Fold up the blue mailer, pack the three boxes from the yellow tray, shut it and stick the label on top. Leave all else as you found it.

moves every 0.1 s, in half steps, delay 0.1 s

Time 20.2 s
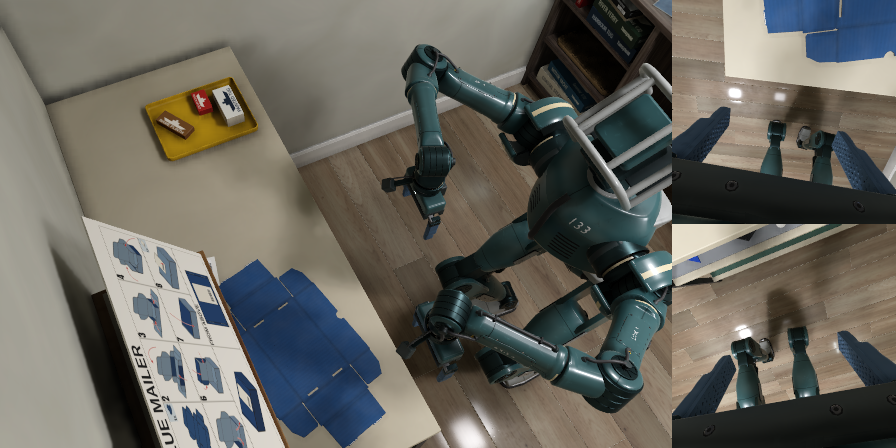C561 R559822431500600499466501594110e561780506 L558815349500600500466500594110e627772322

hold
R500494500 L500494500
R500480500e500482500 L500480500e500482500
R500466500e500464500 L500464500e500464500
R500458500e500456500 L500458500e500456500
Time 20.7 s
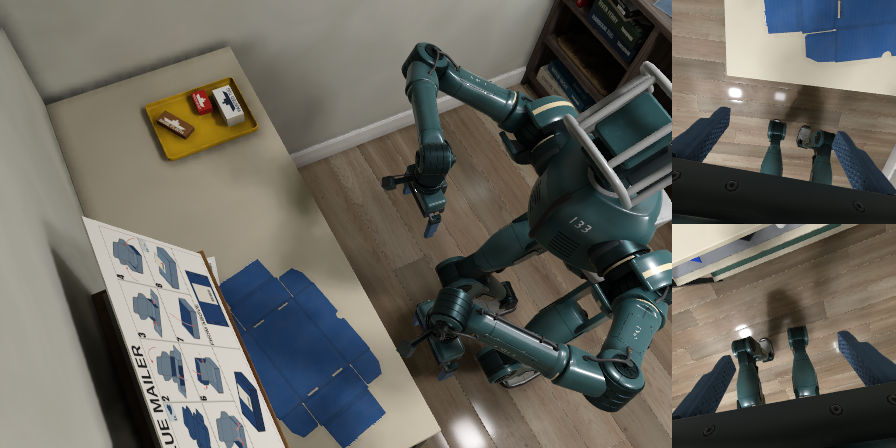C561 R559820431500600499466501594110e561779506 L558813349500600500466500594110e627771323

R500462500e500460500 L500464500e500460500
R500474500e500472500 L500474500e499472498
Le499488498
hold
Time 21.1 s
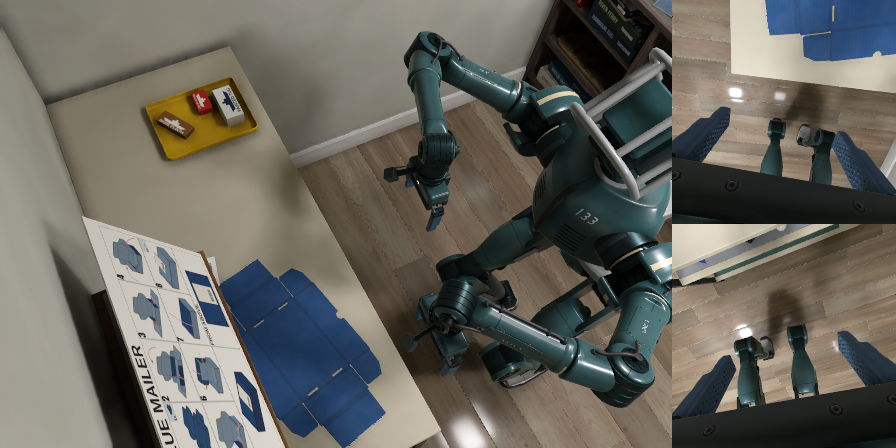C561 R559812431500600499466501594110e561770506 L558805349500600500466500594110e627763322

hold
hold
hold
B505497507
B516490523
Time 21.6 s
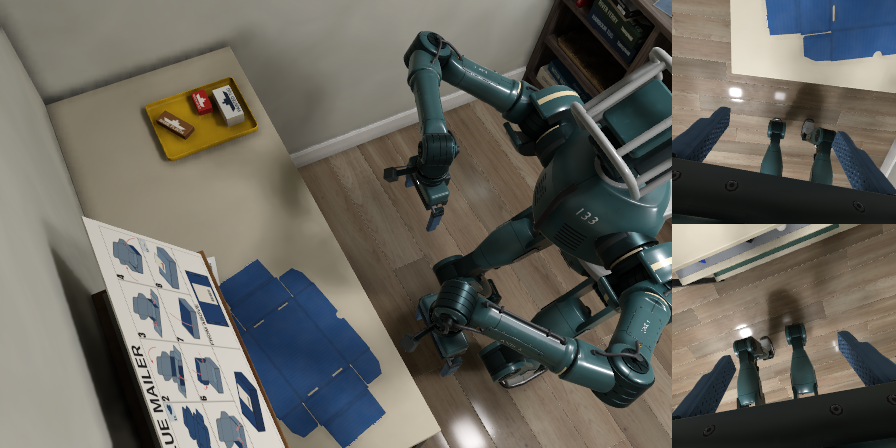C561 R559812431500600499466501594110e561770506 L558805349500600500466500594110e627762322

B528483540
B535480549
B533481546
B523487532
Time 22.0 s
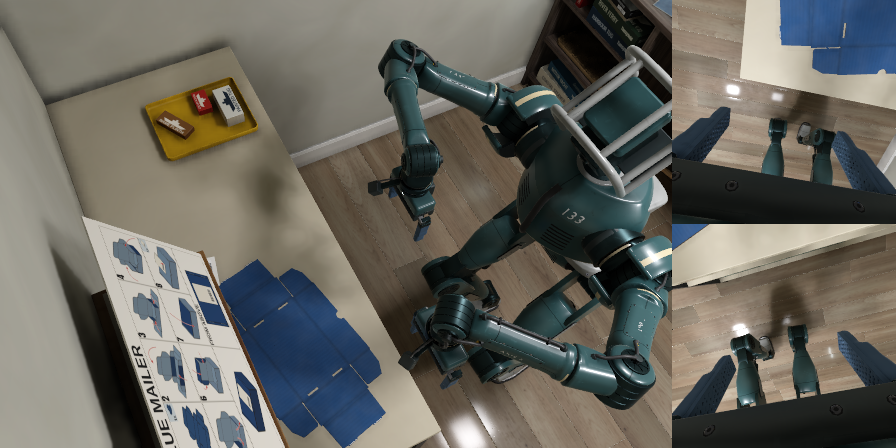C561 R548812422500600499456501590110e542770497 L556805341500600500457500590110e627762321

hold
hold
hold
hold
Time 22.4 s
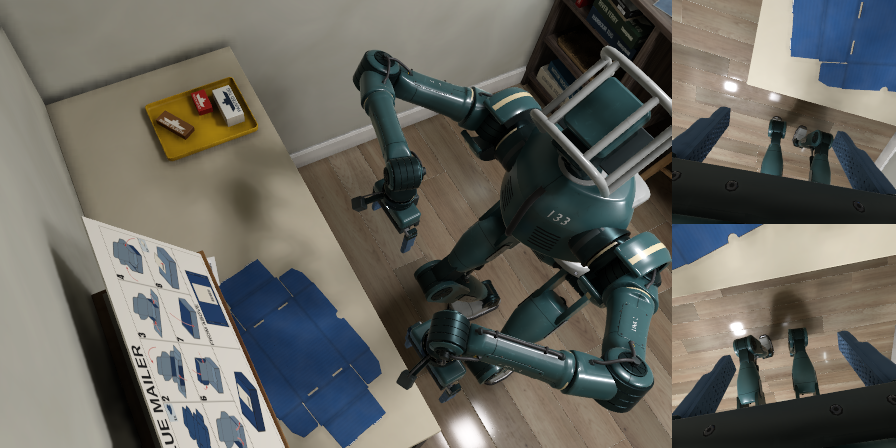C561 R542812417500600499451501587110e532770491 L555805336500600501451500587110e627762321

hold
hold
R497502497498502501460 L496502500500500500460
R481510480492512497460 L476516499500496504460
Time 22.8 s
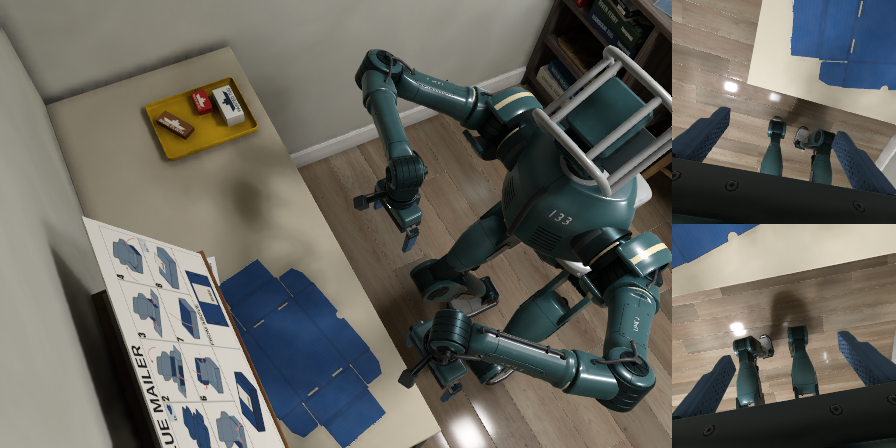C561 R543812417500600499451501587110e533770491 L555805336500600500452500587110e627762321

R461518460484524492460 L452532500502492510460
R443526442476536489460 L428550500504490516460
R429532428469546489460 L415564499503488518460
R424536421467548488460 L413572500501488517460
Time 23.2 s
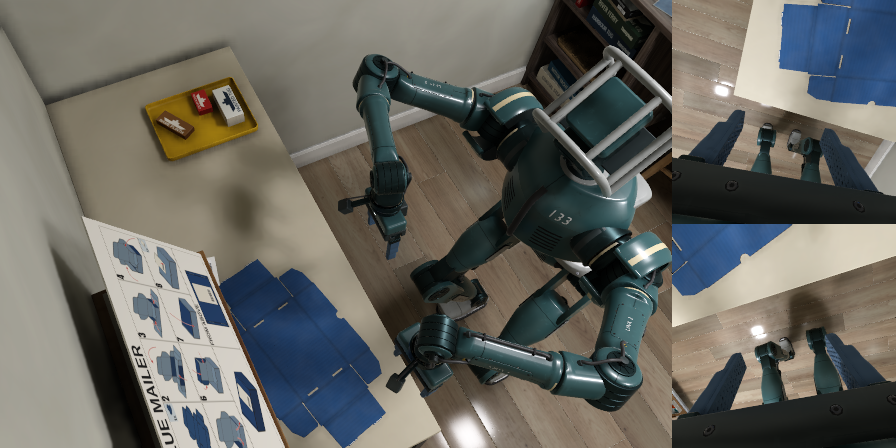C561 R535816409504599488467513593082e531774490 L545811336493600502447495585077e622766322

R421538420465550489460e492534486 L414578502501488517460e454536519
R421538420468548490460 L420582501503490516460e456542519
R422542422469546489460 L426584499503492516460e458548518
R424548421469544489460 L428590498502492514460e457554522
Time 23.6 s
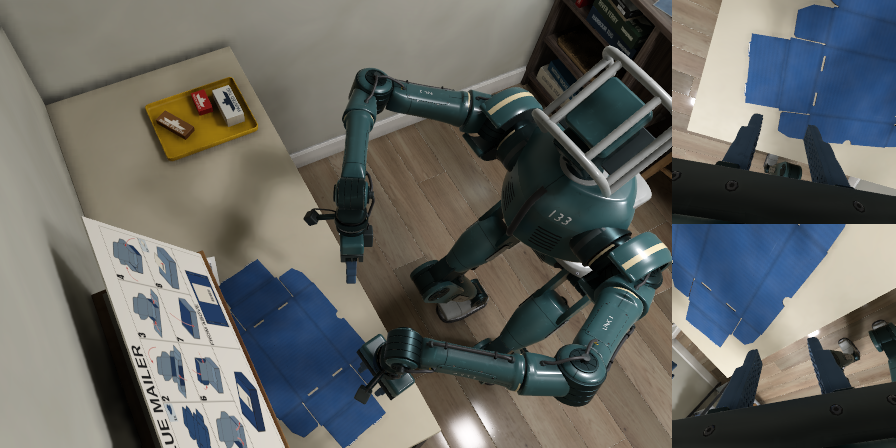C561 R518824393504593463504537593046e529782486 L527828337482598503441487580041e612775326

R425552425470542491463 L435590499501492513500e457552527
R428554426471540493500 L446576501500494511500
R428556426473538492500 L459558500501494508500
R430556427475536491500 L476532499
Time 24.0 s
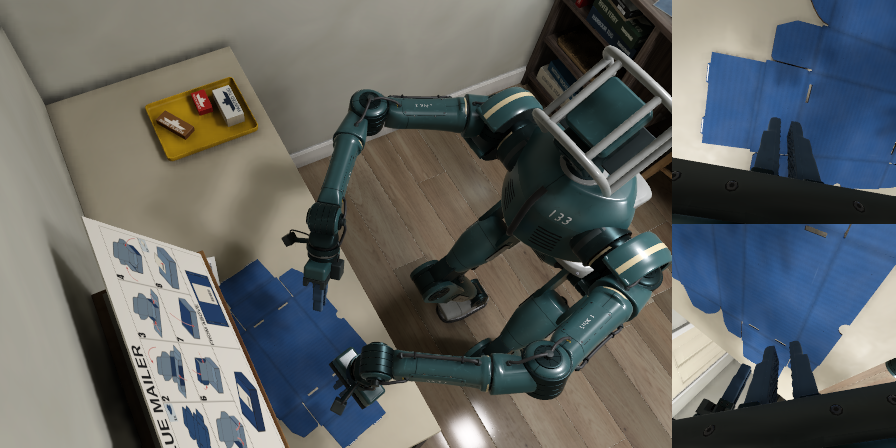C561 R503833378497584446531552579014e528791478 L515844337474596503439481577009e603786331

R432556431475534493500
R441548442478530494500
R455536456482524494500
R476518473490514498500
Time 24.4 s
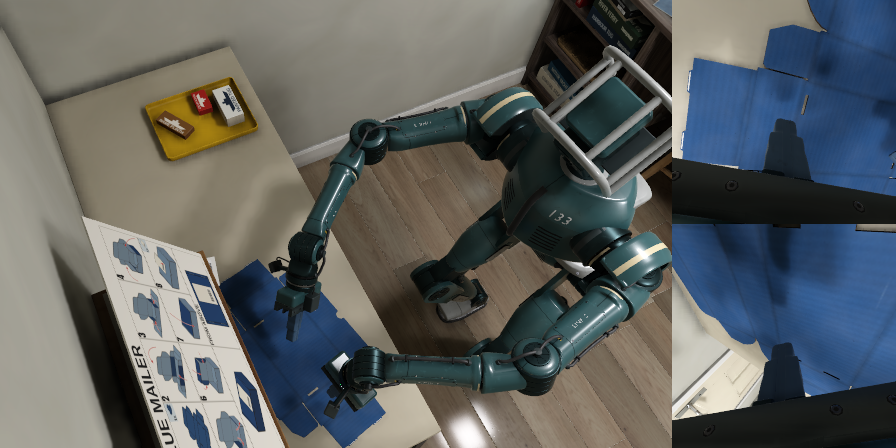C561 R487847362486573433555562556000e530802466 L510850337471596503437479575000e601789333

hold
R499498498
hold
R499504498 L500506500
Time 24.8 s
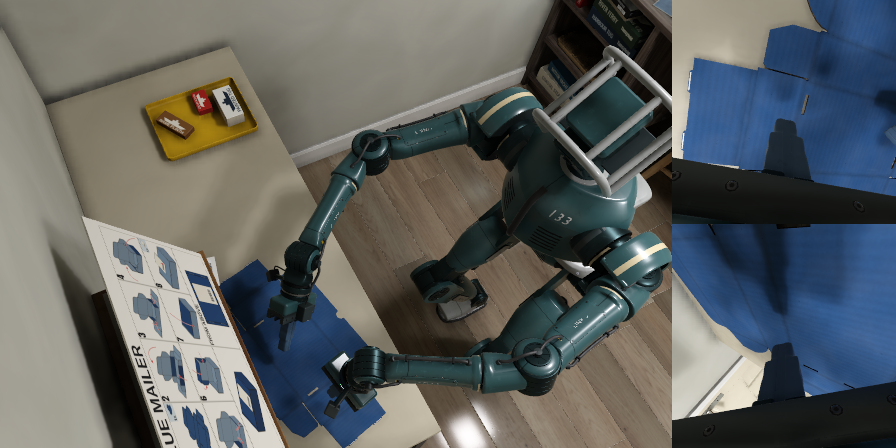C561 R484849359483570431559564549000e531804462 L510850337471596503438479575000e601789333

R500524494 L500528500
R502544490 L498552501
R501550493 L498556501
R501538497 L501544502
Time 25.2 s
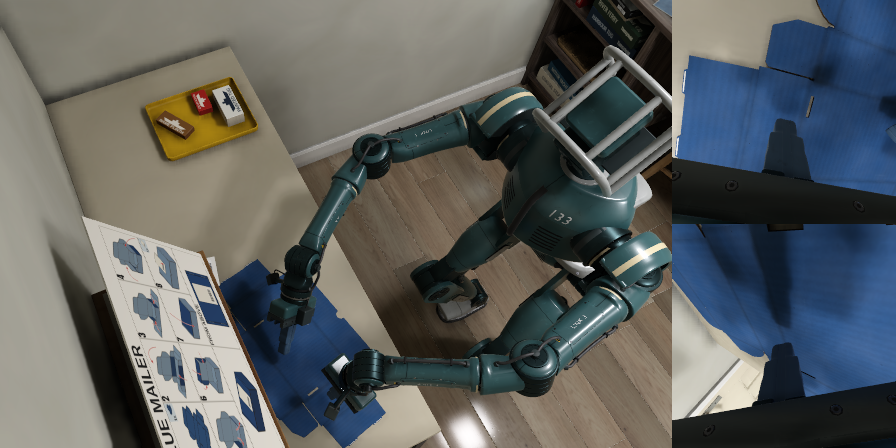C561 R484854358483570431559564549000e532807460 L510856337471596503437479575000e600792334

R508520503501502497500 L506522504499502503500
R515510509504502494500 L514512507500504500500
R529510516509504490500 L525514513501506497500
R542510523511506485500 L538514519502506495500
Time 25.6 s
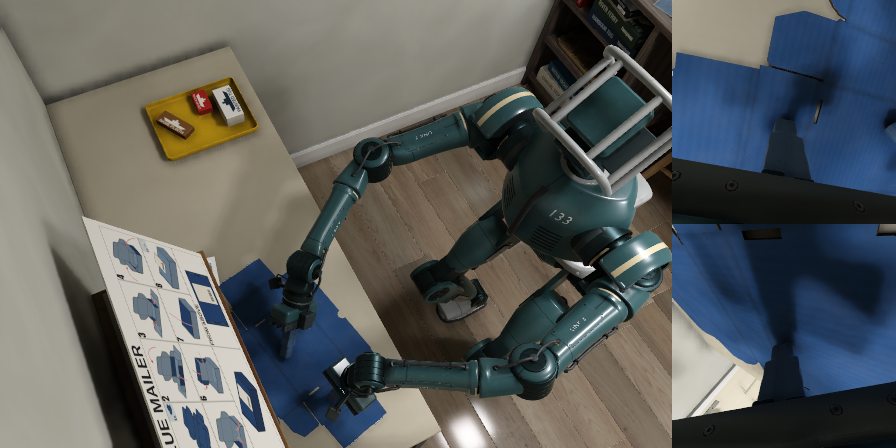C561 R485858358483570431561563549000e532809460 L511860338470595503439478576000e601794332

R554510531515506479500 L549514523502508495500e531484470
R563512536516508476500 L555514527502510495500
R571512540517510473500 L561514531504512494500
R574512543521510472500 L566514533504514494500
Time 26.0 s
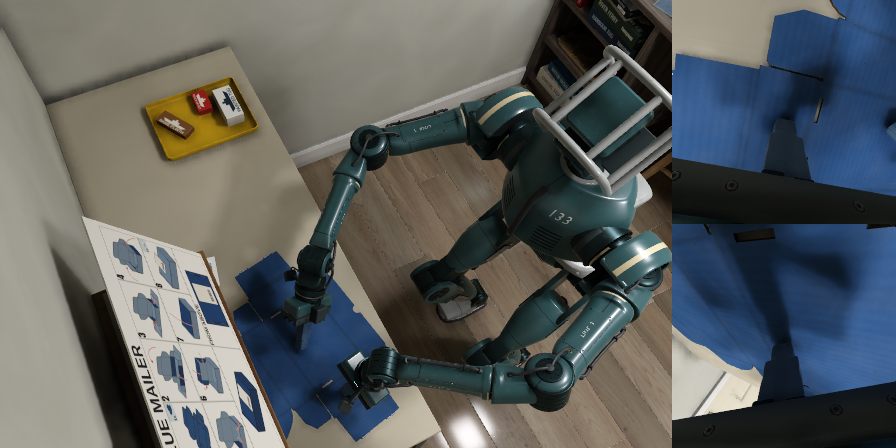C561 R495858364488577437570551550000e530805467 L520860342471596505443479579000e608791326

R574514543520510470500 L566516533504512494500
R575514540517510469500e495486519 L566516533503512492500
R575514540518510471500e497484523 L566516533503512492500
R570514538517508473500 L559516532503512492500e524490485
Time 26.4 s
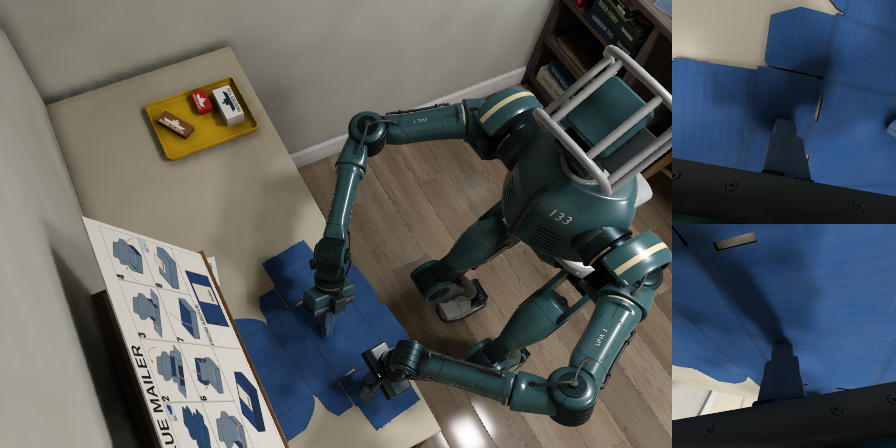C561 R510858372500585447582530548000e528801473 L533860348473596509450478584000e616788319

R562514535515508474500 L553516528503510492500e520490490
R554512530512506477500 L547516524501508493500e516496491
R540512522510504483500 L536516518502506495500
R528512514506502489500 L525514513502504495500
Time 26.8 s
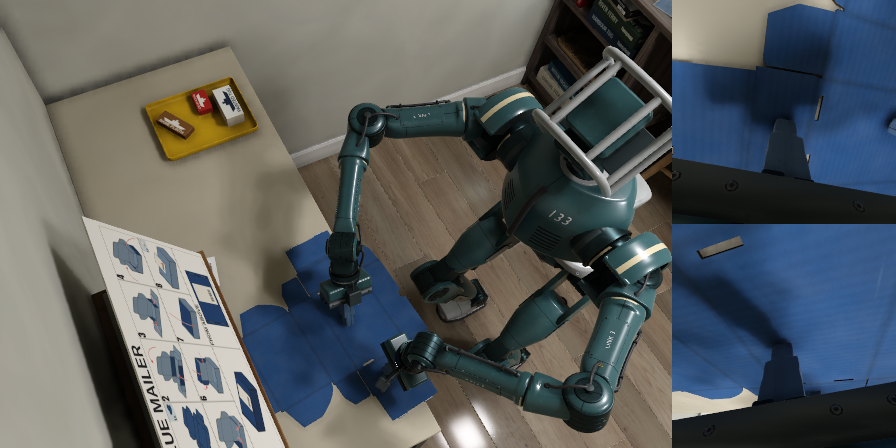C561 R522859379511588454589512545000e528799477 L543860353476596511456479587000e621786316

hold
L509514505
R507512501504500498500
hold
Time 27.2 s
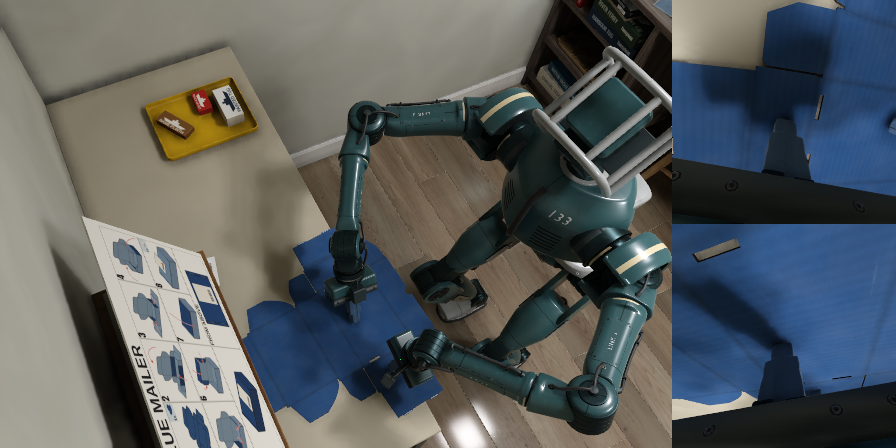C561 R525859380514588456589508544000e528799478 L545860354477597512457479588000e622786316

hold
R505512502503494497500 L502514499501496497500
R505514502501490497500 L498514496501492497500
R504514500501500497500 L491512493501500497500
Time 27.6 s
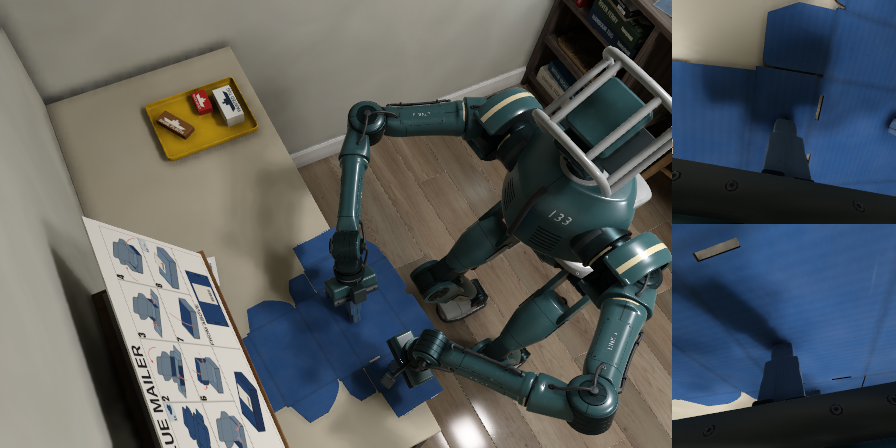C561 R525859380514589456589507544000e528799478 L545860354477597512456479587000e622786316

R504514500503510497500 L484512487499510498500
R504514500504512498500 L480512484500514500500
R504514500502510499500 L484514487500512500500
hold
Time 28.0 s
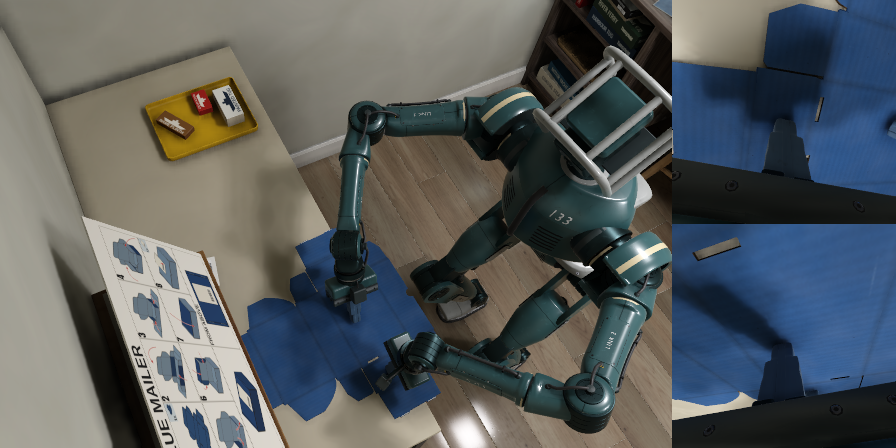C561 R525859380513589456591507542000e528799478 L544860353479597514459479589000e621787316

hold
L493512494499500503500
hold
R504514500 L497510497
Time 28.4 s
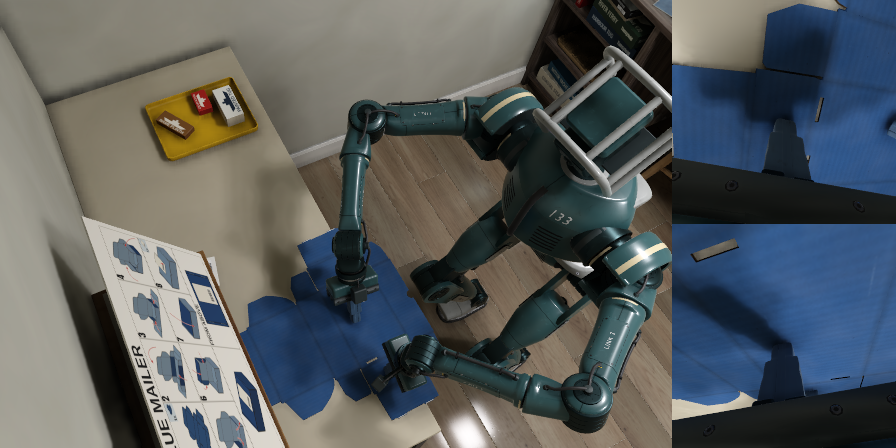C561 R525859380512589455592507539000e528798479 L543860353480597514462479590000e621788316

R504516500 L502494506
R504518500 L508476518
L517466534499500503500
L524470542498498505500
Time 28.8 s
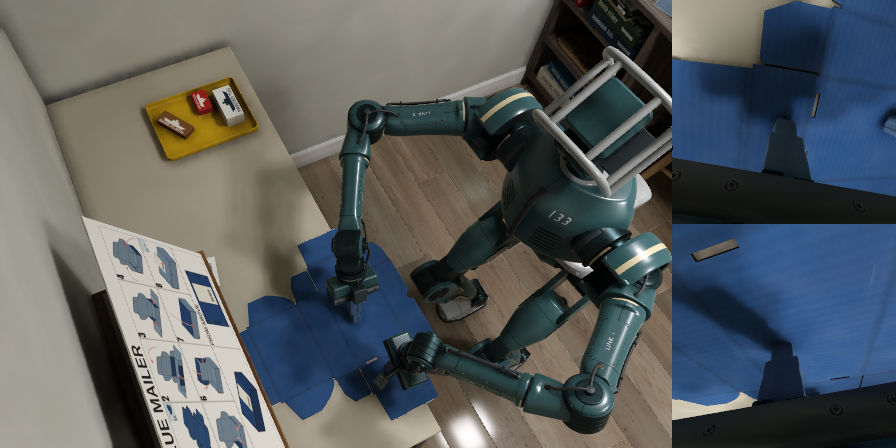C561 R525859380512589455592507539000e528798479 L544858354479597514462479590000e621786316

R504518500504500498500 L531484552499496507500e510476498
L538496564497496508500e503474503
L548502578496496510500e495476509
L555502590497496512500
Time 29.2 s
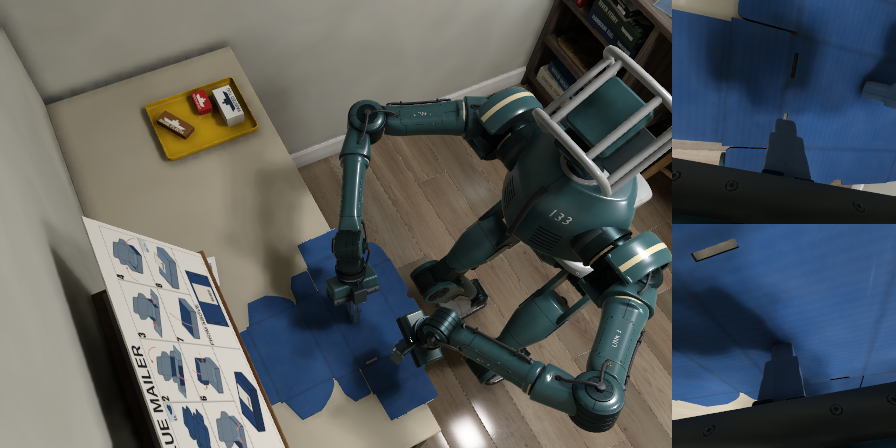C561 R525859380512589456592507539000e528798478 L549854364475596512461478590000e623781316

L557500593497494512500
L554502586496494510500
L539504568498496510500
L526508546499496507500
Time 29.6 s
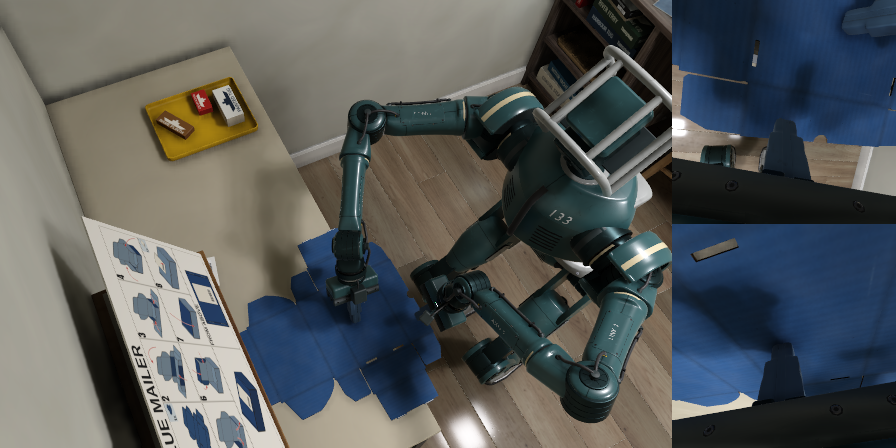C561 R525859380512589456592507539000e528798478 L563854385465593507460478589000e618777320

L512516529499496507500
L502528521498496510500e471514519
L492538512497494512500
L487546505495494513500
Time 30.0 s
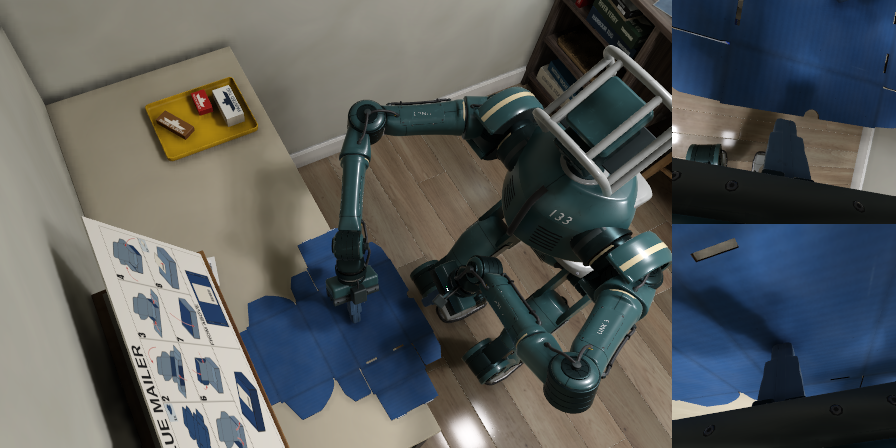C561 R525859380512589456592507539000e528798478 L567857393458591504459477588000e612779324

L481554501494494516500
L478556500494494518500
L482540499494494518500
L485522495494494516500e486528513
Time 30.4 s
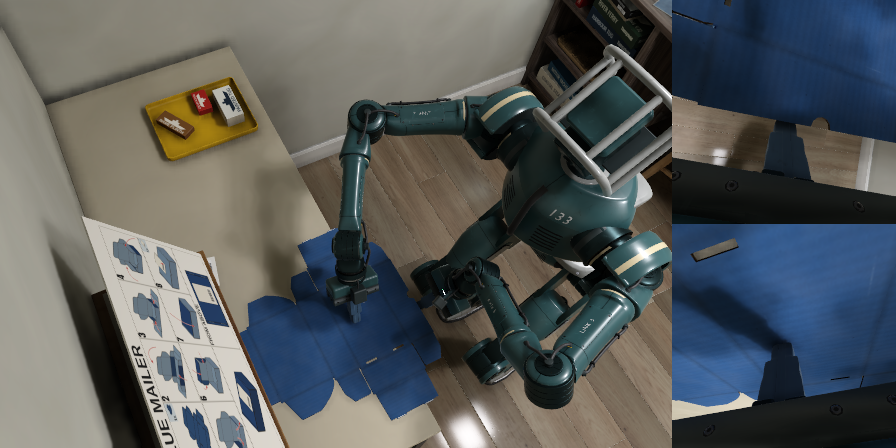C561 R525859380512589456592507539000e528798478 L563868394448585498457476587000e606789328

L482506493493492518500e486514513
L480496489493490520500e488514514
L486488493495494515500e494506507
L494480496499498507500e500490500
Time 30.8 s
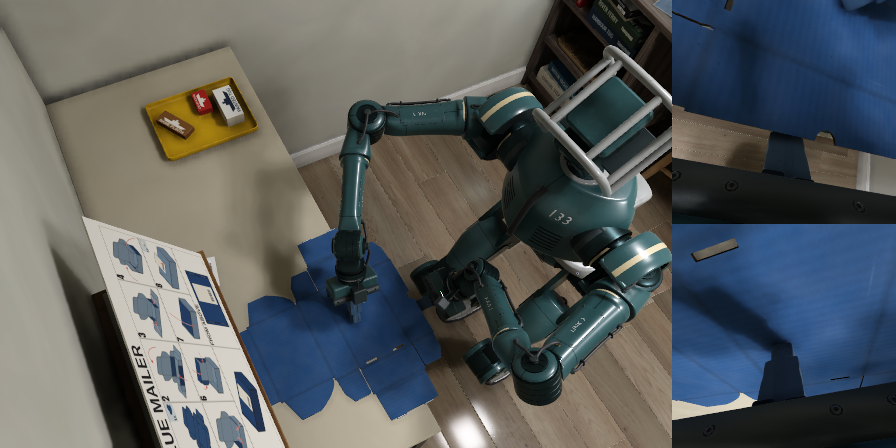C561 R525859380512589456592507539000e528798478 L560870393437577491456474586000e603794330

L497464499500500500500
L500456500502500495500
L495450498504502494500
L488450492505502491500
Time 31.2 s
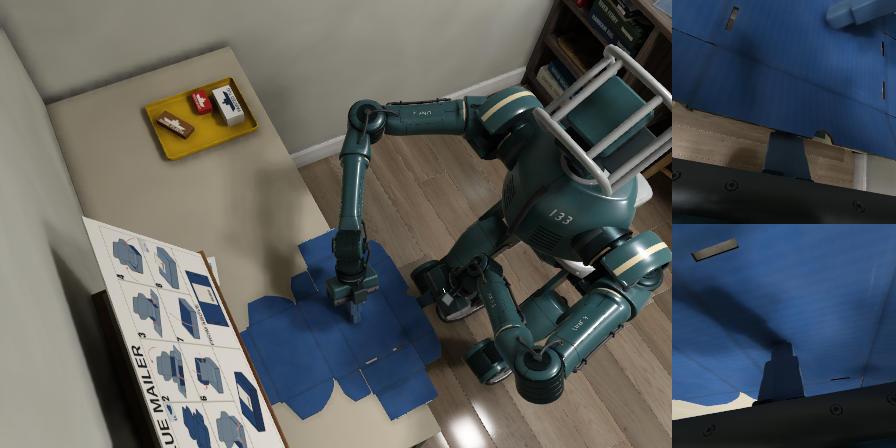C561 R525859380512589456592507539000e528798478 L559865392436576490456474586000e604790330

L480452489505502491500e522452486
L475458487505502491500
L467464483505504491500
L463470479507504491500
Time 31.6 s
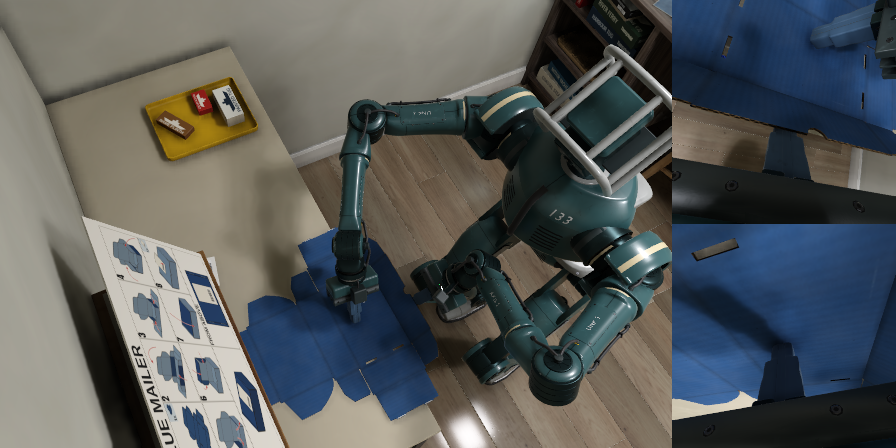C561 R525858380512589455592507539000e528798478 L556854391441581494455474585000e608781327

L458480477509504490500
L455488476511504491500
L455500476513504490500
L458512477514504487500
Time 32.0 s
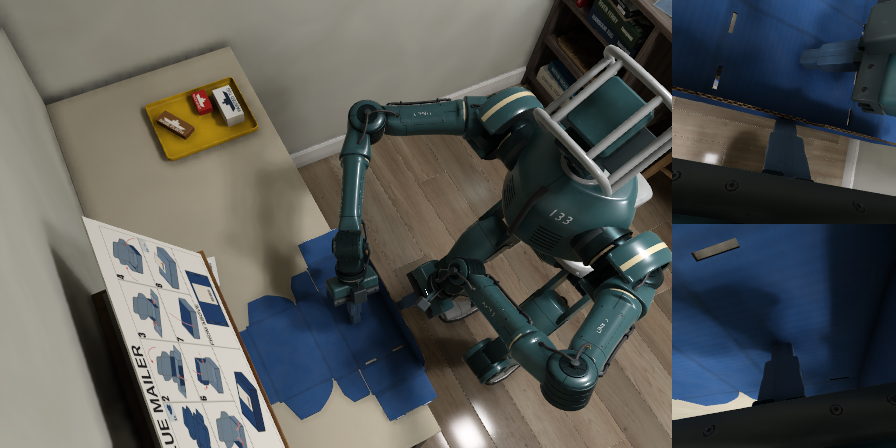C561 R525859380512589455592507539000e528798478 L550850387447585500456473585000e612779324

L460522478514506487500e502514495
L468528481513506490500
L474532485511504489500
L477534486507504491500
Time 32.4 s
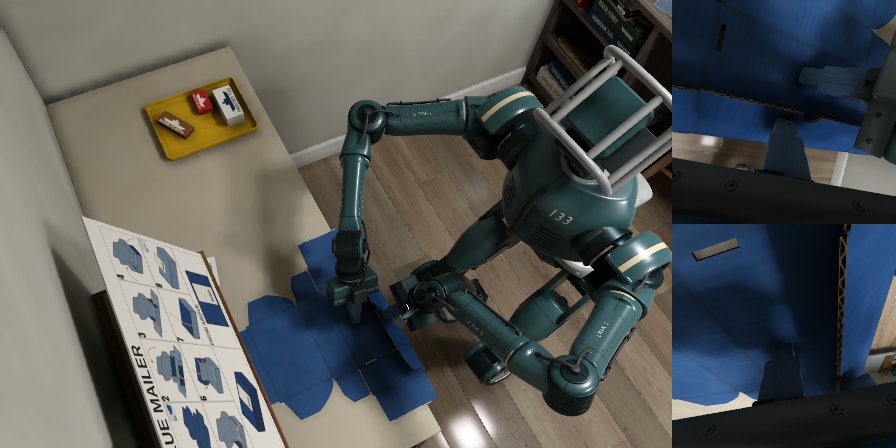C561 R525859380512589455592507539000e528798478 L542853383456589512457467584000e613782323

L479534487503502492500
hold
hold
hold
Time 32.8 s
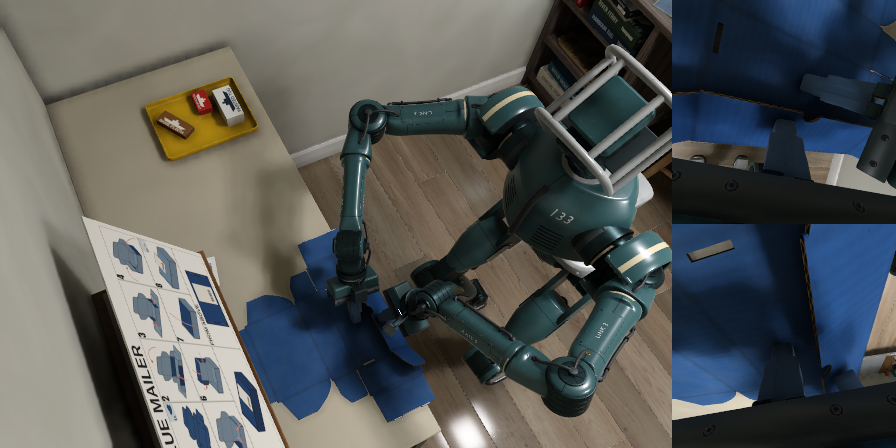C561 R525859380511589455592508539000e528798478 L540854382460590516457466584000e612784323

hold
hold
hold
hold
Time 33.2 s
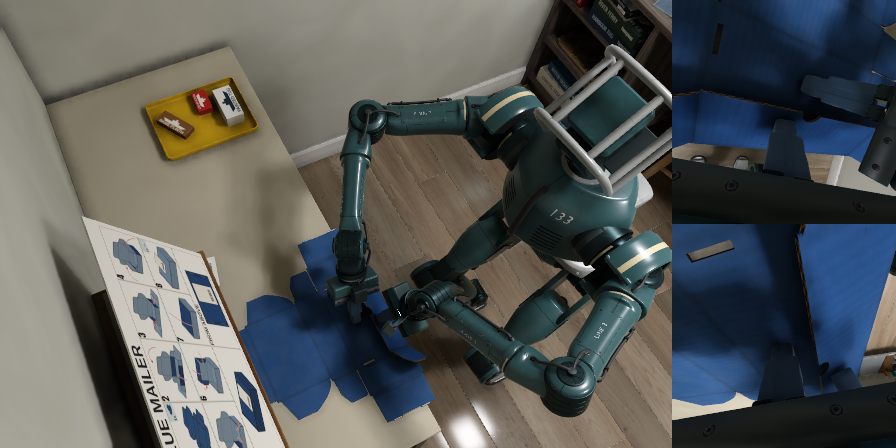C561 R525859380512589455592508539000e528798478 L539855382460590516457466584000e612784323

hold
hold
hold
hold
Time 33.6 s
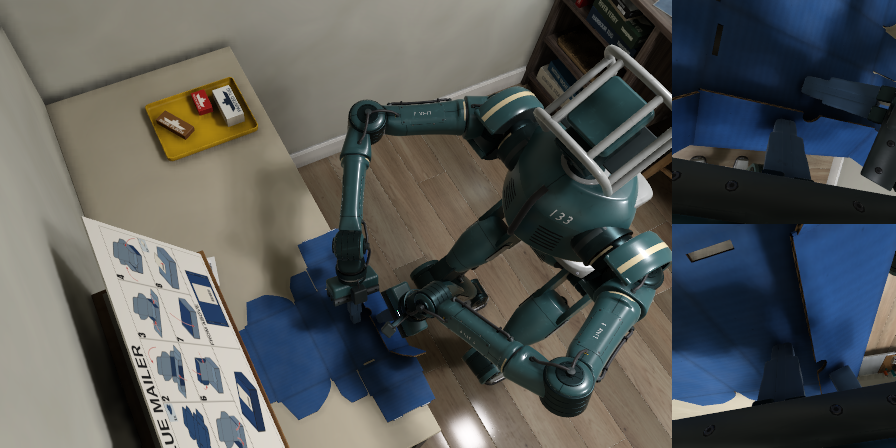C561 R525859380512589455592507539000e528798478 L539855382460590516457466584000e612784323

hold
hold
hold
hold
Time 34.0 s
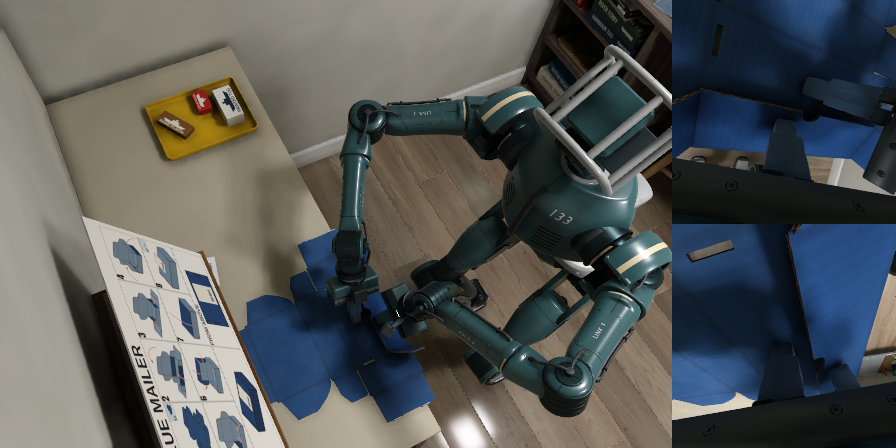C561 R525859380512589455592507539000e528798478 L539856382461591516456467584000e612785323

hold
L497512497
hold
hold
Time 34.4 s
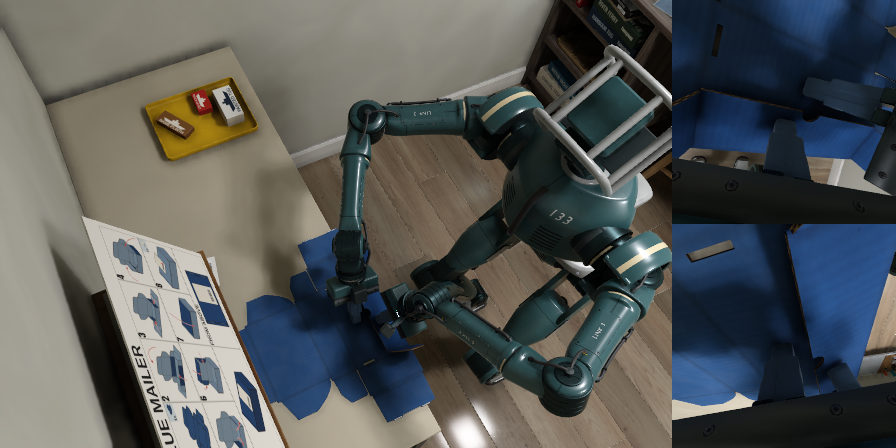C561 R525859380512589455592507539000e528798478 L539856382461591516456467584000e612785323

hold
hold
hold
L507492501494500507500
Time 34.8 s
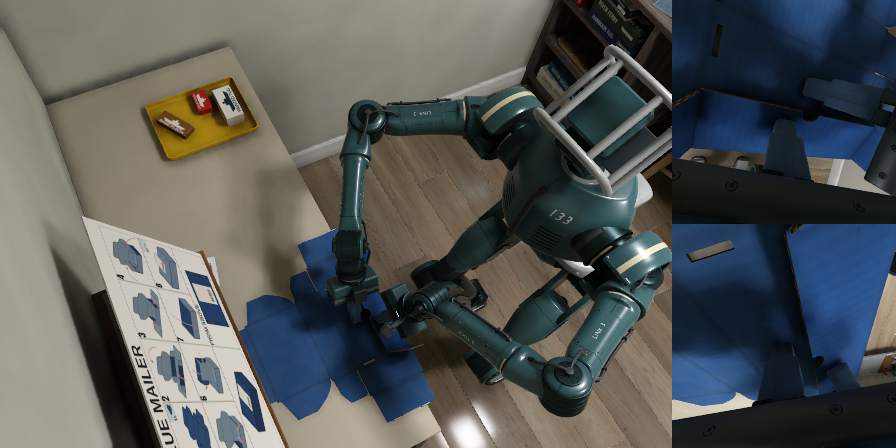C561 R525859380512589455592507539000e528798478 L539856382461591516456467584000e612785323

L517474504488498514500
L521472504490498513500
L519480505491498510500
L521486509491498510500e502476506
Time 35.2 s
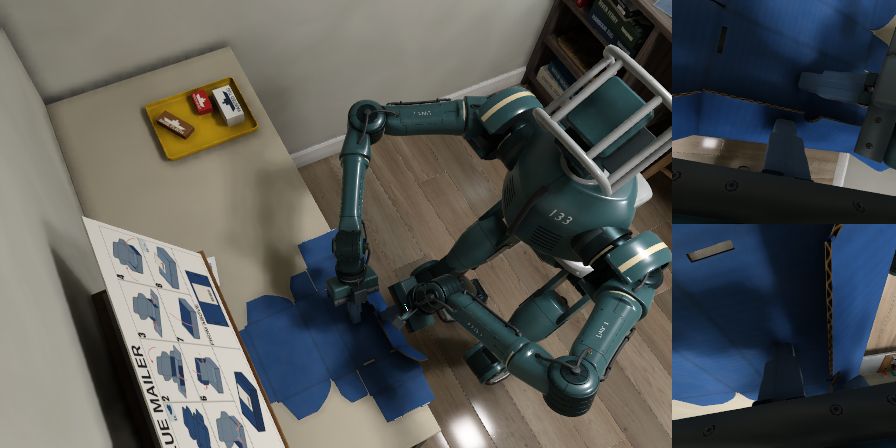C561 R525859380512589455592507539000e528798478 L542852383454588510458468585000e614781322

L528490514489496509500e497482508
L536496519489496509500e493488509
R503514503501502497540 L540500522490496508500
R498494510499508487540 L533496517
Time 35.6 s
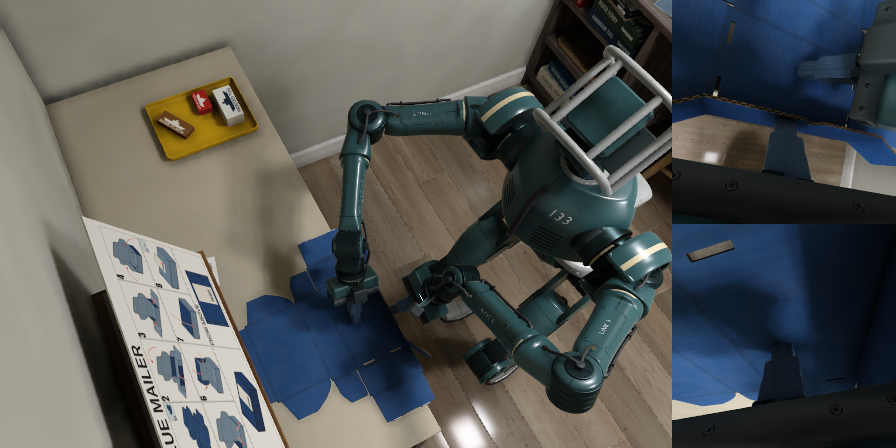C561 R525859380512589455592507539000e528798478 L548849385447585502458472586000e613778323

R491472519497516477540 L521492509498500496500
R478452525491526469540 L510488504499502487500
R469450530488534462540 L508484503500504480500
R459464537485538454540 L504478500504506474500
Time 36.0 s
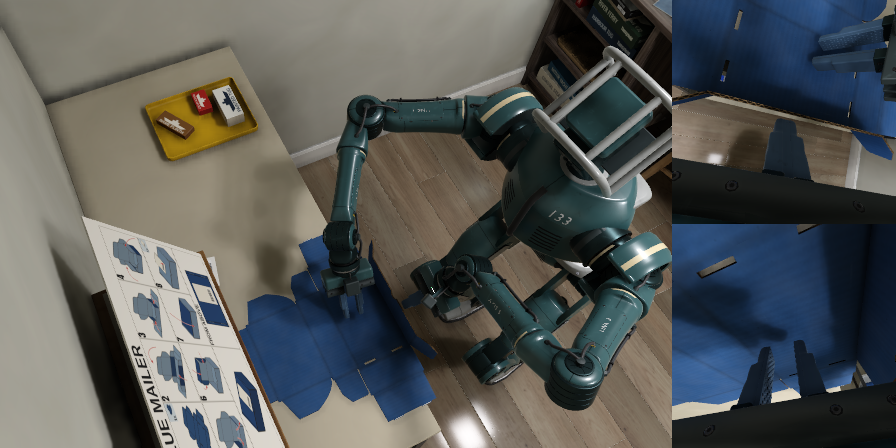C561 R523853384519585451596494528027e528798484 L553847388449586499457475587000e613775325

R451474538485542450540 L503474501507506471500
R442480544484546446540 L500476500507506471500
R437482546482550442536 L497484499504506474500
R433482548481552441500 L492492497504504479500e490498508
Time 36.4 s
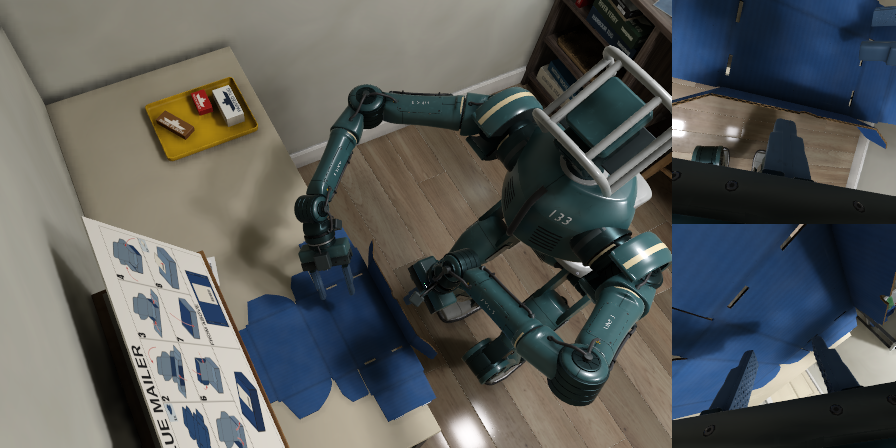C561 R512846392530569434592460500063e529804496 L554842388467594505457481588000e614772325

R431480548481552441500 L489496494505504481500e489502509
R430480549481550441500 L483500490505504481500
R431482548482548442500 L481504491505504481500
R443486539486540452500 L487504495
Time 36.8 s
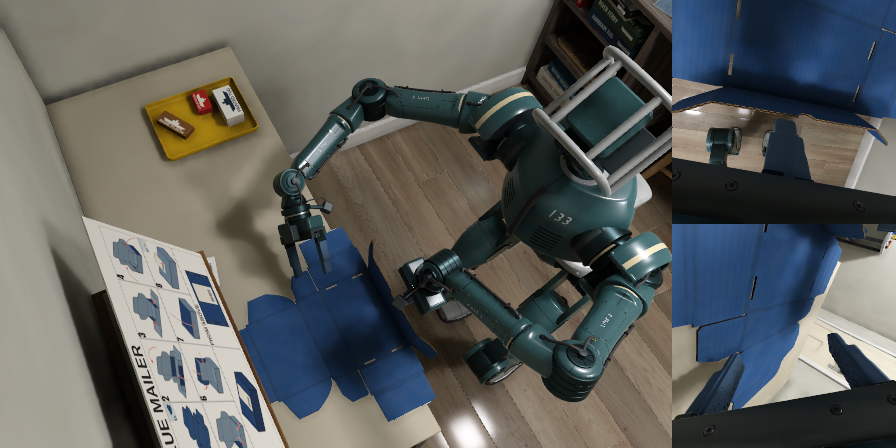C561 R499843402527548417565427480090e533810506 L552841387480598508457484589000e611773327

R457492527489532463500
R469502515492526471500
R475514508493524473500
R482520499493520477500
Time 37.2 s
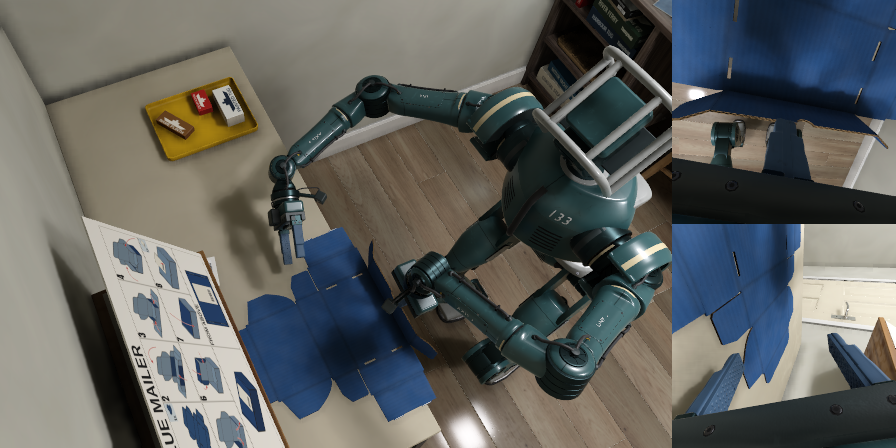C561 R487841410514530406528407475090e535813511 L550841386487599510457486589000e609774328

R489524494495516483500
R496516495498508490500
R499506498
R500500500500500500500
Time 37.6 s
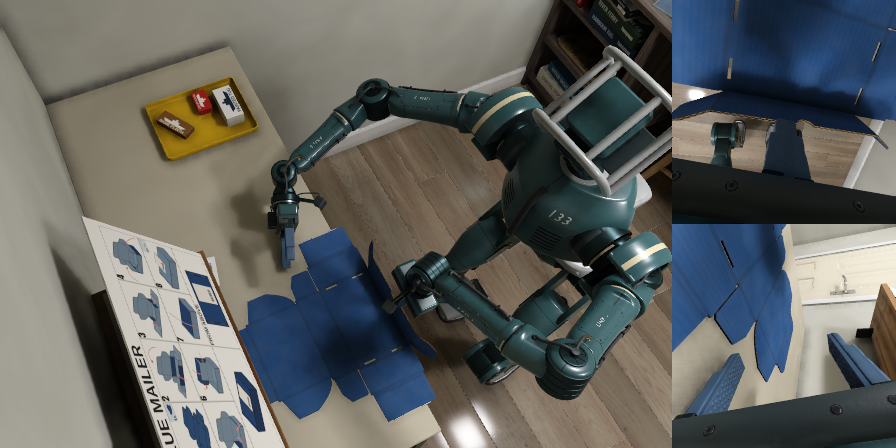C561 R484845409507525403512404476090e536816511 L550841386487599510457486589000e609774328

hold
L500502500
L502512499499500498500
L503522501499498498500
L506522504
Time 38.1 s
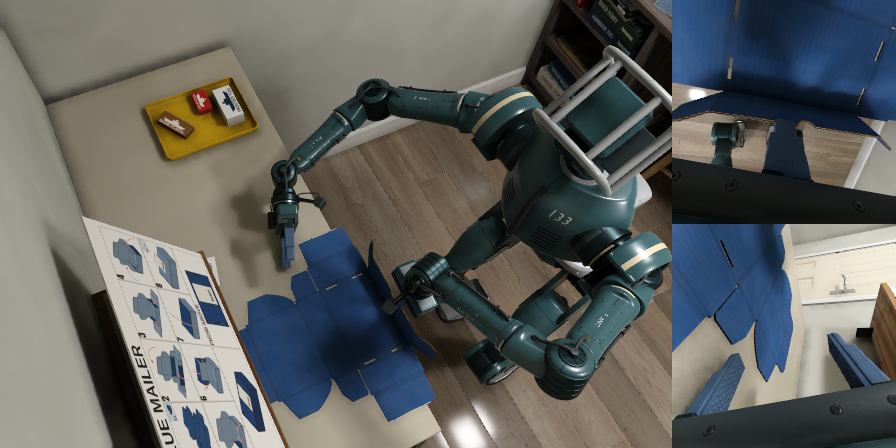C561 R484845409507525403511404476090e536816511 L550842386488599509457486589000e609775328

R501502497499498498500 L511518506
R507502486495484493500 L516516506
R514502472491468489500 L514516507
R521502457490462487500 L508512503
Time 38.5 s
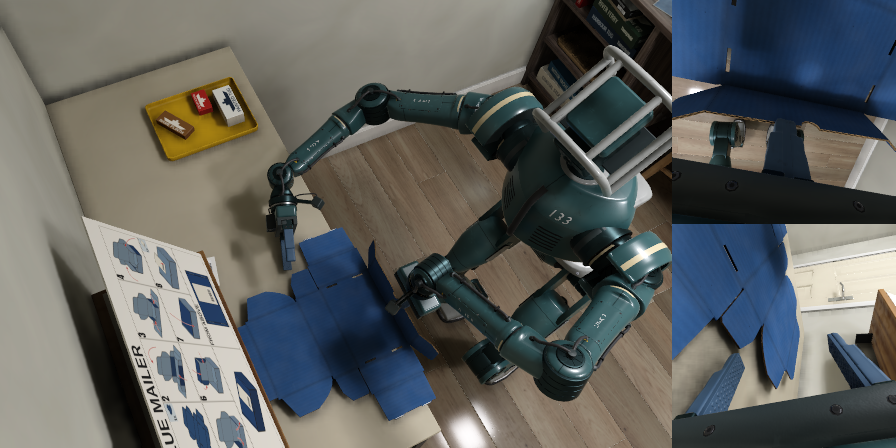C561 R485845408512523403511403478090e535817508 L552846387488599509456486589000e609776328

R525502446490462487500
R528500443489466489500 L500502500
R533500439491478493500
R531500439494492496500 L497500499
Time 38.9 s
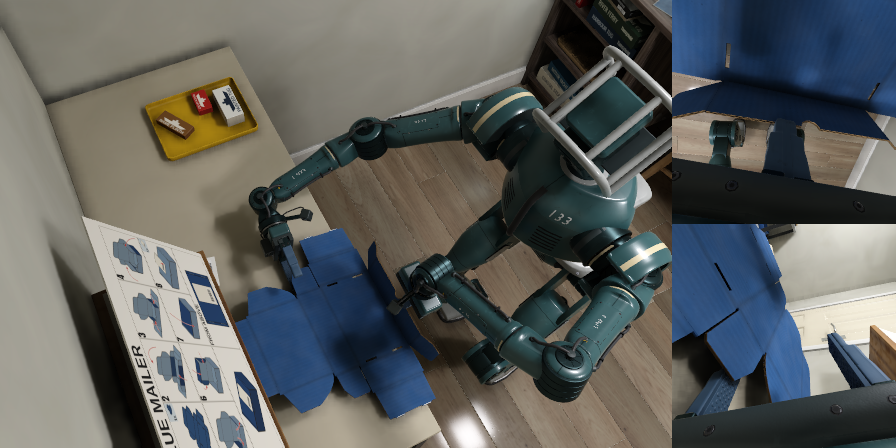C561 R491845396542512410506401489090e532820484 L553847387488599509456486589000e609777328

R519502462 L491492495
L484482492
L482476493
L483474496503500501500
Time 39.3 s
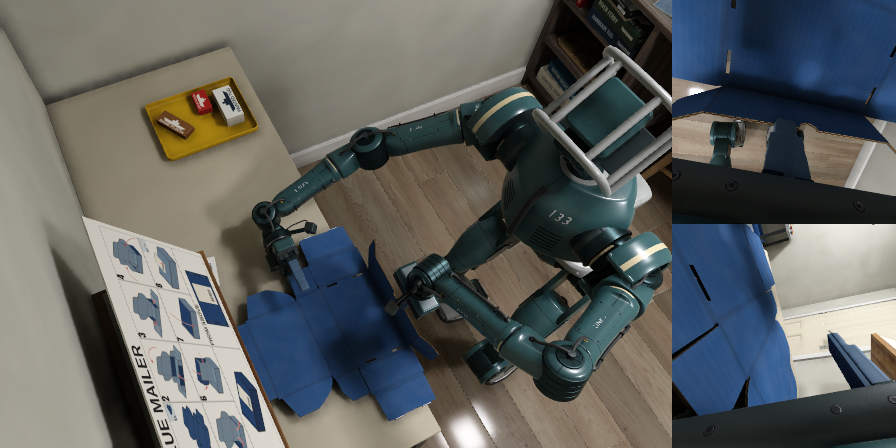C561 R494846389543510410505400491090e532822477 L551846386488599509456486589000e609776328

L481482501504500505500
L476490504508500508500
L460498513514498513500e497510499
L444504517521496519500
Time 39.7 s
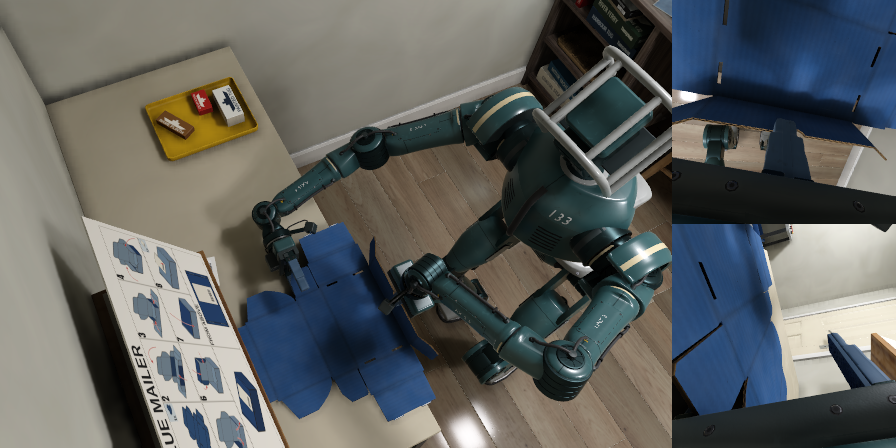C561 R494846389543510410505401491090e532822478 L546841387484598514457480588000e609776328

L431512522525496524500
L424522525529496527500
L426540525528496525500
L434554523522498521500
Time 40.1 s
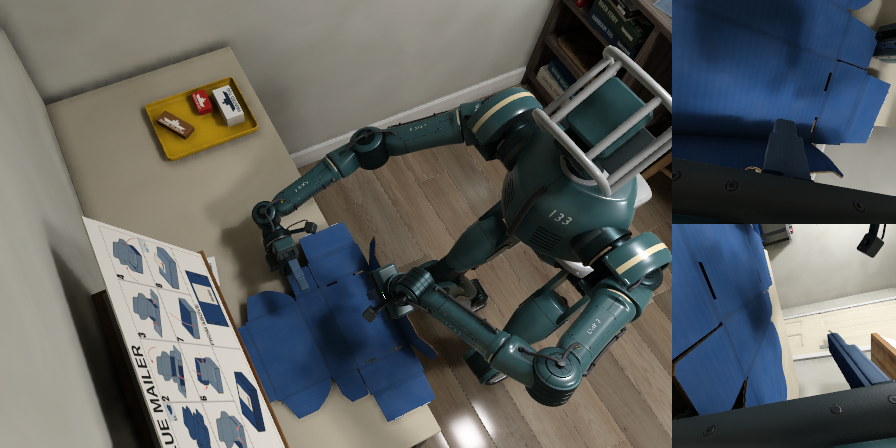C561 R494846389543510410505401491090e532822478 L531845392467589531459456580000e607784327

L448552520518498516500
L464540513512498512500e490534508
L481528506508498508500
R502498499501498502500 L493522503
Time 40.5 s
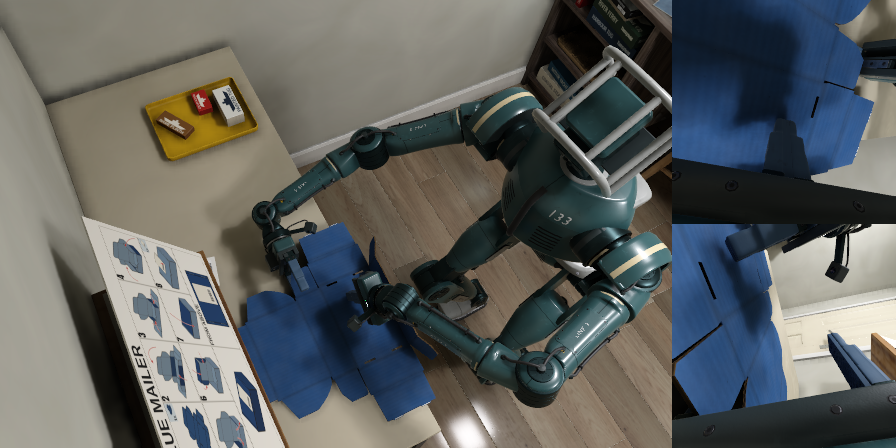C561 R494846389543510410505401491090e532822478 L521855396457581541464443574000e604795329

R509498501499494518500 L498526501501500502500
R516496502497490534500 L498532501
R521494504494486544500e492478527 L500526500
R524492505494482548484e493474529
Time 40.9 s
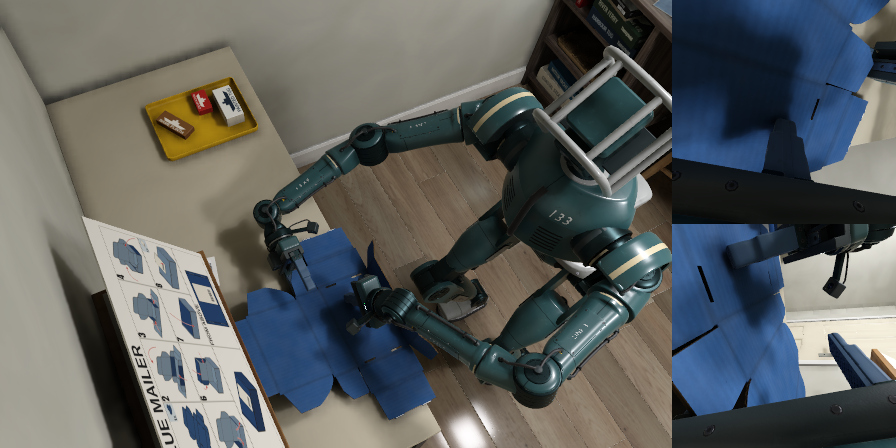C561 R497845390545517412522403493091e532820480 L520858396456579542465441573000e604798330

R527494508493480551500
R529494512489476552471
R530498514485474552500
R529502512482474551473
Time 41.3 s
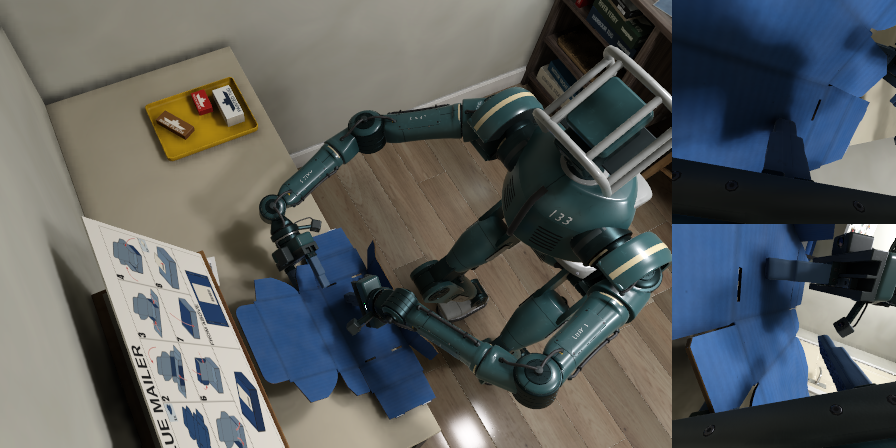C561 R502845392548531418559419504067e530816486 L520858396455579542465441573000e604798329

R524510511476478551500
R519512509471480549476
R516514506468480544500
R512512503471482540478
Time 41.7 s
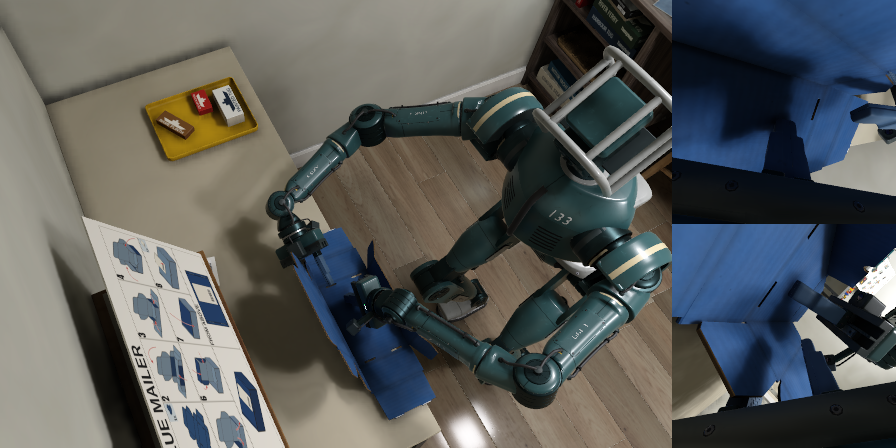C561 R505847395547535419583450527033e531817492 L520858396456579542465441573000e604799329

R510512502475486539500
R509510501478488535478
R508510499482490529500
R507506495486490523500
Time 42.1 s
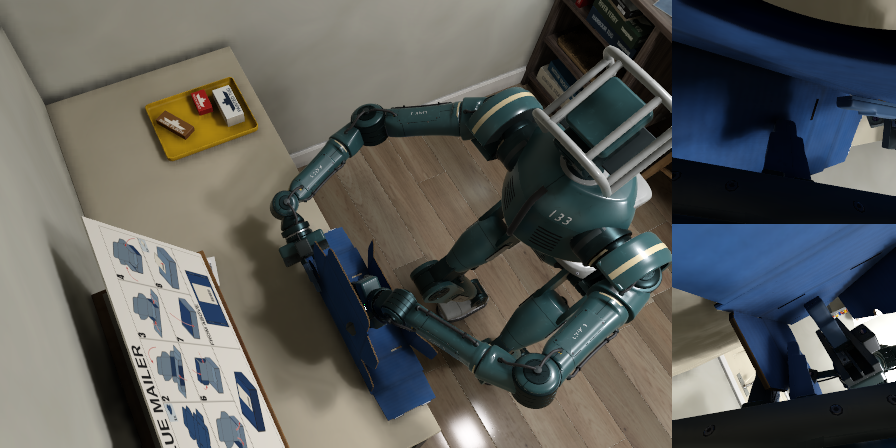C561 R506849395544535417590479539010e533821495 L520859396456579542465441573000e604799330

R506504493491492515500
R502502490494496507500
R501502491496498502500
L499510498
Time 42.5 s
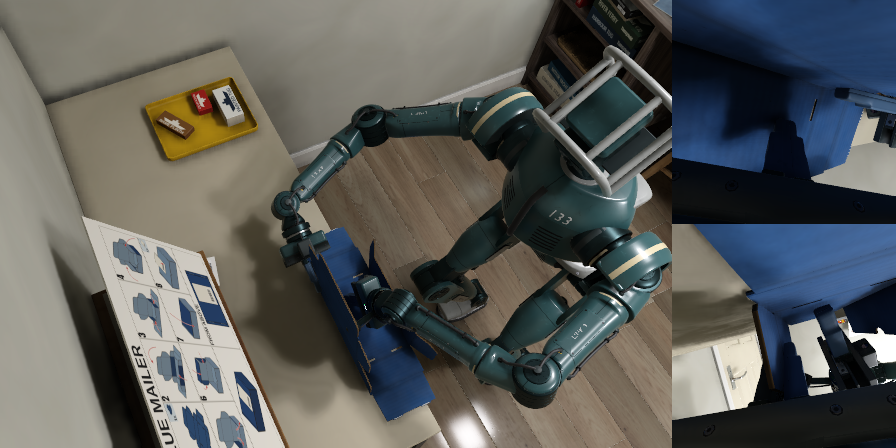C561 R505850395542535416590495543003e533822495 L521859396456579542464442573000e604799330

R500504494502498499500 L503496492500500500500
R500506494504498500500 L507480482502502499500
R497508497505500502500 L514470470504502498500
L517470463506502500500
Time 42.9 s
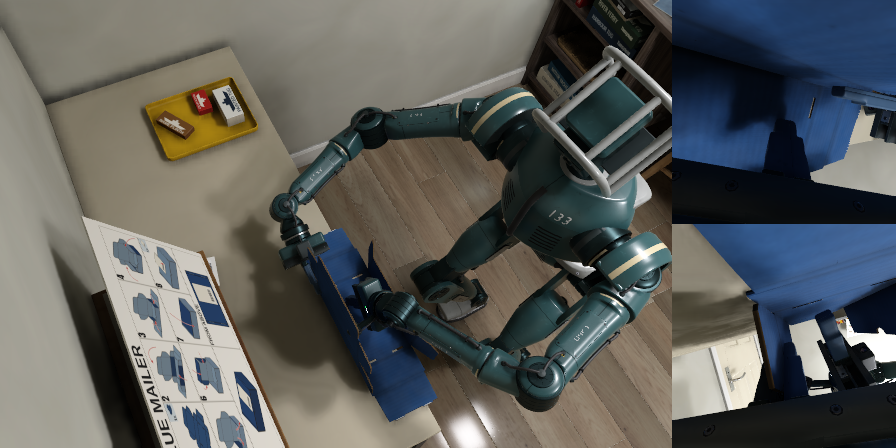C561 R505850394543535417590494544003e533822493 L522856393457579543465441572000e605799328

L523484451506502500500
L528494438506504500500e545508464
L537498422508504499500e556512459
L541498407508504499500e570518455
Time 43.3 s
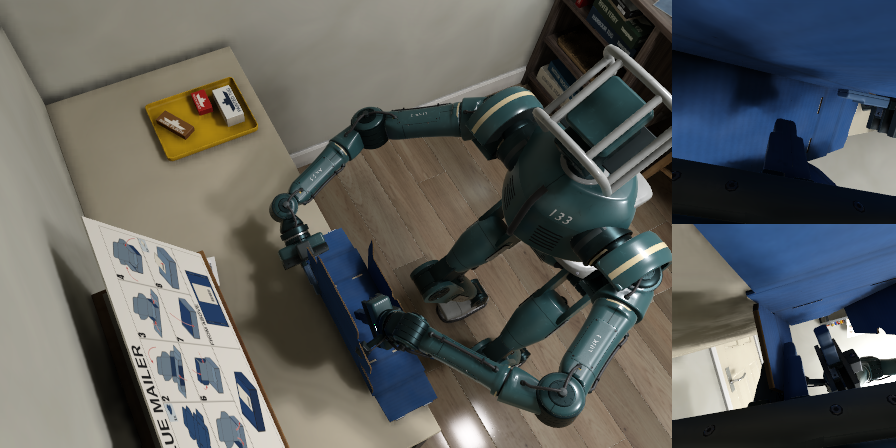C561 R505850394543536417590494544003e533821493 L527853382458577548466438570000e614799321

L545500401510504498500e570520460
L544498399510504498500e570518466
L544498399511504500500e565518473
L543498402511506500500e559516480
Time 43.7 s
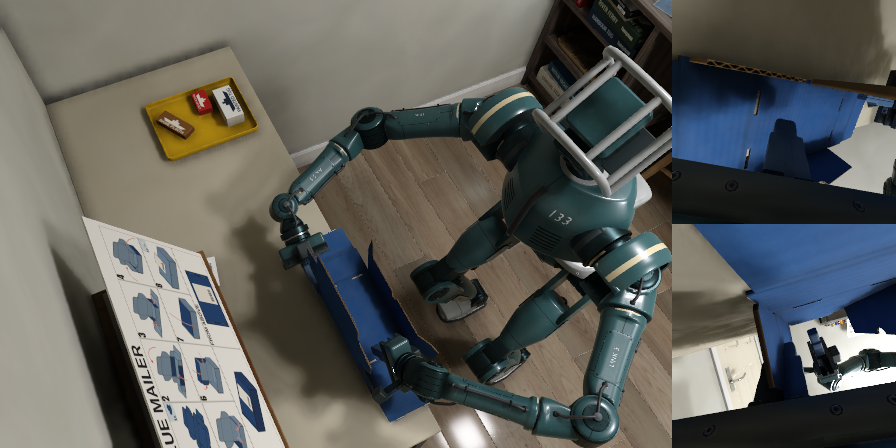C561 R505850394543536417590494544003e533822493 L536852360460574554467433567000e629803312

L536500409508506499500e540512487
L526502417508504499500e527508493
L509504429508504499500
L496506443506504500500
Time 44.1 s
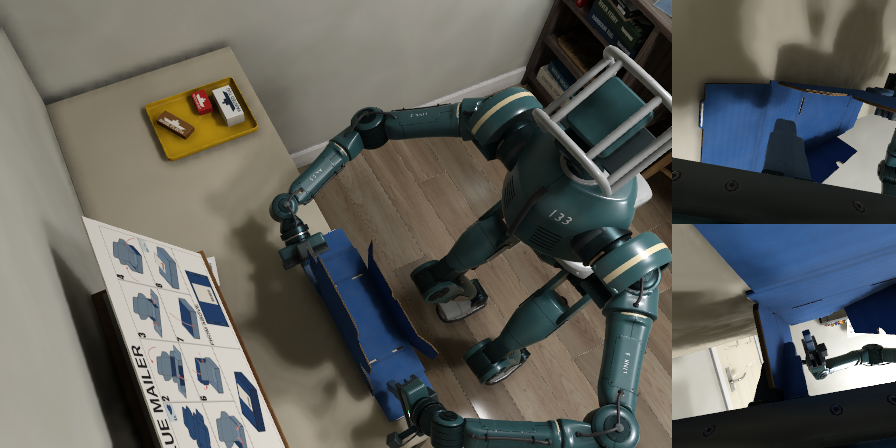C561 R505850394543536417590494544003e533822493 L543852340462570561469428563000e638806308

L496506469504502498500
L498502490
hold
hold
L475504487
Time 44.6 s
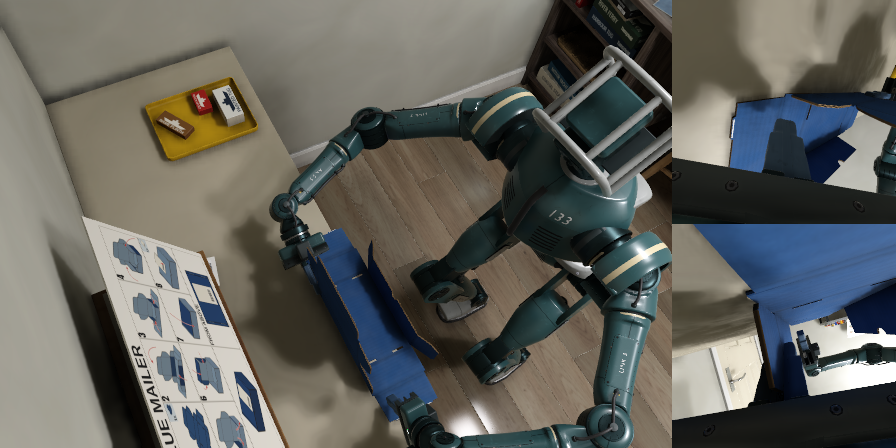C561 R505850394543536417590494544003e533822493 L542853335463568563470427561000e636807309

L452506474
L451506477
L461504484
L470504495499498503500
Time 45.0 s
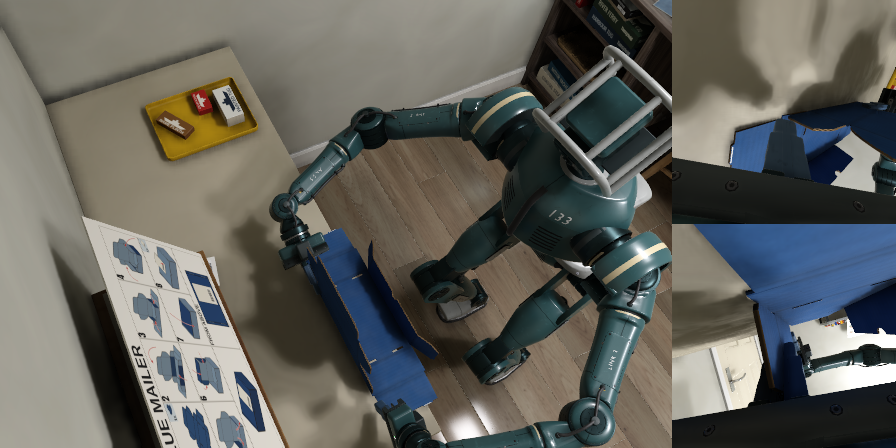C561 R505850394543536417590494544003e533822493 L536854331463568563470427561000e627808313

L474506506
L479508522
L480508535
L483508537
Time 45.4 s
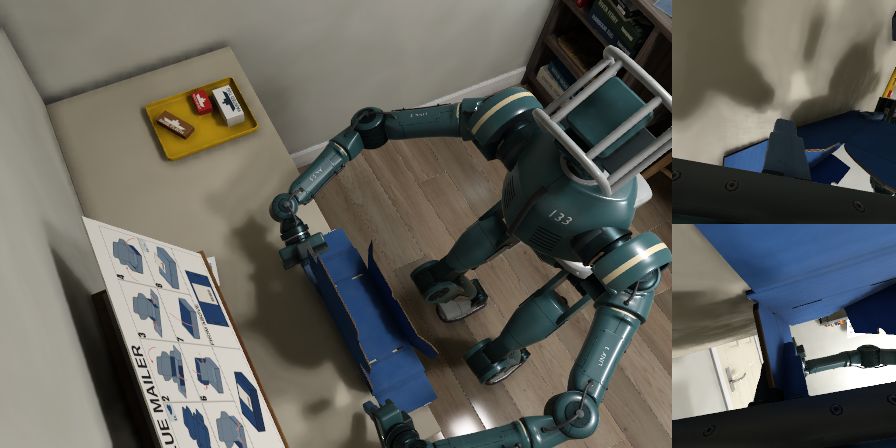C561 R505850394543536417590494544003e533822493 L529855332462568563470427561000e622809316

L489508531e494498502
L499508524
L510506520498496501500
L524504516490488506500
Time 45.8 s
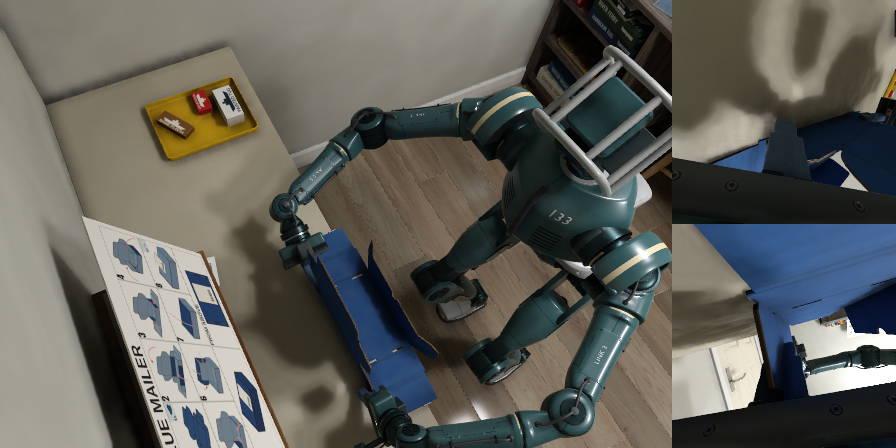C561 R505850394543536417590494544003e533822493 L527856339462568563470427561000e621809317

L535502516484480513500
L537500521483478516500
L533500527482480514500
L523500534478484509500
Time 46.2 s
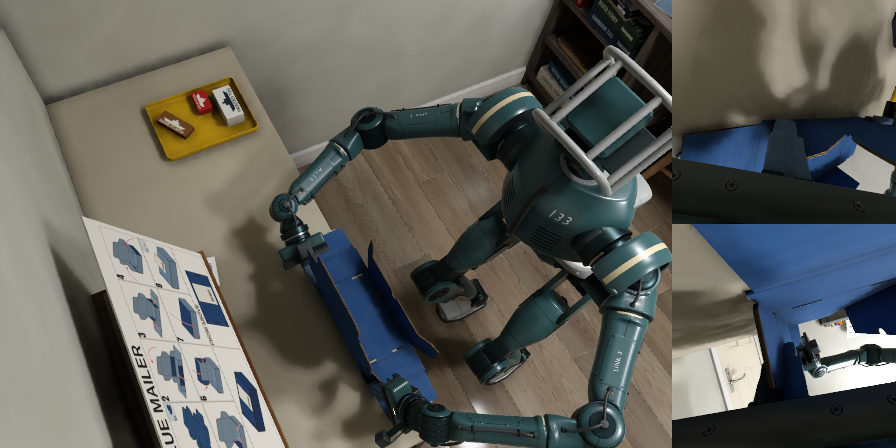C561 R505850394543536417589494544003e533822493 L533857343449570550467431564000e635807310

L517500536474488506500e512458493
L511500537475490502500e491456499
L505500537476492499500e478464505
L496500541475494497500e462474512
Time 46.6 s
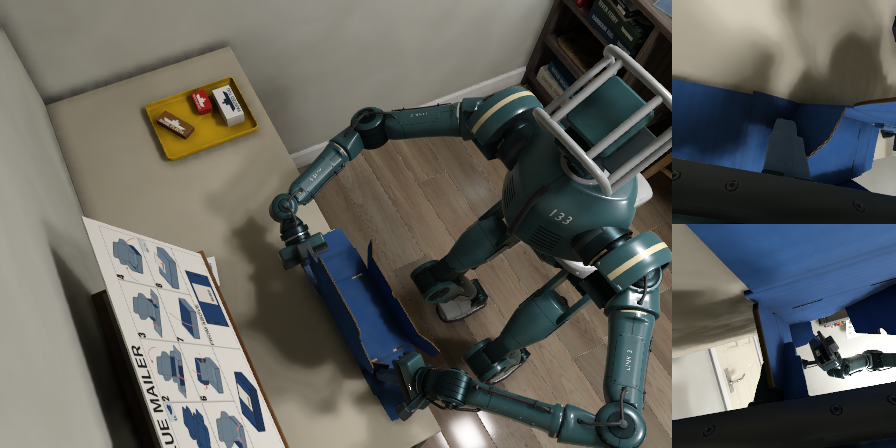C561 R505850394543536417589494545003e533821493 L538857350441574531464441572000e639799308

L486500545475494497500e447480518
L476500541478496494500e437484526
L468498537480498493500e436486529
L462500529482498493500e438490533
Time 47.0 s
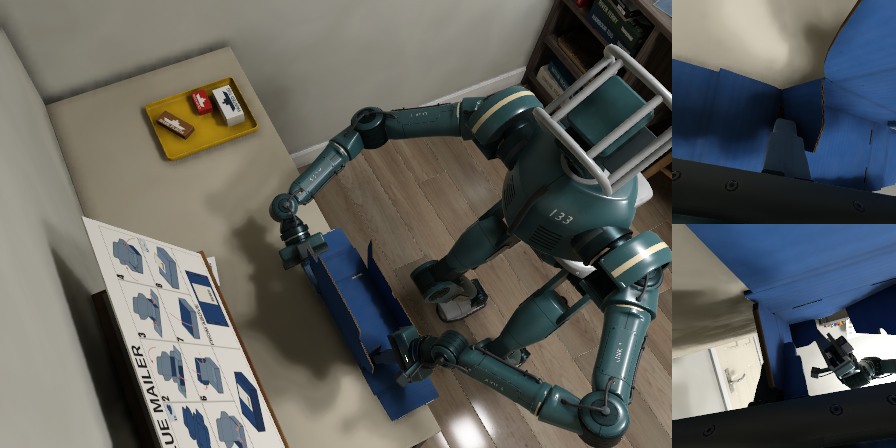C561 R505850394543536417589494544003e533821493 L535857360442580515460456580000e628794312

L458500520484500494500e441486536
L459500511486500493500
L460498504489500494500
L475498502492500497500
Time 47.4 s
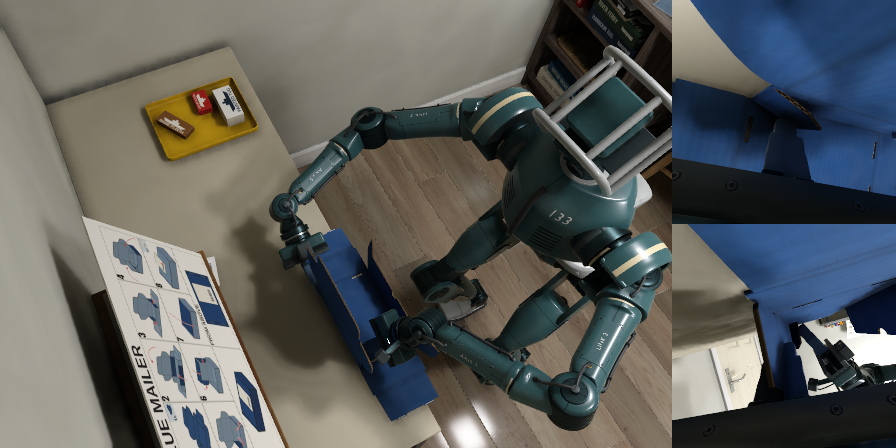C561 R505850394543536417589494544003e533822493 L528857364445584505458467585000e615791319

L492498501
L511494511
L526486521
L532476524501500497500
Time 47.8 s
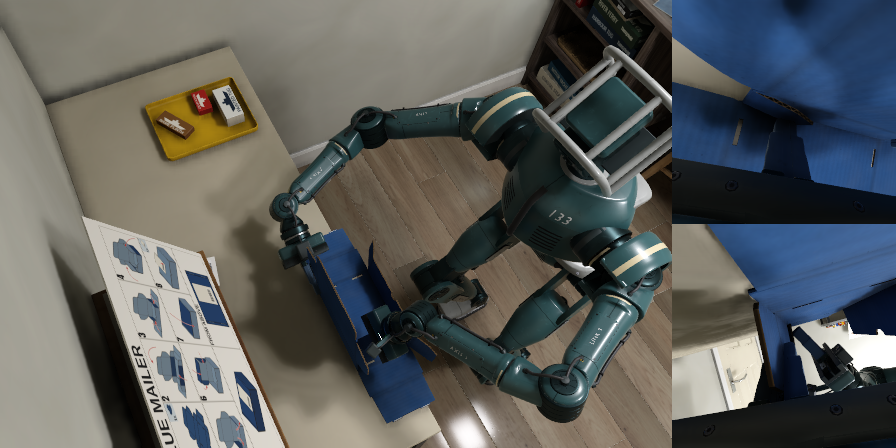C561 R504851394542537417590494544003e533821493 L525856366447585501457472586000e612791322

L532468519502502495500
L537454515505502491500
L542442513506504489500e524460490
L549442508505504487500
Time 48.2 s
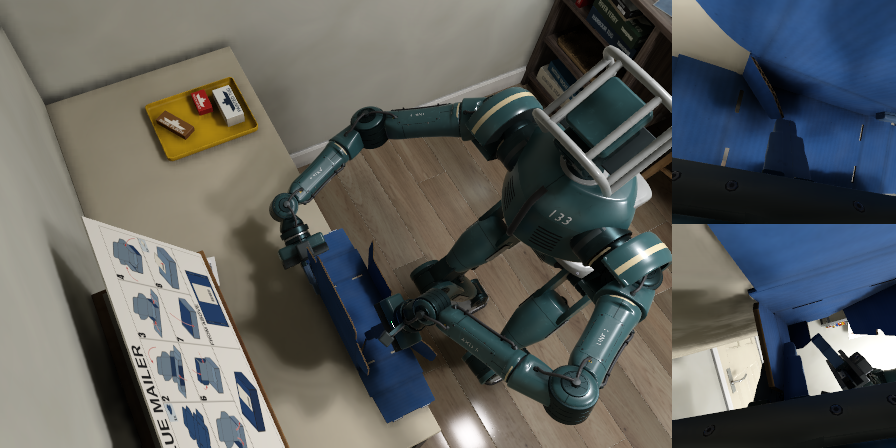C561 R504851394542537417590494544003e533821493 L533849370450587503457472586000e616786320

L557454506505504487500
L566472503504504490500
L576488501504502490500
L592498498504502490500
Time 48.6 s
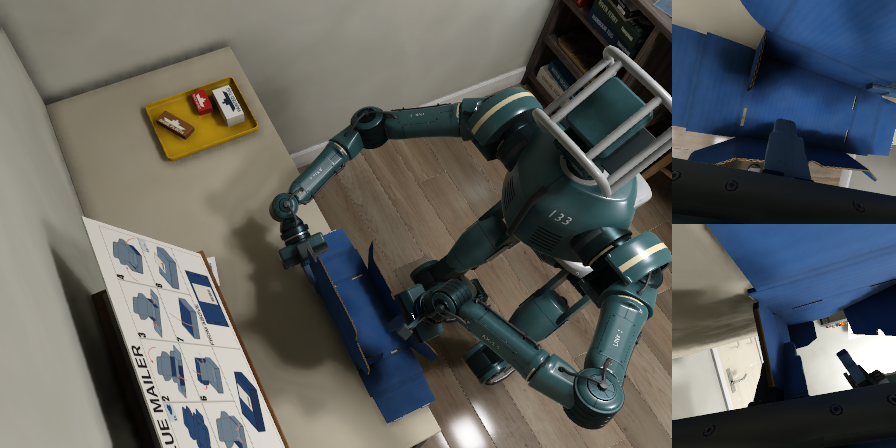C561 R504851394543537417590495544003e533821493 L543839371457590507457473586000e623780316

L603502498504504490500e568496471
L592504498504504490500e563498475
L571504498503502492500e549500484
L539502499502500495500
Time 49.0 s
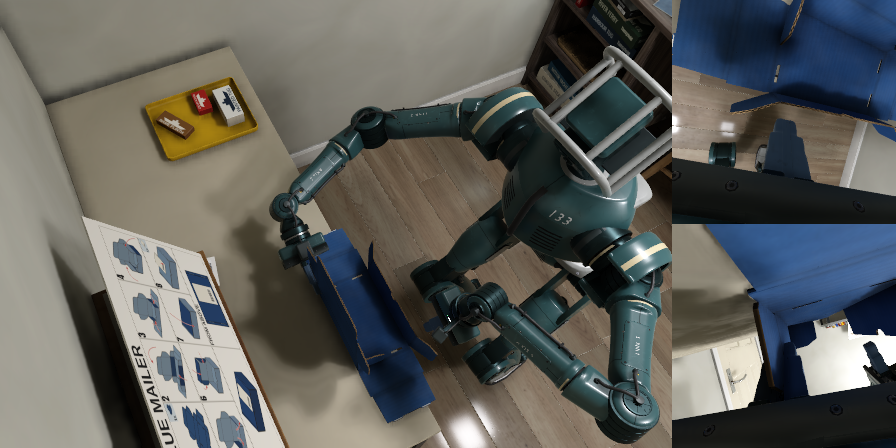C561 R504851394542537417590495544003e533821493 L565838370465593511457473587000e636780310

L513500499
hold
hold
L501532493500502500500
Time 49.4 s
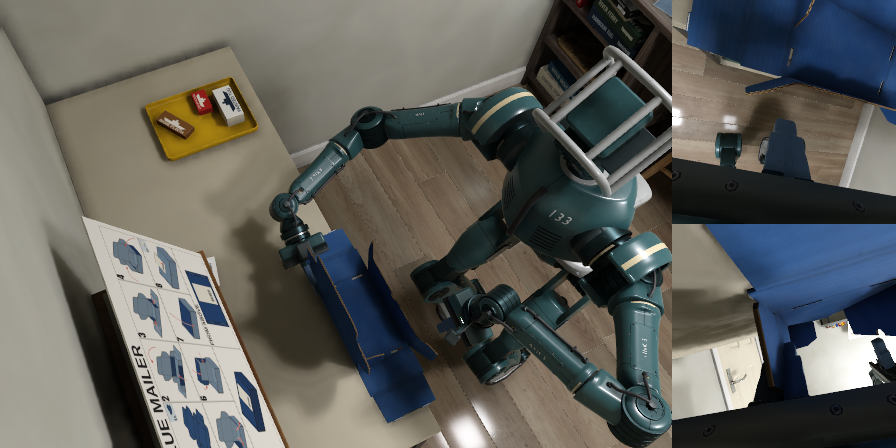C561 R504851394543537417590495544003e533821493 L571838370467594512457474586000e640780309

L505562487
L507572482499502498500
L506566482499502498500
L501548487500502500500
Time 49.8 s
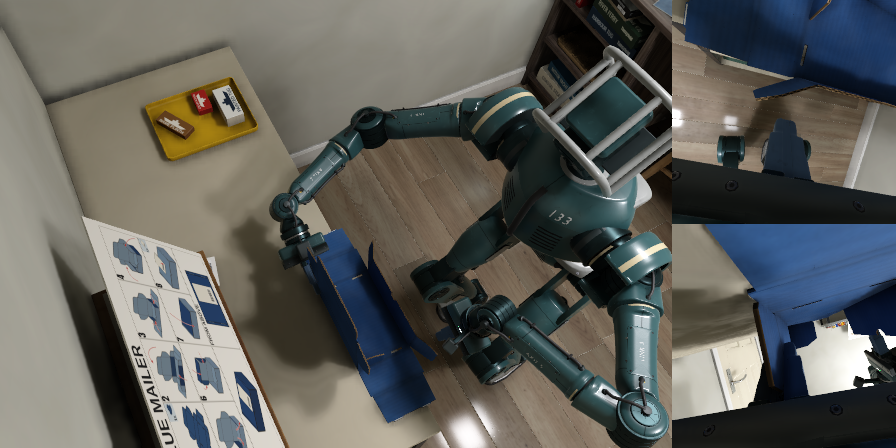C561 R504851394543537417590494544003e533821493 L571847368467594512458474587000e641785308

L496528491
L487516490
L479510487
L470506476503502497500e487496505
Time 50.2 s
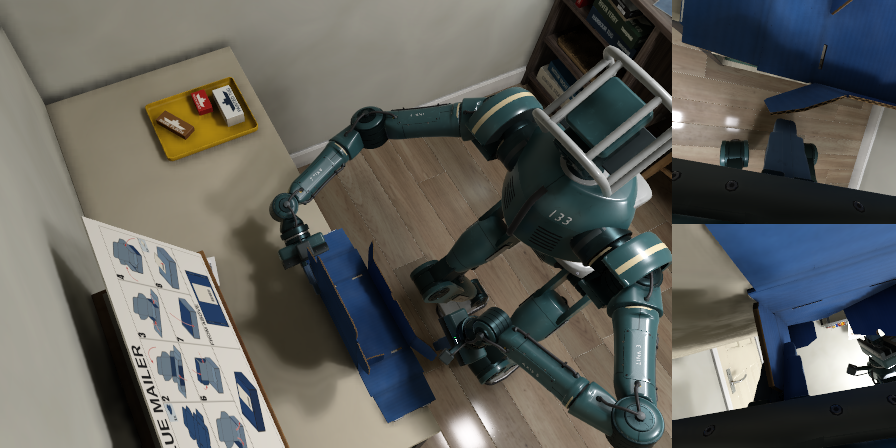C561 R504851394543537417590494544003e533821493 L571856366467594513459474587000e641789307

L462502466504502494500
L458500463502502495500
L462502466501502493500
L465502474502502495500
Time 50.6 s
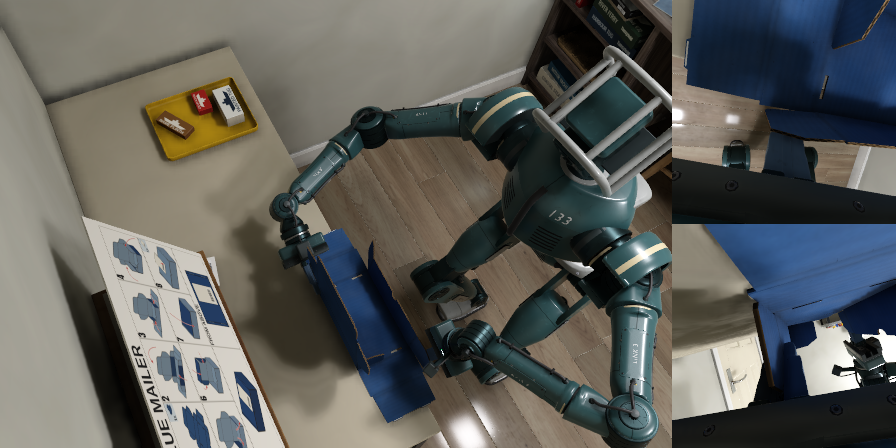C561 R504851394542537417590495544003e533821493 L563857359471595515459474587000e639789308

L464502487502502495500
L460502497504500494500
L454500509503500492500
L452500520503502492500
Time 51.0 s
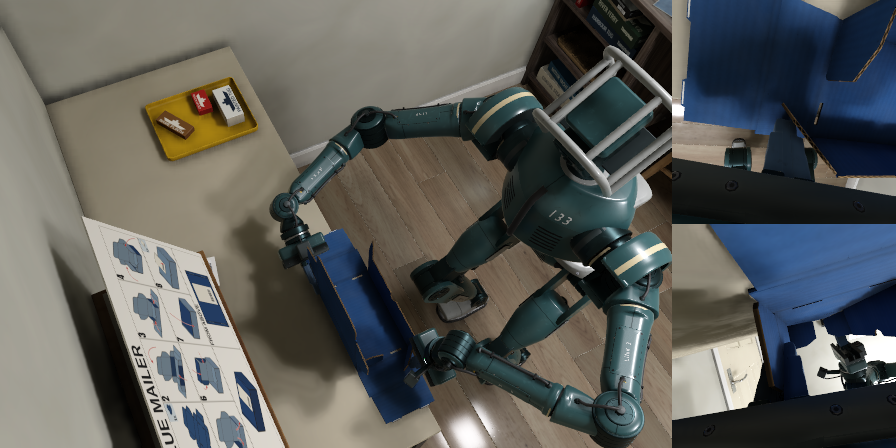C561 R504851394542537417590495543003e533821493 L555857356476595517459474587000e633790310

L455500532503504492500
R503506501 L464502543504504490500e445500530
L476502551506504489500e450500530
L490502554506502489500e461502525
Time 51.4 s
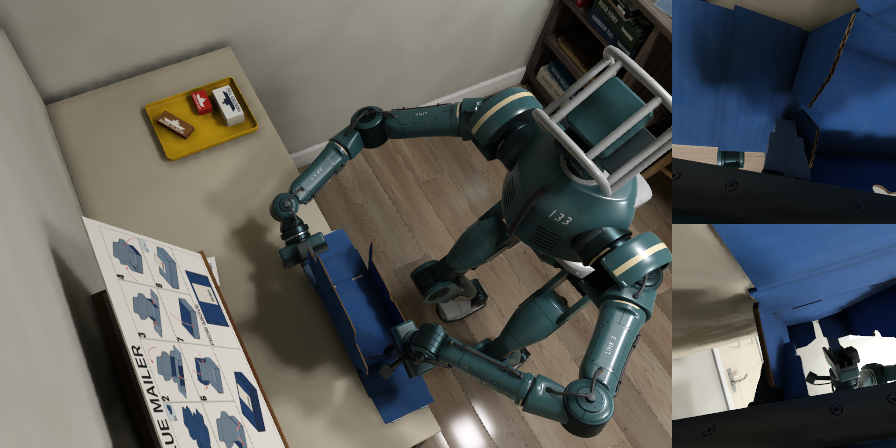C561 R504851394542537417590495543003e533821493 L546857362483597520459475588000e620790316

L505504552506502489500e470502521
L515504546505504491500
L519504540505502491500
L514500522
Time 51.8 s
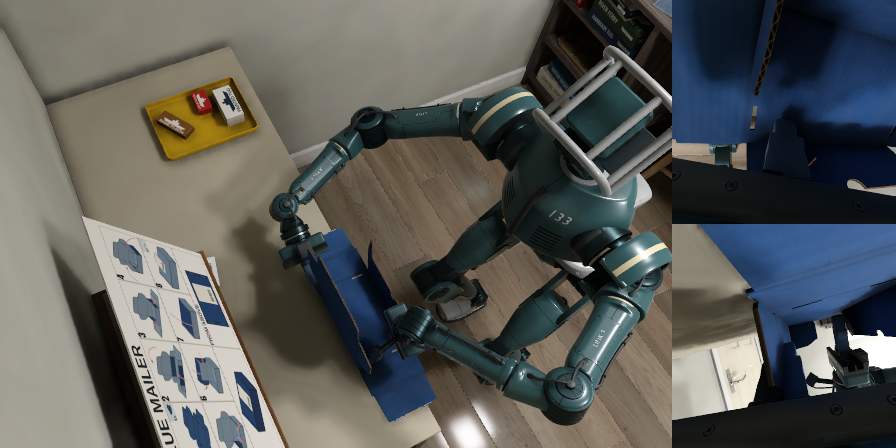C561 R505851394543537417590495544003e533821493 L546858372491597524459474587000e614791321

L501502508
L475500502
L453498502
L454494504
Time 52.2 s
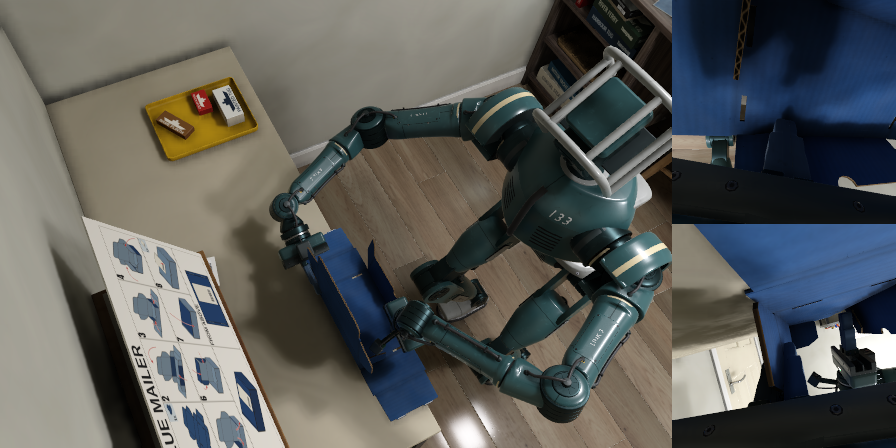C561 R505851394543537418590495544003e533821493 L546858376494596526458474587000e612791322

L467492503
L482486499499500503500
L492476497
L504458494498498505500e515472489
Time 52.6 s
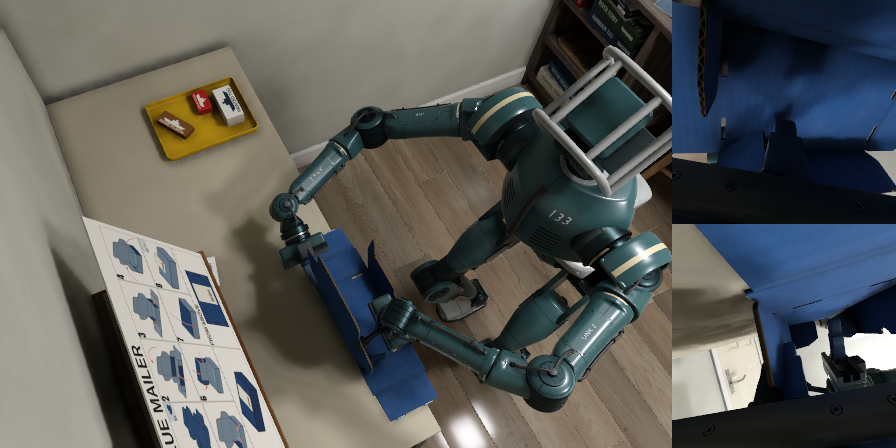C561 R505851394543537418590494544003e533821493 L539856377493596526459474587000e607792326

L514444492497498508500e523460484
L518438492496498510500
L522442495496496510500
L529454501495496513500
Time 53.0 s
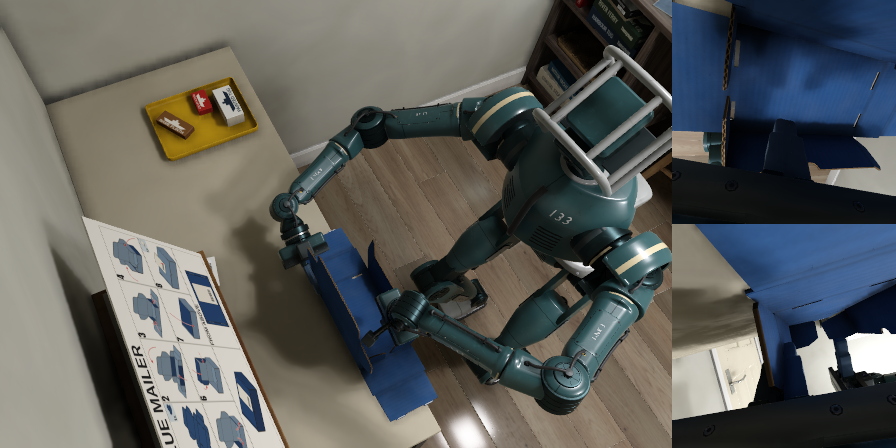C561 R505851394543537418590495544003e533821493 L541847376489597524459474587000e611785323

L536468504493494518500
L545488509490492524500
L552502515489492526500
L555508516489492526500
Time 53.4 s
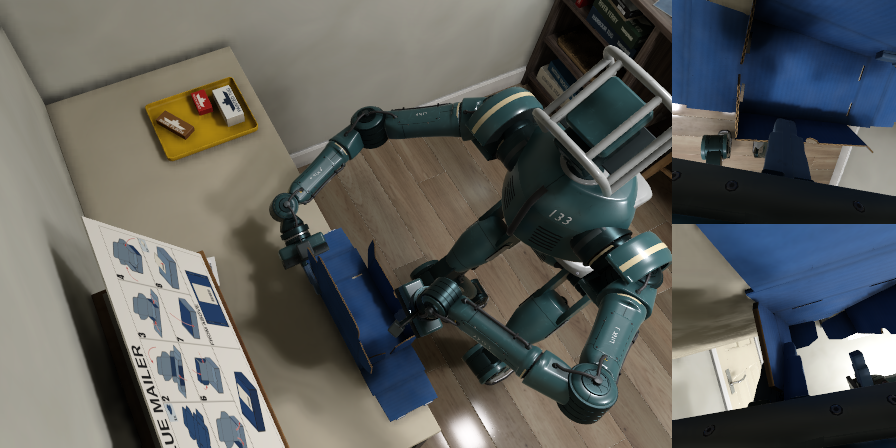C561 R505851394543537418590494544003e533821493 L549838376473595517458473587000e620779318

L552510515489492526500e535484485
L540512512493494520500
L523516508497496512500
L512526502498498505500
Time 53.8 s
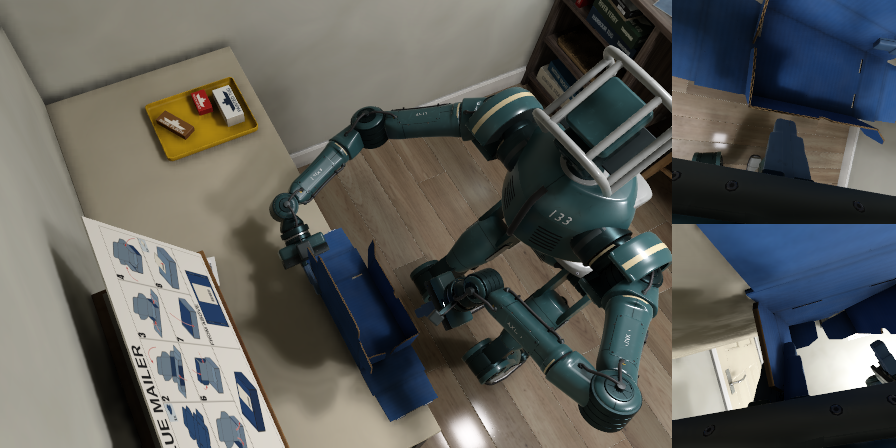C561 R505851394543537418590495544003e533821493 L560840379455589508459471587000e627776315

L506532498
L500534494498500501500
L495532493
L490520491500500500500
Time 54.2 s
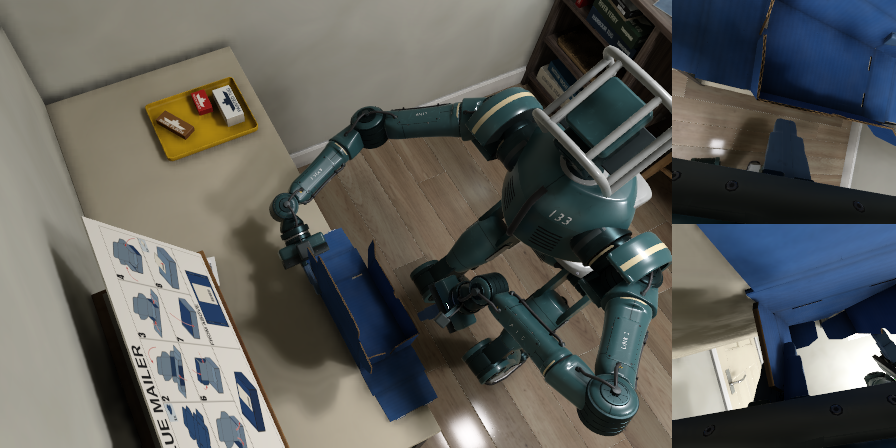C561 R505851394543537418590495544003e533821493 L561846379452588507459471587000e627780314

L485508485
L475498476
L472494470
L503500471e526494489
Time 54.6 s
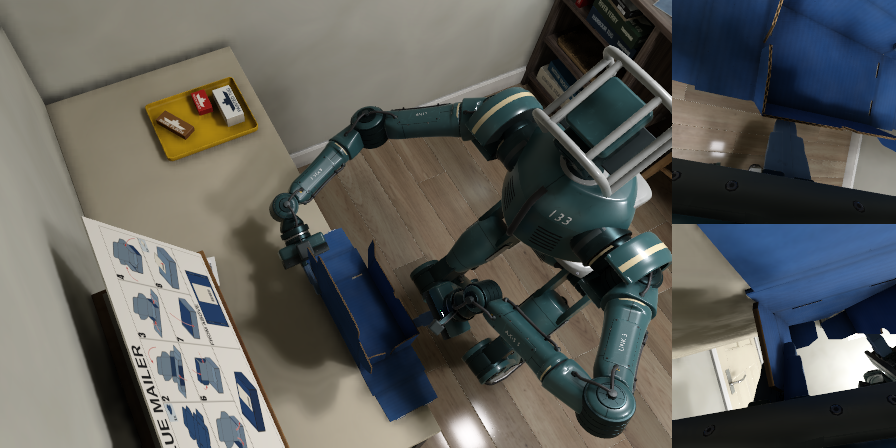C561 R505851394543537418590495544003e533821493 L559849377452588507459471587000e627782313

L539510473500500500540
L550514475500500500540
L541514470500500500540
L533516456500500500535
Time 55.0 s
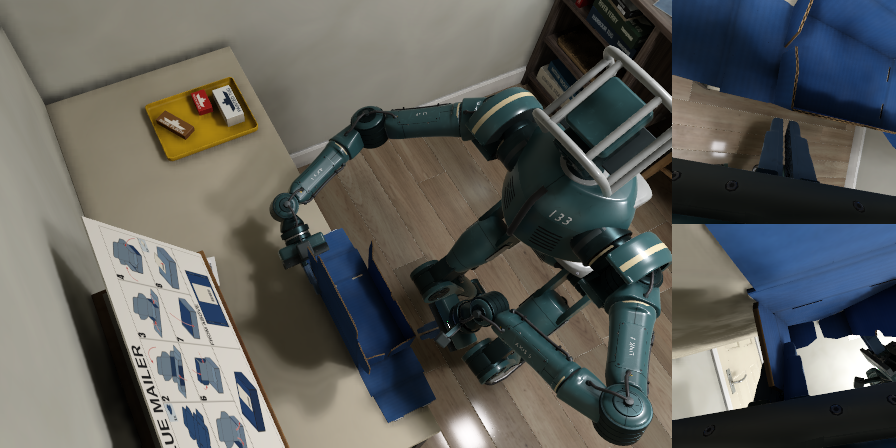C561 R505851394543537417590495544003e533821493 L563850370452588507459471586009e635783310

L532520437498500501500
L536524415
L542526400498498501500e609518487
L540524405498498501500
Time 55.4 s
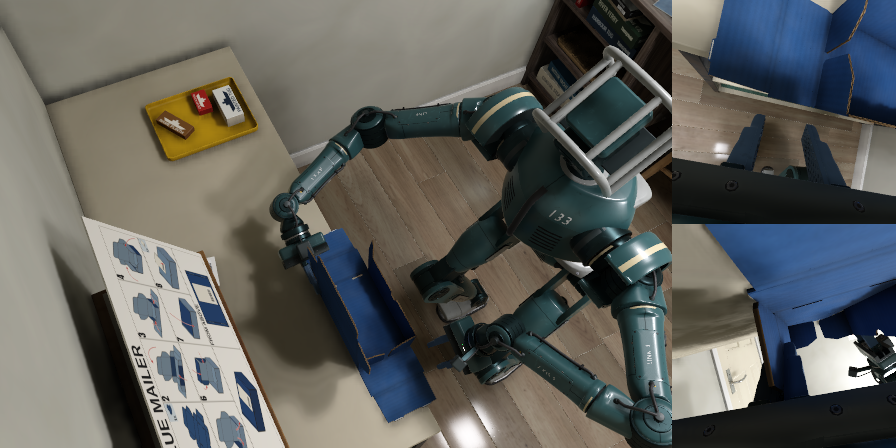C561 R505851394543537417590495544003e533821493 L570854357452587506459471587044e652787305

L531518424
L517512458
hold
hold
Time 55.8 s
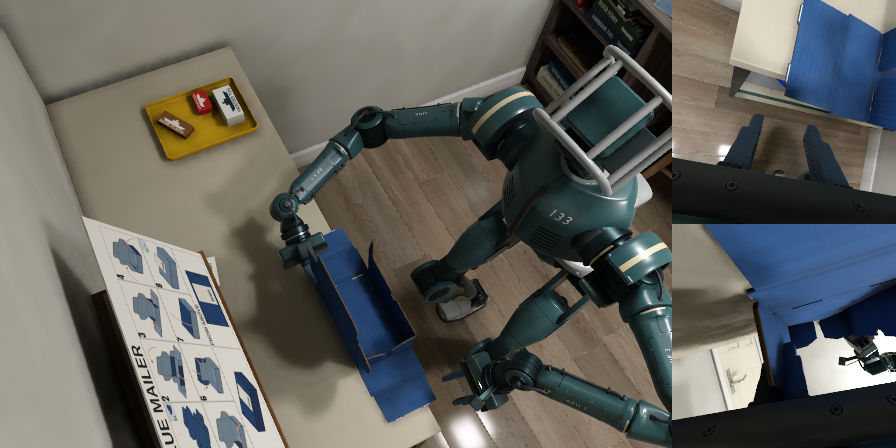C561 R505851394543537417590495544003e533821493 L577857341451587505459471587044e668790305

hold
R503506501497500508500 L489528494496496510500
R505506502493500514500 L477552488493494518500
R503506501494500511500 L478556490493494518500
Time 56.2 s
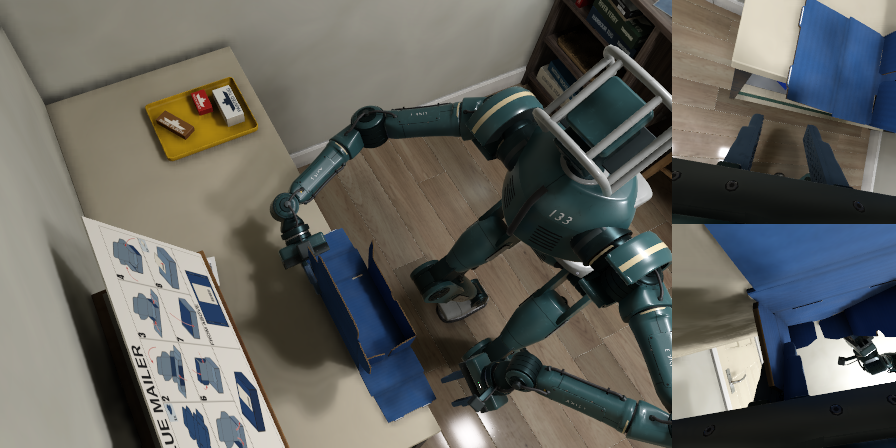C561 R505851394542537417590495544003e533821494 L576858340450586505459472587044e668791305

L480544493494494516500
L482528493496496510500
L483514490498498505500
L484502492
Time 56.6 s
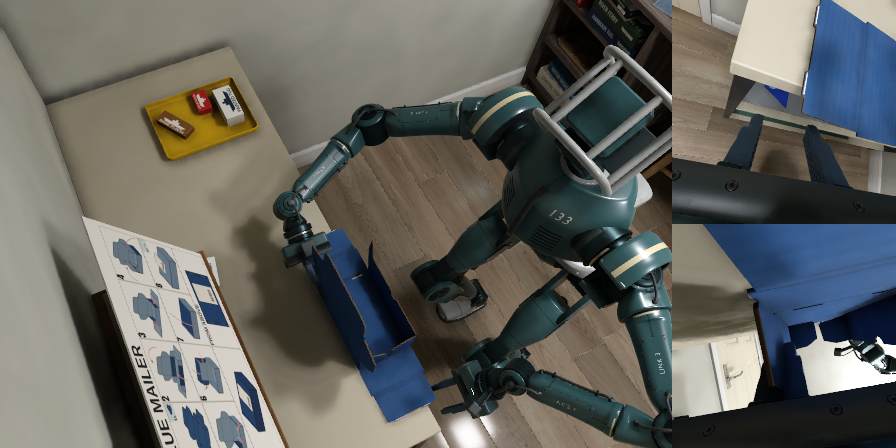C561 R505851394540537416590502544003e533822496 L571869338439579498458471586044e665797305

L484492494503500501500
L489482494508500503500
Re501502502 L494474496512500503500e513484501
L497462499519502505500e523478503
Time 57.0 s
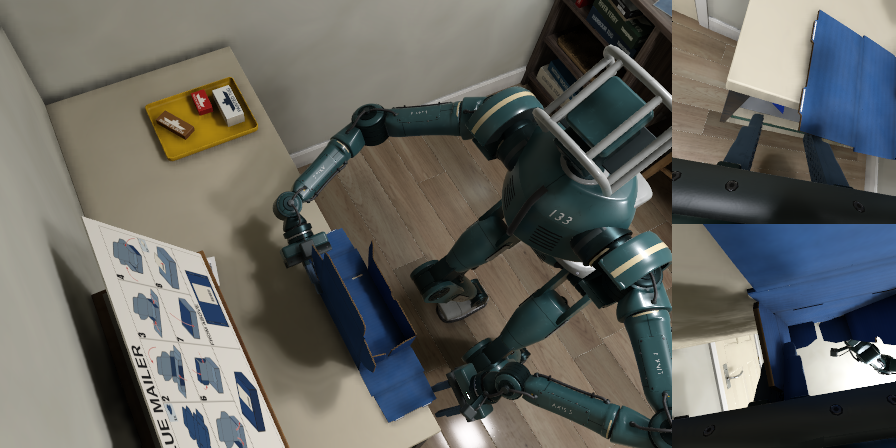C561 R505851394540537416590502544003e533822496 L568869337438578499459469586044e664796304

L494450502523502508500
L490446506524500510500
L482446514521502509500
L478446520518502507500
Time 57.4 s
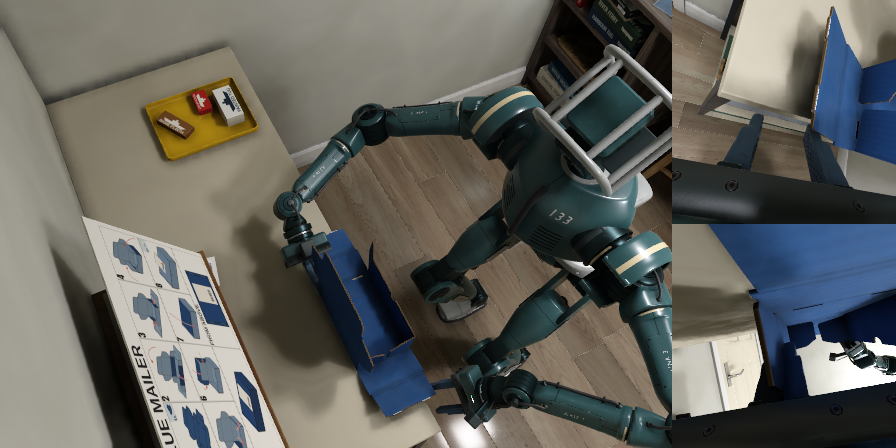C561 R505850394539536415590502543003e534822496 L567858337434574512461453579044e669793305

L474446522518500507503
L468452522514500507503
L461462521507500506500
L455466521503498503500
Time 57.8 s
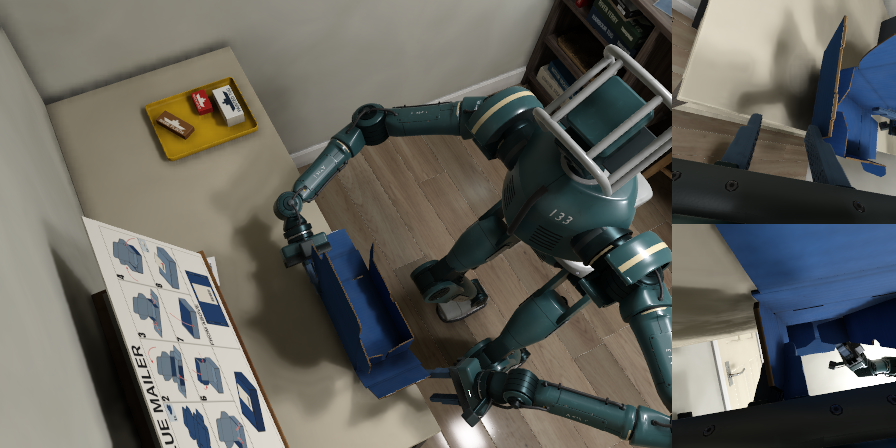C561 R505850394539536415590502543003e534822496 L563848341431569521464442573047e668791305

L450470521503498503500e446480501
L441474520500498504500e442476502
L437480520497496503500
L443486520495494504500
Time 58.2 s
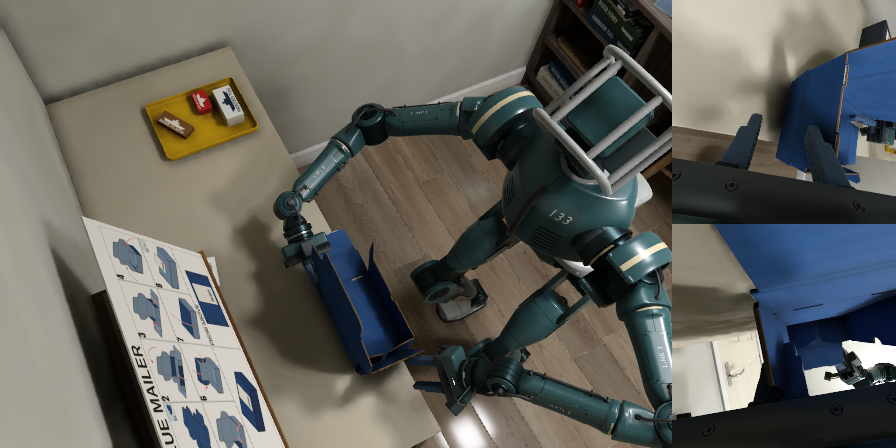C561 R505850394539536416590503543003e533822496 L551840346428566522466439572047e658786305

L453490522495494504500
L460494523495496504500
L463498526493496505497
L470506528493496503500
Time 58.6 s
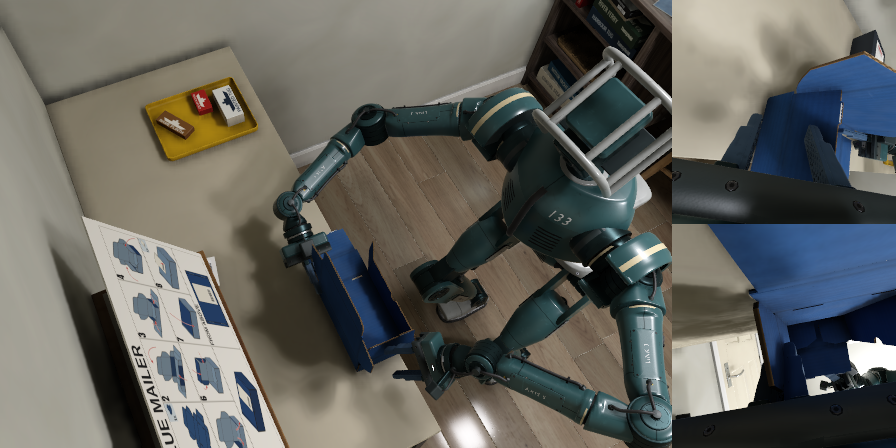C561 R505850394539537416590503543003e533822496 L542838350426565517465441573047e646785307

L476512525491496499496
L483516520488498498500
L485520515488498497496
L488526512482498494500
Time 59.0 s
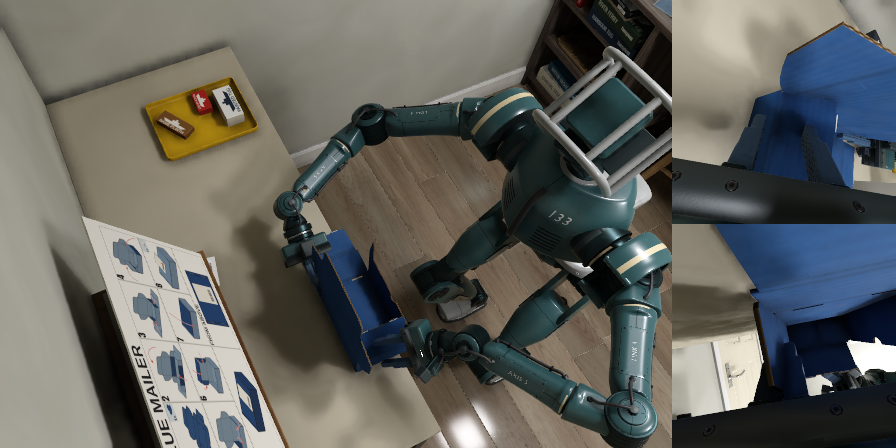C561 R505850394539537416590503543003e533822496 L536840357425565511464446576040e637787309

L488534507472498490500
L491538504461498484500e435480532
L491534499455498480500
L495522498468498485500
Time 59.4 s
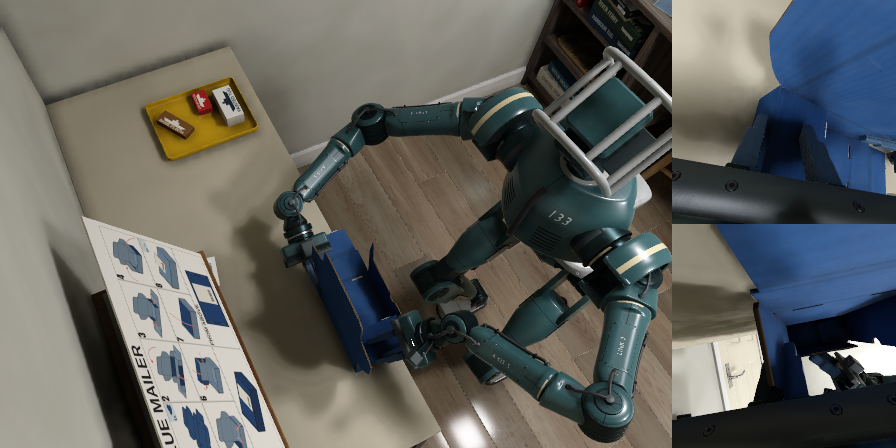C561 R505851394539537416590503543003e533822496 L533845359429571497460464584036e626785313

hold
hold
hold
L495520493491502493497
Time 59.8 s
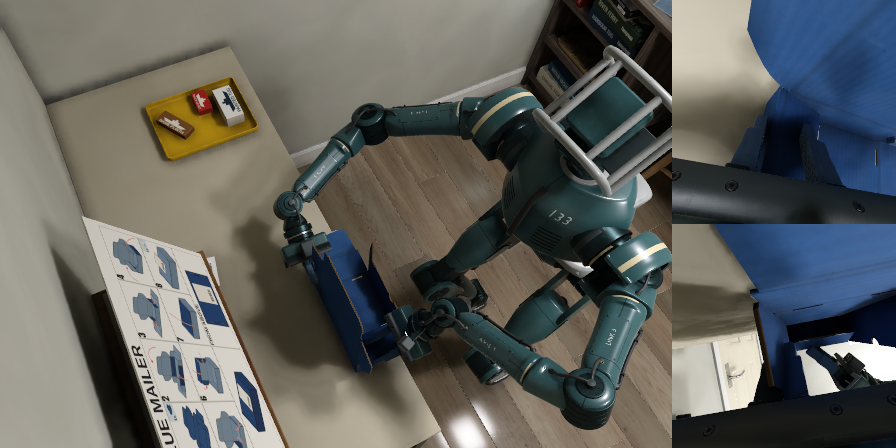C561 R505851394539537416590503543003e533822496 L532847359433573486458479588036e620783317

L492534490479502487500
L490540491474502485500
L489538489475502487467
L495524487484502492500
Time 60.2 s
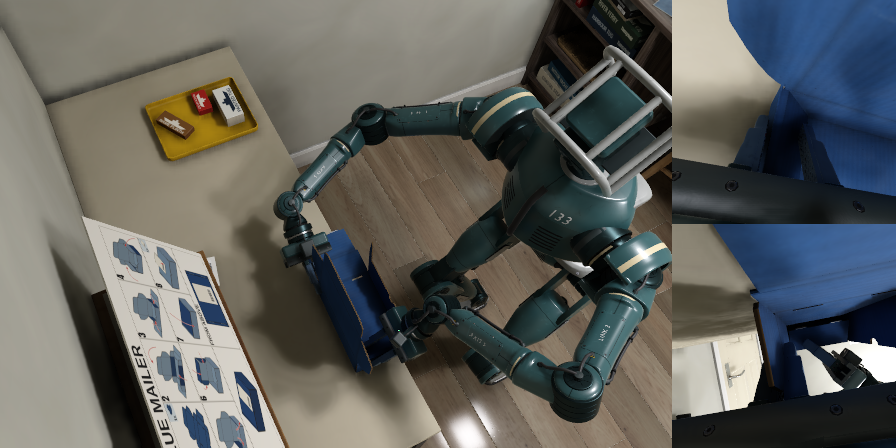C561 R505851394539537416590503543003e533822496 L531852358438575478458492590033e615783321

L499514492
L503510488
L505510487e502496499
L503510488
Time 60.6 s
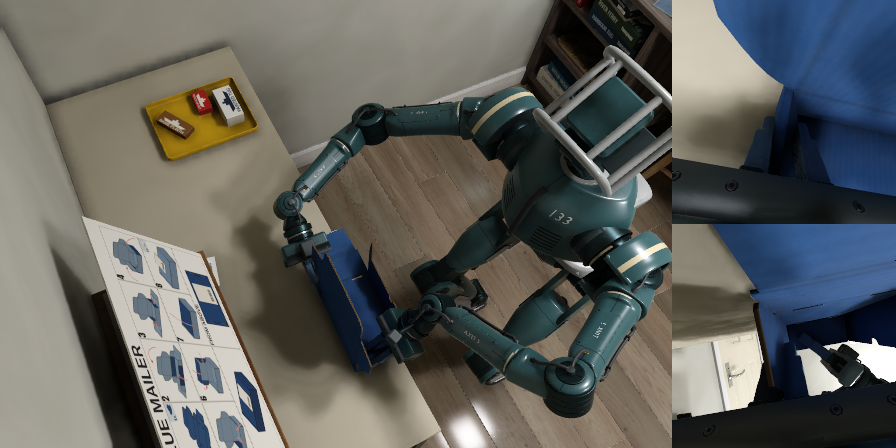C561 R505851394539537415590503543003e533822496 L530853357439575474459498591021e613783322

L503510488
hold
hold
hold
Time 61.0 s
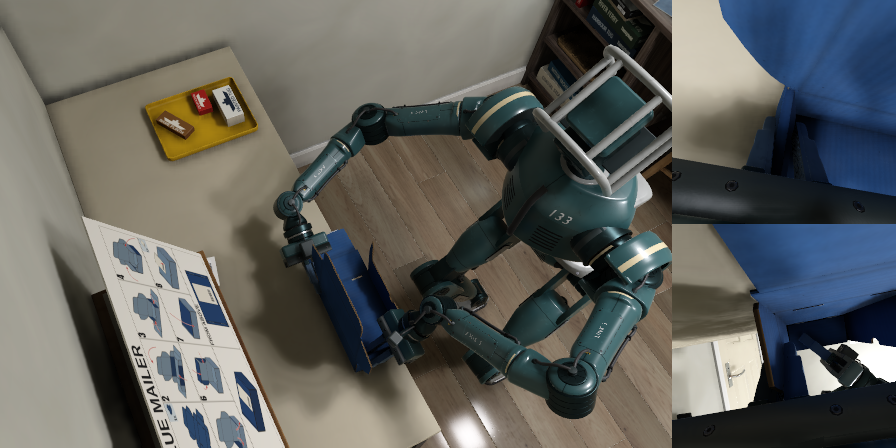C561 R505851394539537415590503543003e534822496 L530853356438575475460497591019e614782322

hold
hold
hold
hold
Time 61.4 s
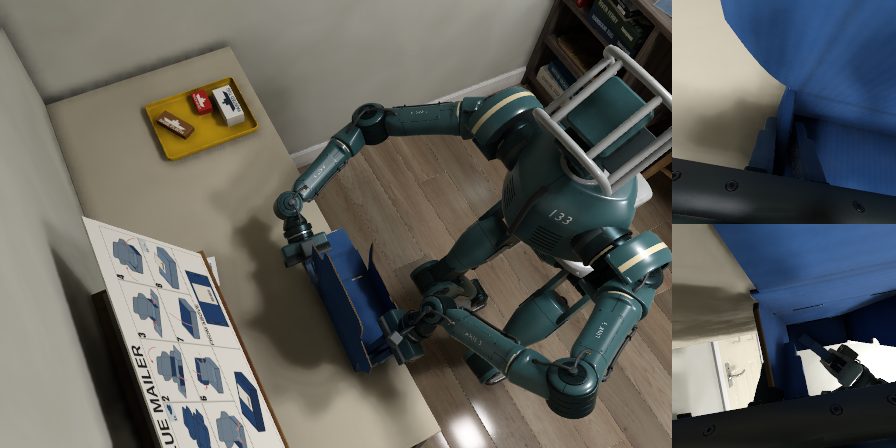C561 R505851394539537415590503543003e533822496 L531853356438575475459497591016e614782322

hold
hold
hold
L495516498499500498504
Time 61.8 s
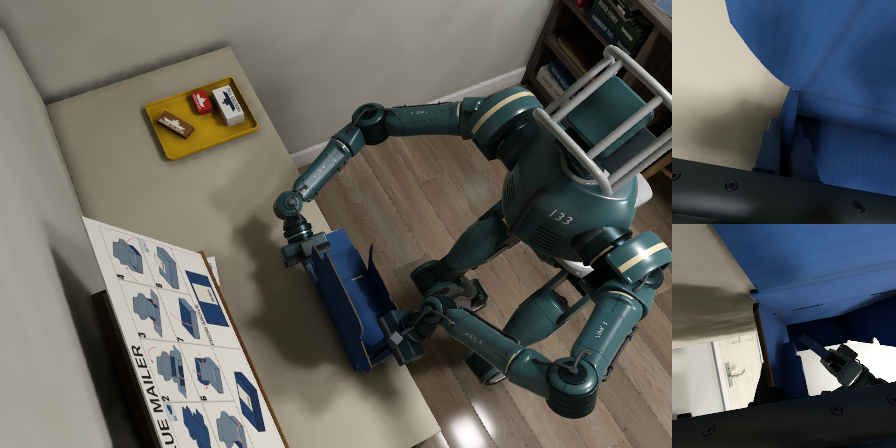C561 R505851394539537415590503543003e533822496 L531853355439575473459499591009e614782322

L492522497
L491528495
L496518495499500498493
L499512498499500498493
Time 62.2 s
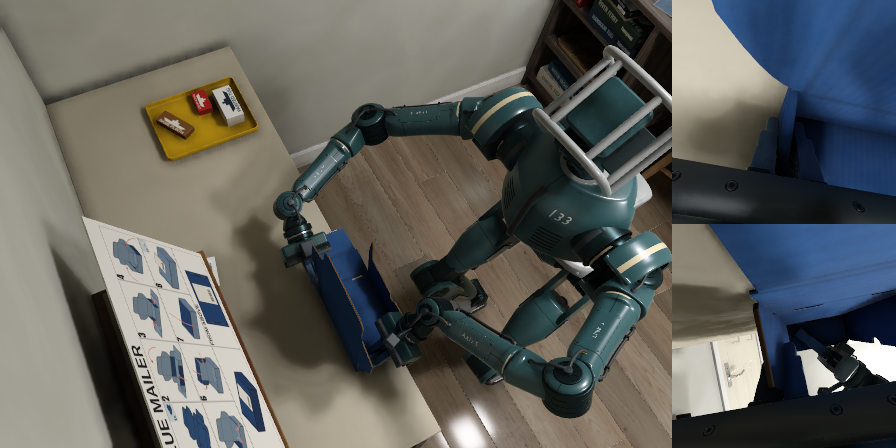C561 R505851394539537416590503543003e533822496 L530856355439575473459500591013e612784323

L501512497499500498493
L500514500500500500495
L499516498500500500495
L499524498
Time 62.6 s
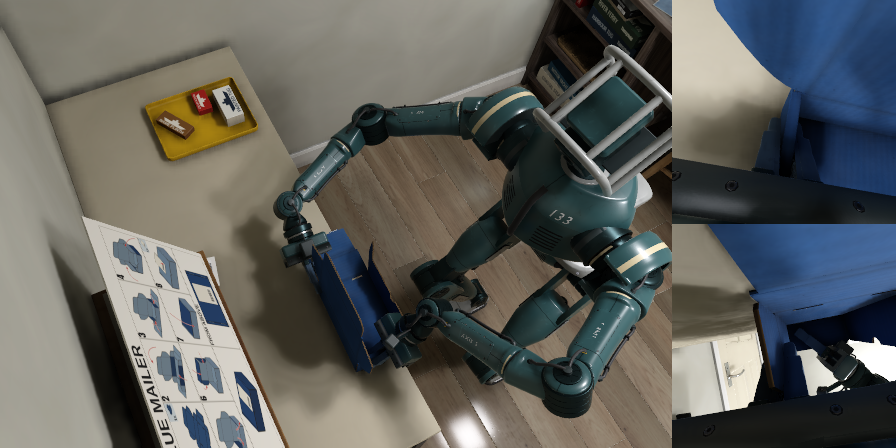C561 R505851394539537415590503543003e534822496 L530856355440575473459500591009e612784323

L499532498499500498510
L497538497499500498504
L497536497
L496536495
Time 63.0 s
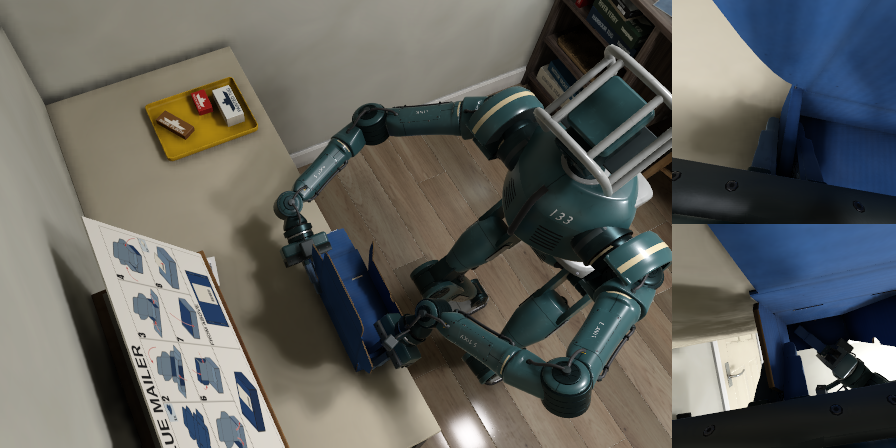C561 R505851394539537415590503543003e534822496 L530858355441576474459500591013e612785323

L496536495
L495536493497500503500
L495534493
L497524493
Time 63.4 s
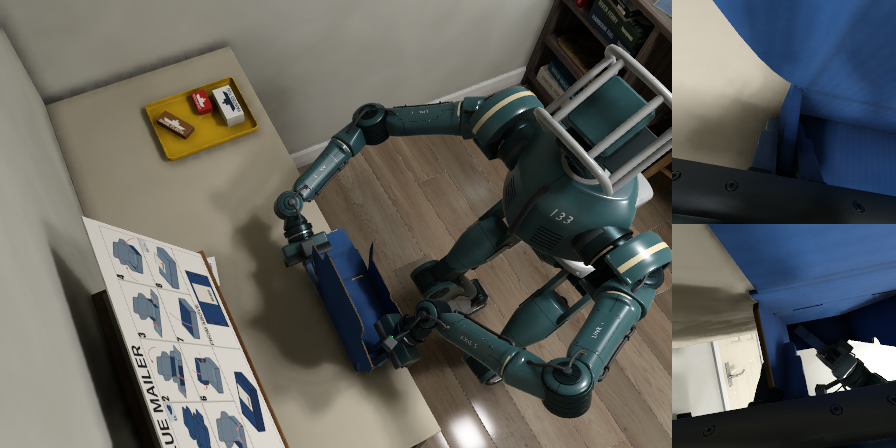C561 R505851394539537415590503543003e534822496 L530858355441577475460499592013e612785323

R502506499502496499515 L498516494495498504487
L498508494e495500504
R499502503 L497502497
R487492527
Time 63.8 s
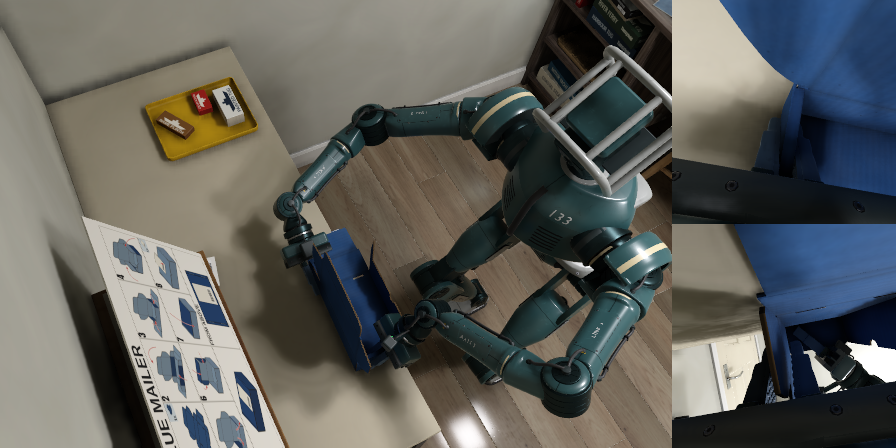C561 R505851394540537416590502544018e533822496 L530858355441577475460500592009e612784323

R473482555501500502500 L498502496
R459482582499494513500
R453490596497486525500
R458498587495482530500
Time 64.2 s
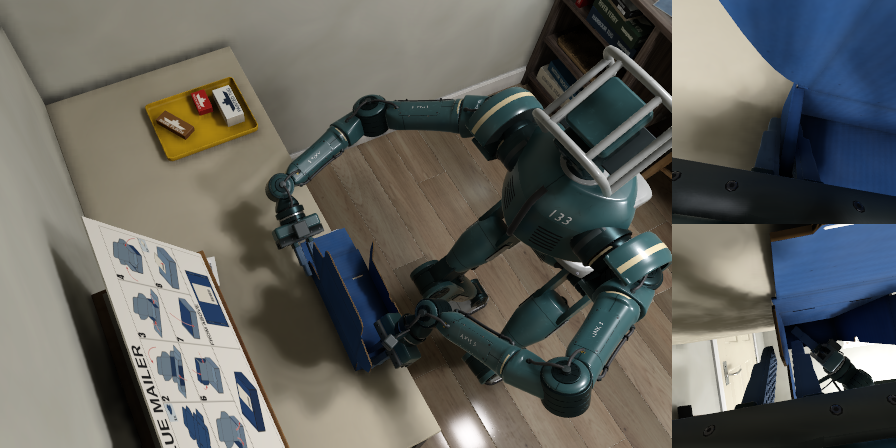C561 R499848408540540417588509547018e534820501 L530857355440576474460500592009e612784323

R466506569495480535482
R478510542496476543500
R489512520494474548500e497484503
R495512509494470552500
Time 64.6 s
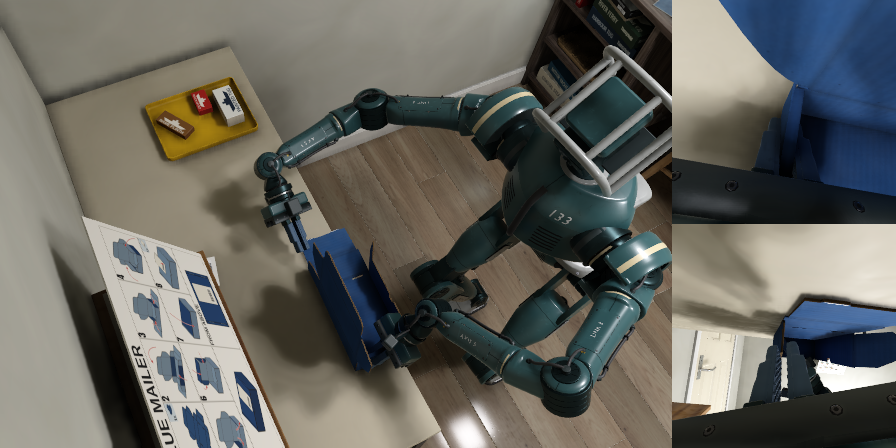C561 R493849421540549422573534559004e534817504 L530857355440576474460500592009e612784323

R495510504495470554500
R496510502494474548500
R497506499495482535500
R499504498499490518500
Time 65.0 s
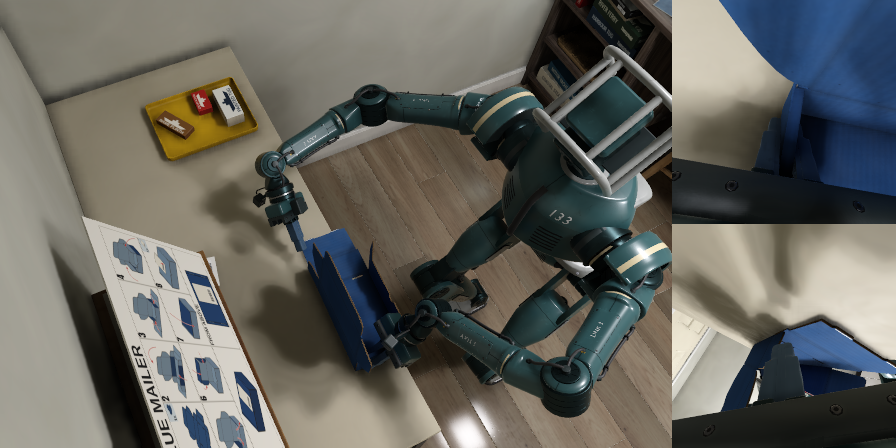C561 R492851422535560428543559569000e534815505 L530857355440576474460500591009e612784323

hold
hold
L504500498499498503500
R499502498498500501500 L509498501499496503500
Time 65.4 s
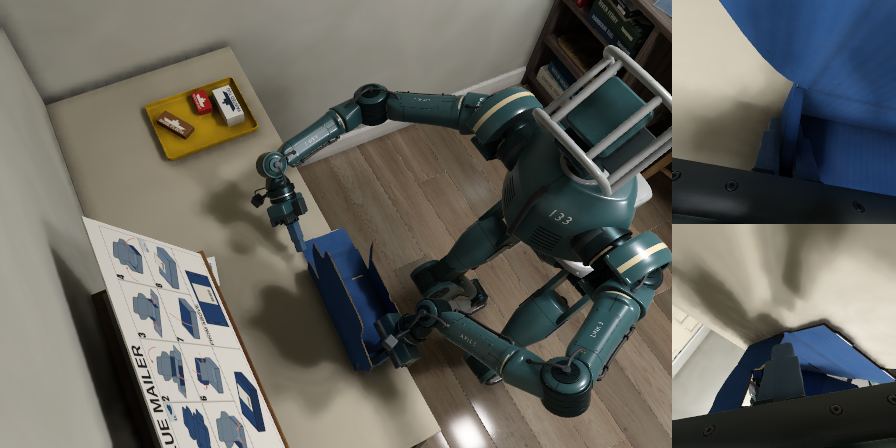C561 R492851422534561429538561570000e534814506 L530857355440576474459500591009e612784323

R493504494498492512500 L512498502498496501500
R487506490497484523500 L510498502500496500500
R484510483494478533500 L510500502500496500500
R484512478494476537500 L510500502500496500500
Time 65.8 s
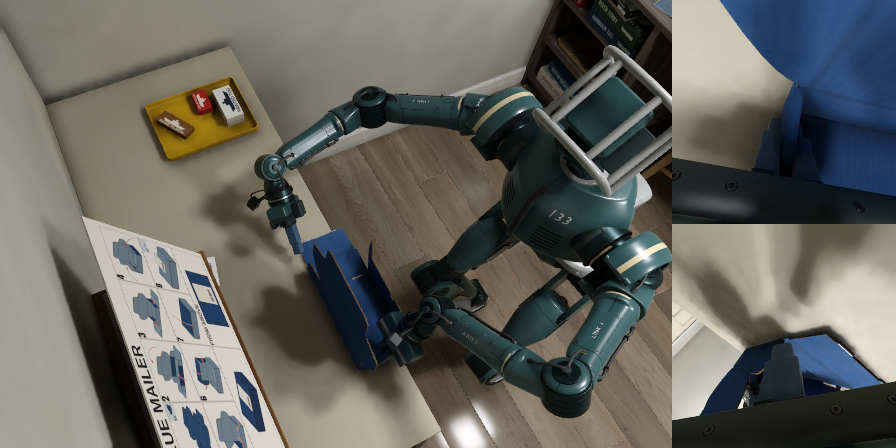C561 R490852420532564430525566571000e533815504 L532857356440575472457500590009e612784323

R491512473496480532500 L507504501
R500510470498486520500 L503508501
R514510461
R522510458499498503500
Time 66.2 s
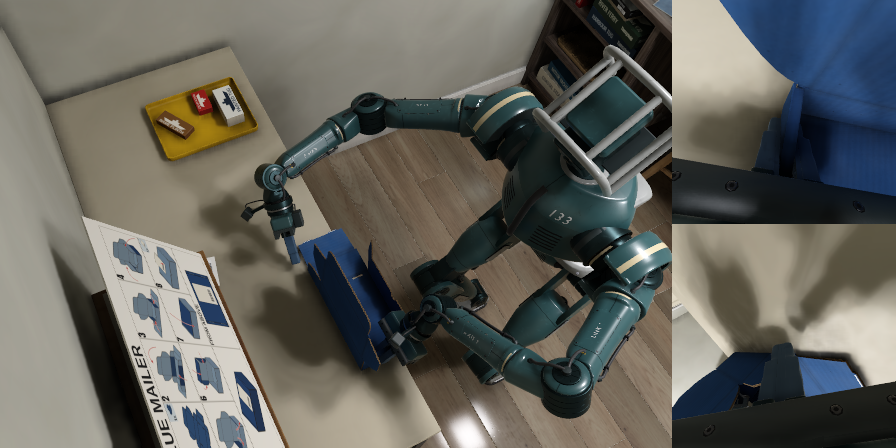C561 R489854415528568432502570571000e532815499 L533857356441575471455499589009e612784323

R523508467
R521506483501502502500
R523506499500506504500
R531506511500512511500
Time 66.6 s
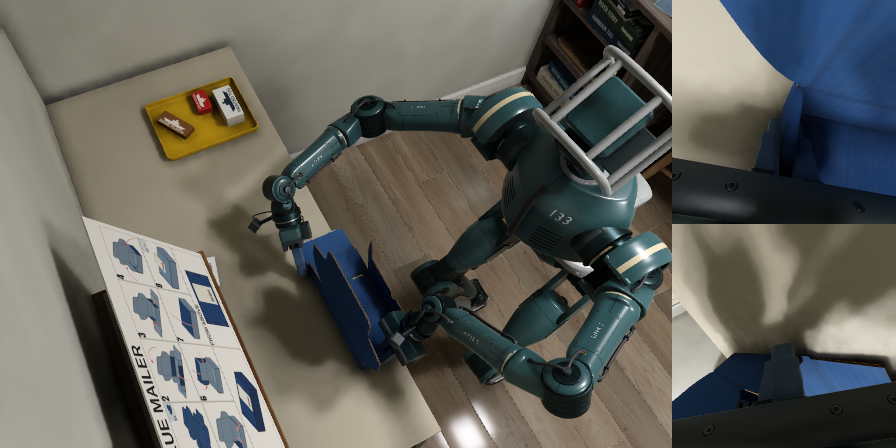C561 R494856408527568432501571571000e532816498 L533857356441575471455499589009e612784323

R537504517499518518500
R543502514499522522500
R542502508501524523500
R544500501505522522500
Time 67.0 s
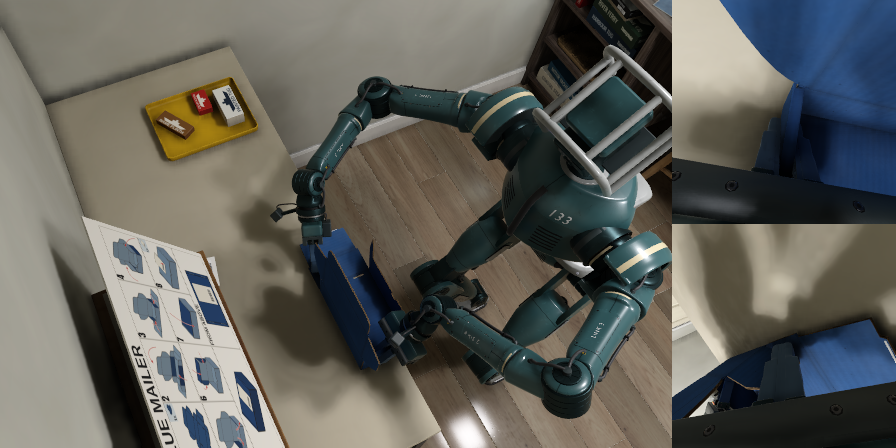C561 R502857411506570429501571571000e537816512 L533857356441575472456500590009e613784322

R542498491510518520500
R539498484517516519500
R534500477516514517500
R529500471515512515500e481492465
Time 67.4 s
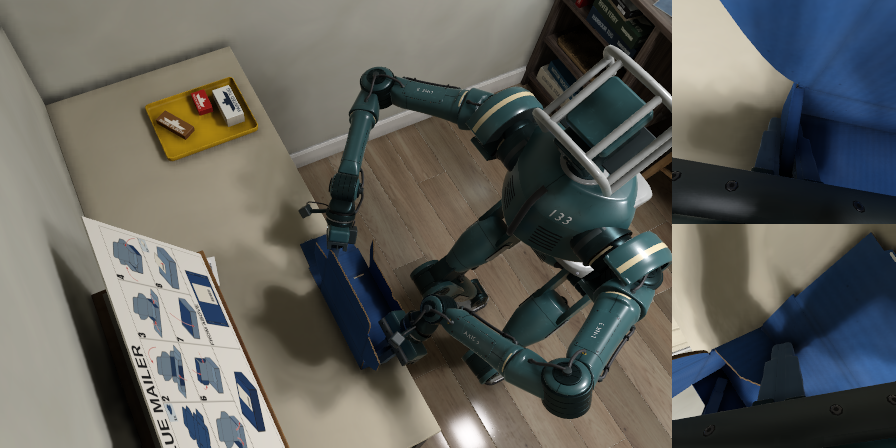C561 R511856409486576436500564577000e538812517 L533857356441575472456499590009e613784322

R521500463515510511500
R514498455515508509500
R505500450516506508500
R496500450518504507500
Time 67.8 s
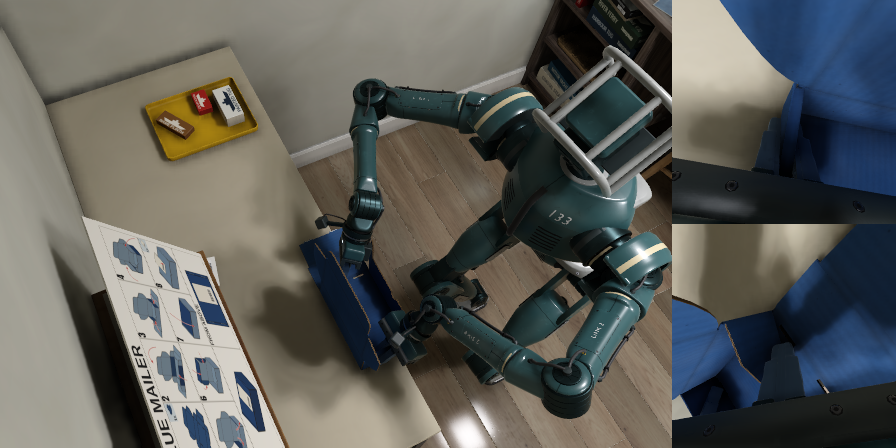C561 R515856400475581446501555583000e533811507 L533857356441576471456500590009e613784323

R488500455516504506500
R484500463513504505500
R489500479
R499500492
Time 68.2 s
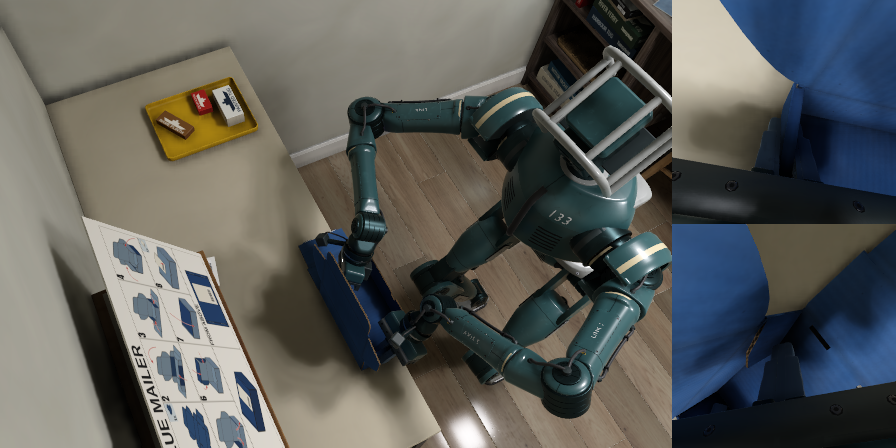C561 R513856392471585456501546589000e530811491 L533857356441576471455500589009e612784323

R516494502
R534484508
R535476511502498499500
R531468513503498497500
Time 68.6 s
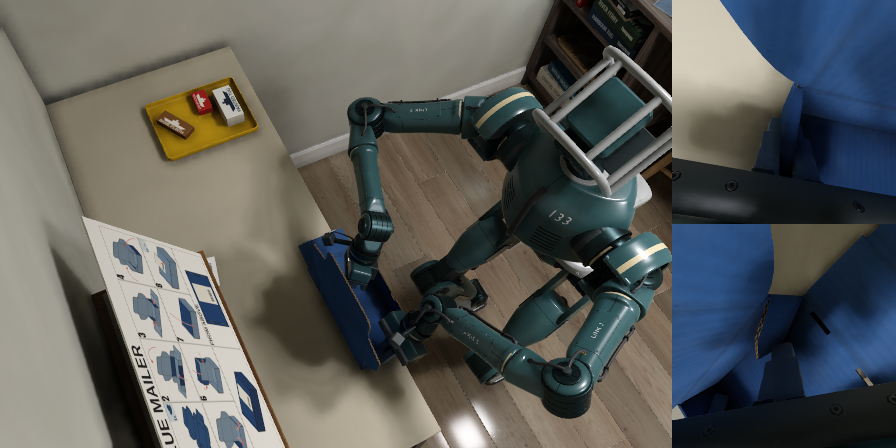C561 R517854392470585457501546589000e529810491 L533857356441576471455500589009e612784323

R529454518506498493500
R530444524507496491500
R531444533506494489500
R534452540506496489500
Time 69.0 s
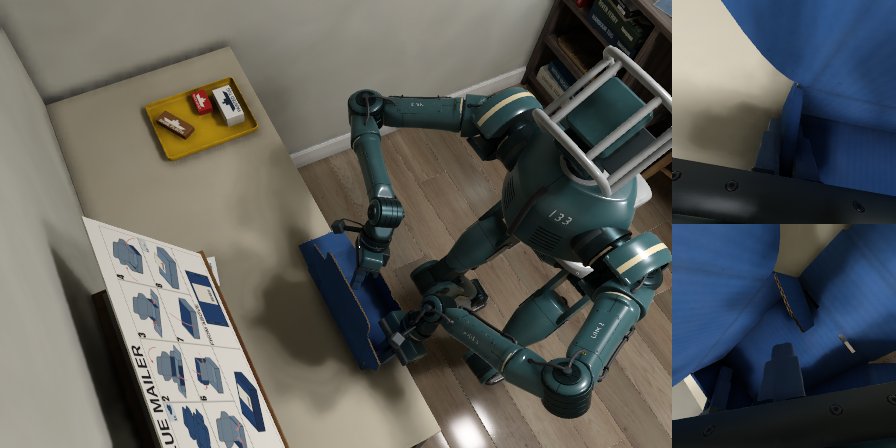C561 R523845396475588459501543590000e529805493 L533857356441576471455500589009e612784323

R537470552506496489500
R541488561507496491500
R549498575507496491500
R555500585506496489500
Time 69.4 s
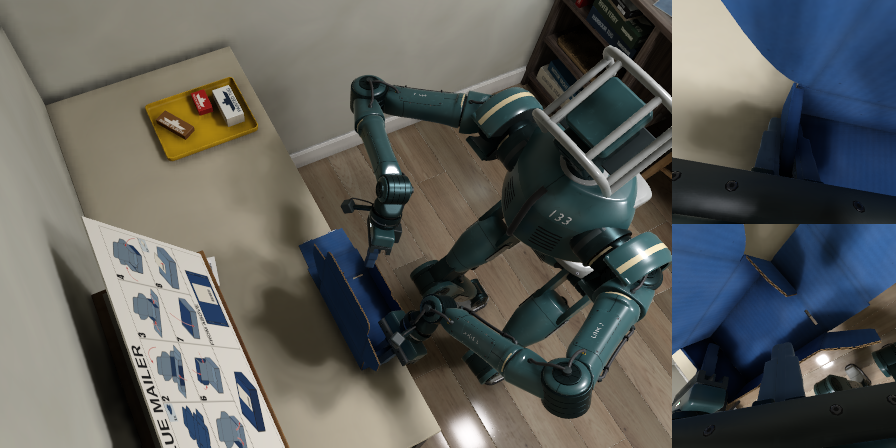C561 R533838409483591463501538592000e530801501 L533857356441576471455500589009e612784323

R550502579506496489500
R539502562506498493500
R520504533505498496500
R506502510
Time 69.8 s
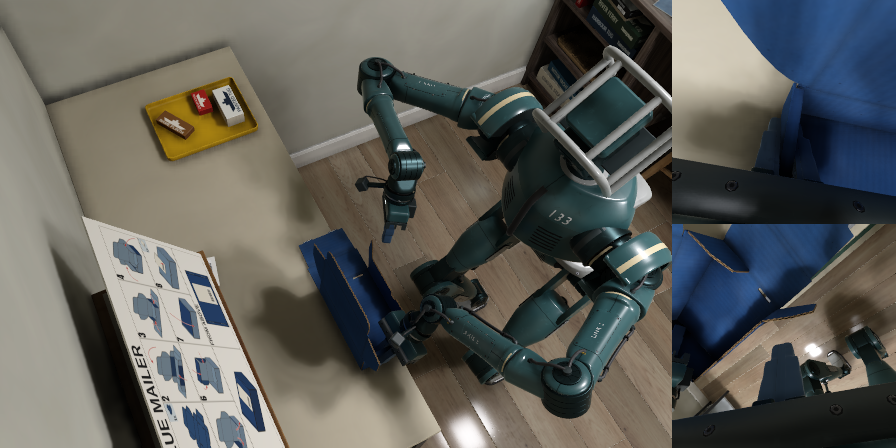C561 R542838423489593465501535594000e535801514 L533857356441576471455500589009e612784323

R500500500
hold
R500506500 L500506500
R497530503
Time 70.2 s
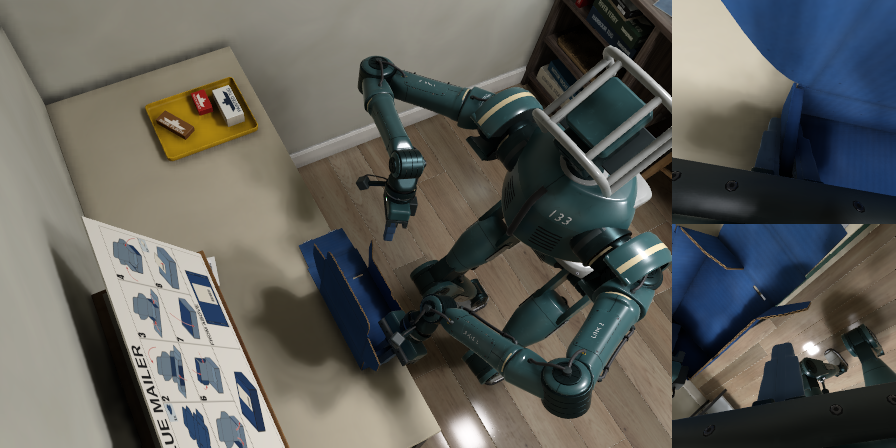C561 R543838424490594466501534594000e535801515 L533857356441576471455500589009e612784323

R493556509
R494566511500498500500
R493562509
R494546507e508512514
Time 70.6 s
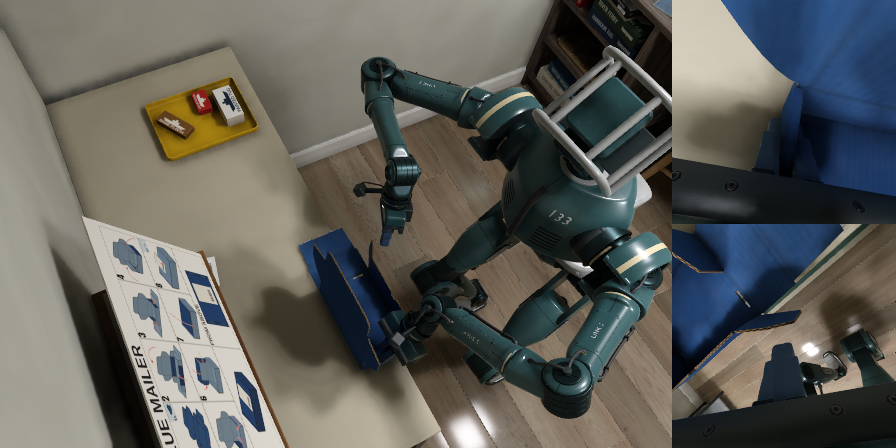C561 R542850426491594466500534594000e537805518 L533857356441576471455500589009e612784323

R492528501e502500506
R487516495e498500496
R479510491
R466506491501498497500
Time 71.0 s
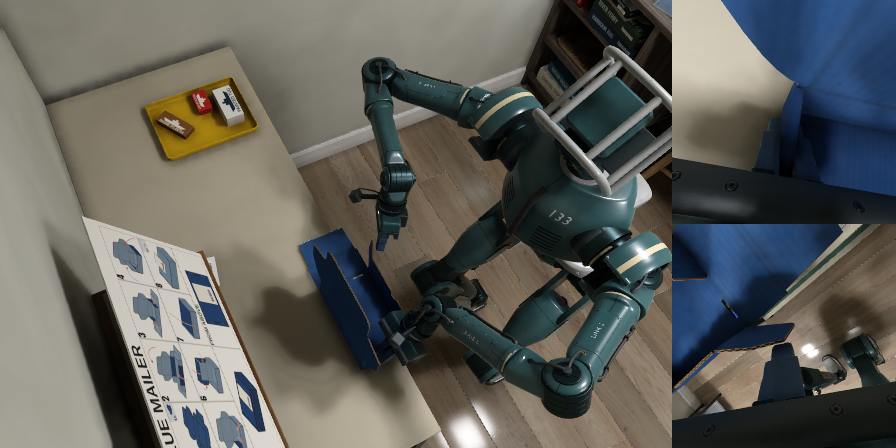C561 R539855426491594466500534594000e538806519 L533857356441576471455500589009e612784323

R452504490503498497500
R448502489502498495500
R455500491502498495500
R462500488504498494500
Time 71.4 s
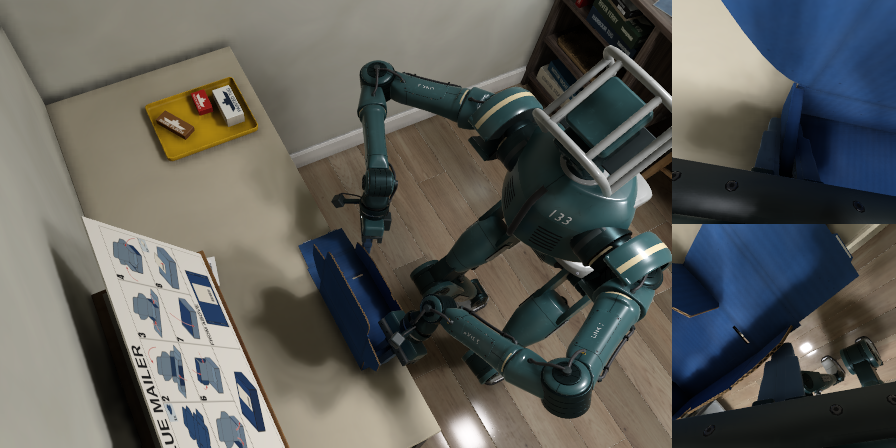C561 R530856424494594467499533595000e537807517 L533857356441576471455499589009e612784323

R470502480
R473502468502500495500
R478502457504498494500
R485502450506498493500
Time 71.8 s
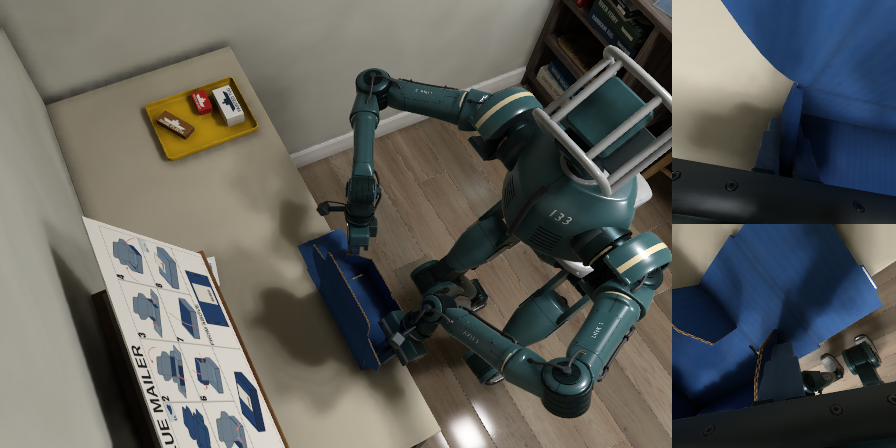C561 R523856418499595470500530595000e534807511 L533857356442576471455500589009e612784323

R497502447505498491500
R509502449504498490500
R521502452504496490500
R534502462506496489500
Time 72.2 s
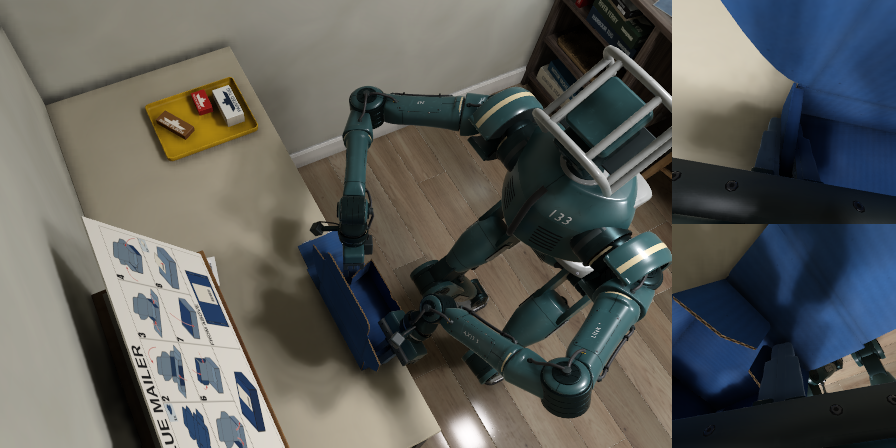C561 R524857407506596474500526596000e530808498 L533857356442576471455500589009e612784323

R544502471506498489500
R546504481505498491500
R543504488505498491500
R526502495
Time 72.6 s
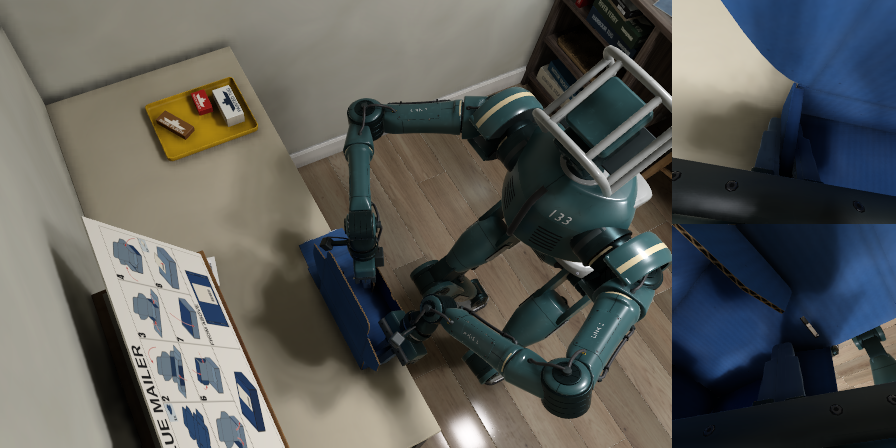C561 R533857402514597478499522598000e529809489 L533857356441576471456500590009e612784323

R507500495
R489500479499500498500
R475498461
R475494461
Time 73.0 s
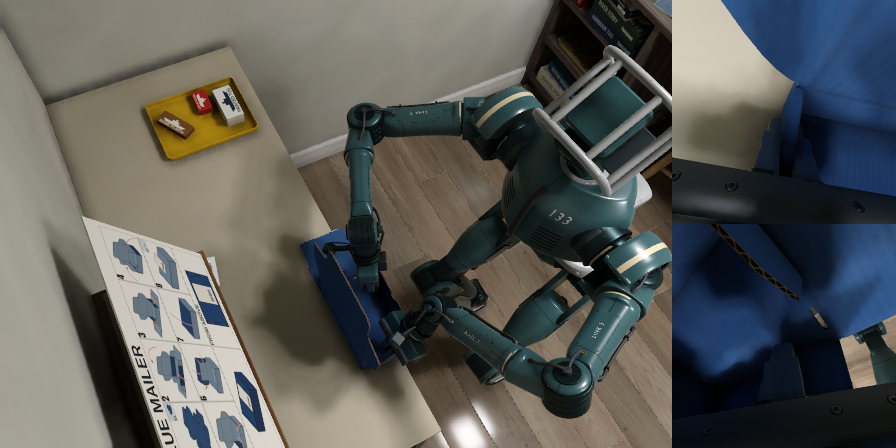C561 R534857400516596479500521598000e529809486 L533857356441575471456500590009e613784322

R482492473
R489486485499500503500
R492478492498498505500
R499468503498498505500
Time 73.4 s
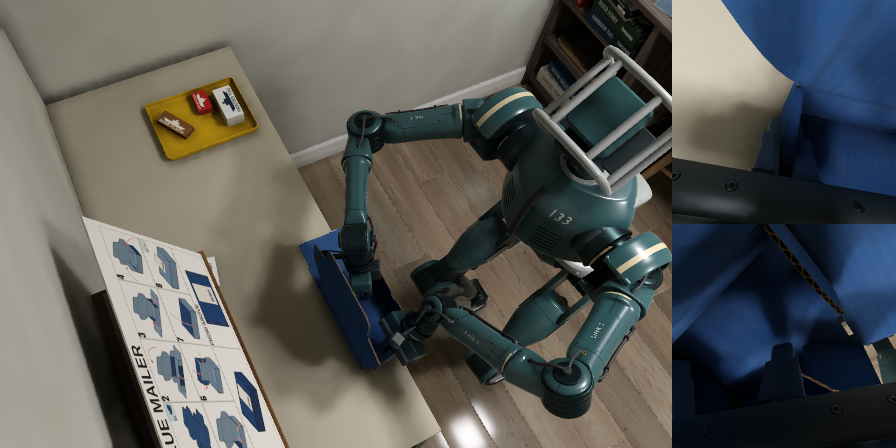C561 R530855393515597479499522598000e529808480 L533857356441576471456500590009e612784323

R503458512498498505500
R504442520497496508500
R506432526496496510540
R504442535497496512540
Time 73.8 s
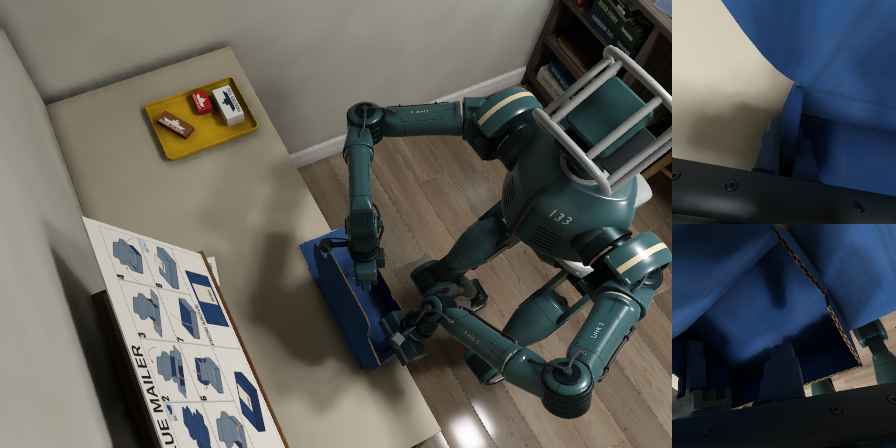C561 R531844396511597477496524597000e528804482 L533857356441576471456500590009e612784323

R501460543495496513540
R496480554495496513535e505482563
R493492566495494513500e511490572
R490500584494492518500e520498600
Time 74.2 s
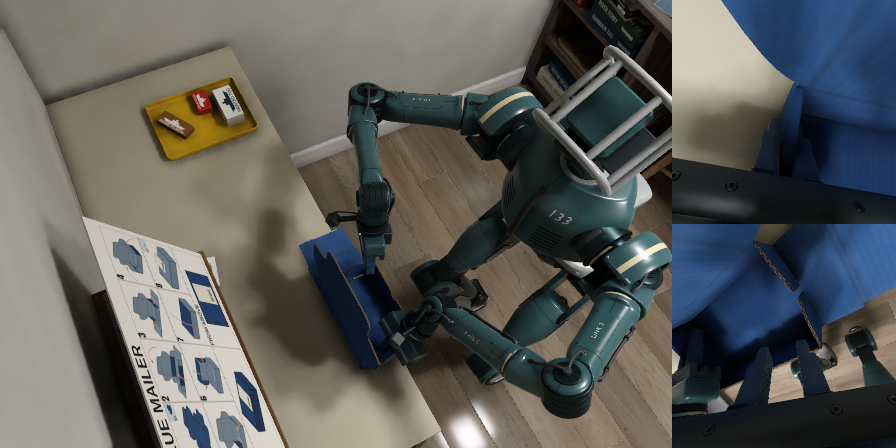C561 R531836407501596473490527596032e528799493 L533857356441576471455499590009e612784323

R488510601492492523500
R486528606490492524500
R485546598490490524500
R485566589493490525500
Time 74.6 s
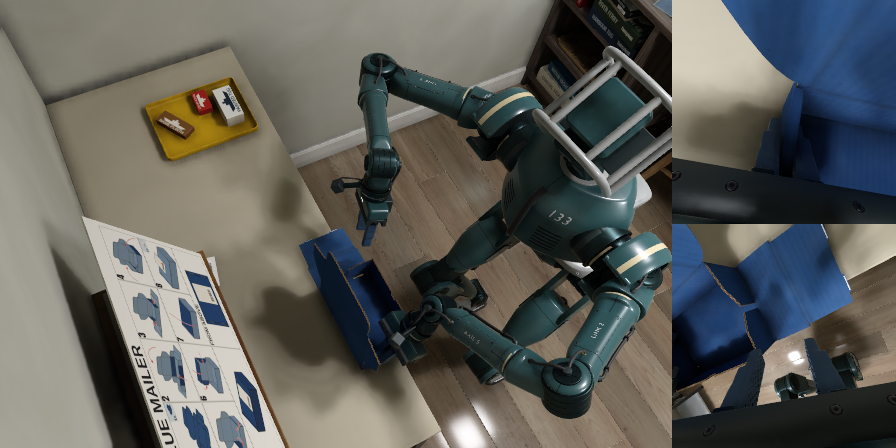C561 R528840428487593467479530593044e536800517 L533857356441576471455499590009e613784322

R485574578492492523500
R488568564493494518500
R490552550495496515500
R494528526
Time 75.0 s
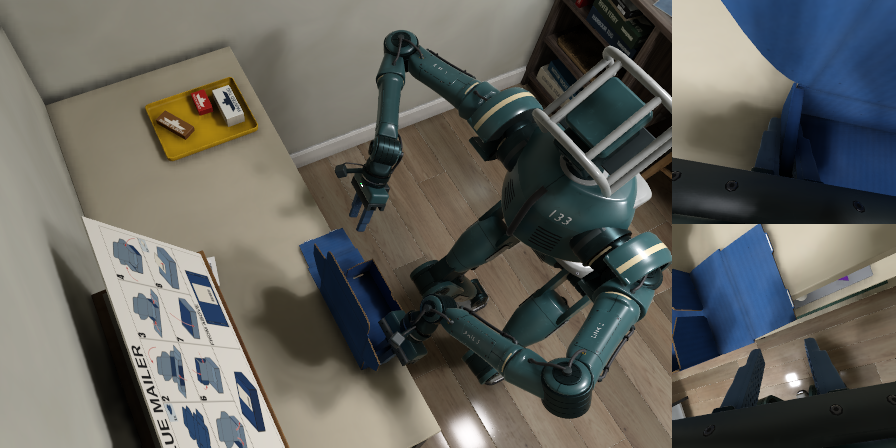C561 R525855444474588460469531590044e552801538 L533857356441576471455500590009e613784322

R497510508499498503500
hold
R500500500
R497504499
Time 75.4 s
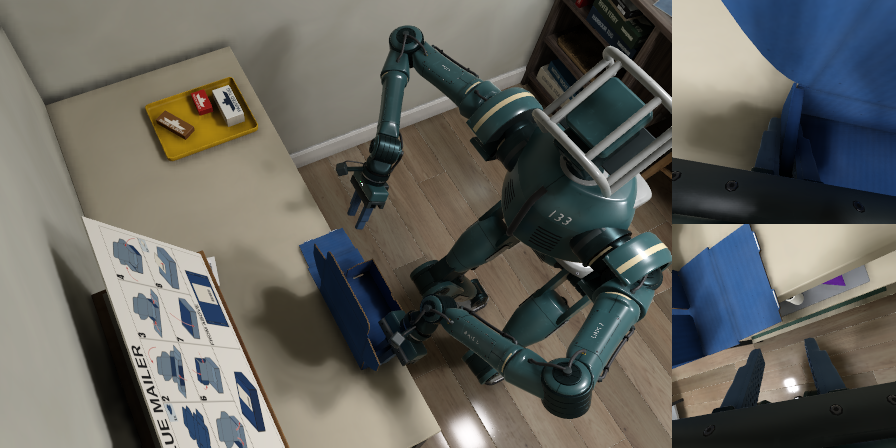C561 R525857446472587459467531589044e555801541 L533857356441576471455500590009e613784323

R488526497498498510500
R480550493493496520500
R481554491494494522500
R484544492494494518500
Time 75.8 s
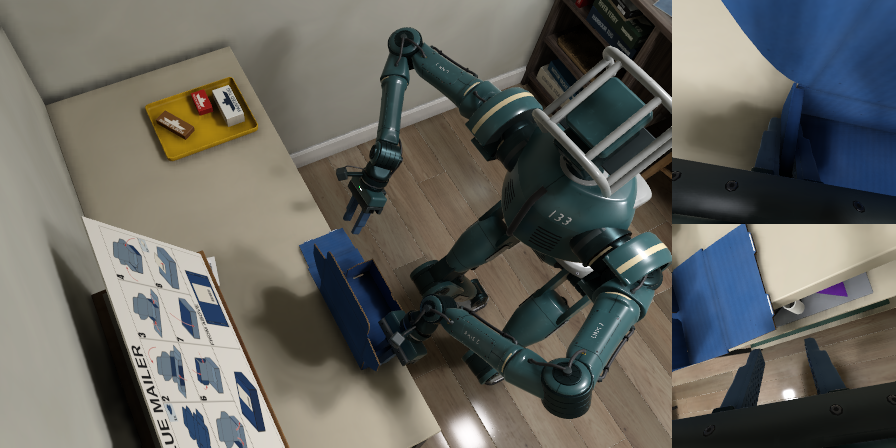C561 R522864445465583456462530588044e555802541 L533857356441576471455500590009e613784323

R484528492496496510500
R484512492498498505500
R484500492
R484492494497500499500
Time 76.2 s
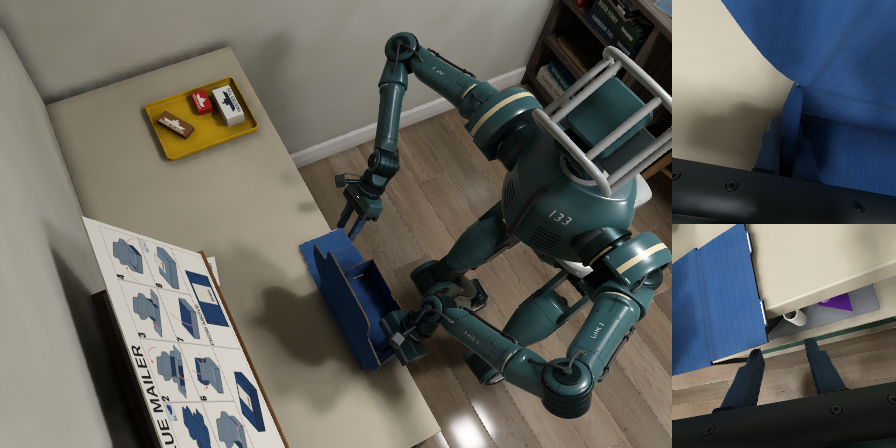C561 R519869443461579453458529586044e554805540 L533857356441576471455500590009e613784323

R489482494493500494500
R494474496488500492500
R497460497483498490500
R498450496479498487500
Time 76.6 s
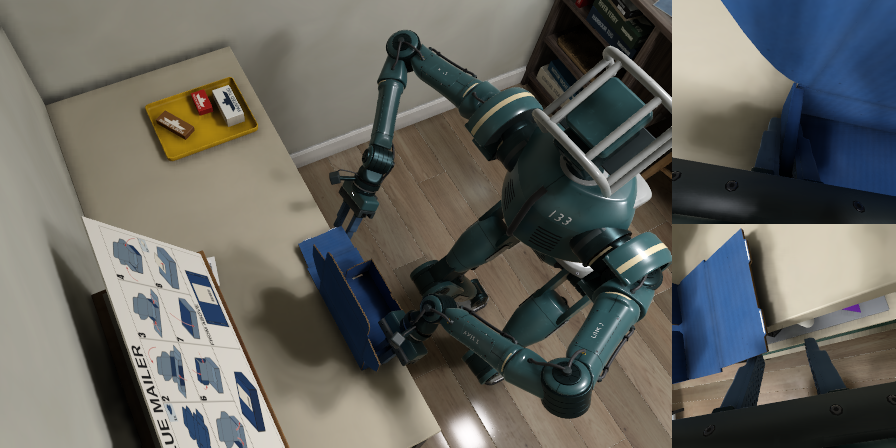C561 R517864442464578448459537583044e555804541 L533857356442576471455499589009e612784323

R499446487479500487500 L498506501498502501500
R501446476482500488500
R502446469482500488500
R501446467483498490503
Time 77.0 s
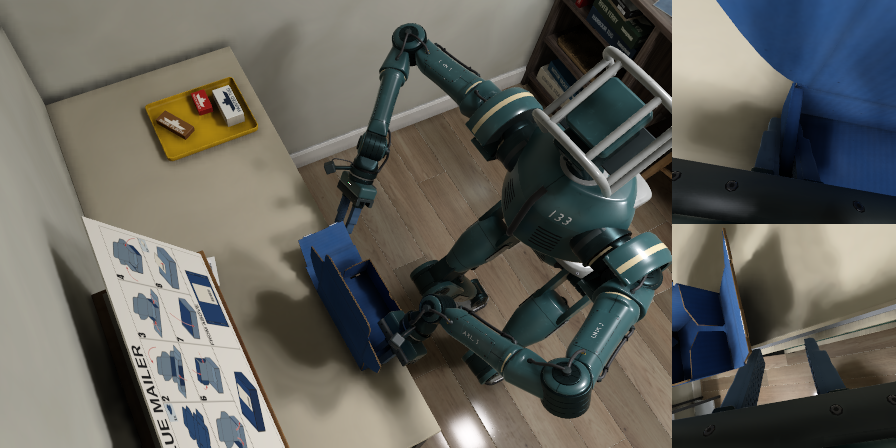C561 R517853439472573437462552577044e558801543 L533857356442576470453499588009e612785323

R497454462487500495503
R493462457492502497500
R489468453496502500500e465500469
R485470448496502502500e461504460
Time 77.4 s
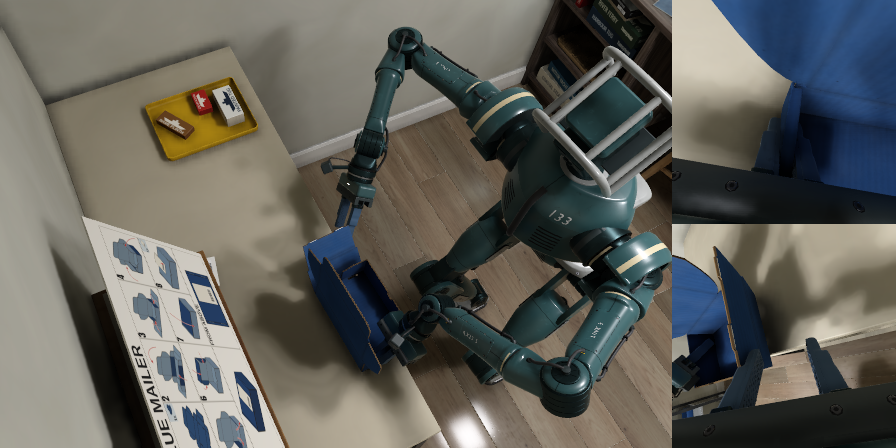C561 R517844432475568432464559572047e554801541 L533857355443576470452499588009e612785323

R479474439497502503500e456512451
R478482438499504503500e454512448
R482486442500506504500
R492492449500504506500
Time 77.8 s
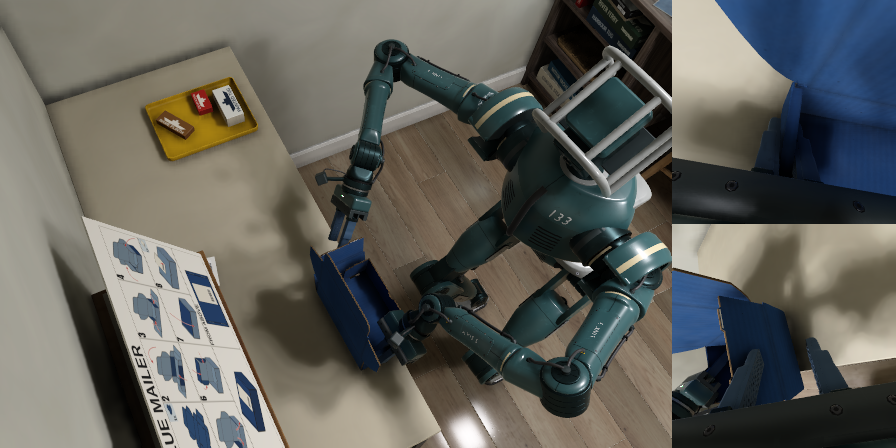C561 R513838420472567431465560572047e545803531 L533857356442576471454499589009e612784323

R497494451499504509500
R498498455499506509497
R503506460503504507500
R506512467505502507496
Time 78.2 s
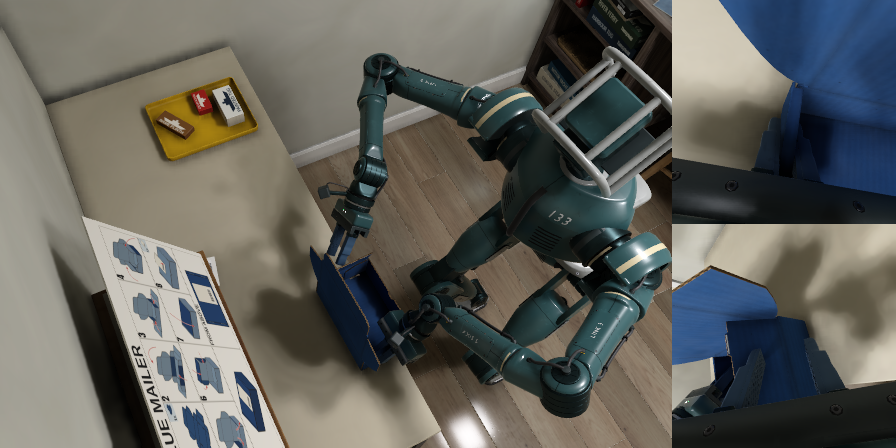C561 R512837408466565432464558573044e539805521 L533857356442576470454499589009e612785323

R506516474508502508500
R506522478510502509497
R504528483517502510500
R500536489526502515500
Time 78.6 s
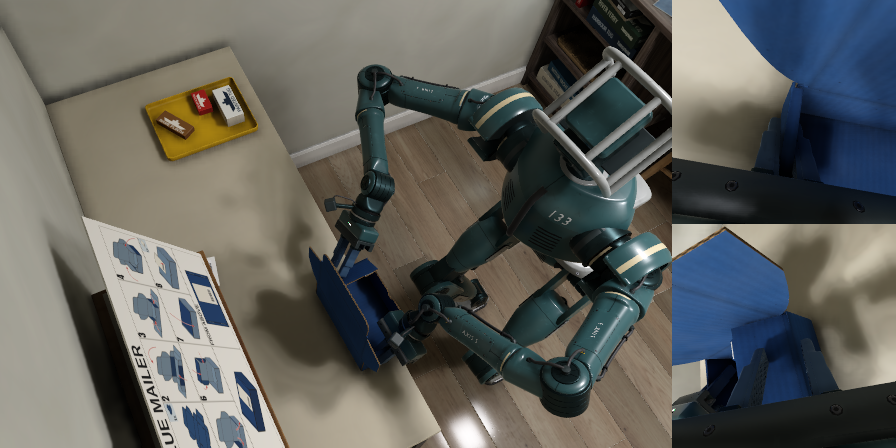C561 R513839403462566435462552576037e535807514 L533857356443576470453499588009e612785323

R496538491537502521500
R493534494543502525500
R495520498529502518500
hold
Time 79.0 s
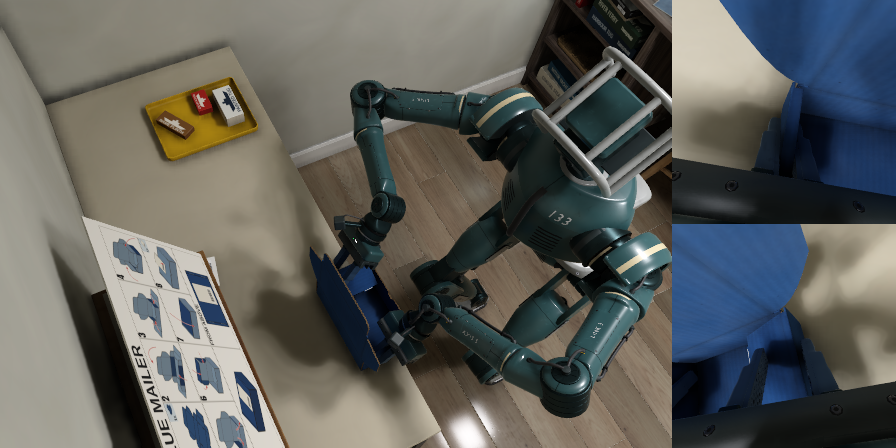C561 R513846400450574455457524587037e531807501 L533857356442576470454499589009e612785323

R497508503504500500500
hold
R497506503
hold
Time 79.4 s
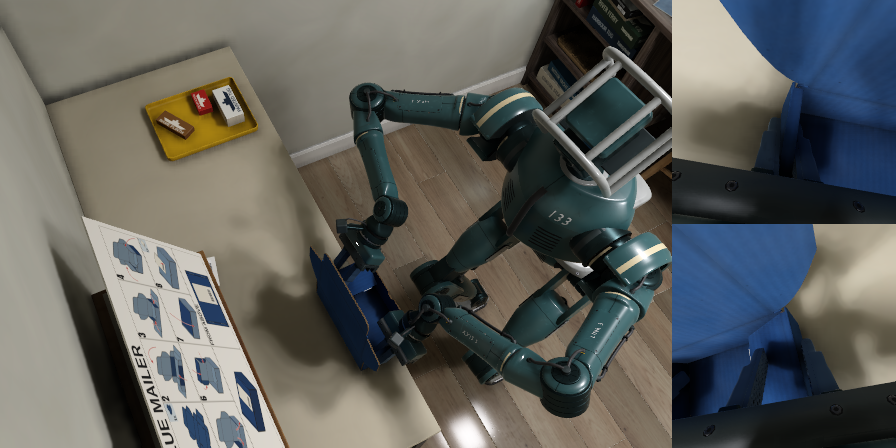C561 R513846400449574457456521587037e530806499 L533857356442576470454499589009e612785323

R496510502505500502496
R491522499514498507500
R485534495522498510500
R482540494527498513500
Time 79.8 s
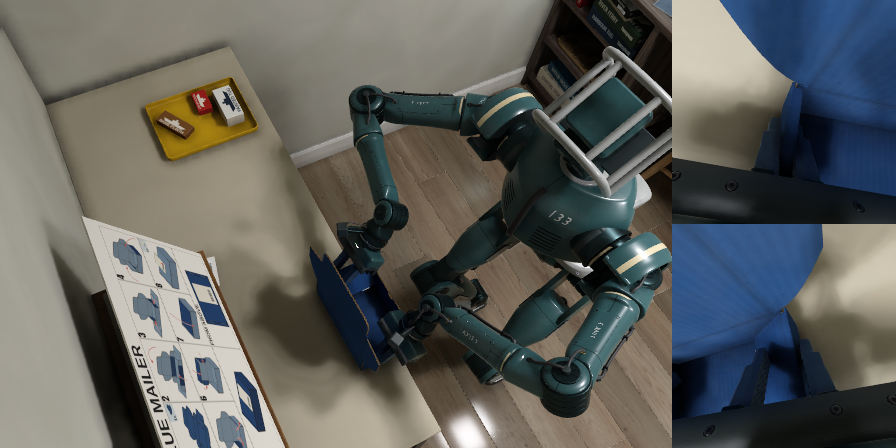C561 R512849400446574461455514588033e530807497 L533857356442576470454499589009e612785323

R483532496524496511467
R488518503
R492506508
R492506512
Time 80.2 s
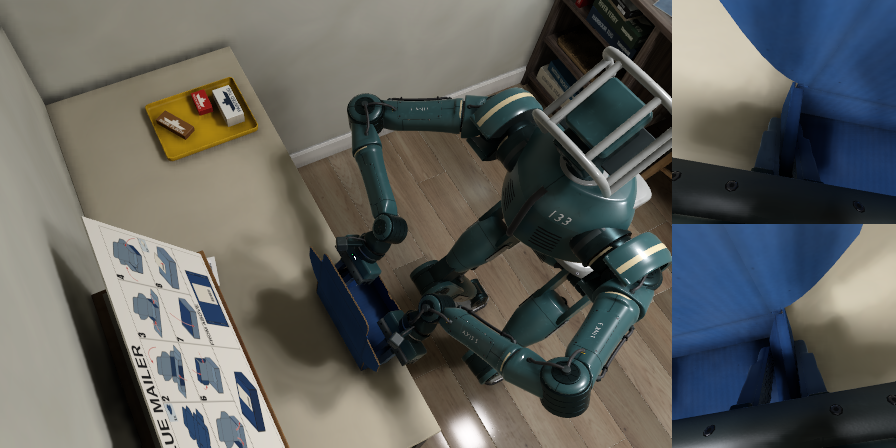C561 R509853399443575468452501588023e529807491 L533857356442576470454500589009e612785323

R492506512
hold
R497508503
hold
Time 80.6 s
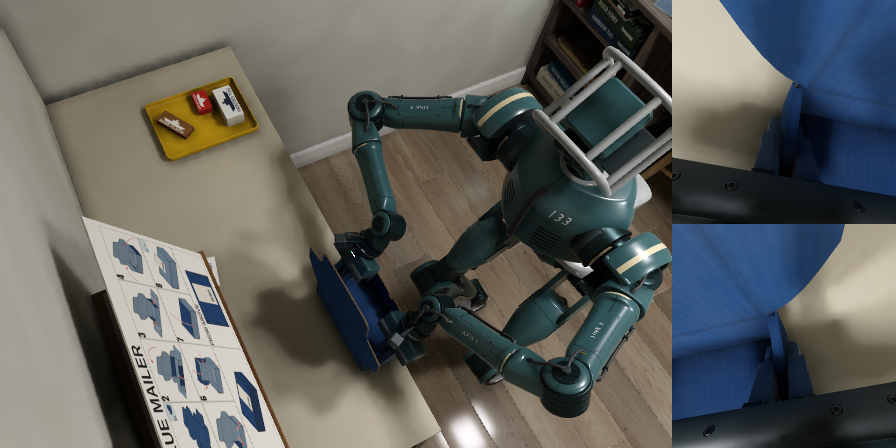C561 R509853401443575468452501588009e529807493 L533857356443576470454500589009e612785323

hold
R496512502502502499510
R496518502502502499504
R496524502
R498514501500500500487
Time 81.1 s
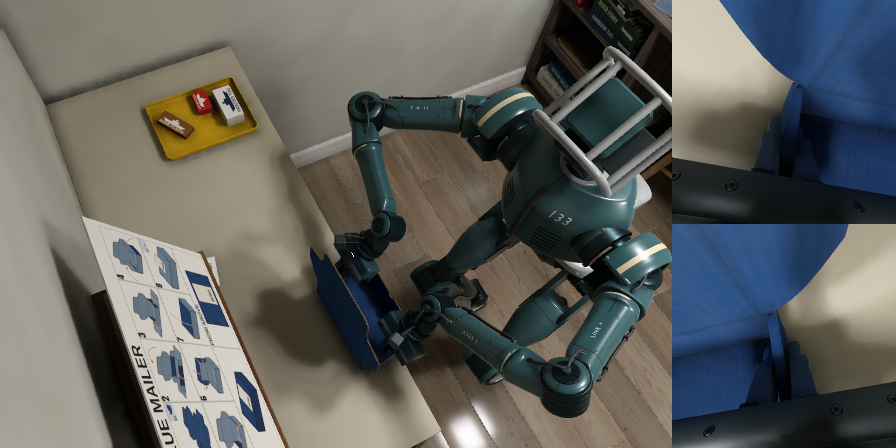C561 R508855401442576469453500588013e529807492 L533857356442576471455500589009e612785323

R501508502
R499508503
R499510503
R499514503
R497520503
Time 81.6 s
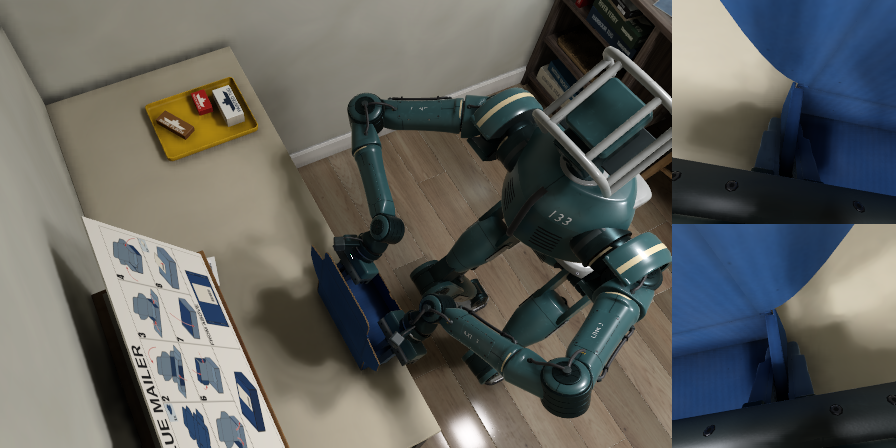C561 R508856401442576469453500588009e529808492 L533857356442576471455499589009e612785323

R497528503501500502510
R496534502501500502504
R496536502
R494534502
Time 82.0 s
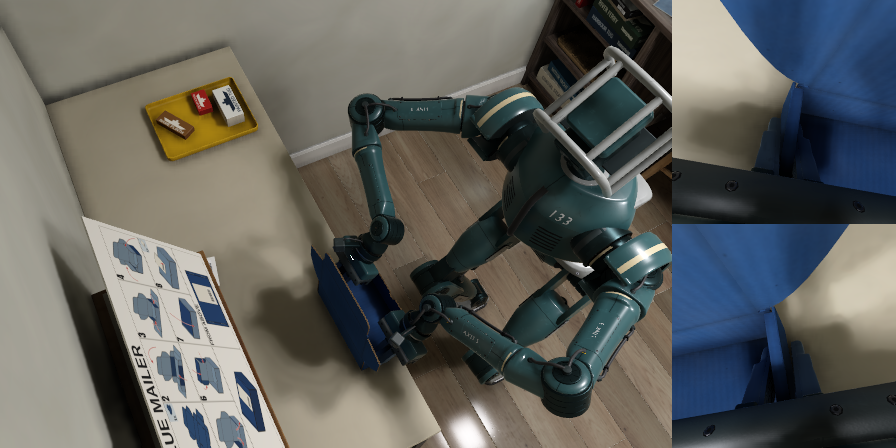C561 R508857401443576469453500588018e529808492 L533857356442576471454499589009e612785323

R494534502
hold
hold
R494522502
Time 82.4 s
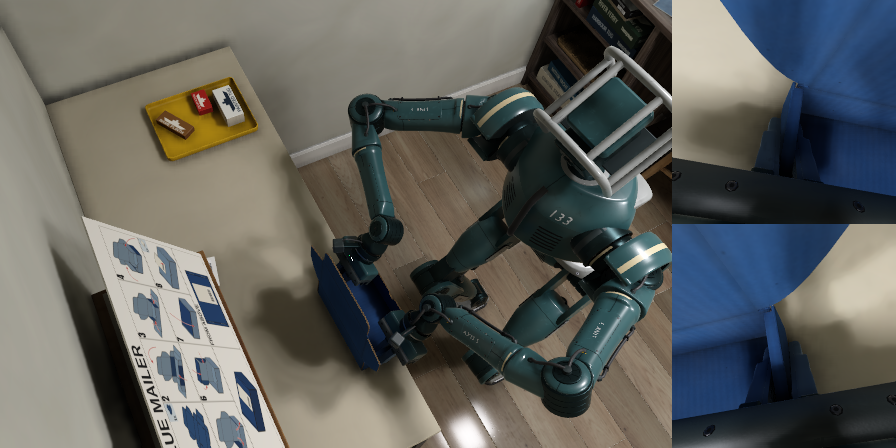C561 R508857400444577469453500588013e529808492 L533857356442576471454499589009e612785323

R495514504500502504487
R496506502
R496498502
R498492501 L497500499498498501500
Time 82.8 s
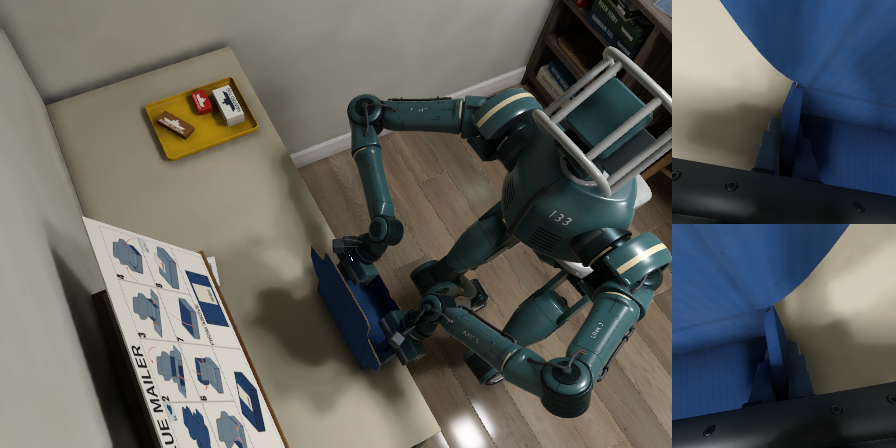C561 R509857401444577470453500588009e529808491 L533857356442576471454500589009e612785323

R498486501499500503500 L497492497499496498500
R498482501500500500500 L497486497501496497500
R502482499501500497500 L501484497502496495500
R502488499 L501492497
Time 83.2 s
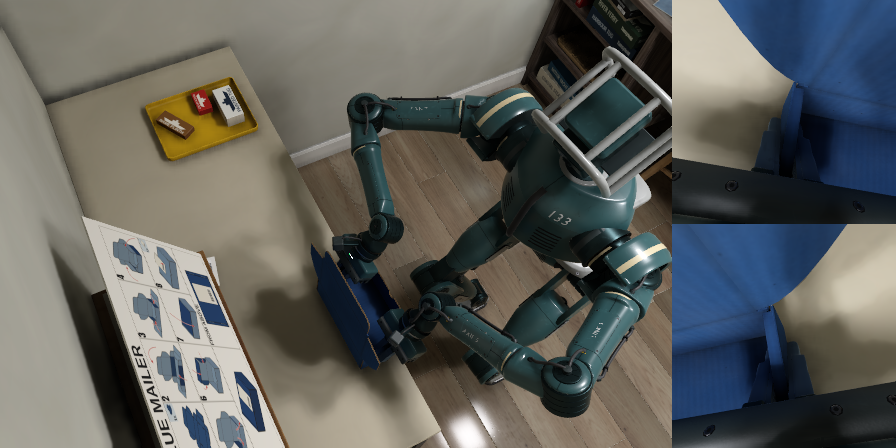C561 R508855401444577471453500589009e529807492 L533855356442576471454499589009e612784323

hold
hold
R479500502 L478502499e482496514
R458502504500502500500 L454502500499500498500e468500527
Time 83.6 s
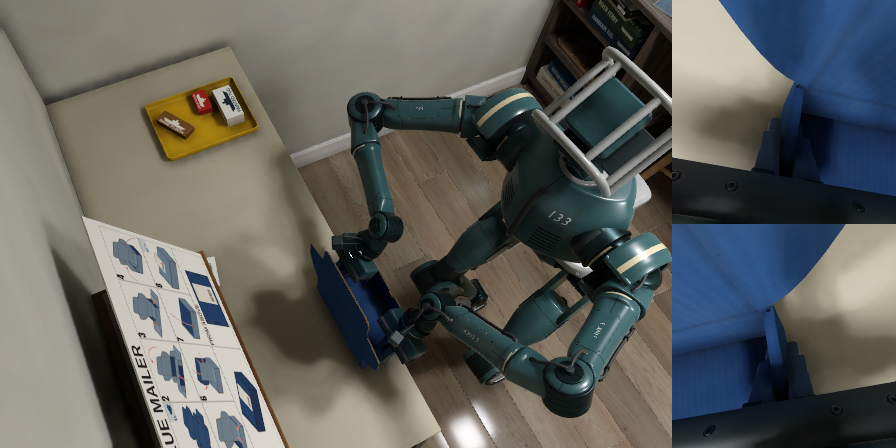C561 R508854401444578471453500589009e529806492 L532854356443577471454499589009e613783323

R445502508500504500500 L440504501e465504530
R443502509 L439504500497502499500
R453500507501502502500 L450502499
R466504506501502502500 L462506498
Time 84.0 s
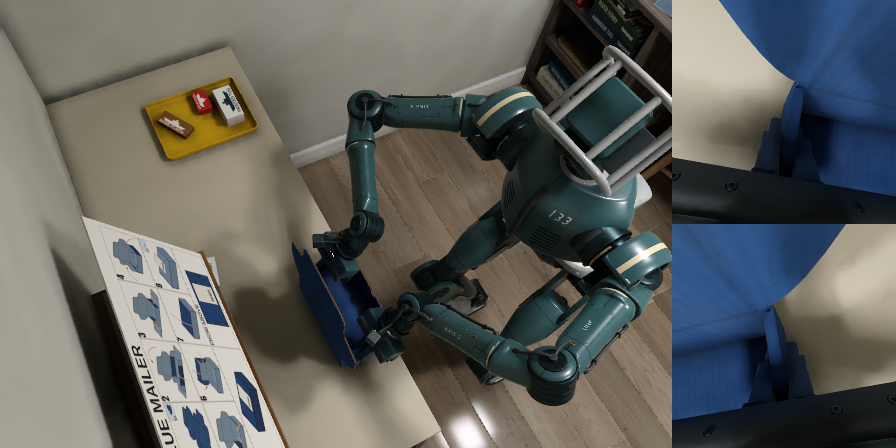C561 R496854402444578472455500590009e529806493 L520855357443577472456499590009e607784328

R482510503 L480512498
R494516502 L492518497499498498500
R499512503
L499506498
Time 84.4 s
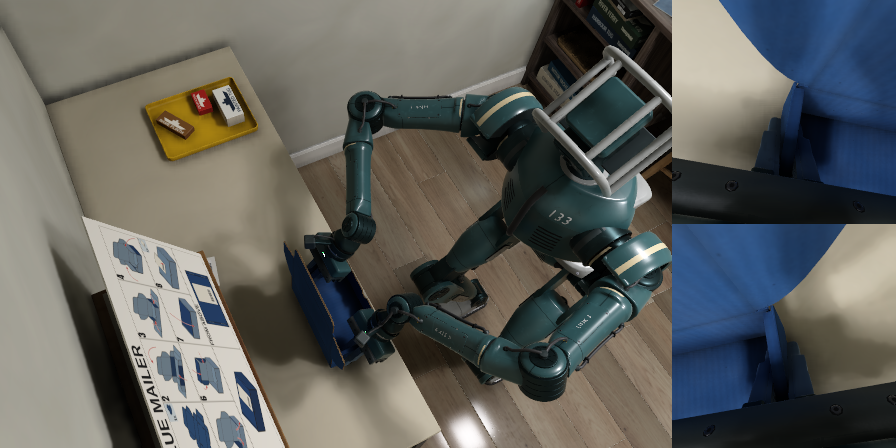C561 R493857402444578473456500590009e529806492 L516857357442577473457499590009e604786330

hold
R501500502
R501500502501500502521 L501502497497496499521
hold
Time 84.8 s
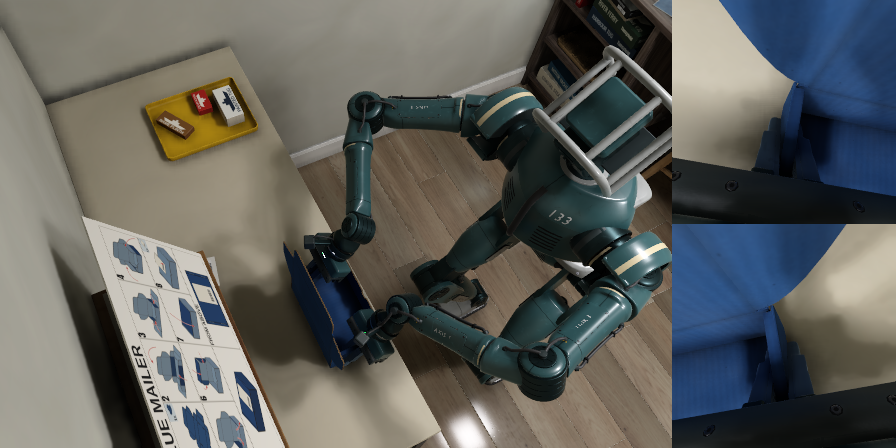C561 R493857403444578473456500590010e529807492 L516857357442577473457499590009e604787331

hold
hold
R503496501 L503496503500500500500
R513474505 L514474507
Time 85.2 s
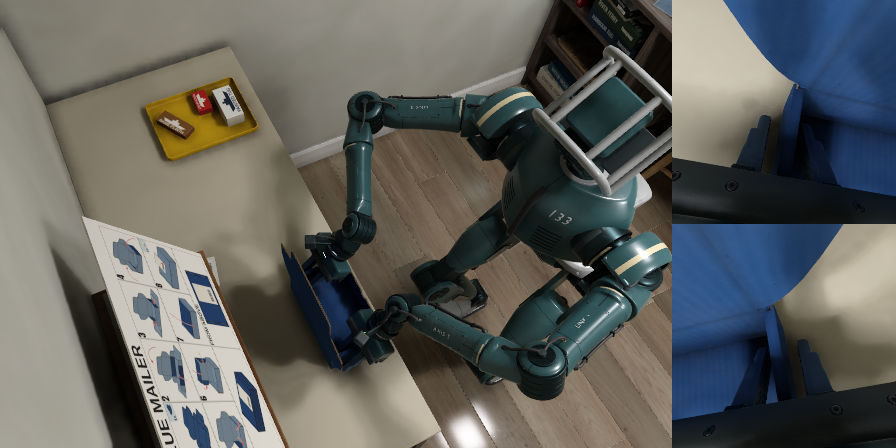C561 R493857403443578473456499590030e529807492 L516857357443577472455500589030e603787331

R523448514498498494500 L526446511506500498500e522458486
R529428527495498478500 L542424508522502491500
R529424538493498462540 L552418500536508483500
R523436545494500459540 L555428486533524486500
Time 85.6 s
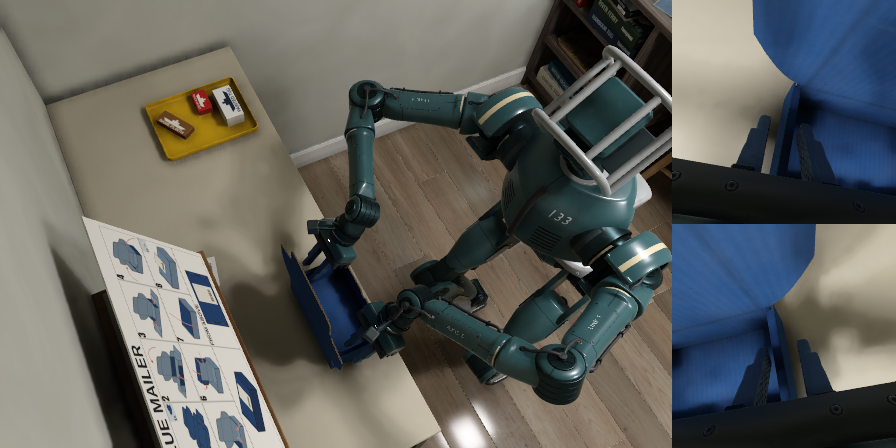C561 R498845407452582470456506589030e529802497 L523845358447582481456493590030e608780327

R514452553495500467540 L556442474523542493500
R500470567500504478540 L555458462510554502500
R491480582505506485540 L553468456499560509500
R485484599508508488540 L553474456495564513500
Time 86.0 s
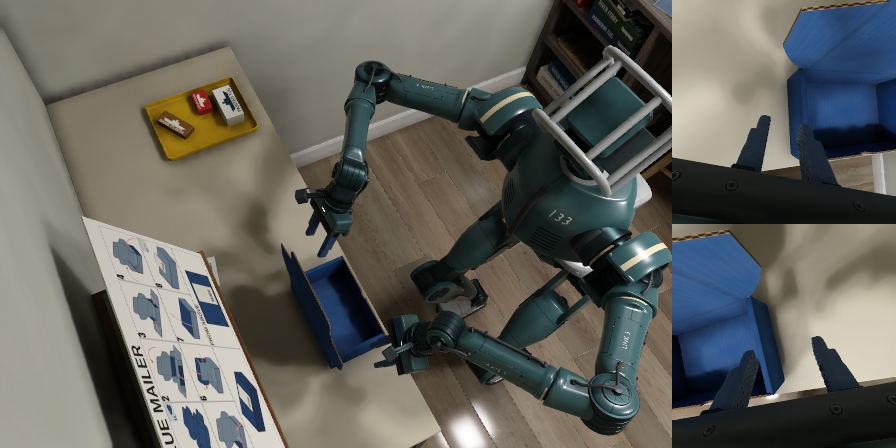C561 R500836420469590469460517590063e532797508 L535833352448585509487482597030e627779314

R482484612509508490540 L555474455493566514500
R482484618509510490500 L556472453493566514500e575526477
R482486618509510490500 L556472453493564514500e567520485
R482486618511510489500 L559474454493564514500
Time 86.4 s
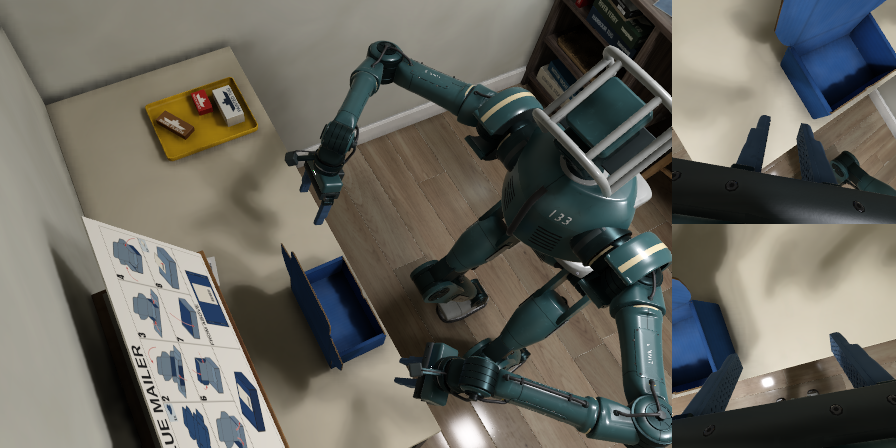C561 R496832444475594476467515593099e539796523 L546827341448580530535488593030e646785307

R482484618511510489500 L560474453493566514500
R482482618509510490500 L560472453493568514500
R482484618509510490500 L559474454494566511500
R482484618511510489500 L550478459494556511500
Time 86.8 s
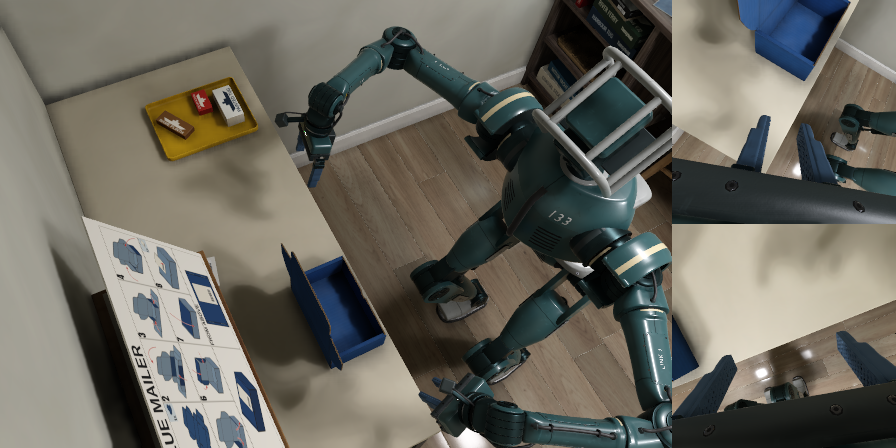C561 R493828470481597484475511596108e548795534 L559821331459577549575497566030e656789305

R482484618511510489500 L539482468496544510500
R482484618509510490500 L523490482498524505500
R482482618509510490500 L507498495498508501500
R482482618511510491500
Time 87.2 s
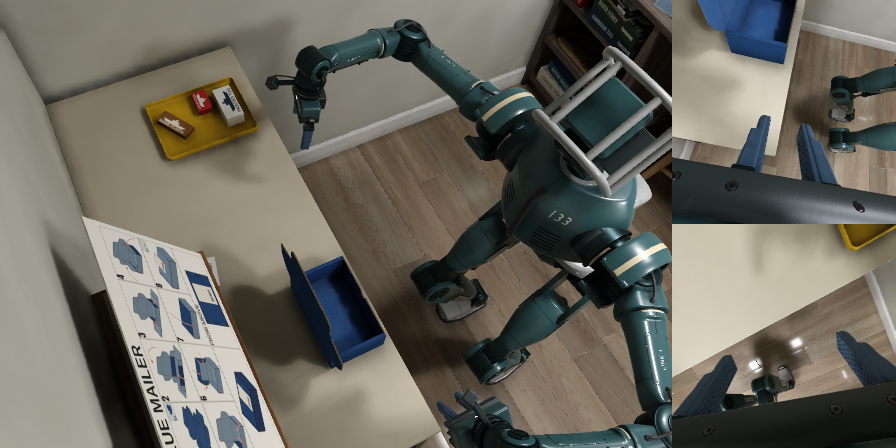C561 R489825496488599492482506598108e554794541 L566818325469576557590503544030e656790305

R483484615511510491500
R486486597508508492500
R488490575506506493500
R492494542
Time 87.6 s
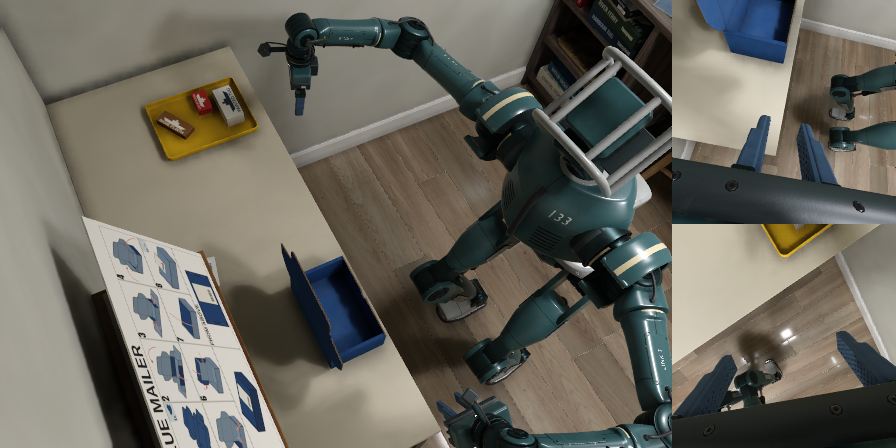C561 R486821519494600498489501599108e556794542 L566818325469576557590504544030e656790305

R497498512
R500500500503500501500
hold
hold
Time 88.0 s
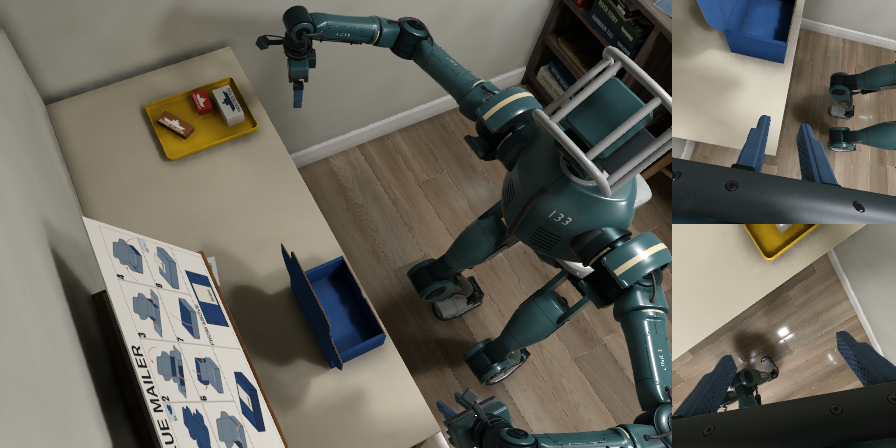C561 R485821522495600500490500599108e556794542 L566818325469576557590504544030e656790305

B503497500
B510491500
B517483500
B524476501
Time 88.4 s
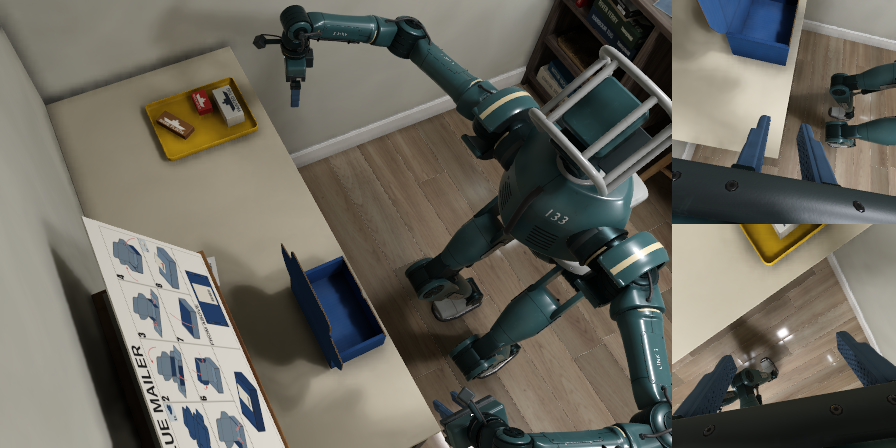C561 R484821523495600500490499599108e553794542 L565818326469576557590504544030e654790305

B529472501
B532469501
B534467501
B535466501
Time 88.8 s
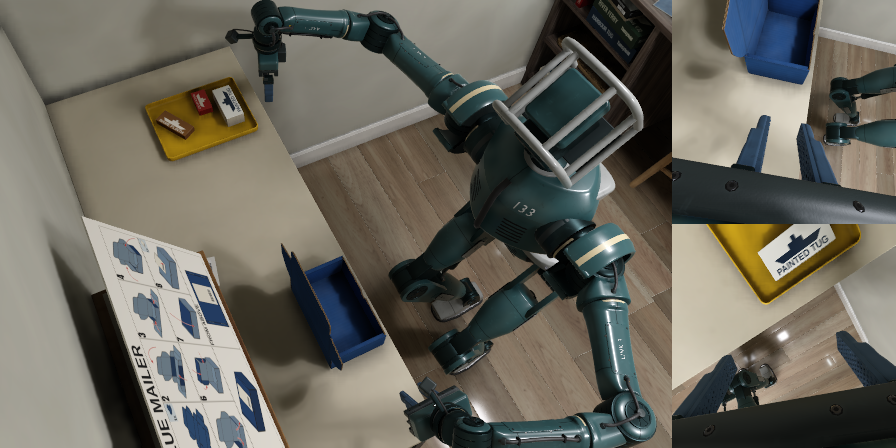C561 R465821527495600500490499599108e537794546 L546818330469576557589504545030e638790310

B534467501
B531469501
B528473501
B522479500
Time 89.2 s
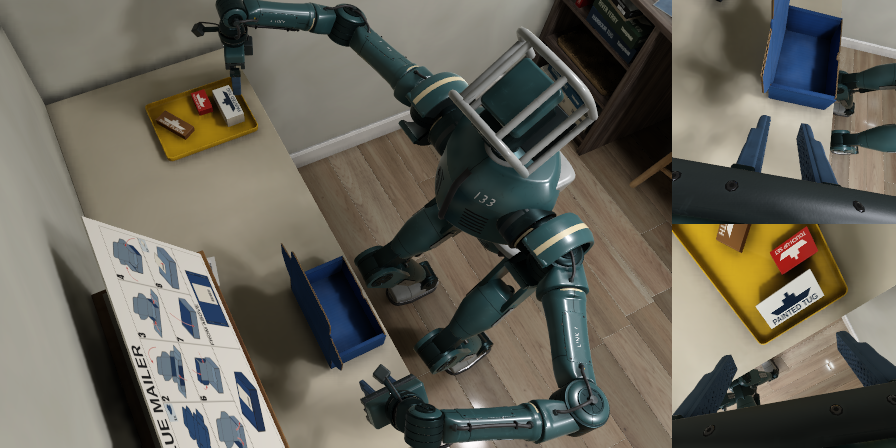C561 R445821532495600500489500599108e517794552 L527818336469576557589503545030e619790315

B516484500
B509491500
hold
hold
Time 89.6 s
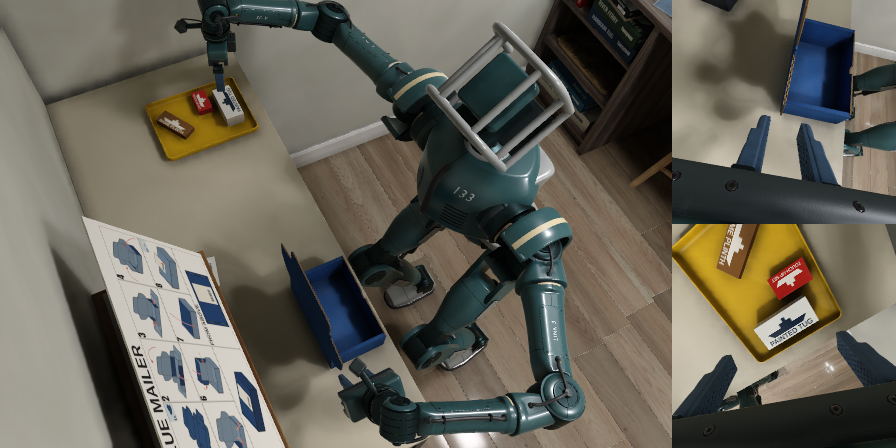C561 R436821534495600500489500599108e507794554 L518818338469576556589503545030e609790318

hold
L500500500
Le500492500
hold
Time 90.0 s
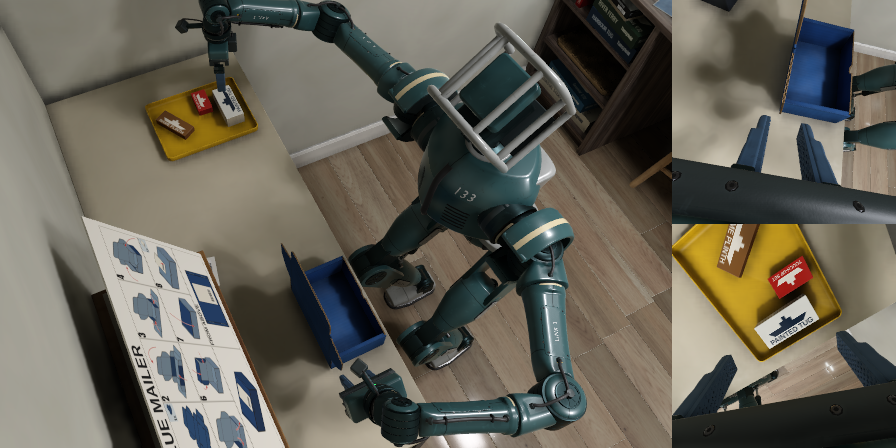C561 R437821534495600500489500599108e507794554 L519818338469576557589503545030e609790318

hold
hold
hold
R474516489502514504460
R446534475502530510460 L500500500
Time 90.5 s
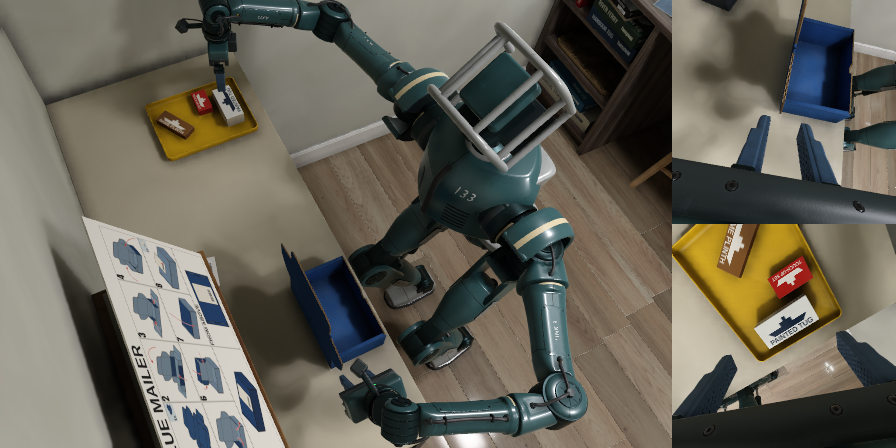C561 R437821534495600500489499599108e507793554 L519818337469576557589503545030e609789318

R422550463504542514460
R409556460504550516464
R403560456503554518500
R403560456504554520500
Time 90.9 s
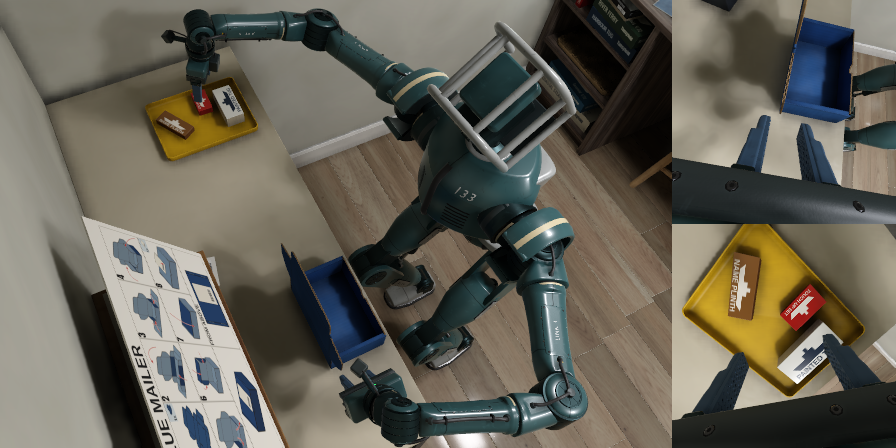C561 R422831527487599505519498598076e498795546 L519818338469576556589504545030e609789318

R417550463504546516500
R436538471504536514500
R463520485502520510500
R488506497
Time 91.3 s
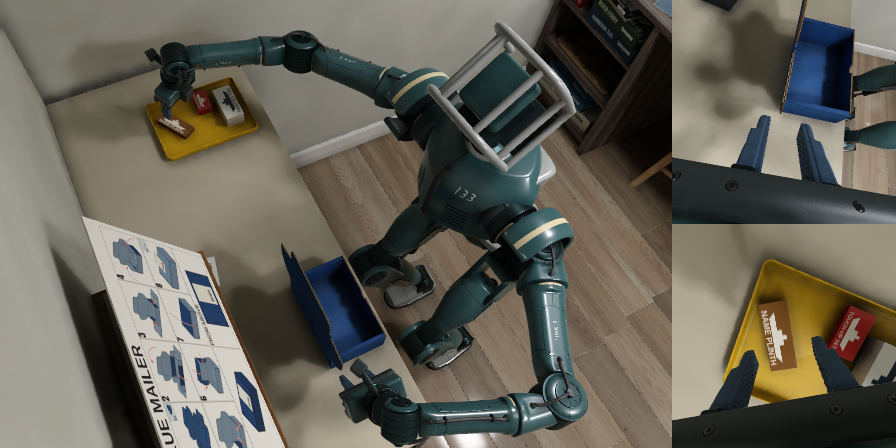C561 R404842519479597513551499586058e488798530 L519818337469576556589504545030e609789318

R498500501
R500500500500500500500
hold
R500504500
R501530497
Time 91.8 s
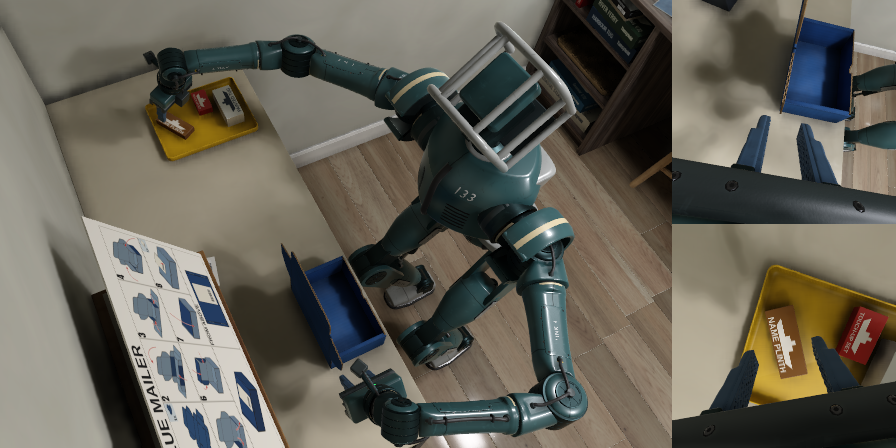C561 R402843519478597514553500585058e487798529 L519818337469576557589504545030e609789318

R505558496500500500497
R503566497
R502558499500500500497
R499536498500500500497
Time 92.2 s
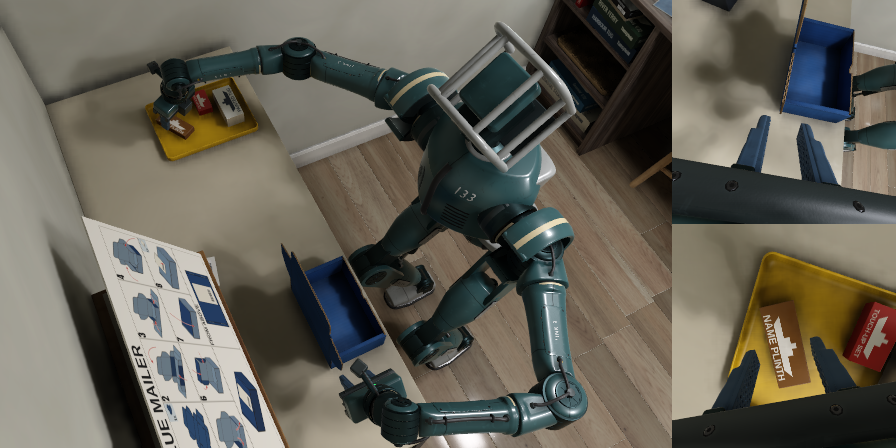C561 R403852518478597514554500584055e488802529 L519818338469576557589504545030e609789318

R500512500498500501497
R500500500498500501497
R501498502500500500497
R499500498500500500497
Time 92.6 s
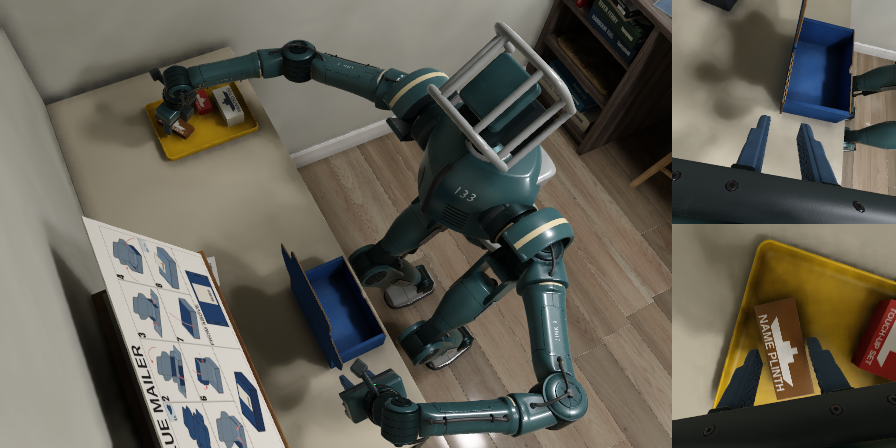C561 R403857518478597514554500584049e488803530 L519818338469576557589504545030e609789318

R499500498500500500497
R500500500500500500497
R500500500500500500497
R500500500500500500497
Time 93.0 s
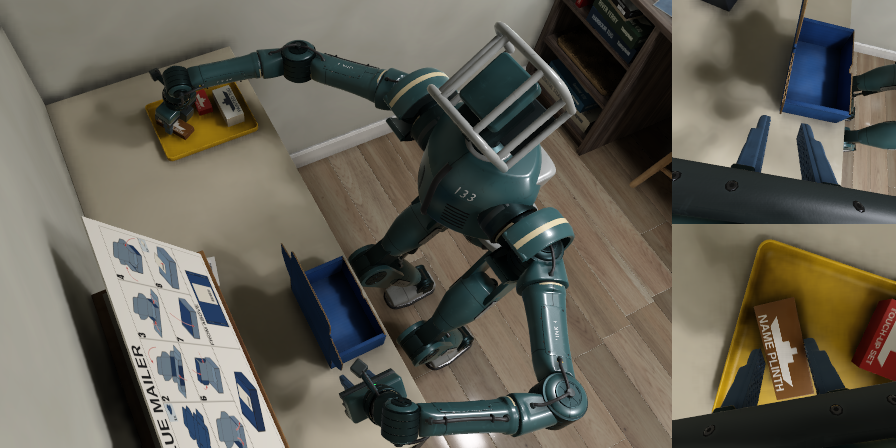C561 R403857518478597514554500584043e488803529 L519818338469576557589504545030e609789318

R500500500500500500497
R500486500500500500497
R500458500
R502430499500500500497
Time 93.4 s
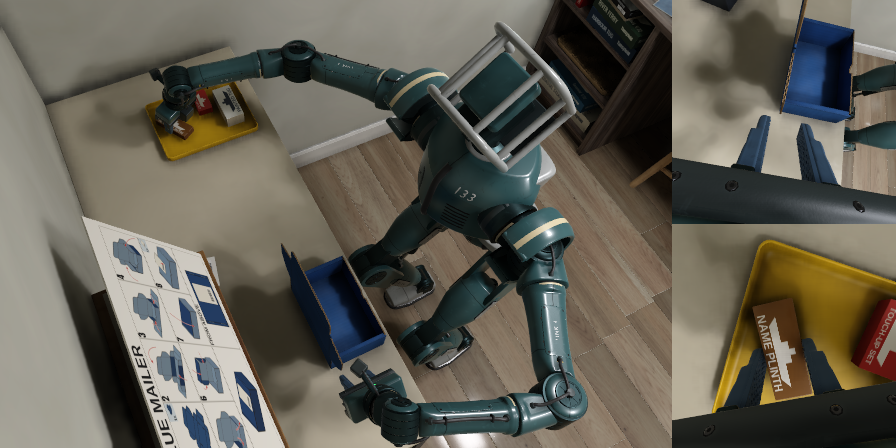C561 R403856518478597514554500584040e488803529 L519818338469576557589504545030e609789318

R507410495499498498500
R517410484499494498497
R535426466500490500500
R553450452500488500500
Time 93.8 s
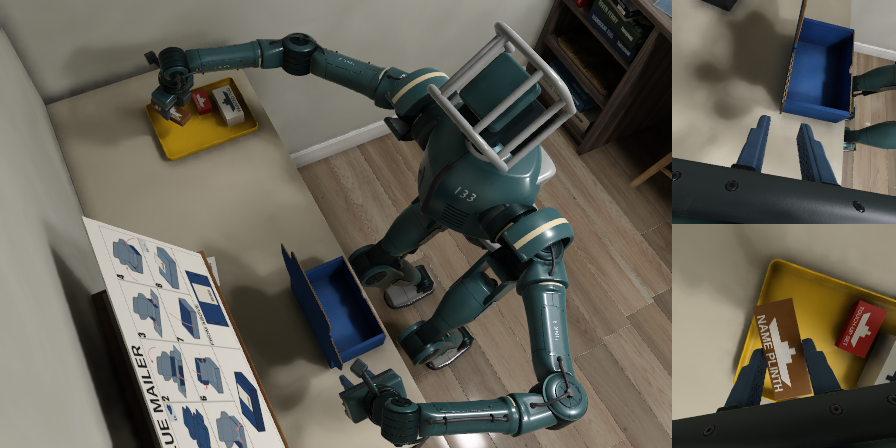C561 R404841517478597513552500585039e488797530 L519818337469576557589504545030e609789318

R566478440500484500497
R575494430500480500500
R582502422499478498500
R585502419499478498500
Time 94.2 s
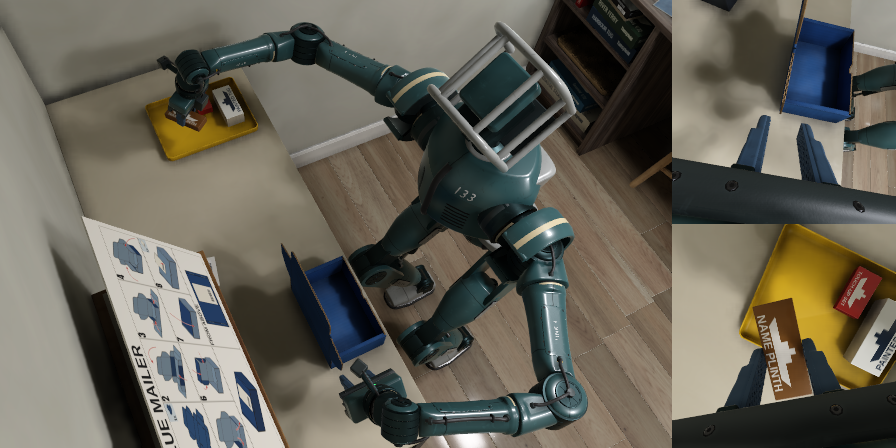C561 R416832506476597511543500590039e493796538 L519818338469576557589503545030e609789318

R586502420499478498500
R586502420499478498500e502496506
R587504418499478498500e497492497
R587502418499478498500e493498488
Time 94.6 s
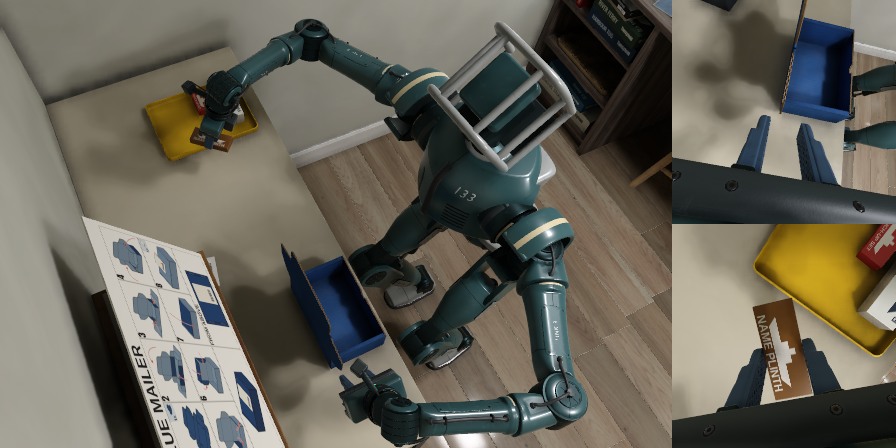C561 R436832487475597506525500597039e495797541 L519818338469576557589503545030e609789318

R587502418499476498500
R585502419499476498500
R585502419499478498500
R587502418500478500500
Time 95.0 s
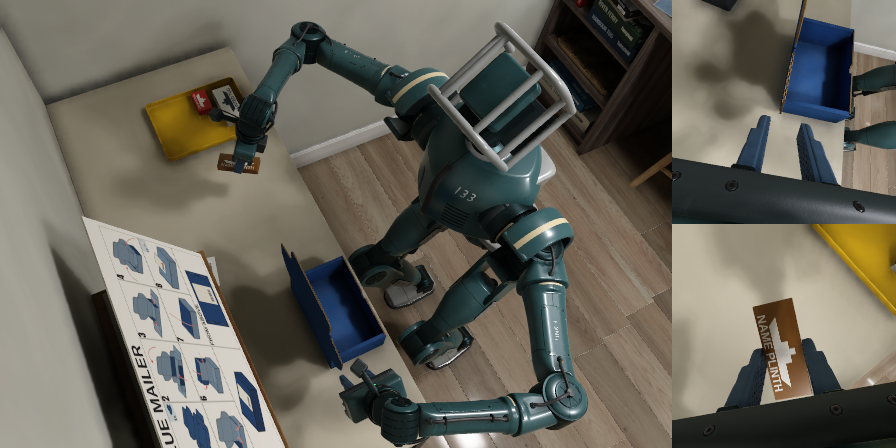C561 R455832469474597502508500600039e492797537 L519818338469576557589503545030e609789318

R584500421500478500500
R584500421499478498500
R583500419499478498500e470492428
R584502415500478500500e472476418 Le500500500
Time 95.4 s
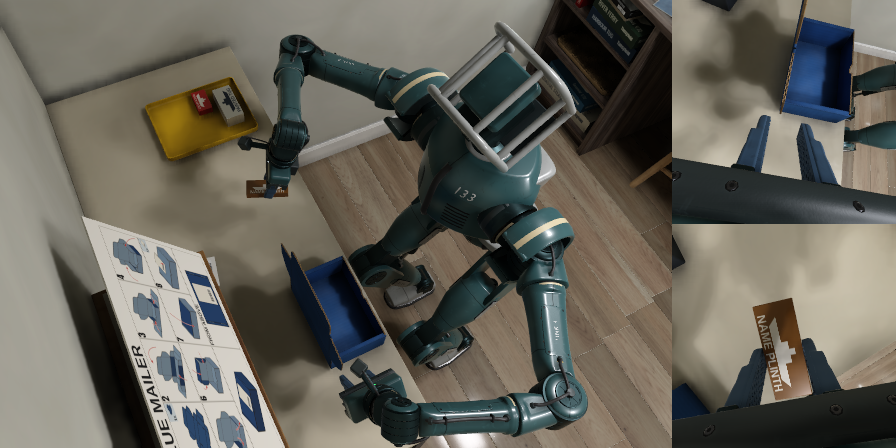C561 R473832452474597498492500600039e486797526 L519818338469576556589504545030e609789318

R580502412500480500500e475474409
R573502411499482498500e481470404
R564506406499484498500e489470396
R558508400500486500500e496480387
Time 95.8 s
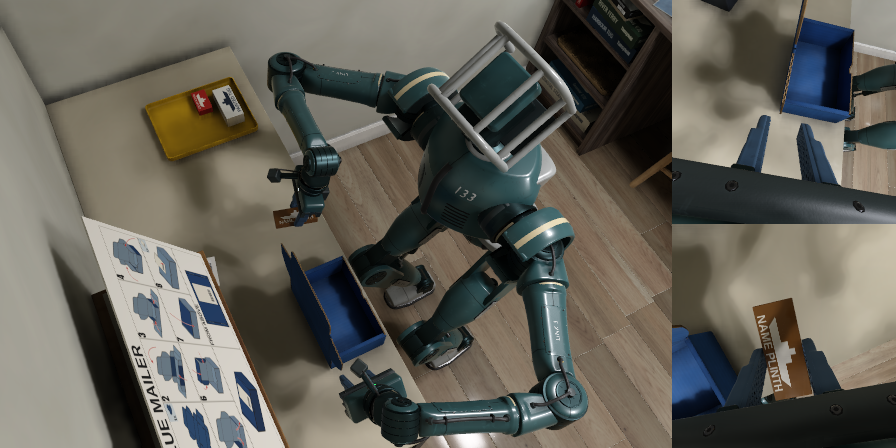C561 R490832433475597494477500597039e480792506 L519818337469576556589504545030e609789318

R551508398500488500500
R547510396500488500500
R546512394498490501500
R546510394498490501500
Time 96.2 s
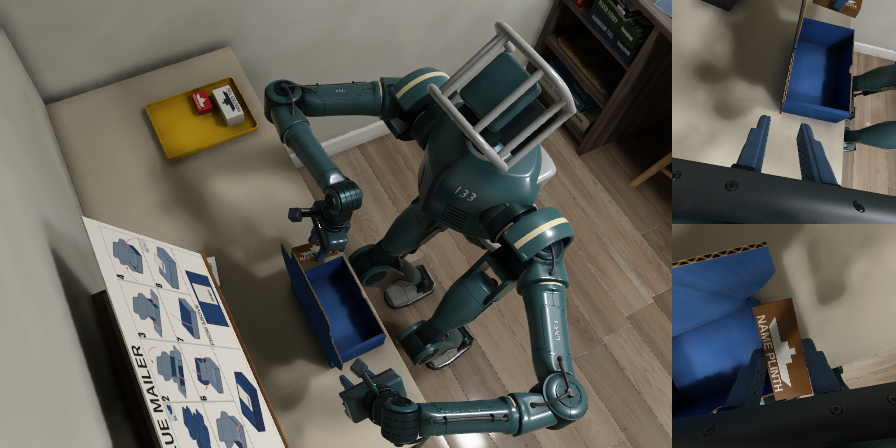C561 R502834410476597493468499595039e481789481 L519818338469576556589504545030e609789318

R544510393498490501500
R542510393499490498500
R545510394499490498500
R541508402498490501500
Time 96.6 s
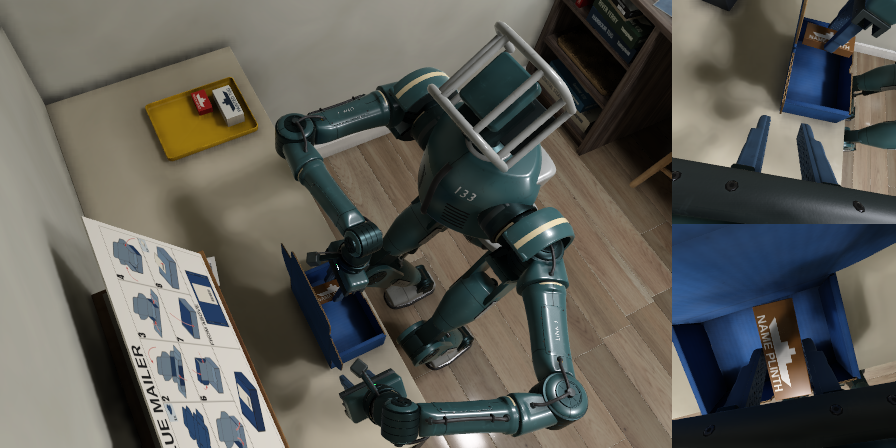C561 R512837387477597491461499592039e489789458 L519818337469576556589504545030e609789318

R535508418498492501500
R520504444498494501500
R508502473
hold
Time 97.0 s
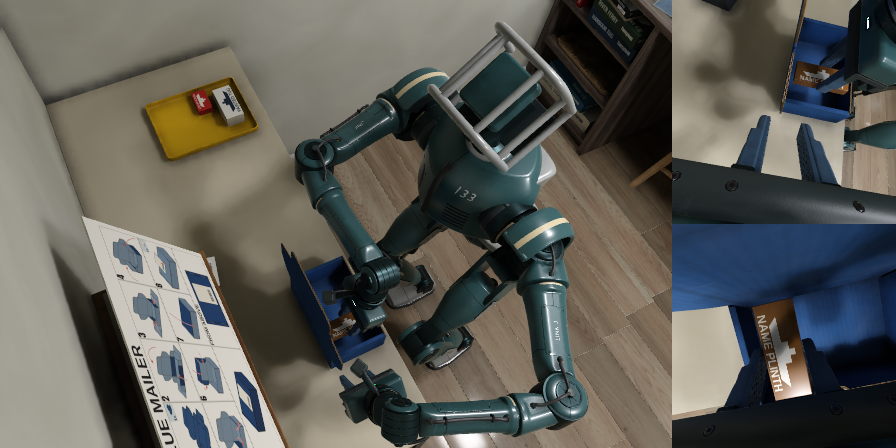C561 R520839370477597489456499590039e499790443 L519818337469576556589504545030e609789318

hold
hold
R500526500
R503554501
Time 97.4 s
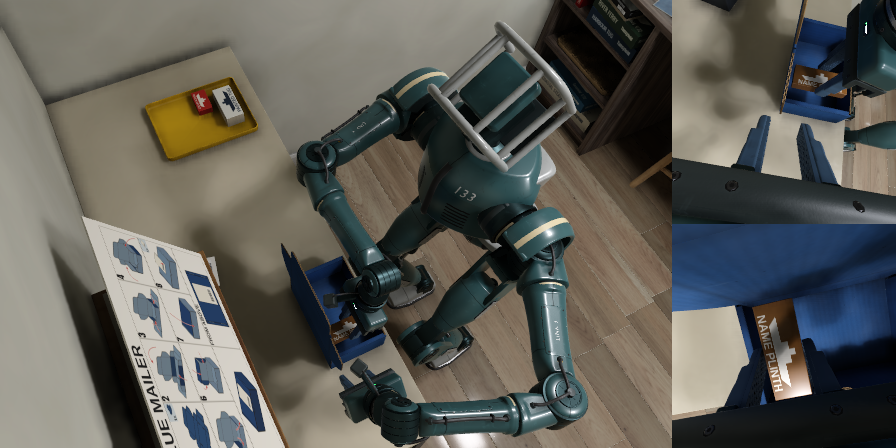C561 R520839369477597489455500589039e500790443 L519818338469576557589504545030e609789318

R501572502
R500572500
R500560500
R500544500
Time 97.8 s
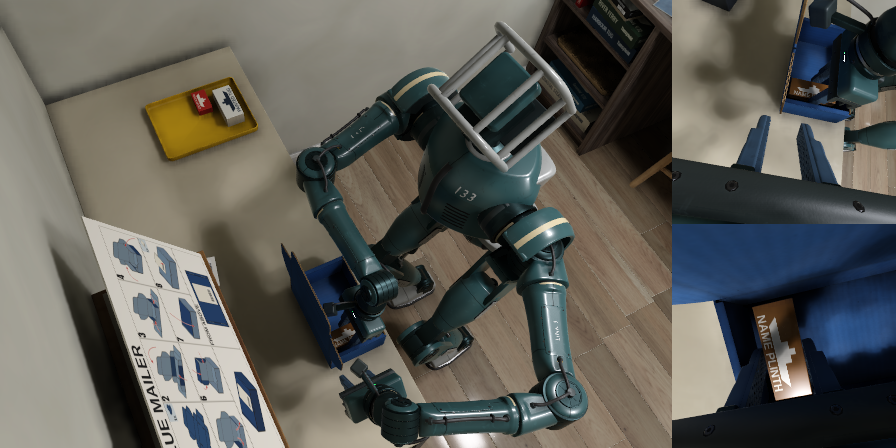C561 R520852369477597489455500590039e499796443 L519818337469576557589504545030e609789318

R500524500
R500508500500500500510
R501506502500500500507
R500504500
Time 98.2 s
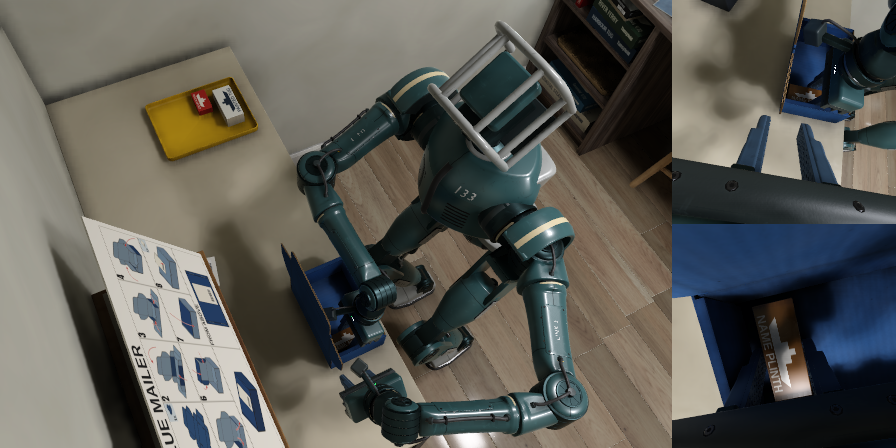C561 R520858369477597488455500590043e500799443 L519818338469576556589504545030e609789318

hold
hold
hold
R500458500
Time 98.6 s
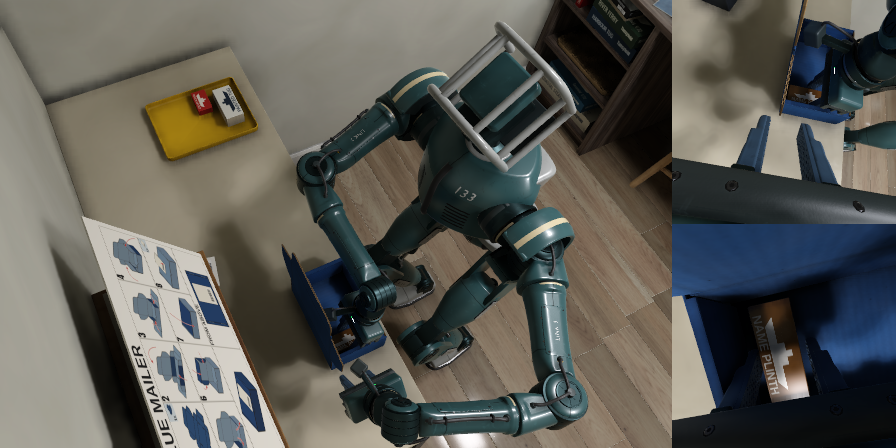C561 R520859369477597488456500590047e500800443 L519818337469576557589504545030e609789318

R500420500
R501418502
R502438506502500499512
R498450516502504499500
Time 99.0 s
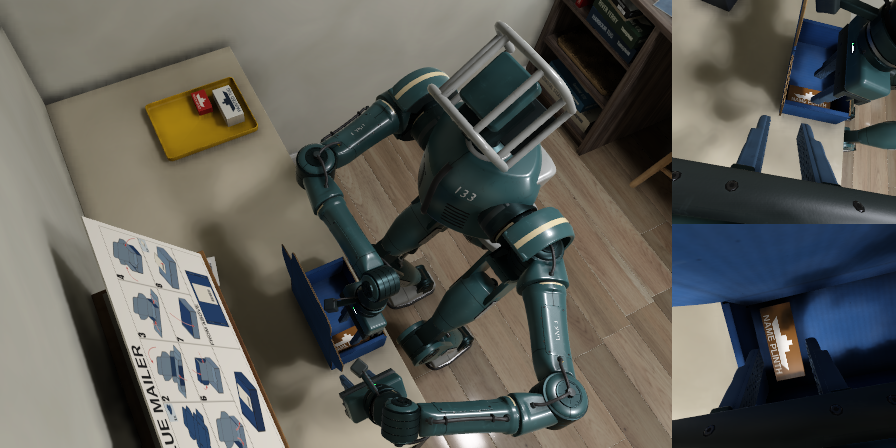C561 R520844369477597488455500589047e499793443 L519818338469576557589504545030e609789318

R492458527499508498500
R485472541499512498500
R477486553498516496500e469502539
R467494577498524496500
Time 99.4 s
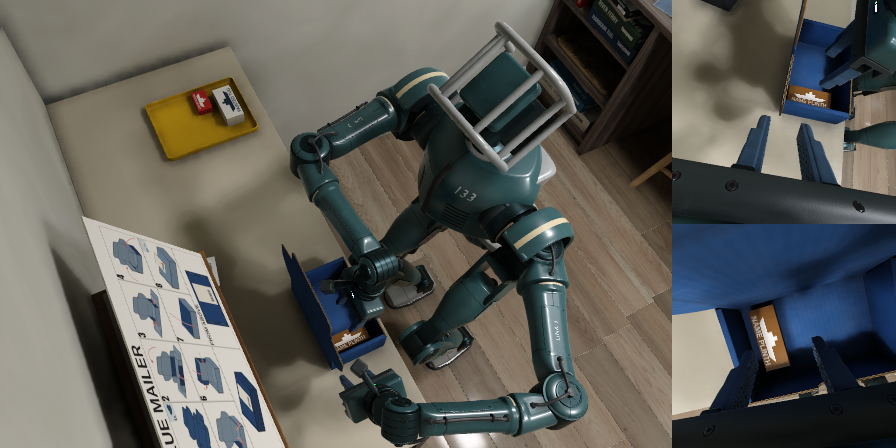C561 R519837375477597489460501592059e496788447 L519818338469576557589504545030e609789318

R458496596500530494500
R454494606500532494500
R454494608500532494500
R453494611500532494500
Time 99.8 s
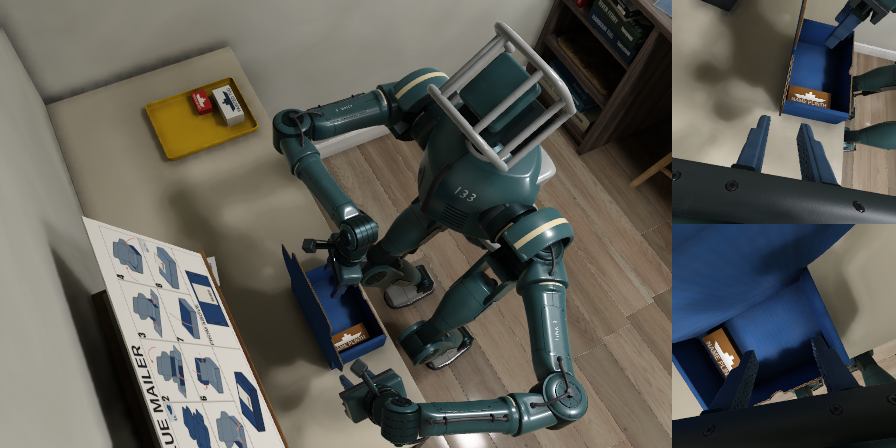C561 R510835394479597492479503598059e486789464 L519818338469576557589504545030e609789318

R451496612500534494500e473484616
R453496611500534494500e483478620
R453494611500534494500e492494620
R453496609500532494500
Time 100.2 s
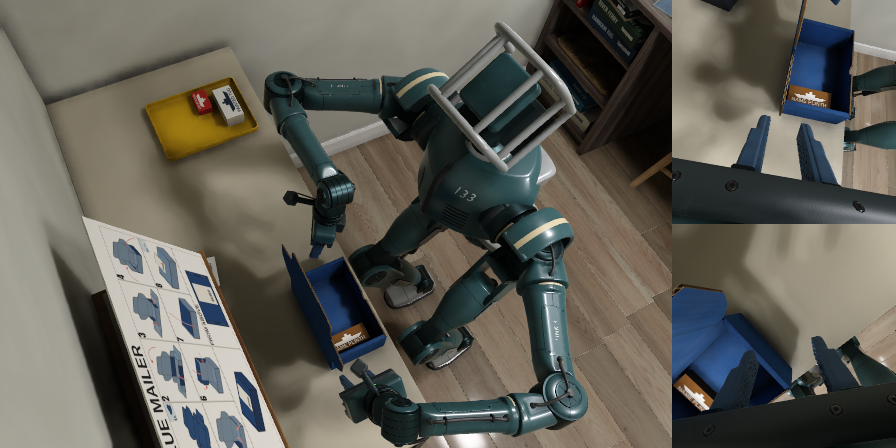C561 R500834418482598496504505600059e480787489 L519818337469576557589504545030e609789318

R453496609500532494500
R453496609500532494500
R450496608500532494500
R447500607500530494500
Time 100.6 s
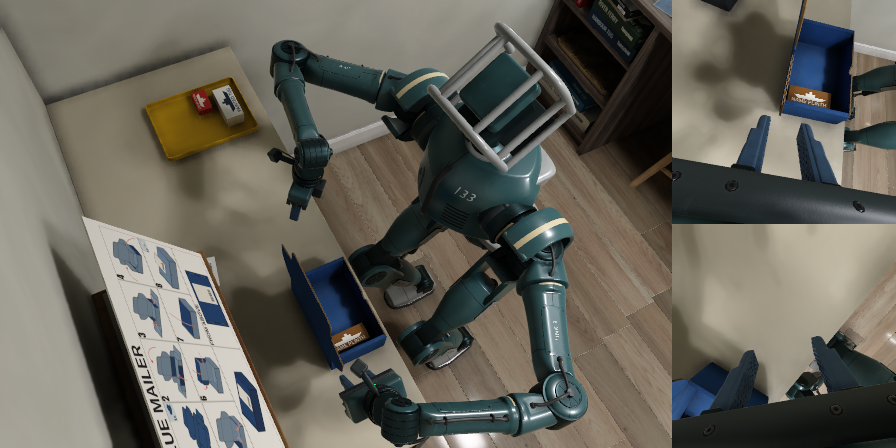C561 R488833445486599498531506595059e482790516 L519818337469576557589504545030e609789318

R447502605498528496500
R444504604498528496500
R443506602500526496500
R440508601500526496500
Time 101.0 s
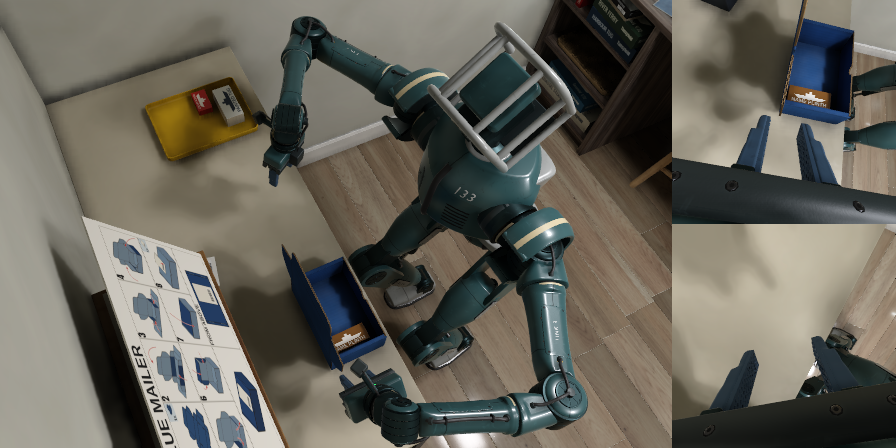C561 R477834468490599500551506586059e493793539 L519818338469576557589504545030e609789318

R440508601498526496500
R440508601498524496500
R440508601500524496500
R440508601500526496500
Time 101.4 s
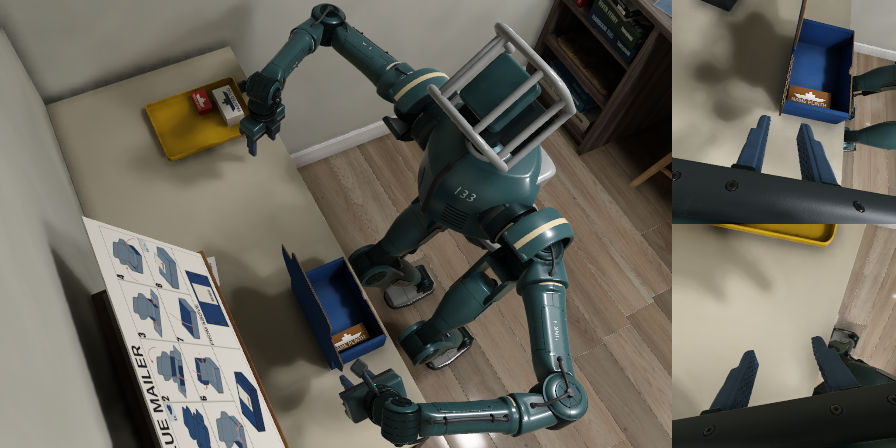C561 R464835490493600500566504575059e505795552 L519818338469576557589504545030e609789318

R440508601500526496500
R440508599498524496500
R439508602498524496500
R440508601499526498500
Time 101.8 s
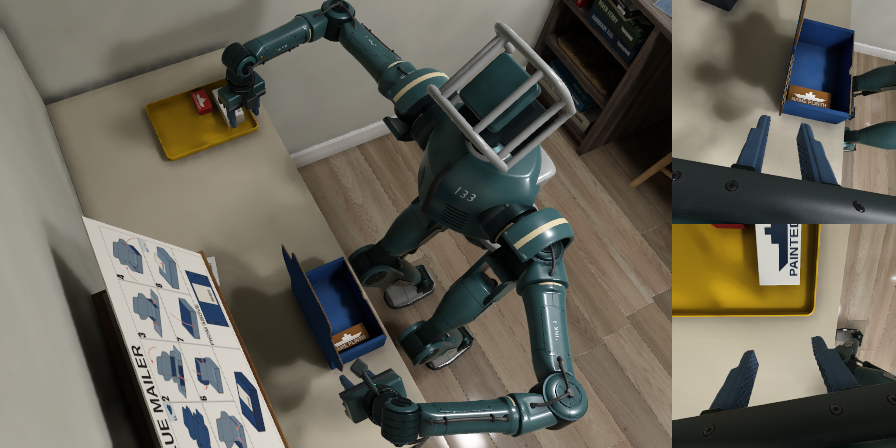C561 R451837512497600500579502561059e511795557 L519818337469576557589504545030e609789318

R443508598501524497500
R450506582501520497500
R461506562501516497500
R479502533
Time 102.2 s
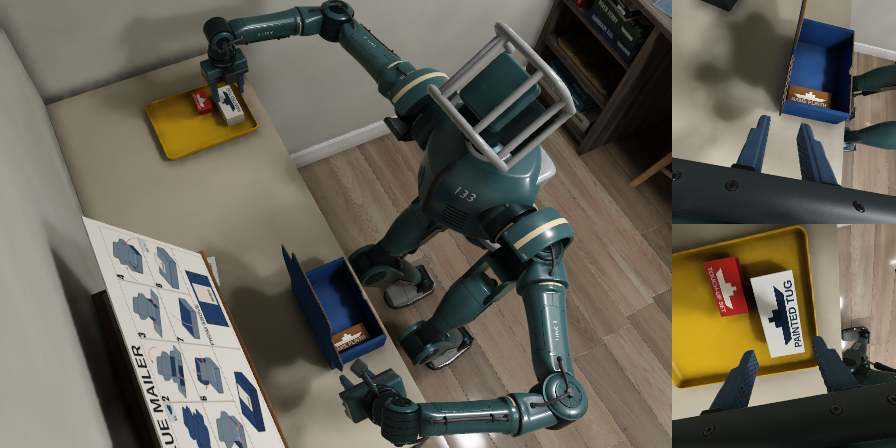C561 R439839532500600500589500546059e510795557 L519818338469576556589504545030e609789318

R493500509500502500500
hold
hold
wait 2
R498532501501500502500
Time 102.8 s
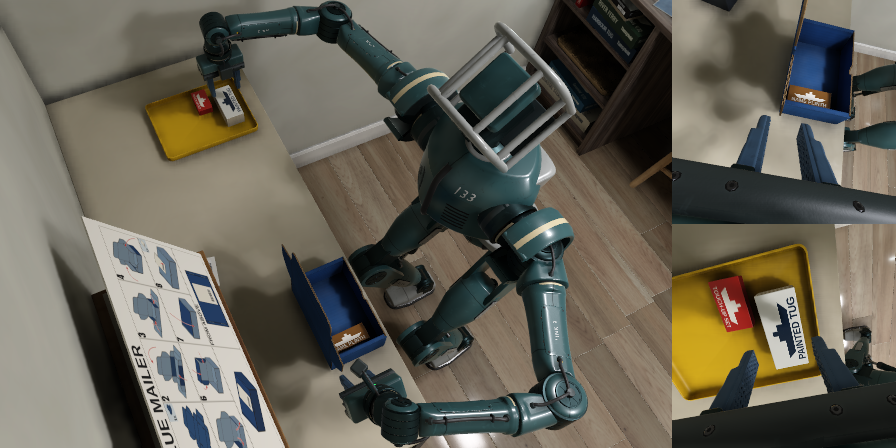C561 R438839535501600500590500544059e509796556 L519818337469576557589504545030e609789318

R498564501501502502500
R500574500
R502564499
R500536500
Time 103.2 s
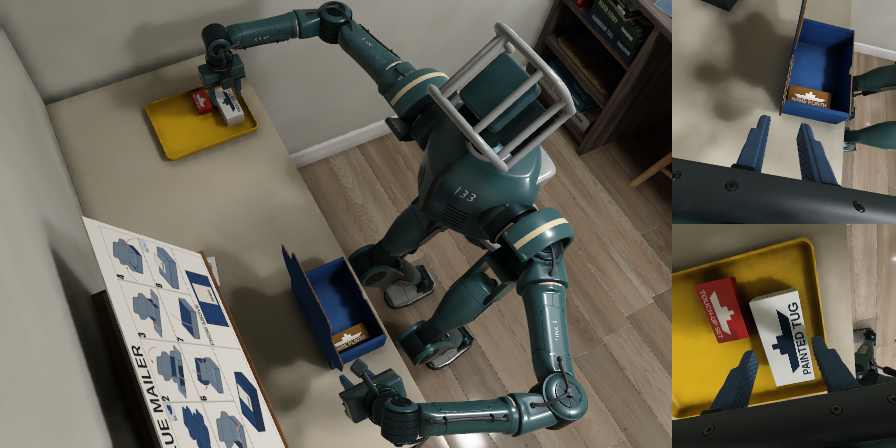C561 R437849534500600500590500544059e510797556 L519818338469576557589504545030e609789318

R501512502
R500500500
R500498500500500500497
hold
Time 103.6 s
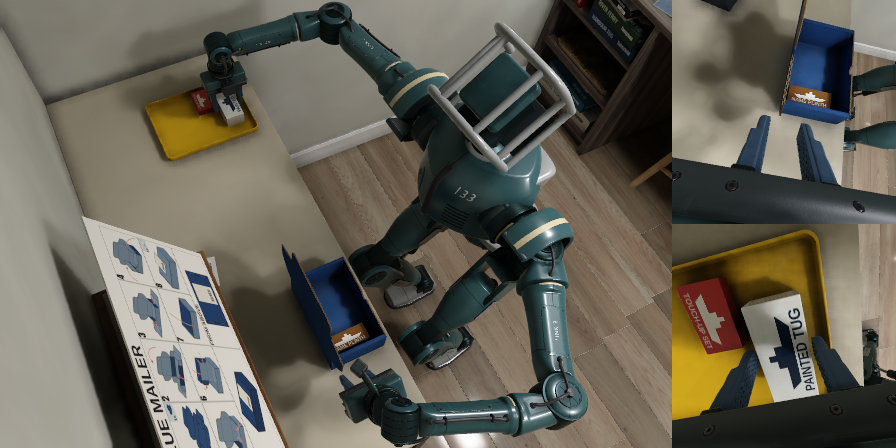C561 R438854535500600500590500544059e510797556 L519818338469576557589504545030e609789318

R500500500500500500497
hold
R500500500500500500497
hold
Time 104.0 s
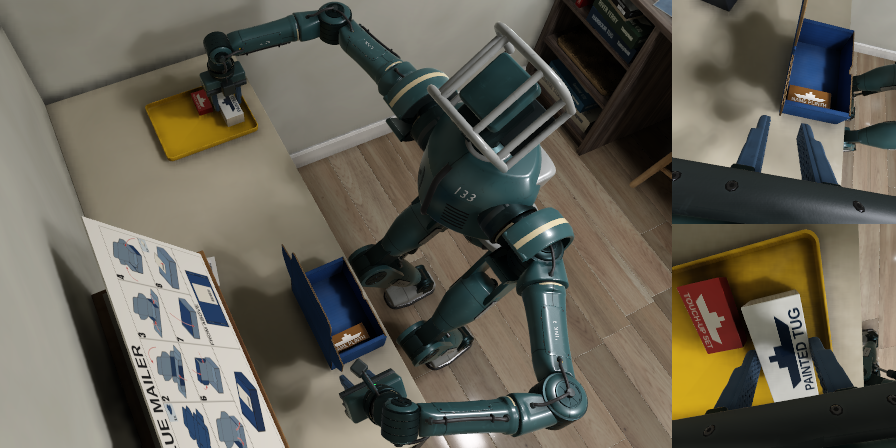C561 R438854535500600500590500544053e510797556 L519818338469576557589504545030e609789318

R500500500500500500497
hold
R500500500500500500497
R500500500500500500497
hold
R500500500500500500497
hold
R500494500
R500470500
R499440498
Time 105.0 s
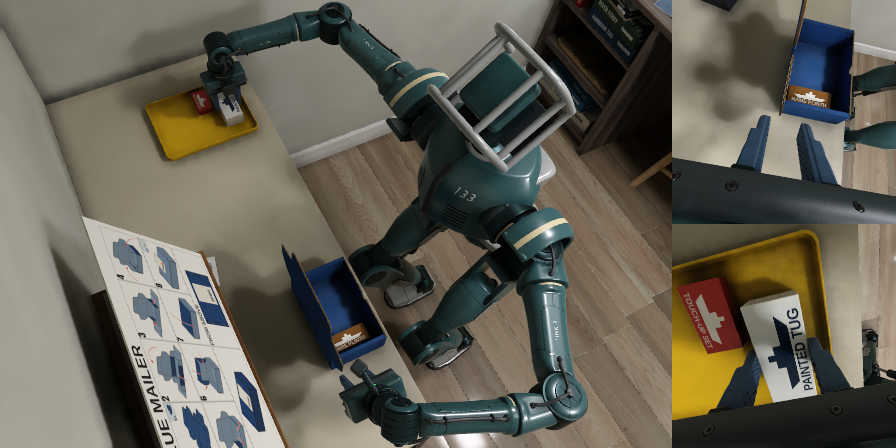C561 R438854535500600500590500544049e510797556 L519818338469576557589504545030e609789318

R504418494500498500500
R508408484500494500500
R520420461500486500500
R533444439500478500500e498490496
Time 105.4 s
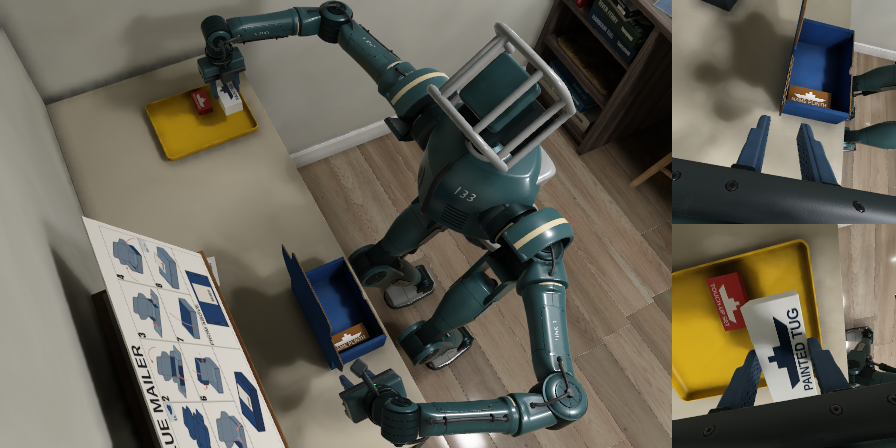C561 R438838533500600500589500545049e509796556 L519818338469576557589504545030e609789318

R545472420502470499500e499492498
R551490409502466499500e498496496
R554498401499464498500e492500492
R557500398497464499500e488498488
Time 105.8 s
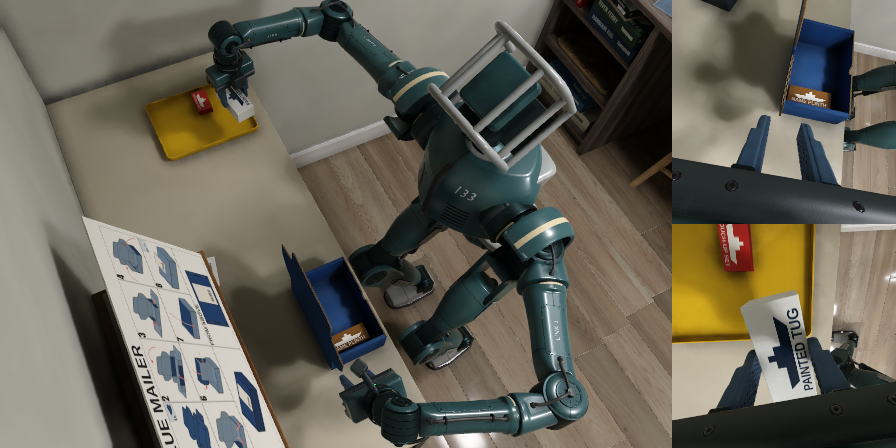C561 R447830517499600501578500563049e509794556 L519818338469576557589504545030e609789318

R559502397499464498500e481498482
R556500396500462500500e474496474
R554500397500462500500
R557500398499464498500
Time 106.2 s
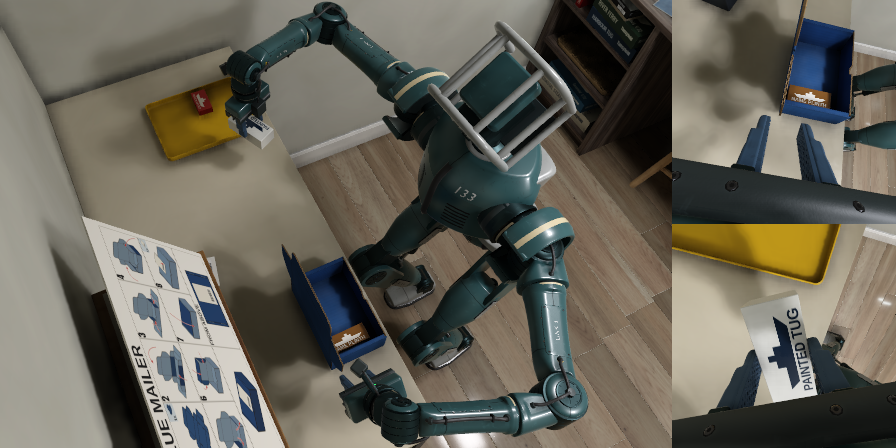C561 R459830495499600501558500582049e505794552 L519818338469576556589503545030e609789318

R559500397499464498500
R555500399497464499500
R556500396497462499500e453492435
R556500396500462500500e452486422
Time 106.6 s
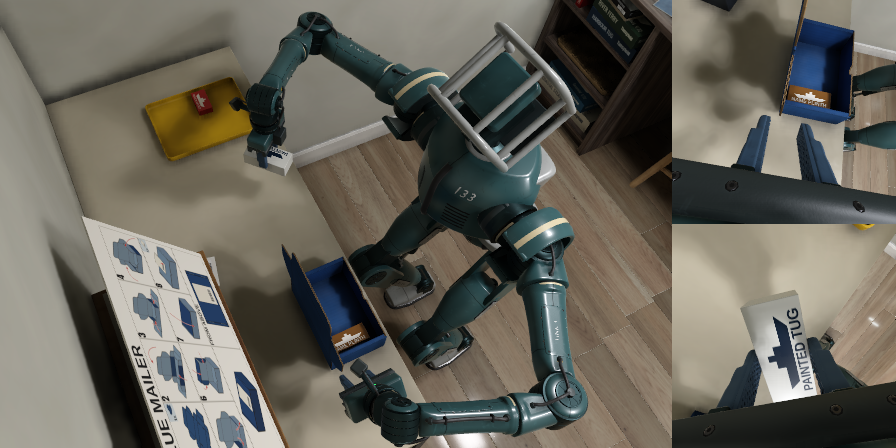C561 R472830472499600500533500594049e495793542 L519818338469576556589504545030e609789318

R557500398500464500500
R557500398500464500500
R555500399499466498500
R552502398499468498500
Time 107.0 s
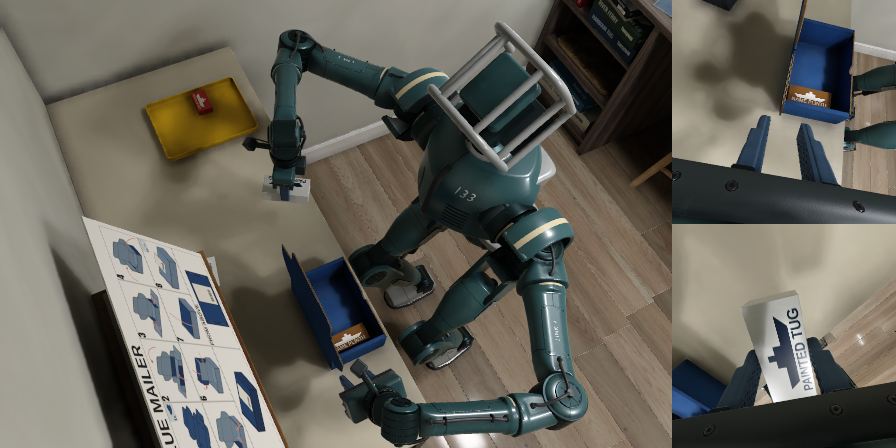C561 R482830453499600500509500600049e485791523 L519818337469576557589503545030e609789318

R552504396498470501500
R551508394498472501500e488492388
R546510394500476500500
R545510394500478500500
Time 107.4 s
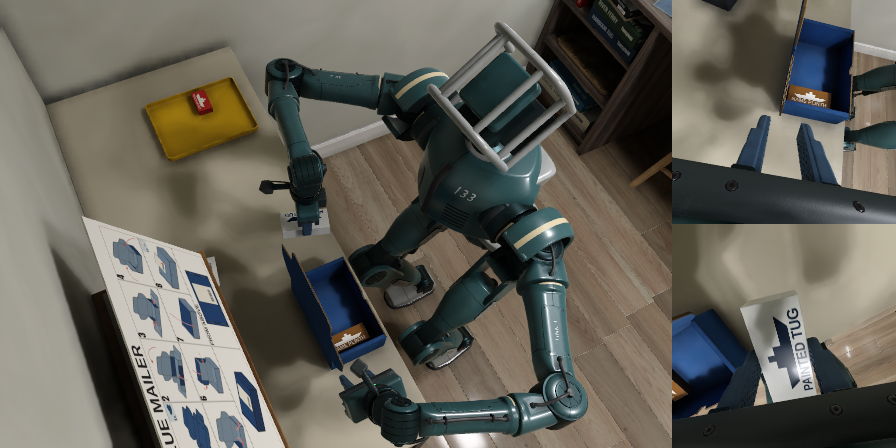C561 R494831430499600500485500599049e480790499 L519818338469576556589504545030e609789318

R546512394498480501500
R546514392498482501500
R544514393499482498500
R541514396499482498500
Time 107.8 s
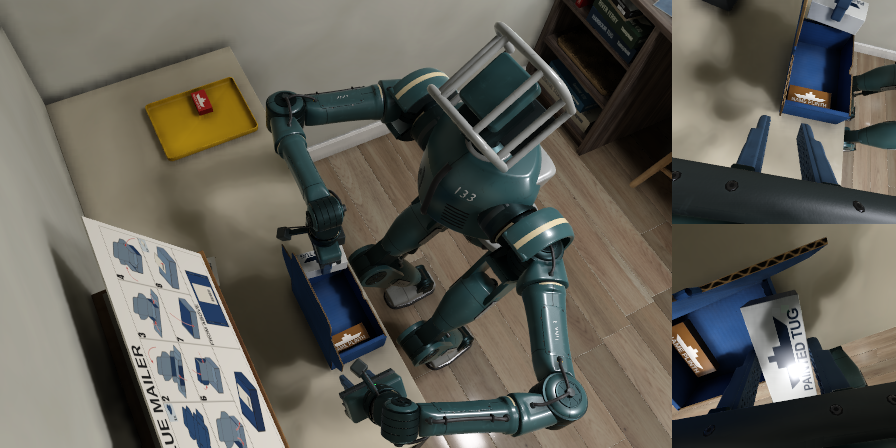C561 R506834404499600500467500595049e482790474 L519818338469576556589504545030e609789318

R536512411498484501500
R530508431498488501500
R514504461498494501500
hold
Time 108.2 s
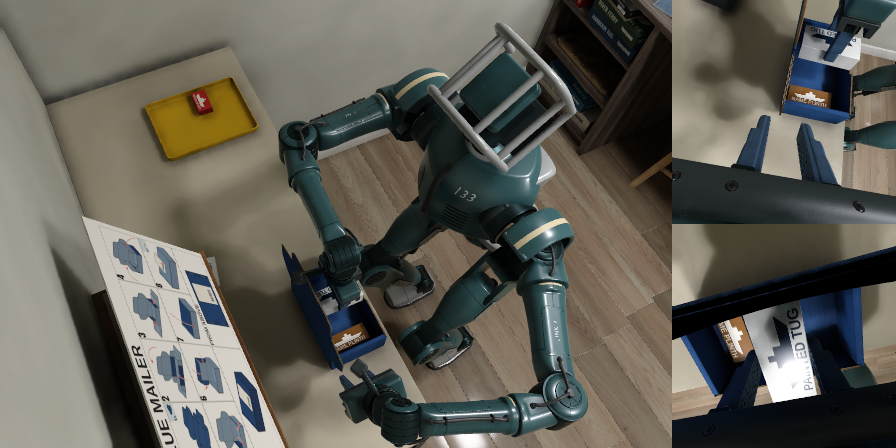C561 R513836386500600501457500590049e490791455 L519818337469576556589504545030e609789318

hold
hold
R497520497
R494544496500498500500
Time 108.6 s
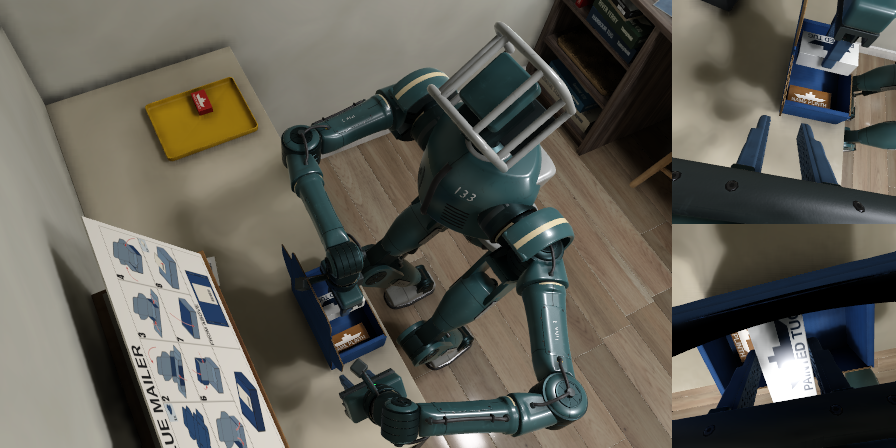C561 R514837383500600500456500590049e491791454 L519818338469576557589504545030e609789318

R495564498
R497568499
R500560500
R500544500
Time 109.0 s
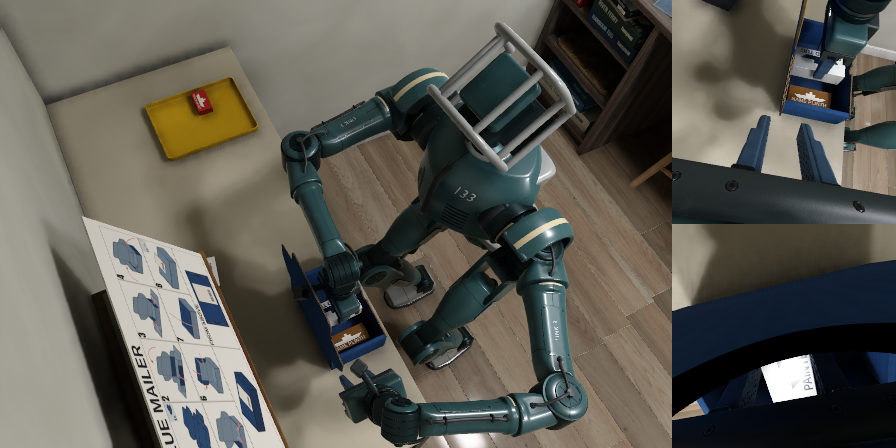C561 R513849382500600500455500589049e491797454 L519818337469576557589504545030e609789318

R500522500
R500506500500500500507
hold
hold
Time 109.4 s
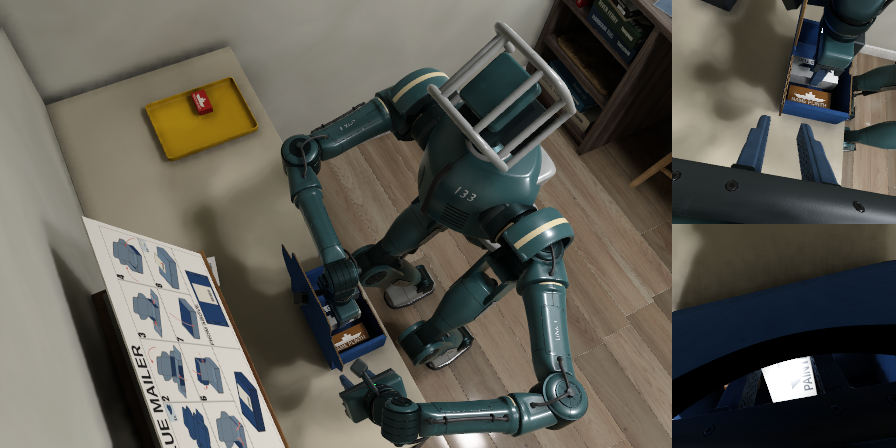C561 R513855382500600500455500589051e491800454 L519818338469576556589504545030e609789318

hold
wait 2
R500470500
R500440500
R501434502
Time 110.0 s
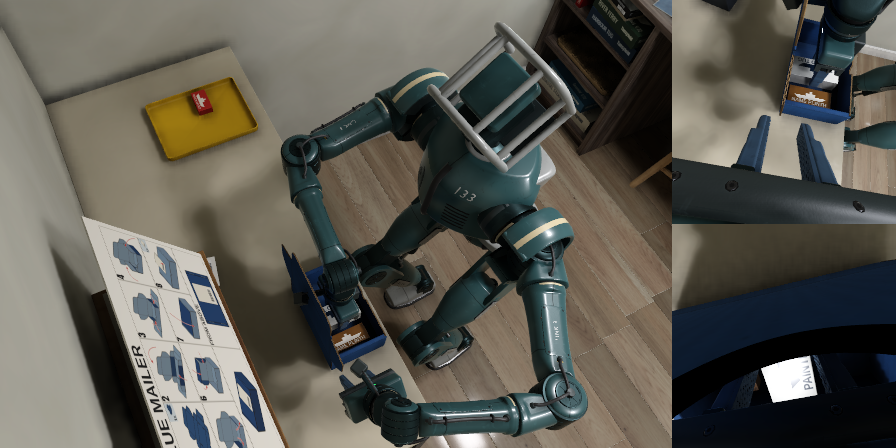C561 R513853382500600500455500589056e491799454 L519818337469576557589503545030e609789318

R502444506500502500504
R498452516500506500500
R492458527500510500500
R484472539500514500500
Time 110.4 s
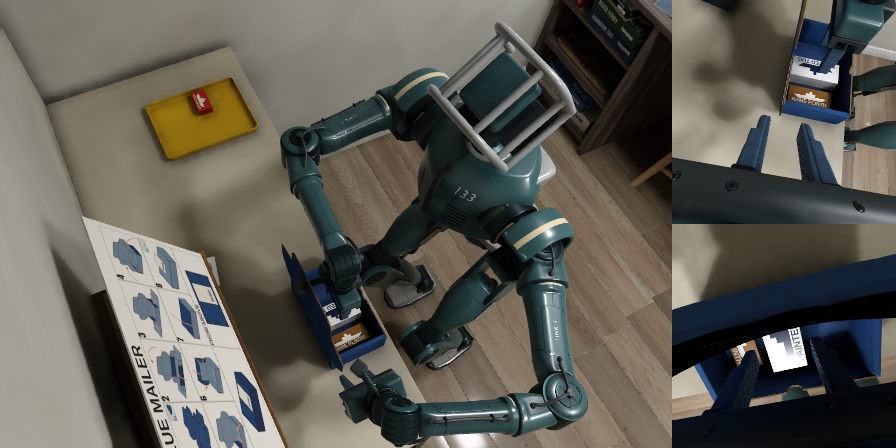C561 R513840384500600500457500590056e490792455 L519818337469576557589504545030e609789318

R479484552501518502500
R466490575501528502500
R457492594501536502500
R453494604501538502500
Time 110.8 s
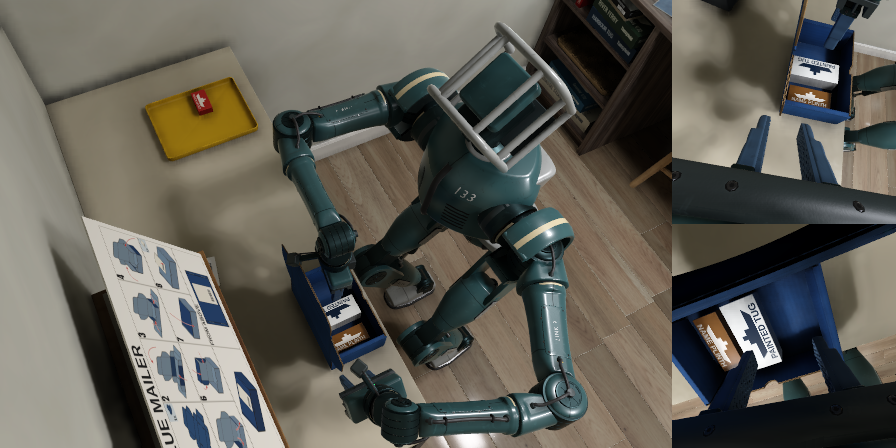C561 R508835395499600500471500596060e485790466 L519818337469576557589504545030e609789318

R454494606503538501500
R452494607503540501500
R451492610501540502500
R452492607501540502500
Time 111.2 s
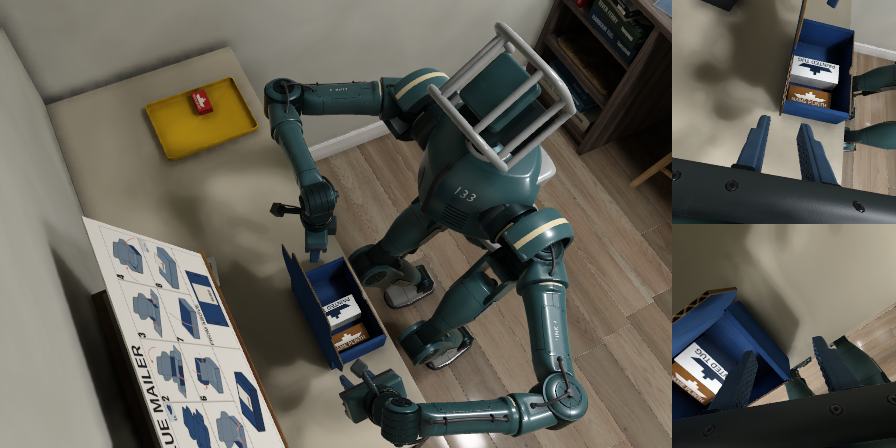C561 R498834418497600501500499600060e480790490 L519818337469576557589504545030e609789318

R451494610503540503500e511498613
R449496606503538503500e520494609
R447498605503536501500
R442500600501532502500
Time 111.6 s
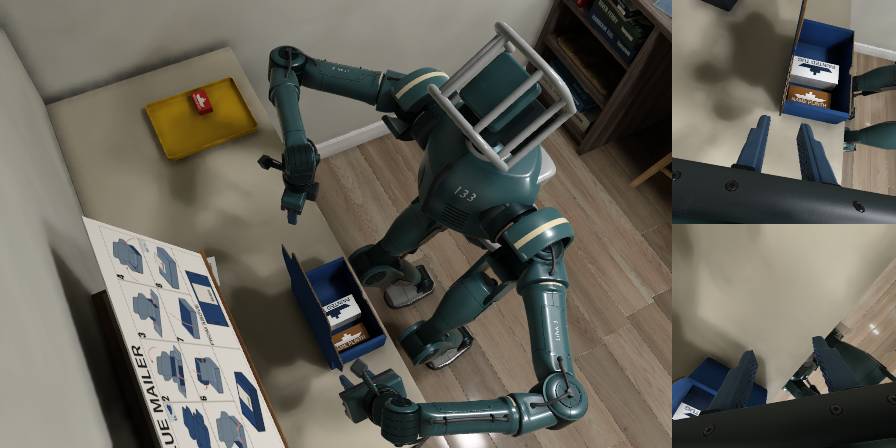C561 R487832442496600502529499596060e482790515 L519818337469576557589504545030e609789318

R438504600501528502500
R434508597503526501500
R431510594503524501500
R428512593501522502500
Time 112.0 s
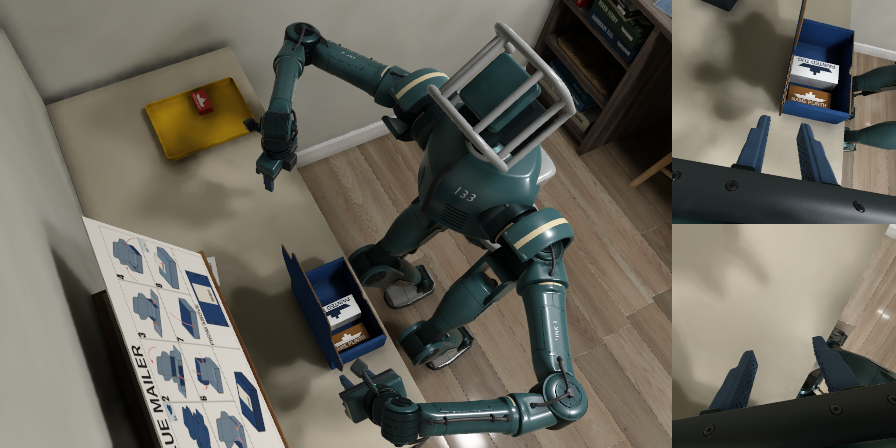C561 R476833461496600504548499588060e490792534 L519818338469576557589504545030e609789318

R429512595501522502500
R429512595501524502500
R428512593501522502500
R427512594501522502500
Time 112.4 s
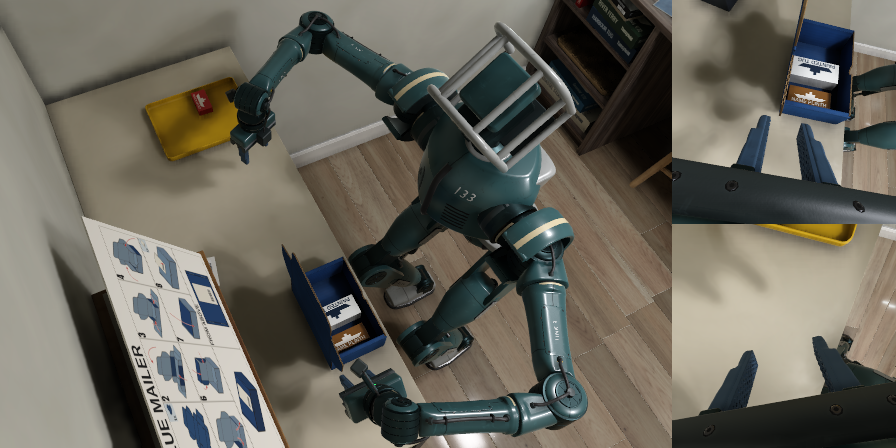C561 R459836484496600505564499577060e498794546 L519818338469576557589504545030e609789318

R430512592501522502500
R430512592501522502500e513498510
R428512593502522504500e506496504
R427510594502522504500e498496496
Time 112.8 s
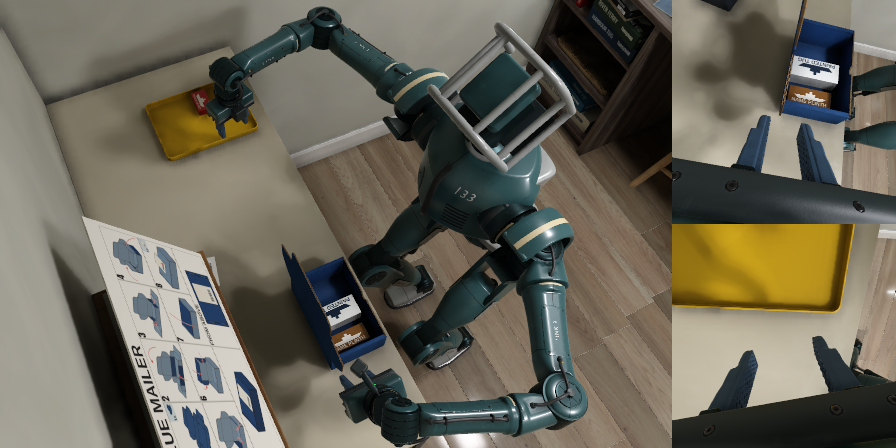C561 R446838502496600506574499567060e502795550 L519818337469576557589504545030e609789318

R428510593501522502500
R428510591501522502500
R430512590502522504500
R440510575503518503500
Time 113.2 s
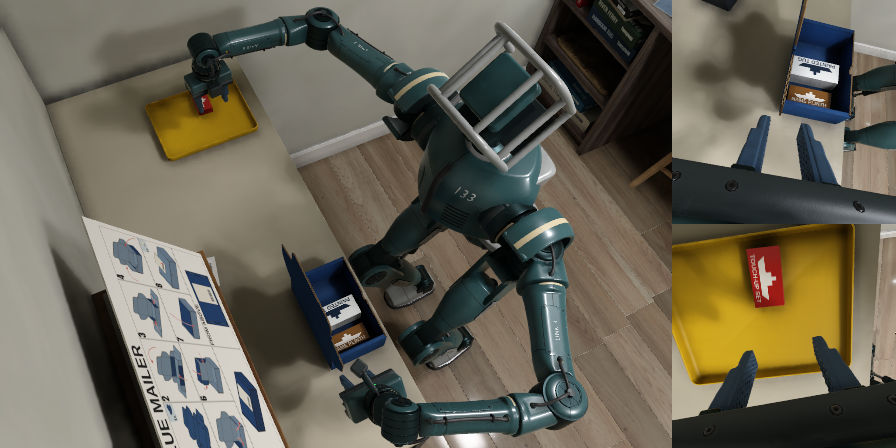C561 R428841526497600507586500551060e500795548 L519818338469576557589504545030e609789318

R453506559501514502500
R472502531501508502500
hold
hold
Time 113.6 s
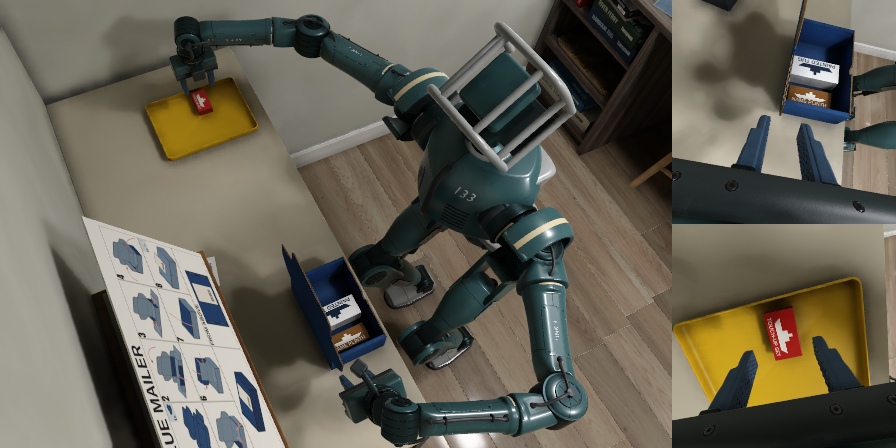C561 R419843539497600508591500542060e495795542 L519818337469576556589504545030e609789318

hold
hold
hold
R499500498
R497500497
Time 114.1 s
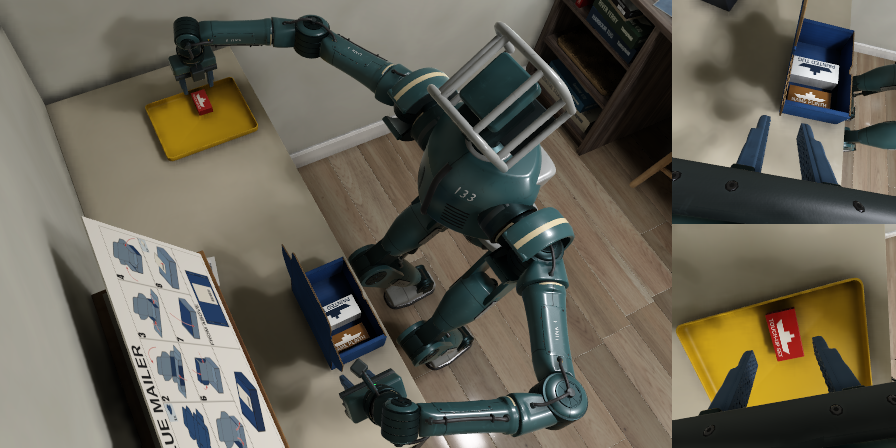C561 R418842539496600508591500542060e495795542 L519818337469576557589504545030e609789318

hold
hold
hold
R503530501500502500500
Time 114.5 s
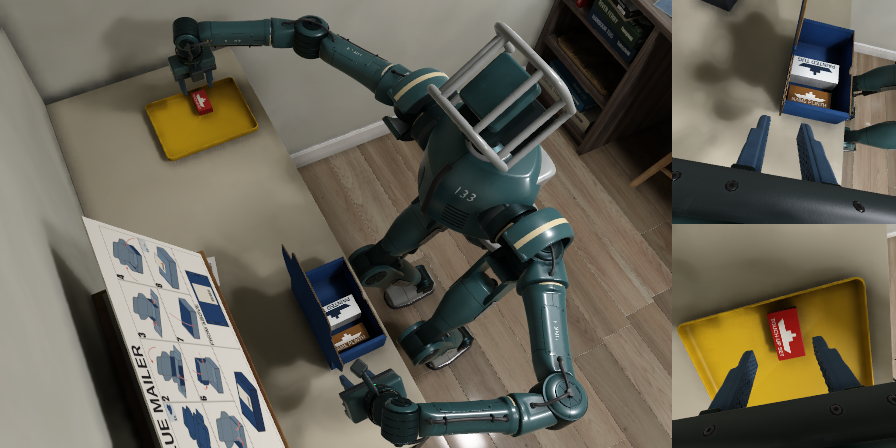C561 R418842538496600508591500542060e495795541 L519818338469576557589504545030e609789318

R505562502500504500497
R505574502
R503562501500502500497
R500536500
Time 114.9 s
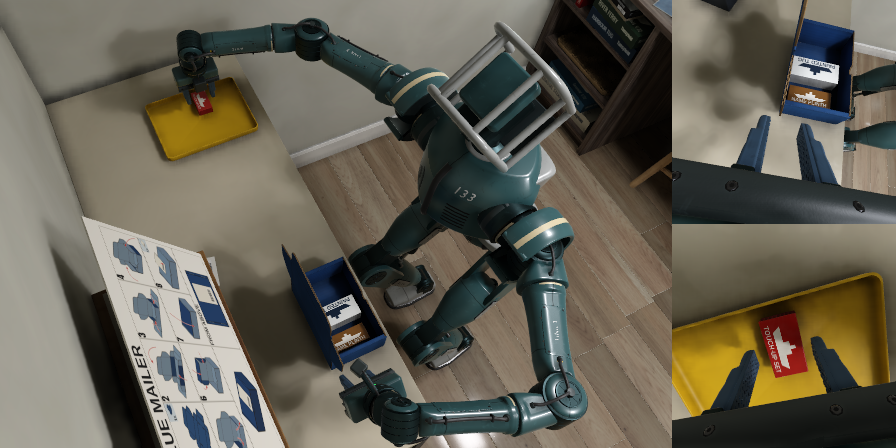C561 R419853539496600508592500540057e496798542 L519818338469576557589504545030e609789318

R500512500500500500497
hold
R500500500500500500497
R500500500
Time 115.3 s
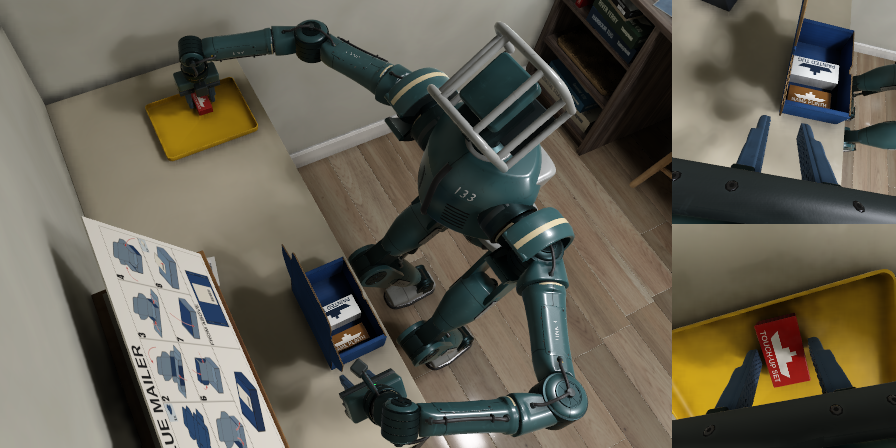C561 R419857539496600508592500540051e496799542 L519818337469576557589504545030e609789318

R500500500500500500497
hold
R500500500500500500497
hold
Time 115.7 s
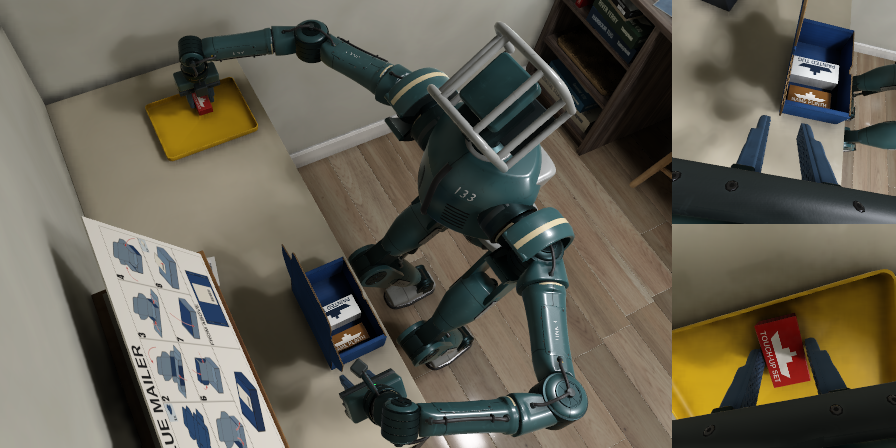C561 R419857539496600508592500540042e496799542 L519818337469576557589504545030e609789318

R500500500500500500497
R500486500
R500458500500500500497
R501430497500498500500
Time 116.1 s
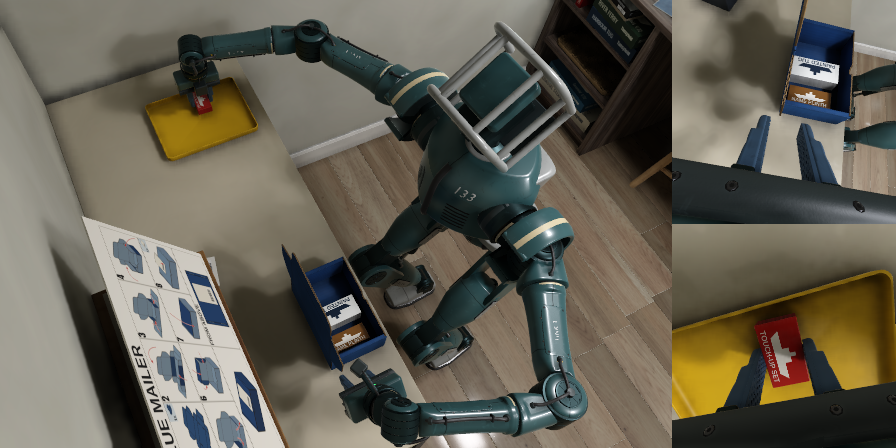C561 R419855539496600508592500540040e496799542 L519818338469576557589504545030e609789318

R505410491500496500497
R516412480500492500497
R530430459499486498500
R542454439499480498497
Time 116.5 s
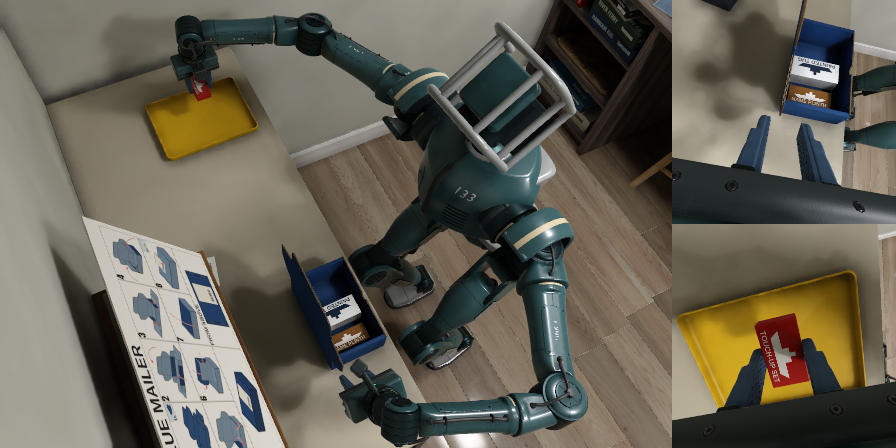C561 R421837535496600508590500544039e496794543 L519818337469576557589504545030e609789318

R553478424500474500500
R560494416500470500500
R566500409499468498500
R568502404499466498500e510496509
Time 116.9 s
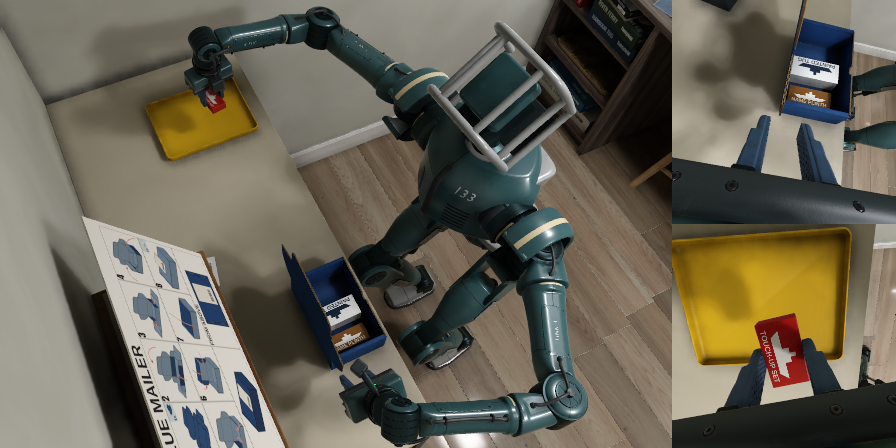C561 R433833519494600507579500561039e501794548 L519818338469576557589504545030e609789318

R567502402499466498500e503494501
R569502401499466498500
R568502404499466498500
R567502402499464498500
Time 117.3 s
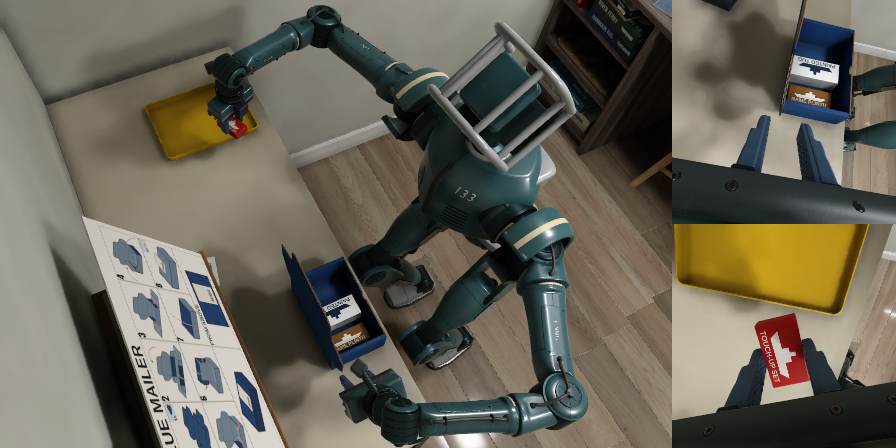C561 R446833500493600506564500577039e502793549 L519818338469576557589503545030e609789318

R567502402497464499500
R568502404499466498500
R568500404499466498500e466494456
R566500405499468498500e465492452
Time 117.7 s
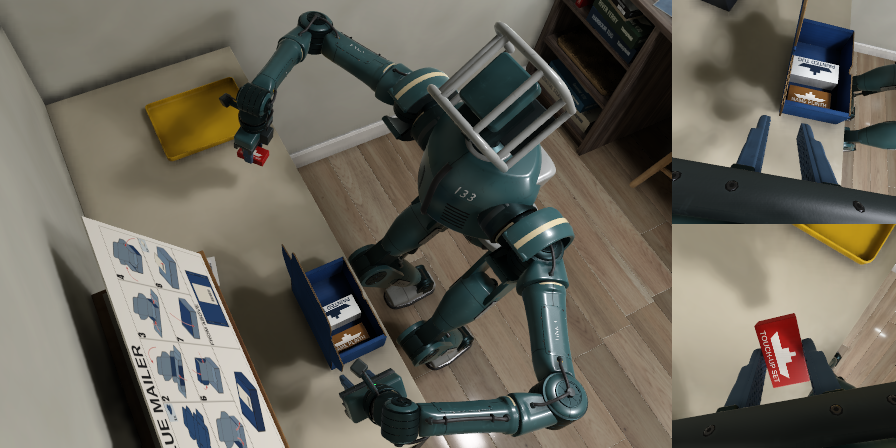C561 R462833477492600504538499592039e497793544 L519818338469576556589504545030e609789318

R568500404499466498500e463490444
R568500404500466500500e462490436
R568498404500466500500
R567500402498466501500
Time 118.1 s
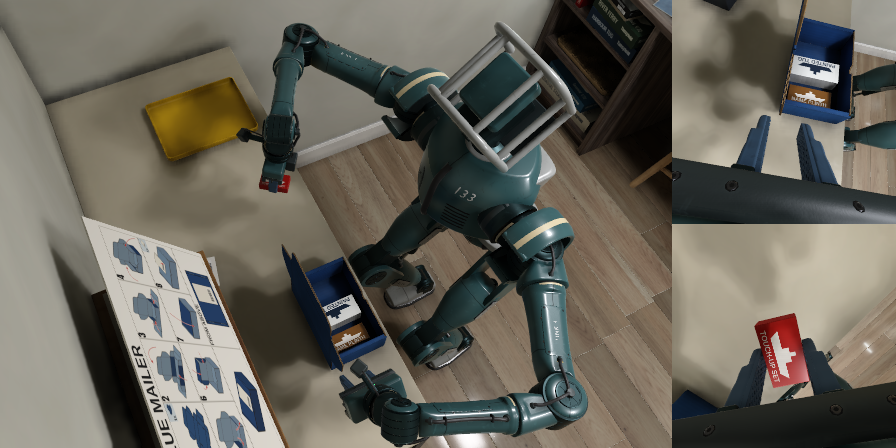C561 R477833456491600502514499599039e489791531 L519818337469576557589503545030e609789318

R564504404499466498500
R560504401499468498500
R558506400500470500500
R554510397498470501500e488494394
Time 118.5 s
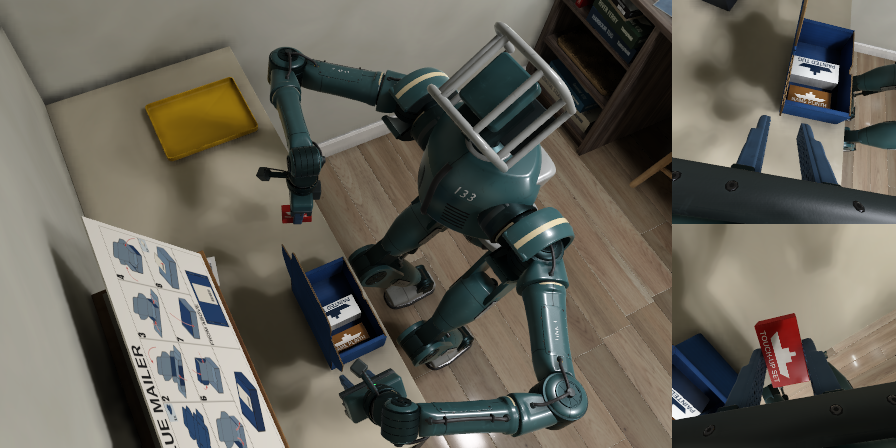C561 R491833435491600500489500599039e481790511 L519818338469576556589504545030e609789318

R546514394498470501500e497496390
R541516392500472500500e504500392
R541518392499472498500
R539516401499476498500
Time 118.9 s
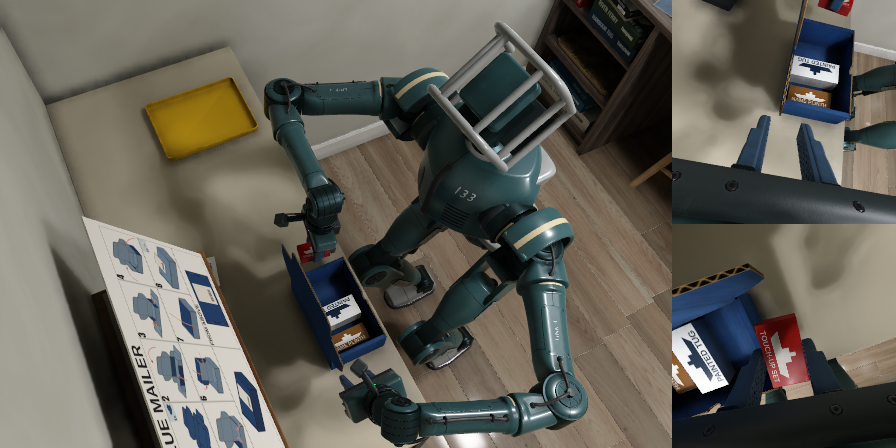C561 R501837411492600498468499595039e480790486 L519818337469576556589504545030e609789318

R532514417498480501500
R519510442498486501500
R508506473
hold
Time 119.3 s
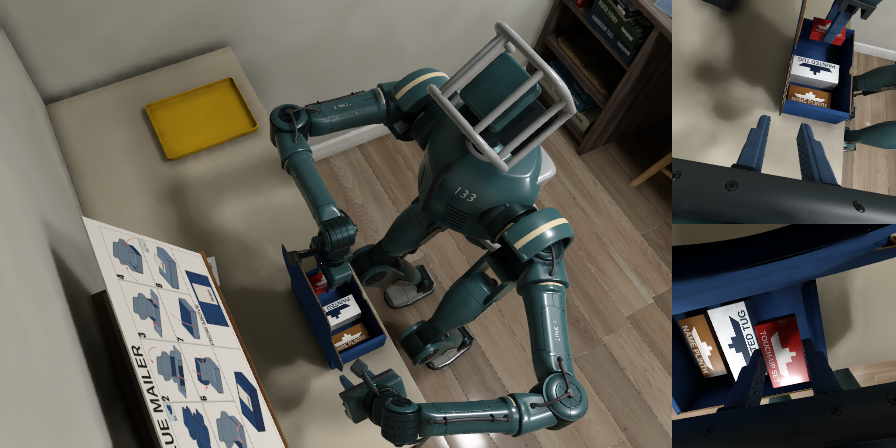C561 R507839396492600497456500590039e484791469 L519818337469576556589504545030e609789318

hold
hold
hold
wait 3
R499524503
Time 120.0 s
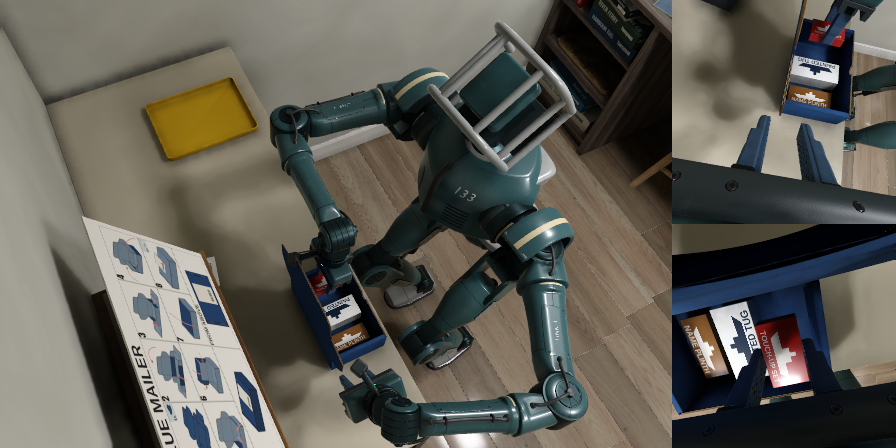C561 R507839396492600496456500590039e484791468 L519818337469576557589504545030e609789318

R498550501
R500566500
R500568500
R500558500
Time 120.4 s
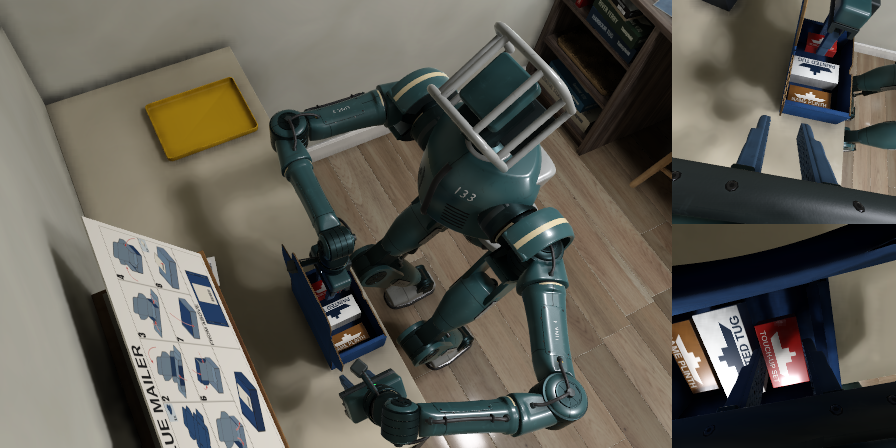C561 R507850396492600496456500590039e484796468 L519818337469576557589503545030e609789318

R500544500
R500522500
R500506500500500500507
hold
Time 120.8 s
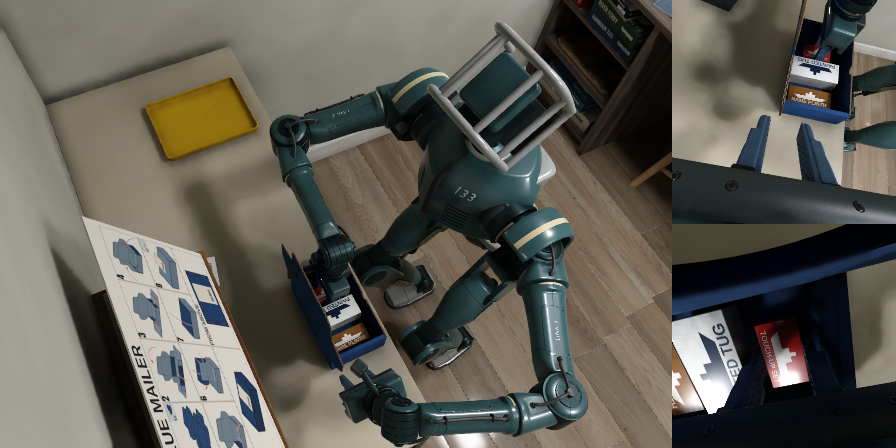C561 R507858396492600496456500590039e484800468 L519818338469576556589504545030e609789318

hold
hold
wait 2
R500458500
R500418500
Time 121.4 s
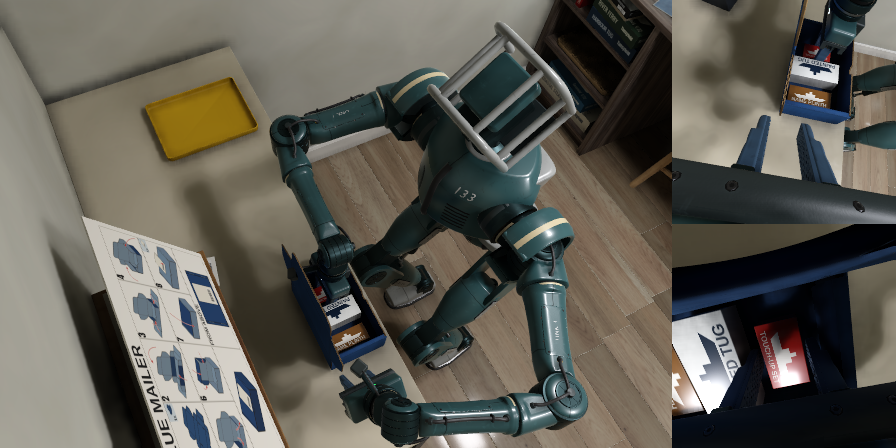C561 R507857396493600496456500590046e484801468 L519818337469576557589504545030e609789318

R503412501500506500500
R502434504500514500484
R500444511500518500500
R496448521499520498500
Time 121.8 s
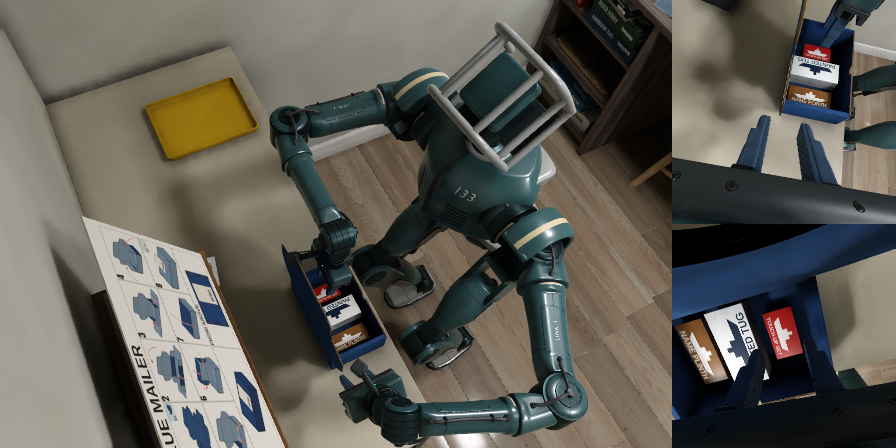C561 R507840396492600496462500592038e484792468 L519818337469576557589504545030e609789318

R488458533498520494500
R483470546497522493500
R473474565496528491500
R468472583495532489500
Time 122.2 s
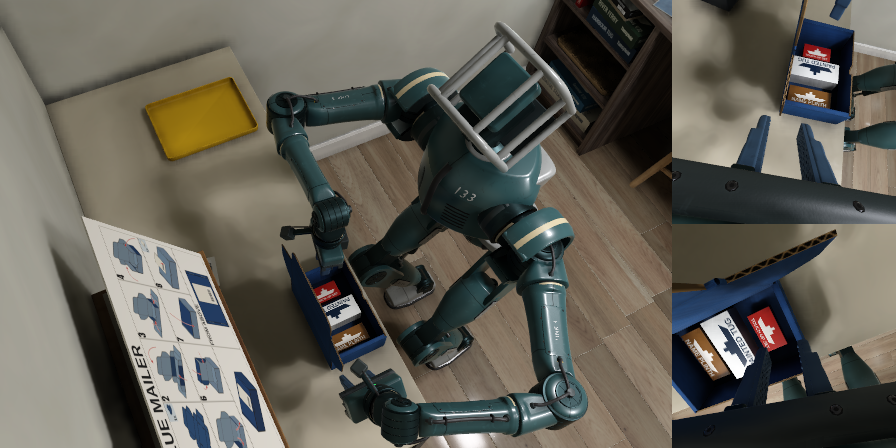C561 R504832405495600496477503597030e482789476 L519818337469576557589504545030e609789318

R462470594495536487500
R460470595495538487500
R460470597496538486500
R460470597496538486500
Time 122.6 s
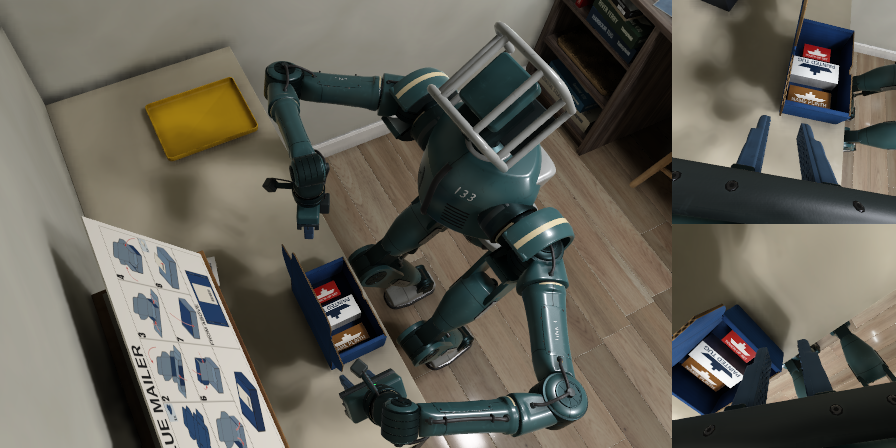C561 R497826422502600492501508600030e480789499 L519818338469576557589504545030e609789318

R460470597495538487500
R461470592495536487500
R468474579495532489500e531498585
R475482560498524490500e527498565
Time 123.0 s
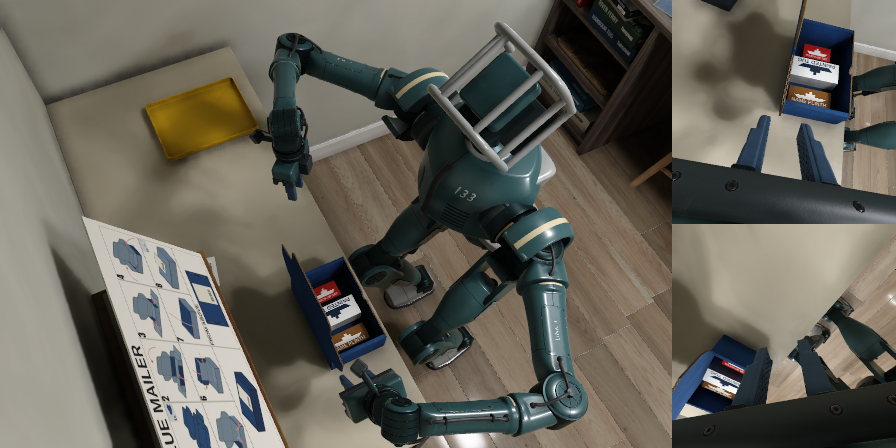C561 R487819446509598485533511594030e485790522 L519818338469576557589504545030e609789318

R485490532500512494500
hold
R500500500
hold
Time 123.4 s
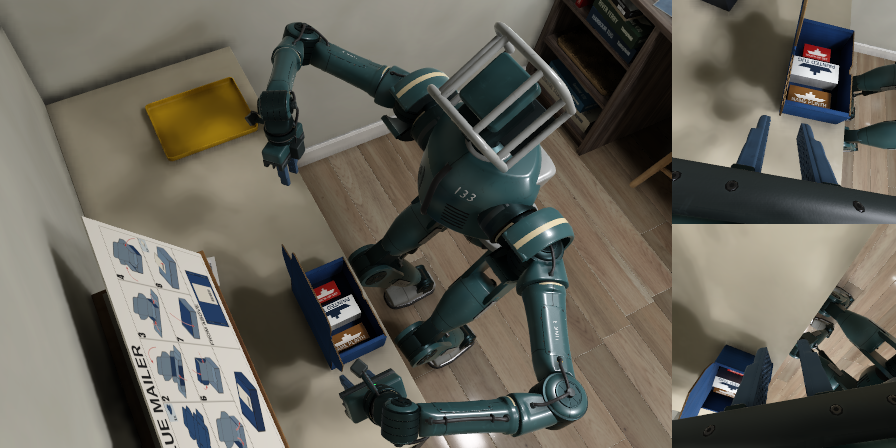C561 R485817452512598483541511591030e488790531 L519818337469576557589503545030e609789318

hold
hold
B499502500
B496506499
B491512498
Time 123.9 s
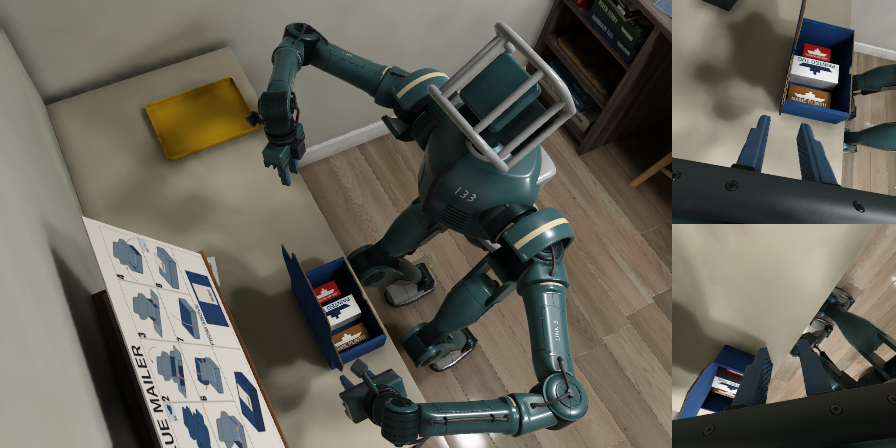C561 R485817451512598483541510591030e489790530 L519818337469576556589503545030e609789318

B486518497
B482524495
B479528494
B477532494
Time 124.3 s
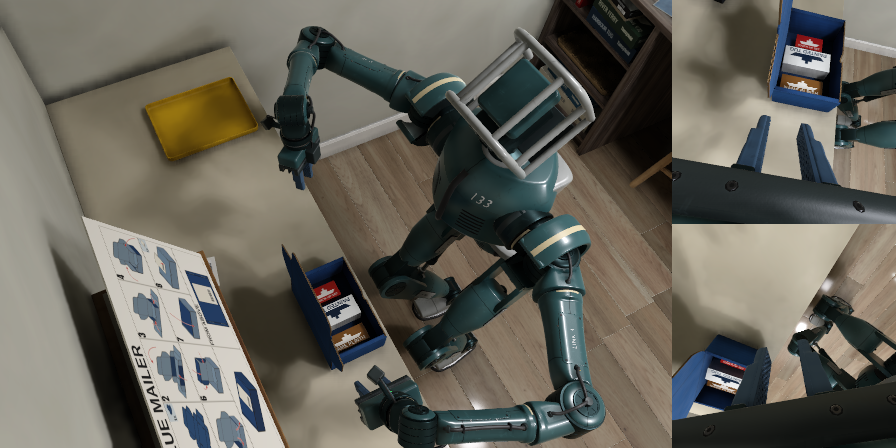C561 R493817449511598483542510590030e497790528 L526818335469576557590503544030e616789314

B475534494
B474535494
B474535494
B475534494
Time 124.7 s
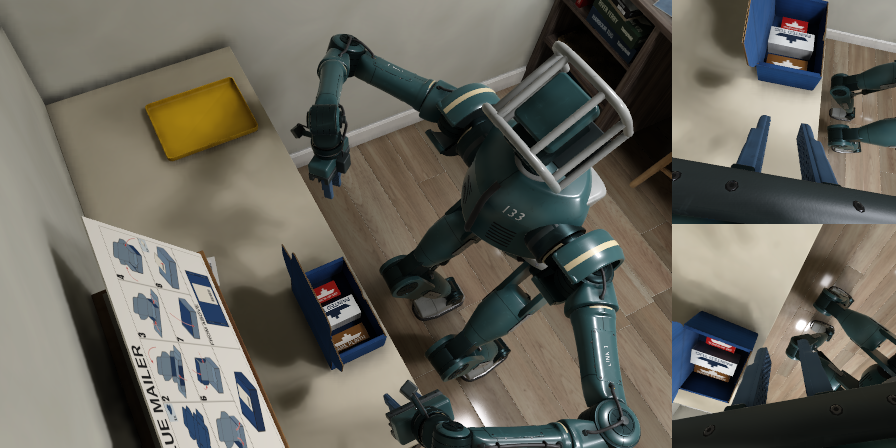C561 R510817443511598483543510589030e515790522 L541818328470576557591504542030e630789306

B478531494
B480527495
B483522496
B487517497
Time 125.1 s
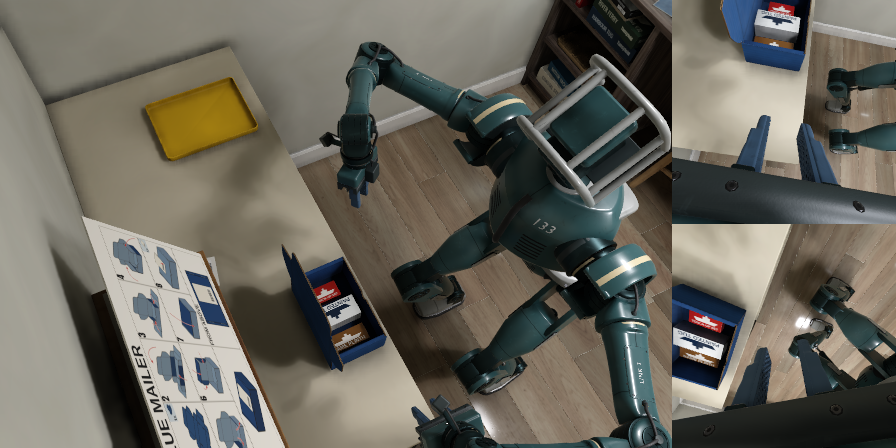C561 R526817437511598483545510589030e532790516 L555818322471576558591504541030e643789298

B492511498
hold
hold
hold
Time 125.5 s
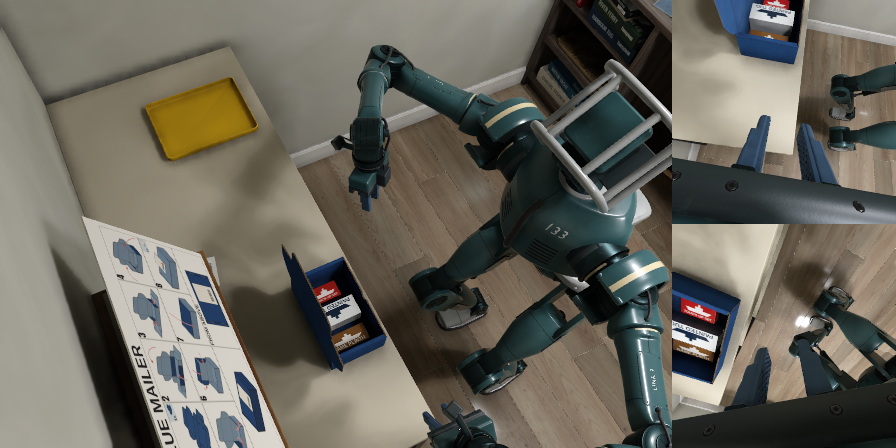C561 R531817436511598483545510588030e538790514 L559818320471576558592504540030e648789296

hold
hold
hold
R477496486499510498500 L476500510
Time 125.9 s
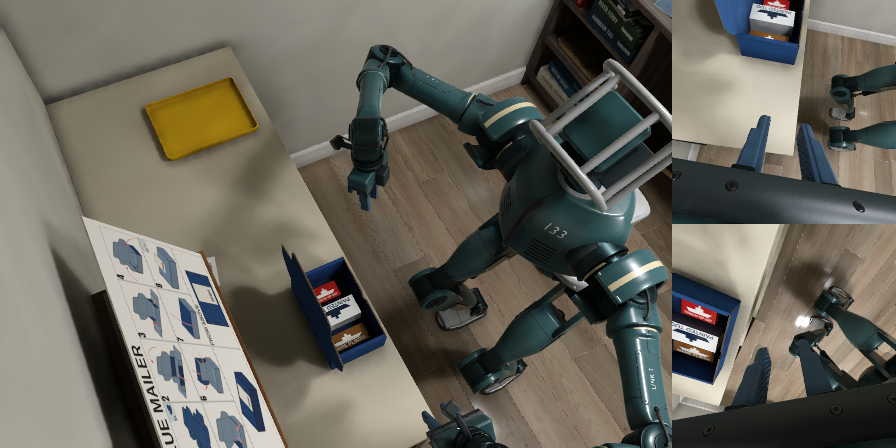C561 R531817436511598483545510588030e538790514 L559818320472576558592504540030e648789296

R451492471498520494500 L448500520500498500500
R426488457496528491500 L421502529
R411486448496534491500 L405500538500498500500
R405484444496536491500 L400500540500496500500
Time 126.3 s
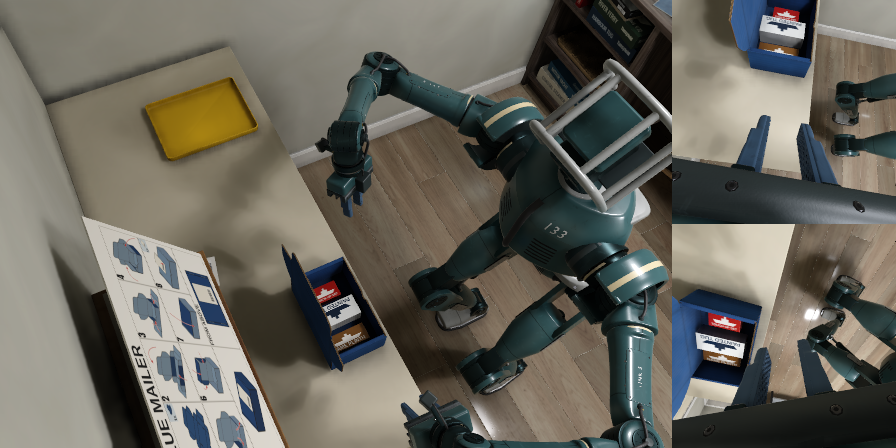C561 R519815429513597479560509580030e535789508 L546818325471576558591503541030e638789297

R403482445496536491500 L401500537e405484538
R403482445495538493500 L411500535498496501500e415486540
R406482446495538493500 L424498530e432494539
R414484450495534493500 L448502522
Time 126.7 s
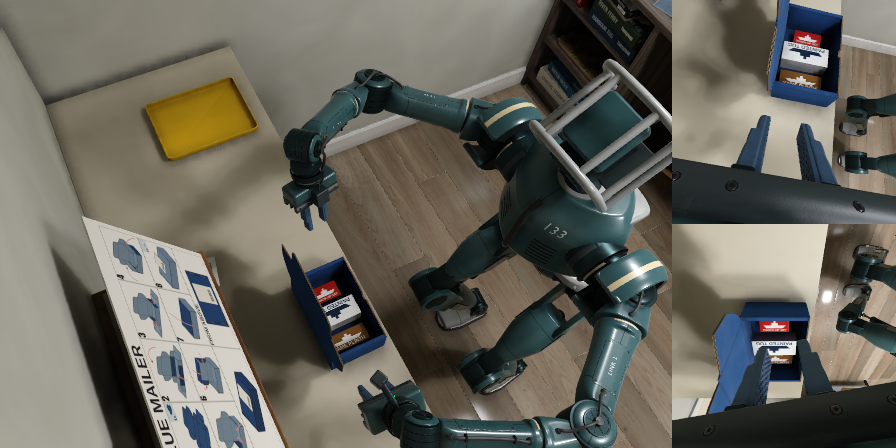C561 R500812419514595474577506563030e530787493 L528818332471577557590503543030e619787305

R428486457495528493500 L469504513
R453492470497518497500 L483508511
R473500481500510500500 L487516514
R486508488500506500500 L486530523
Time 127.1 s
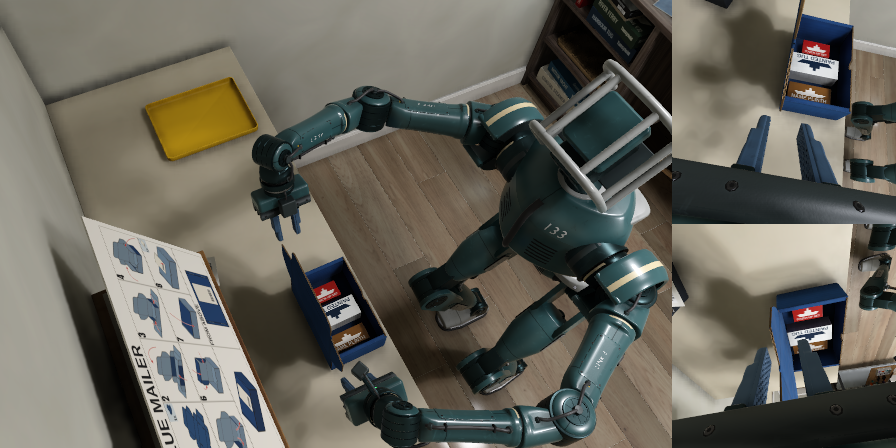C561 R485809410513594468589503546030e528783477 L520819336470577557590504543030e611787310

R495516489 L483542531
R502536488 L483544531
R506550482 L486538528
R507554482 L492522516
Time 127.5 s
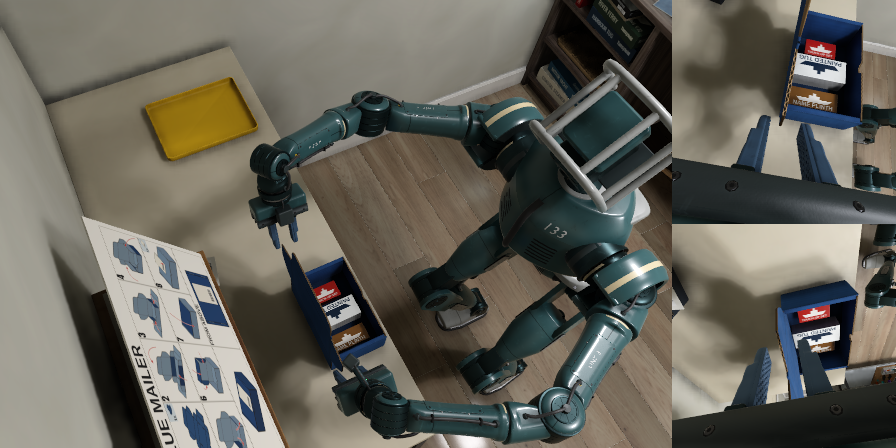C561 R484813407513594468590503544030e528785475 L516827342470576557590504543030e608791312

R506550484 L496508506
R505530491
hold
R500500500
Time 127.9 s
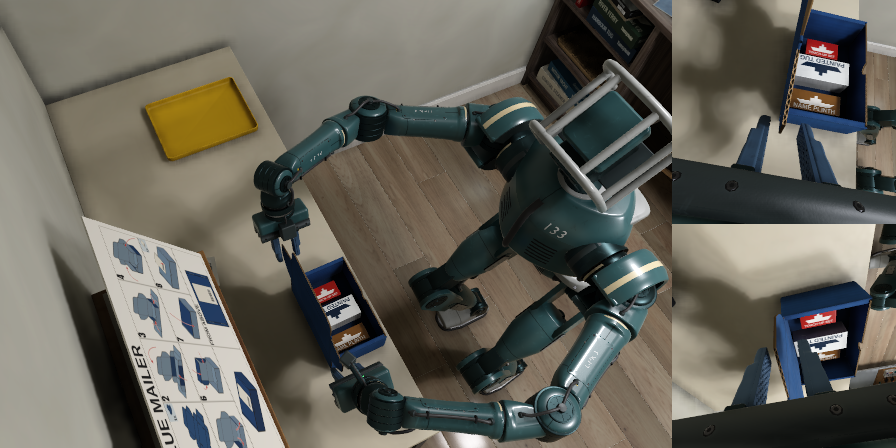C561 R485823404512594468590503544030e527790475 L515830345470576557590504543030e607792313

R500500500500500500470 L502500499500500500470
hold
hold
hold
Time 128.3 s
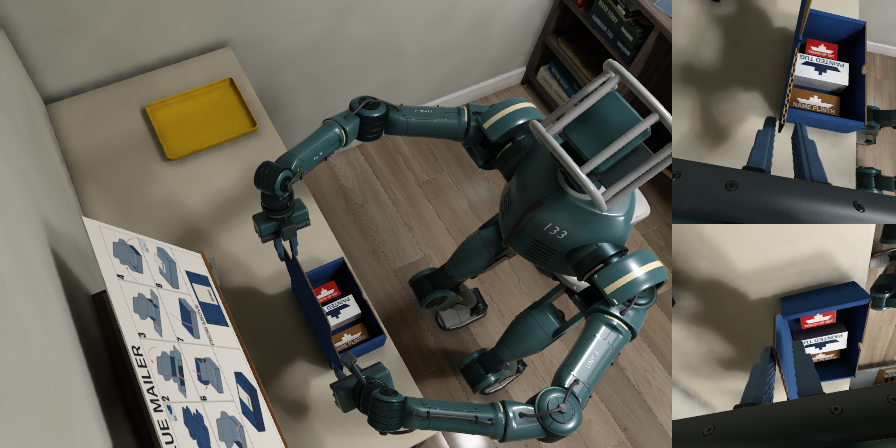C561 R485823404512594468590503544015e527790476 L515830345470576557590504543014e607792313

hold
hold
hold
hold
R502500499500516500500 L503500501500484500500e520492485
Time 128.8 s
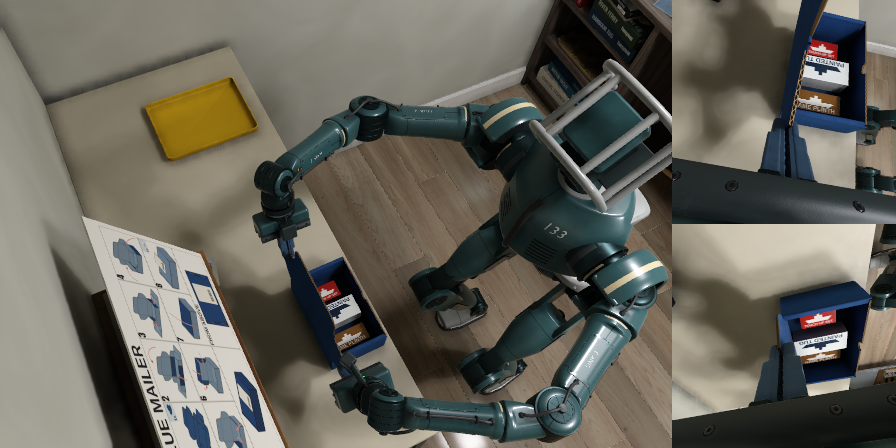C561 R485823404512594468590503544002e527790476 L515830344470576557590503543002e607792313

R506500500498532501500 L508500503501466502500
R514500496497546499500 L515500505501452502500
R516500491499556498500 L519502503501444502500e558470467
R520500485499562498500e503492529 L520502500501438502500e553458476
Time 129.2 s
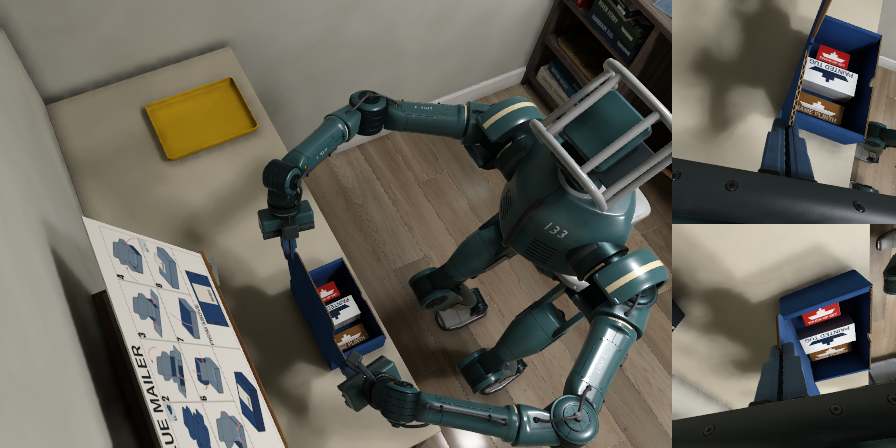C561 R487823404505594465597504524002e528791481 L517830345458576549578504562002e615790307

R523502482497562499500 L520502500502436499500e540450487
R522502480499562498500 L518500501502438499500
R520500476499562498500 L516500502502440499500
R521502474497562499500 L513502501501440502500e500472506
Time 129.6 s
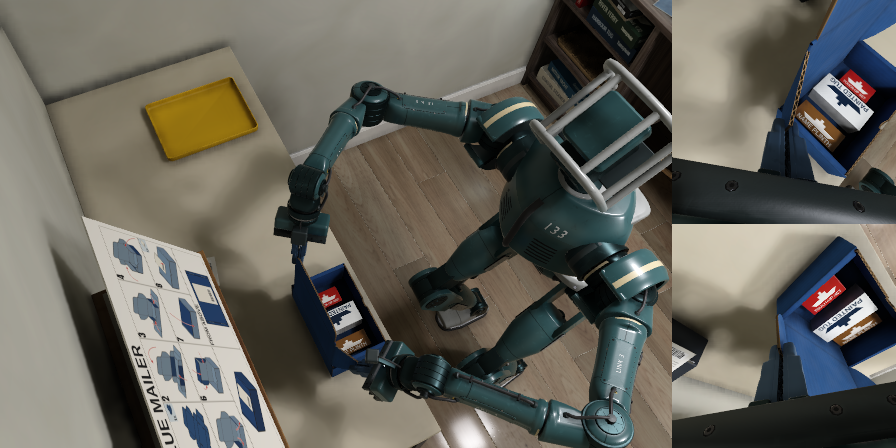C561 R491823400489593465598503479002e528789486 L521830346439575526543503590002e624780303

R523502473496562502500 L512502502500438504500e490492506
R523502473495562504500 L510504502500438506500e475498513
R525504472492560508500 L508506503498438512500e465496519
R527506476487558514500 L509508505497440519500
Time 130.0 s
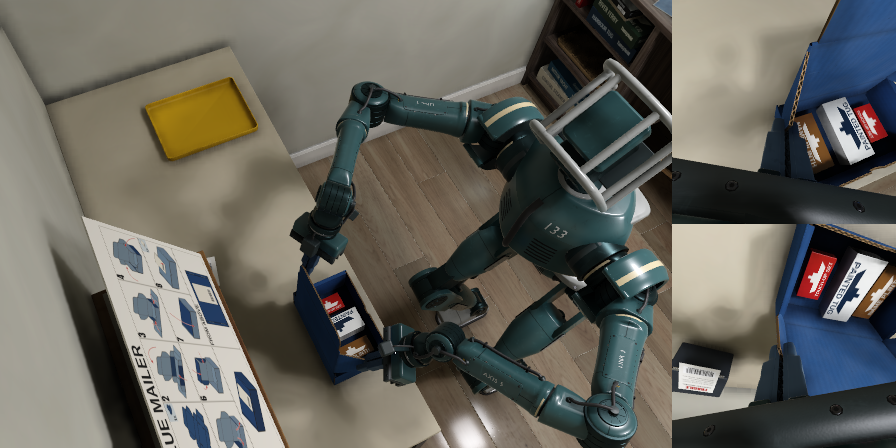C561 R495823395475592470581502442002e528787482 L524830346432573501504503600002e623777305

R529510481482554519500 L509512505495446524500
R529514488480542524500 L510516504493456531500
R528518495478530531500 L512520503490468537500
R526522504476518536500 L512522503484482539500e466536517
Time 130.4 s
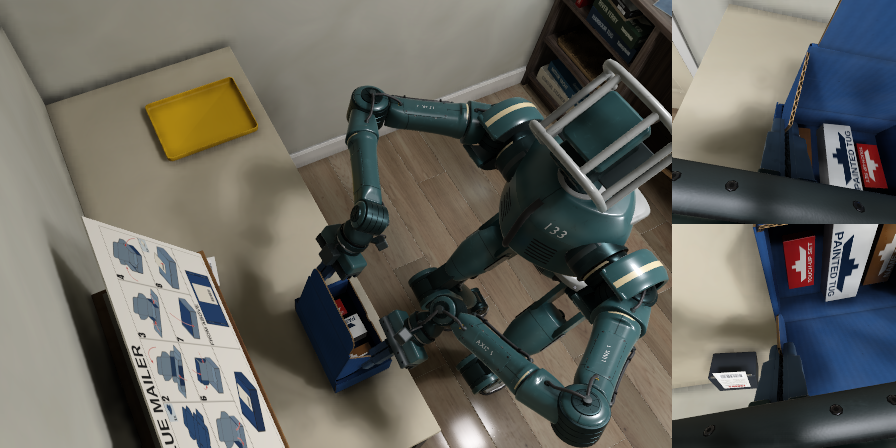C561 R502825390451583474549501413002e528787479 L527833348426559468461501592002e613780310

R524526510478508540500 L512524503480492541500
R520528511481504538500 L510524504481496538500
R515526511484502535500 L508522503482498534500
R510518509489502524500 L505514502488498523500
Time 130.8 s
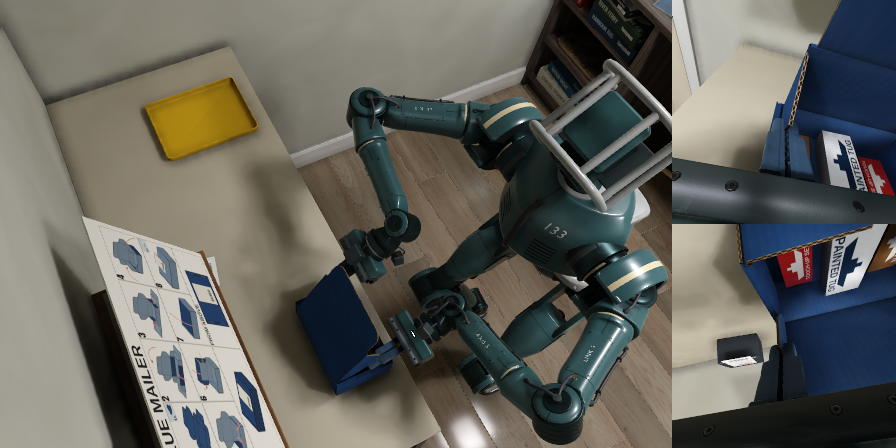C561 R508830391429561466542498409002e528792482 L529838349415530457454498589002e607790312

L503506501495498509500
R499504503
hold
R499502503500502500516 L499498498
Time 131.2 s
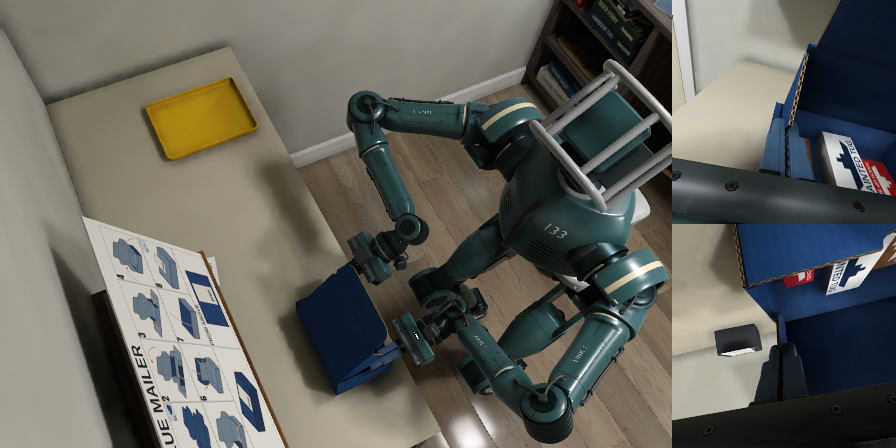C561 R509832391423552463542498409002e528795483 L530840349413519455454497589002e605794314

hold
hold
hold
hold
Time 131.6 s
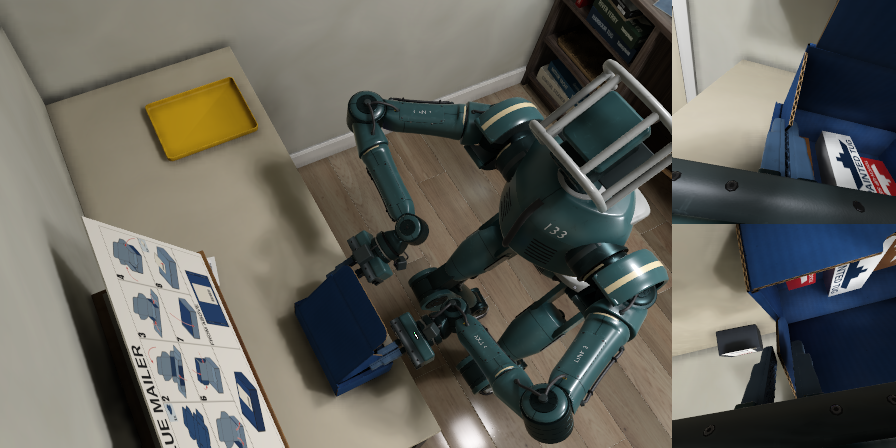C561 R509832392423552463542497409018e528795483 L530840349413520455454498589002e606794314

R513490505
R530478515500500500538e500482506
R535472520503496501500
R529476518506492500500
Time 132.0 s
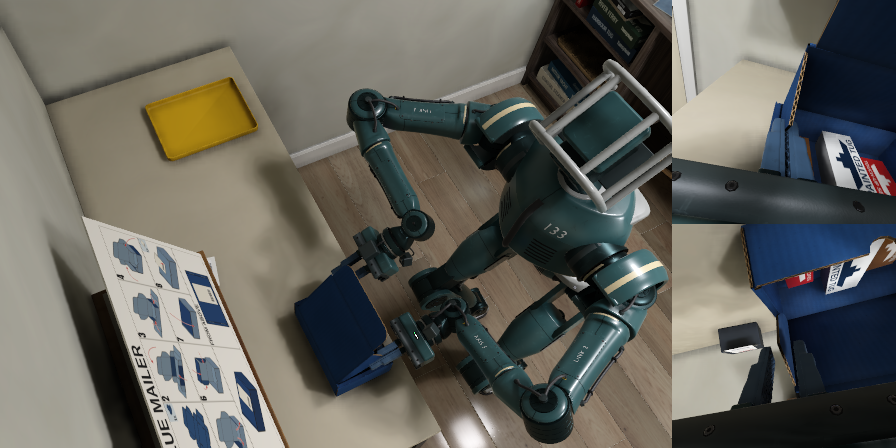C561 R514829394423552463542498409027e528794483 L530840349413520455454498589002e606794314

R515478515512486497500
R504478516518480497500
R498476516524474496500
R496476517527470497500
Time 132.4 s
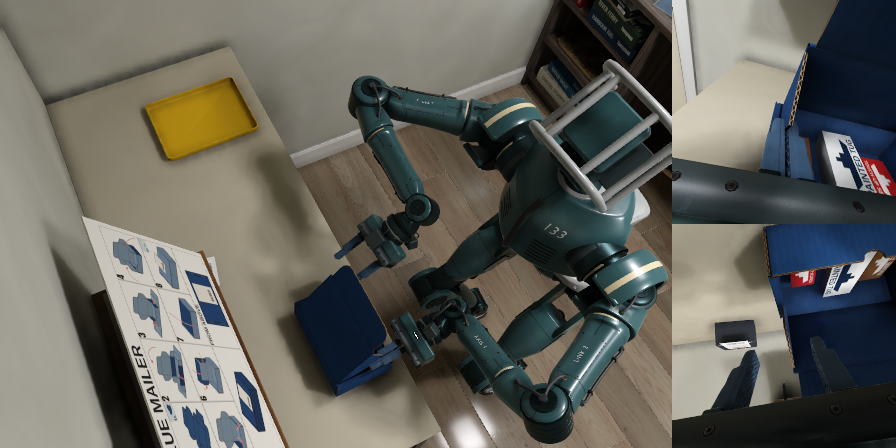C561 R516824397428557460553507415056e529789489 L530840349413520455454498589002e606794314

R492474516531464496500
R488468518537458495500
R489462511539454494500
R489460500541452494500e510456504
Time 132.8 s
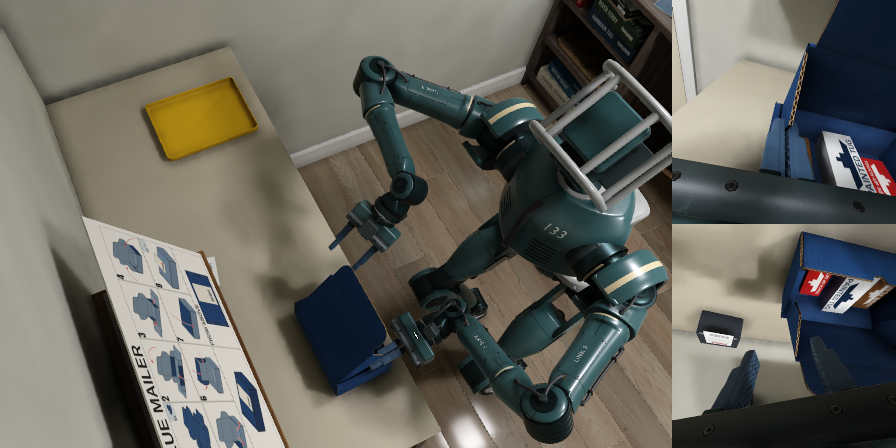C561 R515818401442569457574524437056e532783498 L530840349413520455454498589002e606794314

R489460485537456495500e502462480
R489462474533462497500e497466458
R489462463535462496500
R488454455537458495500
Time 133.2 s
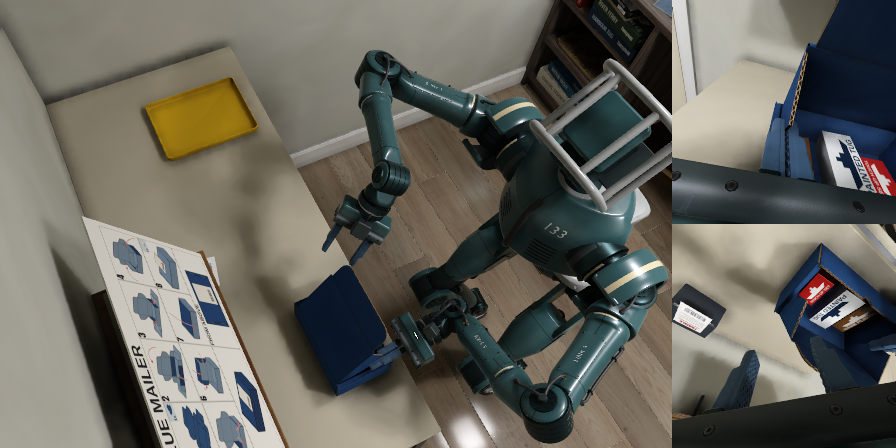C561 R512809397457582462590533471056e533775495 L530840349413520455454498589002e605794314

R491456443537456495500
R499464435535458496500
R513480427532462498500
R523496421525470498500
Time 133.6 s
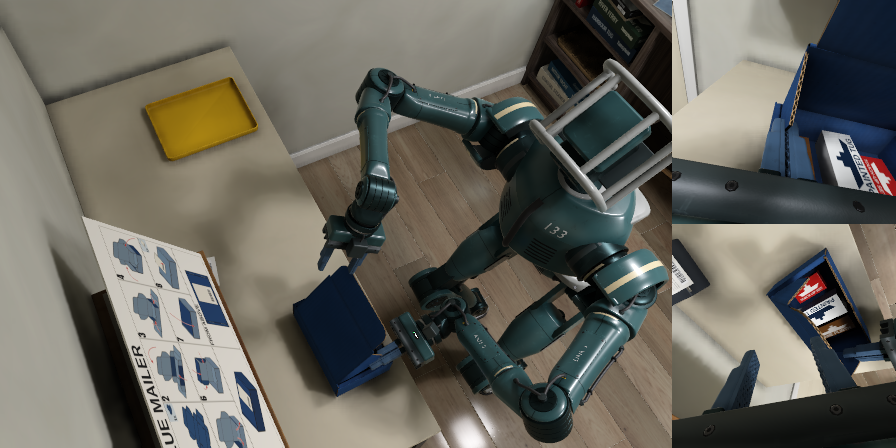C561 R511801385471592475594532510056e533767475 L530840349413520454453498588002e605794314

R531510413522476500500
R538516404522476500500
R534514416517478499500
R525512440513484499500
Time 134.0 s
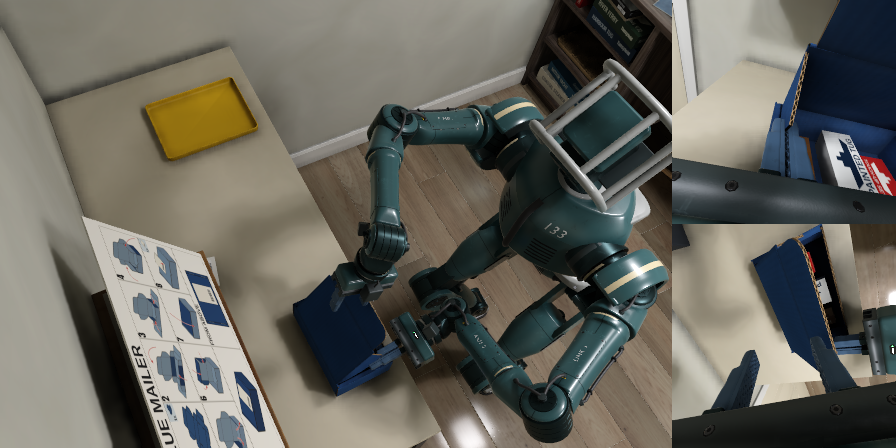C561 R519803365477596486590527534056e538766449 L530840349413520455453498588002e605794314

R514510466506492500500
R510514478504496500500
R506520489
R504526494500498500500
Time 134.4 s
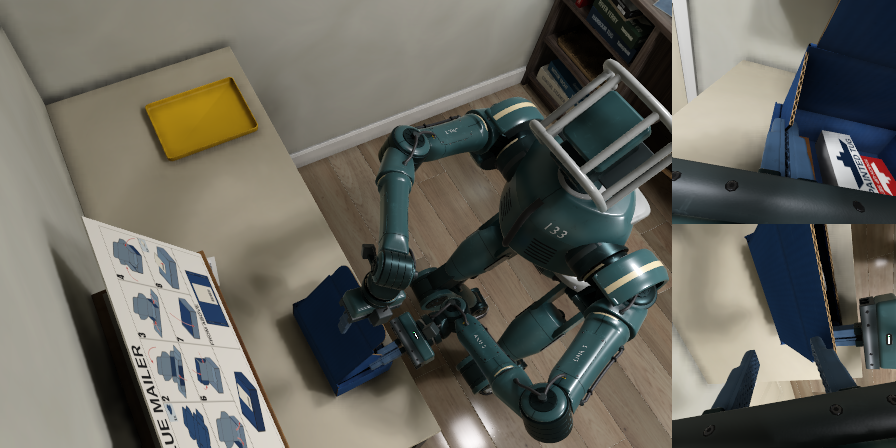C561 R522806358478597490588524540056e544767437 L530840349413520455453498588002e605794314

R504524500
R505520502501500497500
R509522505503500497500
R514528507502500495500
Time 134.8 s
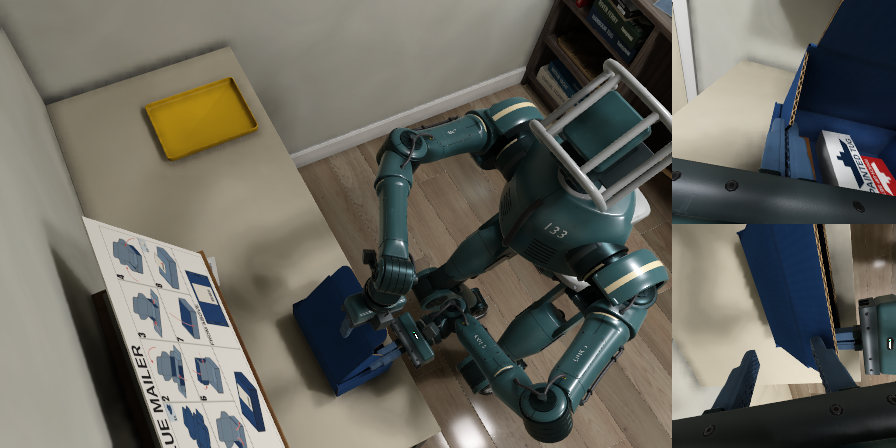C561 R523810358479597490588523541056e543769437 L530840349413520455453498588002e605794314

R516532508502500495500
R514538507502500495500
R508542503504500494500
R503542501503500492500
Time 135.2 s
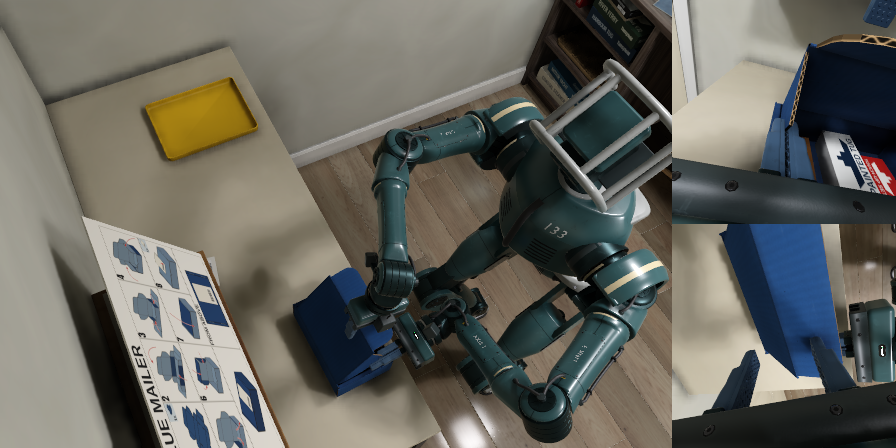C561 R525815359482598492589519542056e541771438 L530841349413519454453498588002e605794314

R495540498502500495500
R490538496502500495500
R492528497
R501510502 L500496500501500502520
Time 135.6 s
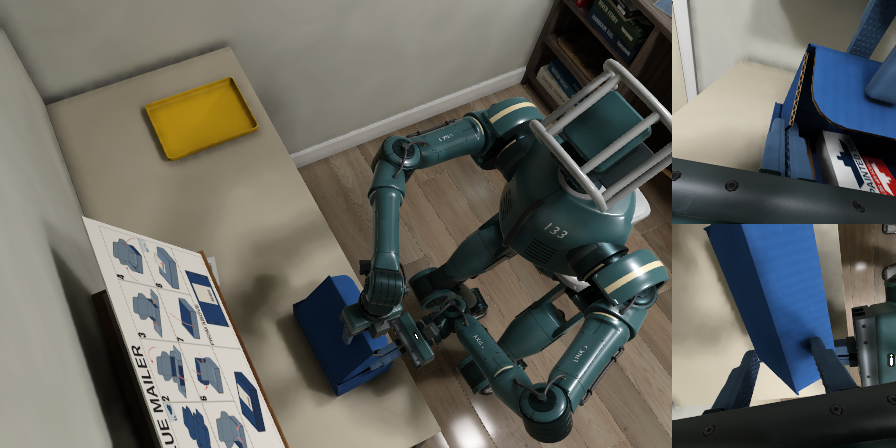C561 R525823359488599494590513542056e540776437 L530841349413520455453498588002e605794314

R506496504
R505490502500500504500
R503492501500500504500
hold
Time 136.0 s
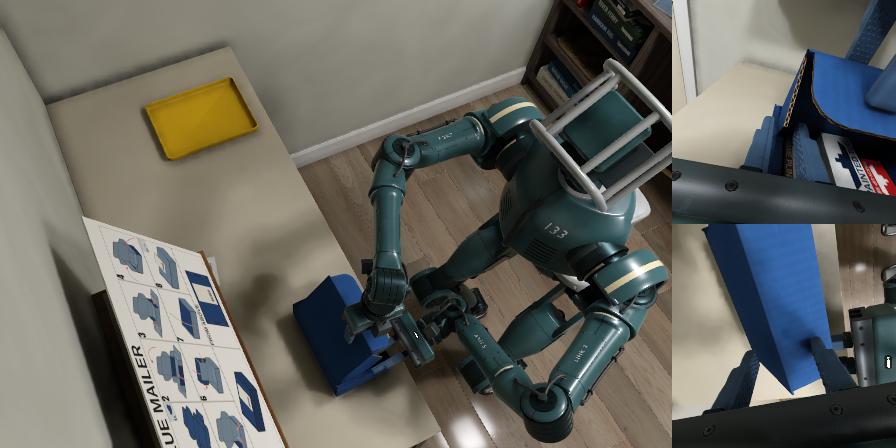C561 R526822359487599494589515542056e540775437 L530840349413519455453497588022e605794314

L516500508e498492501
L539494520
L545490524
L538492519499500498500
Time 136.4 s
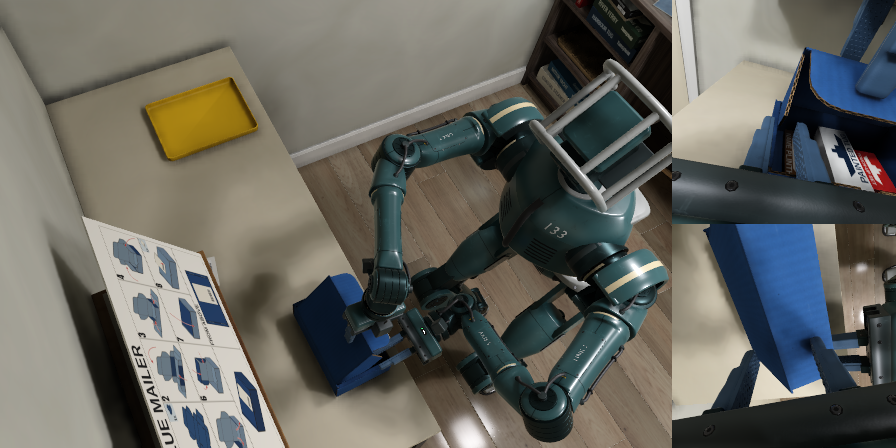C561 R526821359487599494589515542056e540775437 L535839352413519455454497589022e605793314

L526494506499504498500
L519496499499506498500
L512496488497508497500e523480482
L507496482496512495500
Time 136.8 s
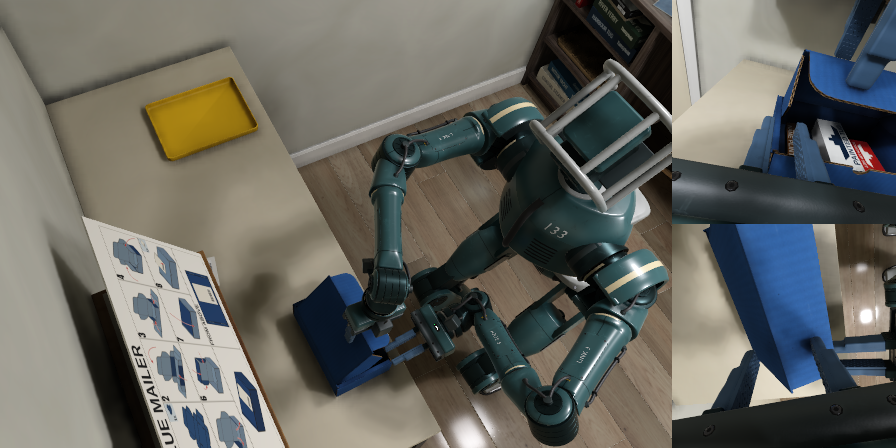C561 R526821359486599494589515542056e540775437 L541838353412520457456498590022e607793312

L509492464496520491500e573480456
L511492448495528487478e618486435
L507492445492534486500e639494437
L499496451491536484500e629504456
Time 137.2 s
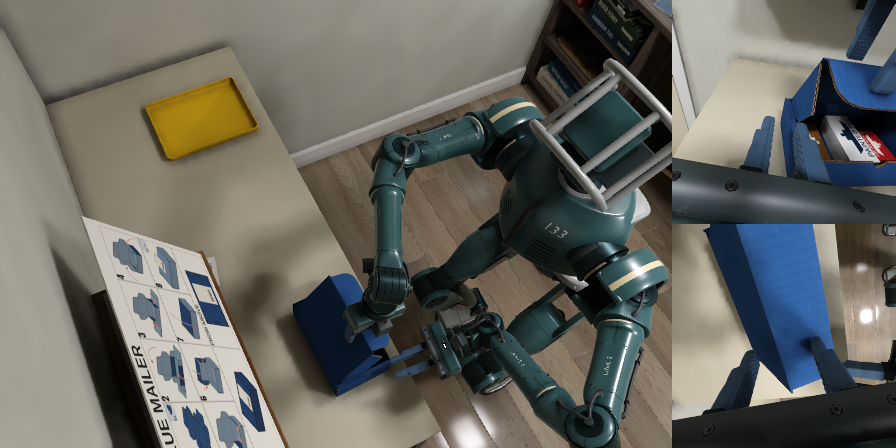C561 R526821359486599494589515542056e540775437 L543836345407525472472505596022e622789303

L487500460490540482500e607504475
L478502464490544480500
L473506472490546480500e542462497
L470506476490548480500e509444507
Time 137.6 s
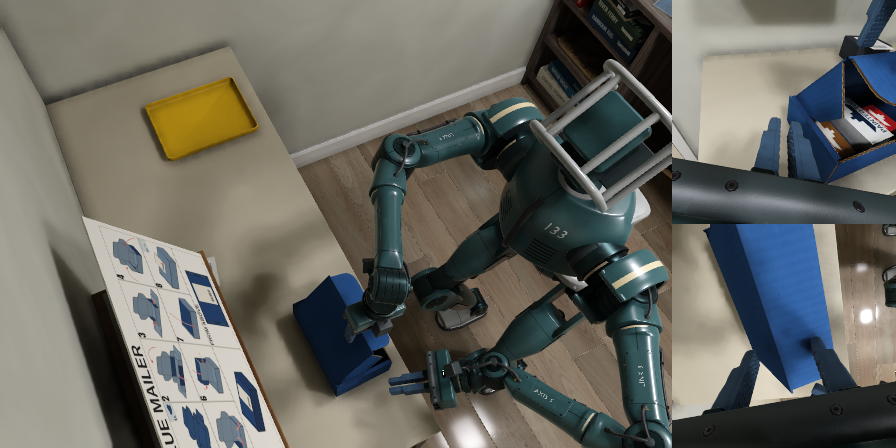C561 R526821359486599494589515542056e540775437 L539836336407536498503515599005e646788296

L468508475489552479500
L465508469488556477500
L463508470487556475500
L460508471487556475500e415456536
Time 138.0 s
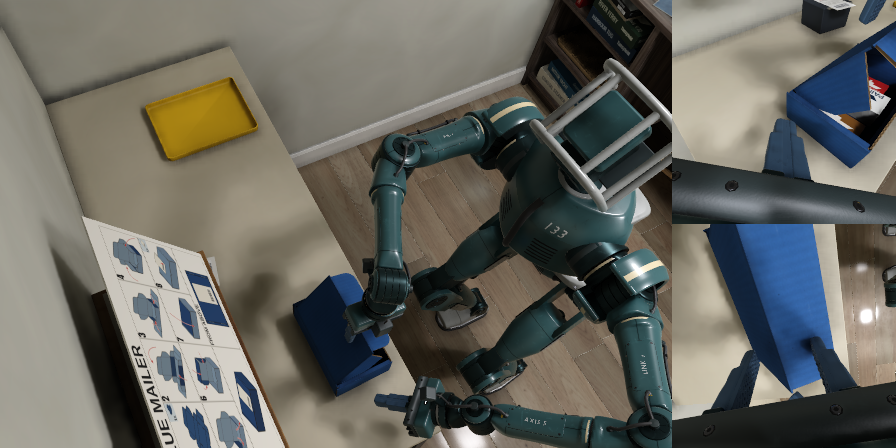C561 R526821359486599494590515542056e540775437 L532837330419551529543520588000e643775299

L455512476488554477500e410500529
L452518479488548477500e407532526
L450522484489542479500e404552530
L445522488491536484500e403564537
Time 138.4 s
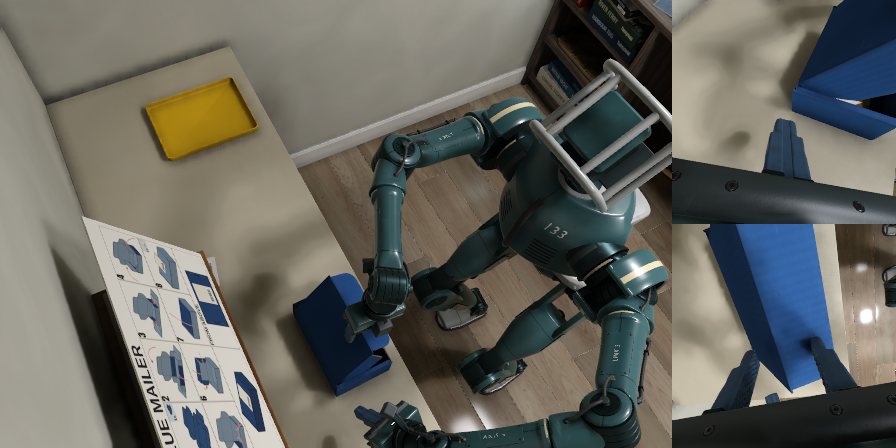C561 R526821359486599494590515542056e540775437 L522840325444566550576517563000e624772306

L449520493493528488500e411566542
L471512497497516493500
L490504498499504498500
hold
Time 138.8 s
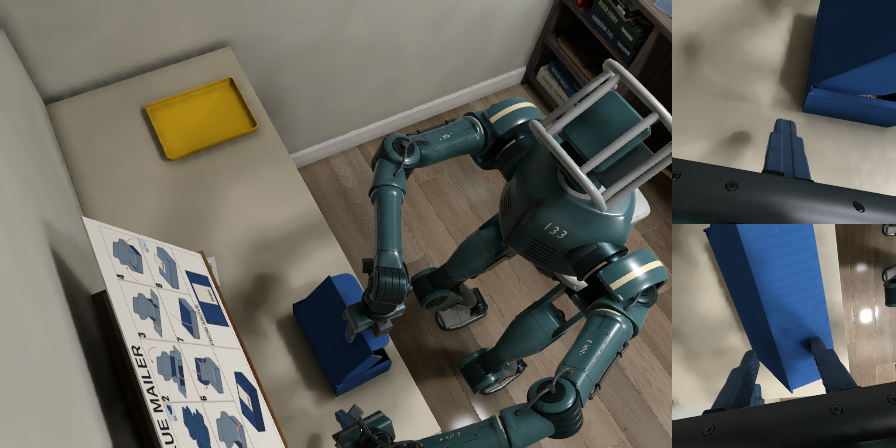C561 R526821359487599494590515542056e540775437 L514844324459572556587513547000e606785314

hold
hold
hold
L480516519500498500500
L461530540500496500500e474528520
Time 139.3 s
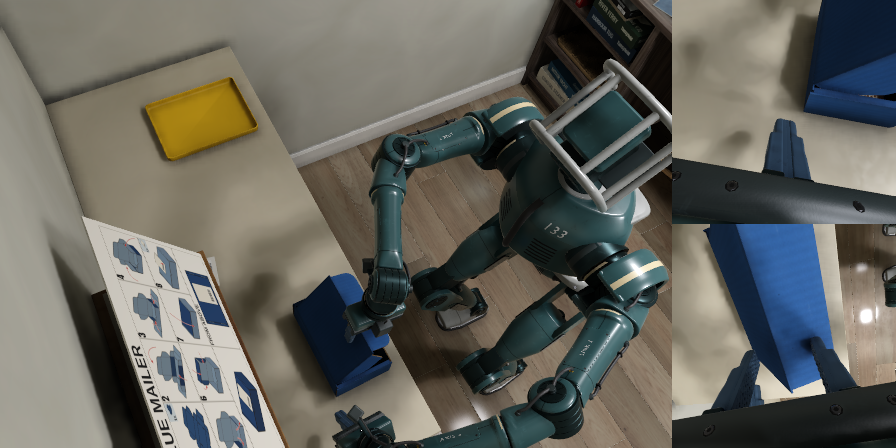C561 R526821359486599494589515542056e540775437 L514844324458572556587513548000e606785314

L456536551500494500500
L464528543
L476518541
R497504499 L488512538500498500500
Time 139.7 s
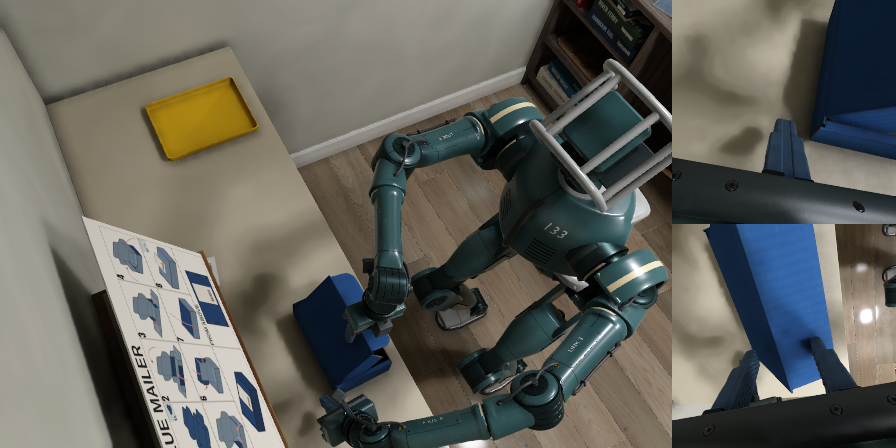C561 R526821359486599494590515542056e540775437 L506850333457572554585513551000e601790319

R498516496502496495500 L503506529
R500530496504494490500 L514502518
R500538494507494486500
R497540497507498486500 L504500500
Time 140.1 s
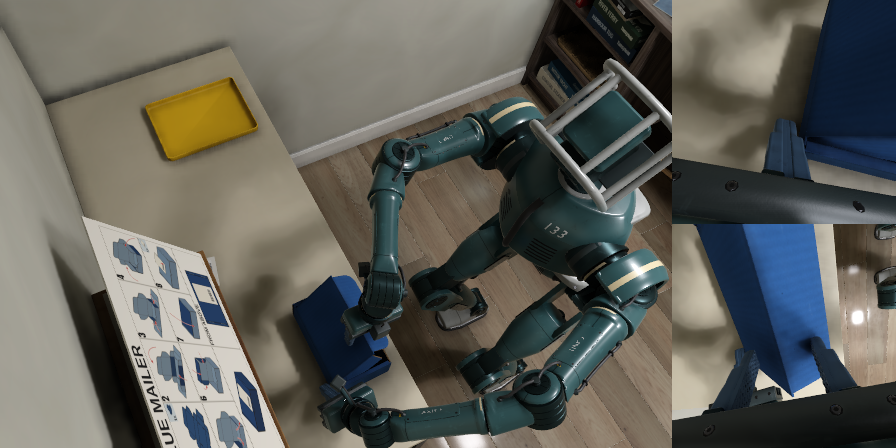C561 R526825359492600496589509545057e541777436 L506852339456572554585513552000e601788318

R497540497504500490500
R499540498
R502538499497500508500
R503538503491500519500
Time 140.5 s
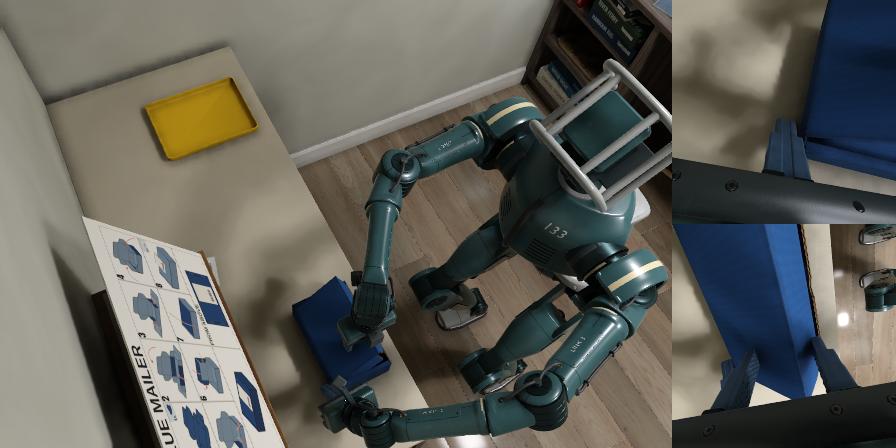C561 R526833359498600499589502546057e541782433 L507851339456572554585513552000e602788318

R507534506487500525500
R509534507490500522500
R512530508498500505500 L501502502
R517526510507500486509
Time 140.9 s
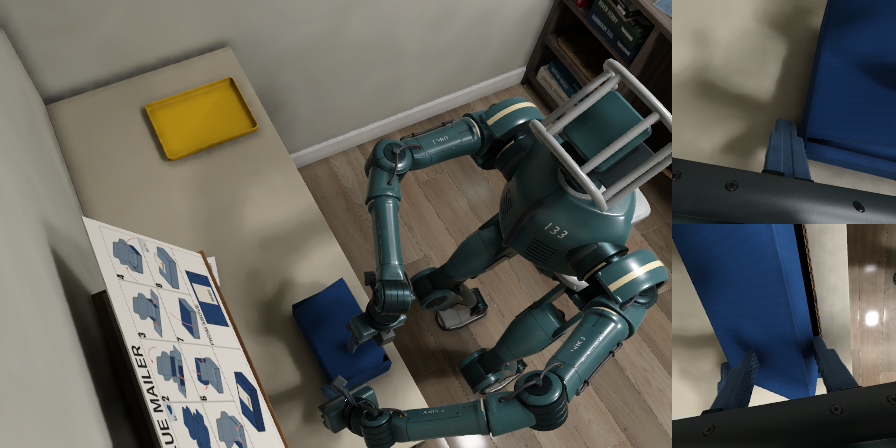C561 R528838359483598491587519545058e537782440 L507851339456572554585513552000e602788318

R520526511513500475500
R516526508514500472500
R511528506509500481500
R506526504505500491500
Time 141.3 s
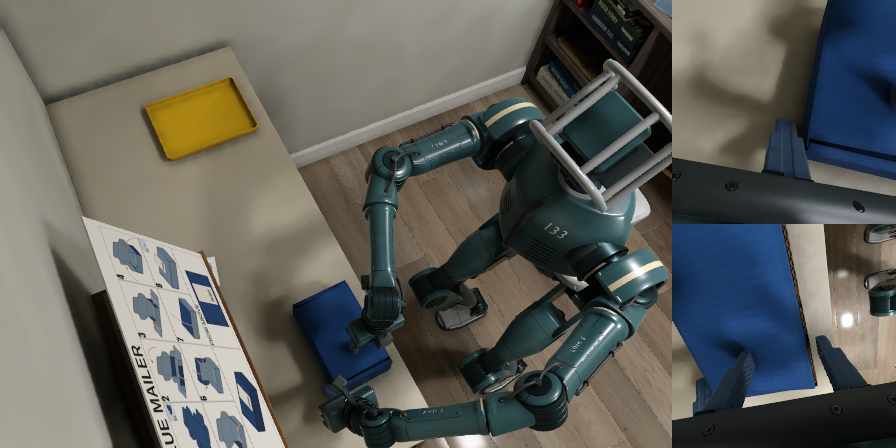C561 R531843361498600499589502546067e538786438 L507852340456572554585513551000e602788318

R503518503
hold
hold
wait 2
R501486502501502497500 L502478484
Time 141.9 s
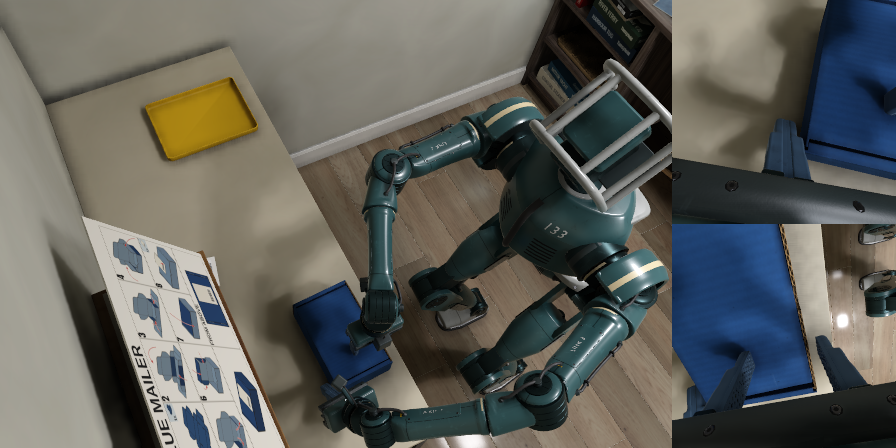C561 R532845361499600499589501546067e538788437 L507852340456572554585513551000e602788318

R500466504500504496460 L505456470
R493456509495510493460 L506448467498500501500
R487462516487520490460 L508454477494502500500
R479472522482528484467e474492557 L510462494487504499500e514466496
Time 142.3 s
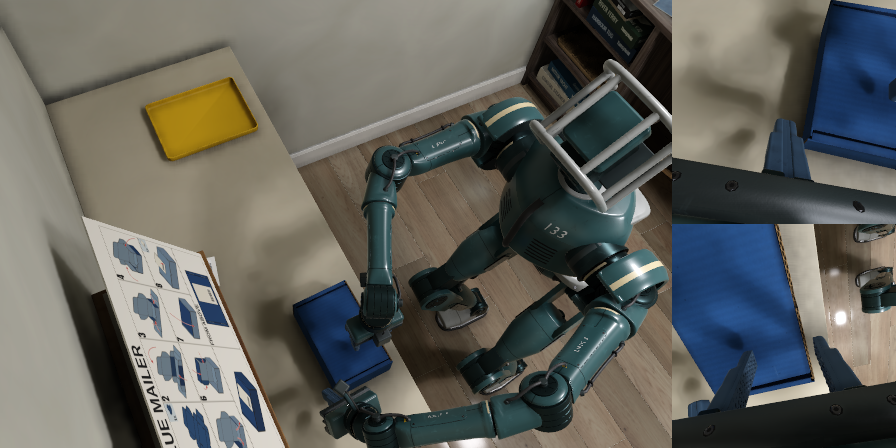C561 R531840362502600498591499542057e537785439 L508844335456572554585514551000e603785317

R472480527476536480500 L511466511480506498500e511462500
R462482533470546476500 L512470528474508496500e509456507
R452482542465556469500 L513474540468508496500e505448513
R448480548460564467500 L517470556457512496500e504434524
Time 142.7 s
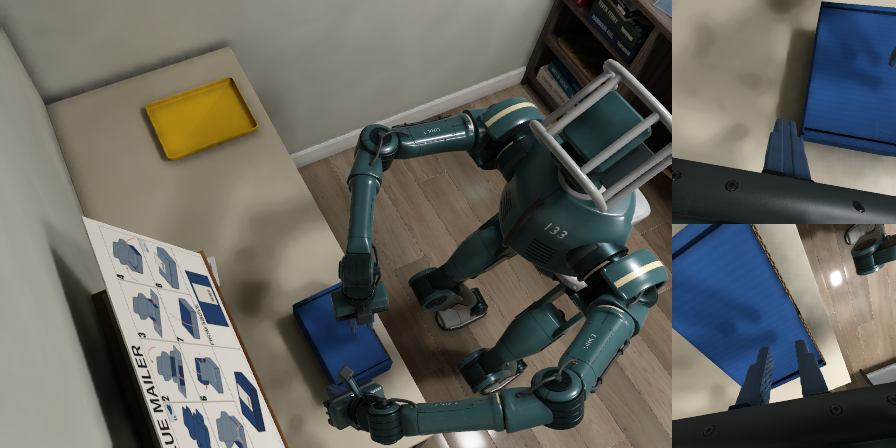C561 R525834368512597479598491518024e531786454 L510837336459579545587519545000e605777317

R447478548460564467500 L522464567448514496500e498428538
R442476548460564467500 L520464563451514497500e494436544
R440476547460564467500 L515474546462512497500e492456538
R436480549459564465500 L508486525480506498500e494478522
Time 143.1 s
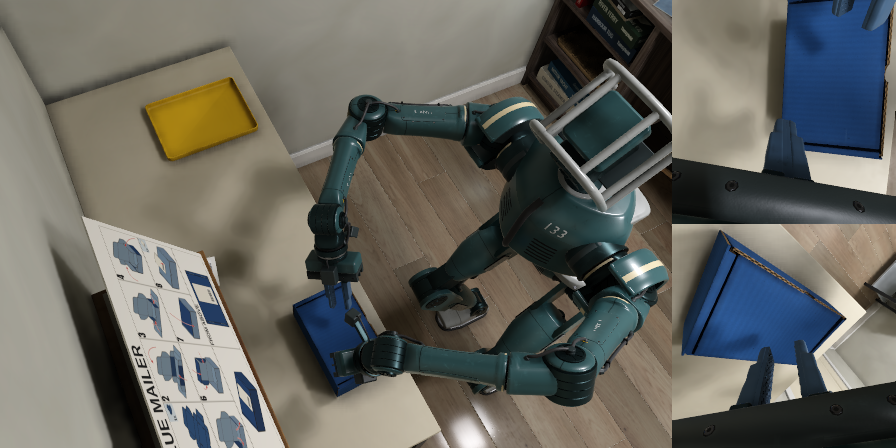C561 R513829379516581444591466477024e527793481 L514830349464591519591530528000e606762324

R431486548459564465500 Le497494508
R425492549460564467500 L500502500500500500500
R421498549460564467500 L499502498
R413506552460564467500
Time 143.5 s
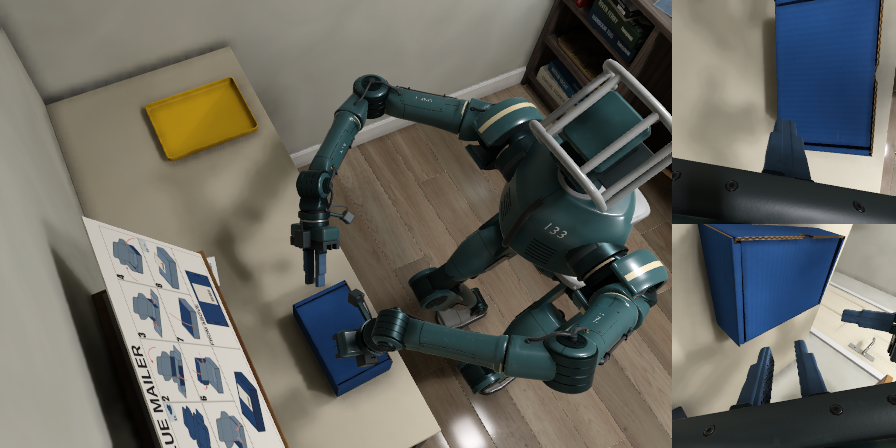C561 R498826390500557418561435455024e532801502 L515828352465593511592532523000e605759327

R407514552460564467500
R401520554460566467500
R408520554463562470500
R430514540471546477500
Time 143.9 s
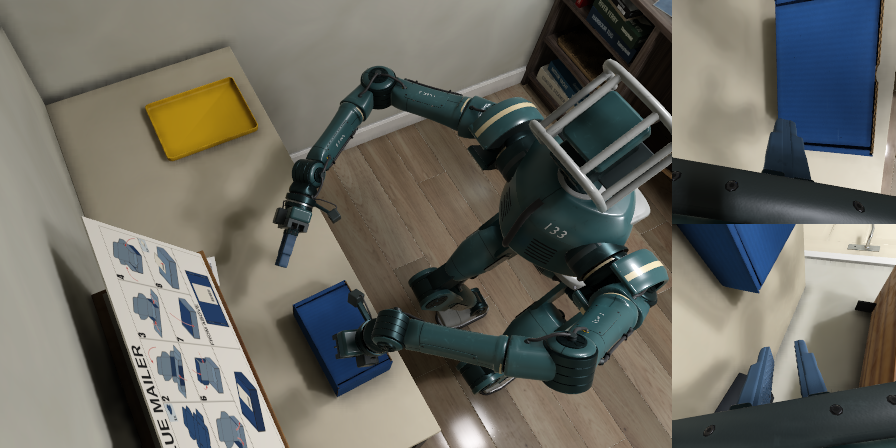C561 R481828400473537411524413457024e538806513 L515828352465593511592532522000e605759327

R454510526481530486500
R466510517486522488500e493452494
R468506518489520489500e488436488
R467506520489520489500e490440482 Le500502500
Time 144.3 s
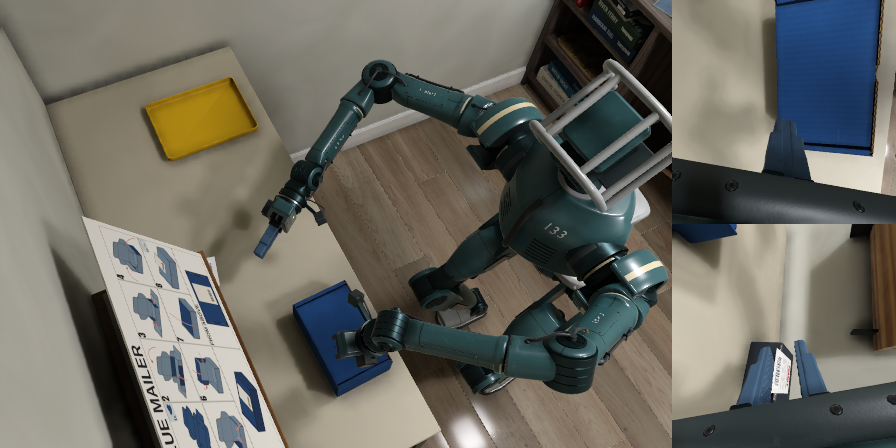C561 R467831408450525417496404473024e537801513 L515828352465593511592532522000e605759327

R468508522489520489500e494456485
R461512527486524488500
R450516532480532484500
R456514529483530485500
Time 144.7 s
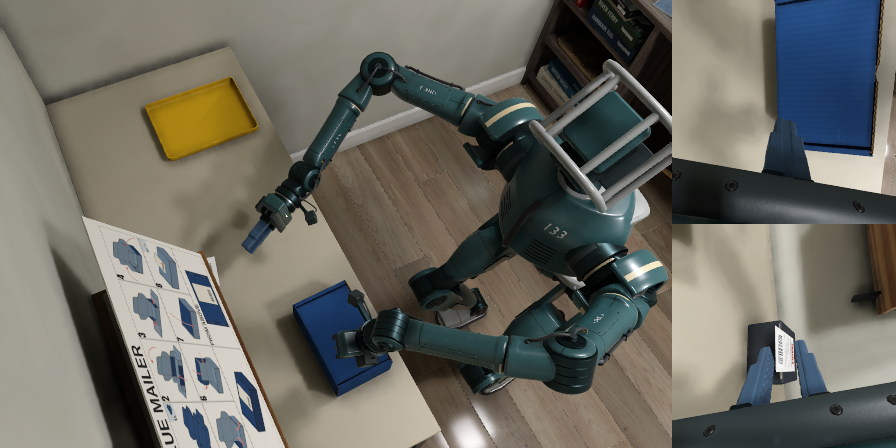C561 R460833413439522424485403484024e536792510 L515828352465593511592532522000e605760327

R477508516492516492500 L500500500
hold
hold
R501500497500500500500
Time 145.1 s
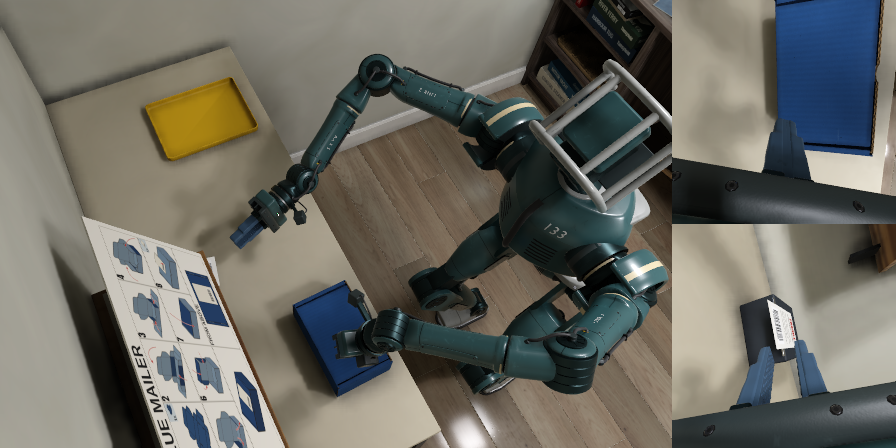C561 R454835417431521431477403494024e535790508 L515828352465593511592532522000e605760327

hold
hold
R482514484
R464526465
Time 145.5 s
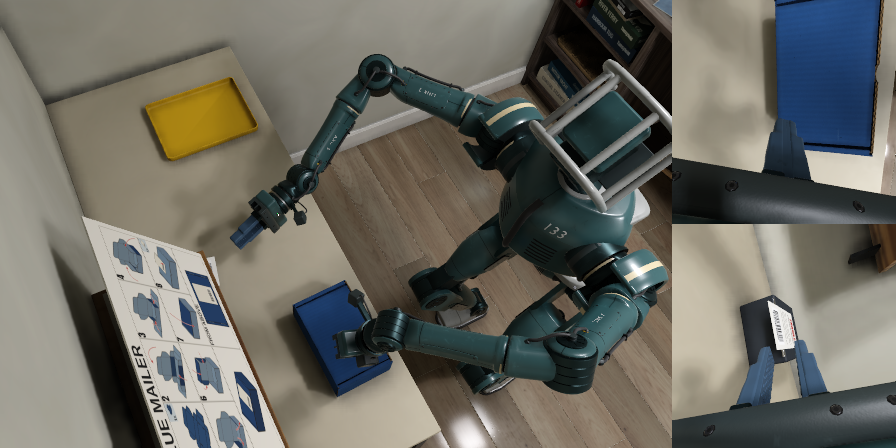C561 R453835416431521431477403494024e535790508 L515828352465593511592532522000e605760327

R459534459e477536445
R460526461e484538446 Le500498500
R463518464500498500500e489538453
R470514469e491532458
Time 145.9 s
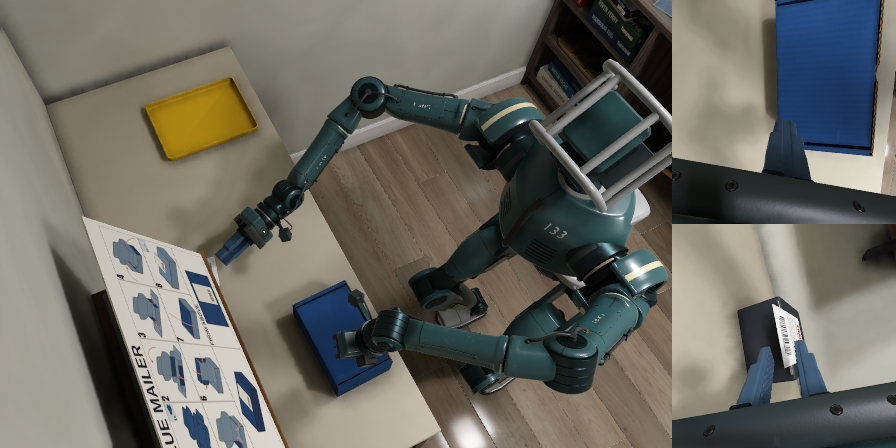C561 R444841408431521430477403494024e530798497 L515828352465593511592532523000e605759327

R482508484e497518477
Re500510494
R498498501500502500500
R500500500500502500476
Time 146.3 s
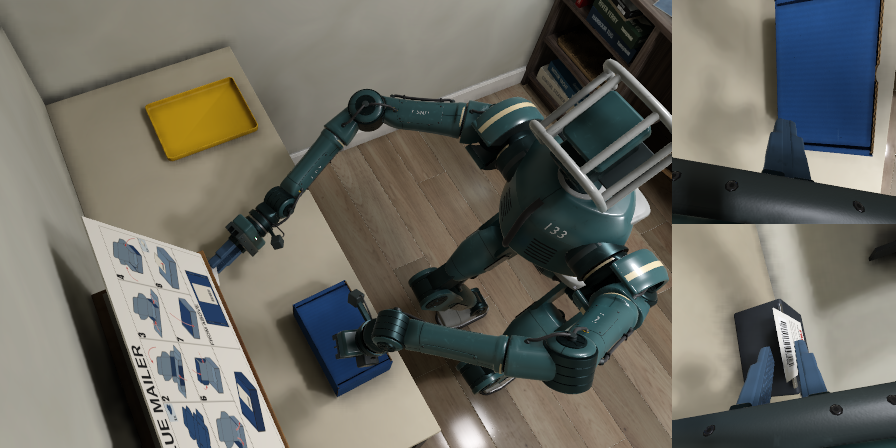C561 R441842404432521430477403494024e529803492 L515828352465593511592532522000e605759327

R500498500500500500500
hold
hold
hold
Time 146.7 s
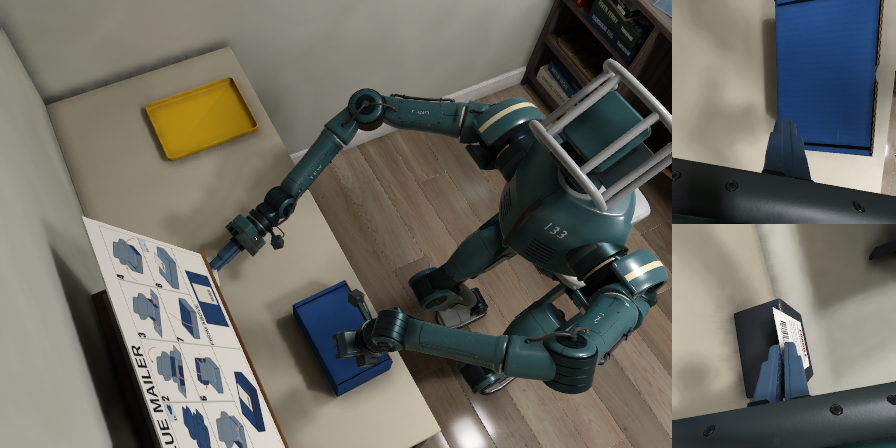C561 R441842405431521430477403494003e529802492 L515828352465593511592532522000e605759327

R500512500
hold
hold
R507498501
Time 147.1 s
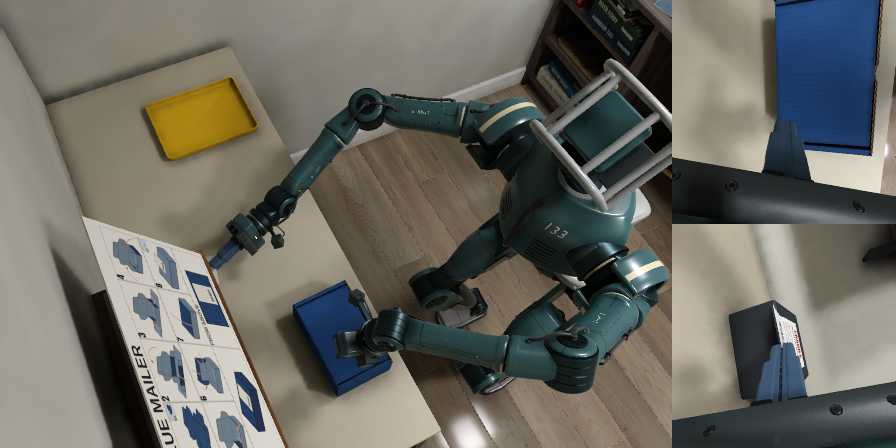C561 R441840405431519430478403495000e529802492 L515828352465593511592532522000e605759327

R514480503
R531454507
R542434513
R557438506500498500500
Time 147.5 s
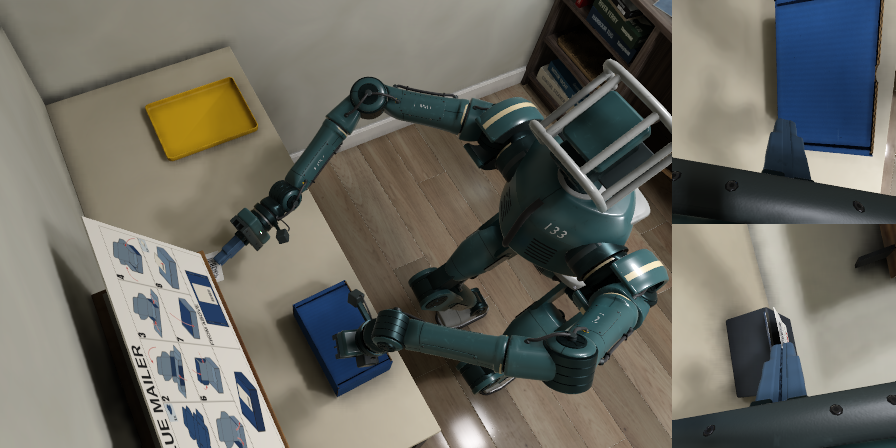C561 R444836405431521430477403494000e530795494 L515828352465593511592532522000e605759327

R568450497500496500500e519438535
R579470482500494500500e514468529
R589486469500492500500e510490524
R596498460499490498500e506506519
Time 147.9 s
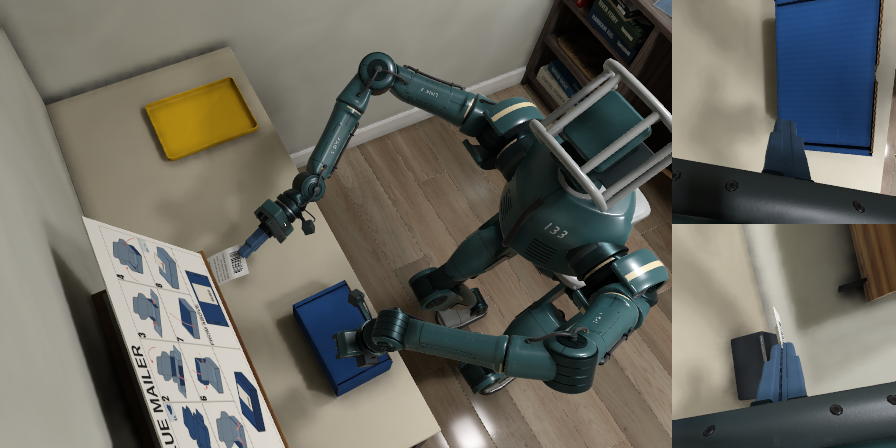C561 R461825404433521428477403493000e533782501 L515828352465593511592532522000e605759327

R605502456500490500500e503508512
R611502453500490500500e500510504
R614502452500488500500e497504493
R611502453500488500500
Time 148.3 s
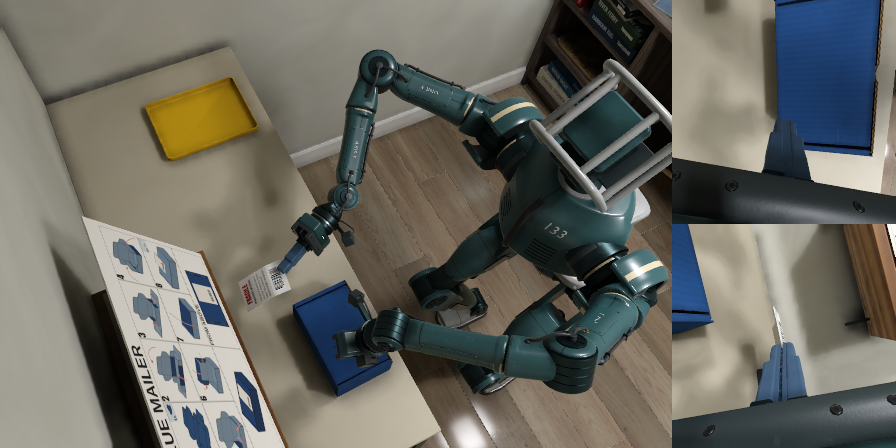C561 R484825394439521424477403492000e534783503 L515828352465593511592532522000e605759327

R610502452500488500500
R611502453500488500500
R609504454500488500500e488492455
R590502462500490500500e490492454
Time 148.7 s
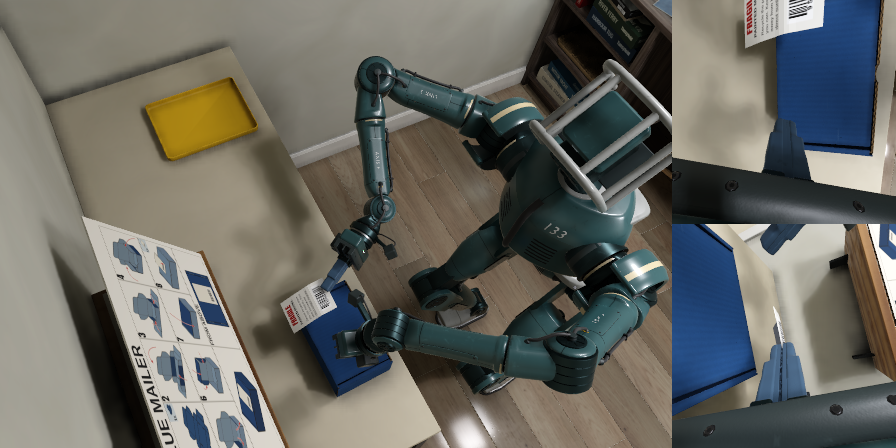C561 R509825384446521419478403489000e532782498 L515828352465593511592532522000e605759327

R572502470500492500500e492496460
R539502484
R513502495
R502500499
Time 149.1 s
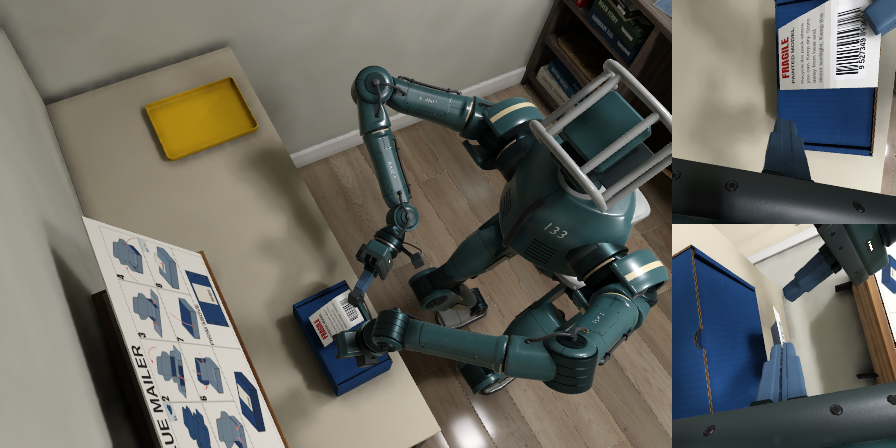C561 R521826379449521416479403488000e530781490 L515828352465593511592532522000e605759327

hold
R500502500
R502520499
R503540501 L497502503
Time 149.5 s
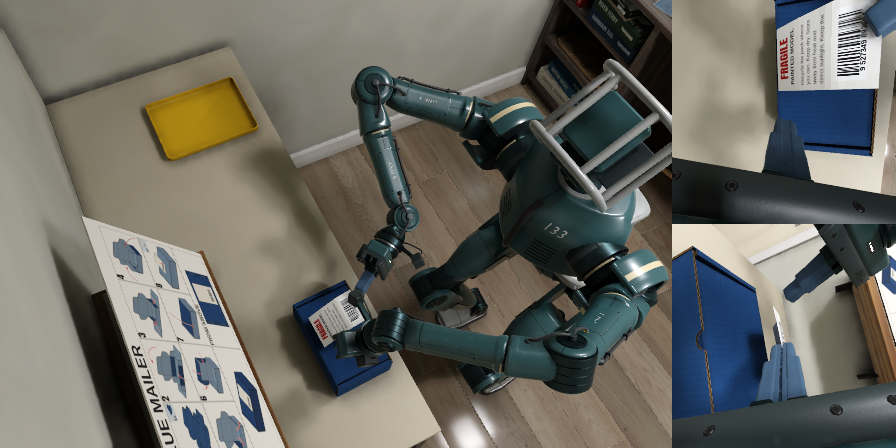C561 R521826379449521416479403488000e530781490 L515828352465593511592532522000e605759327

R504548500 L487512521
R505546502e496532484 L476522541
R503544503 L468532557499500498500
R503538503 L464536563
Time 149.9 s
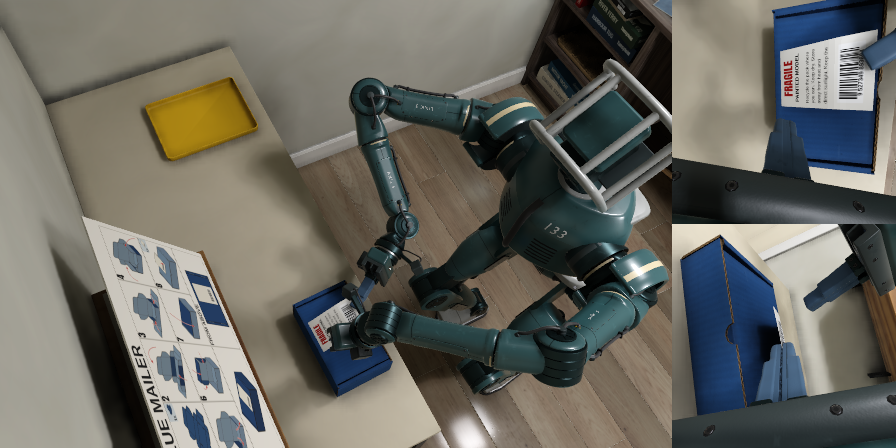C561 R522835379449521416478403489000e529788488 L513830357465593511592532522000e602761330

R503522501 L470534552
L482528534
L490530517
L494536511
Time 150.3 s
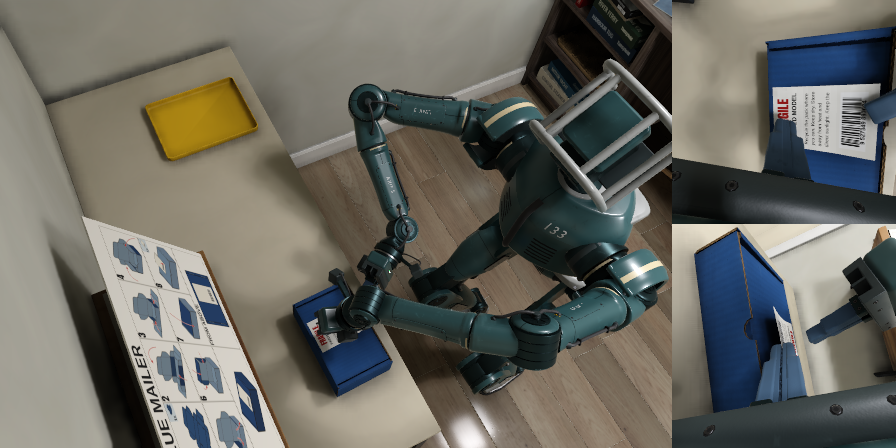C561 R523840379449521416478403489000e528792487 L506838368466593511592531523000e594765338

L497538503
L500538500
L500526500
R500500500500500500513 L500516500
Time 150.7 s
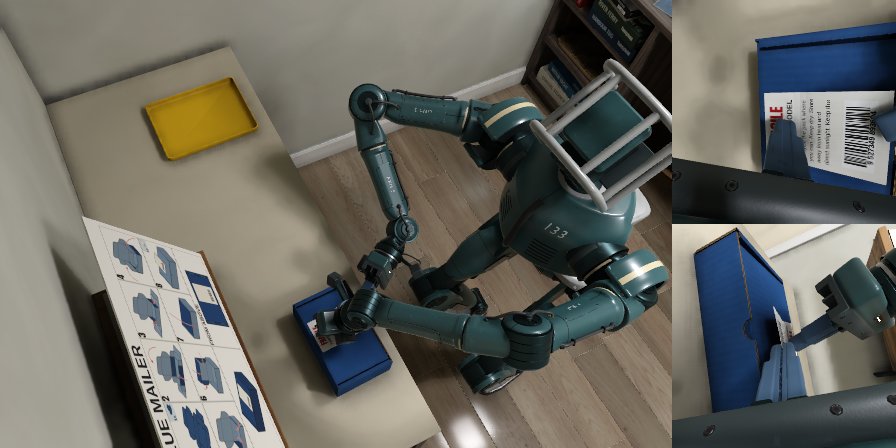C561 R523840379449521416478403489000e528792487 L506845369465593511592532523000e592769339

R500500500
R500496500
hold
R500498504
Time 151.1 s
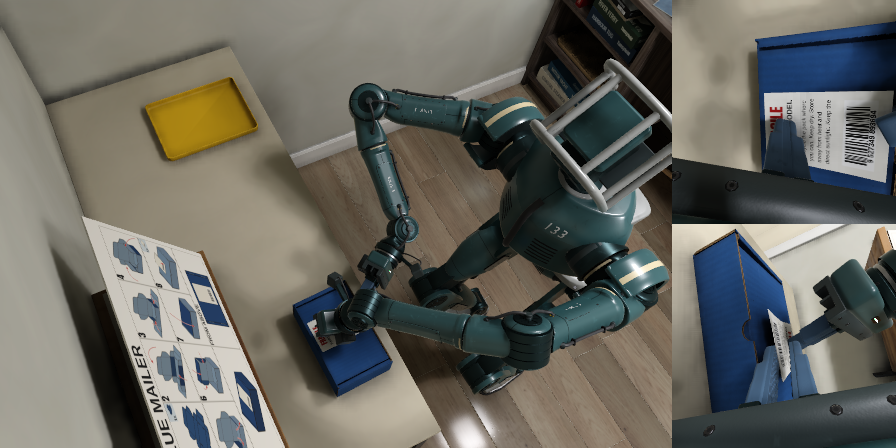C561 R523839379449521416479403489013e528791487 L506845369465593511592532523000e592769339

R507498517
R515498531 L500512500
R511496537 L500500500
R501496539e512514554 L503488501
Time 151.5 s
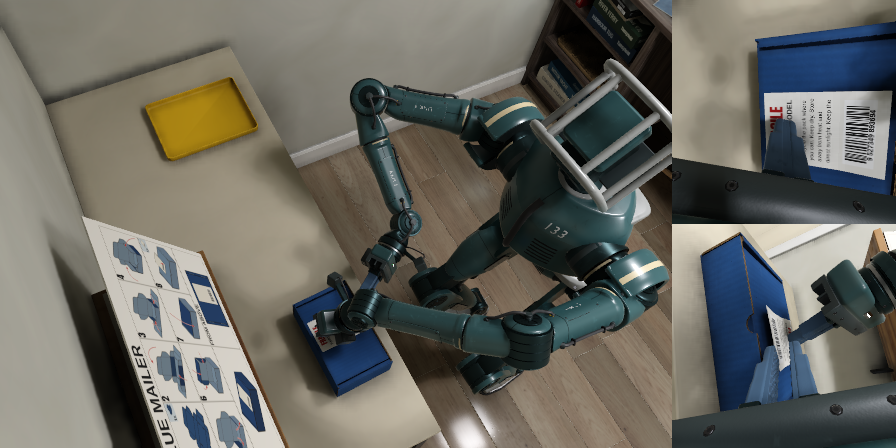C561 R525839384449521416479403489013e529791490 L506845369465593511592532523000e592769339

R489496546 L515480509
R478494557 L529478516
R473492564e536512587 L538494519
R473492559 L538510519
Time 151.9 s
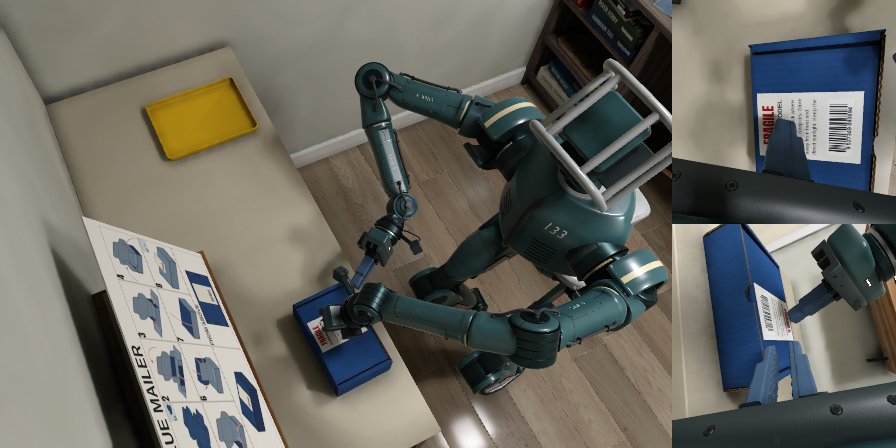C561 R523838393449521416479403488013e533793504 L509842371466593511592531523000e594765338

R483496537 L523524514
R494498511 L509530505
L502524499
hold
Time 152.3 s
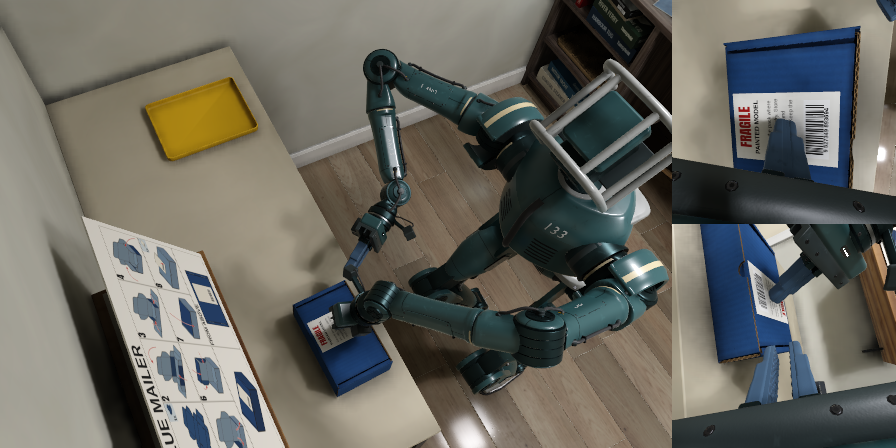C561 R519836401449521416479403488013e539794515 L514845373465593511592532523000e595763338

R498502501 L500500500
L503486501
L516478506
L528478514
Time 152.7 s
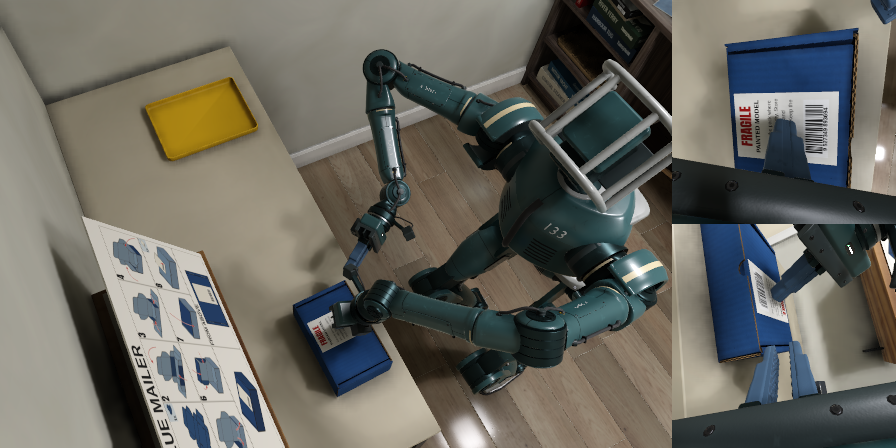C561 R519837401449521416479403488013e538795515 L515843373466593511592531523000e595762338

L536494519
L537510521
L523524514
L509532505
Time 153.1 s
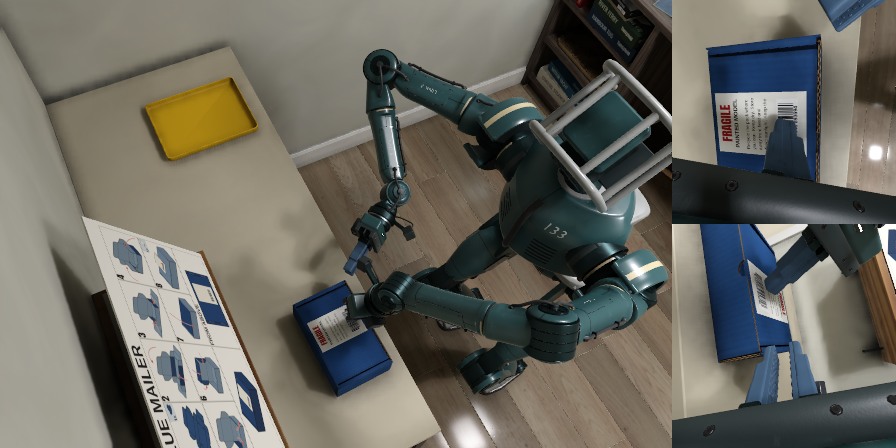C561 R519837401449521416479403488013e539794515 L522843377466593511592531523000e599756338

L502524499
hold
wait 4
R497502499
hold
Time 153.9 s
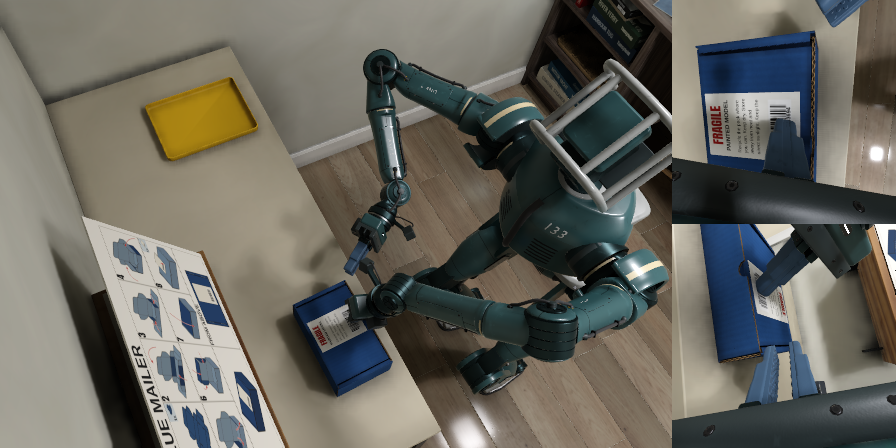C561 R519837401449521416479403488013e538795515 L523845377465593510592532523000e598757339

hold
hold
R478488514502496495500 L500488500
R457474531506492489537 L502464499501500497540
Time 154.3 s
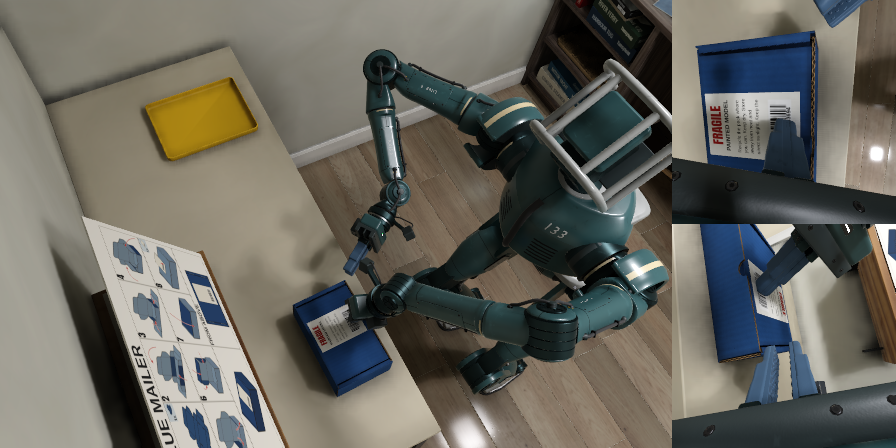C561 R519837401449521416479403488013e538795515 L523845377465593510592532523000e598757339

R445466538509488485500 L503448497500500500540
R441470536511484480500 L508452488500500500540
R439476526512482477500 L514466477500500500539
R444482517513482479500 L519474464
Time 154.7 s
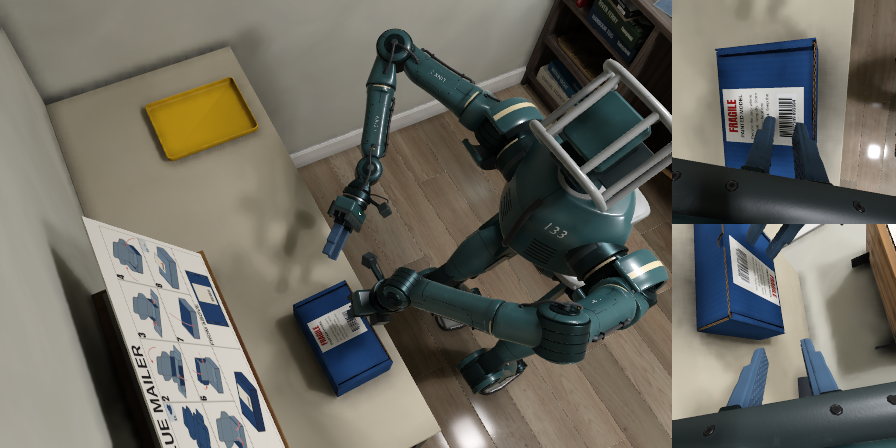C561 R506830409462533414468408479041e545787524 L524836376466593511592531523024e602754337

R467490509510488487500 L531480446
L540482431
L550480418e567510426
L555480410e575528414
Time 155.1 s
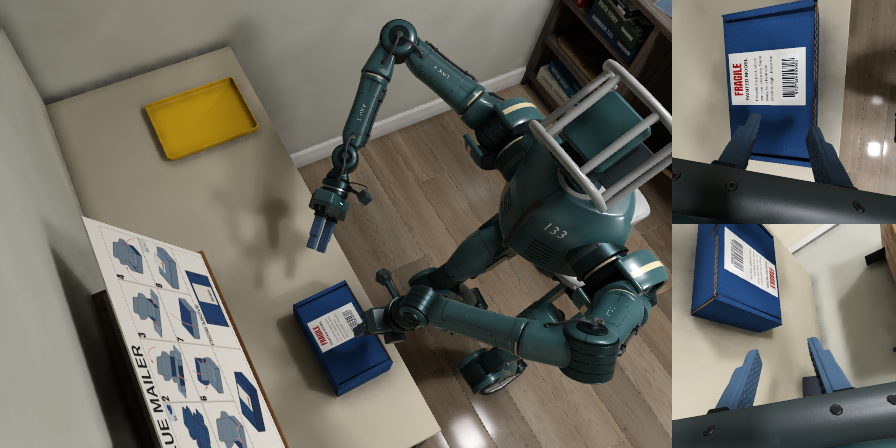C561 R500829411471541413463412471050e545776521 L531831363465593510592532523050e611751328

L557480404e581534420
L554480408e580528438
L546482424e568530450
L537486439e554530462
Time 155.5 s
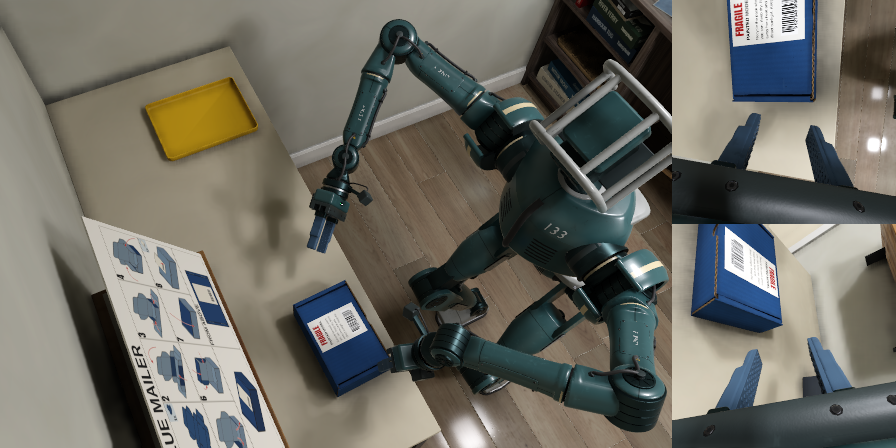C561 R501829411471541414463412471050e545777521 L543826343465593511592532523050e628757312

L520494465
hold
hold
hold
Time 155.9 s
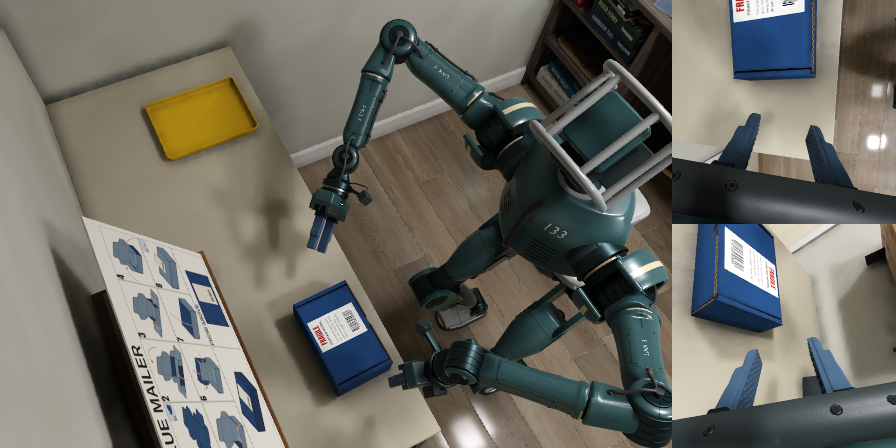C561 R501829411471541414463412471050e545777521 L546825337465593511592532522050e635761306

hold
L500500500
hold
hold
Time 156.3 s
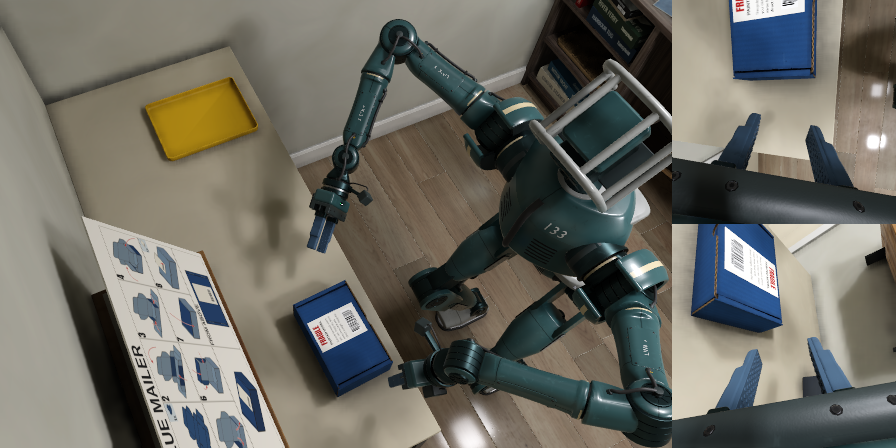C561 R501829411471541414463412471050e545777521 L546825337465593510592532522050e635761307

hold
hold
hold
hold
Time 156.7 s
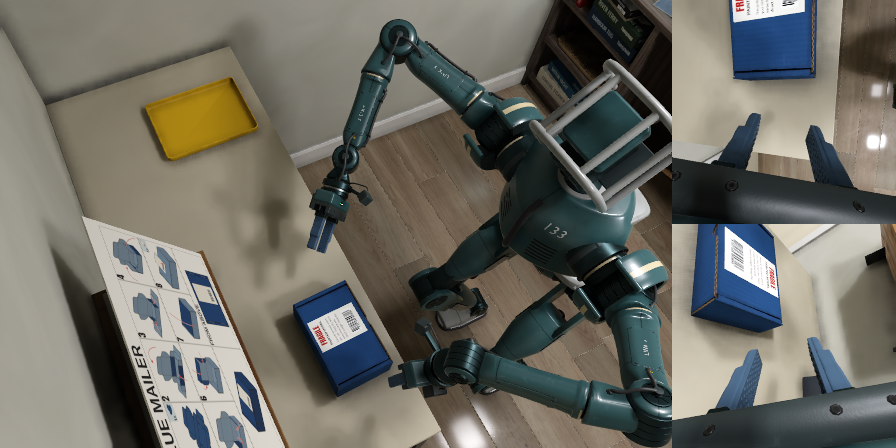C561 R501829411471541414463412471050e545777521 L546825337465593510592532522050e635761307

done
